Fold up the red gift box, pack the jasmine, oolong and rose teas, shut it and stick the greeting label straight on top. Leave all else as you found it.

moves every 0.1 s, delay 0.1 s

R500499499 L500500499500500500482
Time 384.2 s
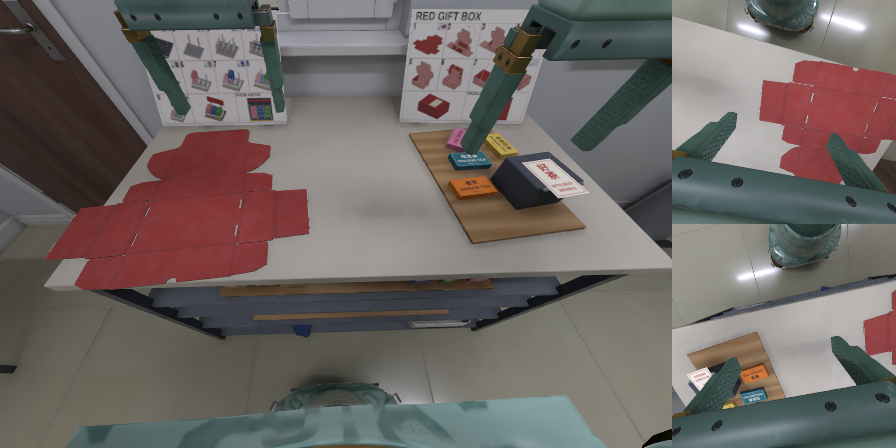C554 R551535302500600500400500495110e616505281 L468537322500600499400500494110e409494283

L493506498501509501500
L482515496503522503480
R499500500 L474521494503530504500
L473522494503531504482
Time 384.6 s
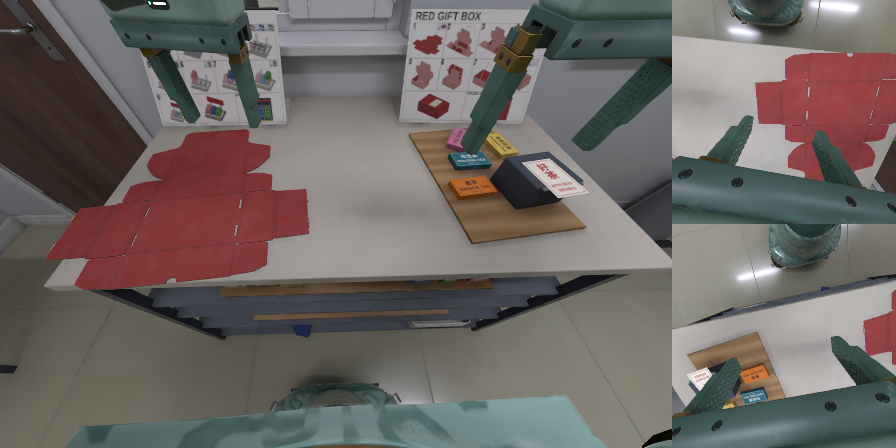C554 R551535302500600500400500495110e616505281 L462542320497600503403497522073e402500283

L473523494504532504500
L473523493504532505482
L472523493504532505500
L473522494503532504481e473536489
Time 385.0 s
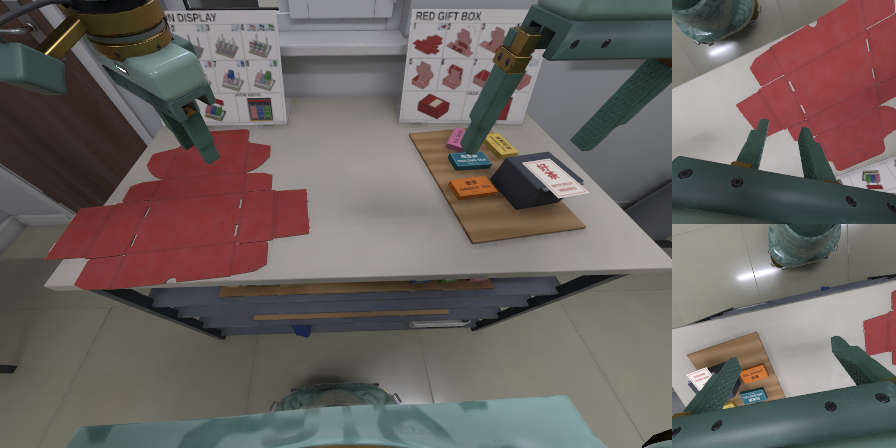C554 R551535302500600500400500495110e616505281 L450553318494599511425488565037e390513279

L474522494503532505500
L474523494503532505482
L474522493503532505500
L473523493504532505500
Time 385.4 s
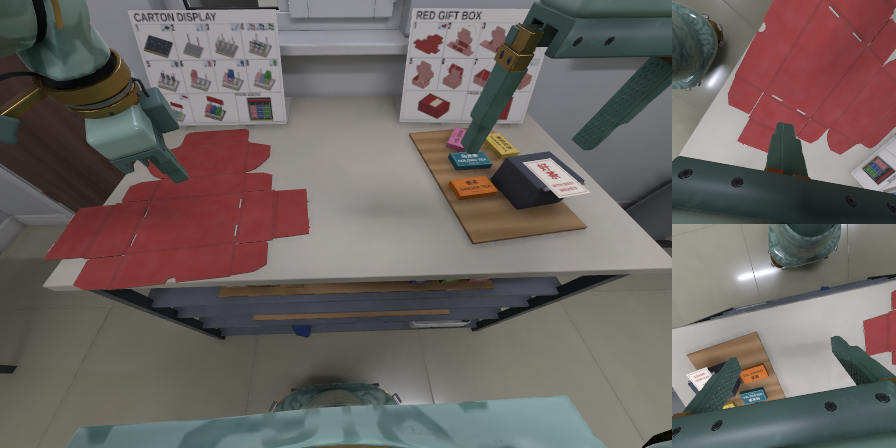C554 R551535302500600500400500495110e615505281 L438562315495598519466481592000e379528272

L480517495503523503500
L491507498501510502500
hold
L501499500500500500500
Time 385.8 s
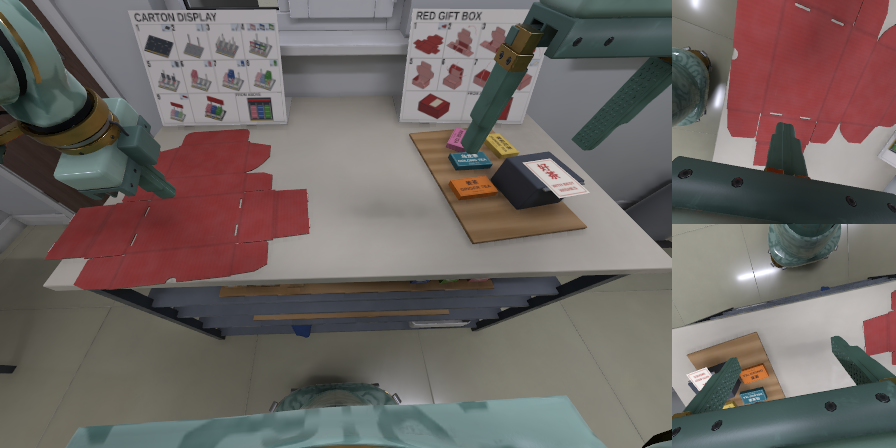C554 R551535302500600500400500495110e615505281 L433567314496597522487477596000e375534266

hold
L499500499
hold
R500500499500501501500
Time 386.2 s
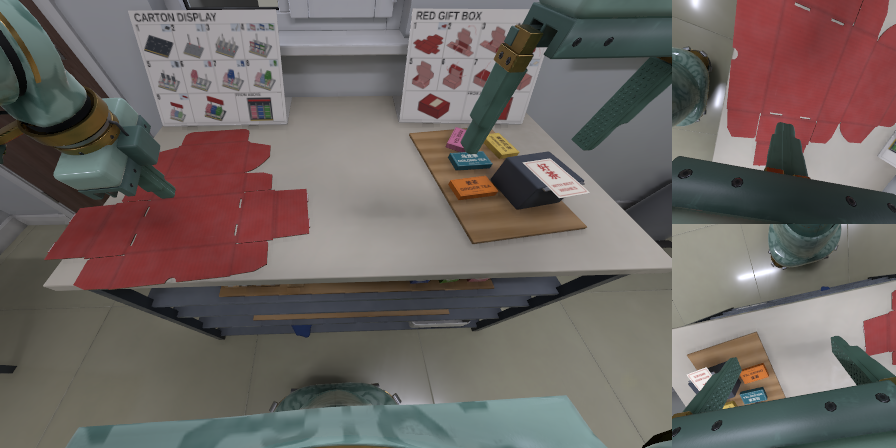C554 R551535302500600500400500495110e615505281 L433567314497597522486477596000e375534266

R498501498499502502500
R495502497498502502500e500501501
R493502496496503503500
R492503495495505505500e502503500
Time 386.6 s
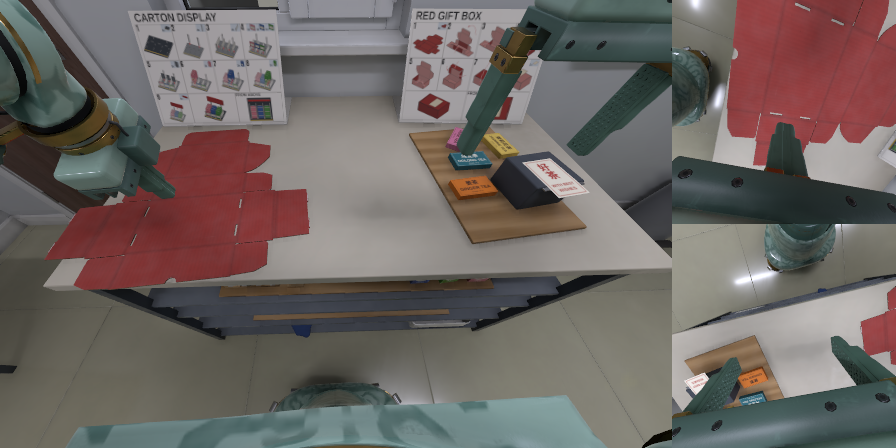C554 R549536301497600497400497498110e615506282 L433567314497597522486477596000e375534266

R490504494494506506500e502503500
R488503492493507507500e502505501
R485502490492509509500e502508502
R483502490490511509500e501508503
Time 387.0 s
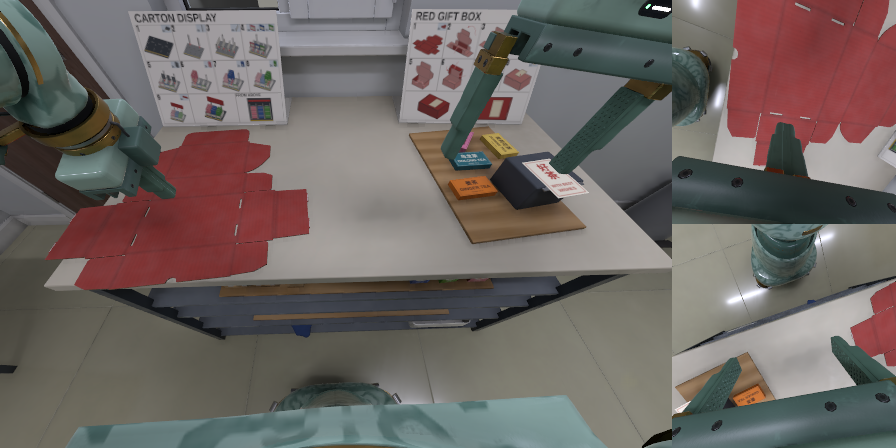C554 R544538298485598487402486511110e616508282 L433567314497597522486477596000e375534266

R481501488487512510500e502506501
R479499487485514511500e502507501
R476496485482516511500e504511502
R475492485480518512500e501511503
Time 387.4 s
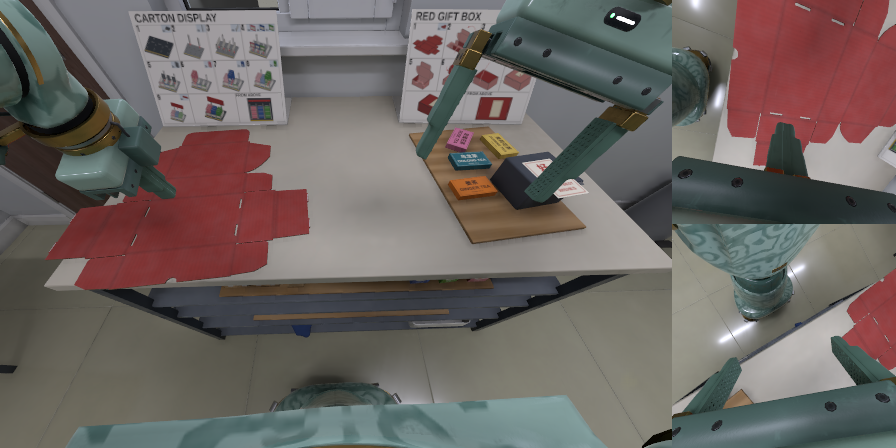C554 R534538293466590471409477535110e617511283 L433567314497597522486477596000e375534266

R473488485476520512500e504512501
R473484486472521511500e504513502
R472478488469522510500e503512502
R473473491465523510500e503512501
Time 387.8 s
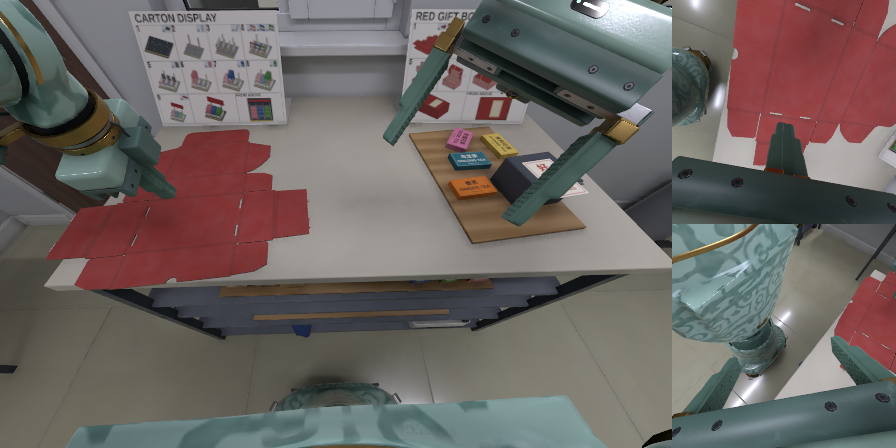C554 R522531287442567454430486570110e617516284 L433567314497597522486477596000e375534266

R474469496460524509500
R476464502455524507500
R479461510451523506500
R482461518447522505500
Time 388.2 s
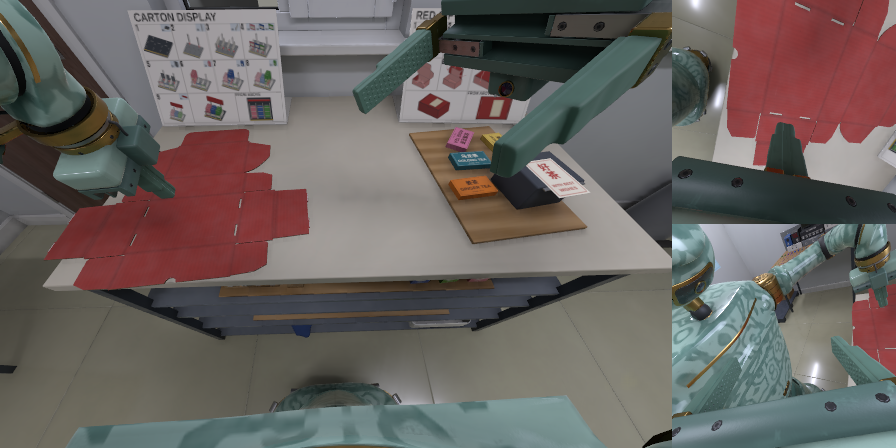C554 R511516288418527449458533584110e618522285 L433567314497597522486477596000e375534266

R486461528442521504500
R491465538439519504500
R496472547435517504500
R501480556431515504500e503518498
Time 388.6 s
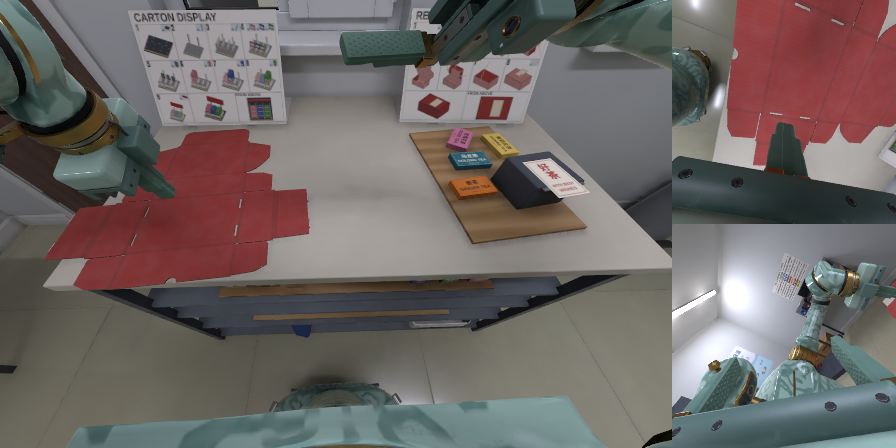C554 R507501304406483472474591532110e620527284 L433567314497597522486477596000e375534266

R505492561429512505500
R509505564427510507500
R512519566426509508500
R514534565425509509500e503517497
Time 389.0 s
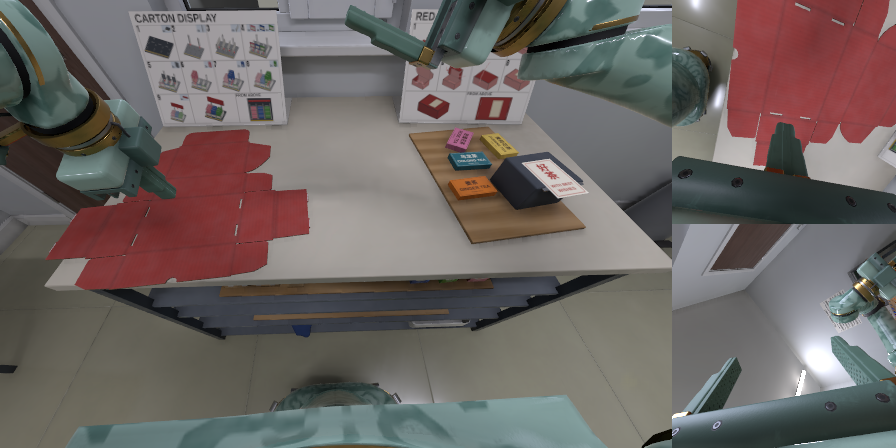C554 R510503332407468518464570438110e621534283 L433568314497597522486478596000e375534266

R513548557429510508500
R509554543440512503500
R503552526457513494500
R499548512472511485500e494505506
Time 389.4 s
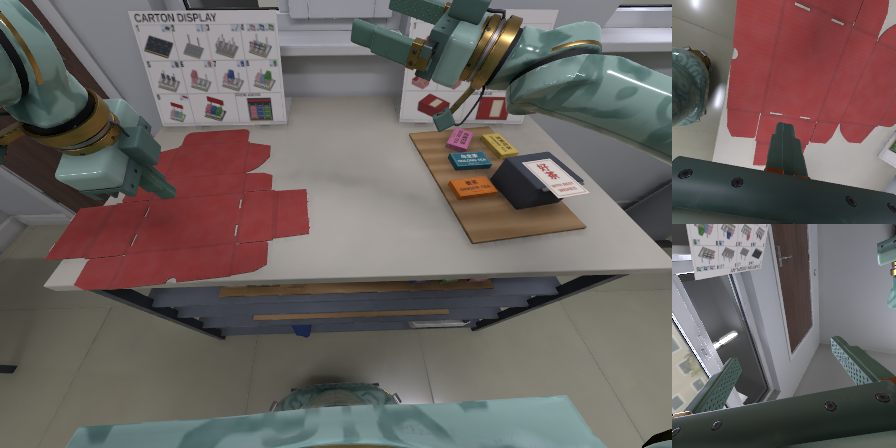C554 R514526351415497553447498415110e621539284 L433567314497597522486477596000e375534266

R498544502481508480500e493503507
R499543494485505477500e493501508
R501540487487502476500e493500508
R504538482488499475500e492500508
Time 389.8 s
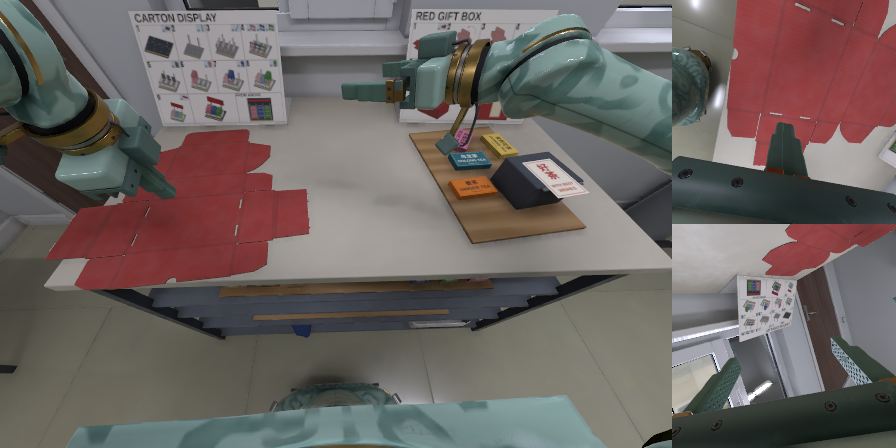C554 R514544349425536555439495421110e618540287 L433567314497597522486477596000e375534266

R507535479489497475500e491499508
R509532476490495475500e492500508
R511529474491493476500e493500507
R514525474492492476500e493500507
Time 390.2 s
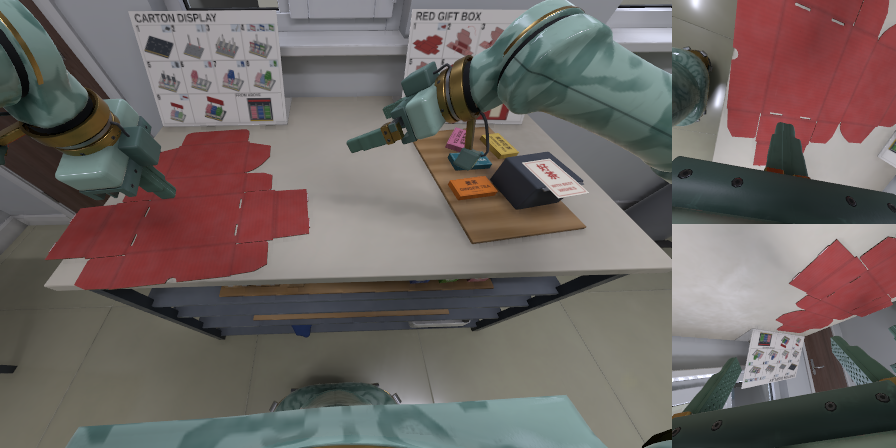C554 R518559339441568543445504417110e615541289 L433567314497597522486477596000e375534266

R516521474494490477500e492500507
R517517475495489478500e493500506
R518513478497489479500e493499506
R518510481498488480500e493499506
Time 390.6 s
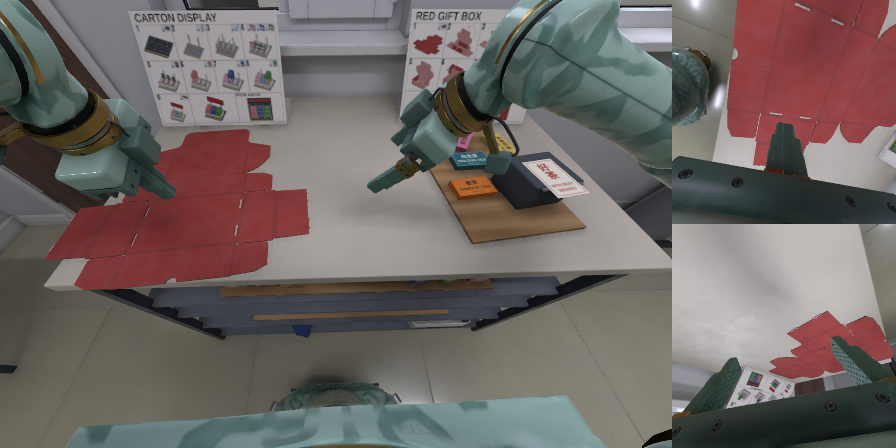C554 R525566328461587529462514408110e612541292 L433567314497597522486477596000e375534266

R517507484498488482500e493500506
R517504486499488483500e493500505
R516503488500488485500e494500504
R514501491500488486500e495499504
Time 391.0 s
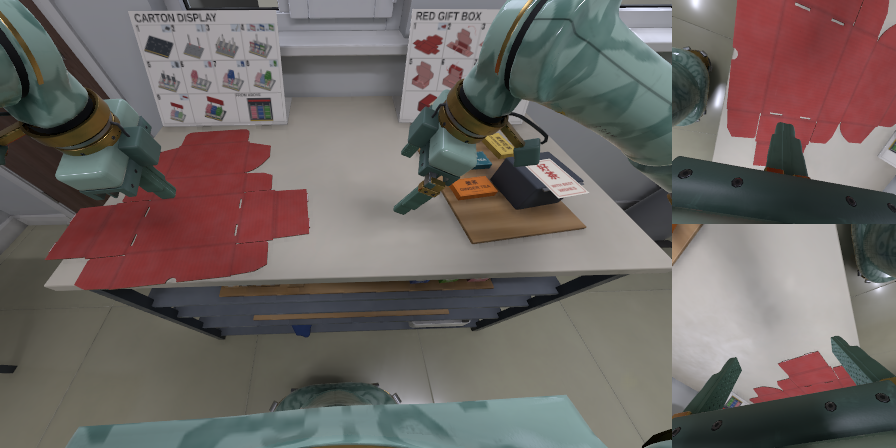C554 R533568322479595522484519403110e610542294 L433567314497597522486477596000e375534266

R512500493501489488500e495499504
R510499495501490489500e495499504
R509499496501491491500e496500503
R508498498501493493500e497500502
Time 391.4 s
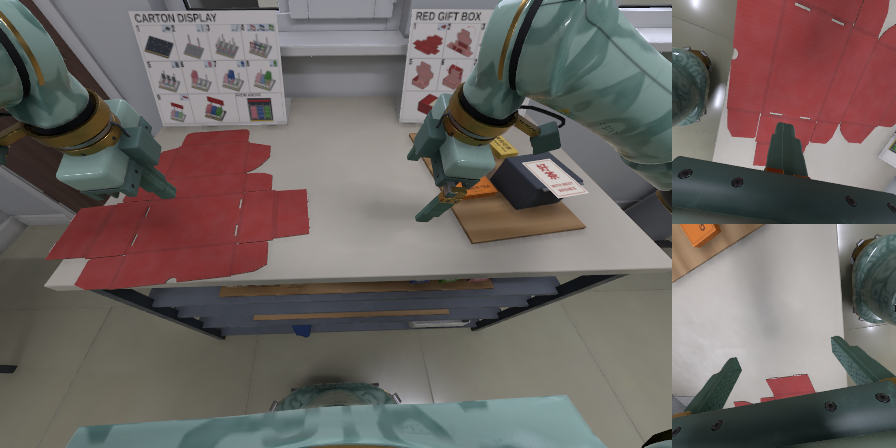C554 R537568320491597521503522402110e608542295 L433567314497597522486477596000e375534266

R506498498501494494500e498500502
R504498498501495495500e498499502
R503499499501496496500e497499502
R502499499
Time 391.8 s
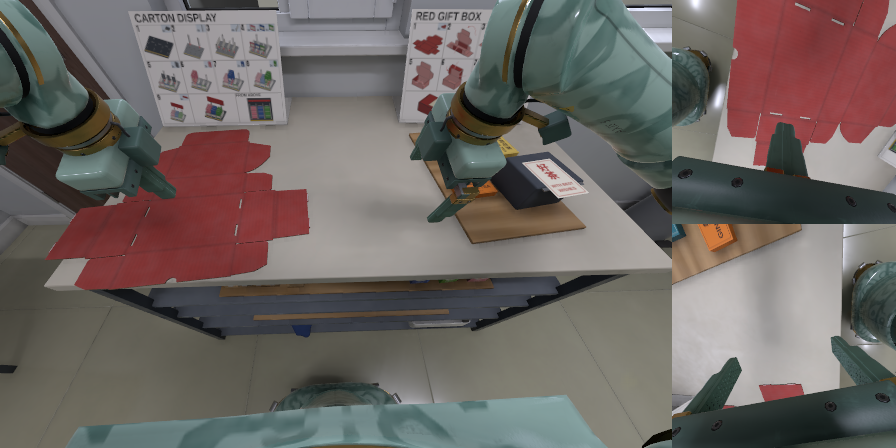C554 R540568319496597522512522403110e607541296 L433567314497597522486477596000e375534266

R501499499500499499500
hold
hold
R500500500
B499505500
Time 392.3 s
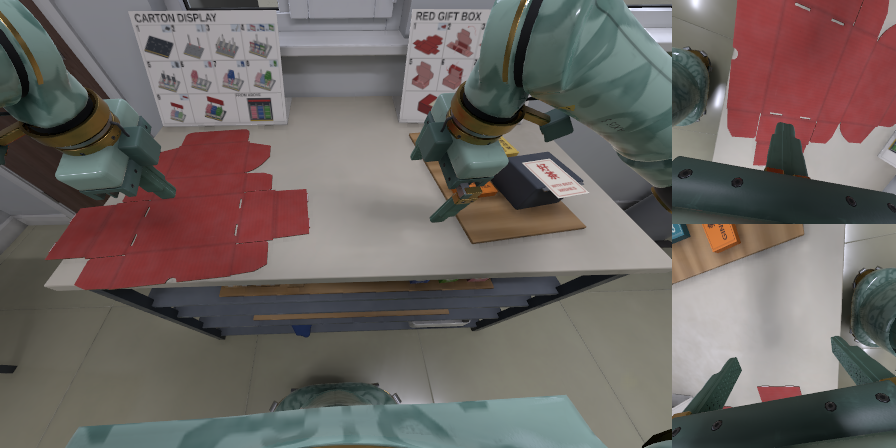C554 R540567319497597522513522403110e607541296 L433567314497597522486477596000e375534266

B498513500
B498521499
B497530499
B495538498
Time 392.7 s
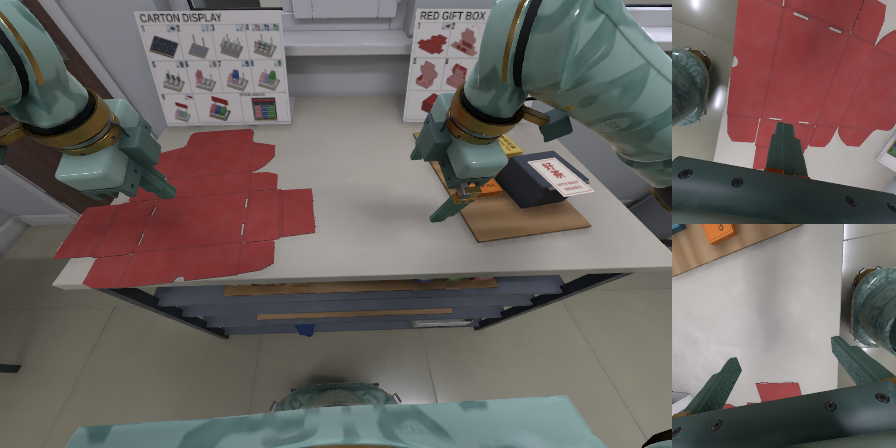C554 R540568319497597522513522403110e605541295 L433567314497597522486477596000e373534266

B494544498
B494548498
B493552498
B493555498
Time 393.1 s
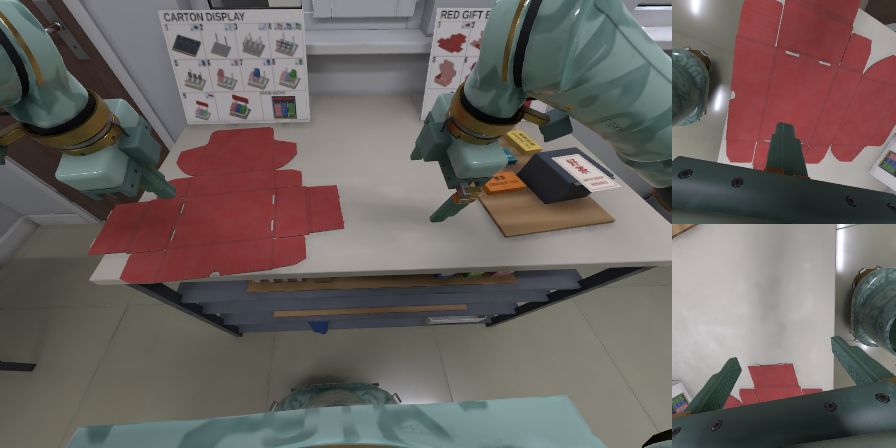C554 R540568319497597522513522403110e604541295 L433567314497597522486477596000e372534266

B493556498
B493556498
B493553498
B494548499
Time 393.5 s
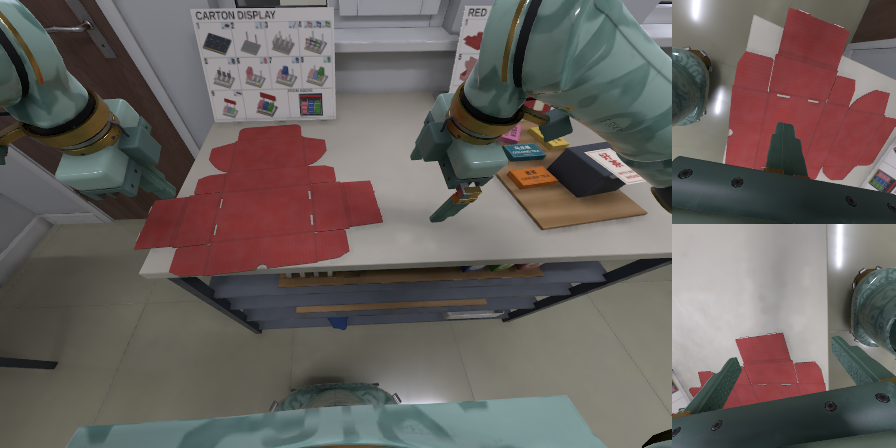C554 R540567319497597522513522403110e605541295 L433567314497597522486477596000e373534266

B495543499
B495538498
B496530499
B497521499
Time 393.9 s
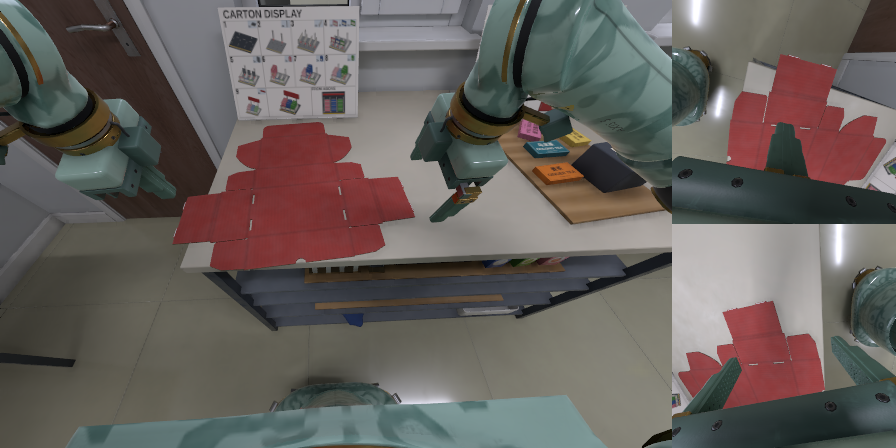C554 R540567319497597522513522403110e607541296 L433567314497597522486478596000e374534266

B498513499
hold
hold
hold
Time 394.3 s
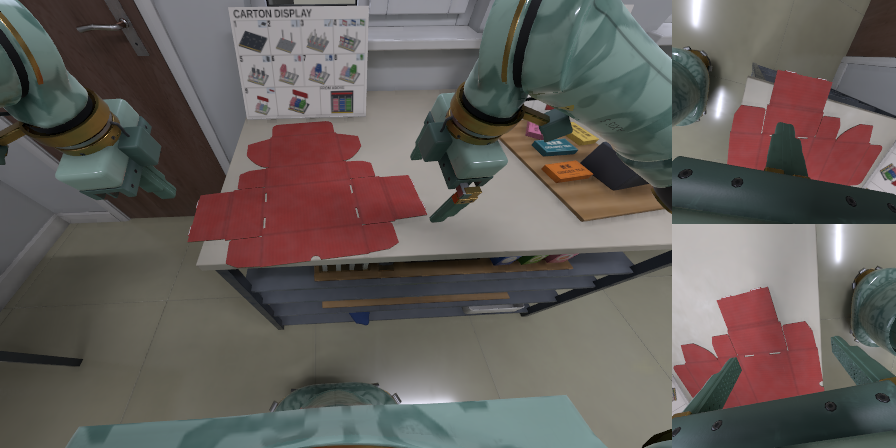C554 R540567319497597522513522403110e608541296 L433567314497597522486477596000e375534266

hold
hold
R500500500 L500500500
R500501500e500501498 Le500499499
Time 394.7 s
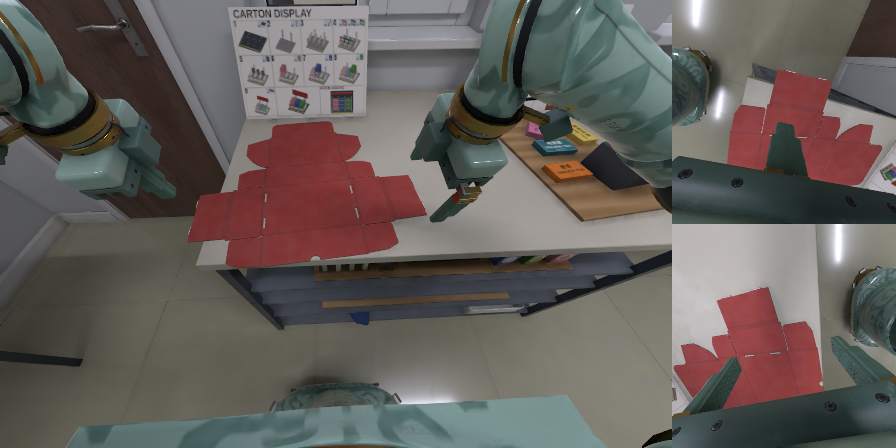C554 R540568319497597522513522403110e607541296 L433567314497597522486477596000e375534266

Re499501496 L500501499e501497497
Re499500494 L500500499e501495496
Re499500492 Le501494495
Re499500491 Le501493494
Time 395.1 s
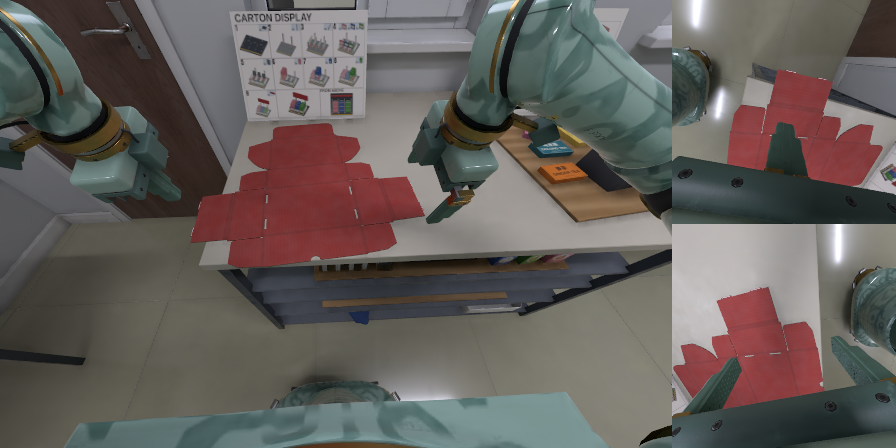C554 R540572321497597522513522403110e607545296 L433572316497597522486477596000e375536267

Re499499491 Le501492494
R500499500e499499491 Le501493495
Re498499493 L500499499e501494495
R500498500 Le501495497
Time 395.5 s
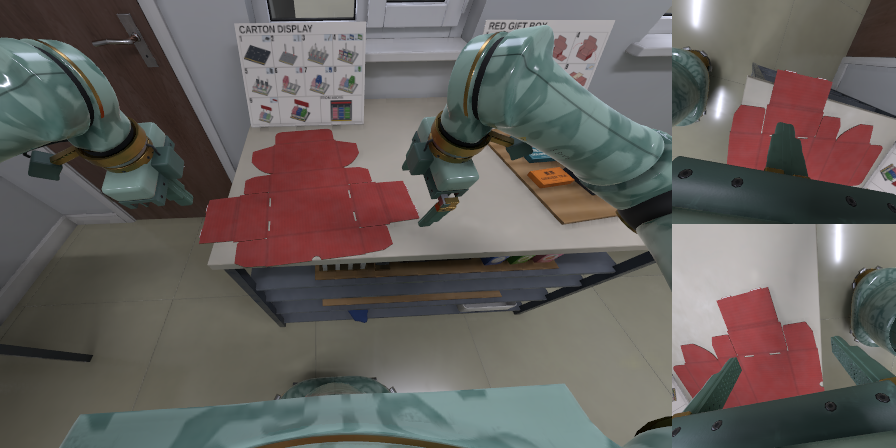C554 R539580325497598522513522403110e606553296 L432580320497597522486478596000e376541268

hold
hold
hold
R500499499
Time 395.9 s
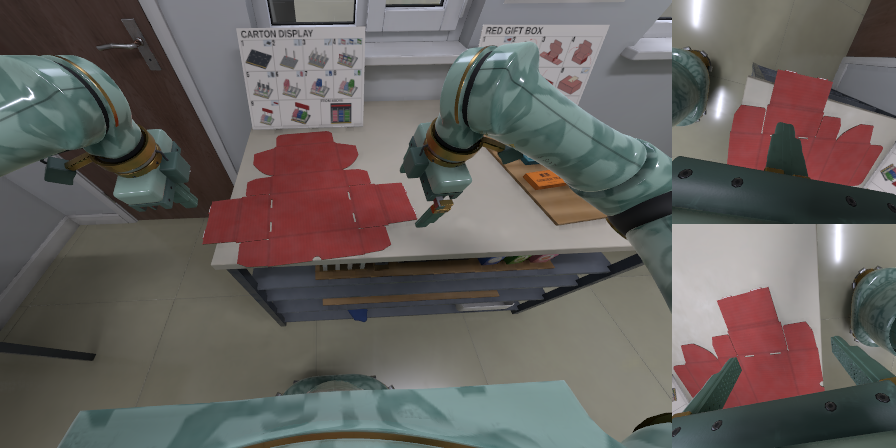C554 R539581326497598522514522403110e606554296 L432581320497597522486478596000e376542268

hold
R500500500500500500478 L500499500
R499506515 L499508515
R498514536500500501470 L496519535
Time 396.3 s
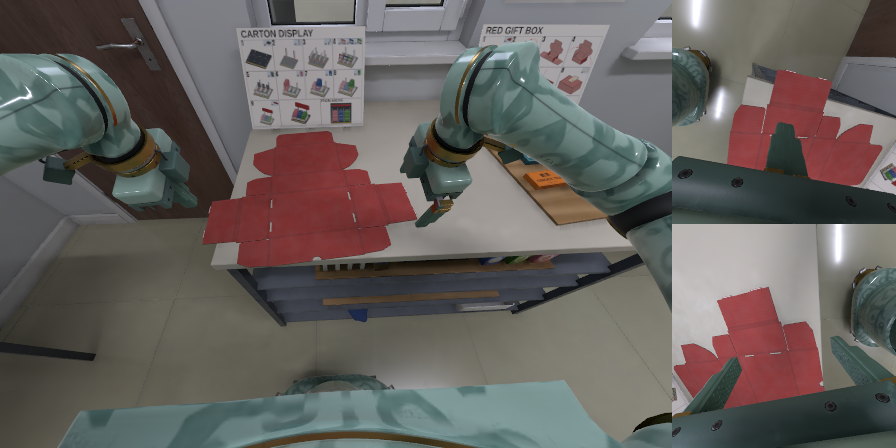C554 R539581327497597522514522403088e605555296 L432581322497597523486477596000e377543270

R497521549e477529503 L494526548
R497522551501500500479e471530504 L494528551
R498522550e468526504 L494527549
R498522550502500500478 L494527549
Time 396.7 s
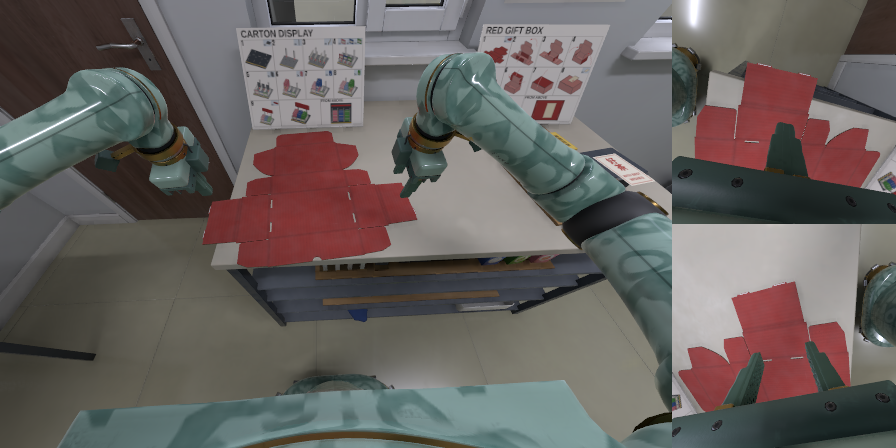C554 R538591347497598521514521403045e593567298 L430593342497598521486479597000e385551278

R497522550 L494527549
R497522550502500500478 L494527549
R497522550 L496519534
R497521550 L498507513
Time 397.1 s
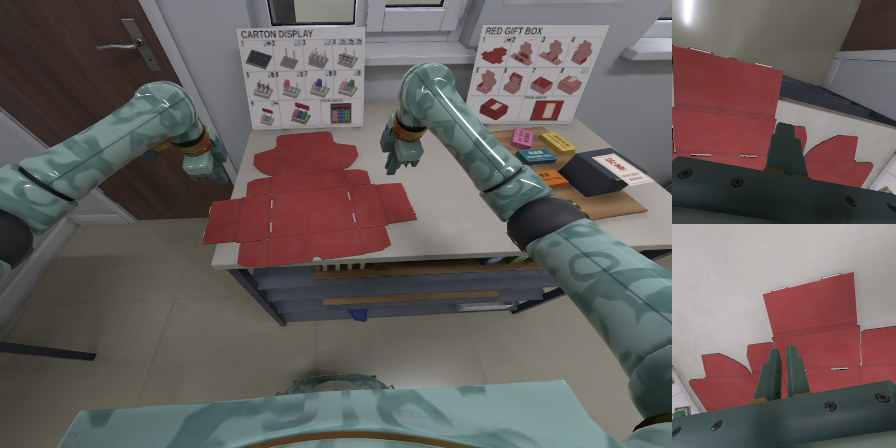C554 R537601369497598521514521403000e576569302 L427605362497598521486479597000e397557287

R498514534
R499505514
L501499500
hold
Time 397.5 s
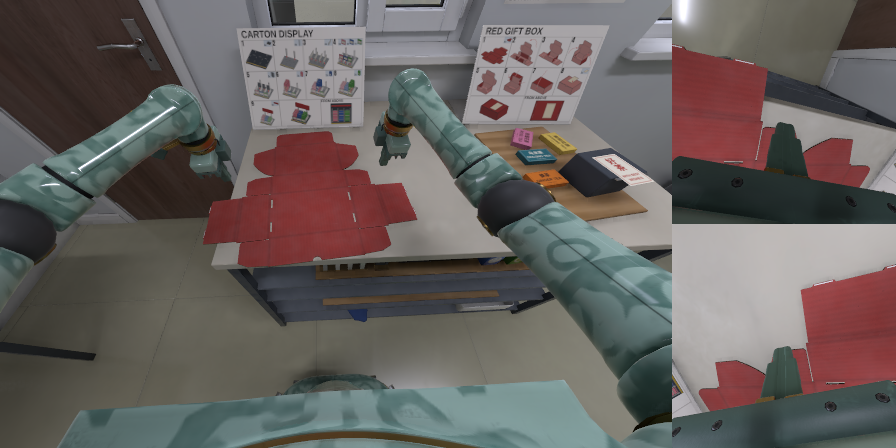C554 R536606381497598521514522403000e570566305 L427606364497597522486477596000e397557287

hold
R500510499 L500511500
R501526499501501500500 L500526500
R502532499 L501532500
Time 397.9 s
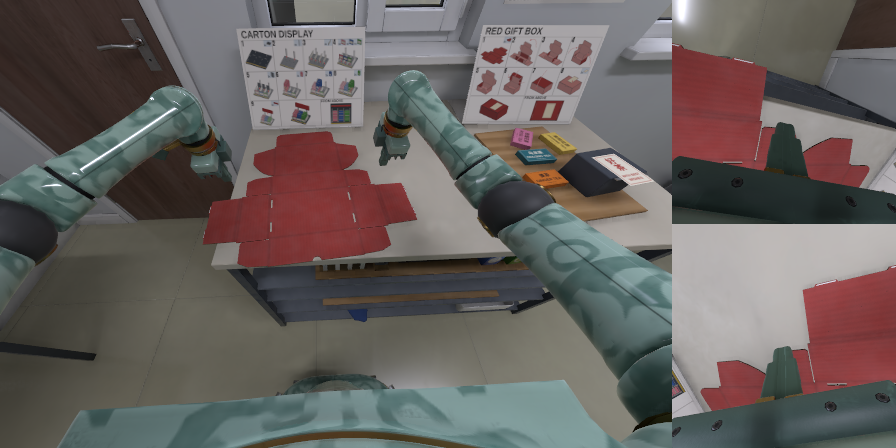C554 R536610381497597522514523404000e570568304 L427610365497597522486477596000e398560287

R501527499 L500527500
R501519499 L500519500
R500513499 L500514499500499500500
R500508500 L500508499
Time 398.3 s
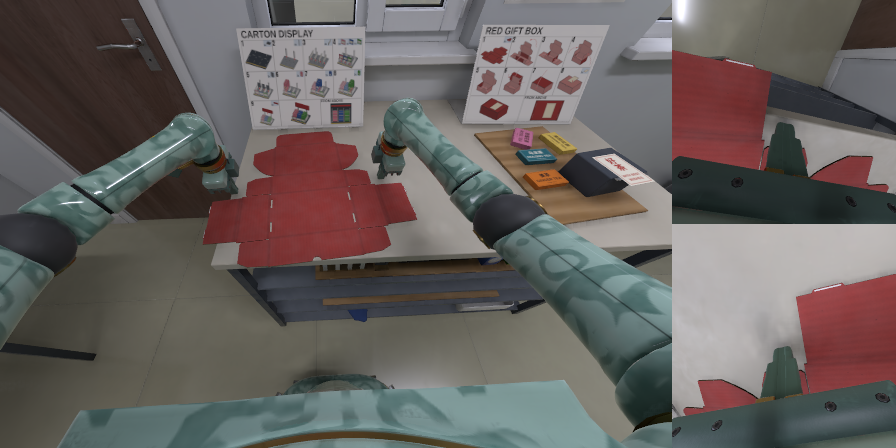C554 R537621380497597523513523404000e569571303 L427621365497597522486478596000e400564287

R500503500 L500505499
hold
hold
R501502494 L501504493
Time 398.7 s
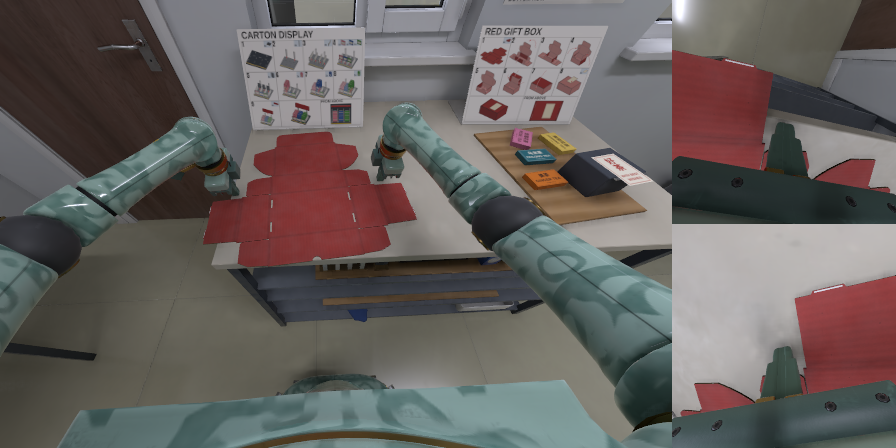C554 R537622381497597523514523404000e569572303 L427621365497597523486477596000e400564287

R502502488 L502503487
R503501483 L503502482
R502497482 L503498482499500500510
R500483485 L507483489498500498508
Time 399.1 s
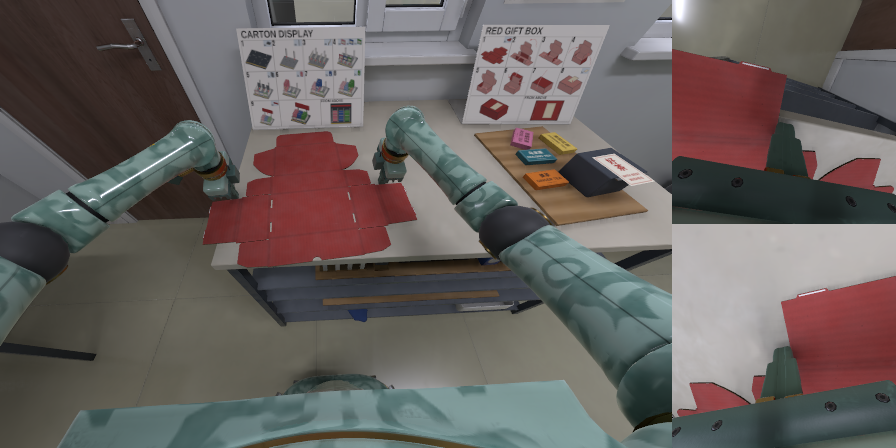C554 R537621375497597524514524404000e574576299 L428621359496597523486477596002e396565283

R497469486 L514469497498501496537
R490475472497500500500 L533477499496501492500
R483487455496500500500 L552491499493501487540
R480495446495500499500 L561499499492502485533
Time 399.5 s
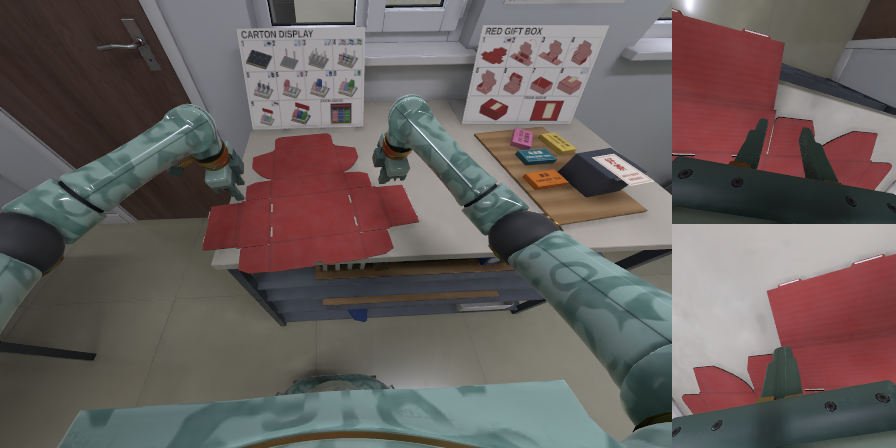C554 R533612363497598522513522403000e579578297 L442612359509598517485485598051e400562288

R479496444495500499500 L562500499493502485540
R479496443495500499500 L562500498493502484533
R478497443495500500500 L559500498494501485500
R478497444495500500500 L536500498496501491500
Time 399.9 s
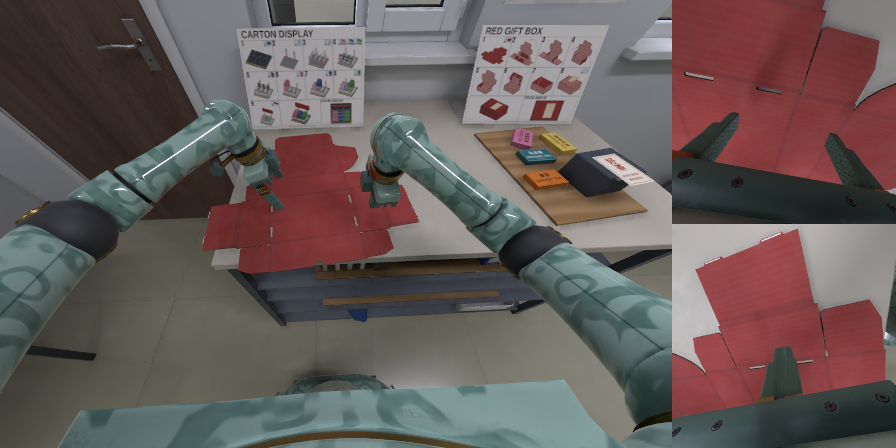C554 R524610339498599517513517402000e583580294 L469613358531595506485499599106e414565294

R476498445496499499500 L512500499
R471500449499499499500e491497505
R465502455501500500500e480502505
R459505460503500501500e469504505
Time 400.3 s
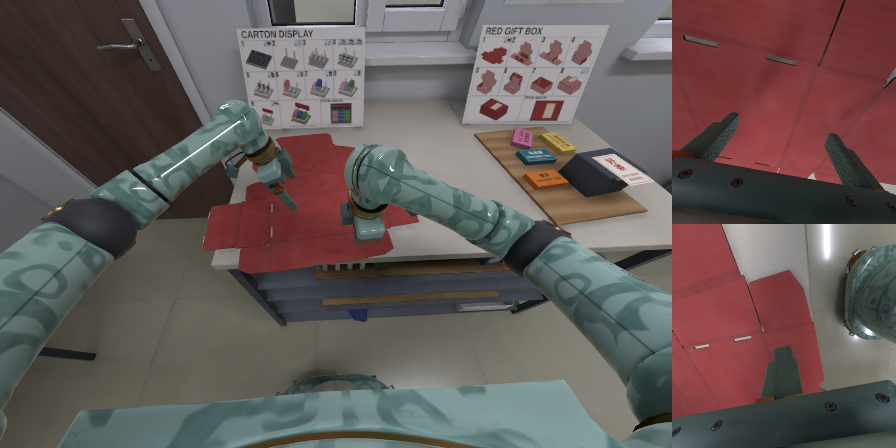C554 R511610317498599516514516402000e580579296 L472613358534594504486500599106e416565295

R453507463506500501500e463500508
R451508465508500501500e458496508
R454507468508500501500e457499503
R472503481e473502499 L500499499
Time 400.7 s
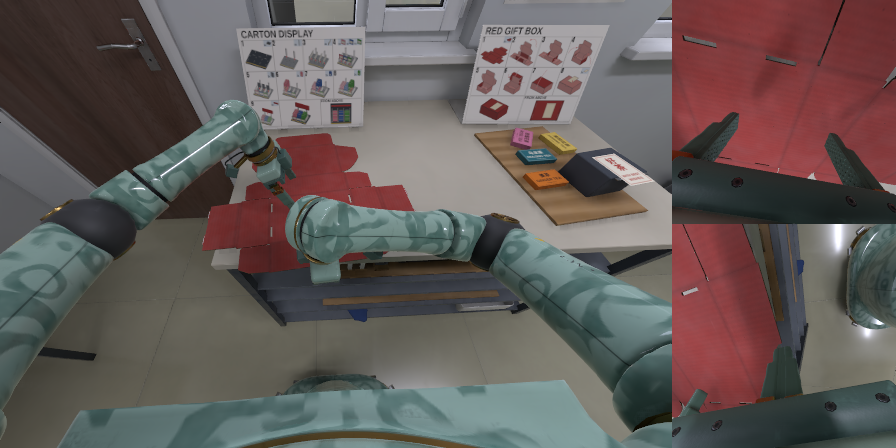C554 R491614302497596527513528405000e562579299 L472613358534594505486500599106e416565294

R491501493501500501500e491502499
hold
hold
hold
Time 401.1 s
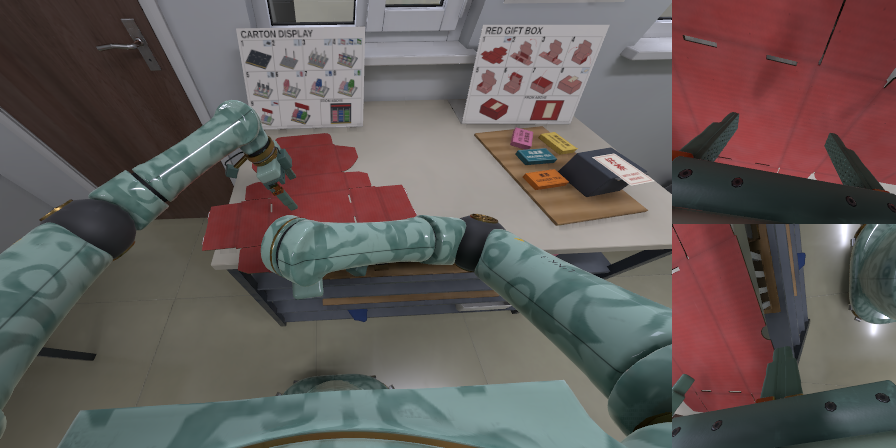C554 R488614301496596528513529405000e559579298 L472613358534594505486500599106e415565294

hold
hold
L499499499
hold
hold
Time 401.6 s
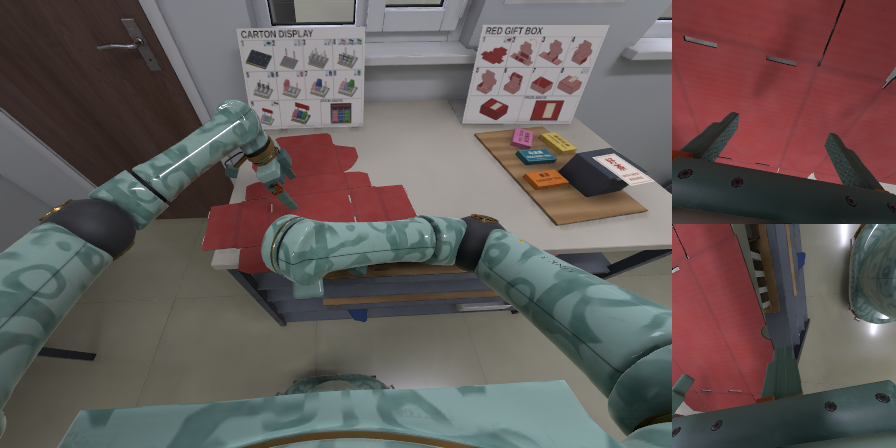C554 R488614301496596528513528405000e559579298 L471613358534594505486500599106e415565294

hold
L500512500500499500500
R500502500501499500500 L500524499501498500500
R498519505507499501500 L500524499
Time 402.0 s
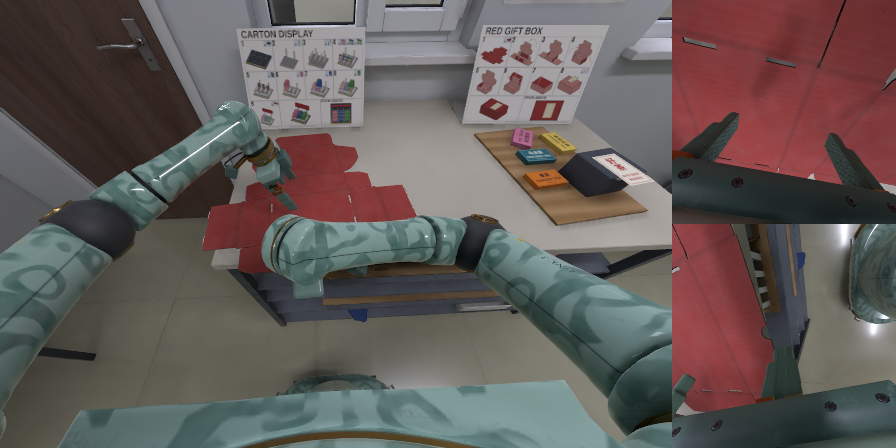C554 R488614301496596528513529405000e559579298 L471616358533594505485500599106e416568293

R497534509513498502500 L500517499
R497527512516498503500 L500512499500500500500
R498510515515499503500
R499494512511500502500
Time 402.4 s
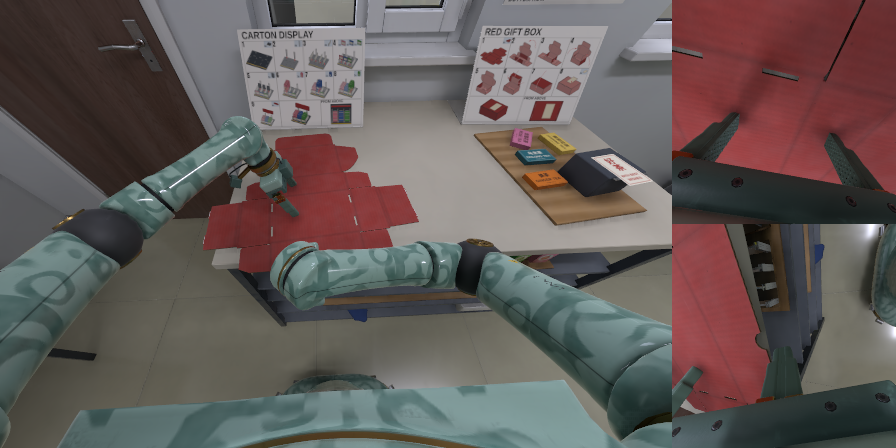C554 R487625306493589545514546412000e562588292 L471620359535594505484500599105e416569294

R499484508508500501500
R499478511507500501500
R498476516505500501500
R497477521501500501500
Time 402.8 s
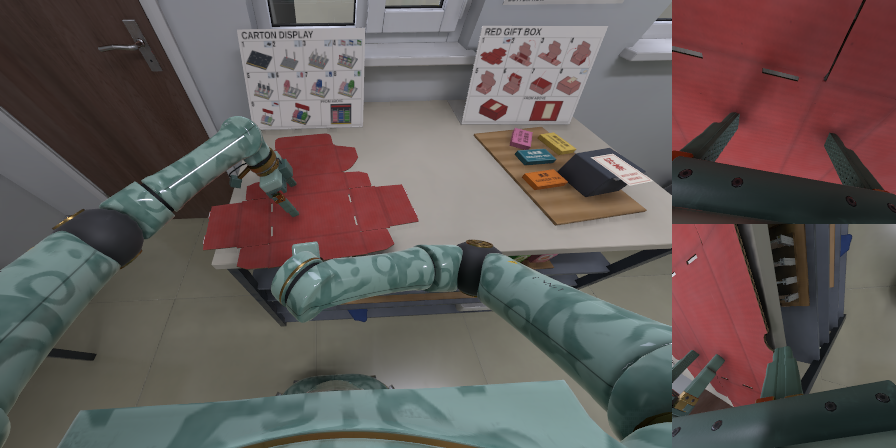C554 R487618308491583555514555418000e561587293 L471620359535594505484500599105e416569294

R496481526497500500500
R496485531491500501500
R496487531487498503500
R496491529486496507500
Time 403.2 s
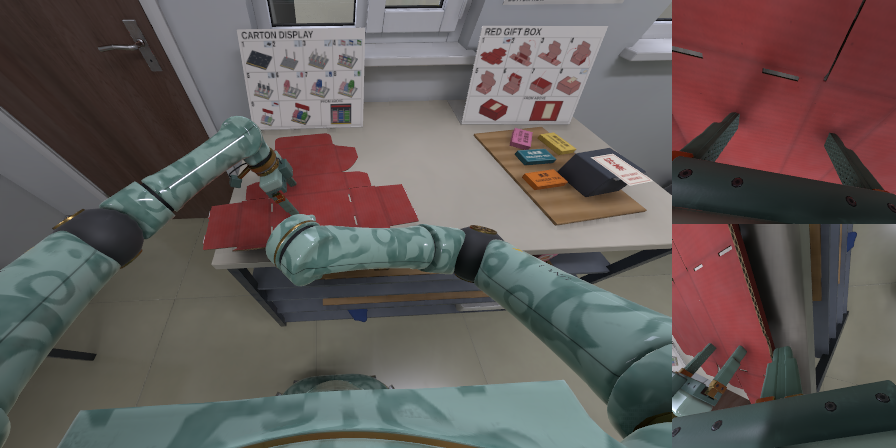C554 R485610318489588546514548413000e561580298 L471620359535594505484500599105e416569294

R497495528486494511500
R497499529486494514500
R497503530486495515500
R497509529485497512500
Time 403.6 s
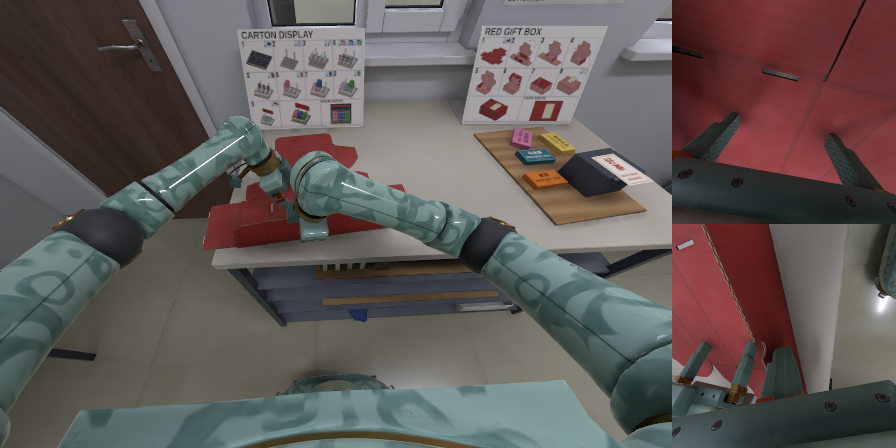C554 R483609329471593524516529406000e566581298 L471620359535594505484500599105e416569294

R497513527485498509500
R498509518491499505500
R501501508498501501500
R508486498504502496500
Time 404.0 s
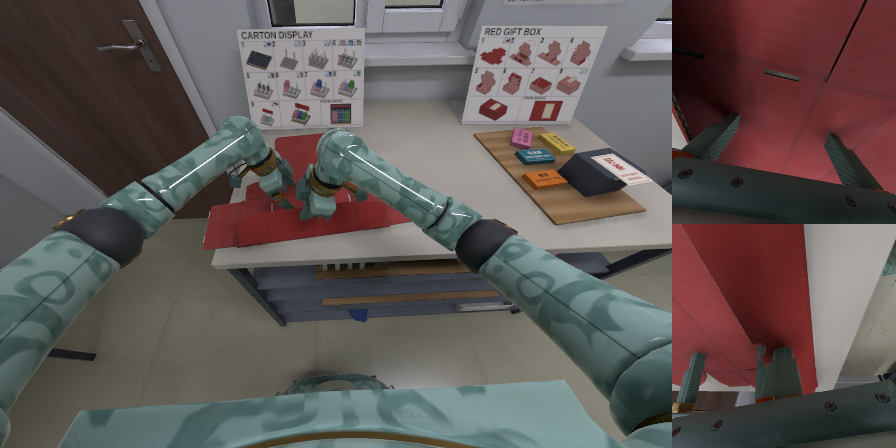C554 R482612336460592505517513402000e564580299 L471620359534594505484500599105e416569294

R516471490507502494500
R523468484508502493500
R529473482508502491500
R538486481508503490500e529486503
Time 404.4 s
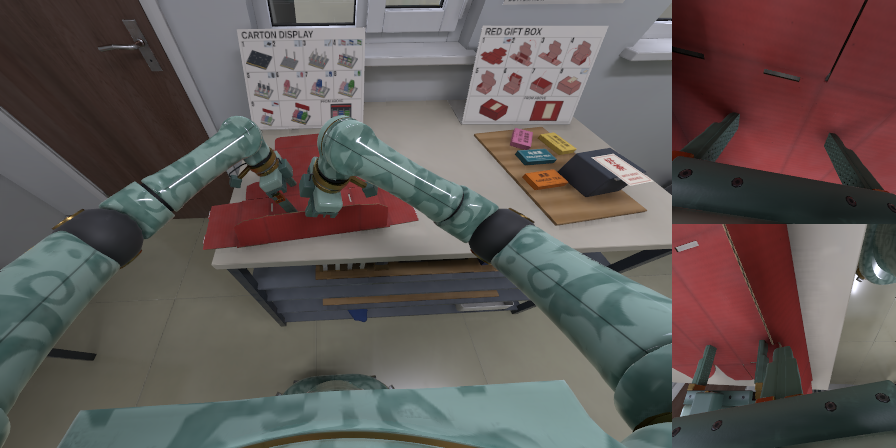C554 R490601331469594516515522404000e573573302 L471620359535594505484500599105e416569294

R548498481509504489500e536490497
R554503482509504488500e540489494
R554505483509504488500e539489492
R551512490509503490500e538499484
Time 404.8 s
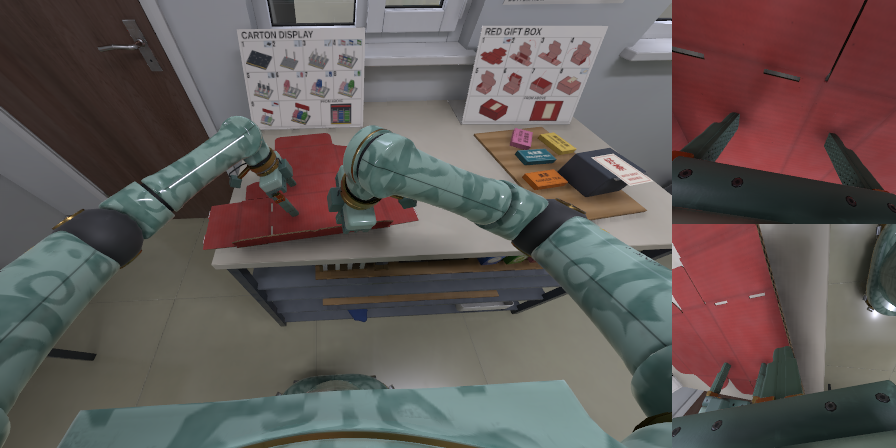C554 R510599323485594531514533407000e589569299 L471620359534594505484500599105e416569294

R548521498508502493500e539511474
R544530507508502497500e539519464
R539533512508501500500
R523521509505500500500
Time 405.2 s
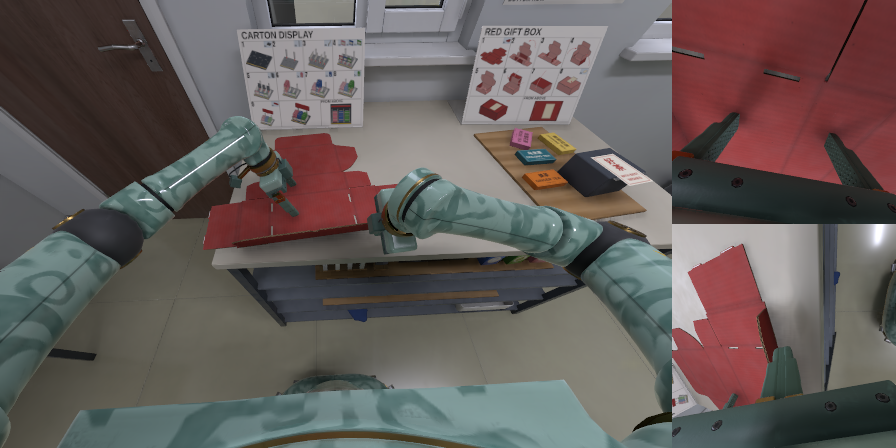C554 R530609323492590544514544411000e606576285 L471620359534594505484500599105e416569294

R508508504
hold
hold
hold
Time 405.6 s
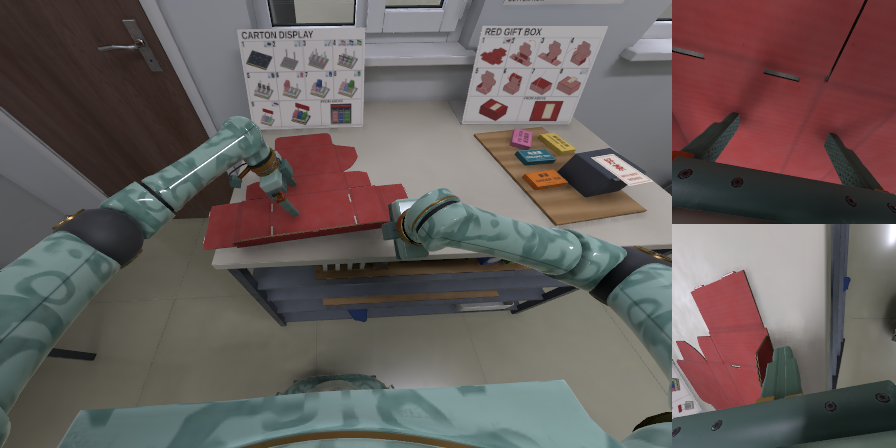C554 R534613324493588546514547413000e608576283 L471620359534594505484500599105e416569294

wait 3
R499501502
hold
R500500501
hold
R501505508
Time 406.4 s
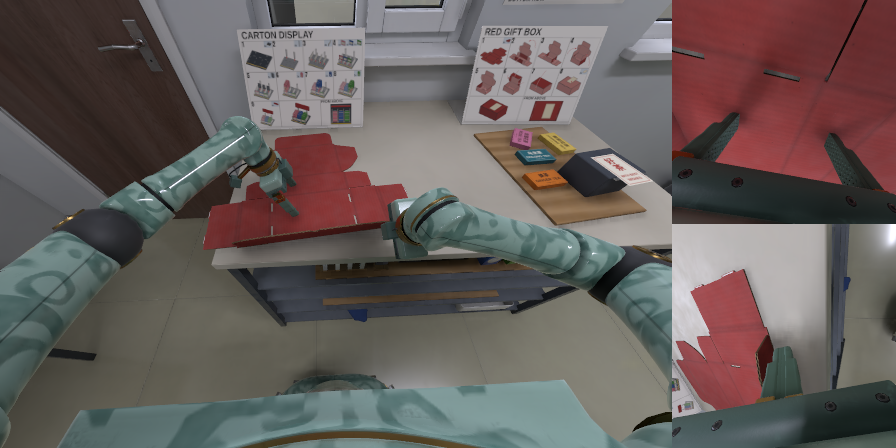C554 R534613325493588546514547413000e608576283 L471620359534594505484500599105e416569294

R501514522
R498516530
R492508531
R485501527
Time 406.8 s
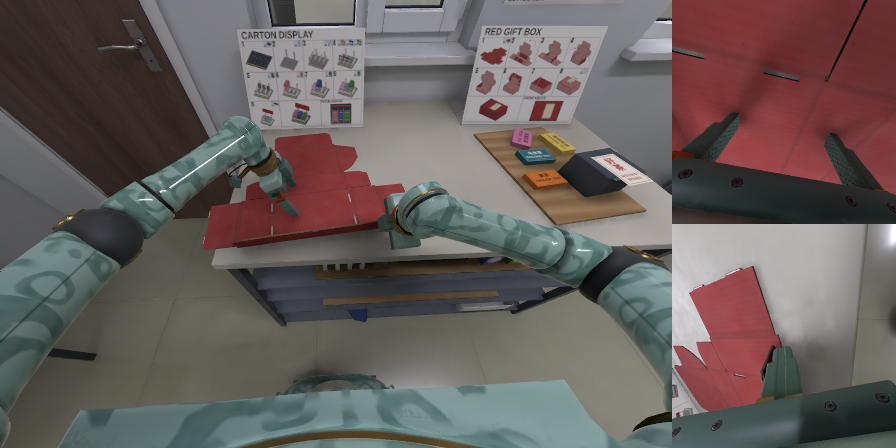C554 R533618335493589546514546413000e604578285 L471620359534594505484500599105e416569294

R478500523
R477499513499500500522
R482496501495499500500
R489494491491499499540
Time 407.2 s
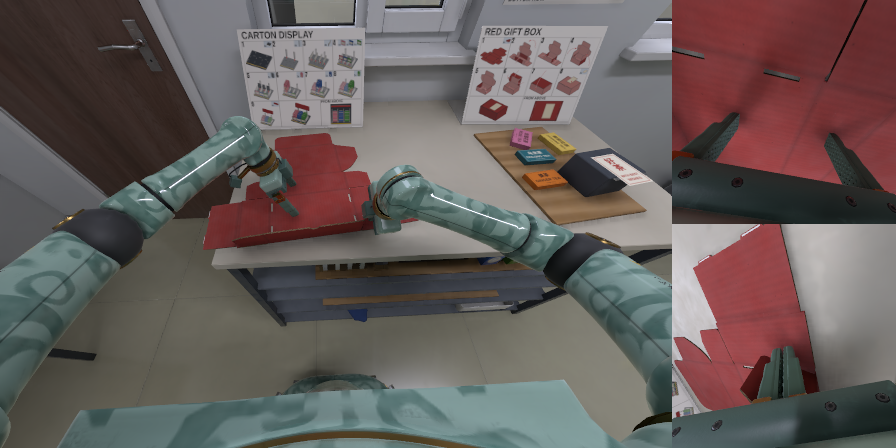C554 R525617341493590543515544411022e595578291 L471620359534594505484500599105e416569294

R494493485488500498532
R493494483487500498530
R489494484488500498500
R482495487490500498493
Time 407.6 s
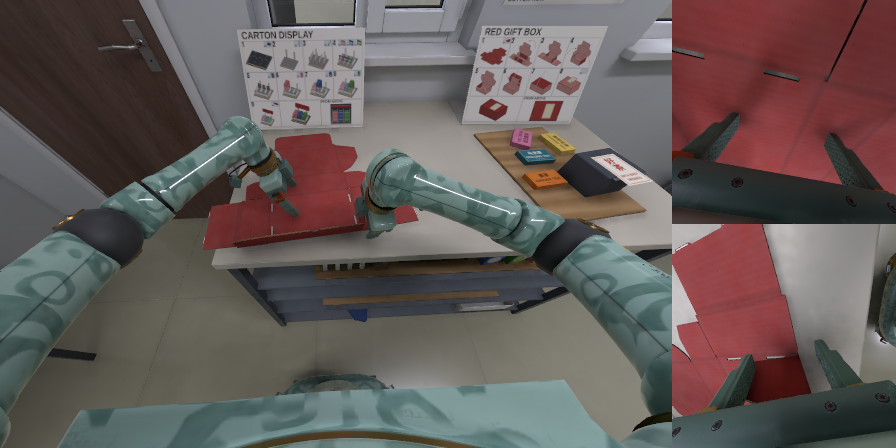C554 R521614334495596527516527405072e590574296 L471620359534594505484500599105e416569294

R473498491492500499500
R475500495494500499467
R487500498
R496500500499499500464 L501500496
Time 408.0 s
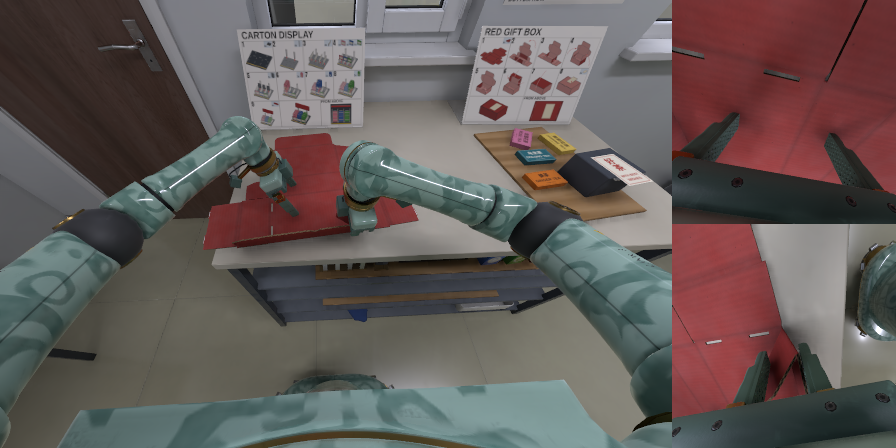C554 R512614331497598519516519403033e582572301 L471620359535594505484500599105e416569294

R499500500499499500500 L501479492
R500500500499500500500 L502458489
R500500499 L502448487
L499453483501499501487
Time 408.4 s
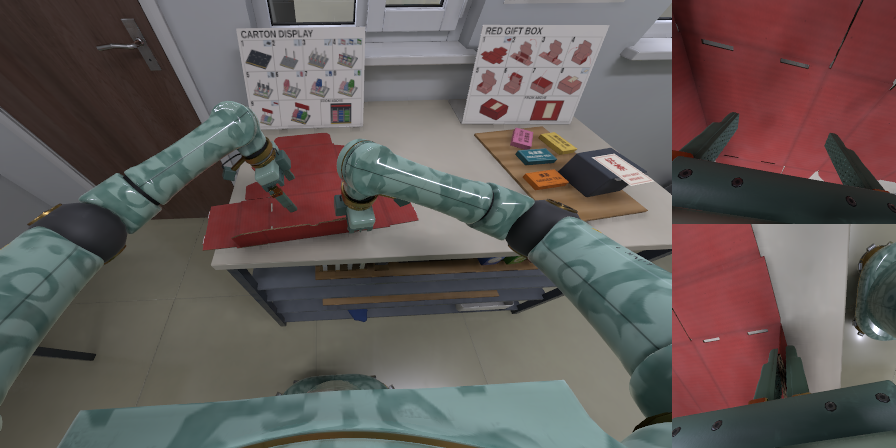C554 R512613331497598518516518403007e581572300 L472605354534594506484499599106e411563293

L494465476503499504500
L486478465506499508464
L479490454508498511500
L475499448509498513472
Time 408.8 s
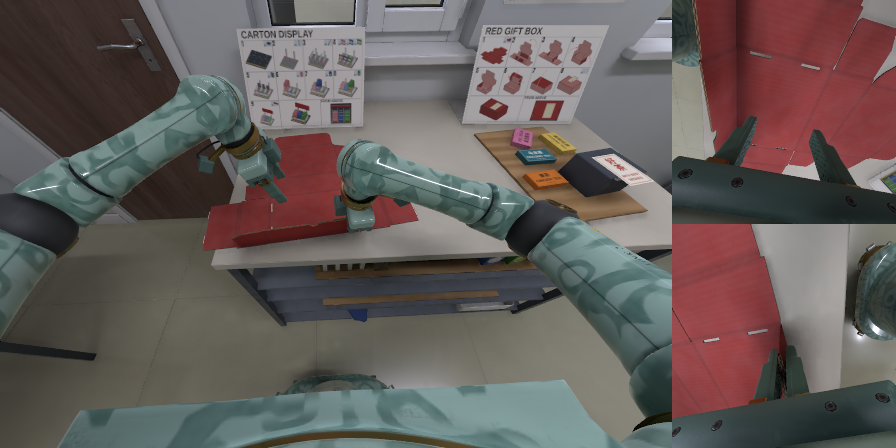C554 R512614331497598518516518403007e581572300 L467595340523596516482488598065e398557288

L474502447510498514500
L474503447510498514474
L475503447509498514500
L476509456509498512490
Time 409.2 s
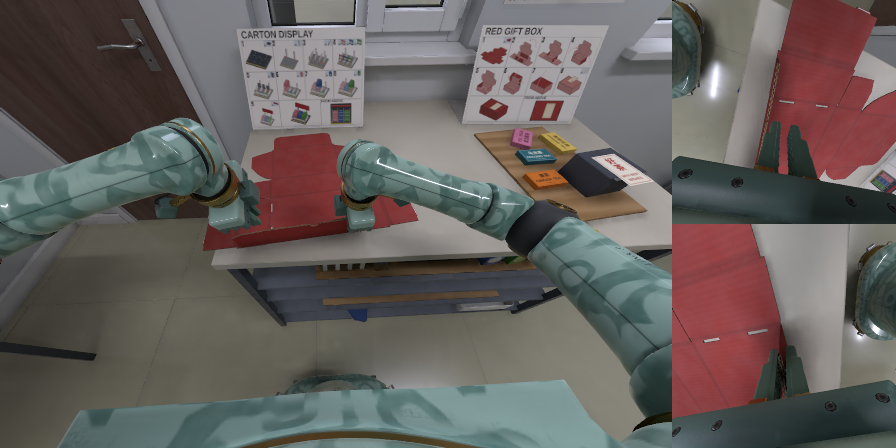C554 R512614331497598518516518403007e581572300 L456596317503595532483469594011e386553279

L479519473508498509500
L482530488507499506500
L485539500506500504500
L487538509505500502500
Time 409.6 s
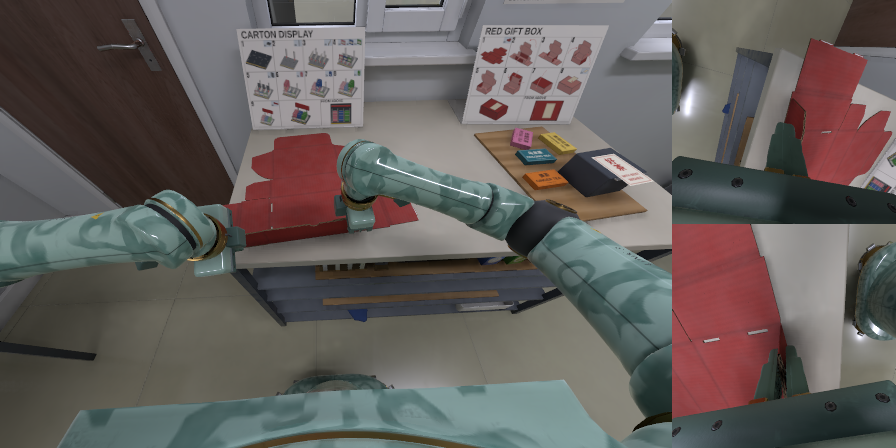C554 R512614331497598518516518403007e581572300 L448608310493590543485457589000e381560271

L489530516504500501500
L493518522503500500500
L498507527
L506500529501500500500
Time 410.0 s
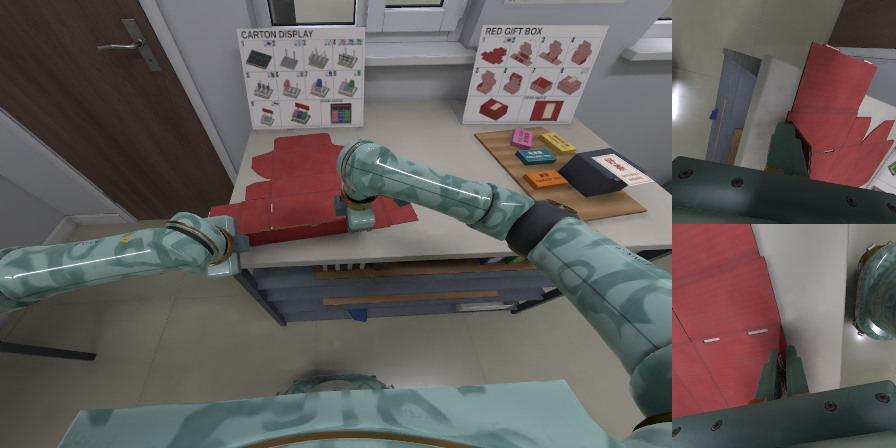C554 R512614331497598518516518403007e581572300 L445618320492588546485453587000e382564268

L514499528
L517498519498500500522
L516495506495500499500
L514493494491500498540
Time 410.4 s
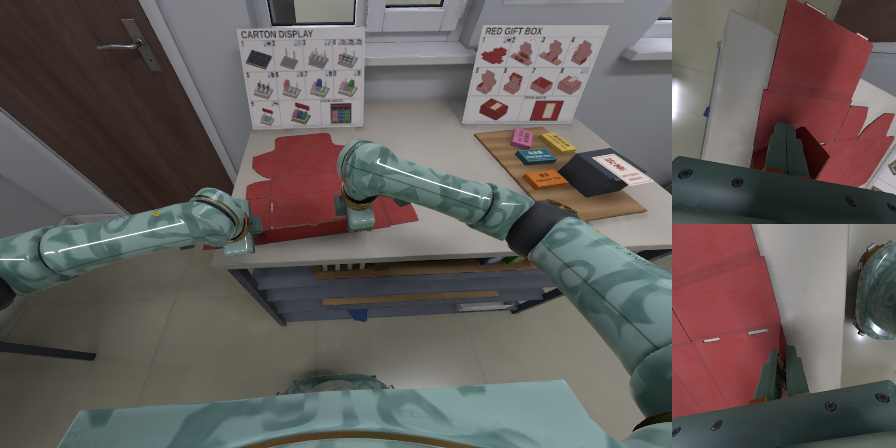C554 R512614331497598518516518403007e582572300 L451617327493590543485457589022e388565276

L511492487488500498532
L512492485488501498532
L515493487489501498500
L521495493490500498493
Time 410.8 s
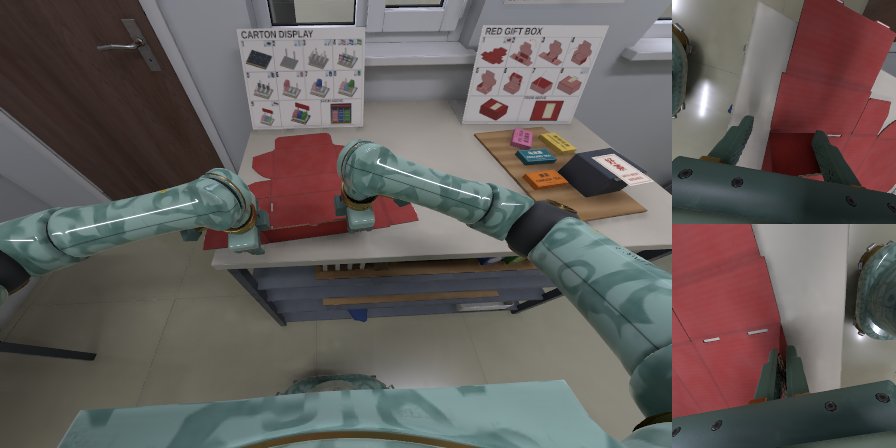C554 R512614331497598518516518403007e582572300 L457614322496596527484473595072e392562281

L528497499492500499500
L526498502495500499460
L513499502
L504500499499500500464
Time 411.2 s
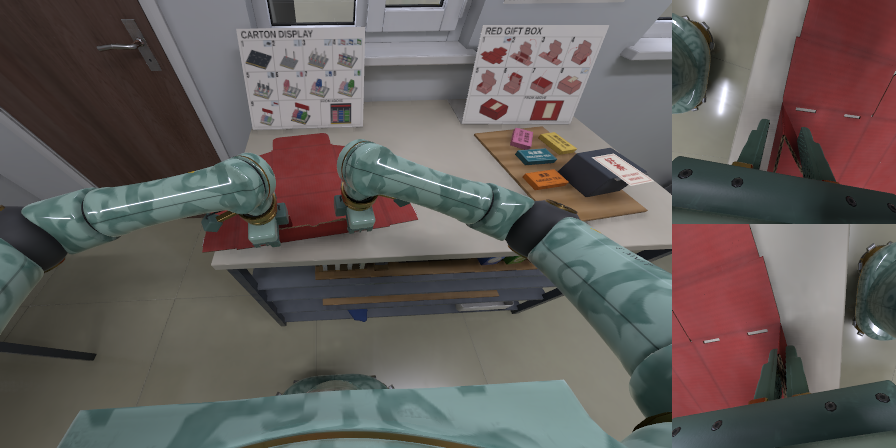C554 R512614331497598518517518403007e581572300 L466613323497598519484481597032e400561288

L501500499499500500500
hold
hold
hold
R505500493499501500500 L506499495500502500500
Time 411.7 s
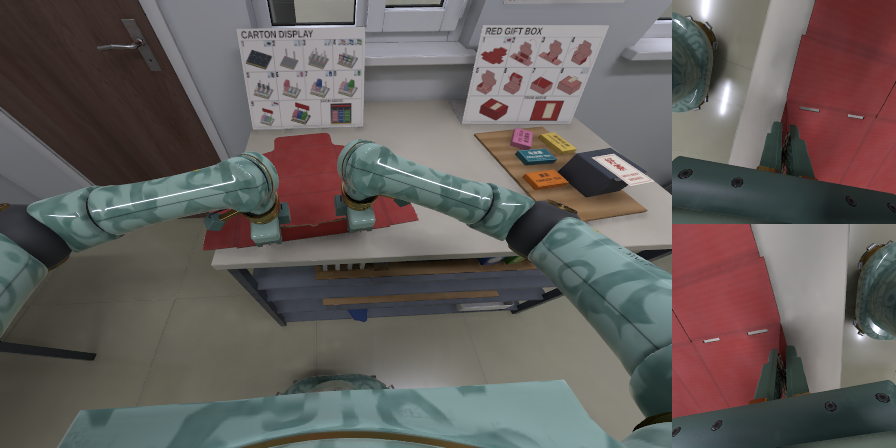C554 R512614331497598518516518403007e582572300 L466613323497598518483482597007e400561288

R512500486499502500500 L512499490500503500500
R517500481500503500500 L518499487500504500500
R519500479500504500500 L520499485500505500500
R520500478499504500500e520501491 L520499484500506500500
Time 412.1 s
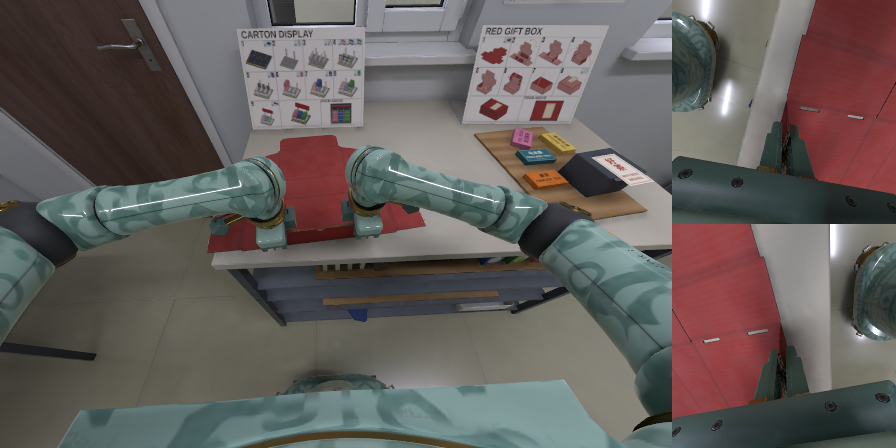C554 R517614325498598518512518402007e589571298 L471613318497598518487482597007e404561291

R519500478499504500500 L520500485500506499500
R518500480499504499500 L518500486500505499500
R514500485499502500524 L514499489499504500527
R507499495498501500500 L509498497
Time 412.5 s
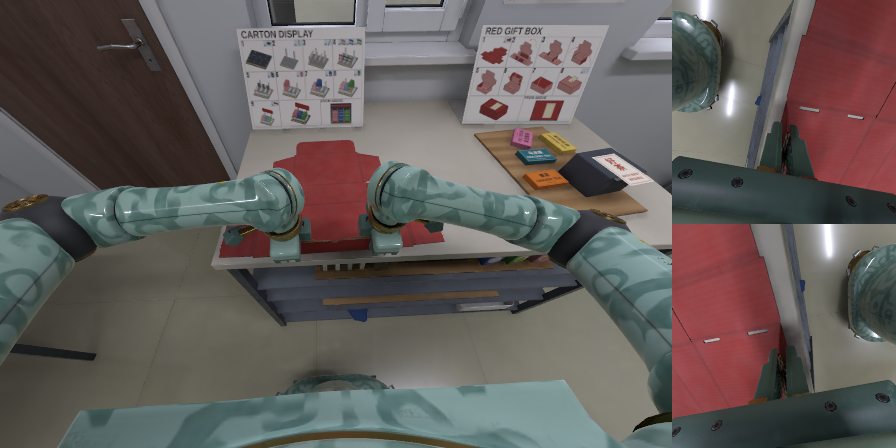C554 R525613316499598518506518402009e597571294 L479613312498598518492482598007e409561293

R502498504497501499538 L503497506498502499540
R500497508497500499500 L499497510497501499534
R499497509497500500532 L498497510497500499540
R500497509497500500500 L500497509497500500534
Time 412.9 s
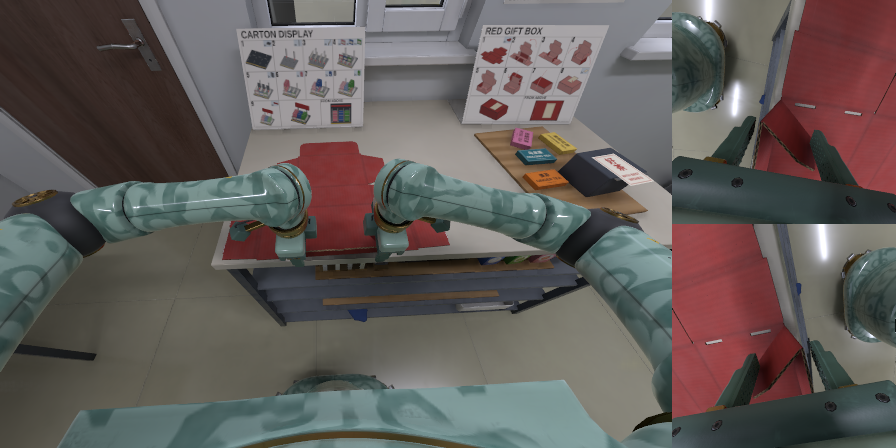C554 R527613318499599515505515401077e597569295 L481612315499599514494486599082e410560294

R500495508497500500519 L500493509497500500515
R500487506496500500500 L500477505495500500500
R499476504495500500500 L498462502492498499484
R498465505493500501500 L491463506492491499500
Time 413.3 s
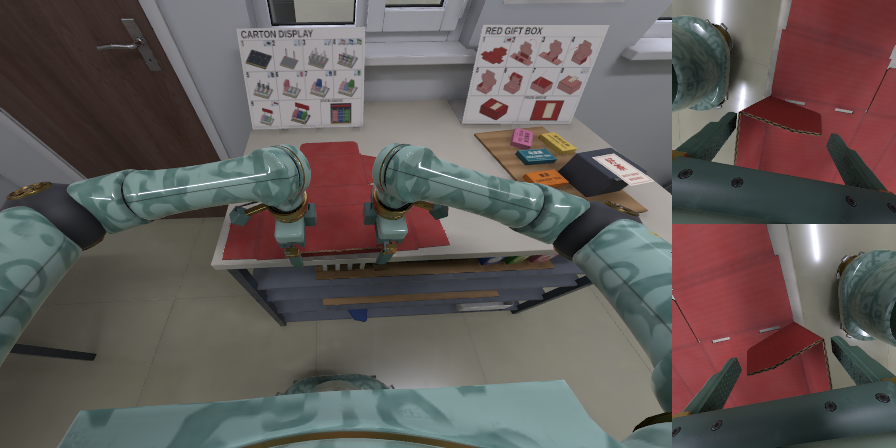C554 R526608321499600509505509401110e595564298 L480605318500600507494493600110e411552297

R495462509492499504500e495476512 L483474514495481499463
R487473525495499510500e491496506 L475487522497472499500
R480489540497500516495e485515501 L470497527499466500475
R478498548499500518500 L468502530500464500500
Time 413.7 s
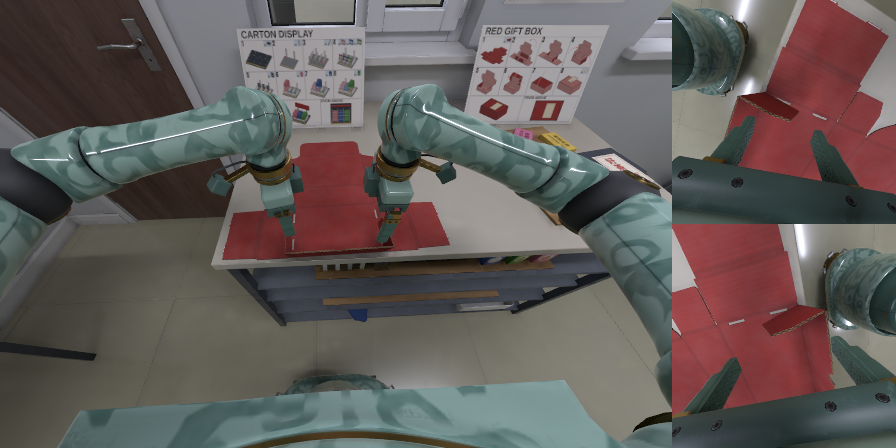C554 R522596330489599499506500400110e591561302 L472596325500600500462500592054e405545296

R479504549500500518500 L468504530500463500482
R484516544501501513500 L471508530500464500500e494502496
R490529540501501508500 L474514531500464500487
R495539537 L479522531500464500500
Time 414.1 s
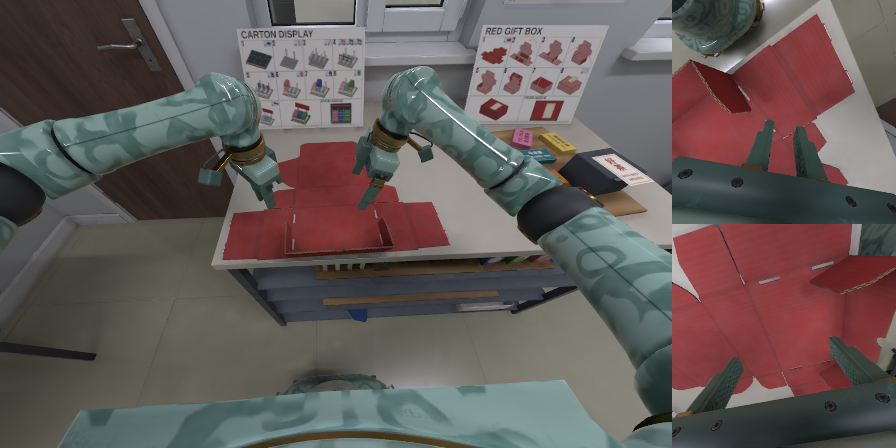C554 R514600350467594497506499400105e580569302 L458599339500600500418500558013e402545294

R498542532 L482527531501464500488
R499528519 L483530531501464500500
R500510506 L485529528501467500500
L492518517501479501500
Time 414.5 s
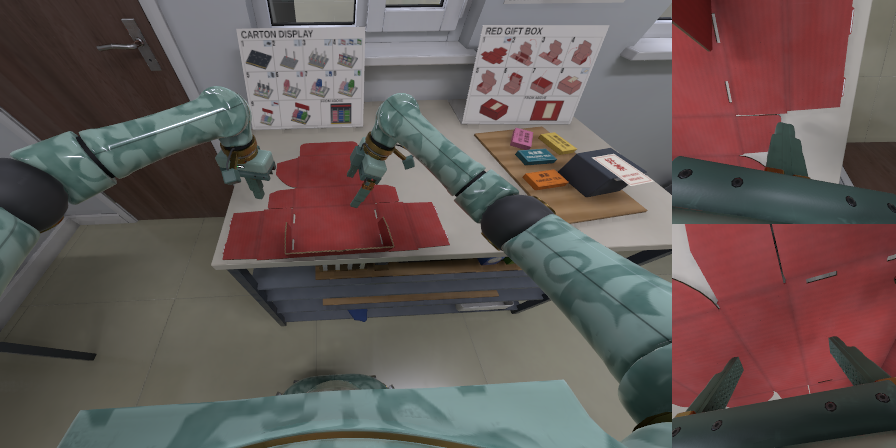C554 R513614360466594497506499400105e572571302 L450611353500600499400500506000e408550296

L498506505
hold
hold
hold
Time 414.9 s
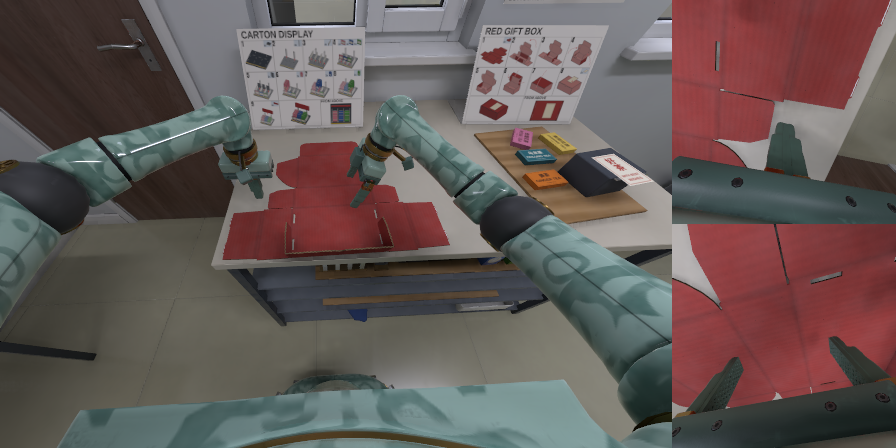C554 R513614360466594498506500400105e572571302 L449614356499600500400499494000e409551296

hold
R501499499 L501499500
R501499498 L502499500
hold
hold
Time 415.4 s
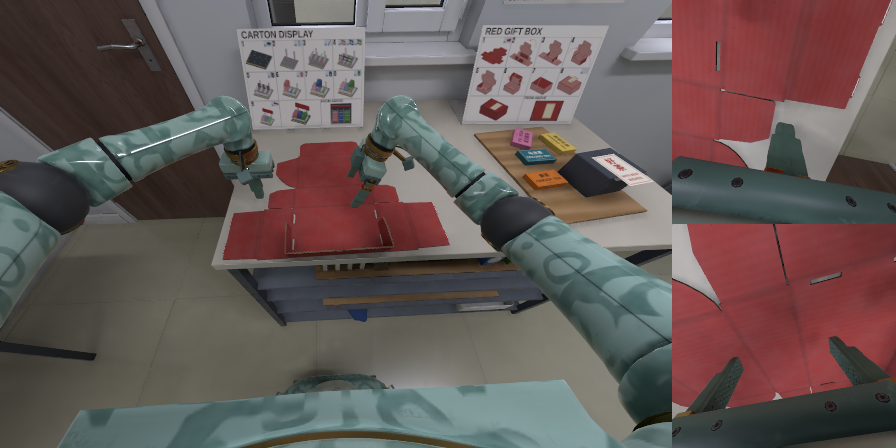C554 R513614360466594498506500400105e573572302 L449614356499600500400499494000e409551296

hold
R497511500 L499507499500499499500
R496522501501498500500 L498515499
R497523501 L498519499500499500500
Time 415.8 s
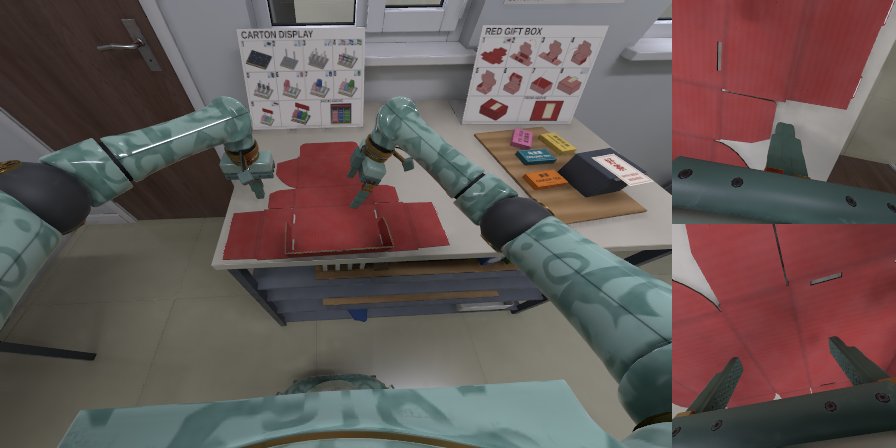C554 R513617360466594498506500400105e571573301 L449616356500600500400500494000e409553296

R499517501 L500517498500499500500
R500510500 L506510499501499500500
L511503501
L509494502
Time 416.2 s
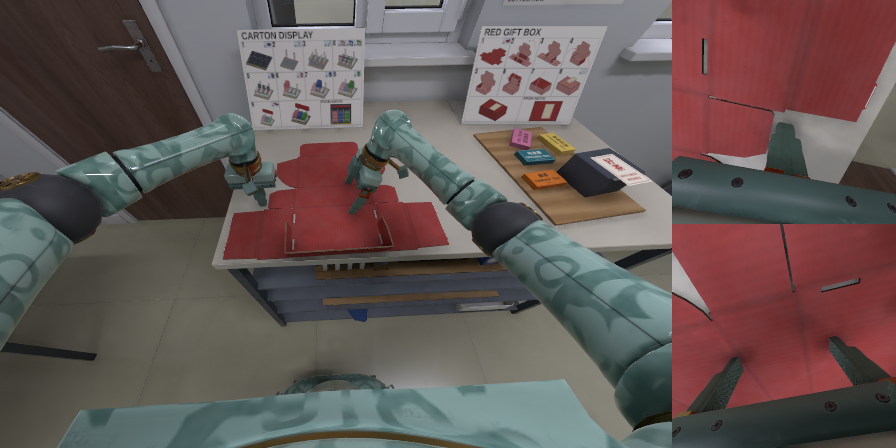C554 R512621361465594497508500400105e570574302 L450622356500600501400500492000e411555297

L506486502
L508481501
L507484501
L499497501
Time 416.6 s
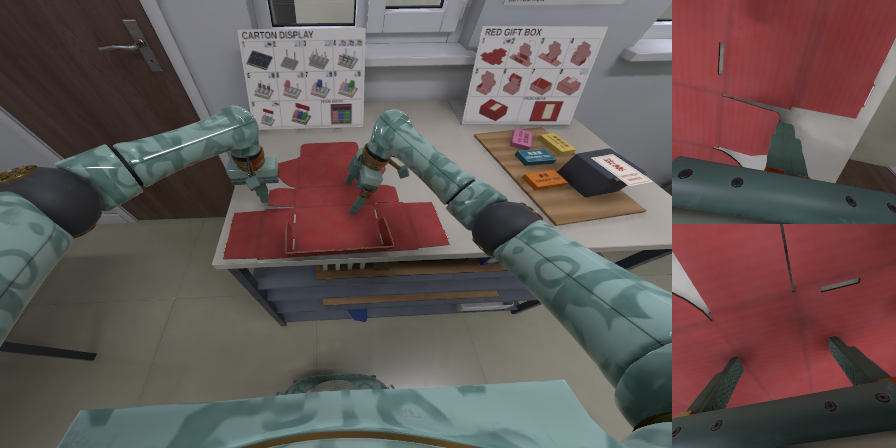C554 R512621361466594497508500400105e570574302 L452616356499600500400499492000e411552298

L492509500
L492516500
L497518501
L504511502
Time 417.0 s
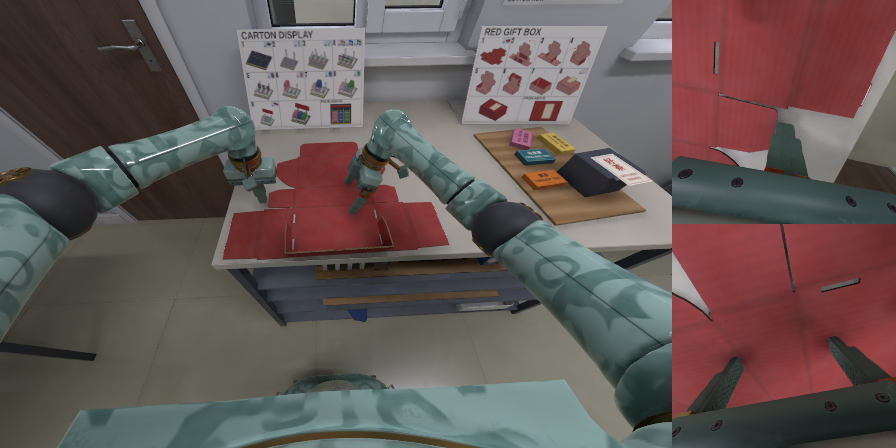C554 R512621361466594497508500400105e570574302 L449620356500600500400500492000e410555296

L508503501500500499500
L507499501500500492500
L506496501501500484500
L505495500502500478500
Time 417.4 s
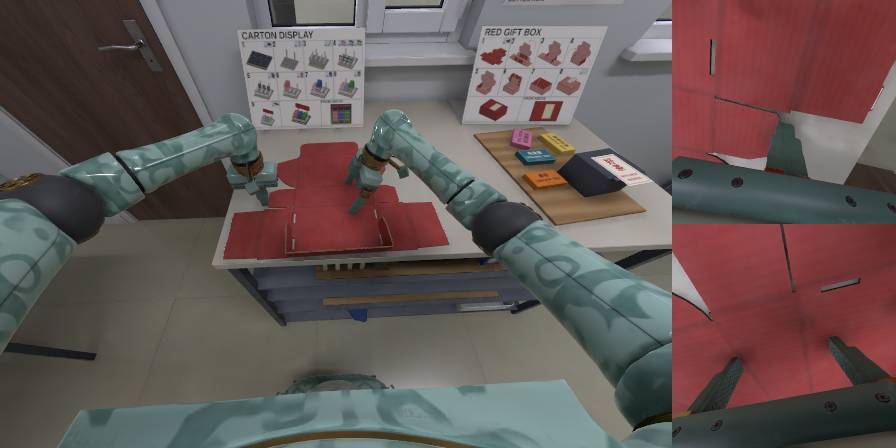C554 R512621361466594497508500400105e570574302 L451621356508600501401508492000e408557295

L505495500502500475500
L506495500501501475500
L507494501501501475500
L512489501502500480500
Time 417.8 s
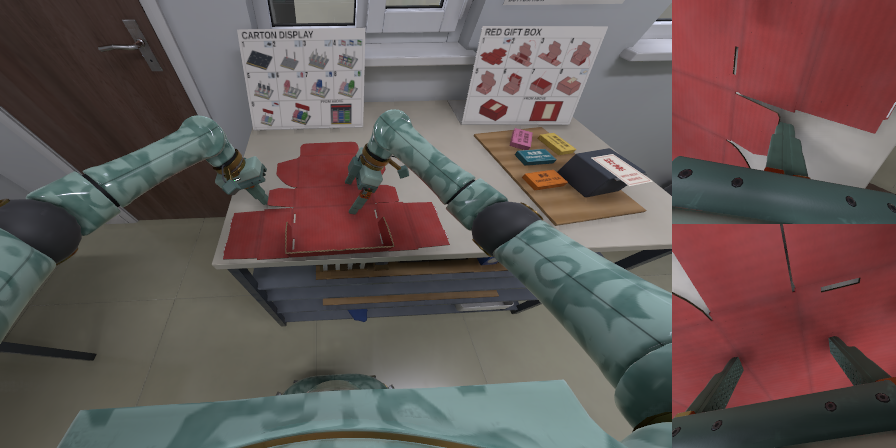C554 R512621361466594497508500400105e570574302 L452619356542591503410542493000e400562288

L518483502501500487500
L525482502500500497500
L526485502499500506500
L527488502499500510500
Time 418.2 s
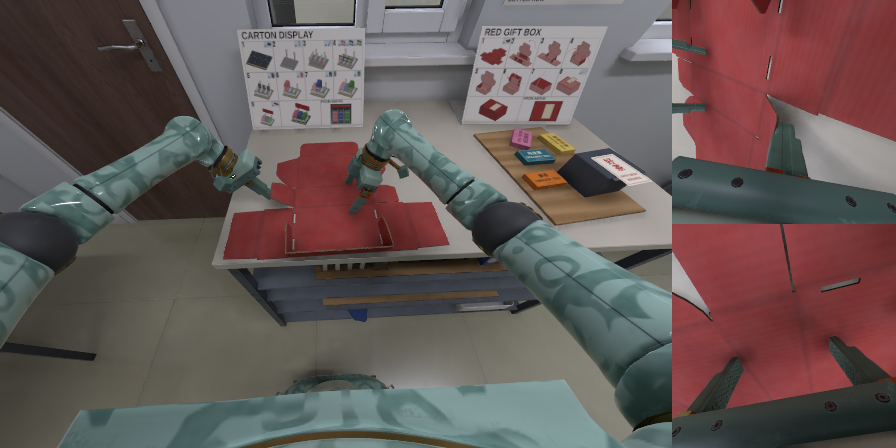C554 R512621361466594497508500400105e570574302 L459613356553585504416553493000e402561290

L528491503499500511500
L530496503499500510500
L531502503500500509500
L529509503500500509500
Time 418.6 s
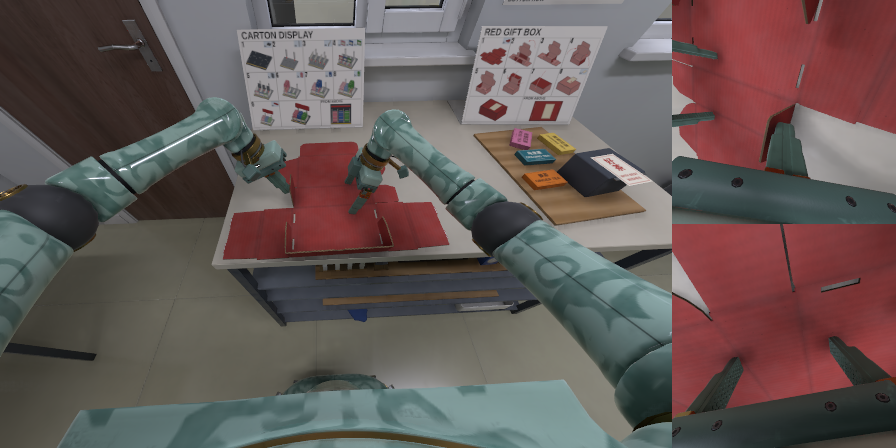C554 R512621361465594497508500400105e570574302 L472610357539592503408539493000e412557297

R500507500 L525515503499500509500
R500494500 L518520502499500508500
R502481500500502499490 L512522501500500507500
R507475500499509499500 L505517499500500506500
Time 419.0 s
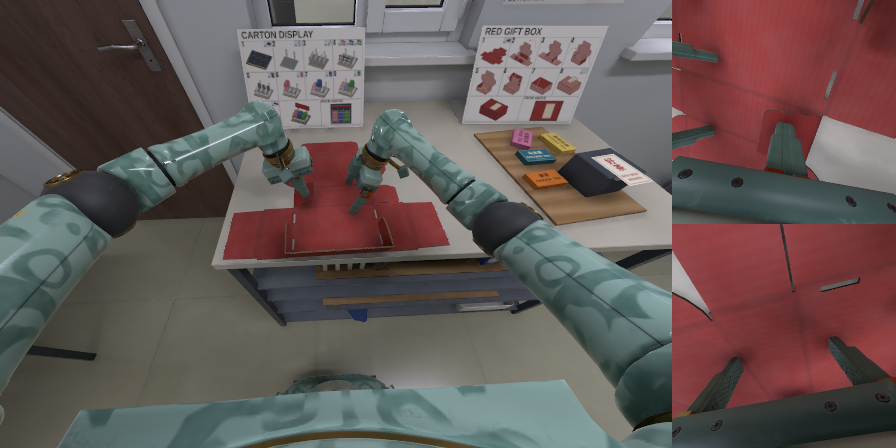C554 R512619360466594497507500400104e571572302 L481617358527596502404527492000e424557300

R514481500498516497484 L502512498500500505500
R521492501496523496500 L501509499
R526499502495528495484
R527502502494530495500
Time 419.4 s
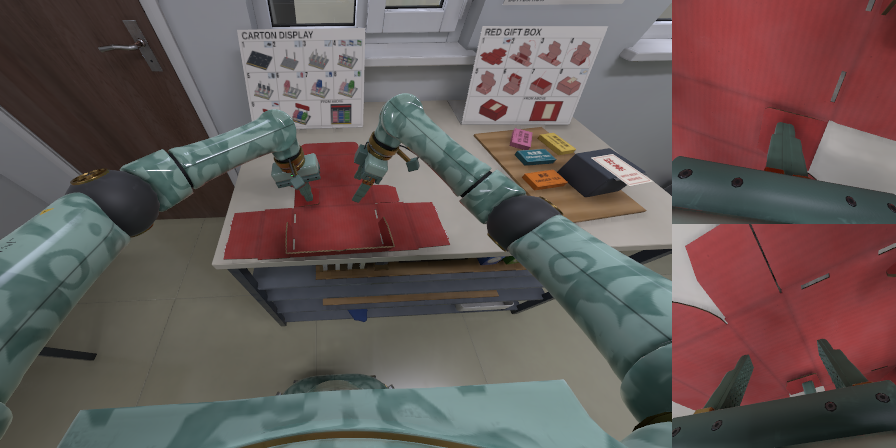C554 R520613361471596503479496402065e579571302 L482619359521598502403521492000e427557301

R527502503494530495485
R527501503494530494500
R527502503494530494484
R528502503494530494500
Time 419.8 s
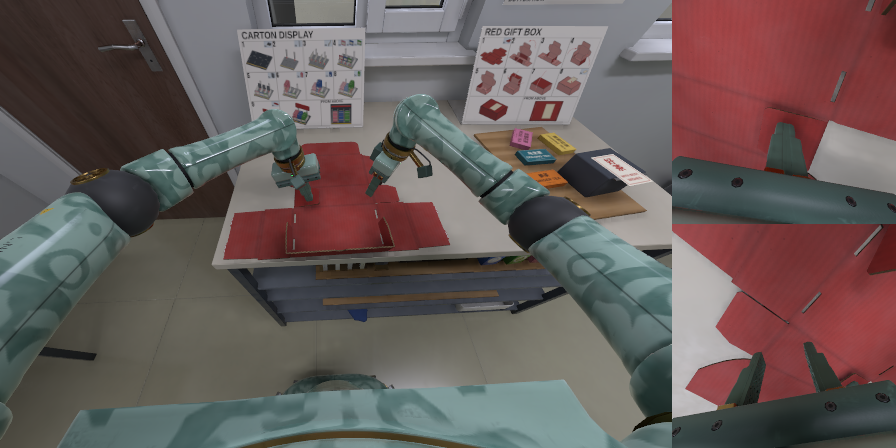C554 R532613362482598506437493423034e585569301 L482619359521598502403521492000e427557301

R528502502494530494484
R528502503494531495500
R527503503494531495484
R527502503494530494500
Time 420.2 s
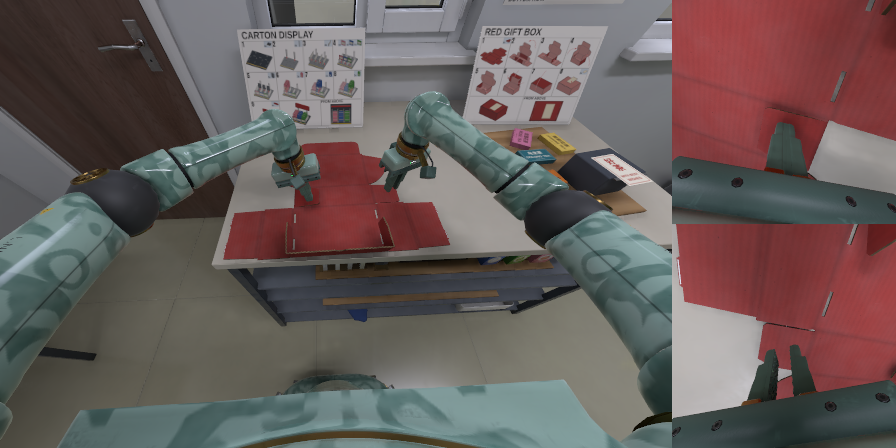C554 R544614363493600504408495461002e588565301 L482619359521598502403521492000e427557301

R525501502495528494500e502496502
R516501501497517497500
R506501501499506499500
hold
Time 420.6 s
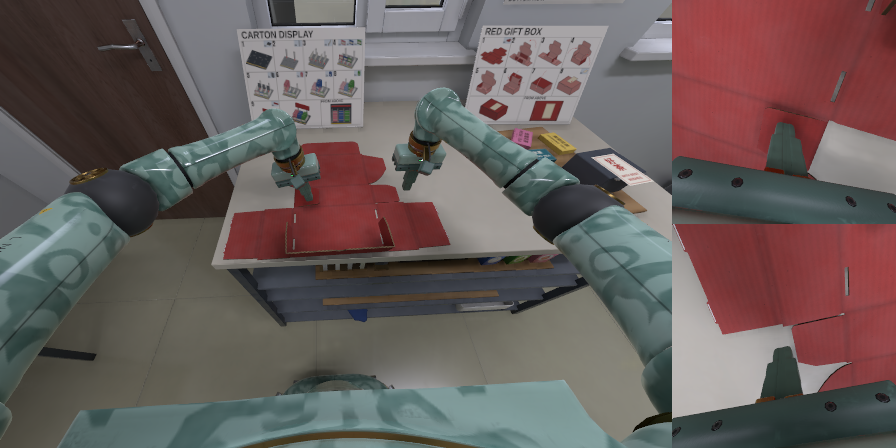C554 R553614363500600500400500493000e589564302 L482619358521598502403521492000e427557301

hold
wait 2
R500501501
R499501502
hold
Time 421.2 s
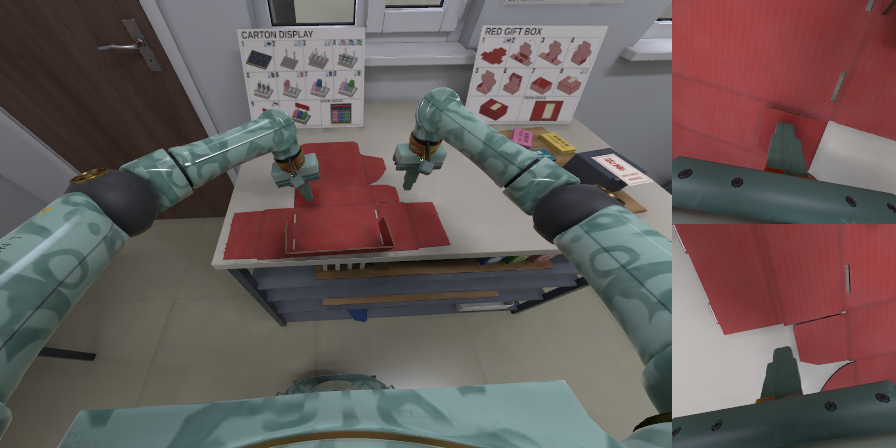C554 R553614364500600500400500493000e589564302 L482619359521598502403521492000e427557301

R500501501
hold
hold
R501508500
R502517500
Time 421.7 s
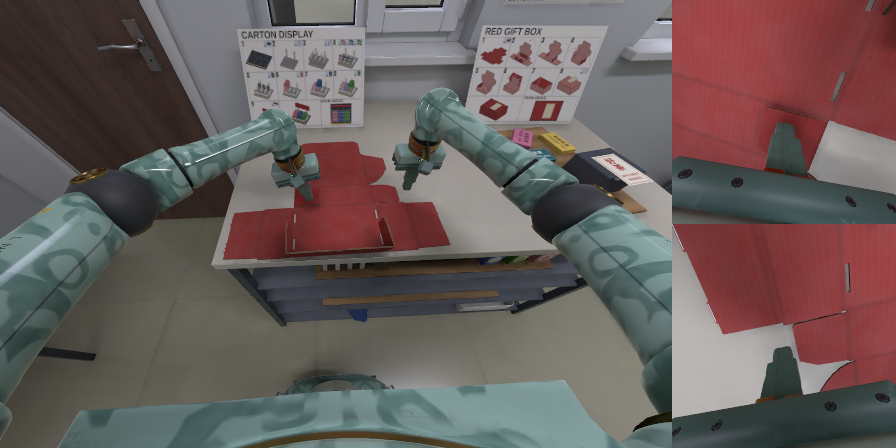C554 R552616364500600500400500492000e589565302 L482619359521598502403521492000e427557301

R502520500
R500518500
R494511500
R490503499
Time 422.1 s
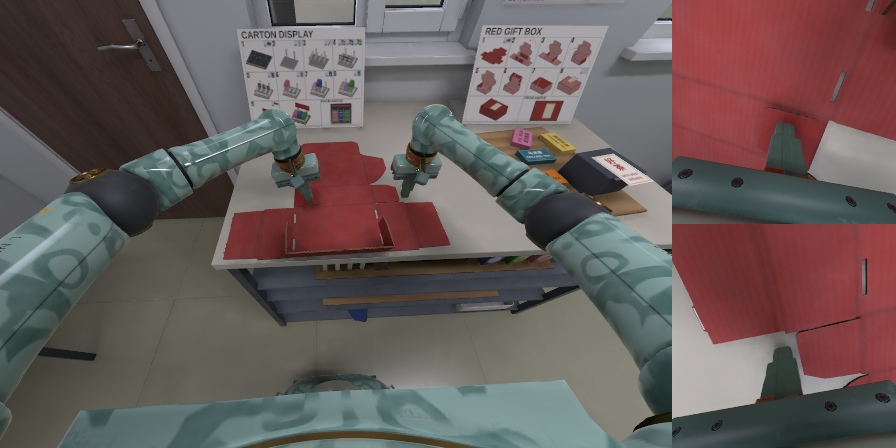C554 R552622364501600500400501492000e587568301 L482619359521598502403521492000e426557301

R489495499499500501500
R493487500
R494482500500500501500
R494484500
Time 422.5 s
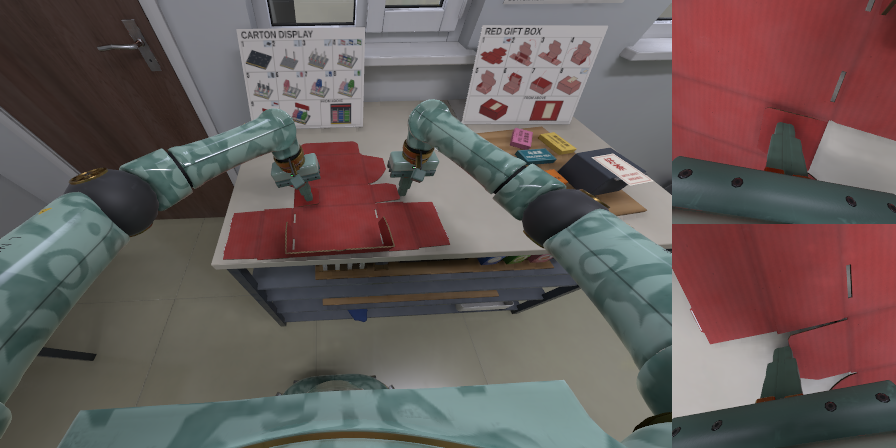C554 R550618363501600500400501493000e587566302 L482619359521598502403521492000e426557301

R501497501
R509510502
R509517502
R504518501
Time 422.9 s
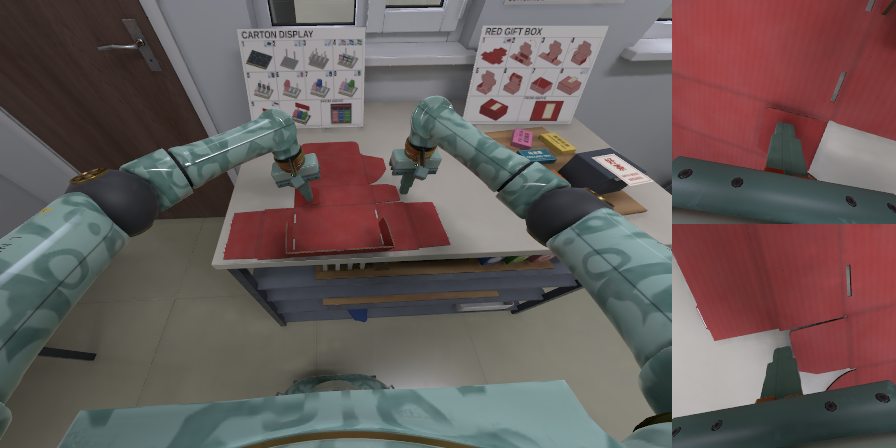C554 R552620363500600500400500492000e587567301 L482619359521598502403521492000e426557301

R496511500
R492504500500500501500
R491500500499500508500
R493496500499500516500
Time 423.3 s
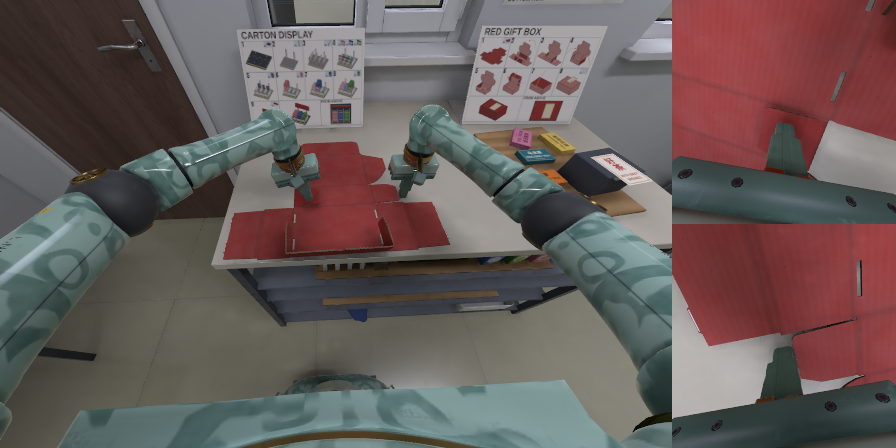C554 R550622363496600499400496492000e587568301 L482619359521598502403521492000e427557301

R497494501499500522500
R497494501499500525500
R497495501499500525500
R496494501498500524500
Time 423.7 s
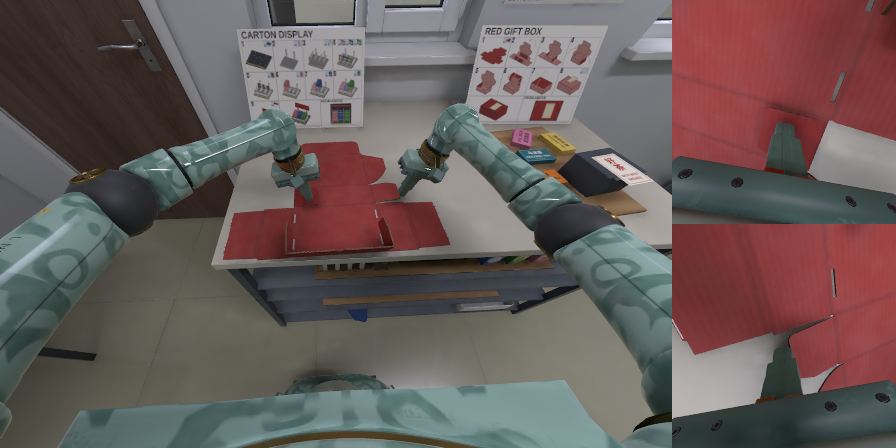C554 R549620363462592497408462493000e593571297 L482619359521598502403521492000e426557301

R490489500498500519500
R484484499499500512500
R479484498500500502500
R477486498501500493500
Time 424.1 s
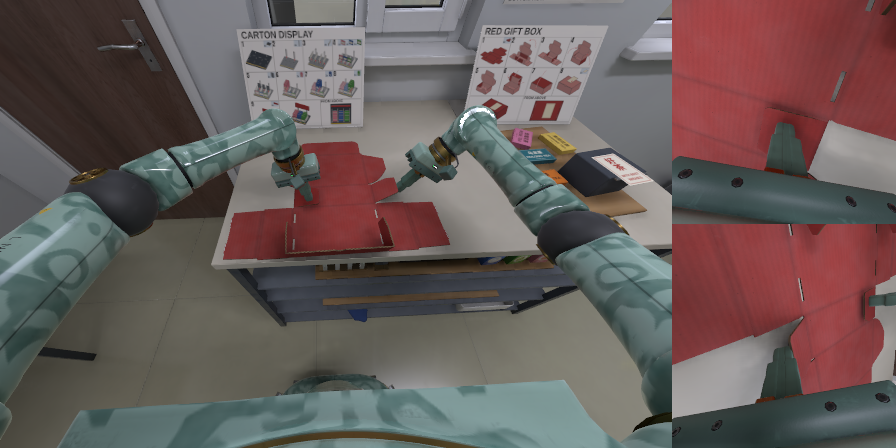C554 R543614363445584496417445494000e593572296 L482619359521598502403521492000e426557301

R474489499501500489500
R471493498500500489500
R470498498500500490500
R470503498500500491500
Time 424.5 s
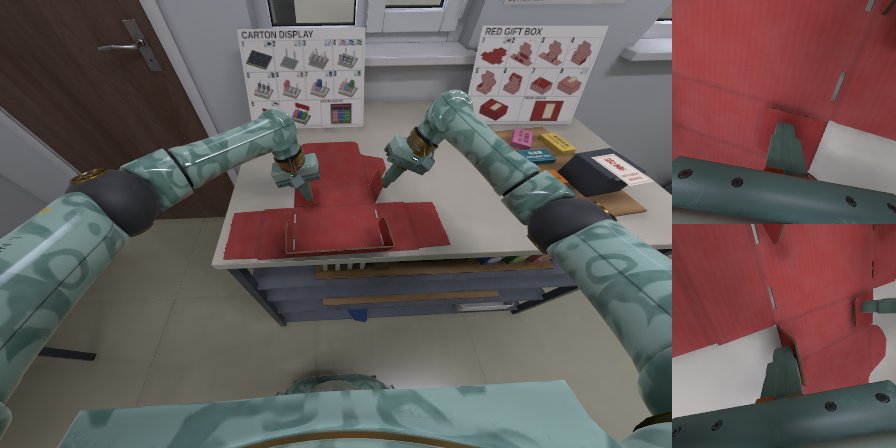C554 R531610362460591497409459493000e587568301 L482619359521598502403521492000e427557301

R472509498500500491500
R475515499501500491500
R482520499501500492500
R489518499500500493500 L500505499
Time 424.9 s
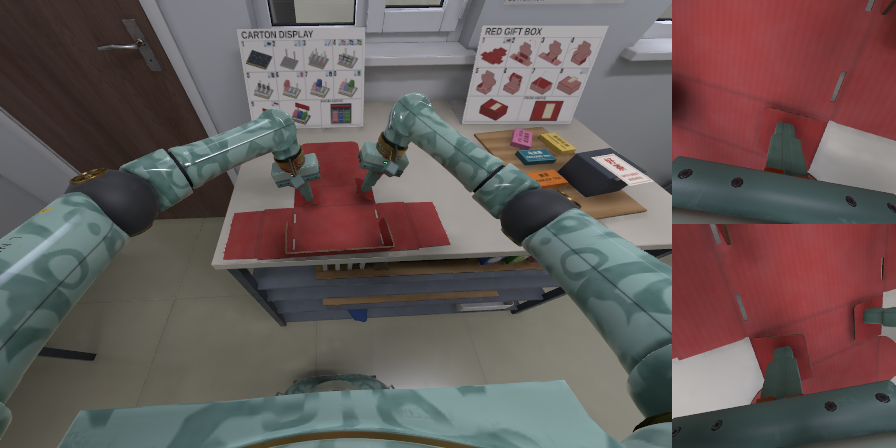C554 R520616361472596498404472493000e577568303 L482619359521598502403521492000e427557301

R493495496500499493500 L498487499
R495470492501497493511 L495467500499500501510e491479503
R494469486503488494500 L491455502499500503500e495471505
R494484482503478495522 L488460504497501505530
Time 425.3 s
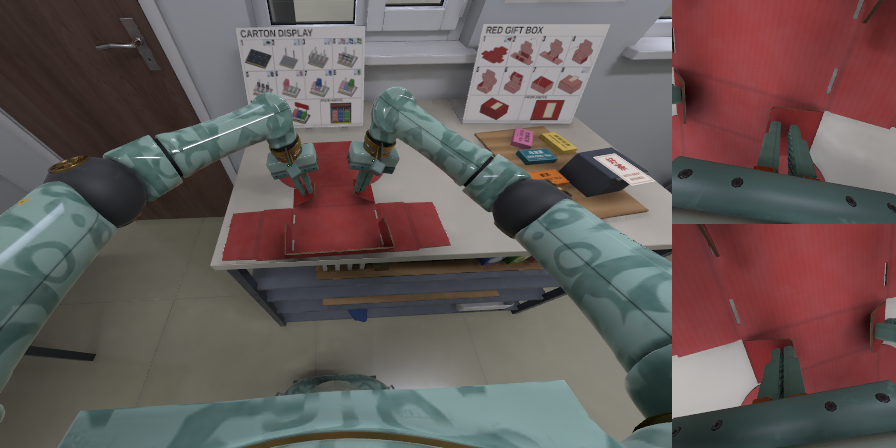C554 R518609358482598498403482484011e575564305 L480608358519598501402519492010e424550302

R494497481503471496500 L482474511493501511500
R494503481503467497514 L478486516490501516500
R494505480503466497500 L485493510492500512500
R493505478503465497514 L494496502497500505500
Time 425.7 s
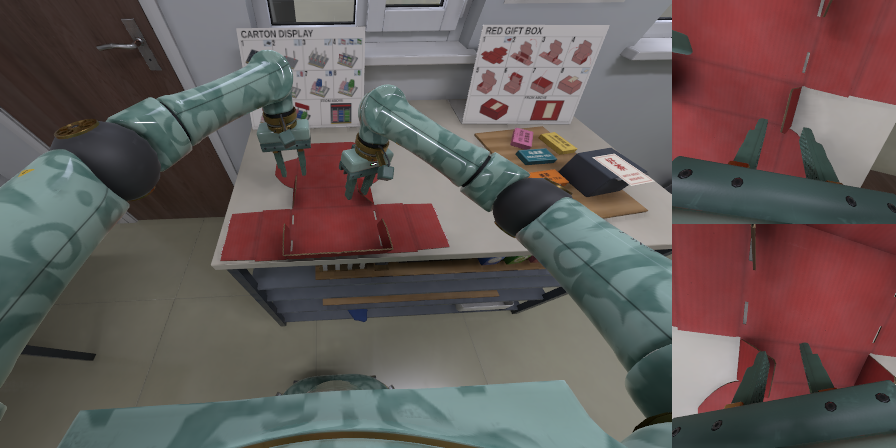C554 R515609349489599496420489440039e575565304 L472600363502599490400501492041e438542305

R493504478503465497500e496510496
R493504479504465497514 L499500500
R493505479504465497500
R493506479503466497513
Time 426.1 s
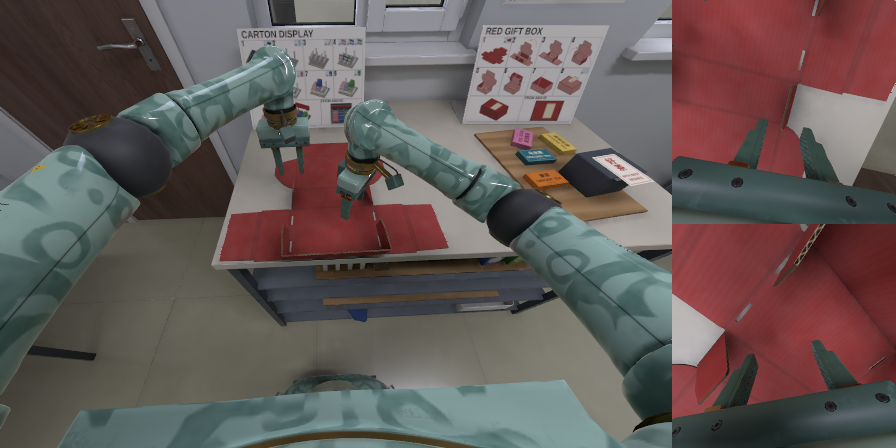C554 R512611340495600497462496407067e574569303 L472600364501599490400500492041e439542305

R493506479503466497500
R493508480503468497500
R496516486502479498500e496517491
R499525492501491499500
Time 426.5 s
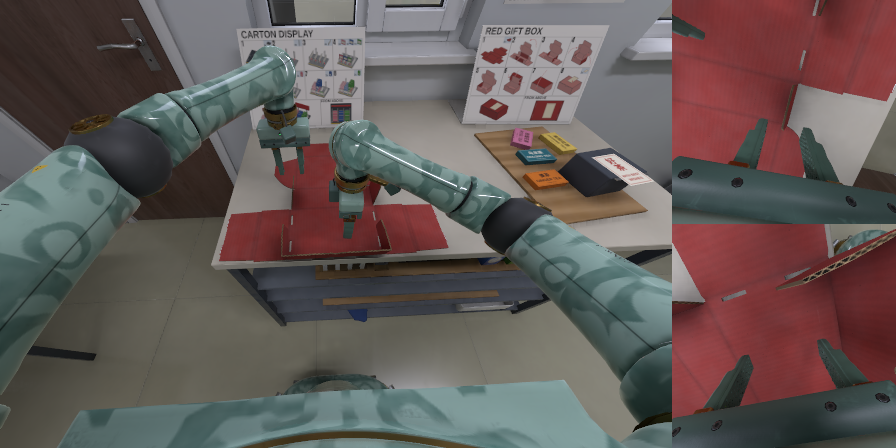C554 R509616332500600500506500400080e572574301 L472600364501599490400500492041e439542305

R500525497
R500519499
R500512500
hold
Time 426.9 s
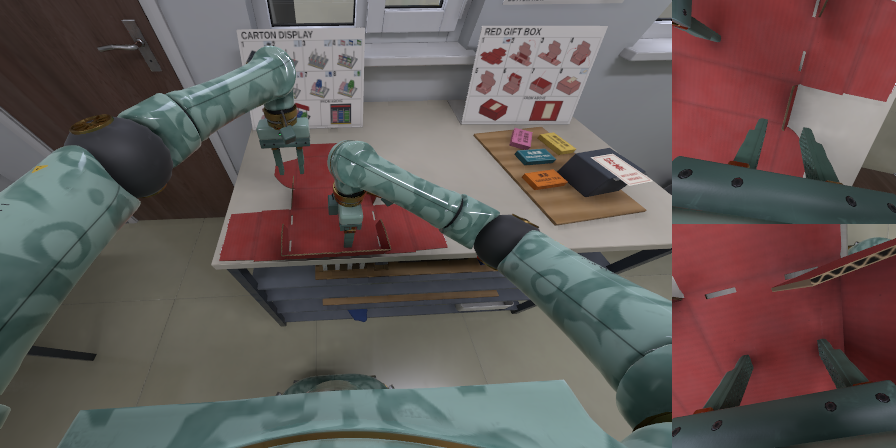C554 R509622333500600500508500400080e571578299 L472600364501599490400500492041e439542306

hold
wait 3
L499501502
L499501503
hold
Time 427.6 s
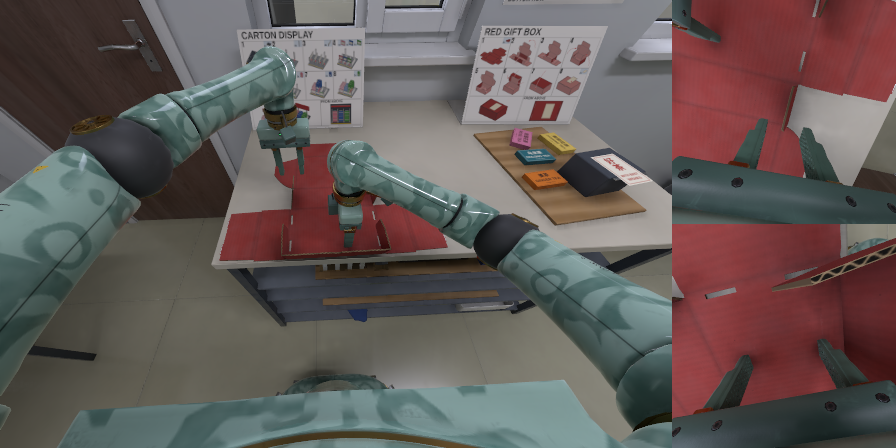C554 R509621332501600500508500400080e571578299 L472600364501599490400500492041e439542306

hold
L500512501500500500497
L501524501500501501500
L501529500500501501497
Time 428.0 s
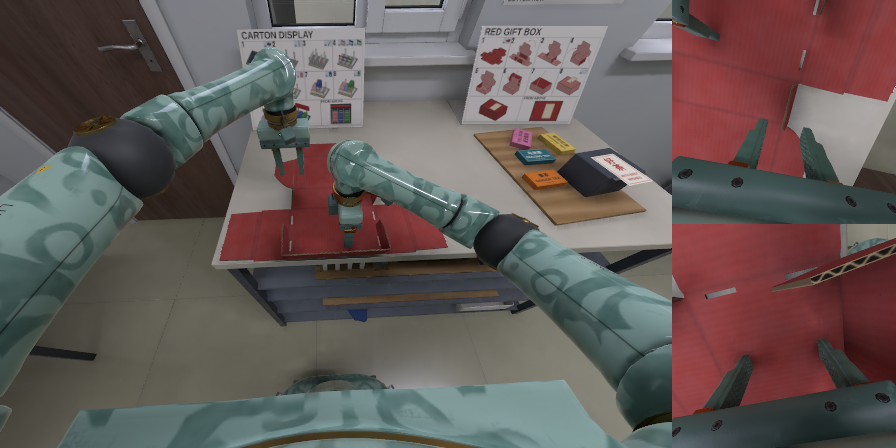C554 R509621333501600500508500400080e571578299 L472603364501599490400500492038e441545305

L500526500500501500479
L493517500
L488506501500500500484
L490501501
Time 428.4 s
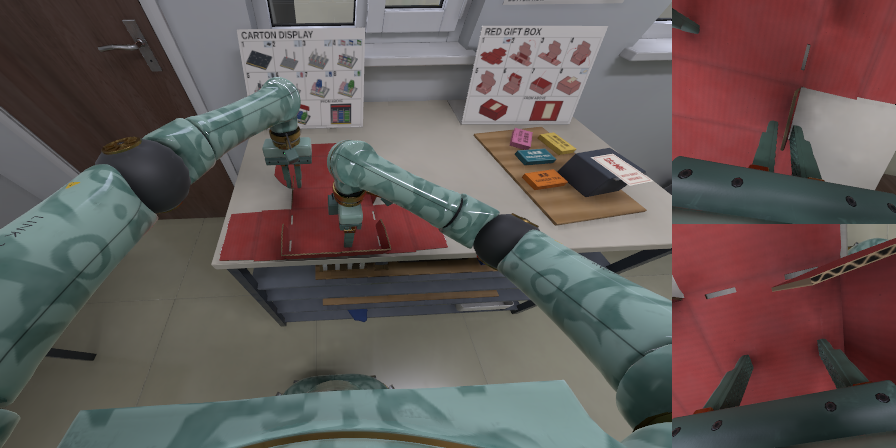C554 R509621332501600500508500400080e571578299 L470612364500599490400499494006e439549305

hold
hold
L500500500
L500495496504500500500
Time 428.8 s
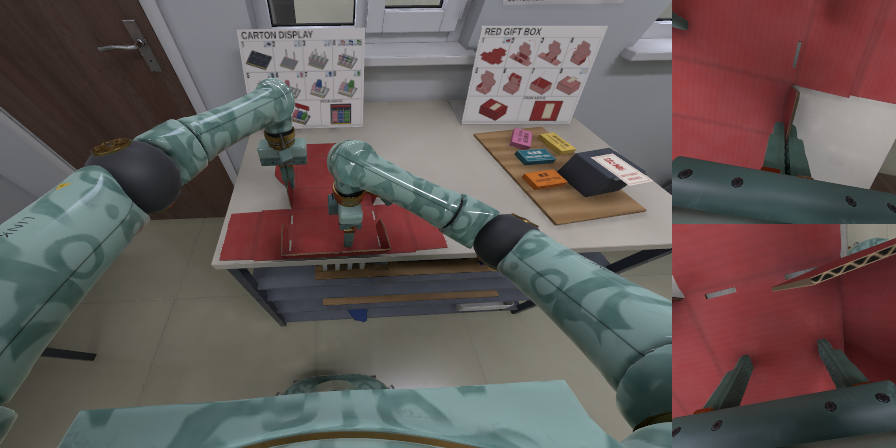C554 R509621332501600500508500400080e571578299 L469612364500599490400500493002e438549305

L500489490509500501500
L500486484509500500500
L502486481508500500500
L503489480507501500500e473490494
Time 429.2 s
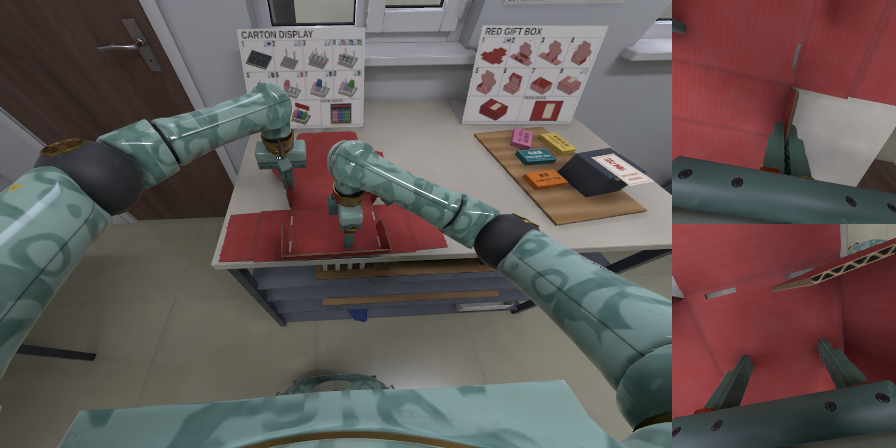C554 R509621332501600500509500400080e572578299 L469609359499600505400499492003e421547302

L504491479507502500500
L504494477507502500500
L504498477508502500500
R501512501 L504501477507502500500
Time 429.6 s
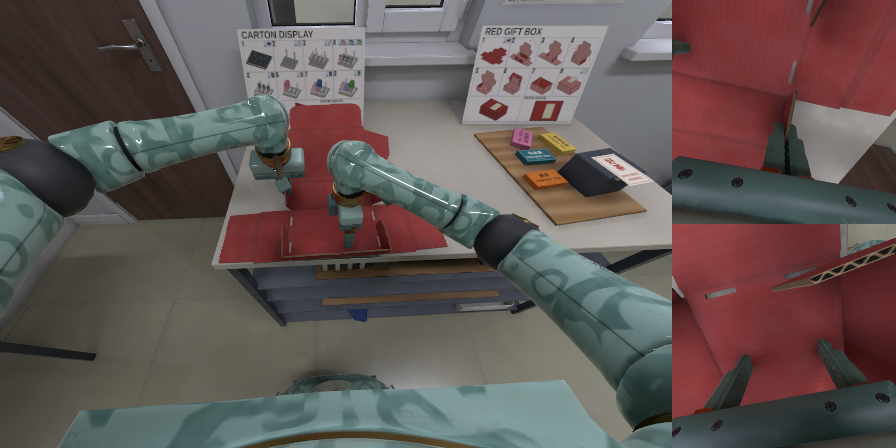C554 R509621332501600500510500400079e572578299 L469606351497598522400499492003e411545299

L504505477507501500500
L504509478507502500500
L504513478507502501500
L504516480506502501500
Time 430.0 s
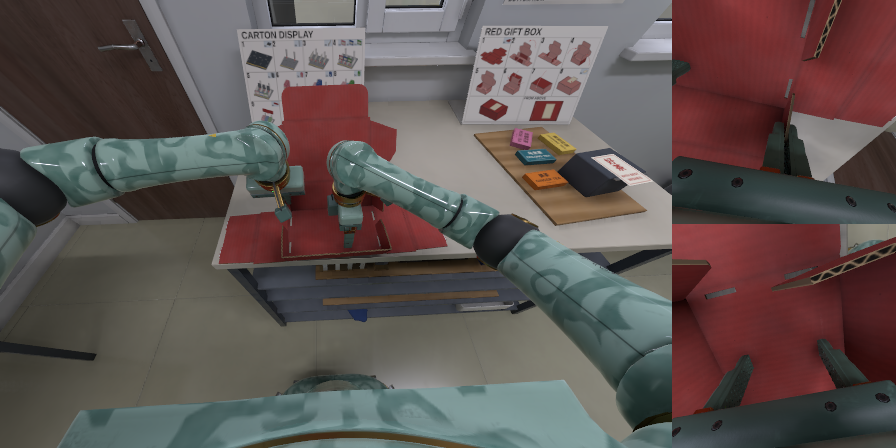C554 R509621332501600500510500400079e571578299 L470607344497592538400500492002e405547296

R501508501 L504519482505502500500
R500488498 L503515489502502500500
R499463496
R499446495 L502508498
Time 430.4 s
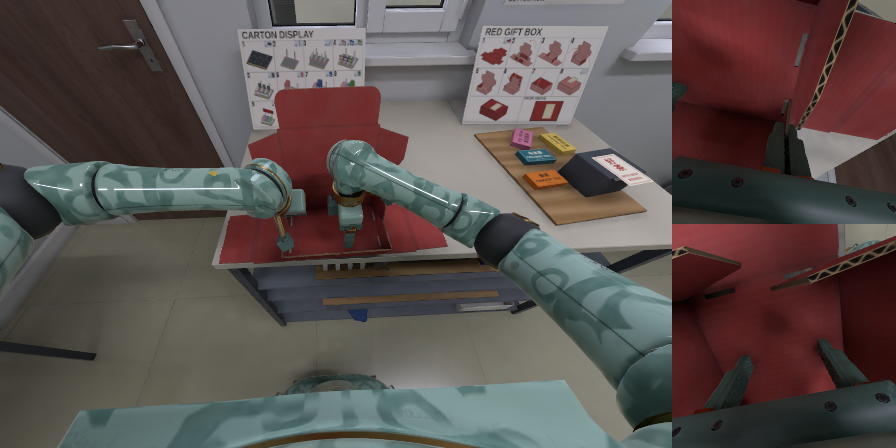C554 R509617331501600500509500400080e573573301 L470611338496588548400500492003e404550294

R503447495499502500515e508461517
R521463499497503500500e520472508
R541479502496504500526e535482498
R553489504496505500500e543488491
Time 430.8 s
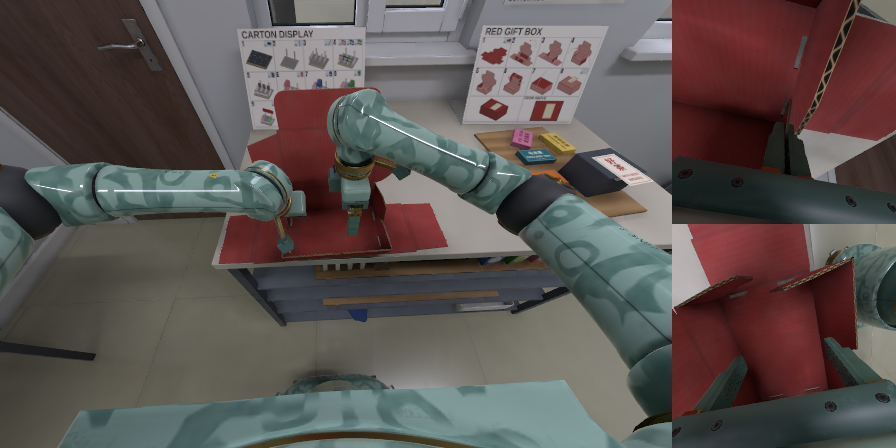C554 R515598330500600499506499400108e582561305 L470611338496588547400500492003e404550294

R553492505496505500500e541491489
R533496504
R512499502498502499500
R502499500499501499500
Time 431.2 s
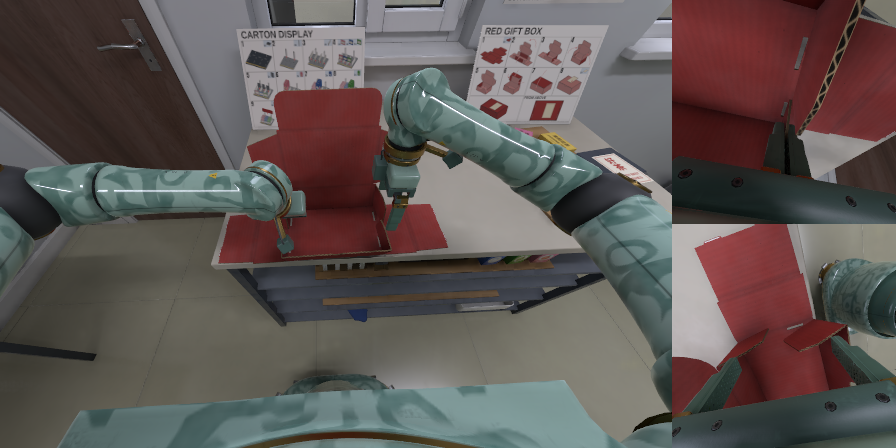C554 R531596331500600494501494400110e593559302 L470611337496588547400499492002e404550294

R500499500
hold
hold
R499509502
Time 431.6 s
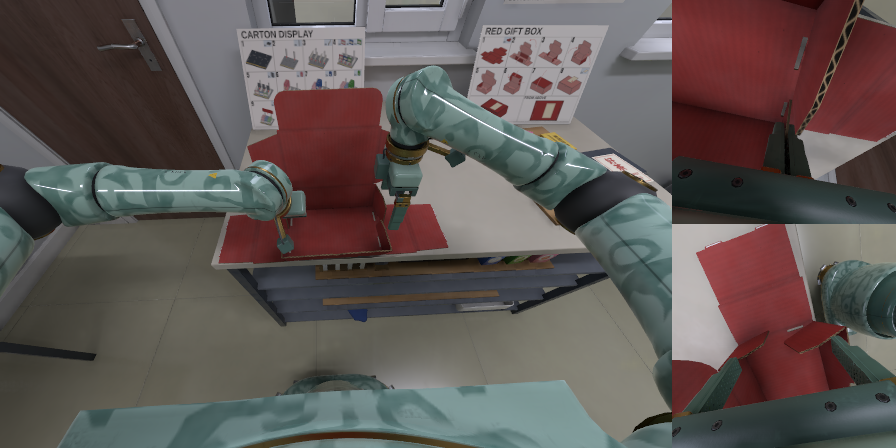C554 R532596331500600494500494400110e593558302 L470611337496588547400500493002e404550294

R498517504500501501500
R498519504501501501500
R499517504501501500500
R499511502
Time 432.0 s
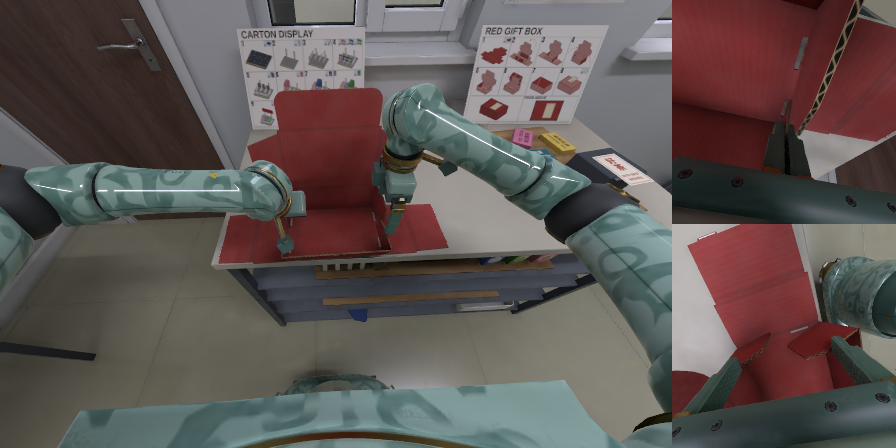C554 R531602333499600494499494400109e592563301 L470611338496588547400500493002e404550294

R501511501501500500494 L501506500497500500528
R501512502
R501513502502500499488 L501501500
R501514502 L501485492
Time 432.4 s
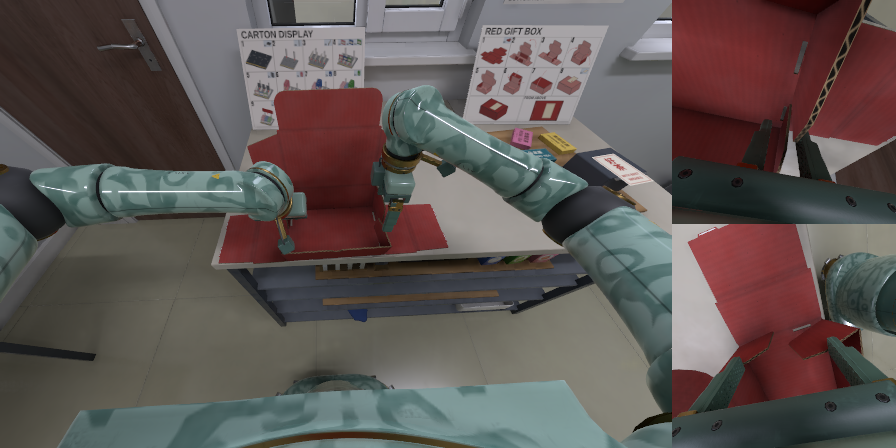C554 R530602334499600497498496400088e592564300 L471612337496589545400499493030e404550294

R501513501501499499483 L499471486499501500493
R501514502501499499500 L490471488494500499500
R501511502502500499500 L480478492488499499491
R501511502 L470486497483499499500
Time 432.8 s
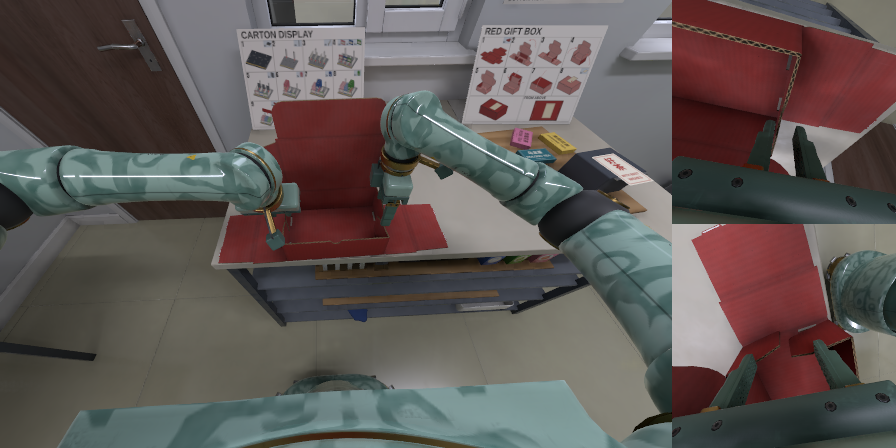C554 R530603335499600500498500400070e591566300 L466601332497593538400500493014e399542293

L463494501480499499495
L458502501482499499500
L455511500485499499500
L453520498489500500500
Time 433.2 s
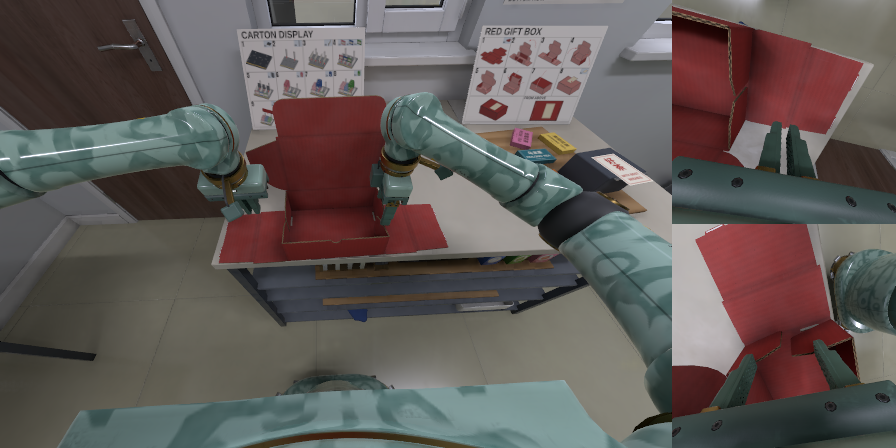C554 R530603335499600501498501400070e592566300 L449601331499599513400500491008e389540285

L453525498492500500492
L452527498493500500500
L454526498493500500500
L472516498
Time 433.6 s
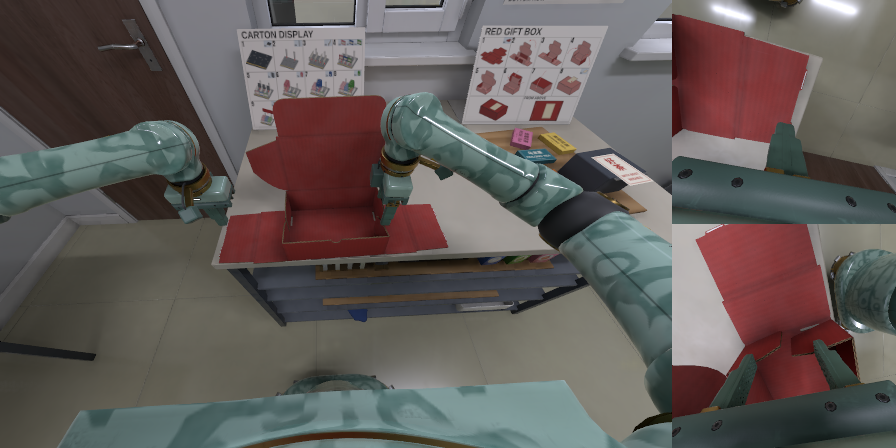C554 R530603335499600501498501400070e592566300 L428612330500600501400500492000e381545276

L492505500
L500501501
hold
hold
hold
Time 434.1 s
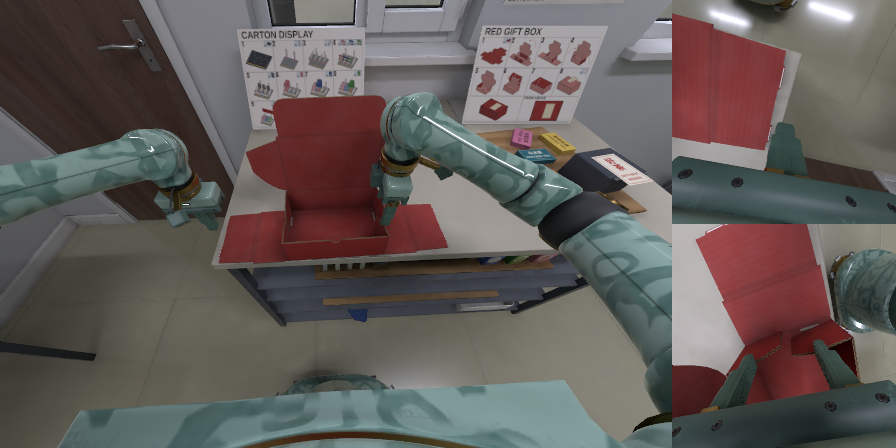C554 R530603335499600501498501400070e592566300 L426614329500600501400500492000e380546275

hold
L501500502
hold
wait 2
L501509500499500500500
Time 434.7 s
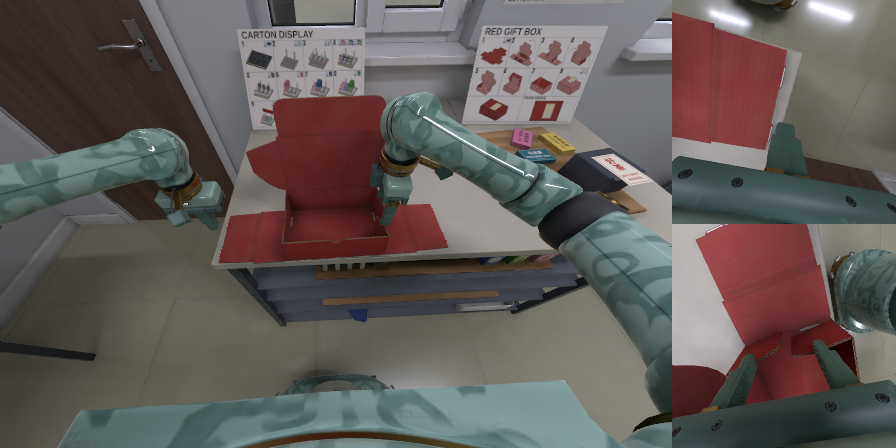C554 R530603335499600501498501400070e592566300 L426614330500600501400500492000e381546275

L501517499
L501520499
L502518499
L506511500
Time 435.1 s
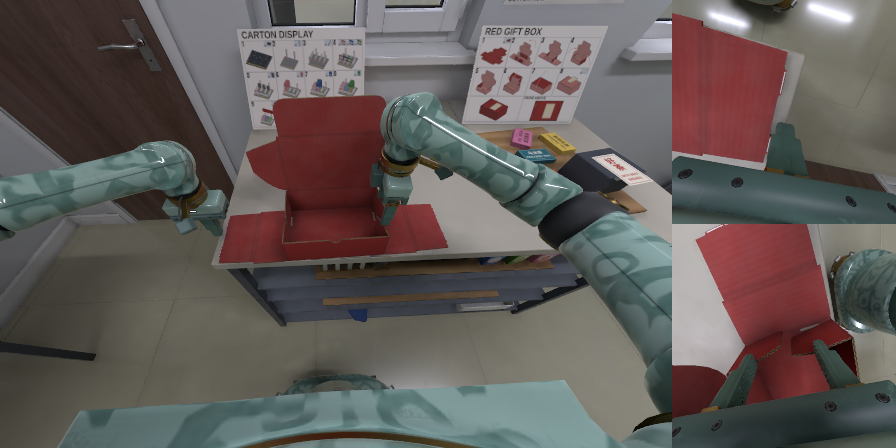C554 R530603335499600501498501400070e592566300 L427621329500600500400500492000e382549276

L510503501
L510496501
L507487501
L507482502
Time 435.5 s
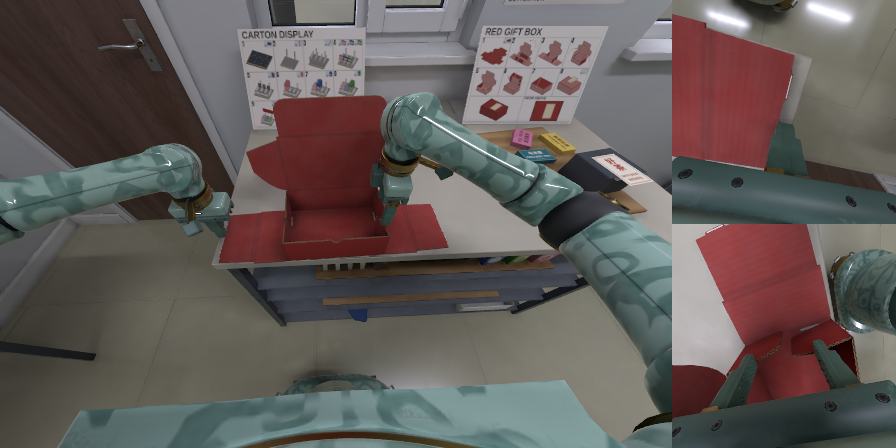C554 R531603335500600501498501400070e592566300 L428619329499600500400499492000e382548277

L508485502
L501497501
L493510501
L492517501
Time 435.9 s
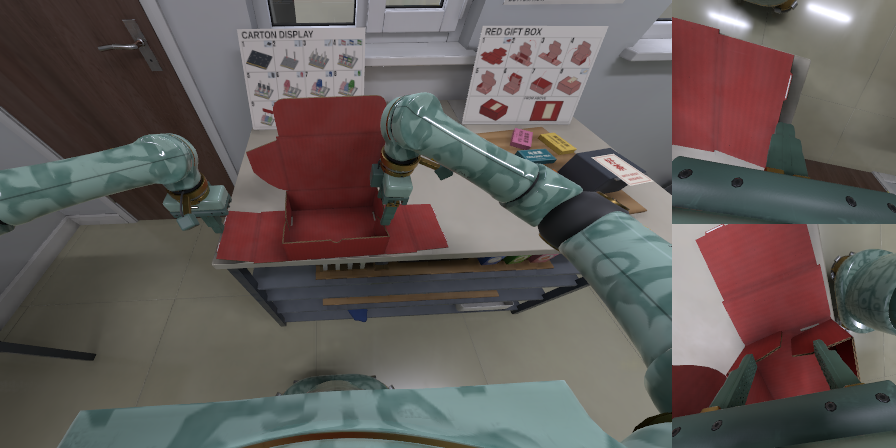C554 R530603335499600501498501400070e592566300 L428617329499600500400499492000e382547276

L498518501
L504511501
L509503501500500498500
L510501501500500492500
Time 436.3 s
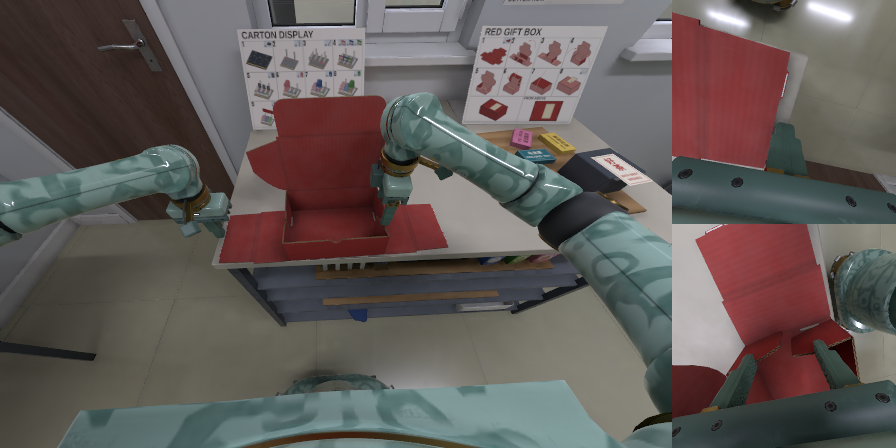C554 R531603336499600501498501400070e592566300 L428621329500600500400500492000e382550276

L506498501500500485500
L506496501501500478500
L505495501502500475500
L506495501502500474500
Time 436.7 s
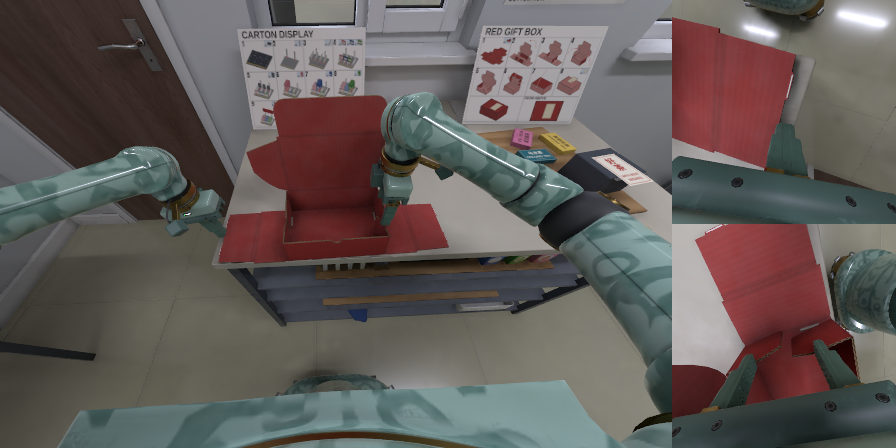C554 R531603336500600501498501400070e592566300 L429620329528596502404528492000e377552268

L507495502502500475500
L508493502502500479500
R501511499 L509491502502500484500
L510491502
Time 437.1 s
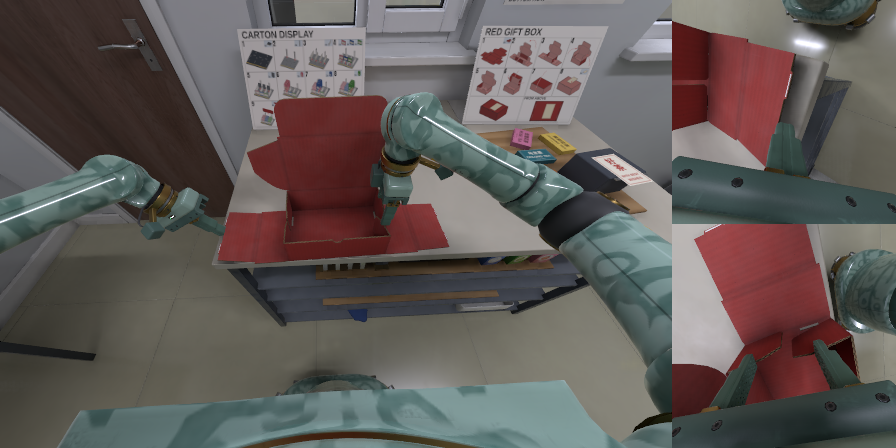C554 R531603336500600501498501400070e592566300 L430617329556583505418556493000e374554262

L512488502
L521473502500501498500
L530458503500501497500
L537455503500500497500e504485513
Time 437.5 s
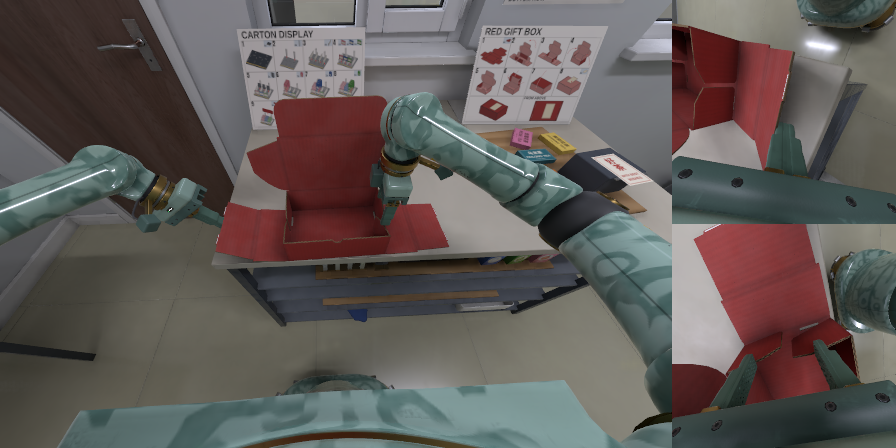C554 R530603335499600501498501400070e592566300 L438606330559581505420559493000e374551263

L541461504500500497500
L546470504
L547479504499501499521
L540489504
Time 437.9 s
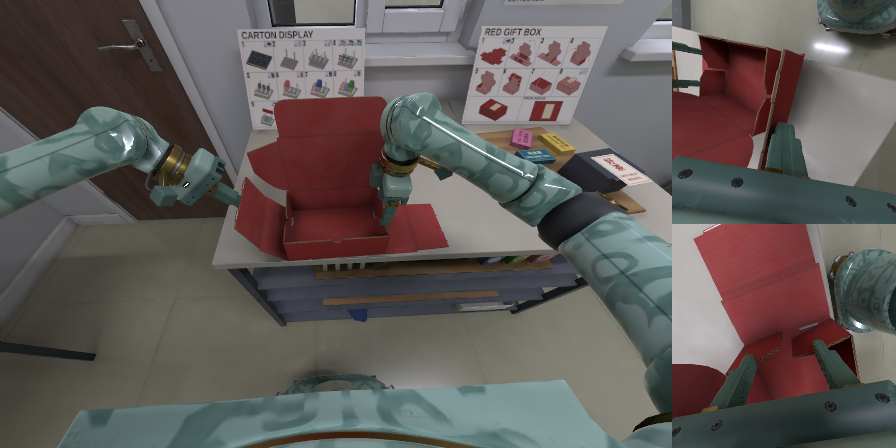C554 R530604336499600501498501400070e591566300 L456592331561579505421561493006e379548272

L532497504500500499540
L525504503501500499530
L520510502501500500526
L514515502504500500500
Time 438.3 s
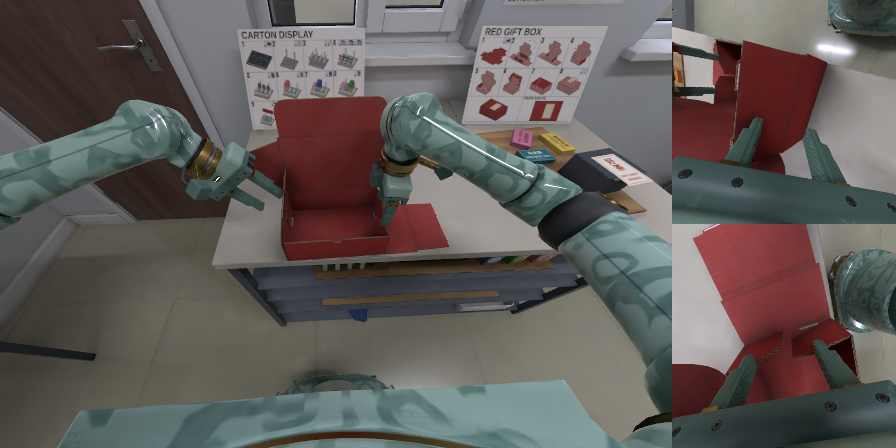C554 R530604336499600501498501400070e592566300 L468593332561579505421561494072e384549278

L510517502507500501494
L511518501509500503500
L513517502510500504500
L510511501506500503500
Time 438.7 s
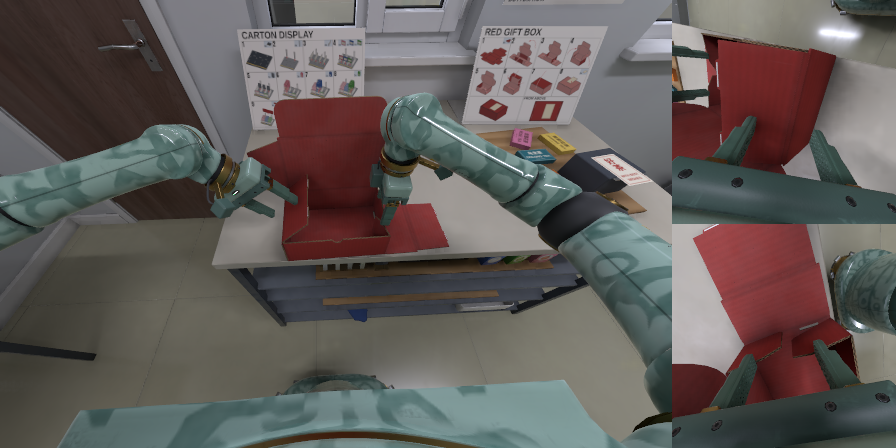C554 R530604336499600501498501400070e591566300 L473600333558580516419559501066e385553279

hold
hold
L500502501
L500502501500500501500
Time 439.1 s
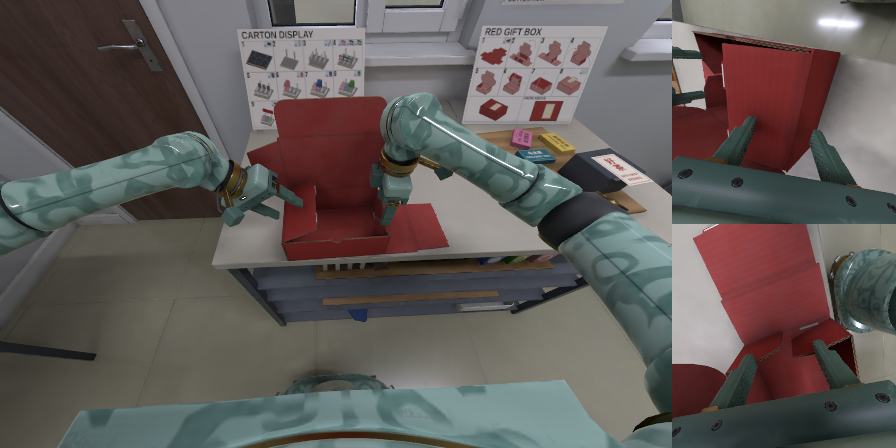C554 R530604336499600501498501400070e592566300 L474601333558580517419558502066e386553279

L503504501502499505500
L506507502504498510500
L508507502506498513500
L508507502506497514500
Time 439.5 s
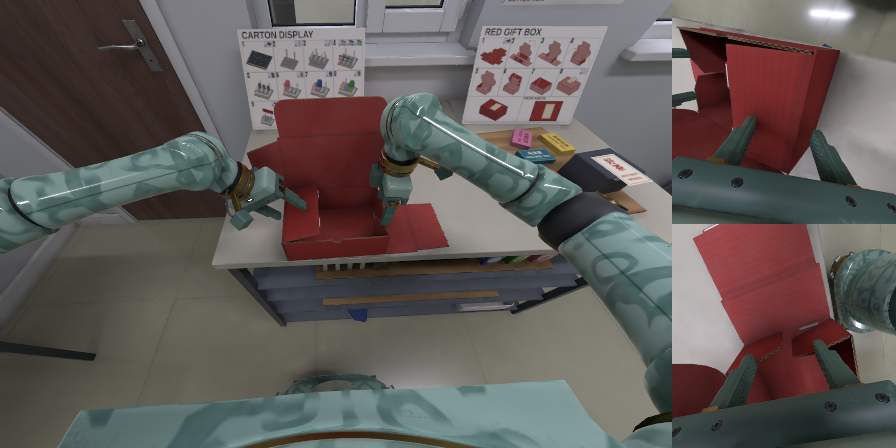C554 R530604336499600501498501400070e592566300 L476603333547585523412548503066e389552283

L506508502505497513500
L504508502505496513500
L502507502505496513500e515492514
L501508502504496513496
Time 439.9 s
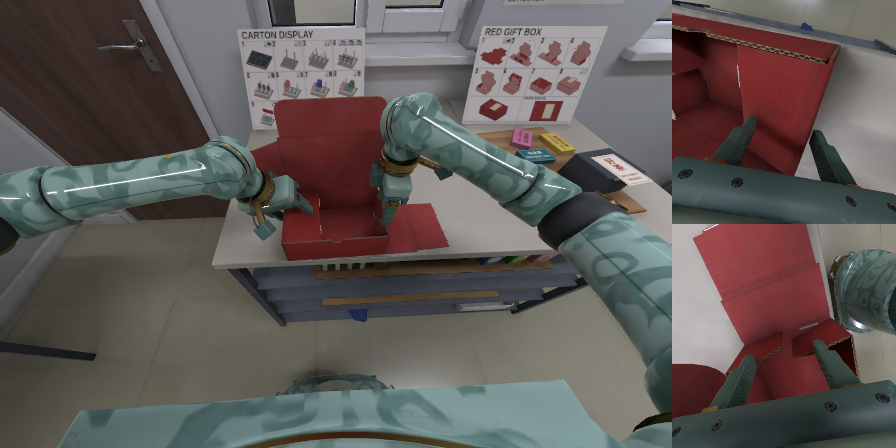C554 R530604336499600501498501400070e591566300 L478606333529590532405530501066e395550289

L501511502504495515500
L500515501505494518494
L499516501505494517500
L499517501504494513492
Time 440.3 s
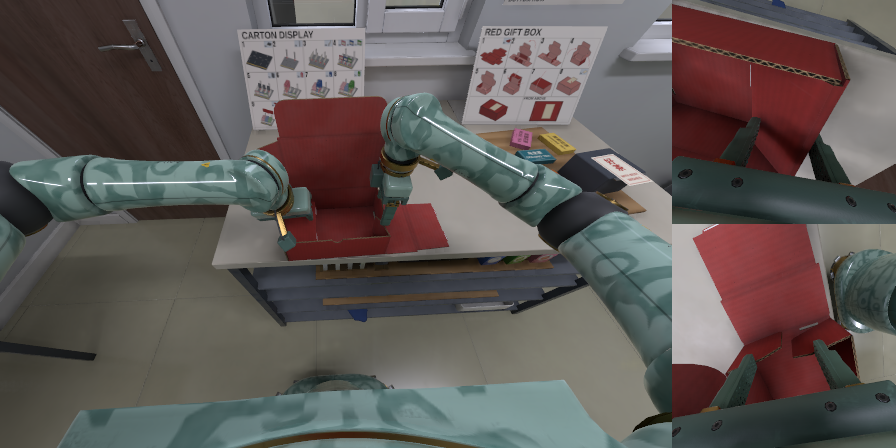C554 R530604336499600501498501400070e591566300 L477611333504592540400507494057e406548296

L497517501502496508500
L498519501500499502485
L496514501
L496508500500500499482
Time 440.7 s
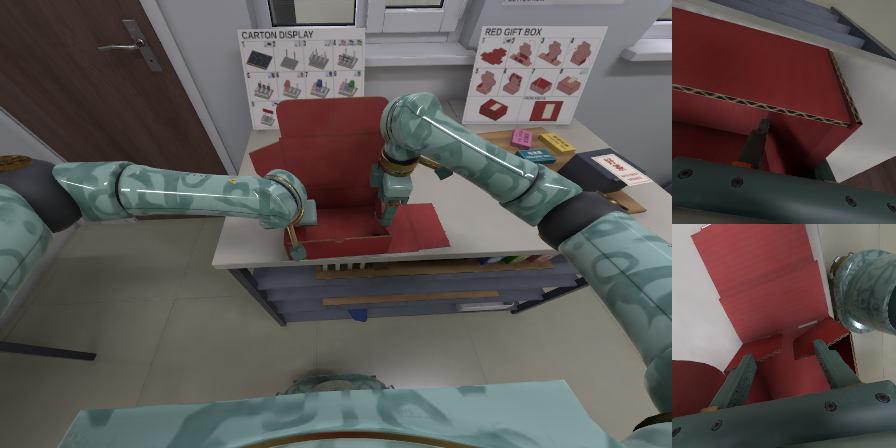C554 R530604336499600501498501400071e591566300 L476617333496591542400500491035e409550297

L493503500500500500500
L493502500499500501490
L493502500499500502490
L493503500499500502490
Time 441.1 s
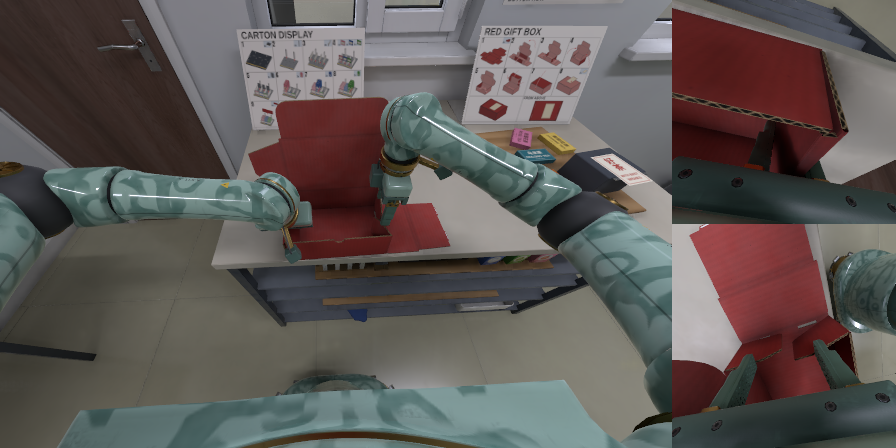C554 R530604335499600500498500400070e591566300 L473617333498591542400502491019e406551296

L494503500499500502490
L495503500499500502492
L496503500499500502494
L497503500499500502495
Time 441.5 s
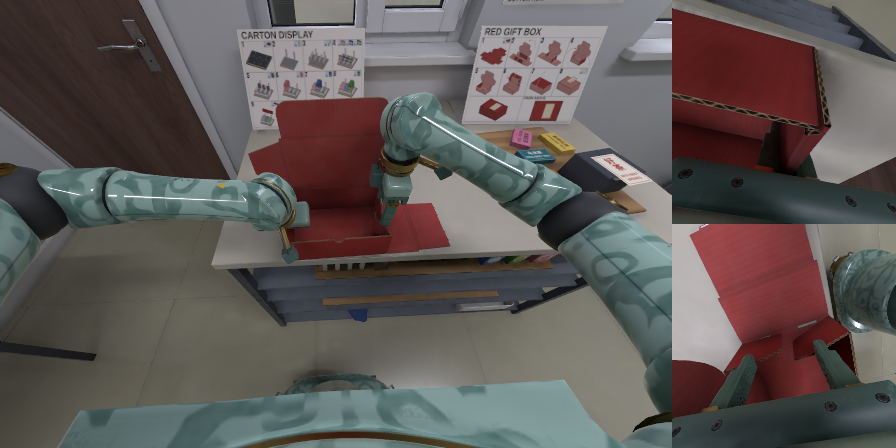C554 R530604335499600501498501400070e591566300 L472617333497591542400501491010e405550295

L497503500499500501497
L498507500
L498513500
L498519500
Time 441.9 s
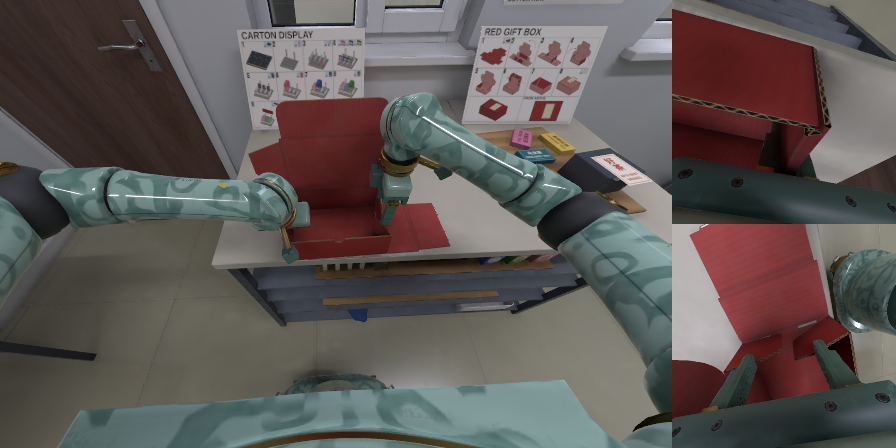C554 R530604336499600501498501400070e591566300 L472617333496590542400500491010e406551296

L498522500
L498520500
L498519501
hold
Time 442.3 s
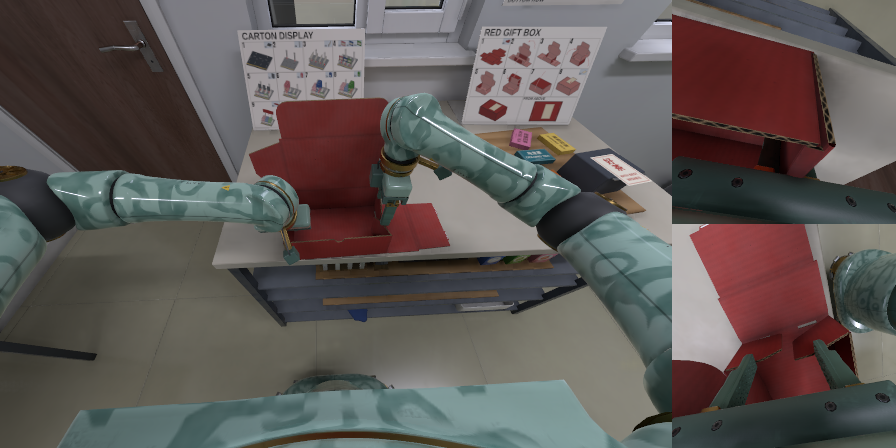C554 R530604336499600501498501400070e591566301 L472619333496591541400500491010e406552296

hold
R502495500e502497501 L498512502
R507481500499503500484 L498507502
R523476503499514503500 L498506502
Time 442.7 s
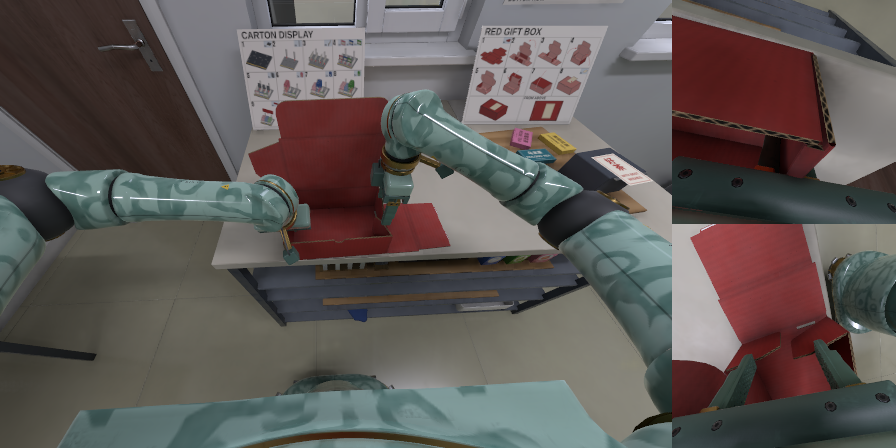C554 R532600335499600500496500400071e593563300 L472618332496591540400500491010e406551295

R539482504497524505466
R549487506496530507500
R549490507496532507488e537493476
R545495507495532507500
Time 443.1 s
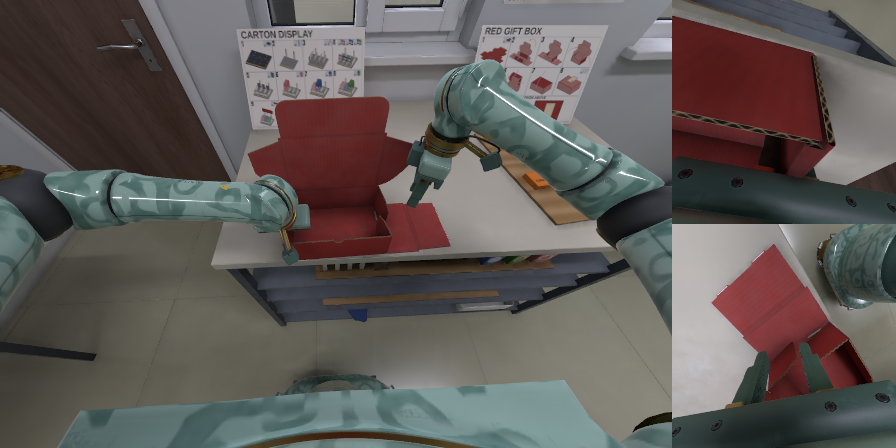C554 R551593337489599498455493411026e609558292 L472619332496591540400500491009e406551295

R540499507493532507491 L498506502
R534503508492531507500 L498506502502500497500
R528506508491530507493 L498506502502500493500
R526507508491530508500 L497506502502500491500
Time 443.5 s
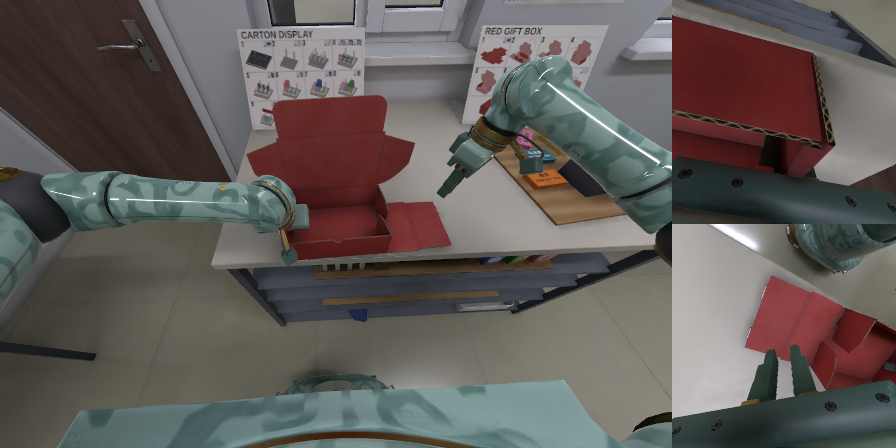C554 R567594340477597495421478443009e618556284 L472619332501591541401505491009e403552294

R526508508491530508491 L497505502502500492500
R525511507491529508500 L498505502502500492500
R521514506492526508500 L498505502502500492500
R510525504494516510500
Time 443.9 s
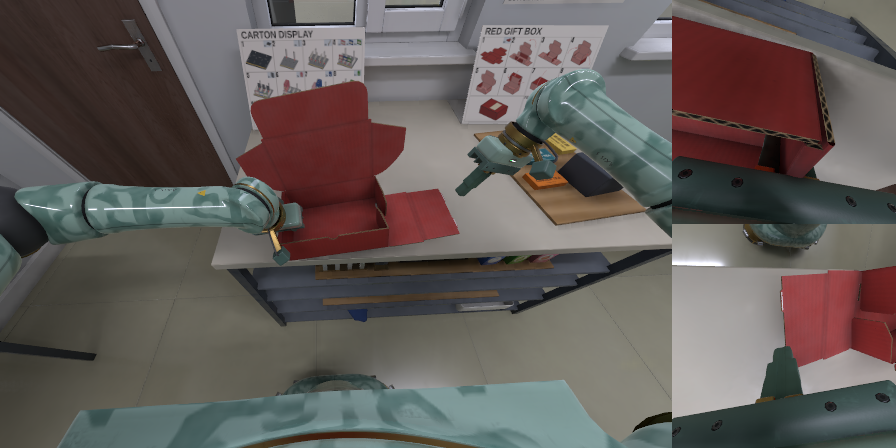C554 R577599343463593496408463485000e623556278 L472619332513590542402518492009e397554289

R498534502497507512500
R483525500499502510500
R472508498499501508500
R468493497499500509500e494510502 L499505502501499505500
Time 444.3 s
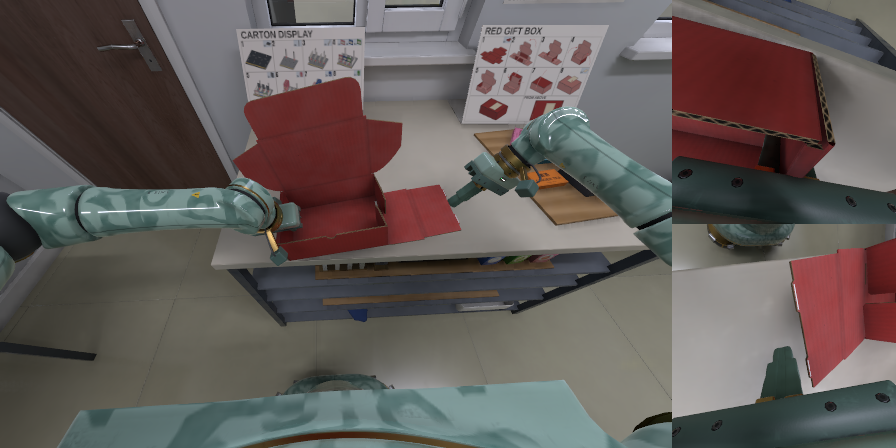C554 R571608343449586495415449493000e622563277 L472619332514590542402519492009e397554289

R469483497499500511500 L499506502501499510500
R462474496499499509500 L502506502501500512500e521495515
R458467496500499505500 L502506502501500512500e521495514
R454471496 L501506502501500507500
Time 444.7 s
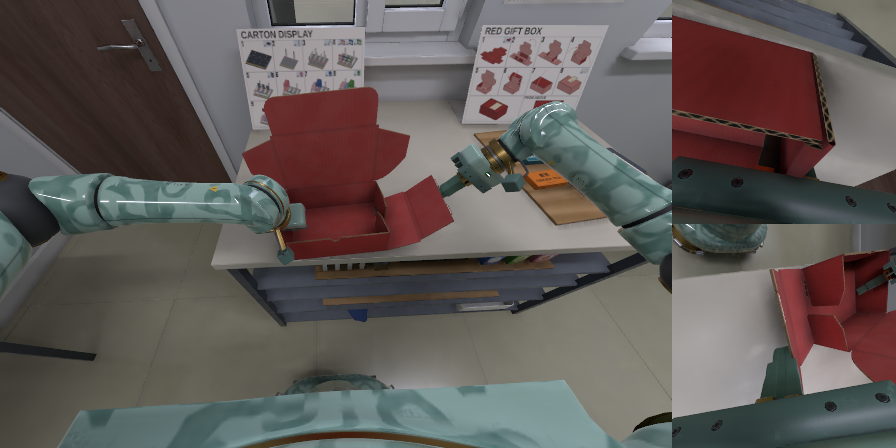C554 R556597341439579495421439493000e620563279 L472619332497591540400501491009e405551295

R454479496500500501521
R461489496
R469497497499500501540
R476505498500500501530
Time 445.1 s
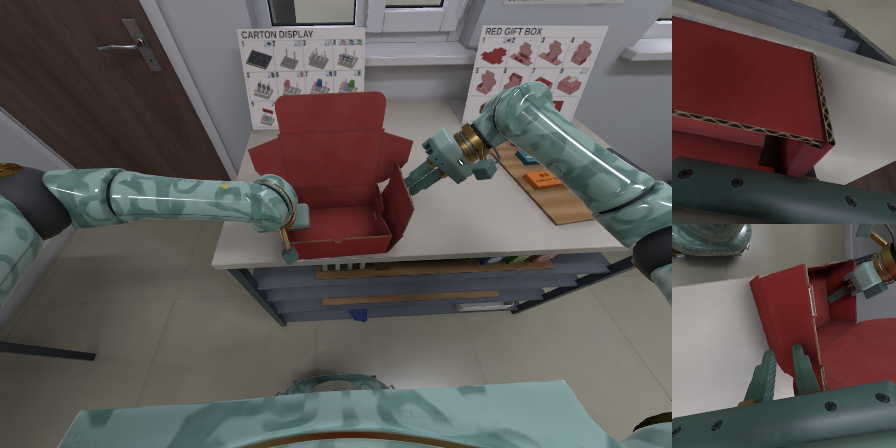C554 R539592340439579495421438493040e614563286 L472619332496591540400500491009e406551295

R480510499501499500532
R487514499504500500500
R491517500508500501494
R490518499510500499500
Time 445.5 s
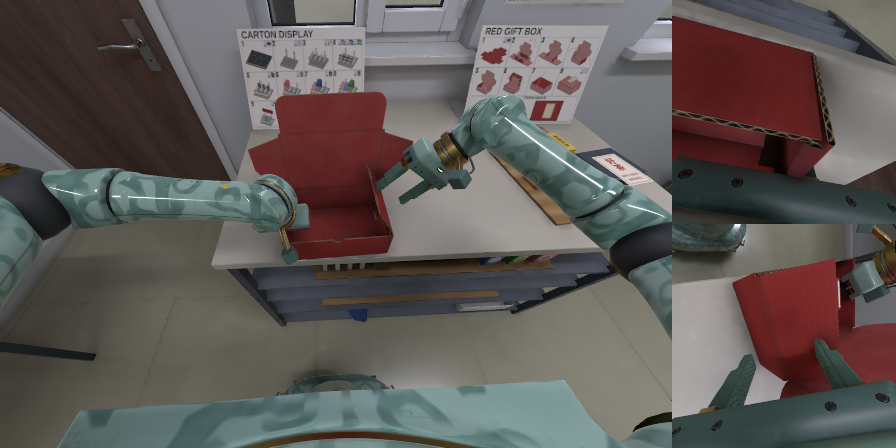C554 R532597339438578500422438489068e612568285 L472619333496591540400500491009e406551295

R487517499510500497500
R491511500506500498500
R497505500 L500506501502500500500
hold
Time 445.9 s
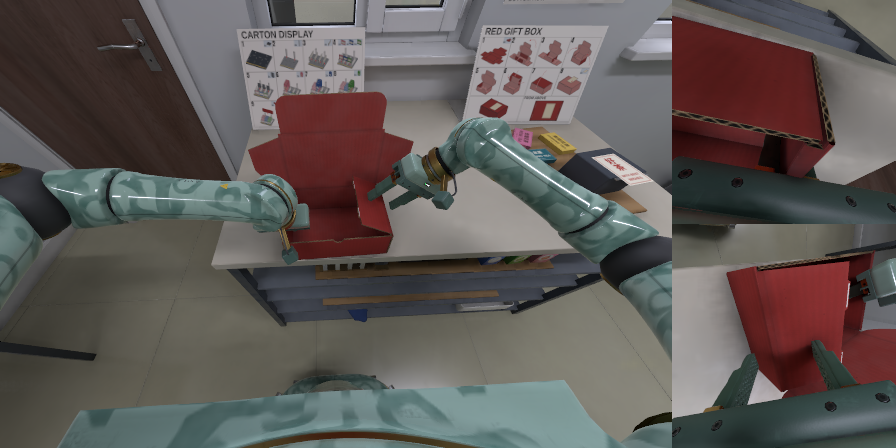C554 R528601339440579507421441484066e611571284 L472619332496591540400500491009e406551295

hold
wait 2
R497504500503501494500
R494507500507502489500
R492508501508503488500
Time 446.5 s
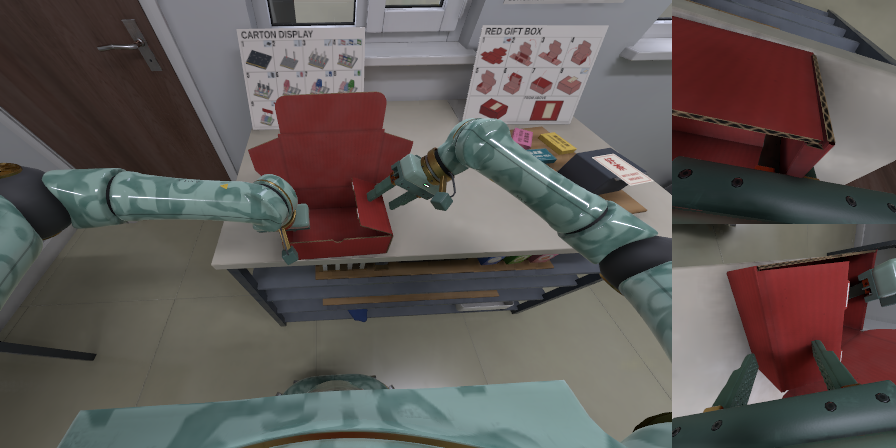C554 R527602339444582511418446483066e610571285 L472619332496591540400499491009e406551295

R493508501508503488500
R496508501507503488500
R498508501506504488500
R499507501506504488500
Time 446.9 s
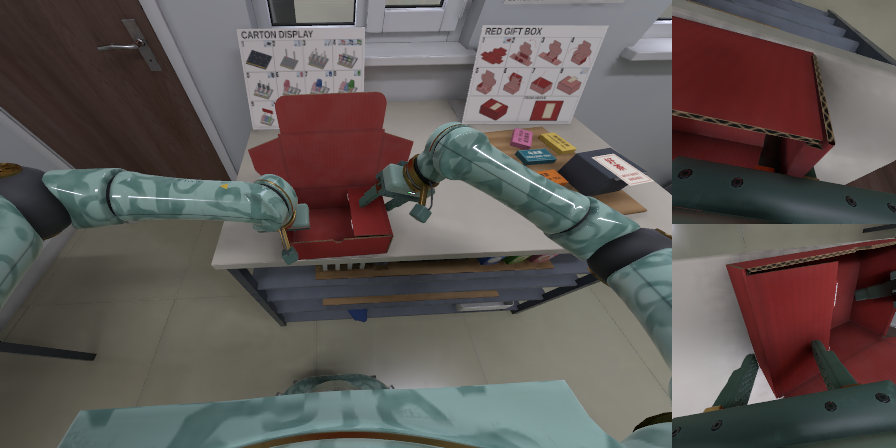C554 R525605339460589523409464481066e606570288 L472619333496591540400500491009e406551295

R499508500507504488496
R500512500507505485500e485504508
R500515500507507483495
R501516501507507485500
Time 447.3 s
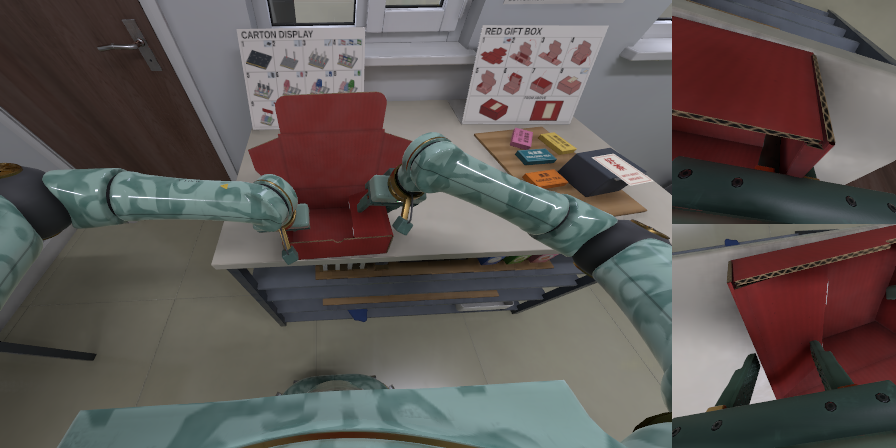C554 R525609339481592535402485485057e600572292 L472619333496591540400500491009e406551295

R503517501506505489492
R505517501503503493500
R504517501500501497486
R506511501500500500500
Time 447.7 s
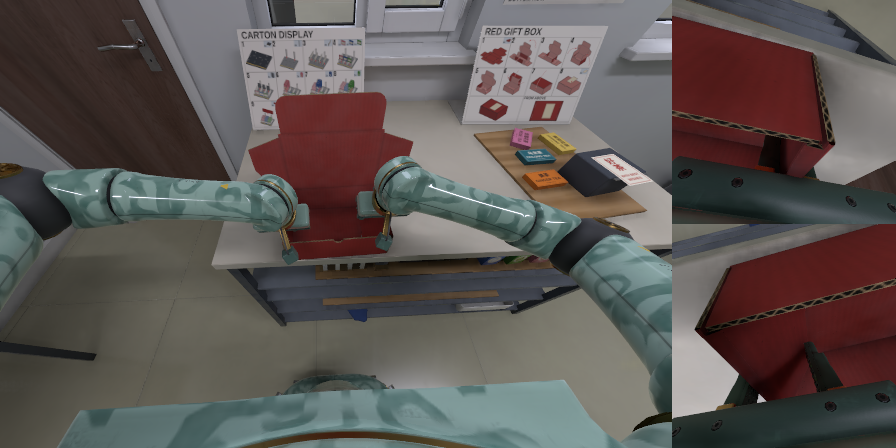C554 R527616340497590543400501492039e597574293 L472619333496591540400500491009e406551295

R505507500499499501490
R507502501500500500490
R507501501500500500490
R509501501500500499490
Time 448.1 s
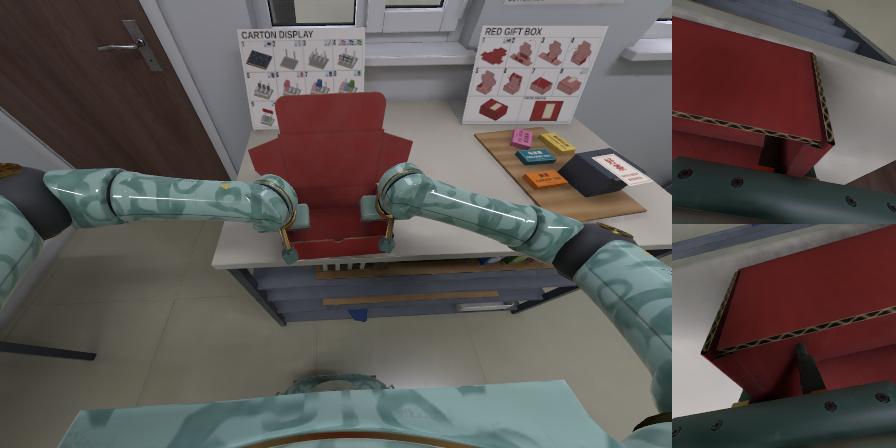C554 R529618339495590543400499491027e599574291 L472619333496591540400500491009e406551295

R508502501500500499490
R506502502500500499490
R505502502499500498491
R504502502499500498492
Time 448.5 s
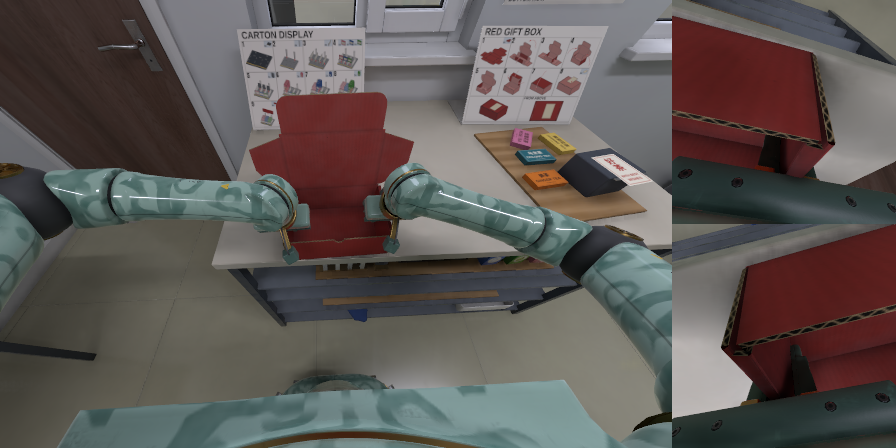C554 R530617340495590543400498491015e600574291 L472619333496591540400500491009e406551295

R502502501500500499493
R501502501500500499495
R501502501500500500495
R501503501500500500497
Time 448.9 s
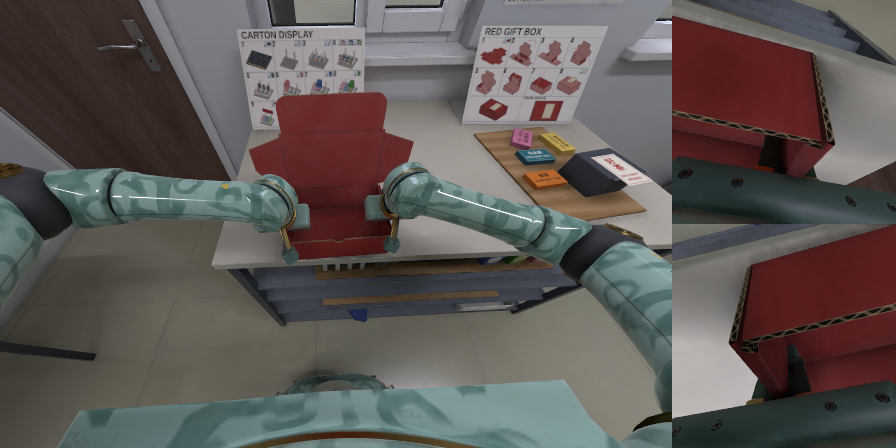C554 R531617340496591542400500491010e600574291 L472619333496591540400500491009e406551295

R501507501
R501513501
R501519501
R500523501
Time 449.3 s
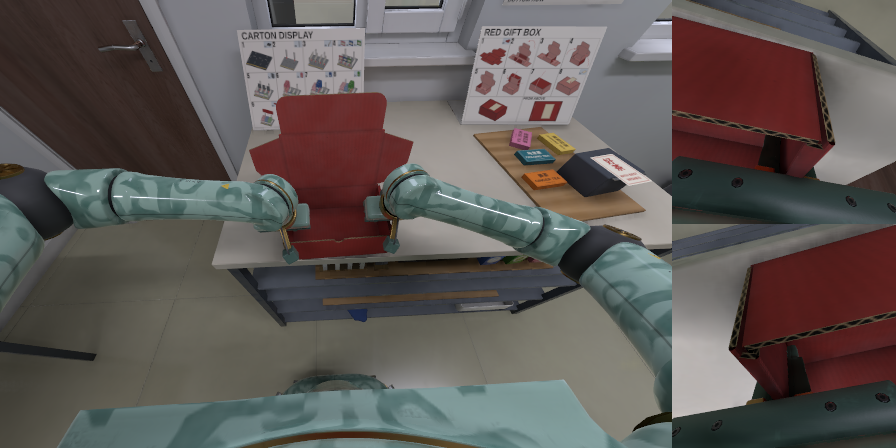C554 R531619340497590543400501491010e600575291 L472619333496591540400500491009e406551296

hold
R501519501
hold
R500501502500500500500 L500501502500500500500
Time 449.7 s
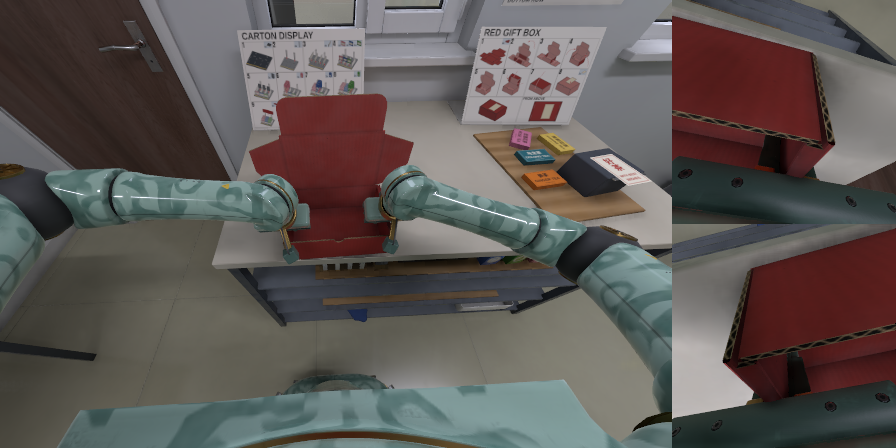C554 R531619340497591542400501491010e599575291 L472619333496591540400500491009e406551296

hold
hold
R500501500 L500501500
hold
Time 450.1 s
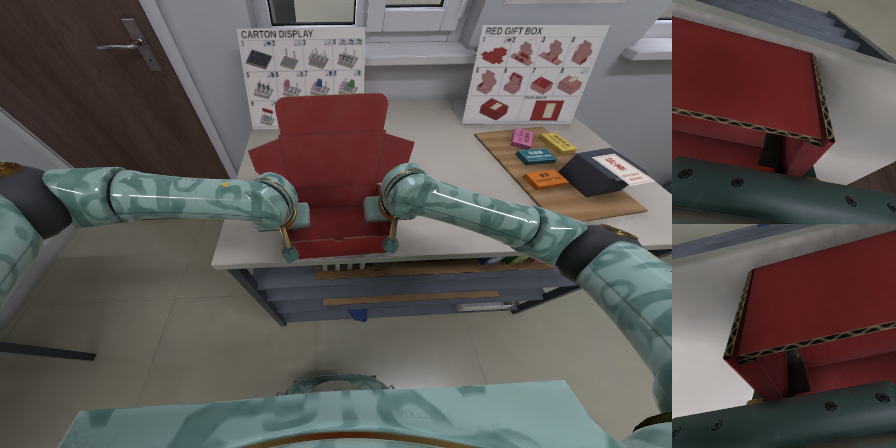C554 R531619340498591541400501491009e599574291 L472619333496592540400500491009e406551295

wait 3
R500501500
hold
hold
B500499500
B500495502
B500488504
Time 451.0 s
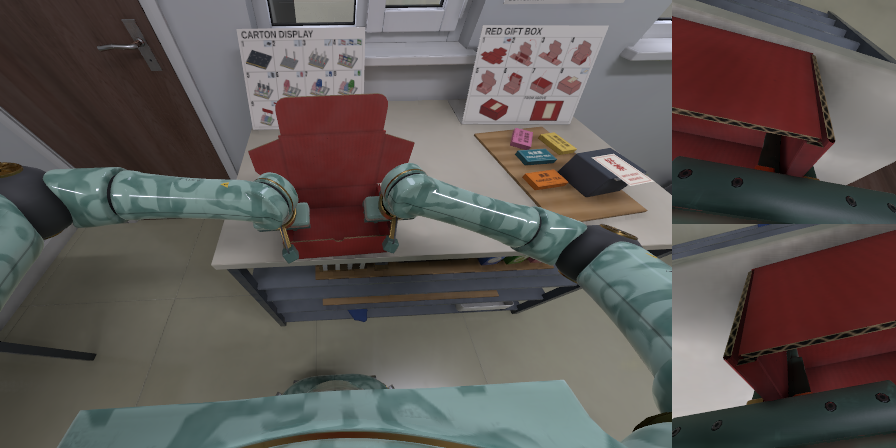C554 R531619340498591541400501491009e600575291 L472619333496592539400500491009e407551295

L502501500 B500481506
B500475509
B501469512
B501463513
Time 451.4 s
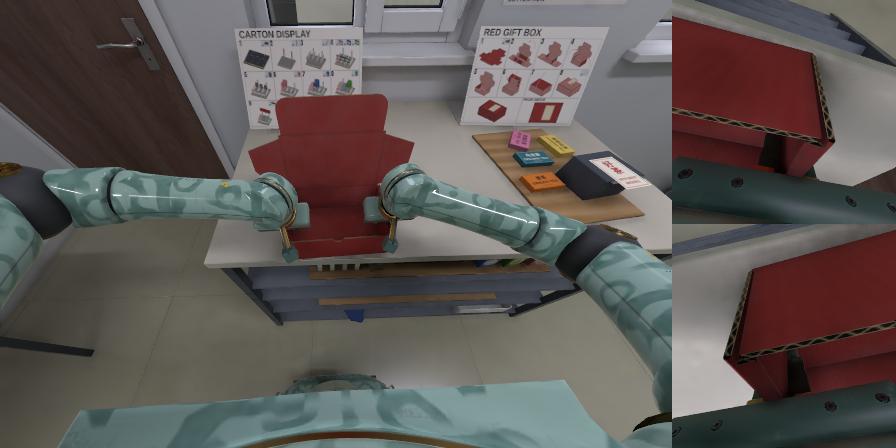C554 R531619340498591541400502491009e601575291 L472619333496592539400500491009e408551295

B501458515
B501453517
B501449518
B501444520
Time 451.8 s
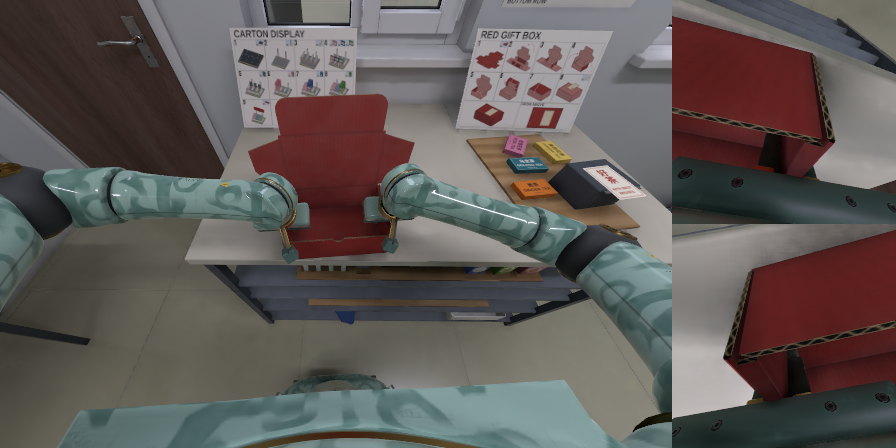C554 R531619340498591541400501491009e602575292 L472619333496592539400500491009e409551295

B501441522
B501439522
B502436523
B502436523
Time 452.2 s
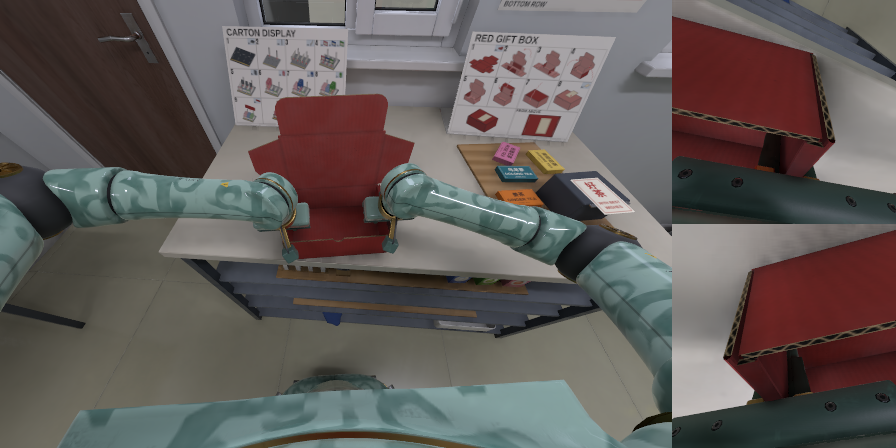C554 R531619340498591541400501491009e602575292 L472619333496592539400500491009e409551295

B502436523
B502435524
B501437523
B501438522
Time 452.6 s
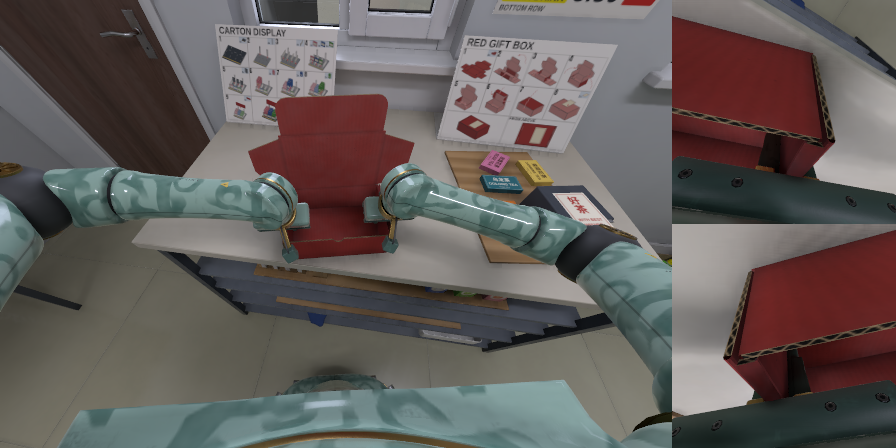C554 R531619340498591541400501491009e602575292 L472619333496592539400500491009e409551294

B501441522
B501443521
B501447519
B501451518
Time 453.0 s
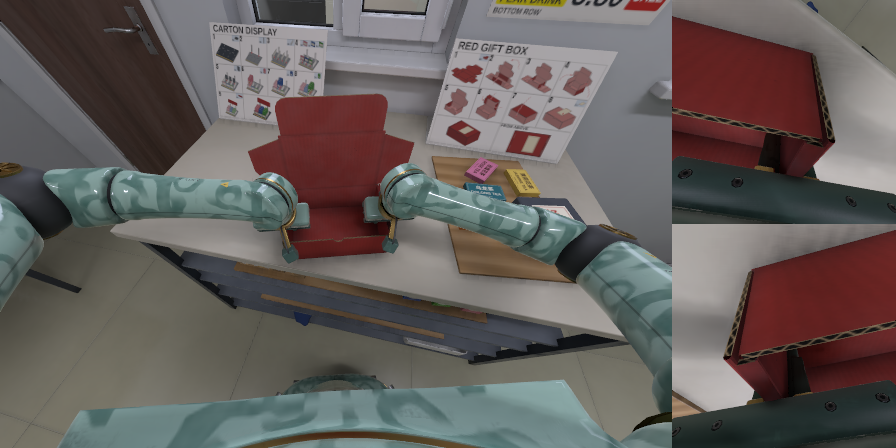C554 R531619340498591541400501491009e601575292 L472619333496592539400500491009e408551295

B501455516
B501461514
B501466512
B500472510
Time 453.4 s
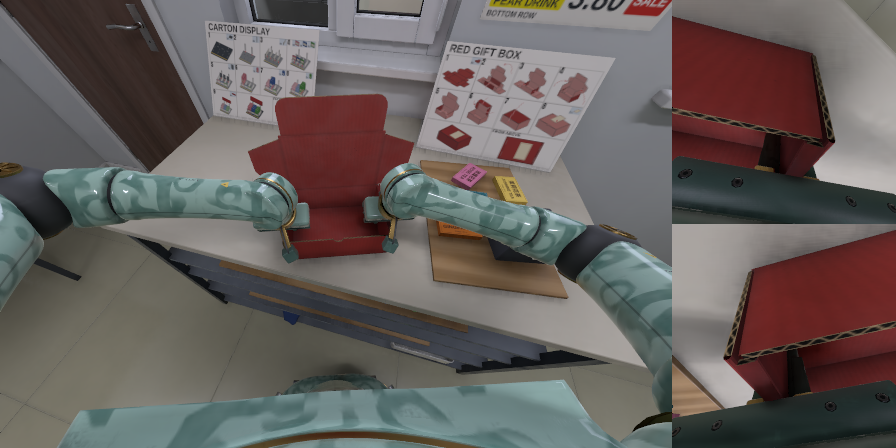C554 R531619340498591541400501491009e600575291 L472619333496592539400500491009e407551295

B500479508
B500486505
B500492503
hold
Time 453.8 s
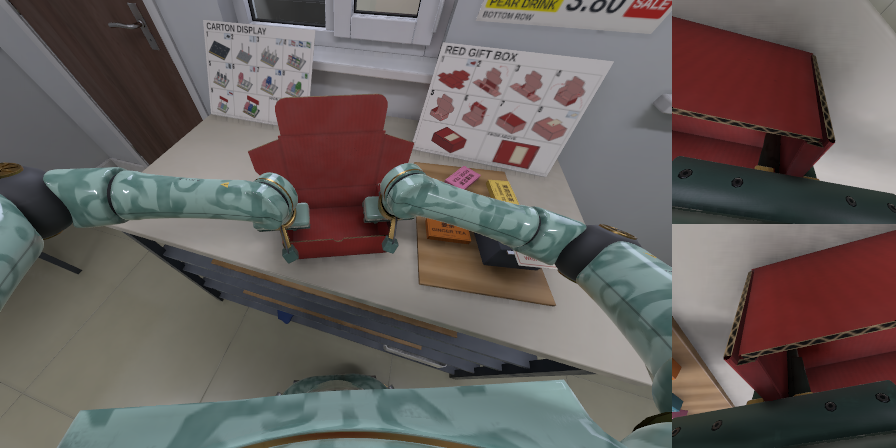C554 R531619340498591541400501491009e599575291 L472619333496592539400500491009e406551295

hold
hold
R501501500501500501521 L500501502502500500521
R501500501501500502531 L500500504503500500531
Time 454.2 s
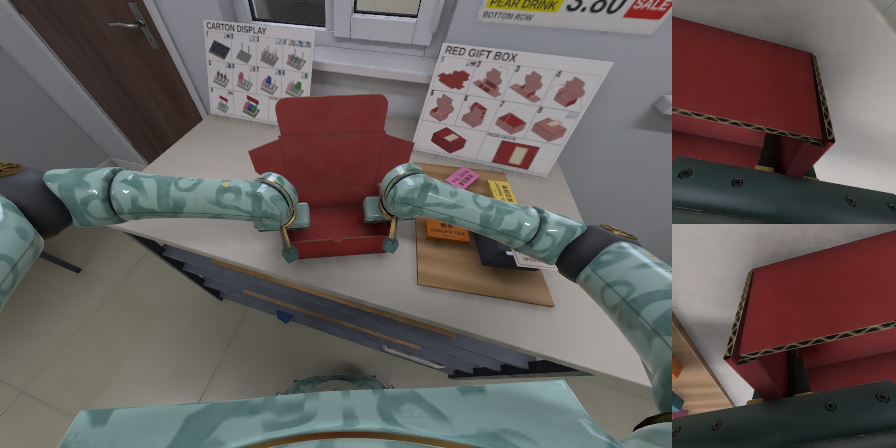C554 R531619340498591541400501491009e599575291 L472619333496592539400500491009e406551295

R501492501 L500492504
R502480499500499500500 L500480502501500500500
R502462494494499500500 L499461495494500499500
R505451489487500499500 L497449488487501499500
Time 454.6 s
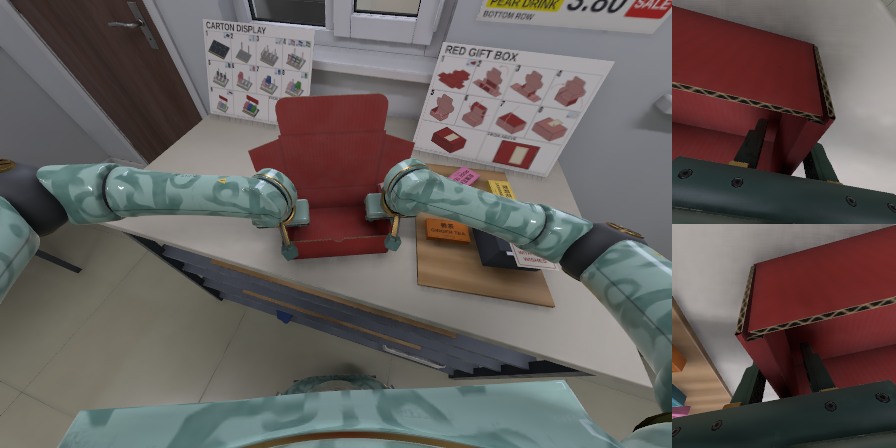C554 R531613339497592540400500491040e600570292 L472613333496592540400500491040e405545295

R516455491483501499500 L493453487488507497500
R530466497482503499500 L486466490491513495500
R545480505482505499500 L479479493495520493500
R556491511483506499507 L474489496499526491503
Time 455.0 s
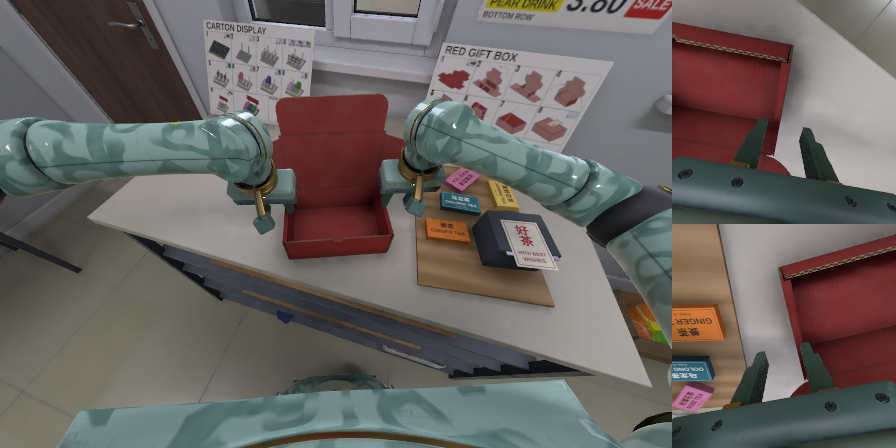C554 R541596337499599517400500494040e606555295 L468595329506597525400505505040e394537289

R561497515487506500500 L472493496501528490500
R562499517492505500508e519496485 L472494496502528490500
R562500518497504499500e517500485 L472494496502528490500
R562501520499504499508e515500486 L471494496502528490500
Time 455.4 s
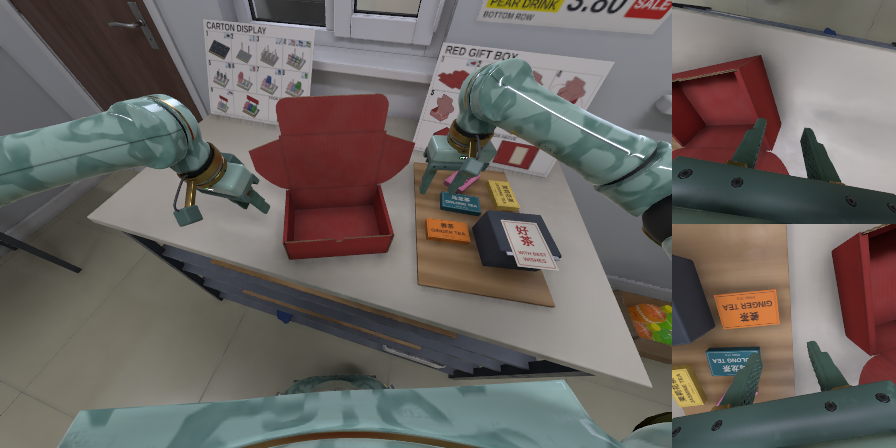C554 R568595344500600500400500503056e615552289 L456592327530593519413519545043e379543273

R562501521500504500500 L472493496501528490500
R562501521501504500508 L474494497501526490500
R563501520501504499500 L484496498501517494500
R562501520501504499508 L495499499501506498500
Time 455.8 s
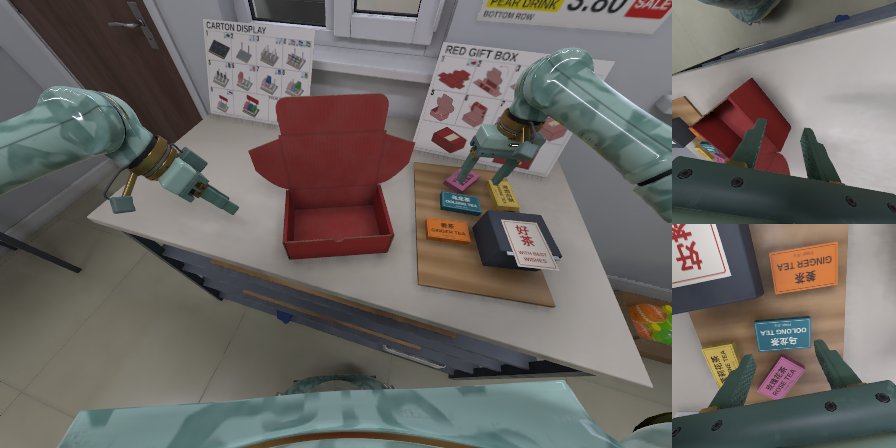C554 R595596353499600499400499509072e619551285 L444589326549587506440529574043e374544265

R562501521501504499500
R557501520501504499500
R534500512
hold
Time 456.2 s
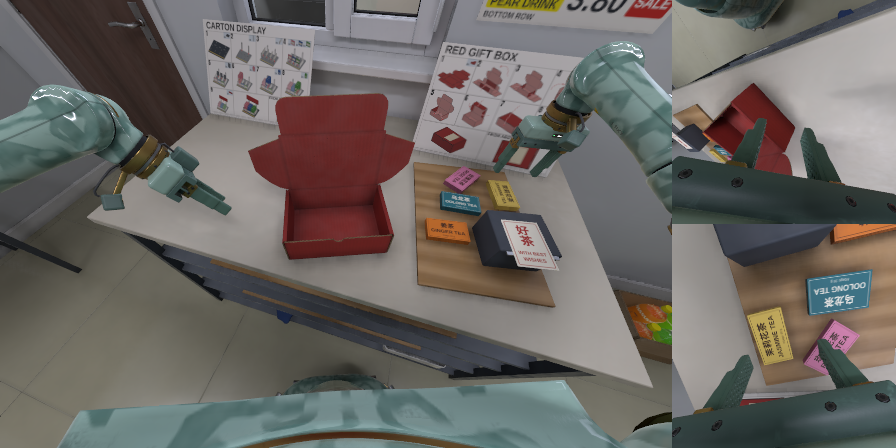C554 R619596360498600499401499514080e615549290 L444589325550586505442529576043e374544265

R501499501 L500499499
hold
hold
hold
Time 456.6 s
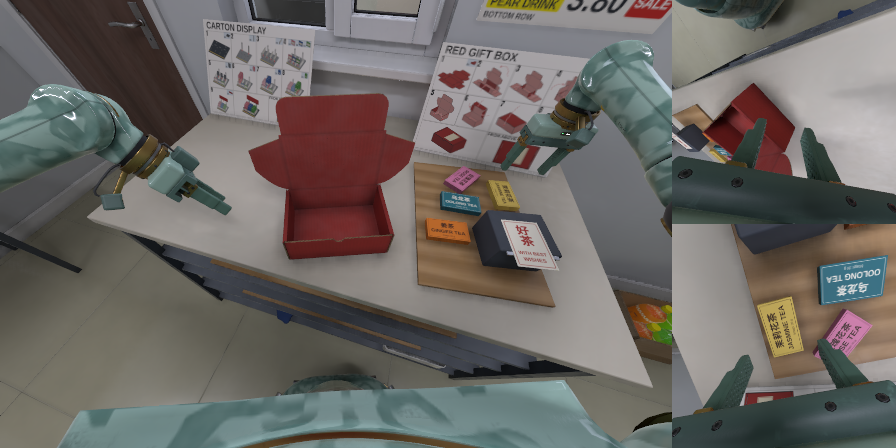C554 R621596361500600500401500514080e615549290 L444589325550586505442529576043e374544265

hold
R500499499 L500500498
L500500497
R500499499
R500499499
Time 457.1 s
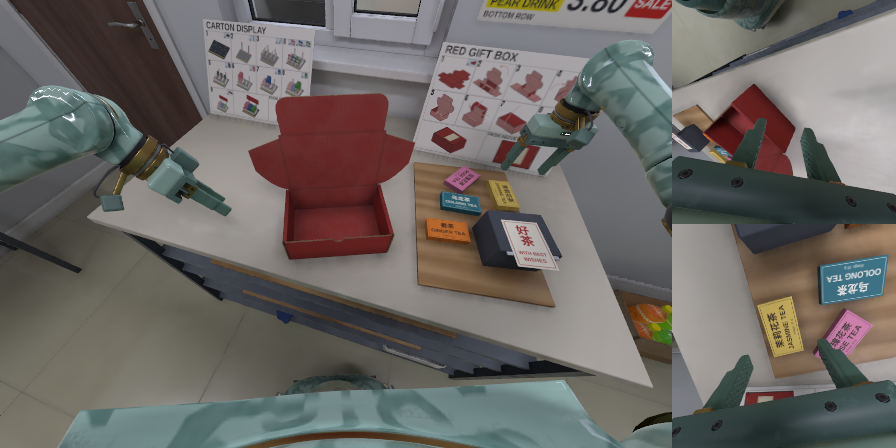C554 R621596361500600500401500514080e615549289 L444589325550586505442529576043e373544264

hold
L500499500
R500508499
R500524497500499499500
R501536496
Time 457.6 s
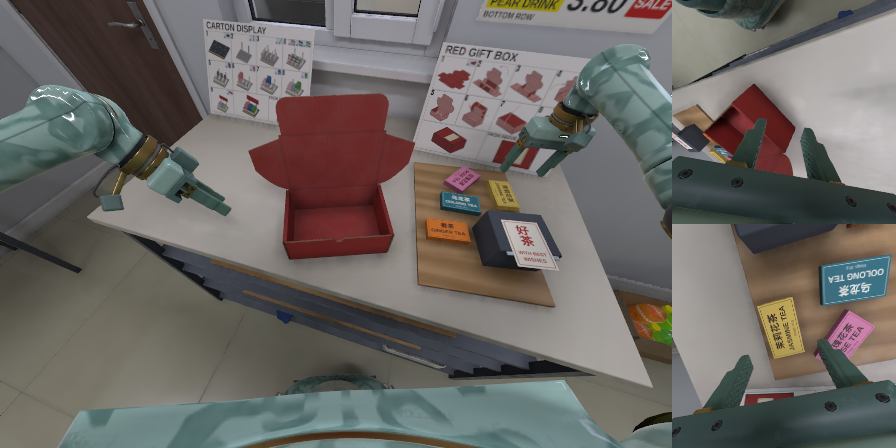C554 R621601360500600500401500514080e615552289 L444589325550586505442529576043e374544264

R501539496501498500500
R501535497
R501528498
R500519499
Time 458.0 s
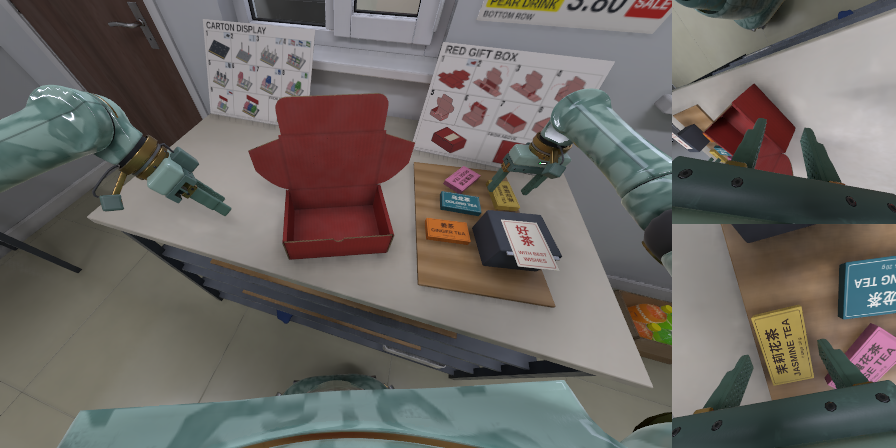C554 R621616359500600500401500512080e615558287 L444589325550586505442529576043e373544264

R500509499
hold
hold
R499499500500500500468
hold
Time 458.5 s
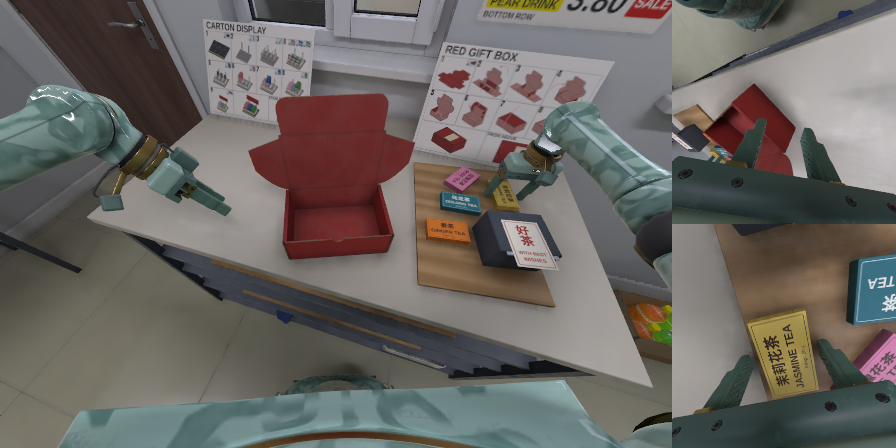C554 R621619359500600500401500512080e614559287 L444589325550586505442529576043e374544264

hold
hold
hold
hold
R500475499
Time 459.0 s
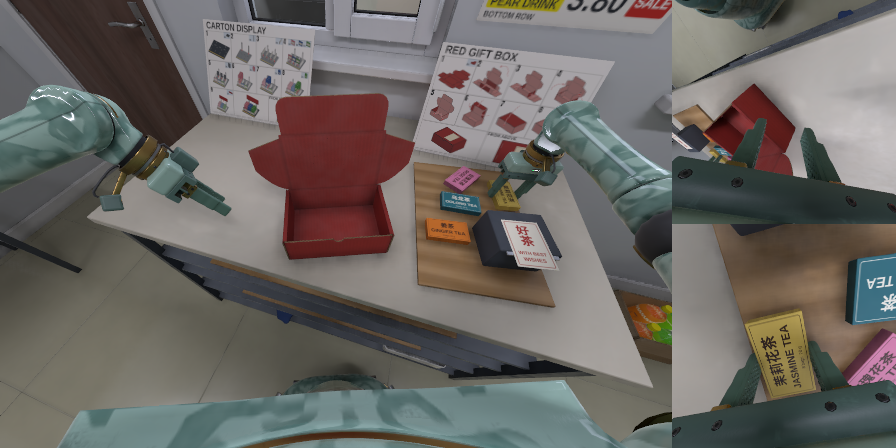C554 R621619359500600500401500512056e614559287 L444589325550586505442529576043e374544264

R500451499
R497444497
R489451495500499500500
R472468490499498500500
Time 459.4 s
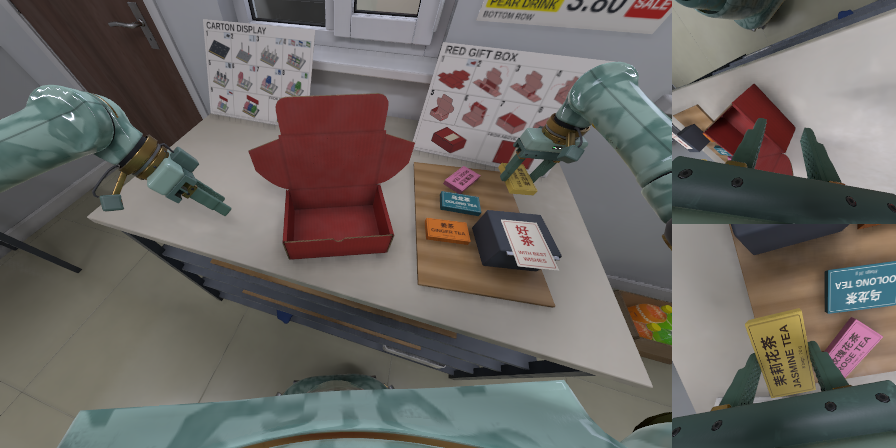C554 R619598359501600501401500511056e618551286 L444589325550586505442529576043e374544264

R454485485499498500500
R444495481499497500500
R440499479499497501500
R438501478499497501500
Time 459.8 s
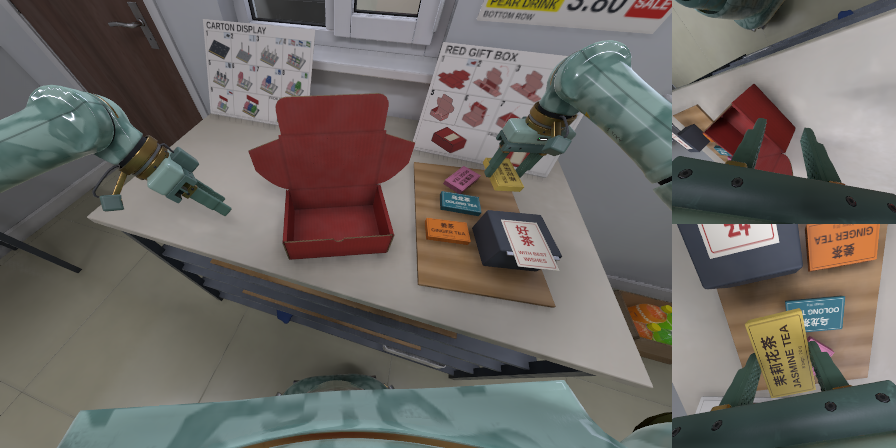C554 R596594352501600501400501508056e620551284 L444589325550586505442529576043e374544264

R437501479499497501500
R437501479499496501500
R437500480499496501500
R438500481499497501500
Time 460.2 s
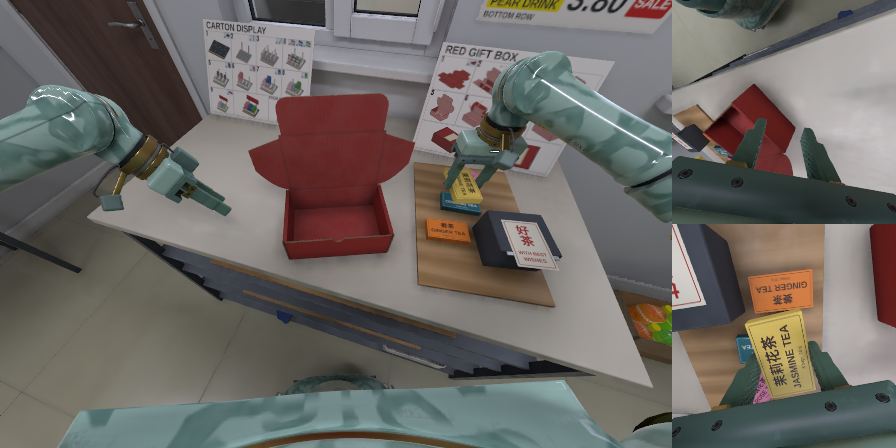C554 R569594343501600501400501502056e616551289 L444589325550586505442529576043e374544264

R438500484499497501500e473504522
R436501487499497500500e466504525
R436501489499497500500e461502526
R436500492500498501500e458500524
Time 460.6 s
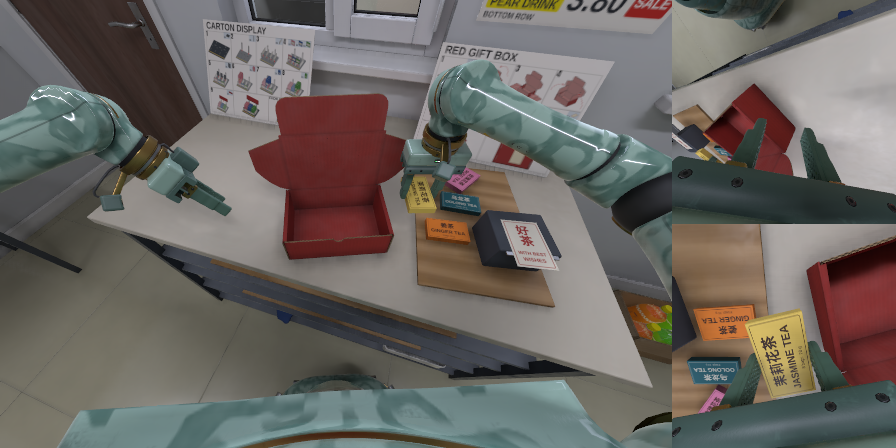C554 R542595338501600500400501498056e601552299 L444589325550586505442529576043e374544264

R436499494500498501500e454500522
R436499494500498501500e450499520
R436500494500497501500e448499516
R436500494e445499512
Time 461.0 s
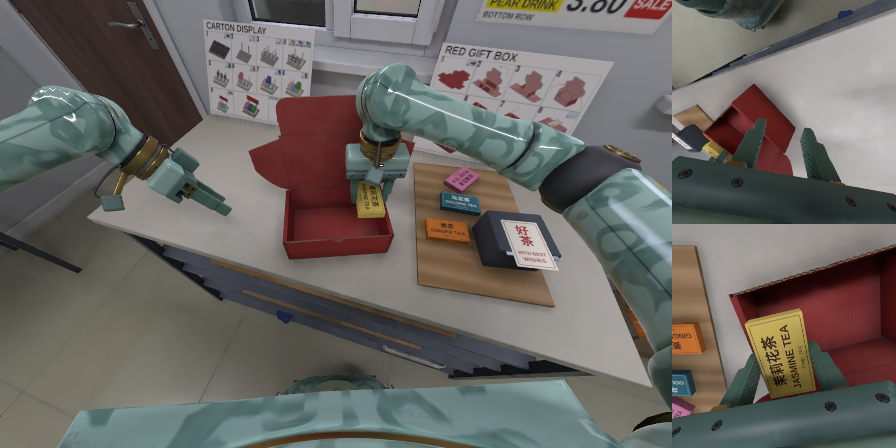C554 R514595335501600500400501494056e579552308 L444589325550587505442529576043e374544264

R439502494501498501500e444501508
R453513496501498501500e457510501
R471527498e473520496
R487540499e486529492
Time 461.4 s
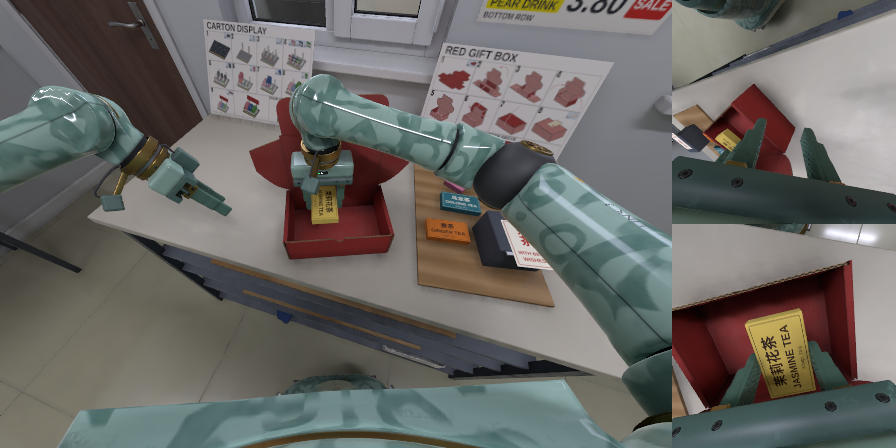C554 R493602334501600500400501492056e561555309 L444589325550586505442529576043e374544265

R496546500
R500542500
R501532500
R501517500
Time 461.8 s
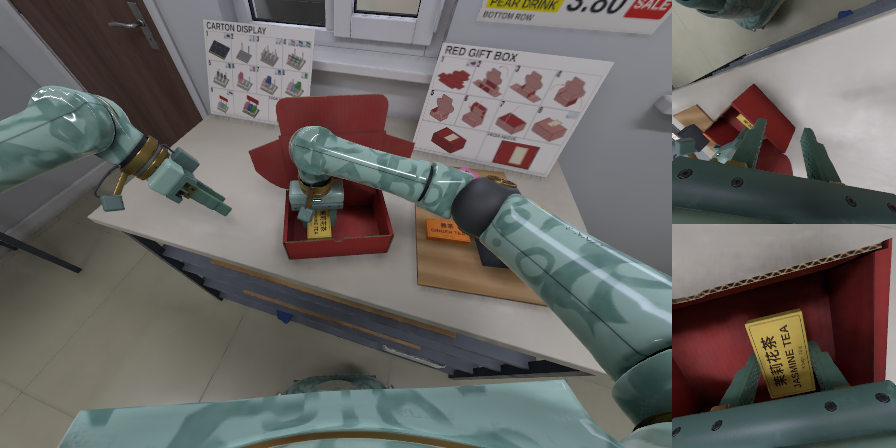C554 R492619333500600500400500492056e558567305 L444589325550586505442529576043e374544264

R501505500
hold
hold
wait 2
R500500500500500500516
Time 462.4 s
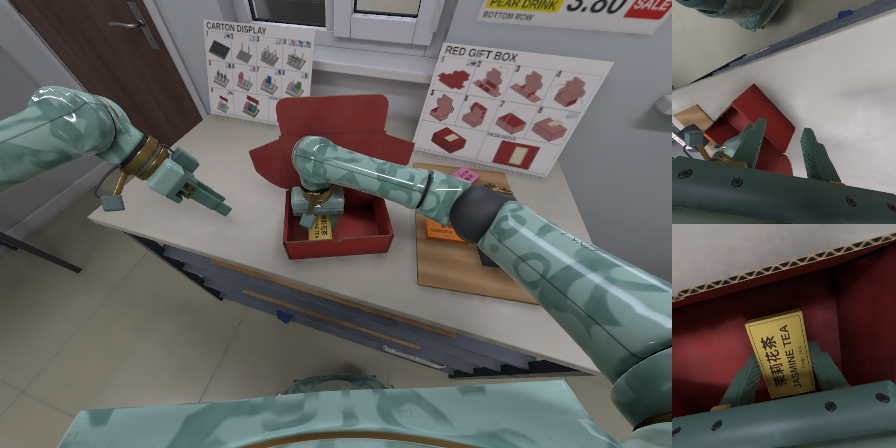C554 R492620334500600500400500492056e559568305 L444589325550586505442529576043e374544264

hold
hold
hold
R501486499
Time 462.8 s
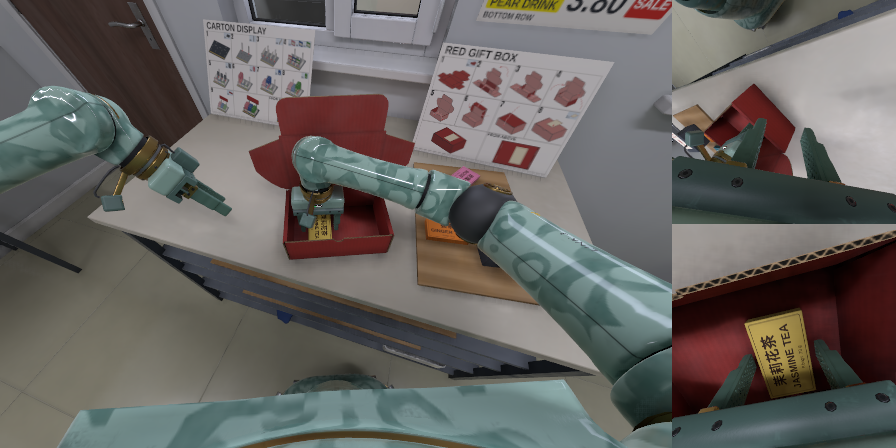C554 R492621334500600500400500492072e558568305 L444589325550586505442529576043e374544264

R501463499
R502448499
R504446499500499500500
R518458501501495500500e517476507
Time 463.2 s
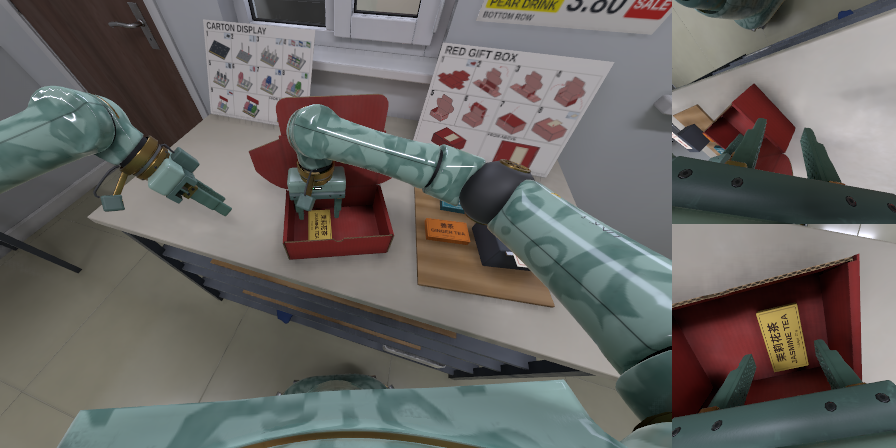C554 R493601334499600501400500492072e561555309 L444589325550586505442529576043e374544264

R539477503503491500500e537493500
R556491505504488501500e553505494
R563497506504486501500e558510487
R563499506505485501500
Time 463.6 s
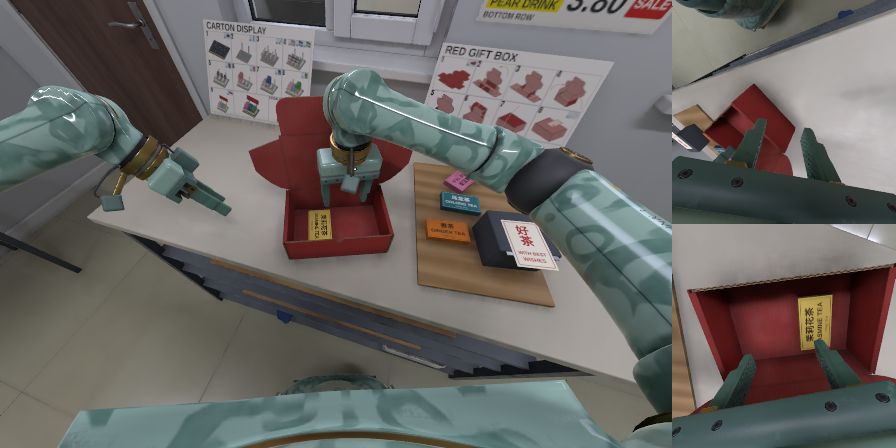C554 R514595336497600506403499475072e581556307 L444589325550586505442529576043e373544264

R563499506505485501500
R564500506505485501500
R563500508505484501500e546512469
R562501510504481501503e539512468
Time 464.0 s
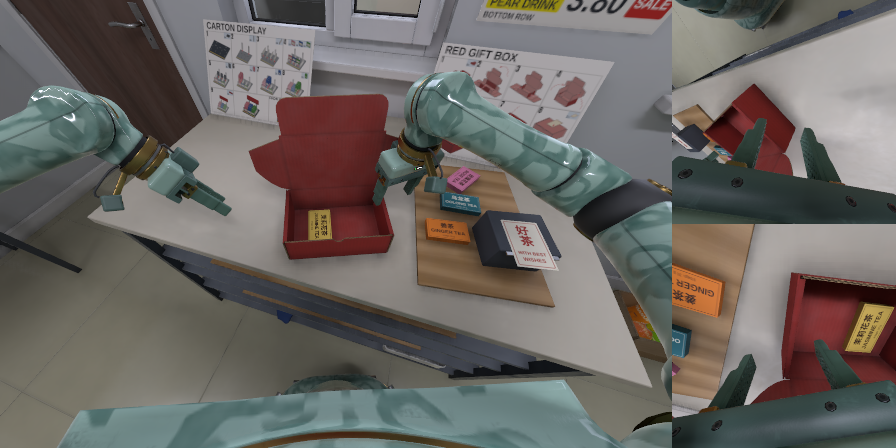C554 R541595339492599512412499453072e604560295 L444589325550586505442529576043e373544264

R559501513503477500500e531509471
R557501518503472500500e522507477
R554502522502467500500e512505486
R550502525502464499505e503503496
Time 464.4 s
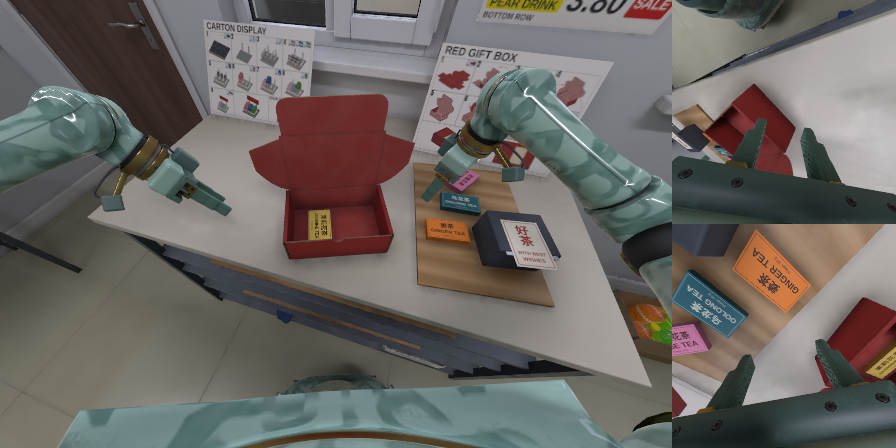C554 R566596346485598510439499421075e614564285 L444589325550586505442529576043e373544264

R549502527502462499500e495502504
R538502520501470499500
R518501509501485499500
R504500502
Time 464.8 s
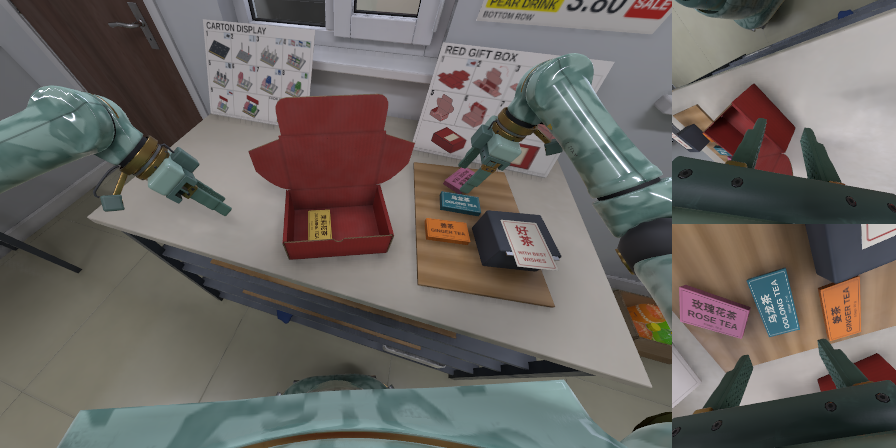C554 R581596354482598504477500403080e612564286 L444589325550586505442529576043e373544264

R499500500500500499500
hold
hold
R501516499501500500497
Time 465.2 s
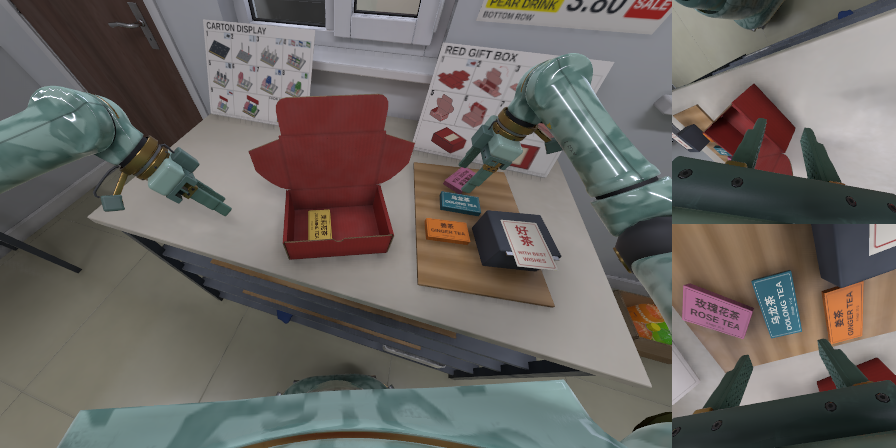C554 R581597355483598504477500403080e612564287 L444589325550586505442529576043e374544264

R502534498501500500494
R502540498
R501537499500500499500
R501530499
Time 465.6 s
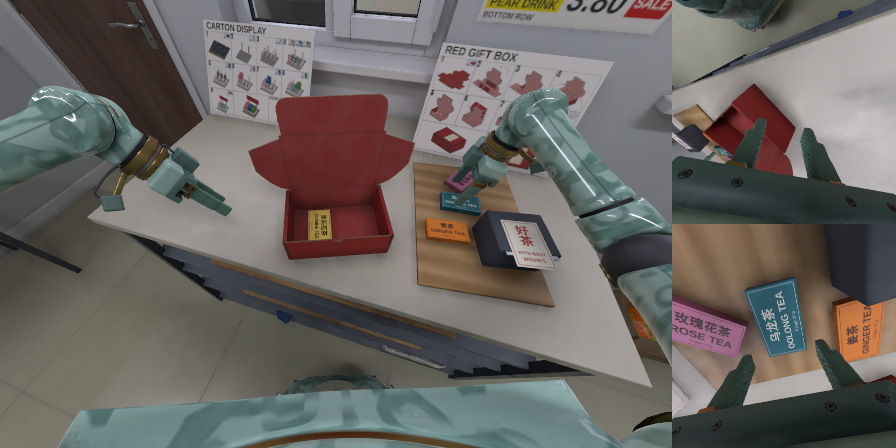C554 R582612354483598504477500403074e610572283 L444589325550586505442529576043e373544264

R500523499
R500513499
R500503500
hold
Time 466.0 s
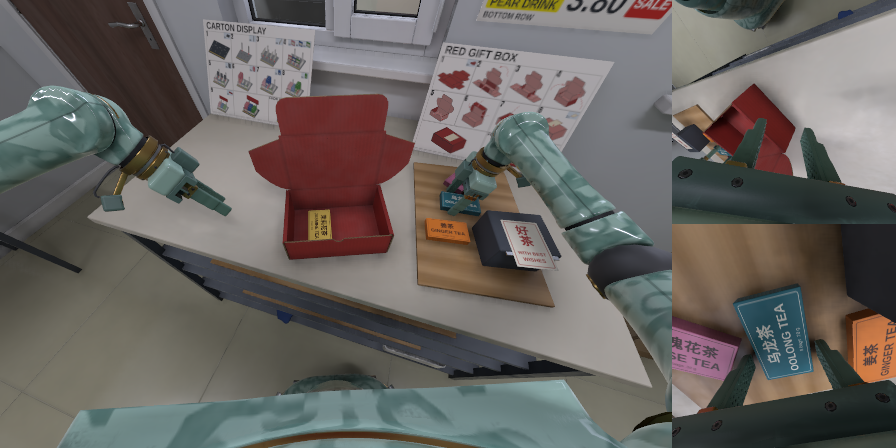C554 R582619354483599504477500403074e609575282 L444589325550586505442529576043e374544264

R500499500500500500474
hold
hold
hold
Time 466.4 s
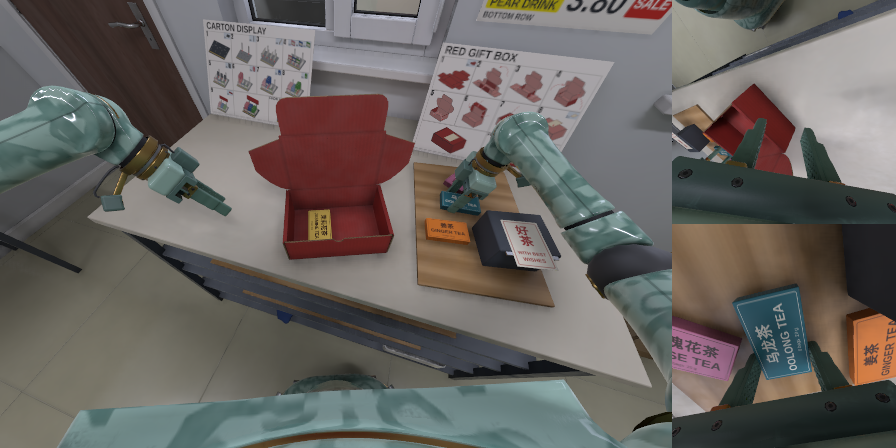C554 R582619354483599504477500403056e609575282 L444589325550586505442529576043e374544264

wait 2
R500475499
R500451499
R500442498e509473510
R497446496499502500500
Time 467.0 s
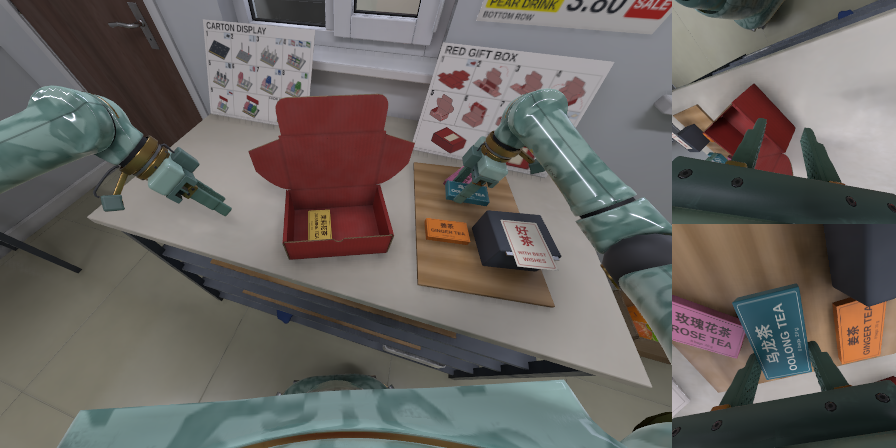C554 R582602354484599505477501403056e612567285 L444589325550586505442529576043e374544265

R478467488499516500500
R459489479499532501500
R448499474499539501500
R445501475499539501500e493500507
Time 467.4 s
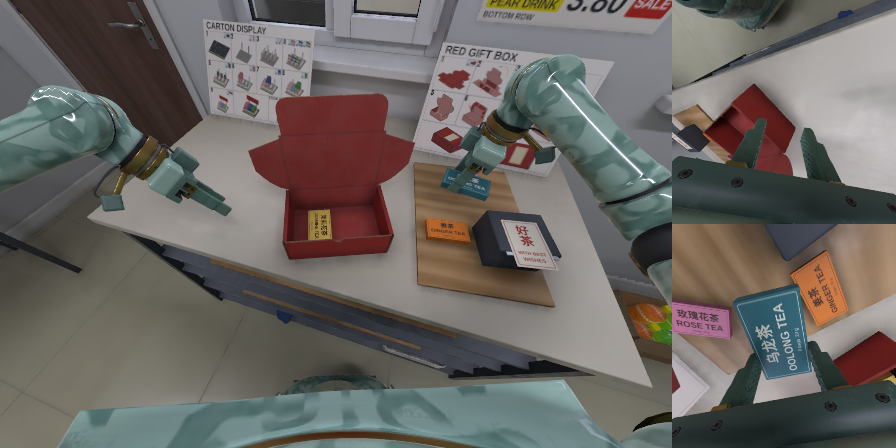C554 R567594347487599511441501419056e615562285 L444589325550586505442529576043e373544265

R443502480499536501500e483500516
R442501485499532502500e475497523
R438500490499528502500e466495529
R437500495499525501500e457493531
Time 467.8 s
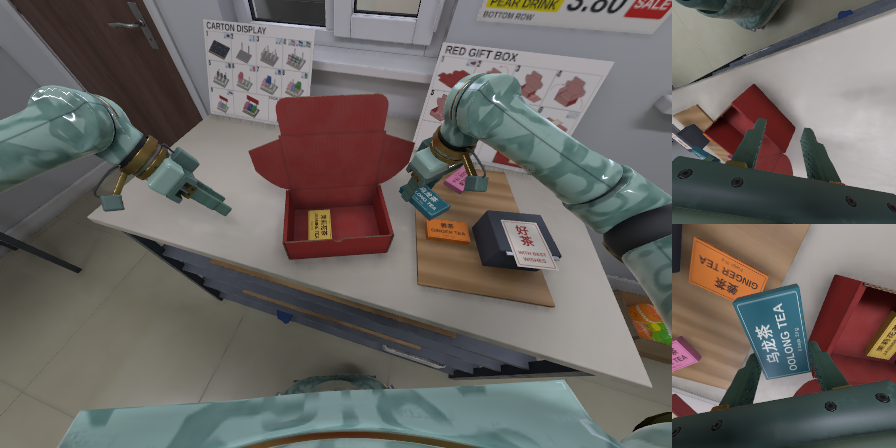C554 R541595340493598516410501457056e604561295 L444589325550587505442529576043e373544264

R437500498499523500500e451491530
R439502498500521501500e449492526
R452513499500516501500e458503515
R469527500500511501500
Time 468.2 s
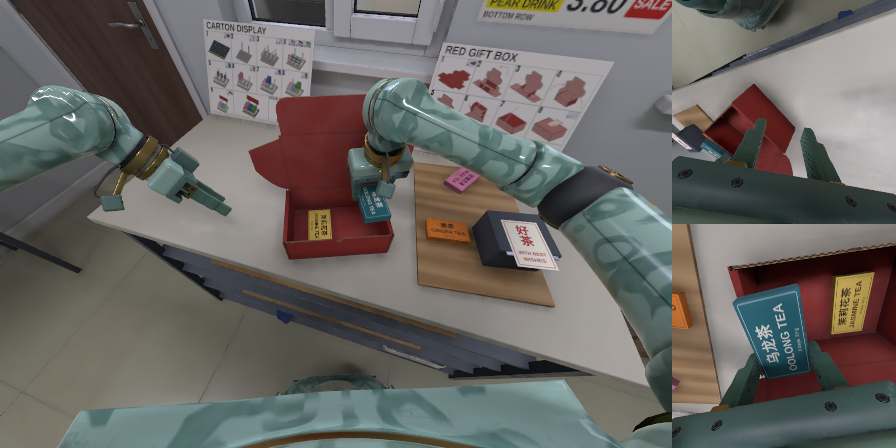C554 R517598340499599517401501487056e584559305 L444589325550586505442529576043e374544264

R486539500
R495546500
R500542500
R501532500
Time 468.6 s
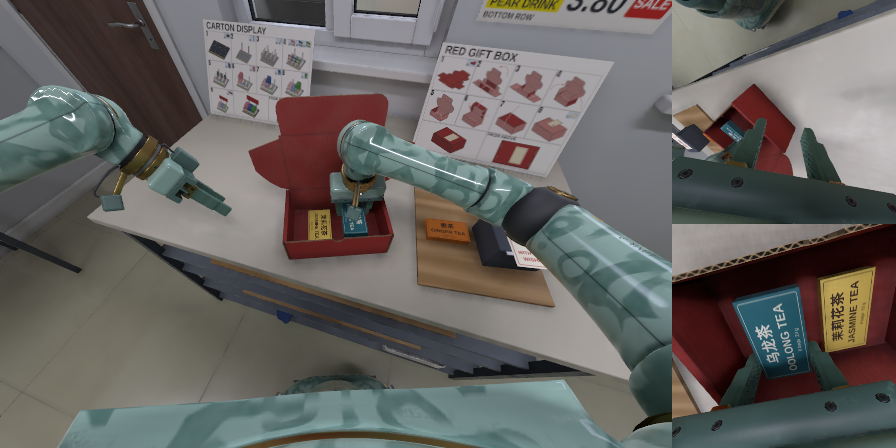C554 R513616340499599517400500491056e579570302 L444589325550586505442529576043e374544264

R501518499
R501505499500501500500
hold
hold
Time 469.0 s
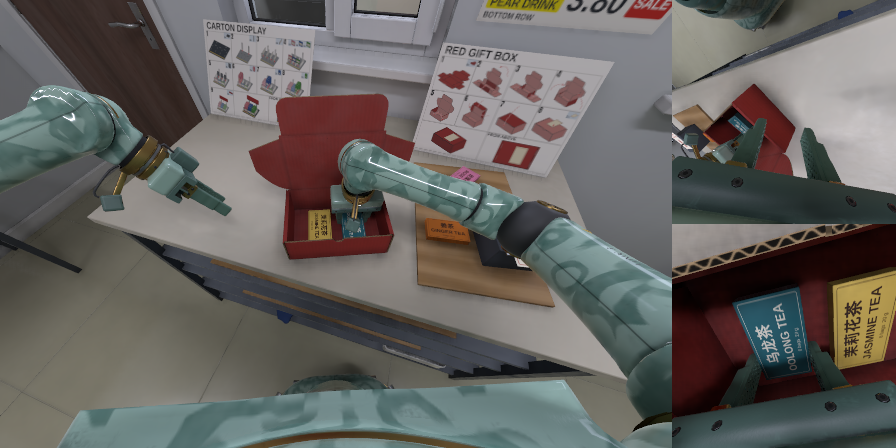C554 R513620340499599517400500492056e579572300 L444589325550586505442529576043e374544264

R500501500500500500516
hold
hold
hold
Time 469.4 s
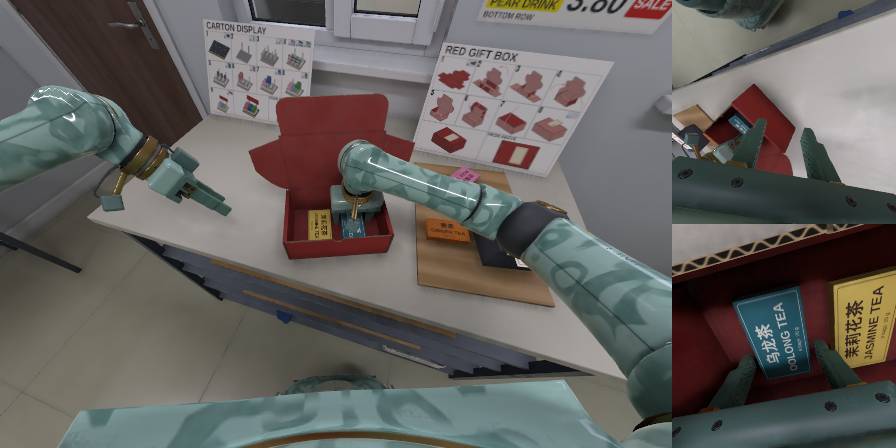C554 R513620340499599517400501492072e579573300 L444589325550586505442529576043e374544264

R500495499
R500475499
R501453499
R503446499e504468513
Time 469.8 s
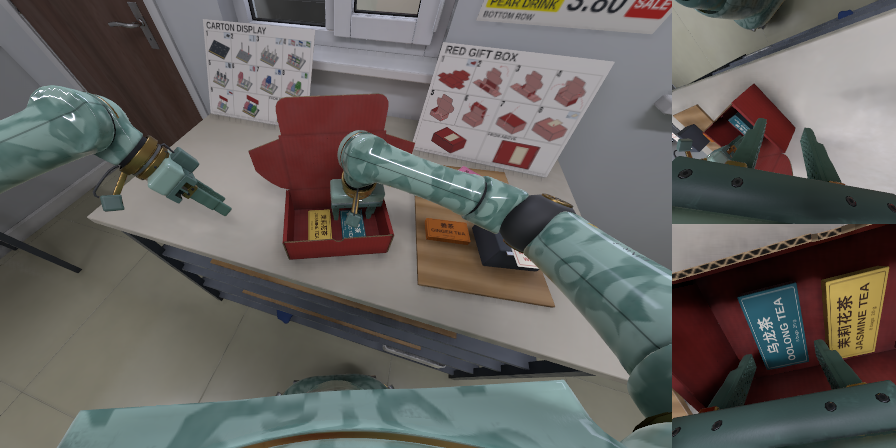C554 R513610340499598518400500492072e580566303 L444589325550586505442529576043e374544264

R510450499500501500500e508468510
R530467499499506500500e525477501
R550485500499512500500e540487490
R561496501499514500500e547493482
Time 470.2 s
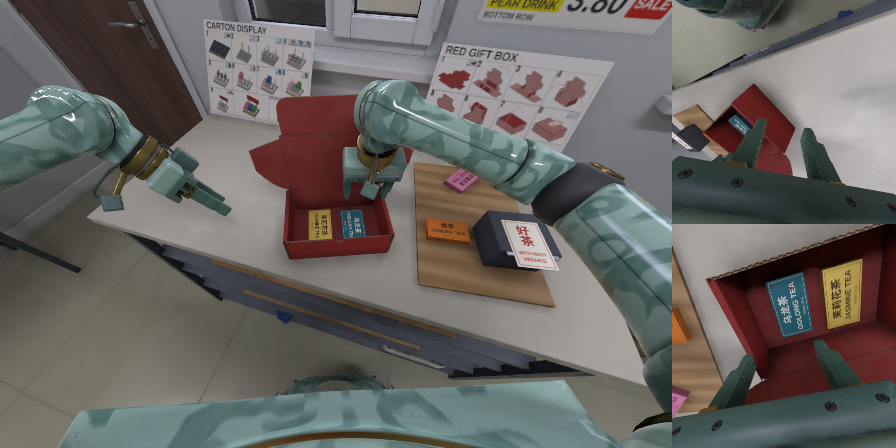C554 R525595340500598517400500501072e590557303 L444589325550586505442530576043e374544264

R564498501500515500500e547494478
R563499503500515499500e543495476
R562500507499515499500e537495476
R559500514499516500500e528495479
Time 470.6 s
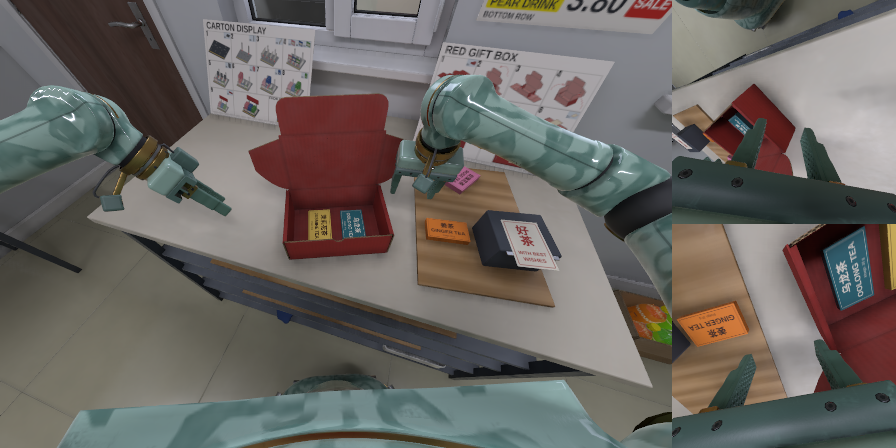C554 R552595342504598517403500523072e609555293 L444589325550586505442529576043e374544264

R556500521500518500504e520496484
R552500531500520499500e509497493
R548501538500520499500
R546501543500520500500
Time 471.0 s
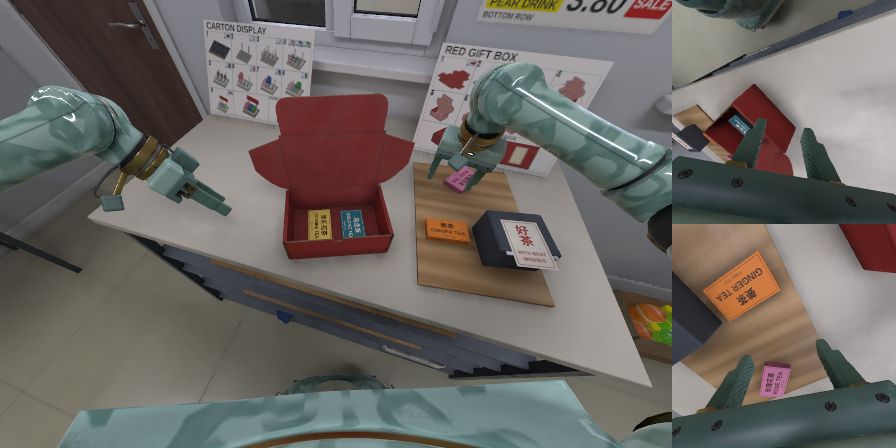C554 R575595354509599514414500550076e614553290 L444589325550586505442529576043e374544264

R546501545501521500504
R545501545501521499500
R542501542501519499500
R526501526501512499500
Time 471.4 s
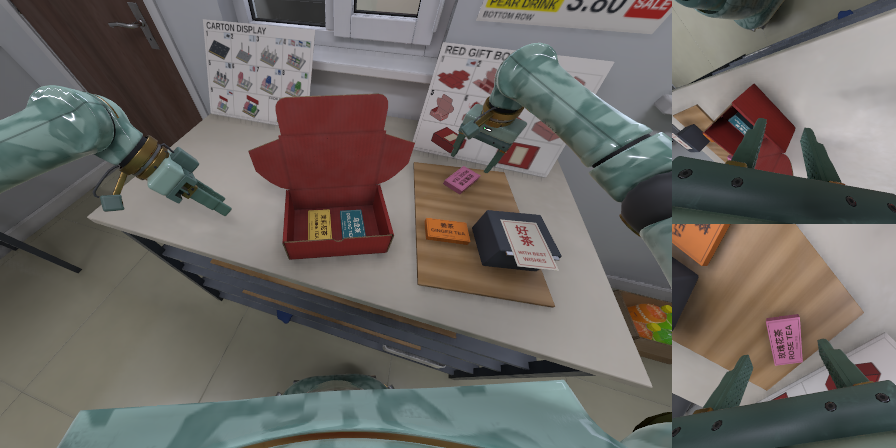C554 R595596373512599510433501574080e604551298 L444589325550587505442529576043e373544264

hold
R501498501
hold
R500503500
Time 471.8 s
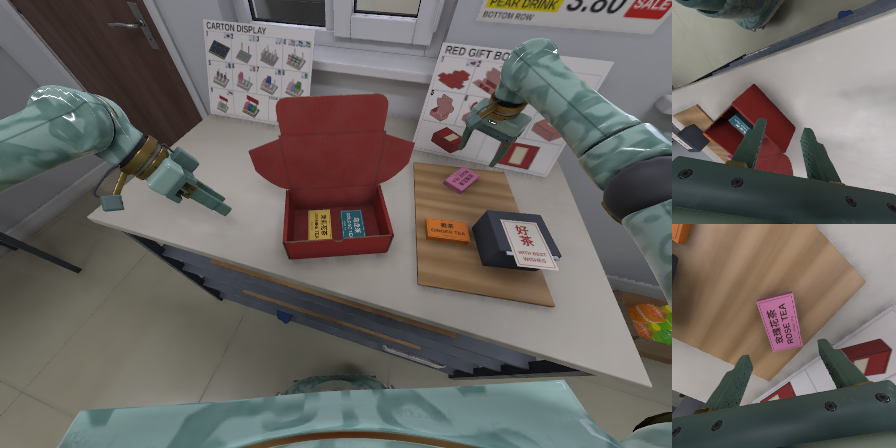C554 R597596376513599510436501576080e603550299 L444589325550586505442529576043e374544264

R501517500501500500500
R502532499
R502539499
R501537499
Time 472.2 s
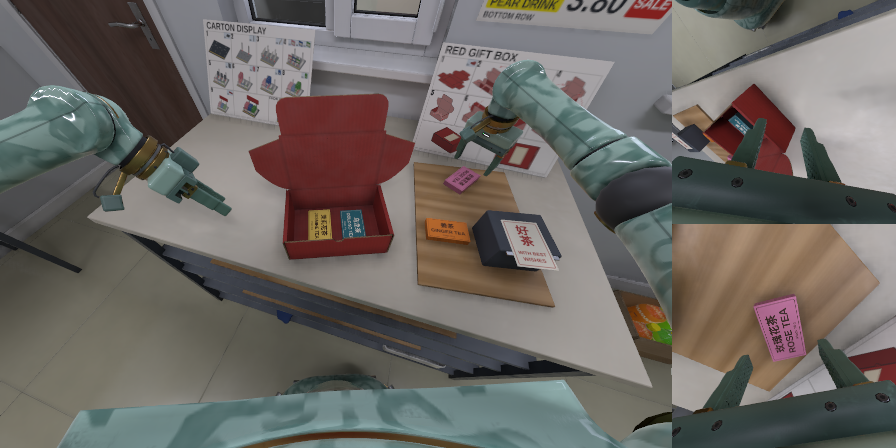C554 R598608375513598511436500576080e602555298 L444589325550586505442529576043e373544264

R500530499
R500522500
R500512500501500500500
R500503500
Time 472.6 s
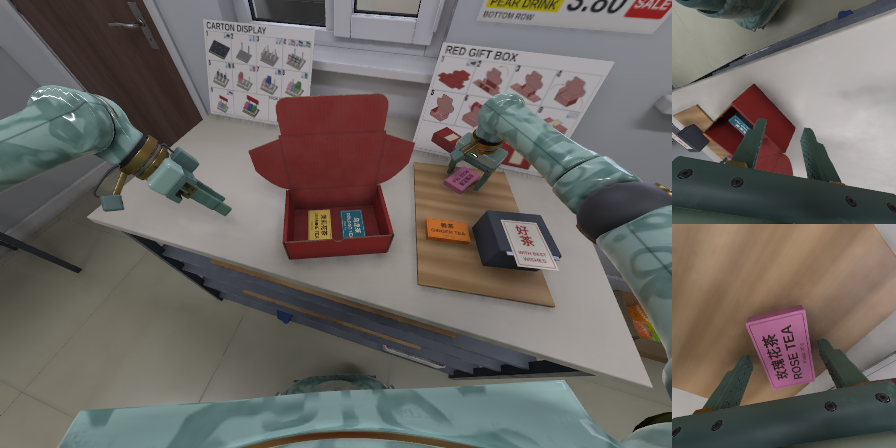C554 R598619375513598511435500576080e600560297 L444589325550586505442529576043e374544264

R500500499
R500499499500500500468
hold
hold
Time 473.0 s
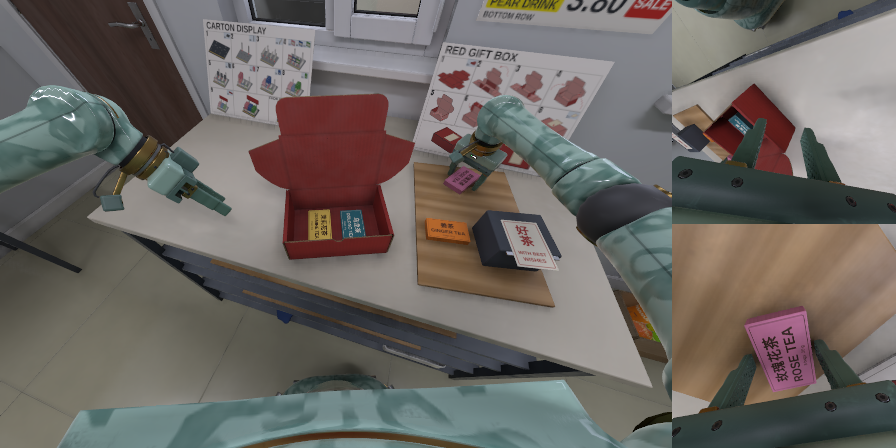C554 R598619375513598512435500576057e601560297 L444589325550586505442529576043e374544264

hold
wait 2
R500475499
R499451499
R497444496500498500500
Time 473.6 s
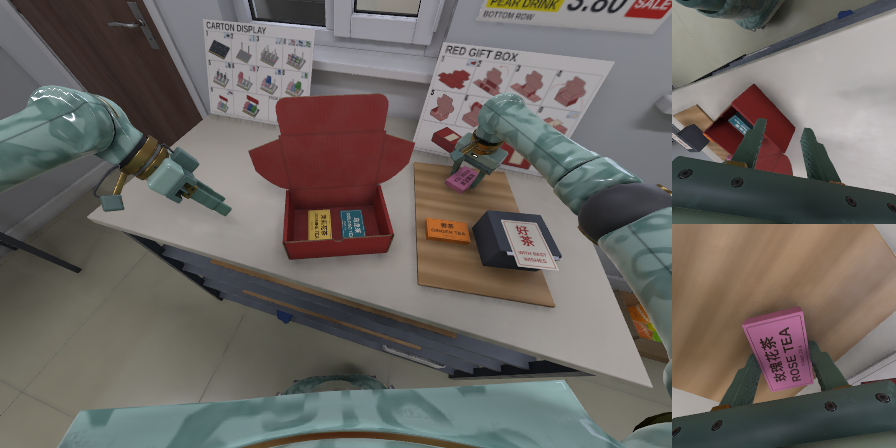C554 R598612375514598512435500576056e603556297 L444589325550586505442529576043e373544264

R492450491500496500500
R479468478499491500500
R466486465499485500500
R458496456499481500500
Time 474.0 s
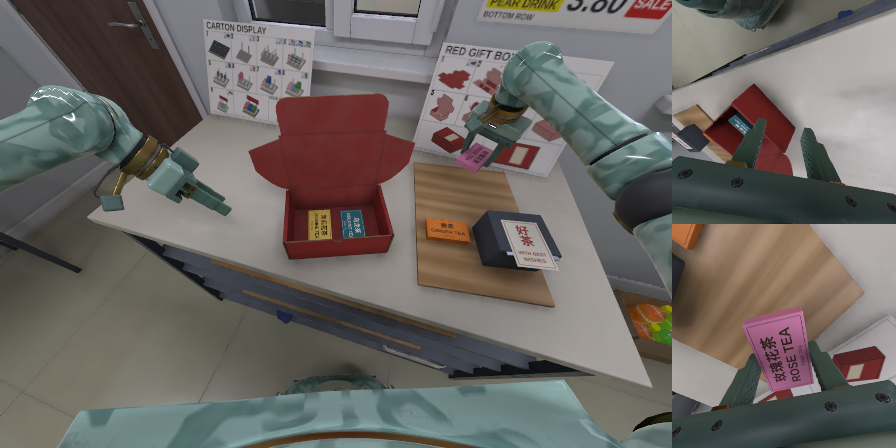C554 R591595369512598514428499569056e610553293 L444589325550586505442530576043e374544264

R455500453499479500500
R453501454499479500500
R452501457498480500500
R449502463498482500500
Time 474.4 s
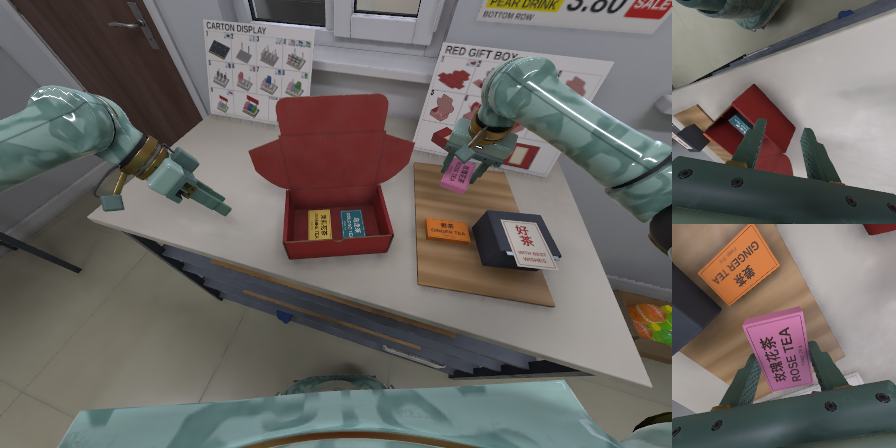C554 R571594350508598517410499544056e615554288 L444589325550586505442529576043e373544264

R446501470499483500500
R442500479499484500500
R439500485499486501500
R437500490500487501500
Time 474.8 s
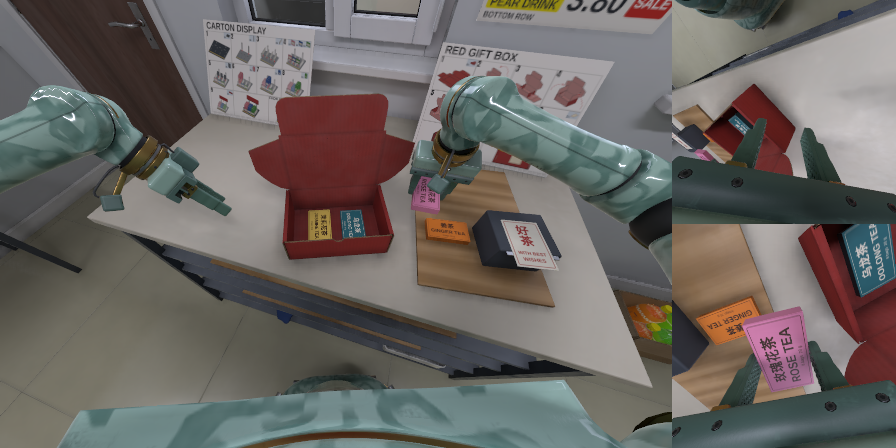C554 R547595339504598517402500521056e605555296 L444589325550586505442529576043e373544264

R436500494500488501500e454505524
R435500494500488500500e448506522
R437501494501488500500e448505518
R443505495501489501500e453508512
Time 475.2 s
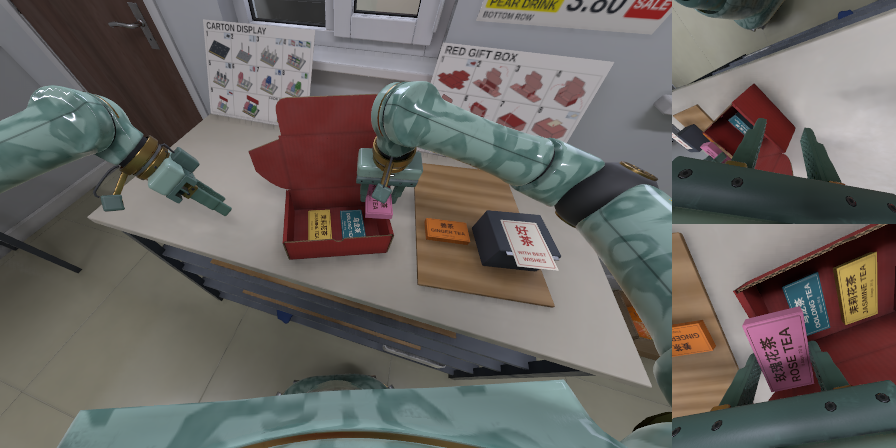C554 R519596336501598517400500502056e583556306 L444589325550586505442529576043e374544264

R453513496500491501500e461514505
R473529498500495501500e476525496
R491542500501498501500
R500541500
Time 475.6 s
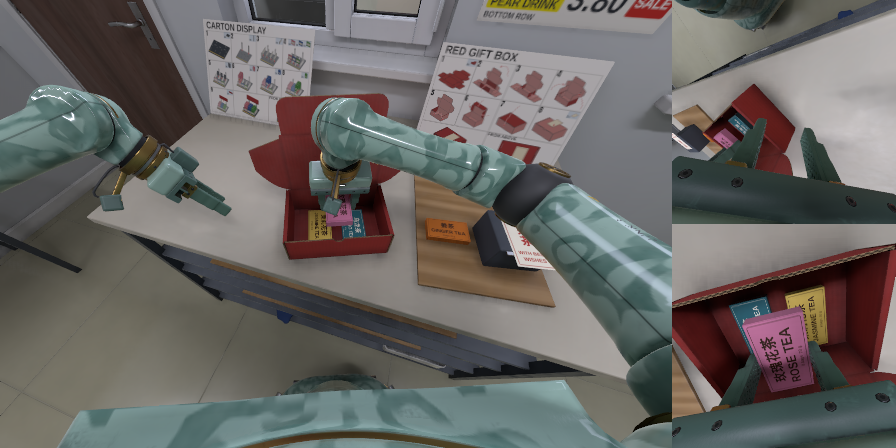C554 R503605335499599517400500492056e572565305 L444589325550586505442529576043e374544264

R501532500
R501518500
hold
hold
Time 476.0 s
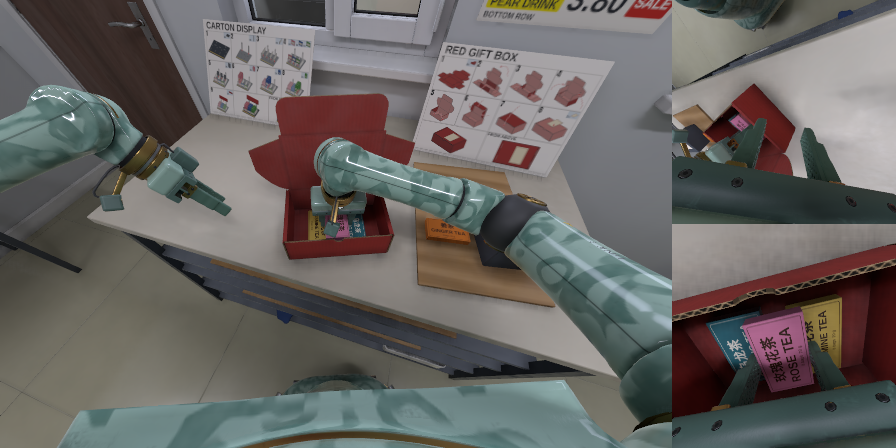C554 R503616335498598518400500491056e572571302 L444589325550586505442529576043e374544264

hold
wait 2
R500500499500500500516
hold
hold
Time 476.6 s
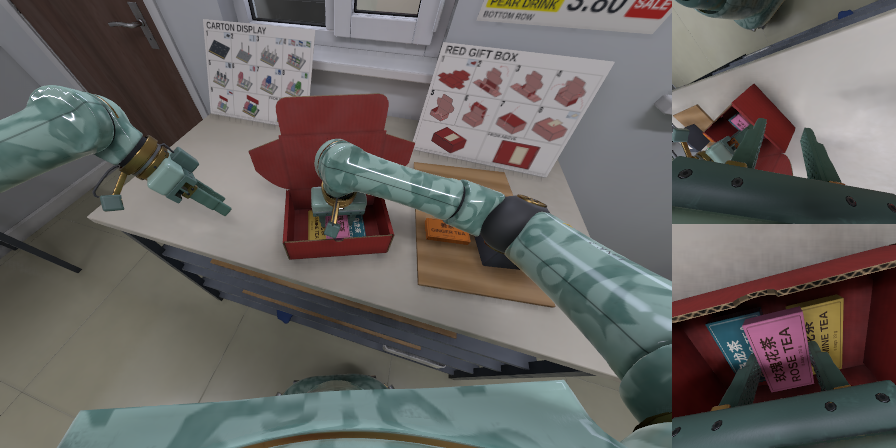C554 R503616334498598518400500491072e572571302 L444589325550586505442529576043e374544264

R500499500
R500486500
R500462499
R506450499500498501496 L502489502503504497500
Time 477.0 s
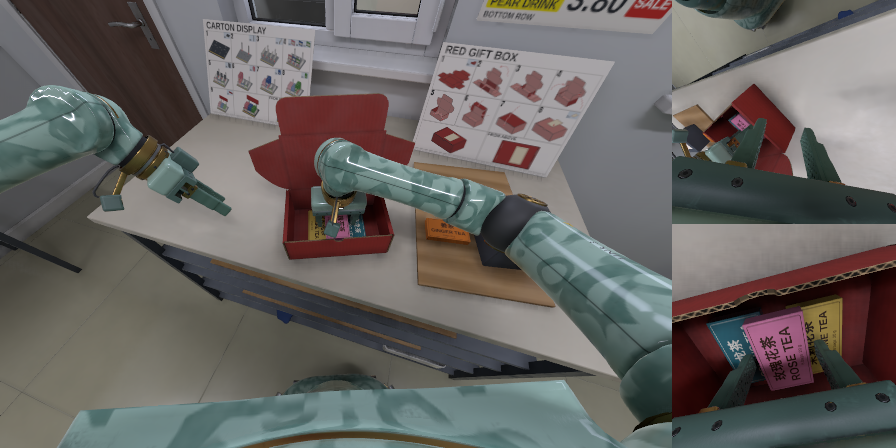C554 R503612334498598518400499491072e572566305 L444589325550586505442529576043e374544264

R514453499500494503500e518476506 L506471507509510492500
R527465500500489507490e534493495 L510458512513515488500
R542480501501482511500e551512480 L511454513514516487500
R552489502501478514491e559521469 L513457514514515486500
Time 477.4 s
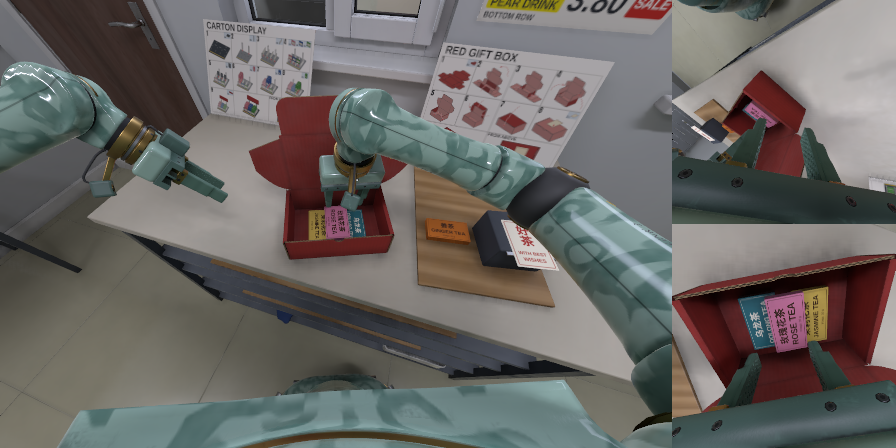C554 R511594335488598518403492479059e587563303 L447576329562578507459524588043e374543266

R555491502501477514500e556519464 L516461515514515486500
R555492502502477514491e549514462 L520471519513513487500
R555492502502477514500e542509463 L526484525512510488500
R554492502502477515492e534505467 L533495531511508489500
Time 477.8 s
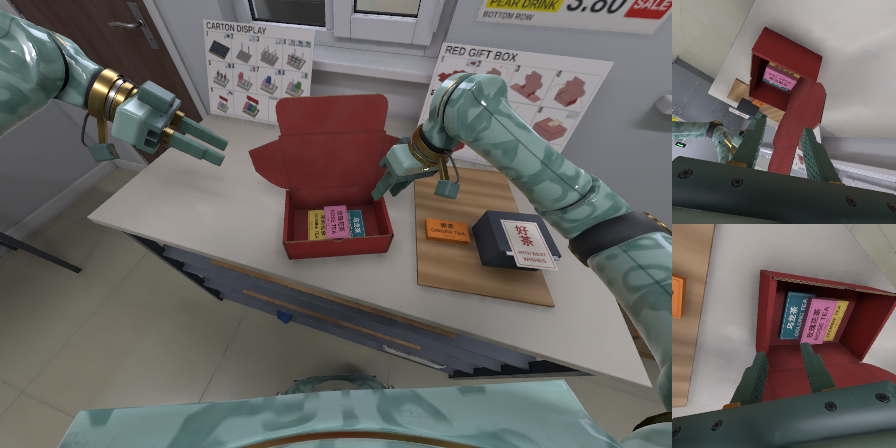C554 R534590336462592510420472447041e609569287 L454561337578563507482511598043e380546273

R551491503503477515500e525502474 L537501534510506489500
R542491507506478514495 L530503527507504491500
R528490511510479513500 L514502512
R515489515514480513497
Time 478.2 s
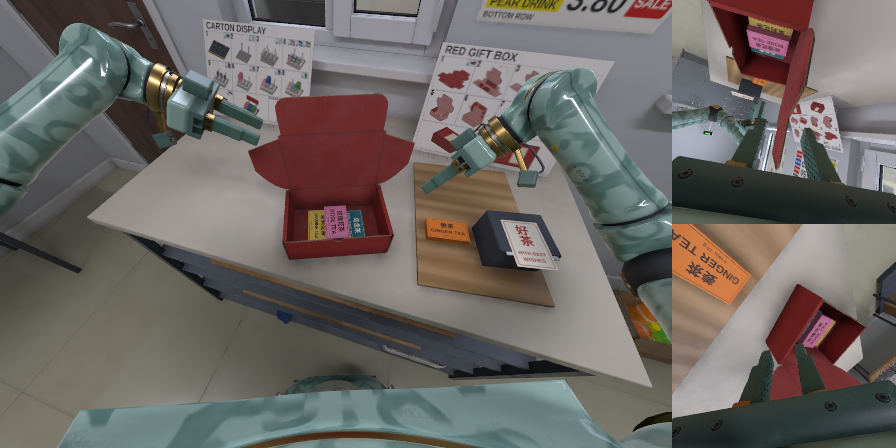C554 R554586338441581499450462422028e615570279 L467561349586550507492501600043e389551283

R505489518517480514500
R501490520519481514500
R500490521520482514500
R499489522519483515495
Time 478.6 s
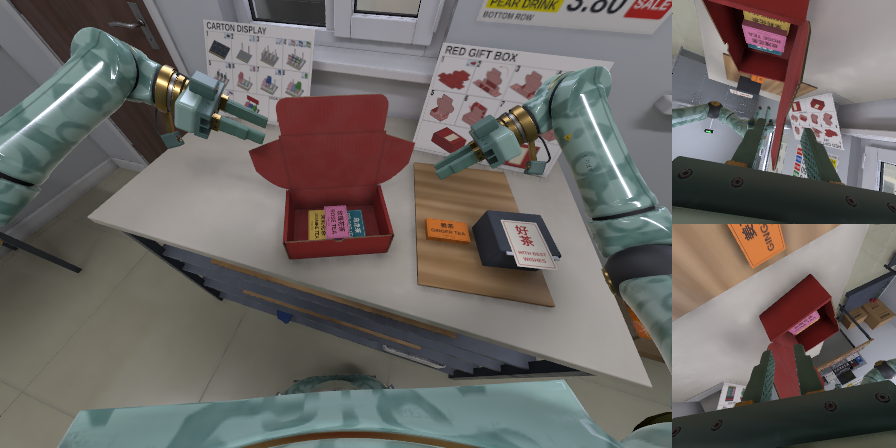C554 R556582346425566497484477404025e609574283 L467561349586550507491500600043e389551283

R497490524517484515500
R490493531513488514500e467493529
R480495541507494514500e458485535
R478498534502498511500
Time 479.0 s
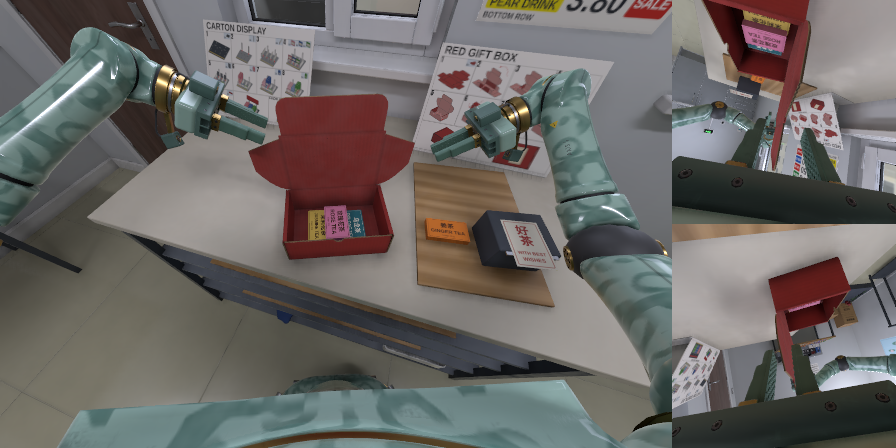C554 R554578359413548492508498400020e595570296 L467561349586550507491500600043e389551283

R487499516501500505500
hold
hold
R500500500
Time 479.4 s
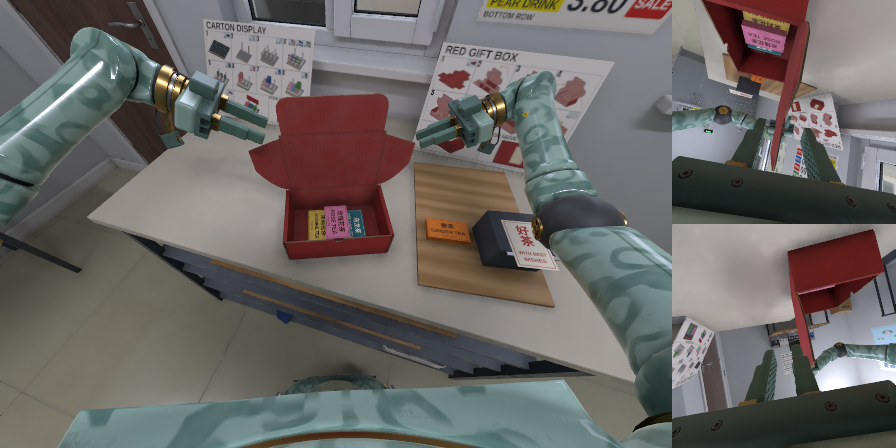C554 R549578365409542492509500400020e591568299 L467561349586550507491500600043e389551283

L507504501
L522512502
L533517502501500499500
L535519502
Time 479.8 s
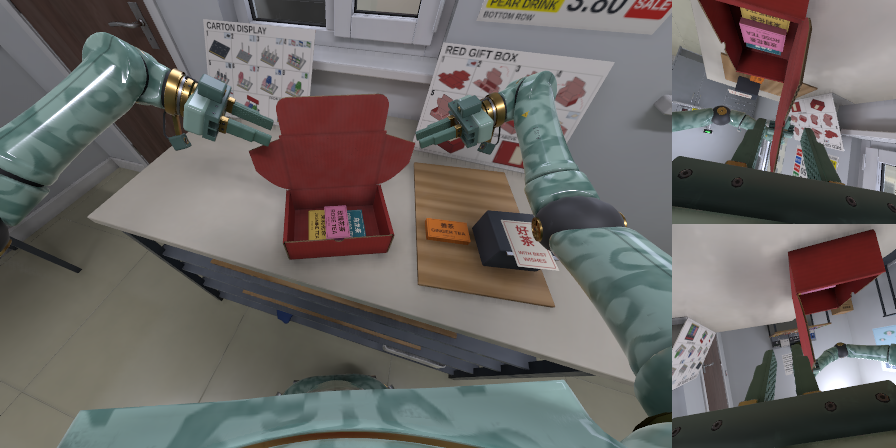C554 R549578365410542492509500400020e591568299 L474565350586550507491500600043e393554285

R496500499 L526515502501500500460
R488501499 L512507500500500500460
R483502498 L502500499500500500461
R481502498500501499500
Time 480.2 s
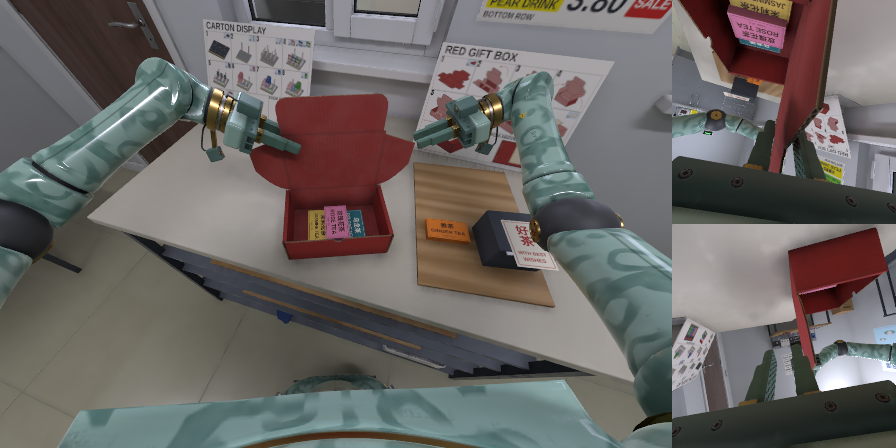C554 R546579365410542492509500400020e589570299 L482570351586550507492500600003e397557287

R484502492500501499523
R489501481
R487500476500500500540
R477499478500500500527
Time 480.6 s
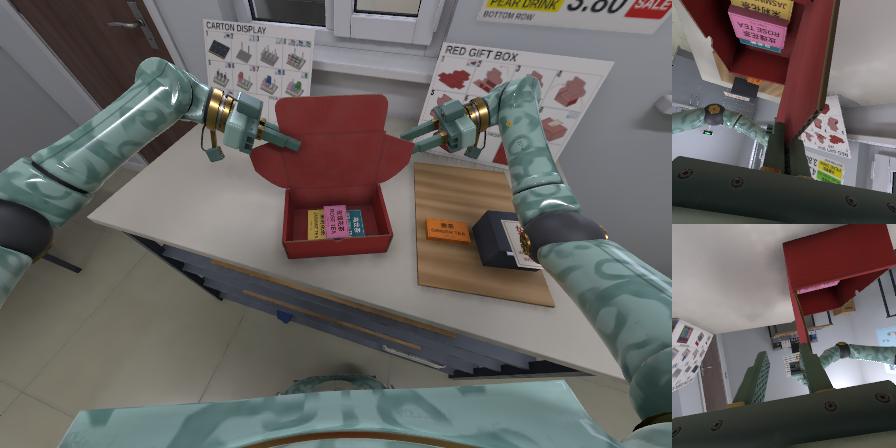C554 R539580360410543493508500400057e590577293 L482570351586550506493500600003e397557287

R467499483
R460500487499499501500e481516496
R460499498e474508504
R464499514
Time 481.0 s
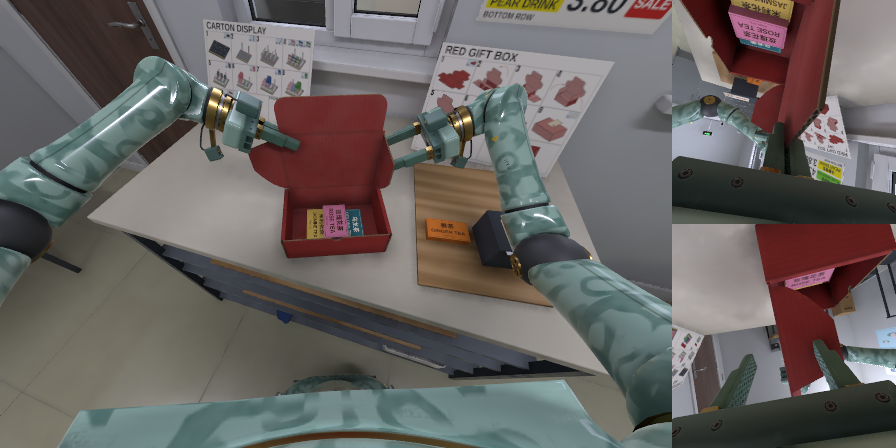C554 R525580353410543492508499400070e583583292 L482570351586550507492499600003e397556287

R475499515500501500464
R489500502
R499499491501501500460
R502499489500501500464 L502499498
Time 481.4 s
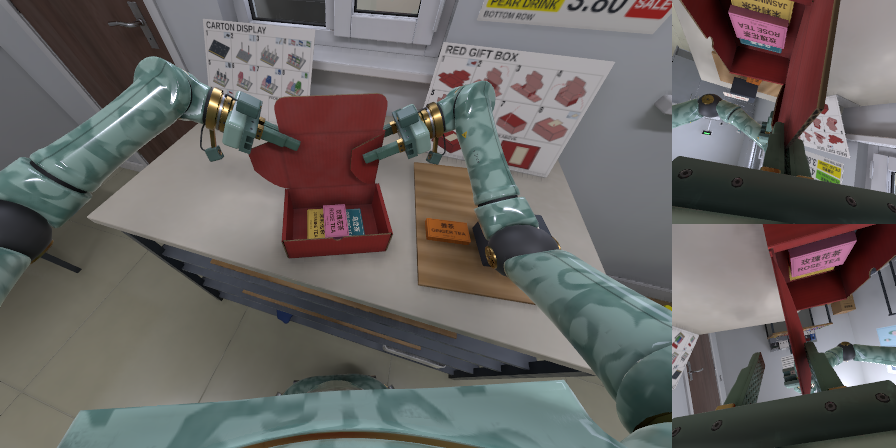C554 R516579356410543492508499400026e579582294 L482570351586550509490499600003e396556287

R501500491500500500500
hold
hold
hold
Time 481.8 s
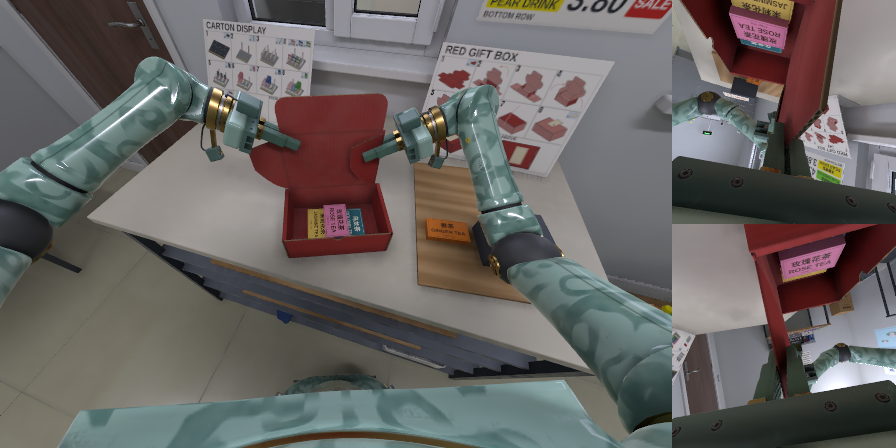C554 R516579353410543491510500400008e580583293 L482570351586550508492499600003e397557287

L501499498500500500519
hold
hold
hold
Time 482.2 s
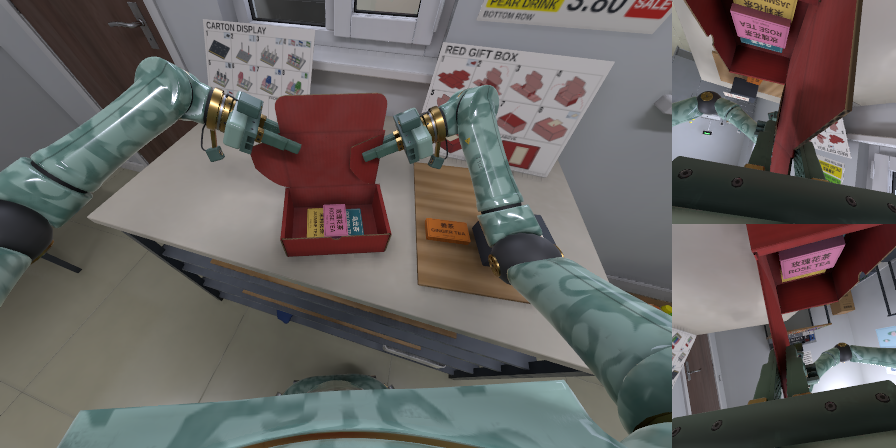C554 R516579354410543492508499400008e580584293 L482570351586550508492499600022e397556287

L492495499
L478487498
L469482497
L467481497e484487490
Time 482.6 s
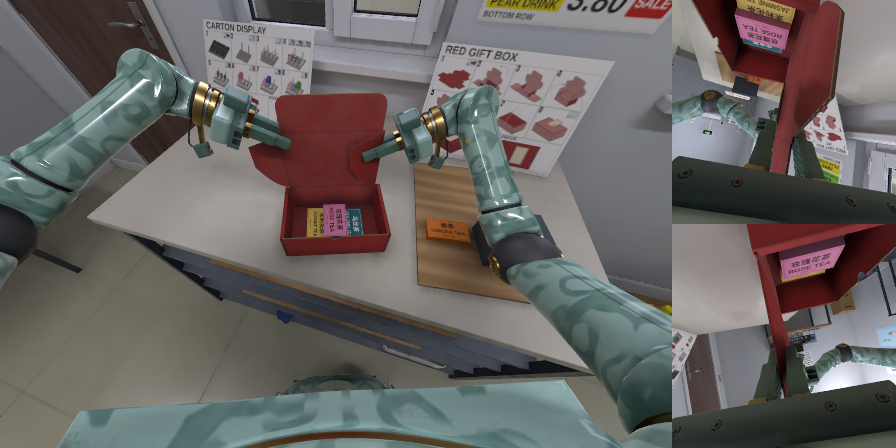C554 R516579354410543492508500400008e580584293 L474565350586550508491499600022e392554285

L468485507500500497500e491490495
L470492523500501493500e506500505
L476509525500501492500e514514508
L485530512e509522500
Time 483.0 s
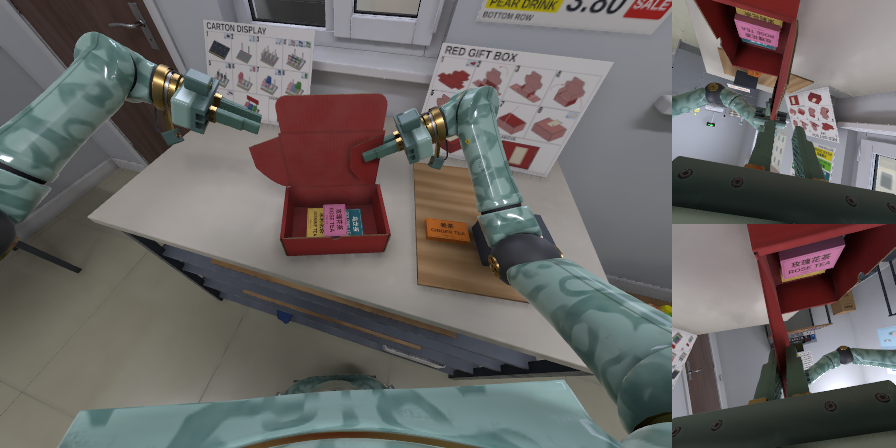C554 R516580354410543492508499400008e580584293 L461563357590543507492500600022e393554285

L492539497
L497538487
L503527484501499500532
L509513483
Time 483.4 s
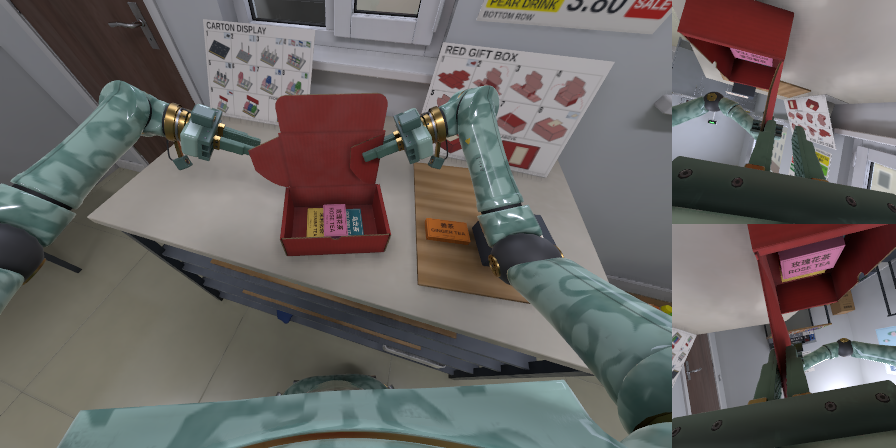C554 R516580354410543492509500400008e580583293 L460578354591542508491499600042e391563280

L519504484500500500529
L530501486
L538499491
L540499499
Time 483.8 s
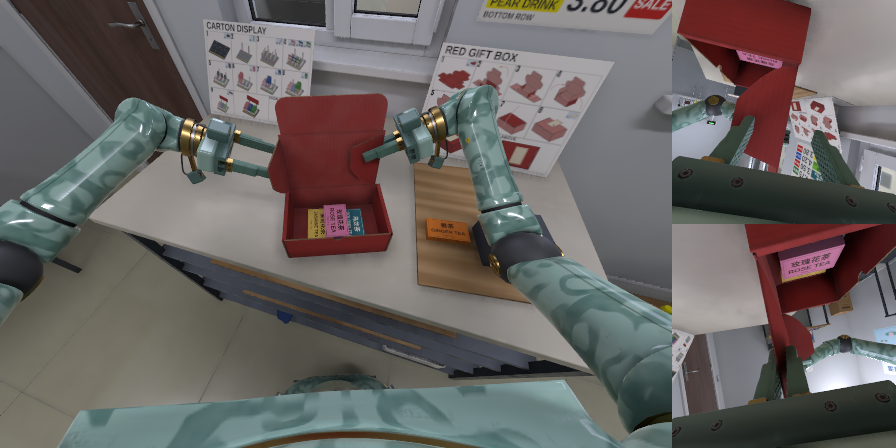C554 R517580354410543491510500400008e580583293 L471579349590542508491499600070e392566279

L535499508500501500495
L527499518
L518499516500499500471
L508499503500499500500
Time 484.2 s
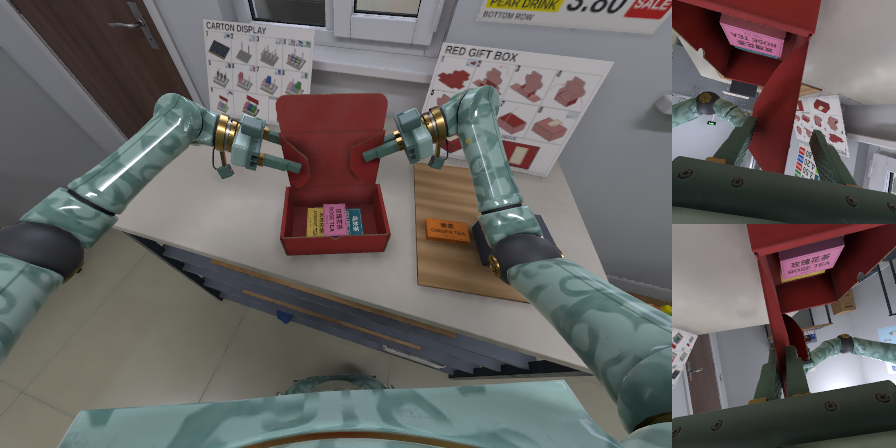C554 R516580354410543493508499400008e580584292 L483579354591542507492500600037e401567286

L501499492500499500472e493498496
L501499488
L501499491
hold
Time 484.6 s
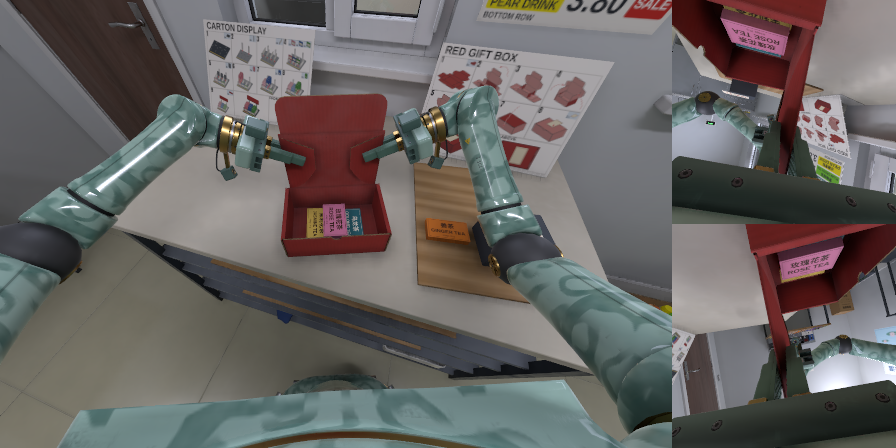C554 R517580353410543491510500401008e580583293 L484579351590542508492500600010e399566285

L501499498501500500497
hold
hold
R500500501 L501500499
R500501501e497499496 Le502497498
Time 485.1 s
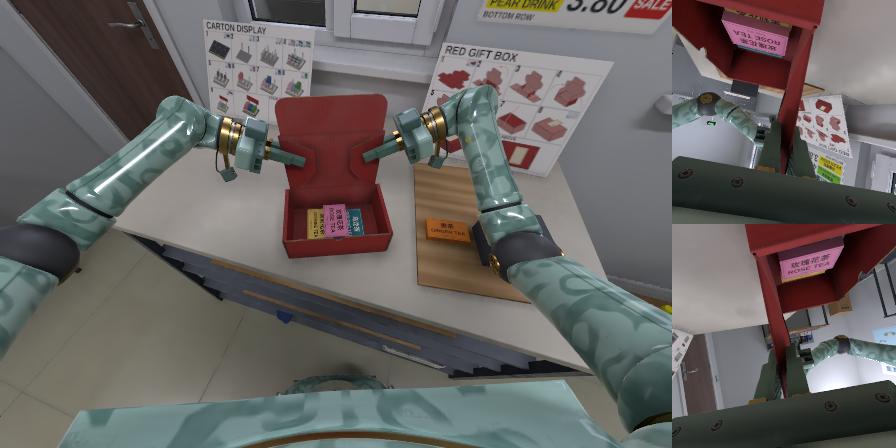C554 R517580353410543490510500401008e580583293 L484579350591542507492499600009e399566284

Re495494493 L500501500e504494497
Re495491492 Le505491495
Re495489492 L501500499e506491495
R500500502e496488493 Le506491495
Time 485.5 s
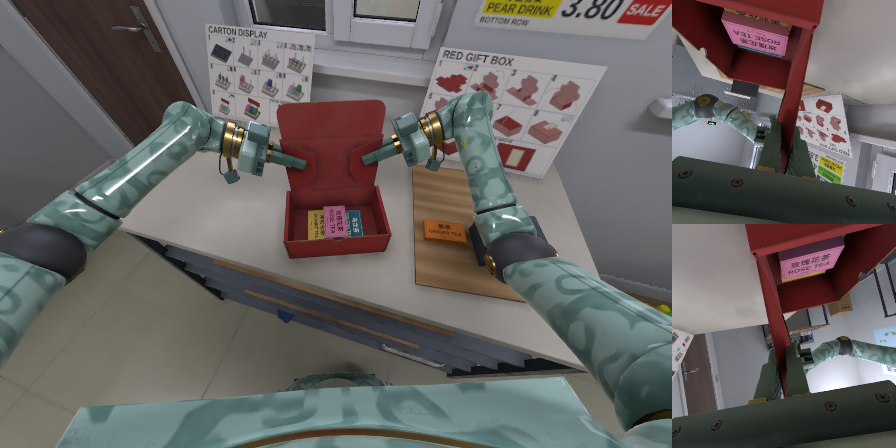C554 R516584356410543491510500401008e577583293 L484584353591542507492499600009e401568285

Re496490494 Le505491496
R500499501e497494494 L500499499e503494497
Re499499496
hold
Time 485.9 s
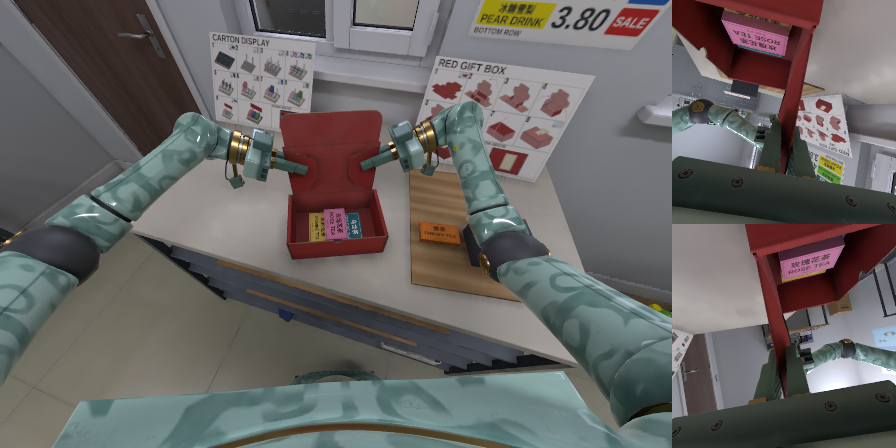C554 R516590358410542490511500401008e576584294 L484589355591542507492499600009e402570286

R500500501500503500500
hold
hold
L499498495500499501532
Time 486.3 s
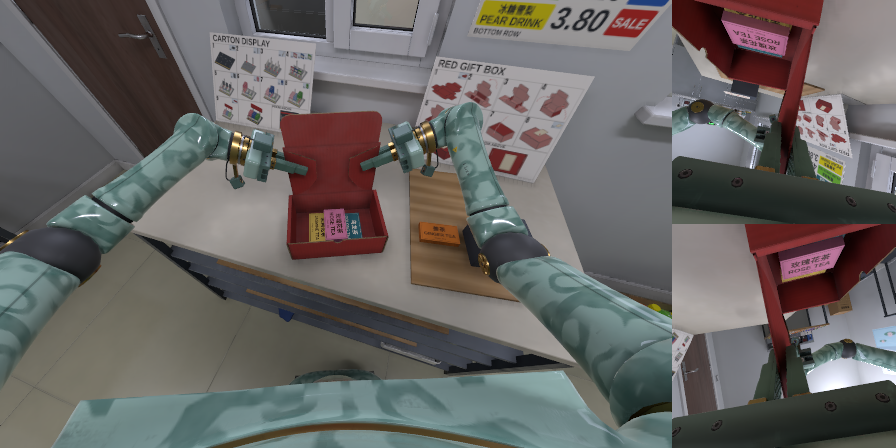C554 R516590358410542490510500401008e576585294 L484589355591542507492499600009e402570286

L496497490499498501540
L487493487499498500540
L477488488500499500512
L463481490
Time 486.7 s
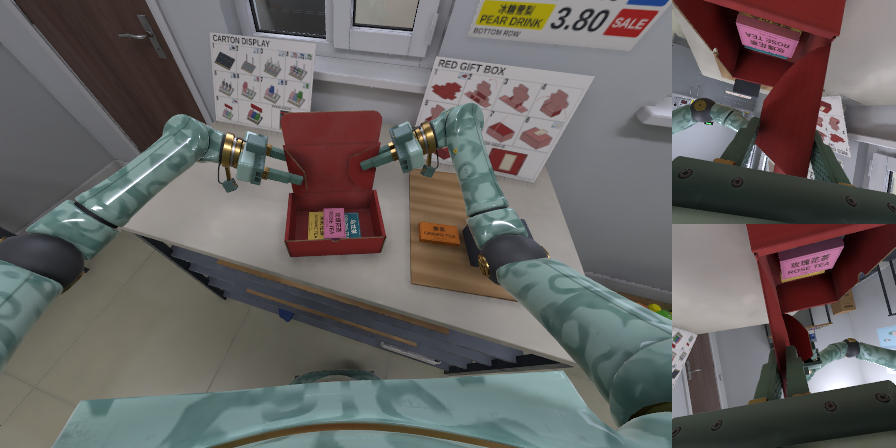C554 R516590358410542492508500400008e576585293 L478586350590543509490500599060e396569281

L454476490499498501486
L461474488499492504500
R500499499502501500500 L475473485498486507477
R501501491512501501500 L488473483497482509500
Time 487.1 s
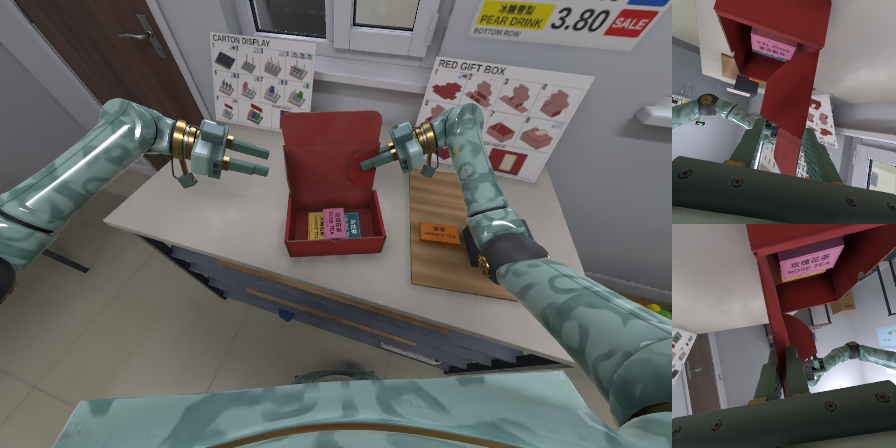C554 R516590358410542493508501400008e576586293 L463575345585548519478501597029e382561272

R502503482522501502500 L497476481496480510487
R503507478527501502500 L508479481496478510500
R503509479528500502500 L519484483495477509493
R503512481527500502500 L530489486494476508500
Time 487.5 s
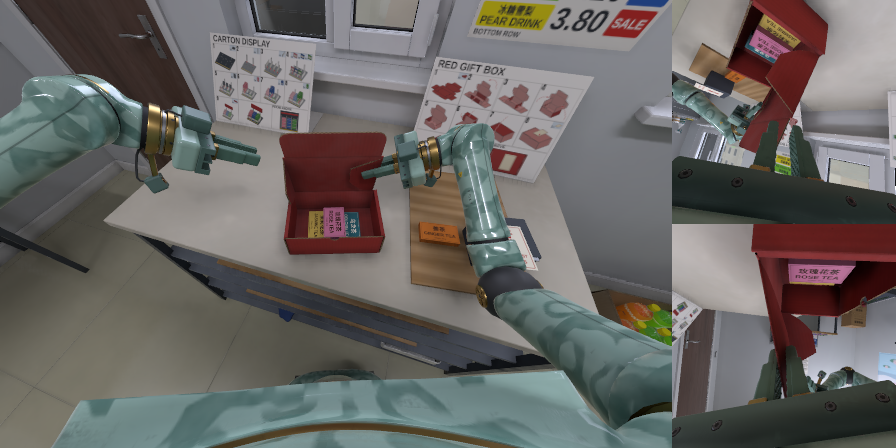C554 R517591350408539510507539408008e576599279 L466567337567562541447501585007e376550269

R503515482527500502500e482525462 L539493488493476508493
R503517483527500502500e477523461 L545496488493475507500
R503517485525500501500 L547500488493475506500
R502512491515500500500 L550506487493476505500
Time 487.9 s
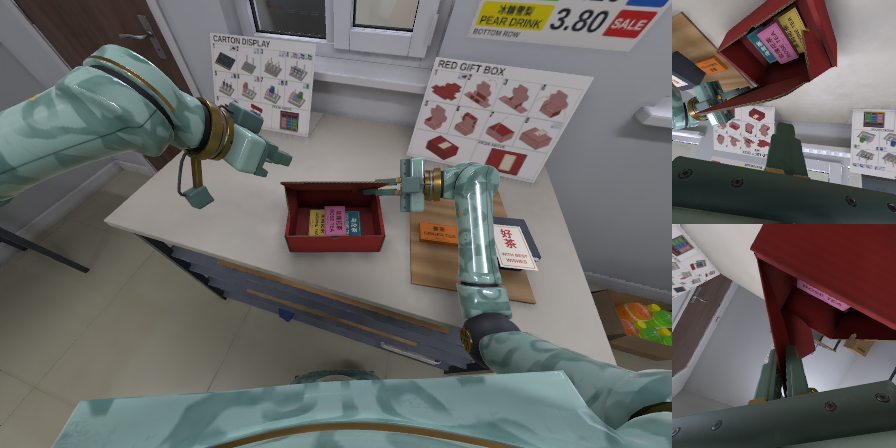C554 R518597343407528523505573431007e567608263 L484566332541573554420501560000e393541289

R501506497 L555512487493476504500
L556516487493476503500
R501502500499500500500 L553517487493478503500
L533510491496486502500
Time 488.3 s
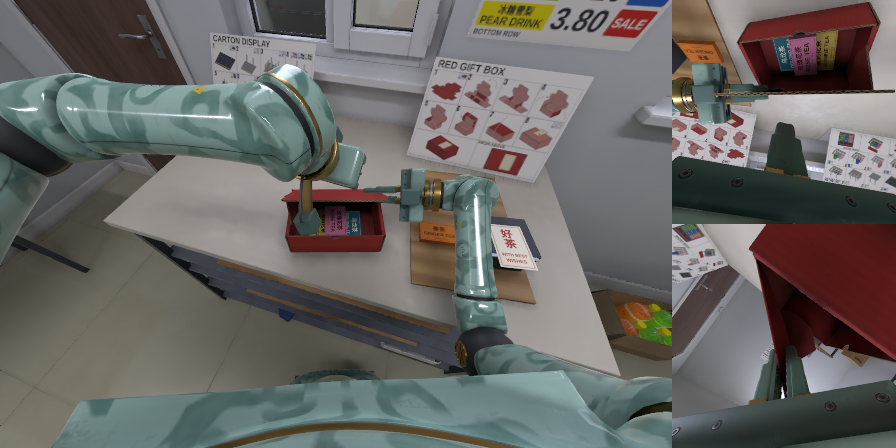C554 R518598342407527525505576435007e566609261 L508572327517580557404499529000e427529305

L511503496
hold
hold
hold
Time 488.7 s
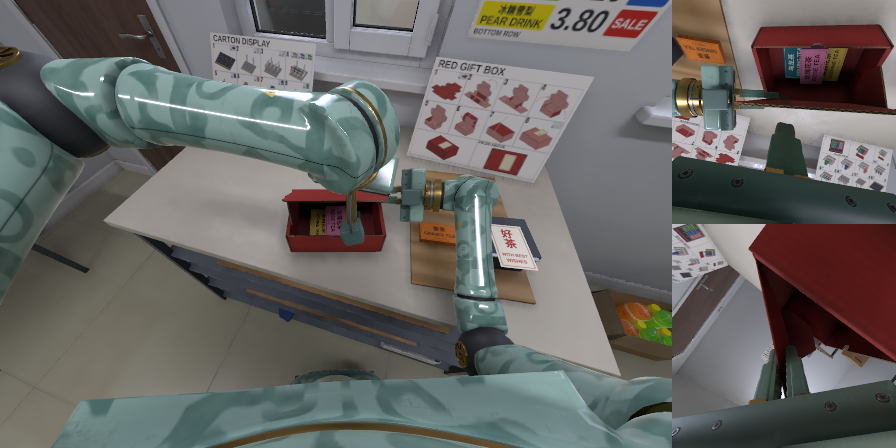C554 R518598342407527525505576435007e566609261 L511573326514581557403499525000e432527305

hold
hold
L501499501
hold
L500500500
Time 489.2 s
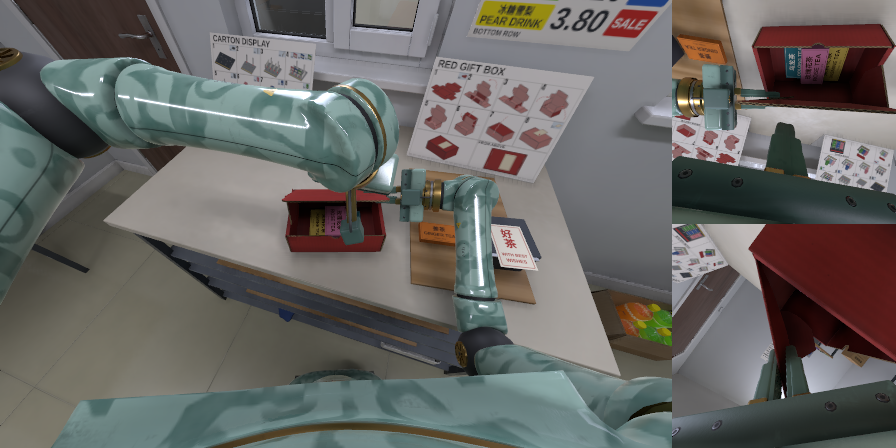C554 R518598342407527525505576435007e566609261 L511573326514581557403499525000e432527305

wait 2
R498506502499501498500 L499507494500504499500
R497509503499502495500 L497516489500507499500
R497509503 L497526486501505499500
L500534487502502499500
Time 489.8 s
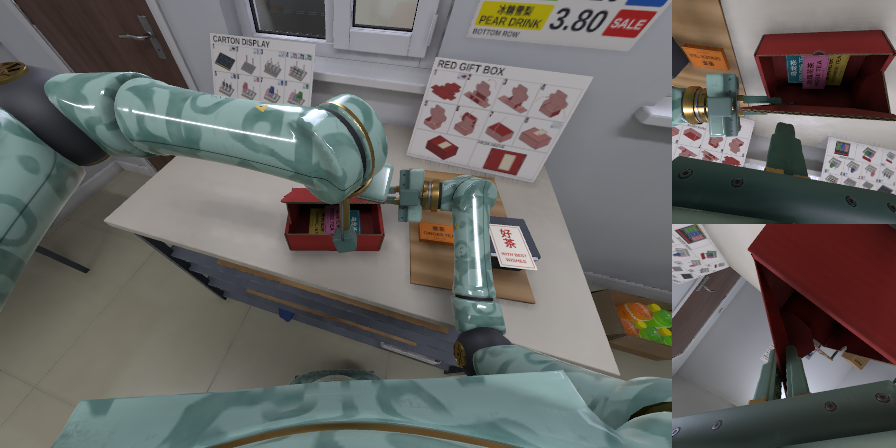C554 R517599343408530527506577436008e565609261 L510577323518581556405500531000e429533306

L501537494503500499500
L500537503503500499500
R499501501498501500500 L499534511502500499500
R499501500499501500500 L499528518502500499500
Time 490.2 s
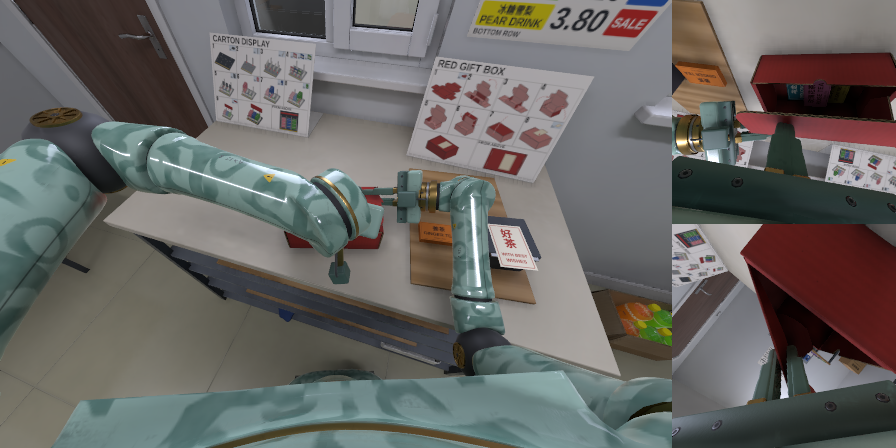C554 R517601343409531527507577436009e565609261 L510593321520578560405501532000e429545305

R499502498501500501500 L499520521503500500500
R499504497502499501500 L499513519
R500507495504499500500 L499511517501499500500
R500510495506499500500 L499510512
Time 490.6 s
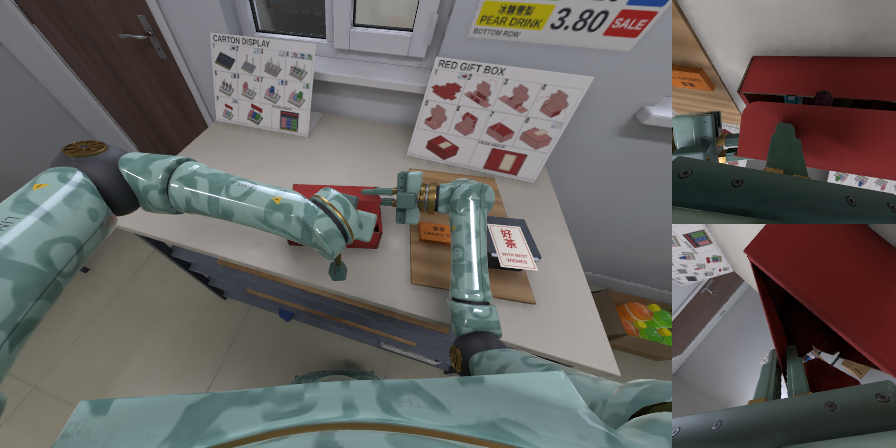C554 R517601343409529530506580441008e563610258 L510601328521576562405500532000e428551304

R500512494508499500500 L499509506
R500514494510499500500e488503487 L500507500
R500516495511499499500e487503487 L500506496
R501517495511500499500e489502488 L499504491
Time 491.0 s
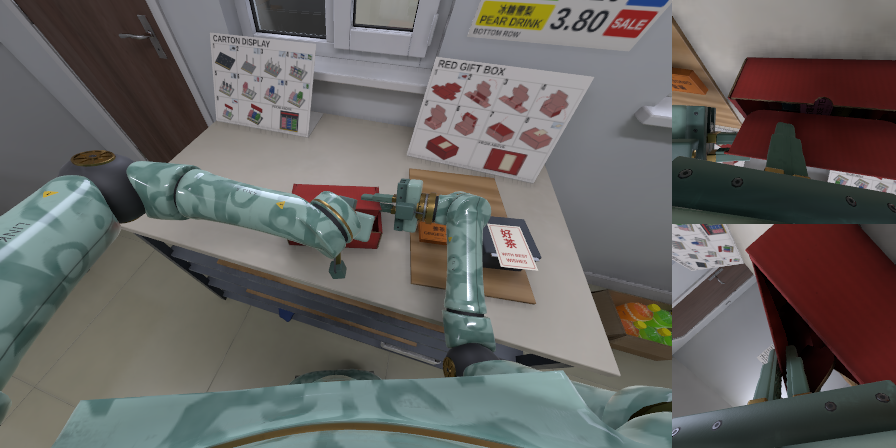C554 R517604341409522534505590457008e557612253 L510605328521576561405500531000e428553303

R501513497506500499500 L493494484
L487482479
L483473489
L482471505
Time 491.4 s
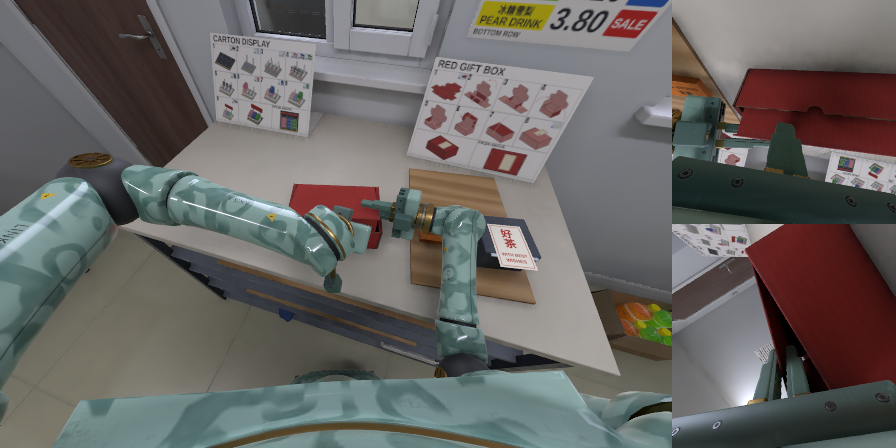C554 R517607340409518536505594467008e555612251 L506601321521576562405501532000e424550303

L487481520
L492493527
L496505523e493500498
L499510515
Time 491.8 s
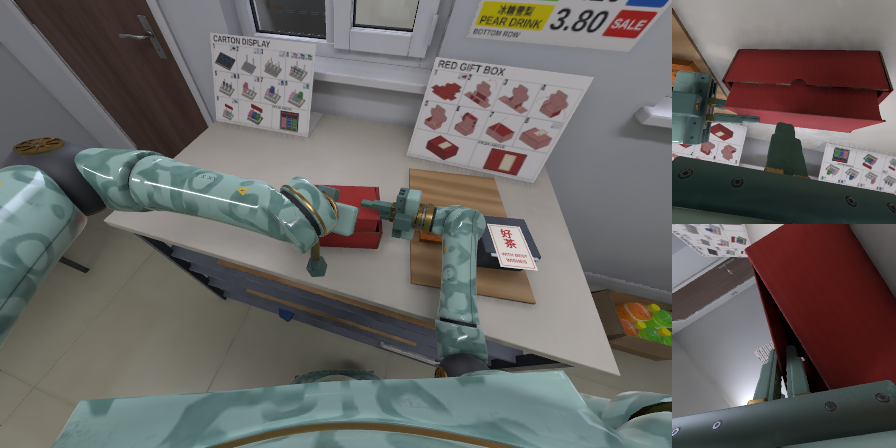C554 R517607340409518536506594467008e555612251 L501595329521576562405500531000e418547302

L500507508
hold
hold
hold
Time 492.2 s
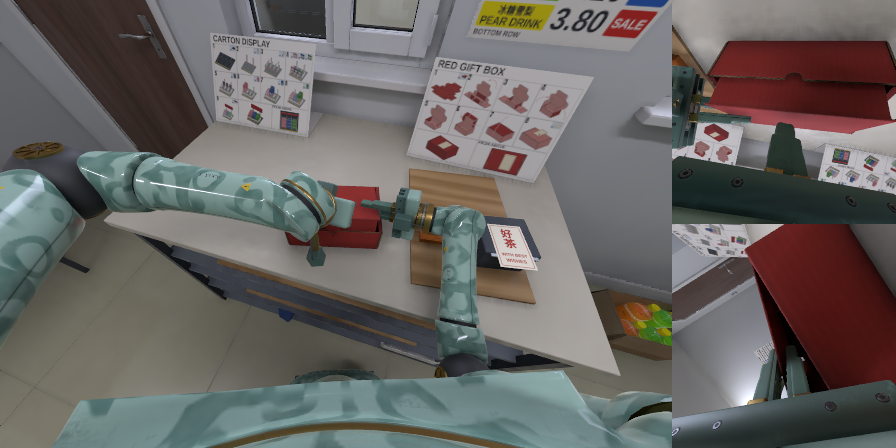C554 R517607340409518536506594467008e555612251 L501598332521576562405500531000e418548302

R501505499497500500516
hold
hold
R500503499
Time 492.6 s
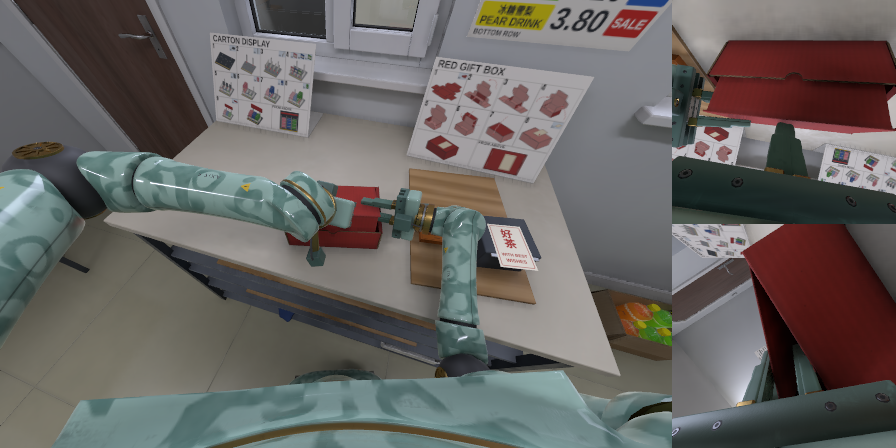C554 R517607340409518536505594465023e556612251 L501598332521576562405500531000e418548302

R510501495
R527496488
R541492484
R545489482500499499500e535501490
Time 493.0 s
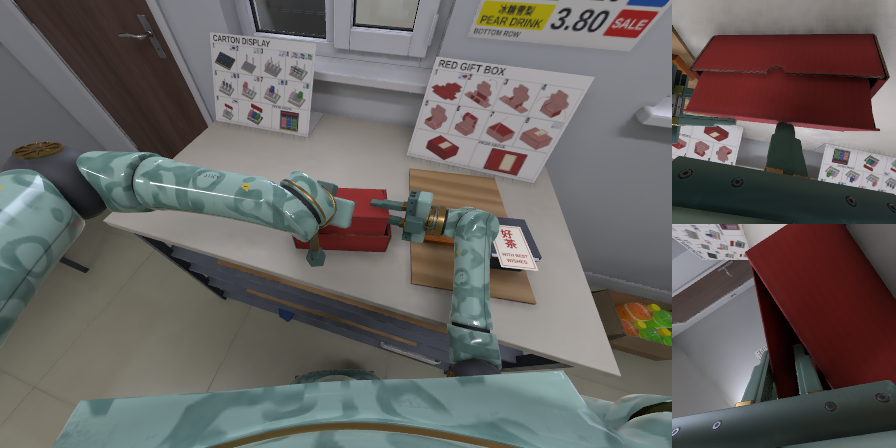C554 R527606336409520536506593464024e564613247 L501597332521576562405500531000e418548301

R545485481504498497505e535499490 L499505501500502500500
R545480480510498493500e538497489 L497515504500506500500
R547477478514497490504e539494487 L496522503500506500500
R548478477514497490500e539492487 L497523499500503500500
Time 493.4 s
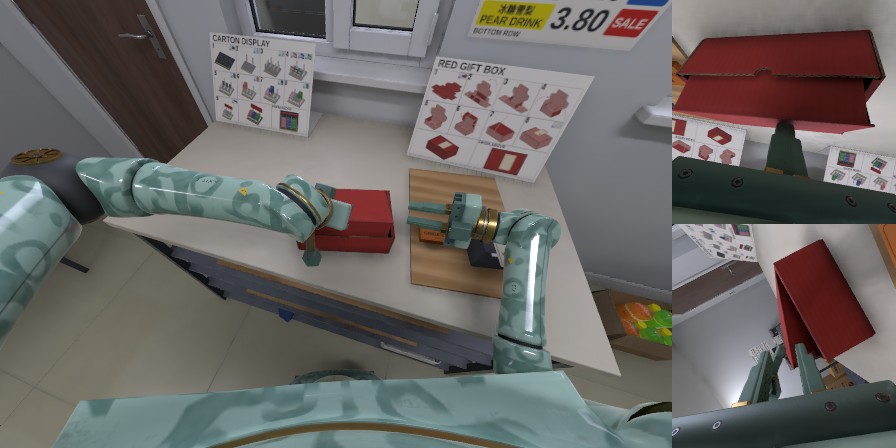C554 R547598328410524537516596476033e580611242 L500603333524576560407500537000e415552300

R549482476511498491500e538490483 L500521496
R551489476507500493500e537488480 L500520496
R551494476503501495500e533486477 L500513498
R552497476500502497500e530485476 L499506499
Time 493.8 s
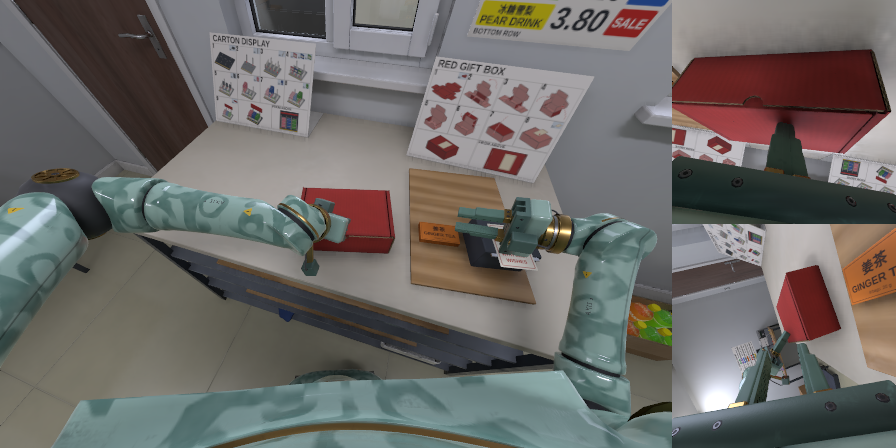C554 R570593318413530540526595486033e596606233 L500611332525576560407500538000e415557298

R552499476500502500500e526485477 L500491500500501500500
R553500476501502502500e522486478 L499473500
R553503476502502503500 L498466503499506503510
R551509477502502503500 L496475506496514506507
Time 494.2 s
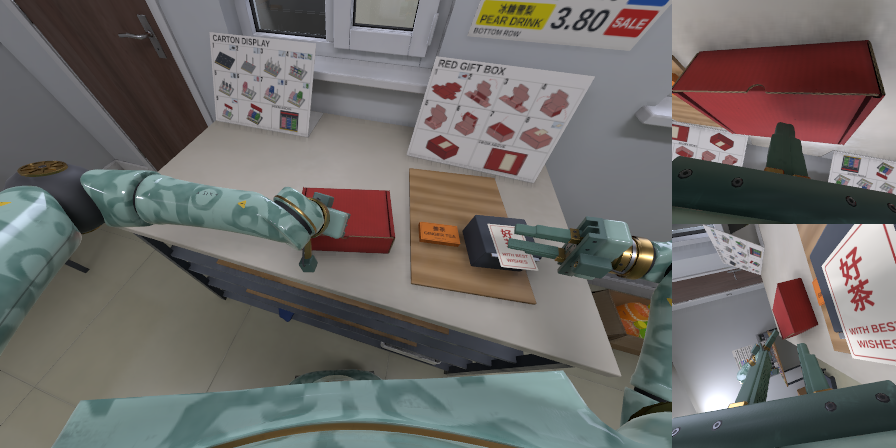C554 R593593307415528544524596486033e605600224 L499602332526576559409499542003e413550299

R550515478502503503500 L494484510495521508508
R549521478501503502500 L493489513494525509500
R539525483501502501500 L493492513494526510511
R520527493501501501500 L493493512494526510500
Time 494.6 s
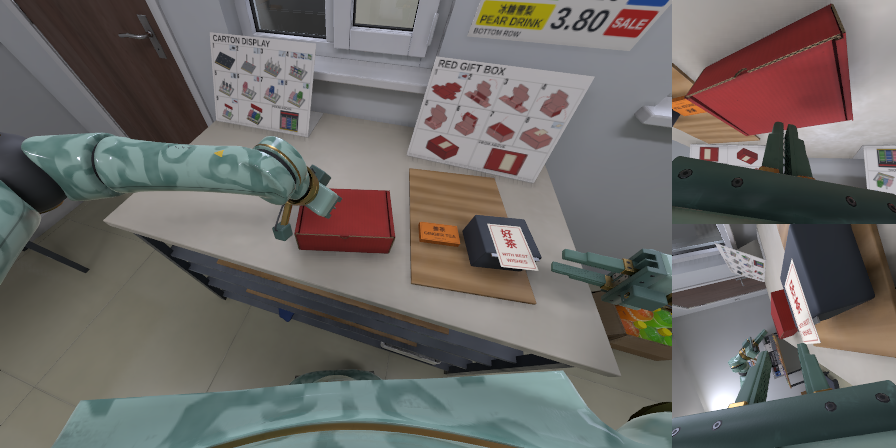C554 R613602299416524548520597487033e611595219 L496597337533585541429493570015e409541299

R506523498 L492493513493527511506
R501511500 L492493513493528511500
L493493512494527510505
L493494511494526510500
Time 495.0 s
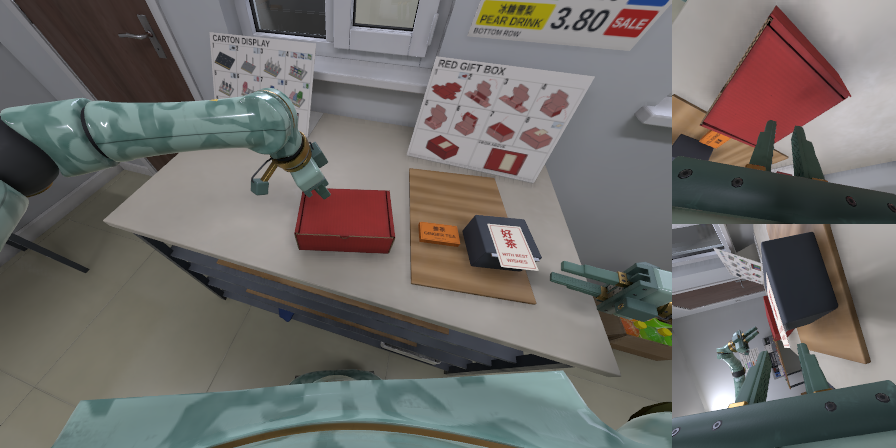C554 R614608298415523548520597488033e610596220 L493594343532593518464494593026e412536300

L493494512494527511506
L493494512494527511500
L495495508495521508500
L497497503498510504500
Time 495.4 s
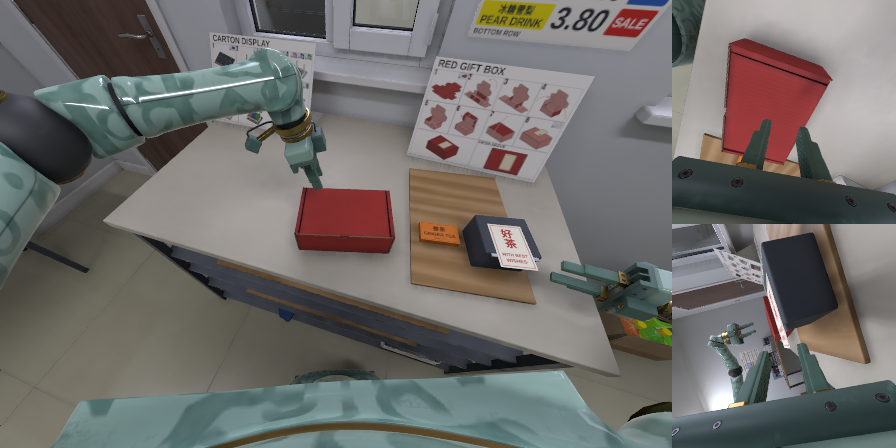C554 R614608298415524548520597487033e610596220 L490591348522598499502500600032e422534304

hold
hold
L500500500
R495502502500502499500
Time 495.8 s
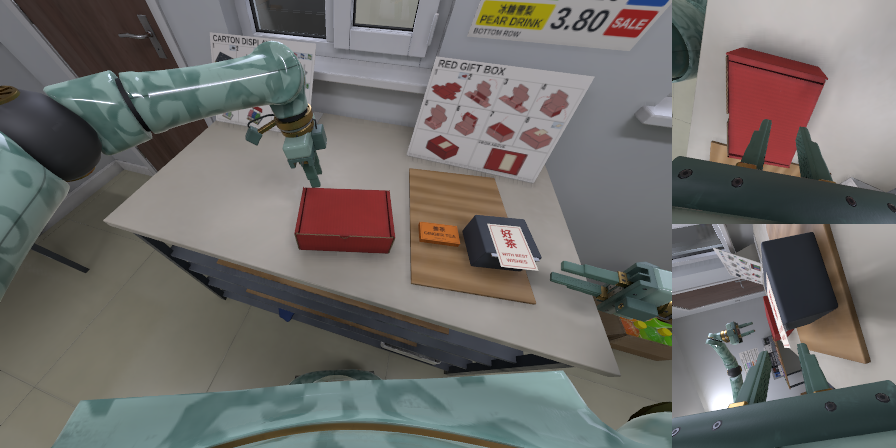C554 R614608298415523548520597488033e610596220 L490591348521598499504500600032e422534304

R486505507499505498500
R481506509499505498500
R484505509500503499500
R489503506
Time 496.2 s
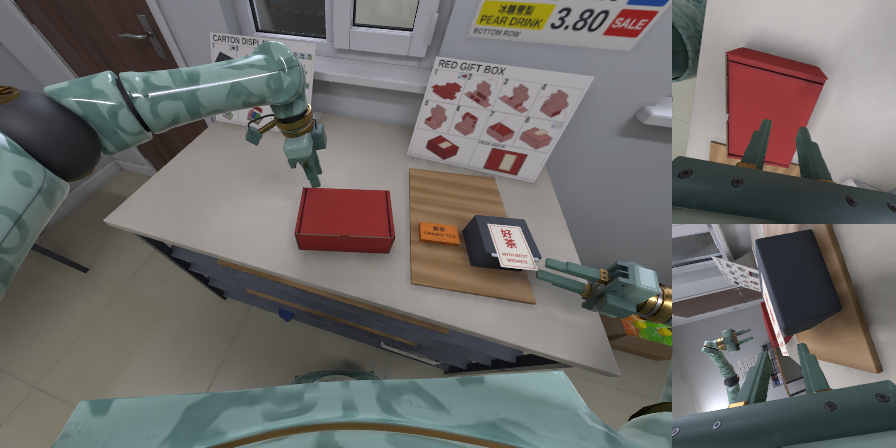C554 R608610302419526553521597486033e603601221 L490591348521598499504500600032e423534304

R495502502
R499500500
hold
R500500500500500500467
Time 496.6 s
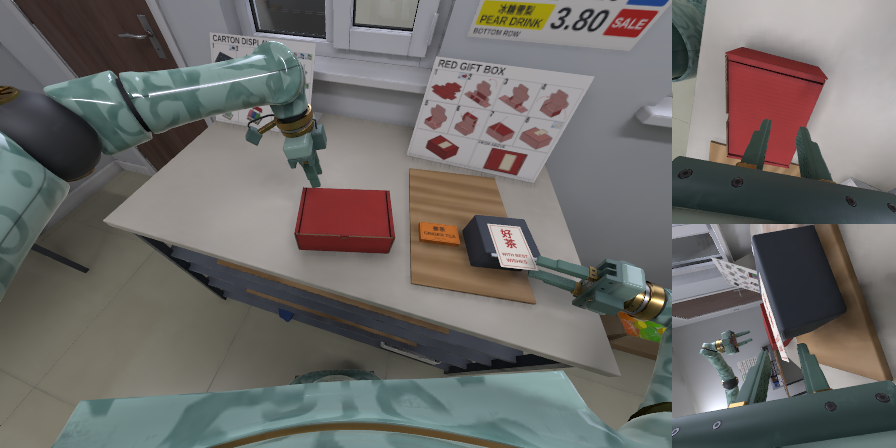C554 R607611302419526553521597486033e602602221 L490591348521598499504500600032e422534304

hold
hold
hold
R500503499
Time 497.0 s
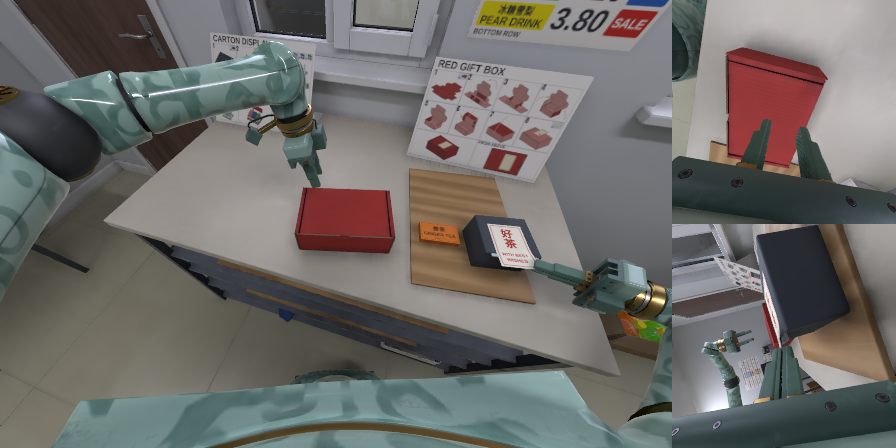C554 R607610303419524553521597487000e602602221 L490591348521598499504500600032e422534304

hold
hold
hold
Re508493492
Re515487485
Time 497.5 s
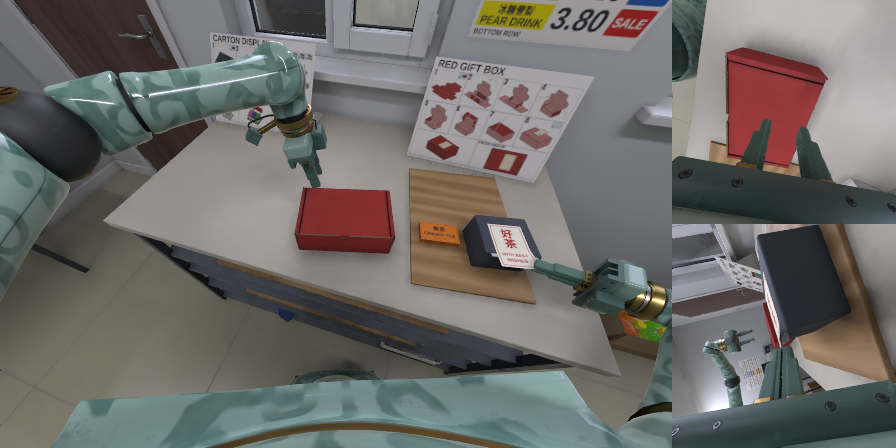C554 R607610303419524553520597487000e603601220 L490591348521598499504500600032e422534304

R500502499e517484484
R500496499e515486488
R500486499
R501474498
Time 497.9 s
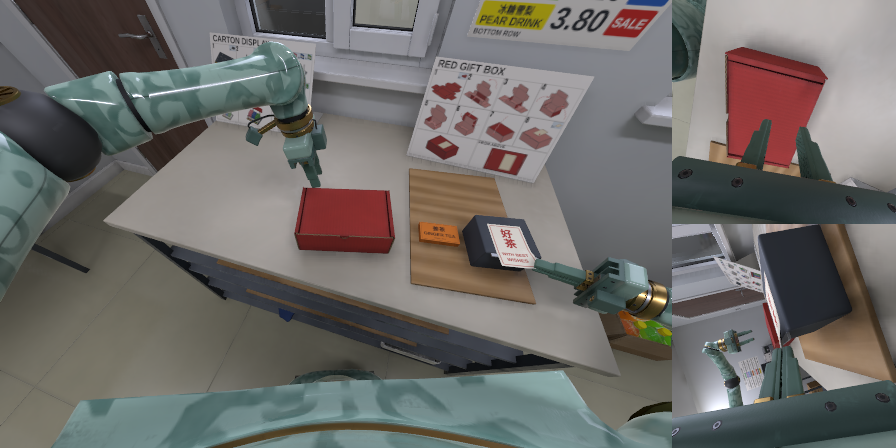C554 R606608302419525553521597486000e608596215 L490591348521598499504500600032e422534304

R502467497
R497466499
R489469502500499499500
R473479508 L500500500
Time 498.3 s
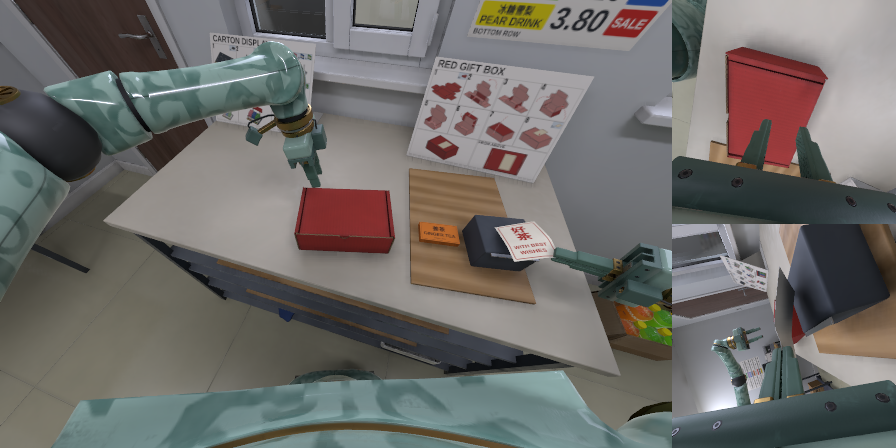C554 R605594303419527553522596485000e612592213 L490591348521598499504500600032e422534304

R456489514499499499500
R447495517499498499500
R445497517499498498500
R445499517498499497500
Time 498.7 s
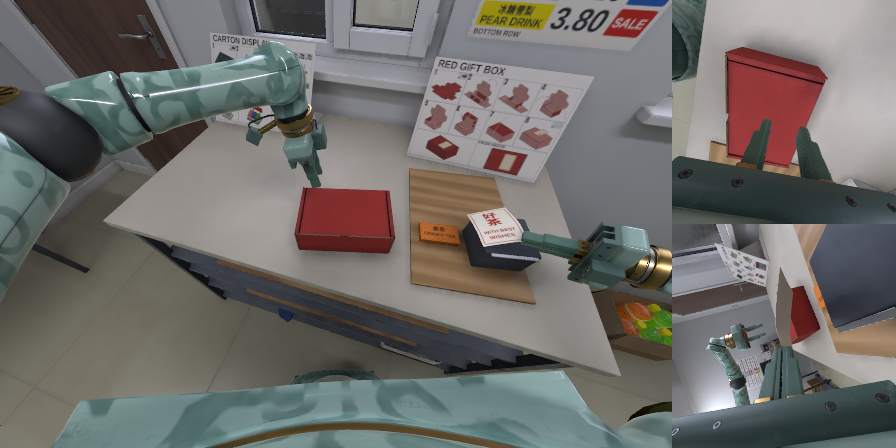C554 R584591310419530550525596484000e608597216 L490591348520598499504500600032e423534304

R444499518498499497500
R445499518499499499500
R445500518501499501500e478518524
R445501518502499502500e470520524
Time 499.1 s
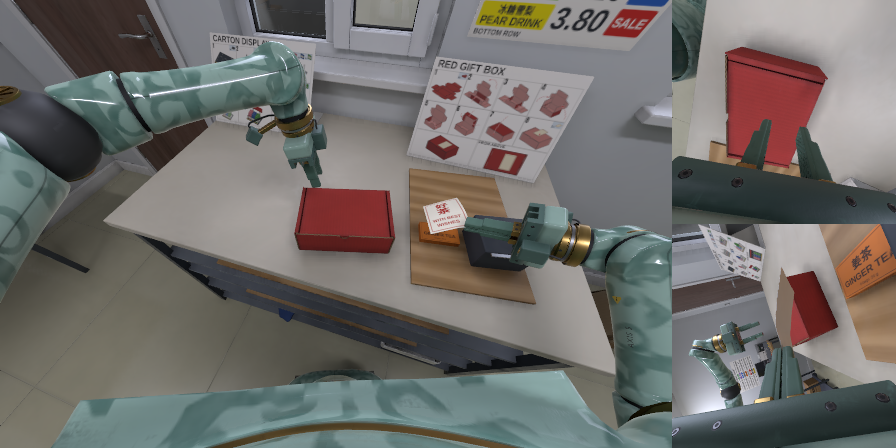C554 R559591317419532548527595483000e601603225 L490591348520598499504500600032e422534304

R445502518503499504500e464519523
R446505518504499507500e455519518
R447511518505499509500e447518513
R447515518506499510500e442515508
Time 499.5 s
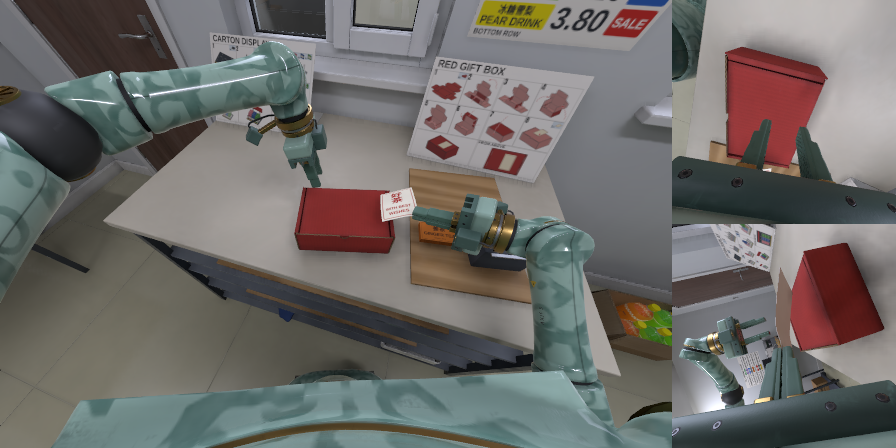C554 R535593326415521548518598489000e582611233 L490591348520598499504500600032e422534304

R449517518506499511500e442509506
R462513512504499508500
R483505504502500503500
R497502500
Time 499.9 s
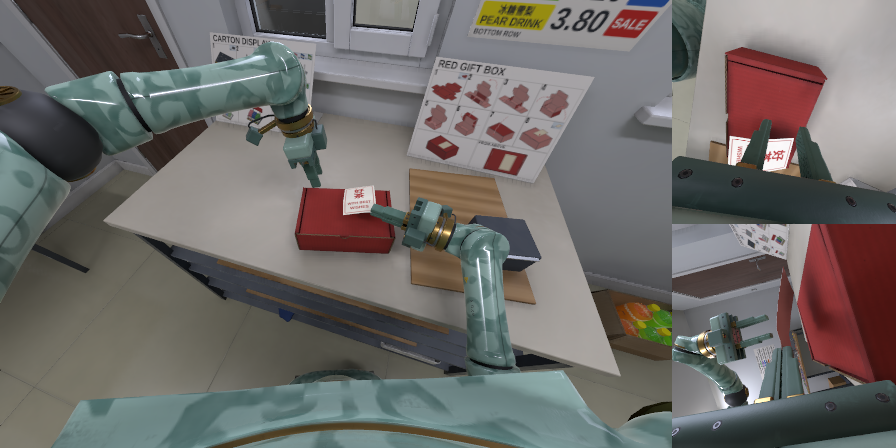C554 R520598331413509548507600496000e566614235 L490592348521598499504500600032e423534304

hold
hold
hold
R500509500 L515504500
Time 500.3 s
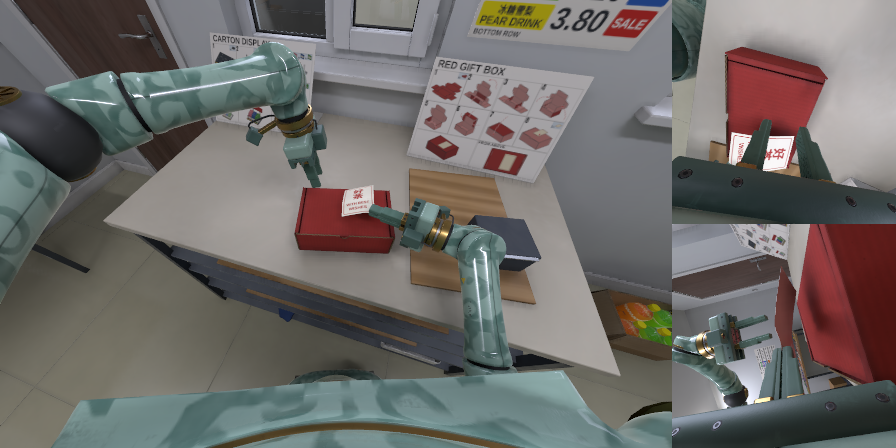C554 R520598331413509548508600496000e566614235 L490592348521598499504500600032e423534304

R499517500 L531508499
R500519501 L538509499
R500516501 L537509500
R500509500 L535510499
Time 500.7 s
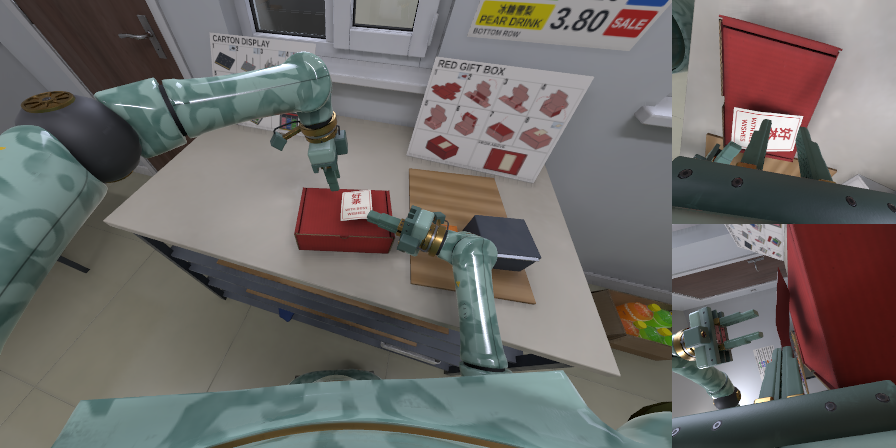C554 R520606331413508548507600496000e564614234 L505596348520598499504501600032e436537306

L531512499
R500500499500500499500 L520516500
L509520500
L502523500
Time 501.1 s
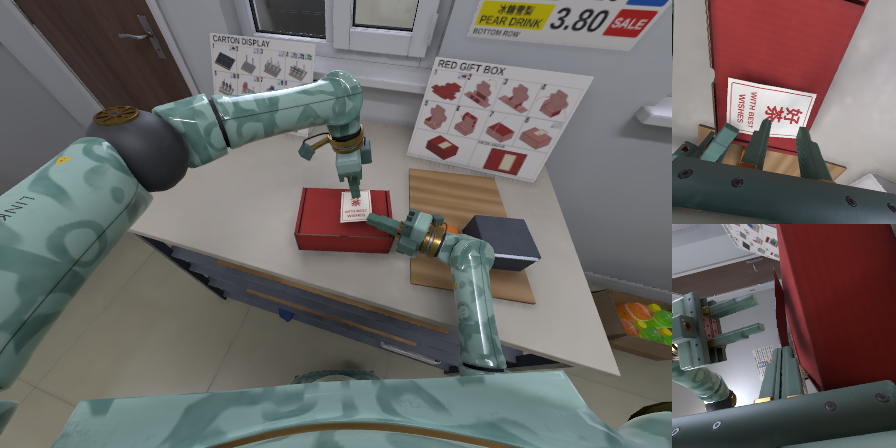C554 R520607331413509548508600496000e564614233 L514603348520598499504500600032e445542306

L500523499
L500521500
L500518500
L499513499
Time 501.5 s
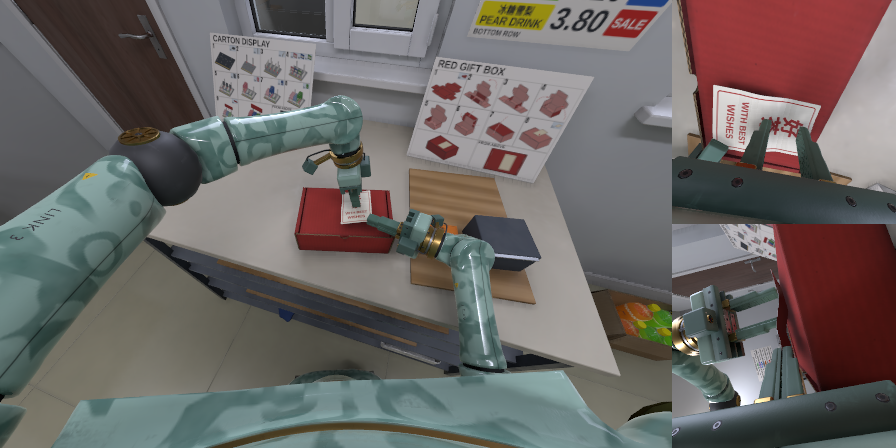C554 R520608331413511548509599495000e564614234 L514610349521598499504501600032e447547306

hold
L499511500
hold
R499495501502500502512
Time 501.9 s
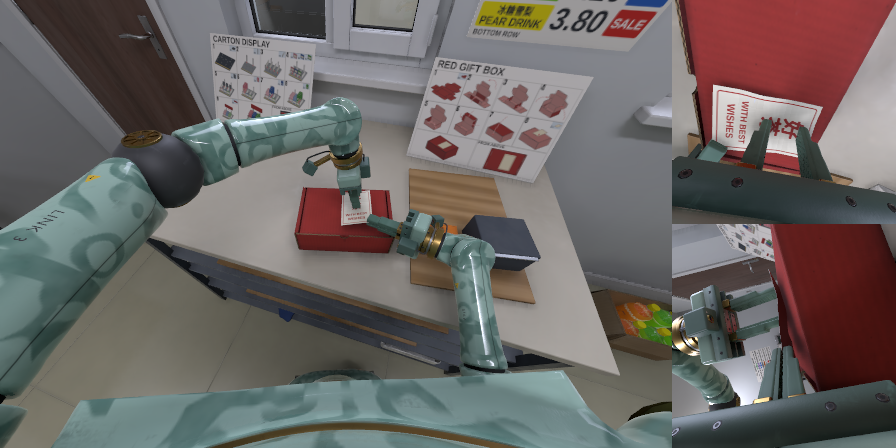C554 R520608331413511548510599494002e565614234 L514610349521598498504501600032e447547306

hold
R500499501
hold
hold
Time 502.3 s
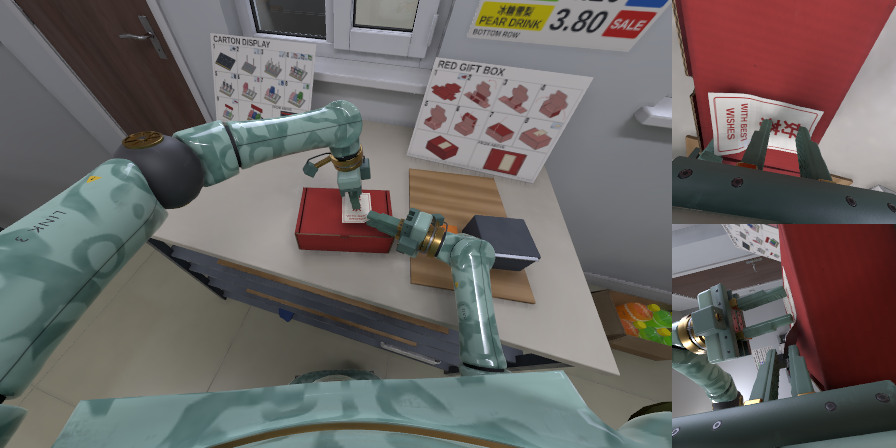C554 R520606331413509548508600496013e564614234 L514611349521598499504500600031e447547306

hold
R501500500
R506499497
R512499494
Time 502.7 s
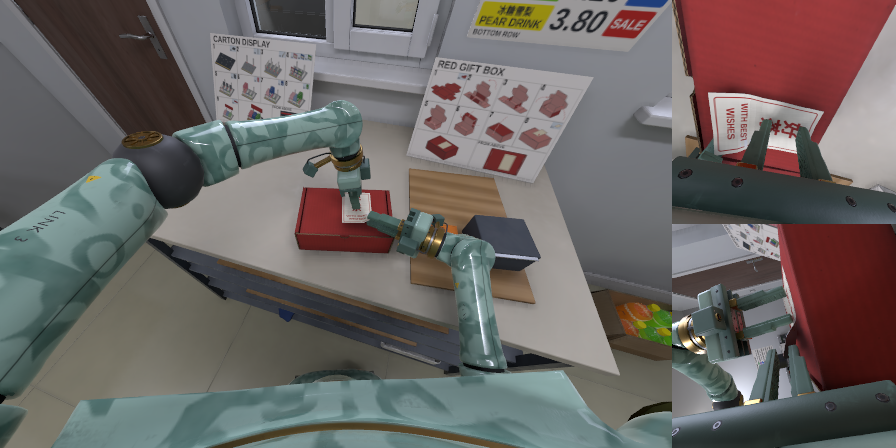C554 R521606330413509548508600496013e565614233 L514611349521598499504500600031e447547306

R515499492
R516497492e510500493
R518489489498499497500e517499493
R519480486496499494518 L499505499
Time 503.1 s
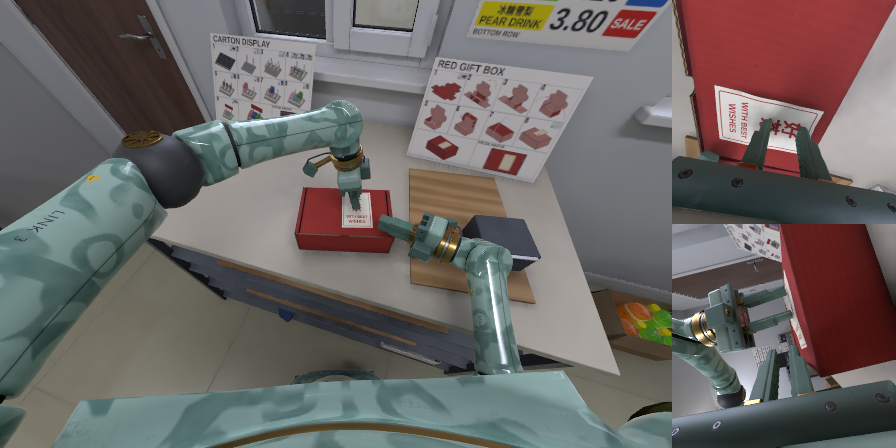C554 R528604326413511548510599495013e571613230 L514611349521598499504500600031e447547306

R521471485495499492500 L499496495
R522466485495500490528 L499487489
R522462484495500489500e550484510 L499486480e484487502
R520463485494499490500e551480516 L498493473e483489501
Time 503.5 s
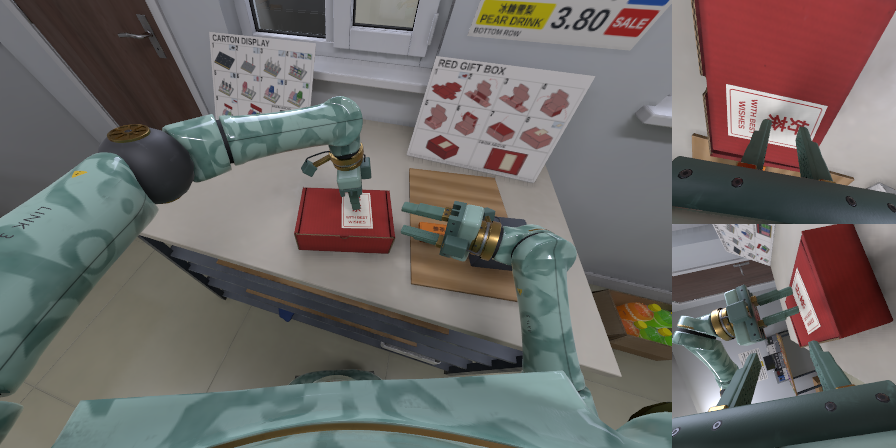C554 R538590319416528547525596487060e590609230 L514607343520598500504500600032e442544306

R513476491496499493500e534485513 L498502477
Re512494505 L499509485
L500514492
L500515497
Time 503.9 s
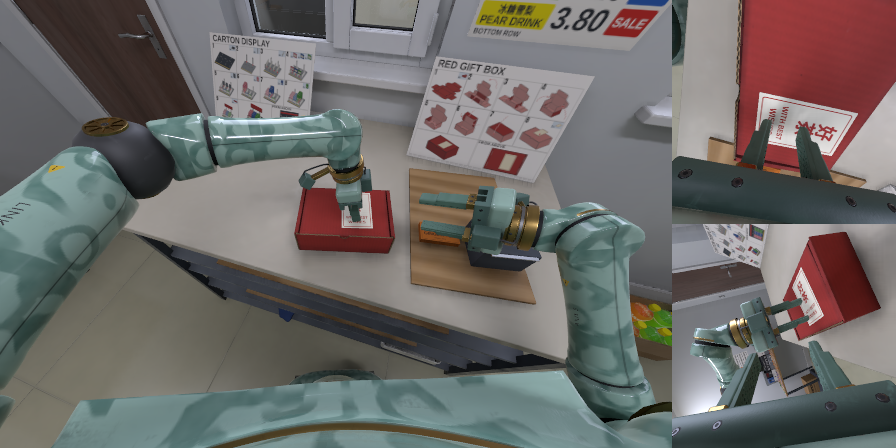C554 R542584317418535545531594483060e599605234 L514611336520598499504500600032e439544306

L500510500
hold
hold
hold
hold
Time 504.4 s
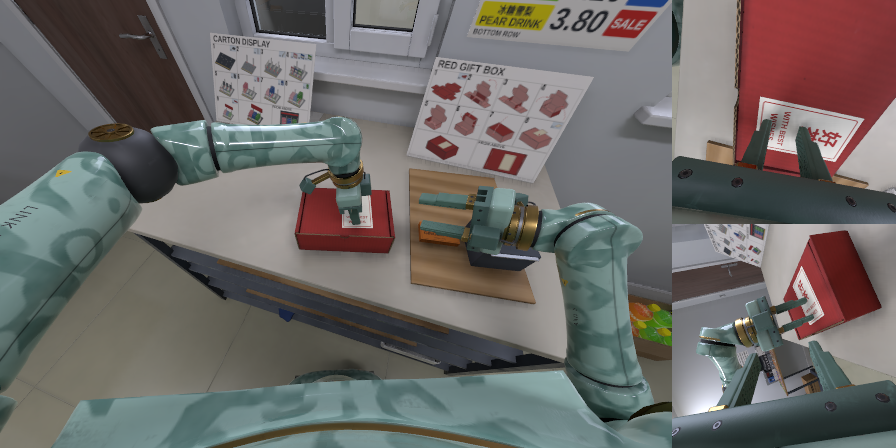C554 R542584317418535545531594484060e599605234 L514611337520598500504499600031e439545306

R501500502
hold
R501500502
hold
hold
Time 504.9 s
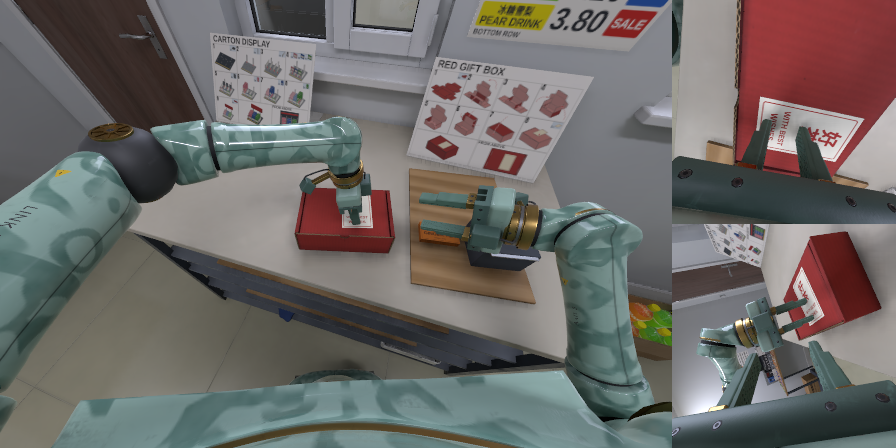C554 R542584318418535545531594484060e599605234 L514611337520598500504499600031e439545306

hold
L496485500499500500503
L489465500499500499513
L472463500
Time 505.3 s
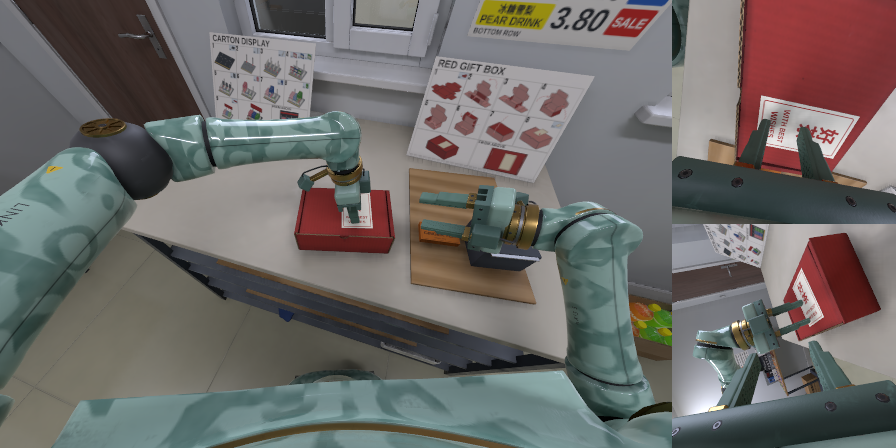C554 R542584318418535545530594484060e599604234 L511604336521598500503499600044e435541305

L454475499499500499512
L444483500499501498500
L442485501499501498512
L442486501
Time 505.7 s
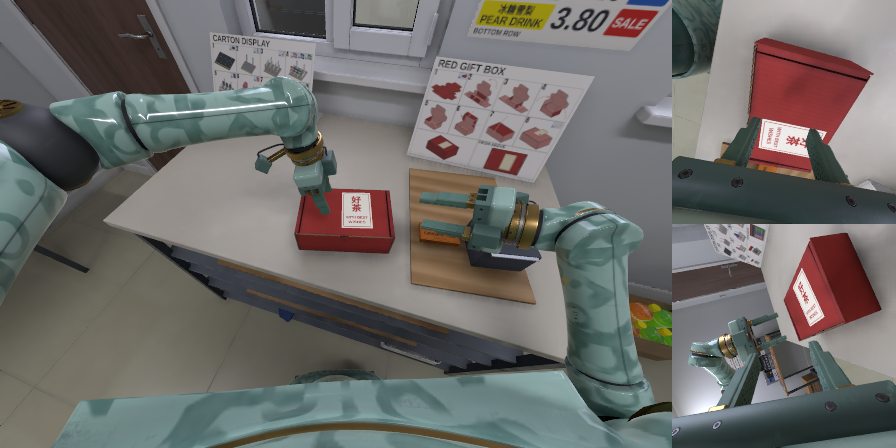C554 R542584318418535545531594484060e599605234 L490596336524597499504500600068e414537301

L442486500500500499512
L442485500
L446486500499500499500
L467491500
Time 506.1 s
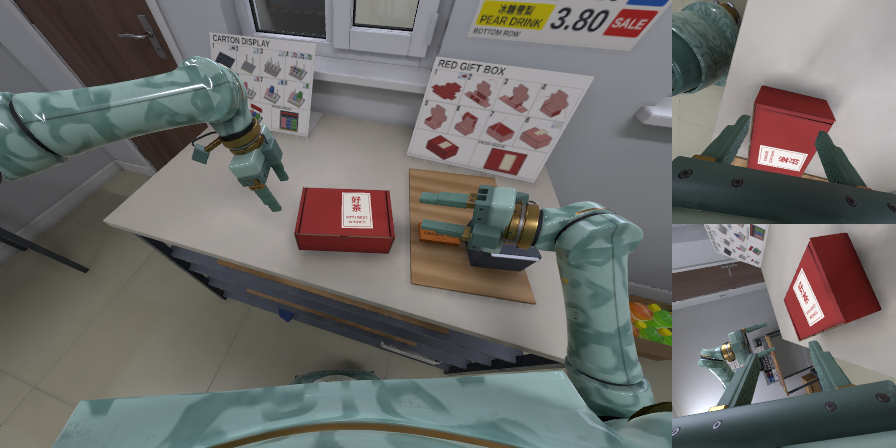C554 R542584318418535545531594484060e599605234 L465590337526597499504500600080e396535291

L487496500
hold
hold
hold
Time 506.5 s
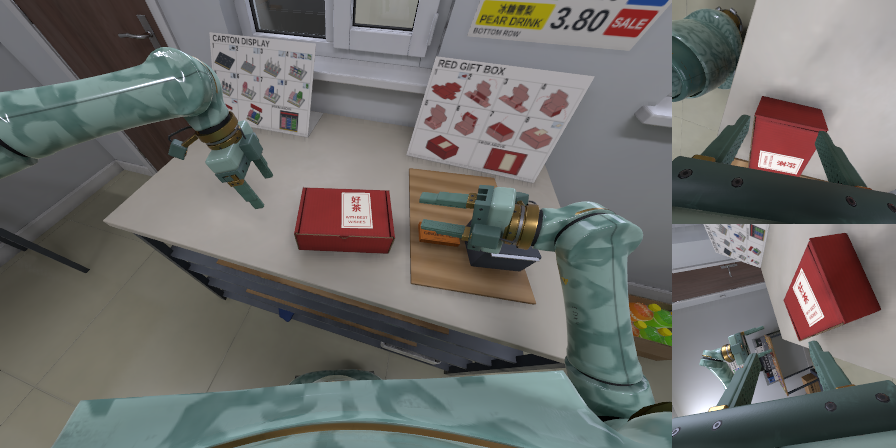C554 R542584318418535545531594484060e599605234 L462589337526597499504500600080e394535290

hold
hold
hold
hold
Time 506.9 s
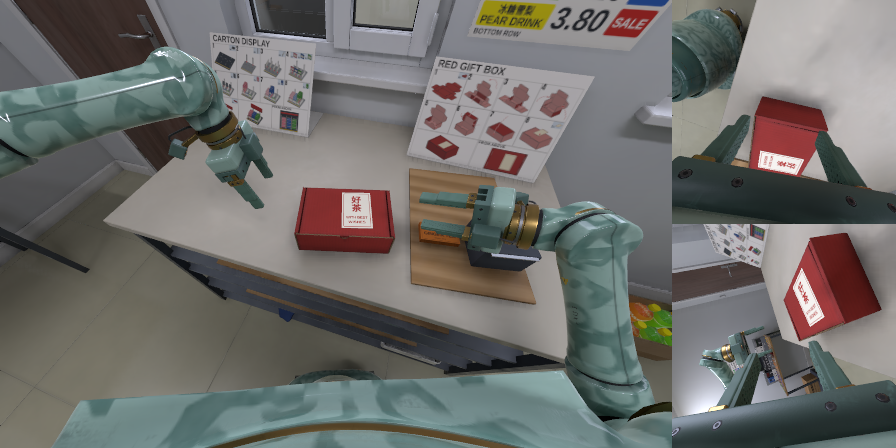C554 R542584318418535545531594484060e599605234 L462589337526597499504500600080e394535290

hold
hold
hold
hold
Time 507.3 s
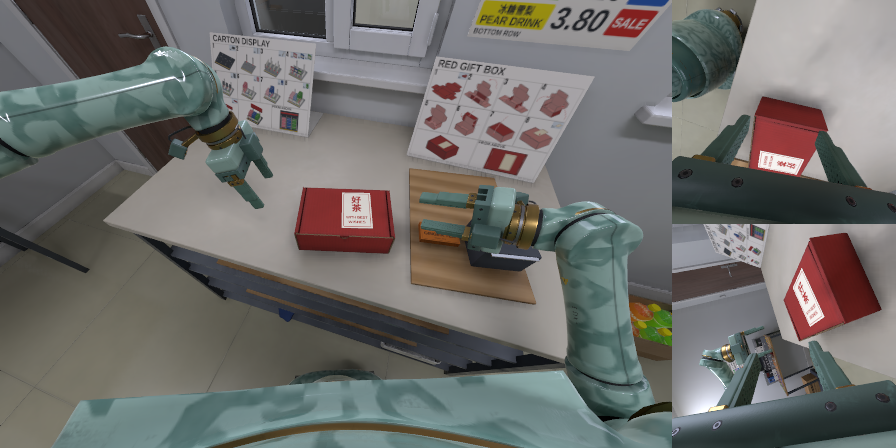C554 R542584318418535545531594484060e599605234 L462589337526597499504500600080e394535290

done
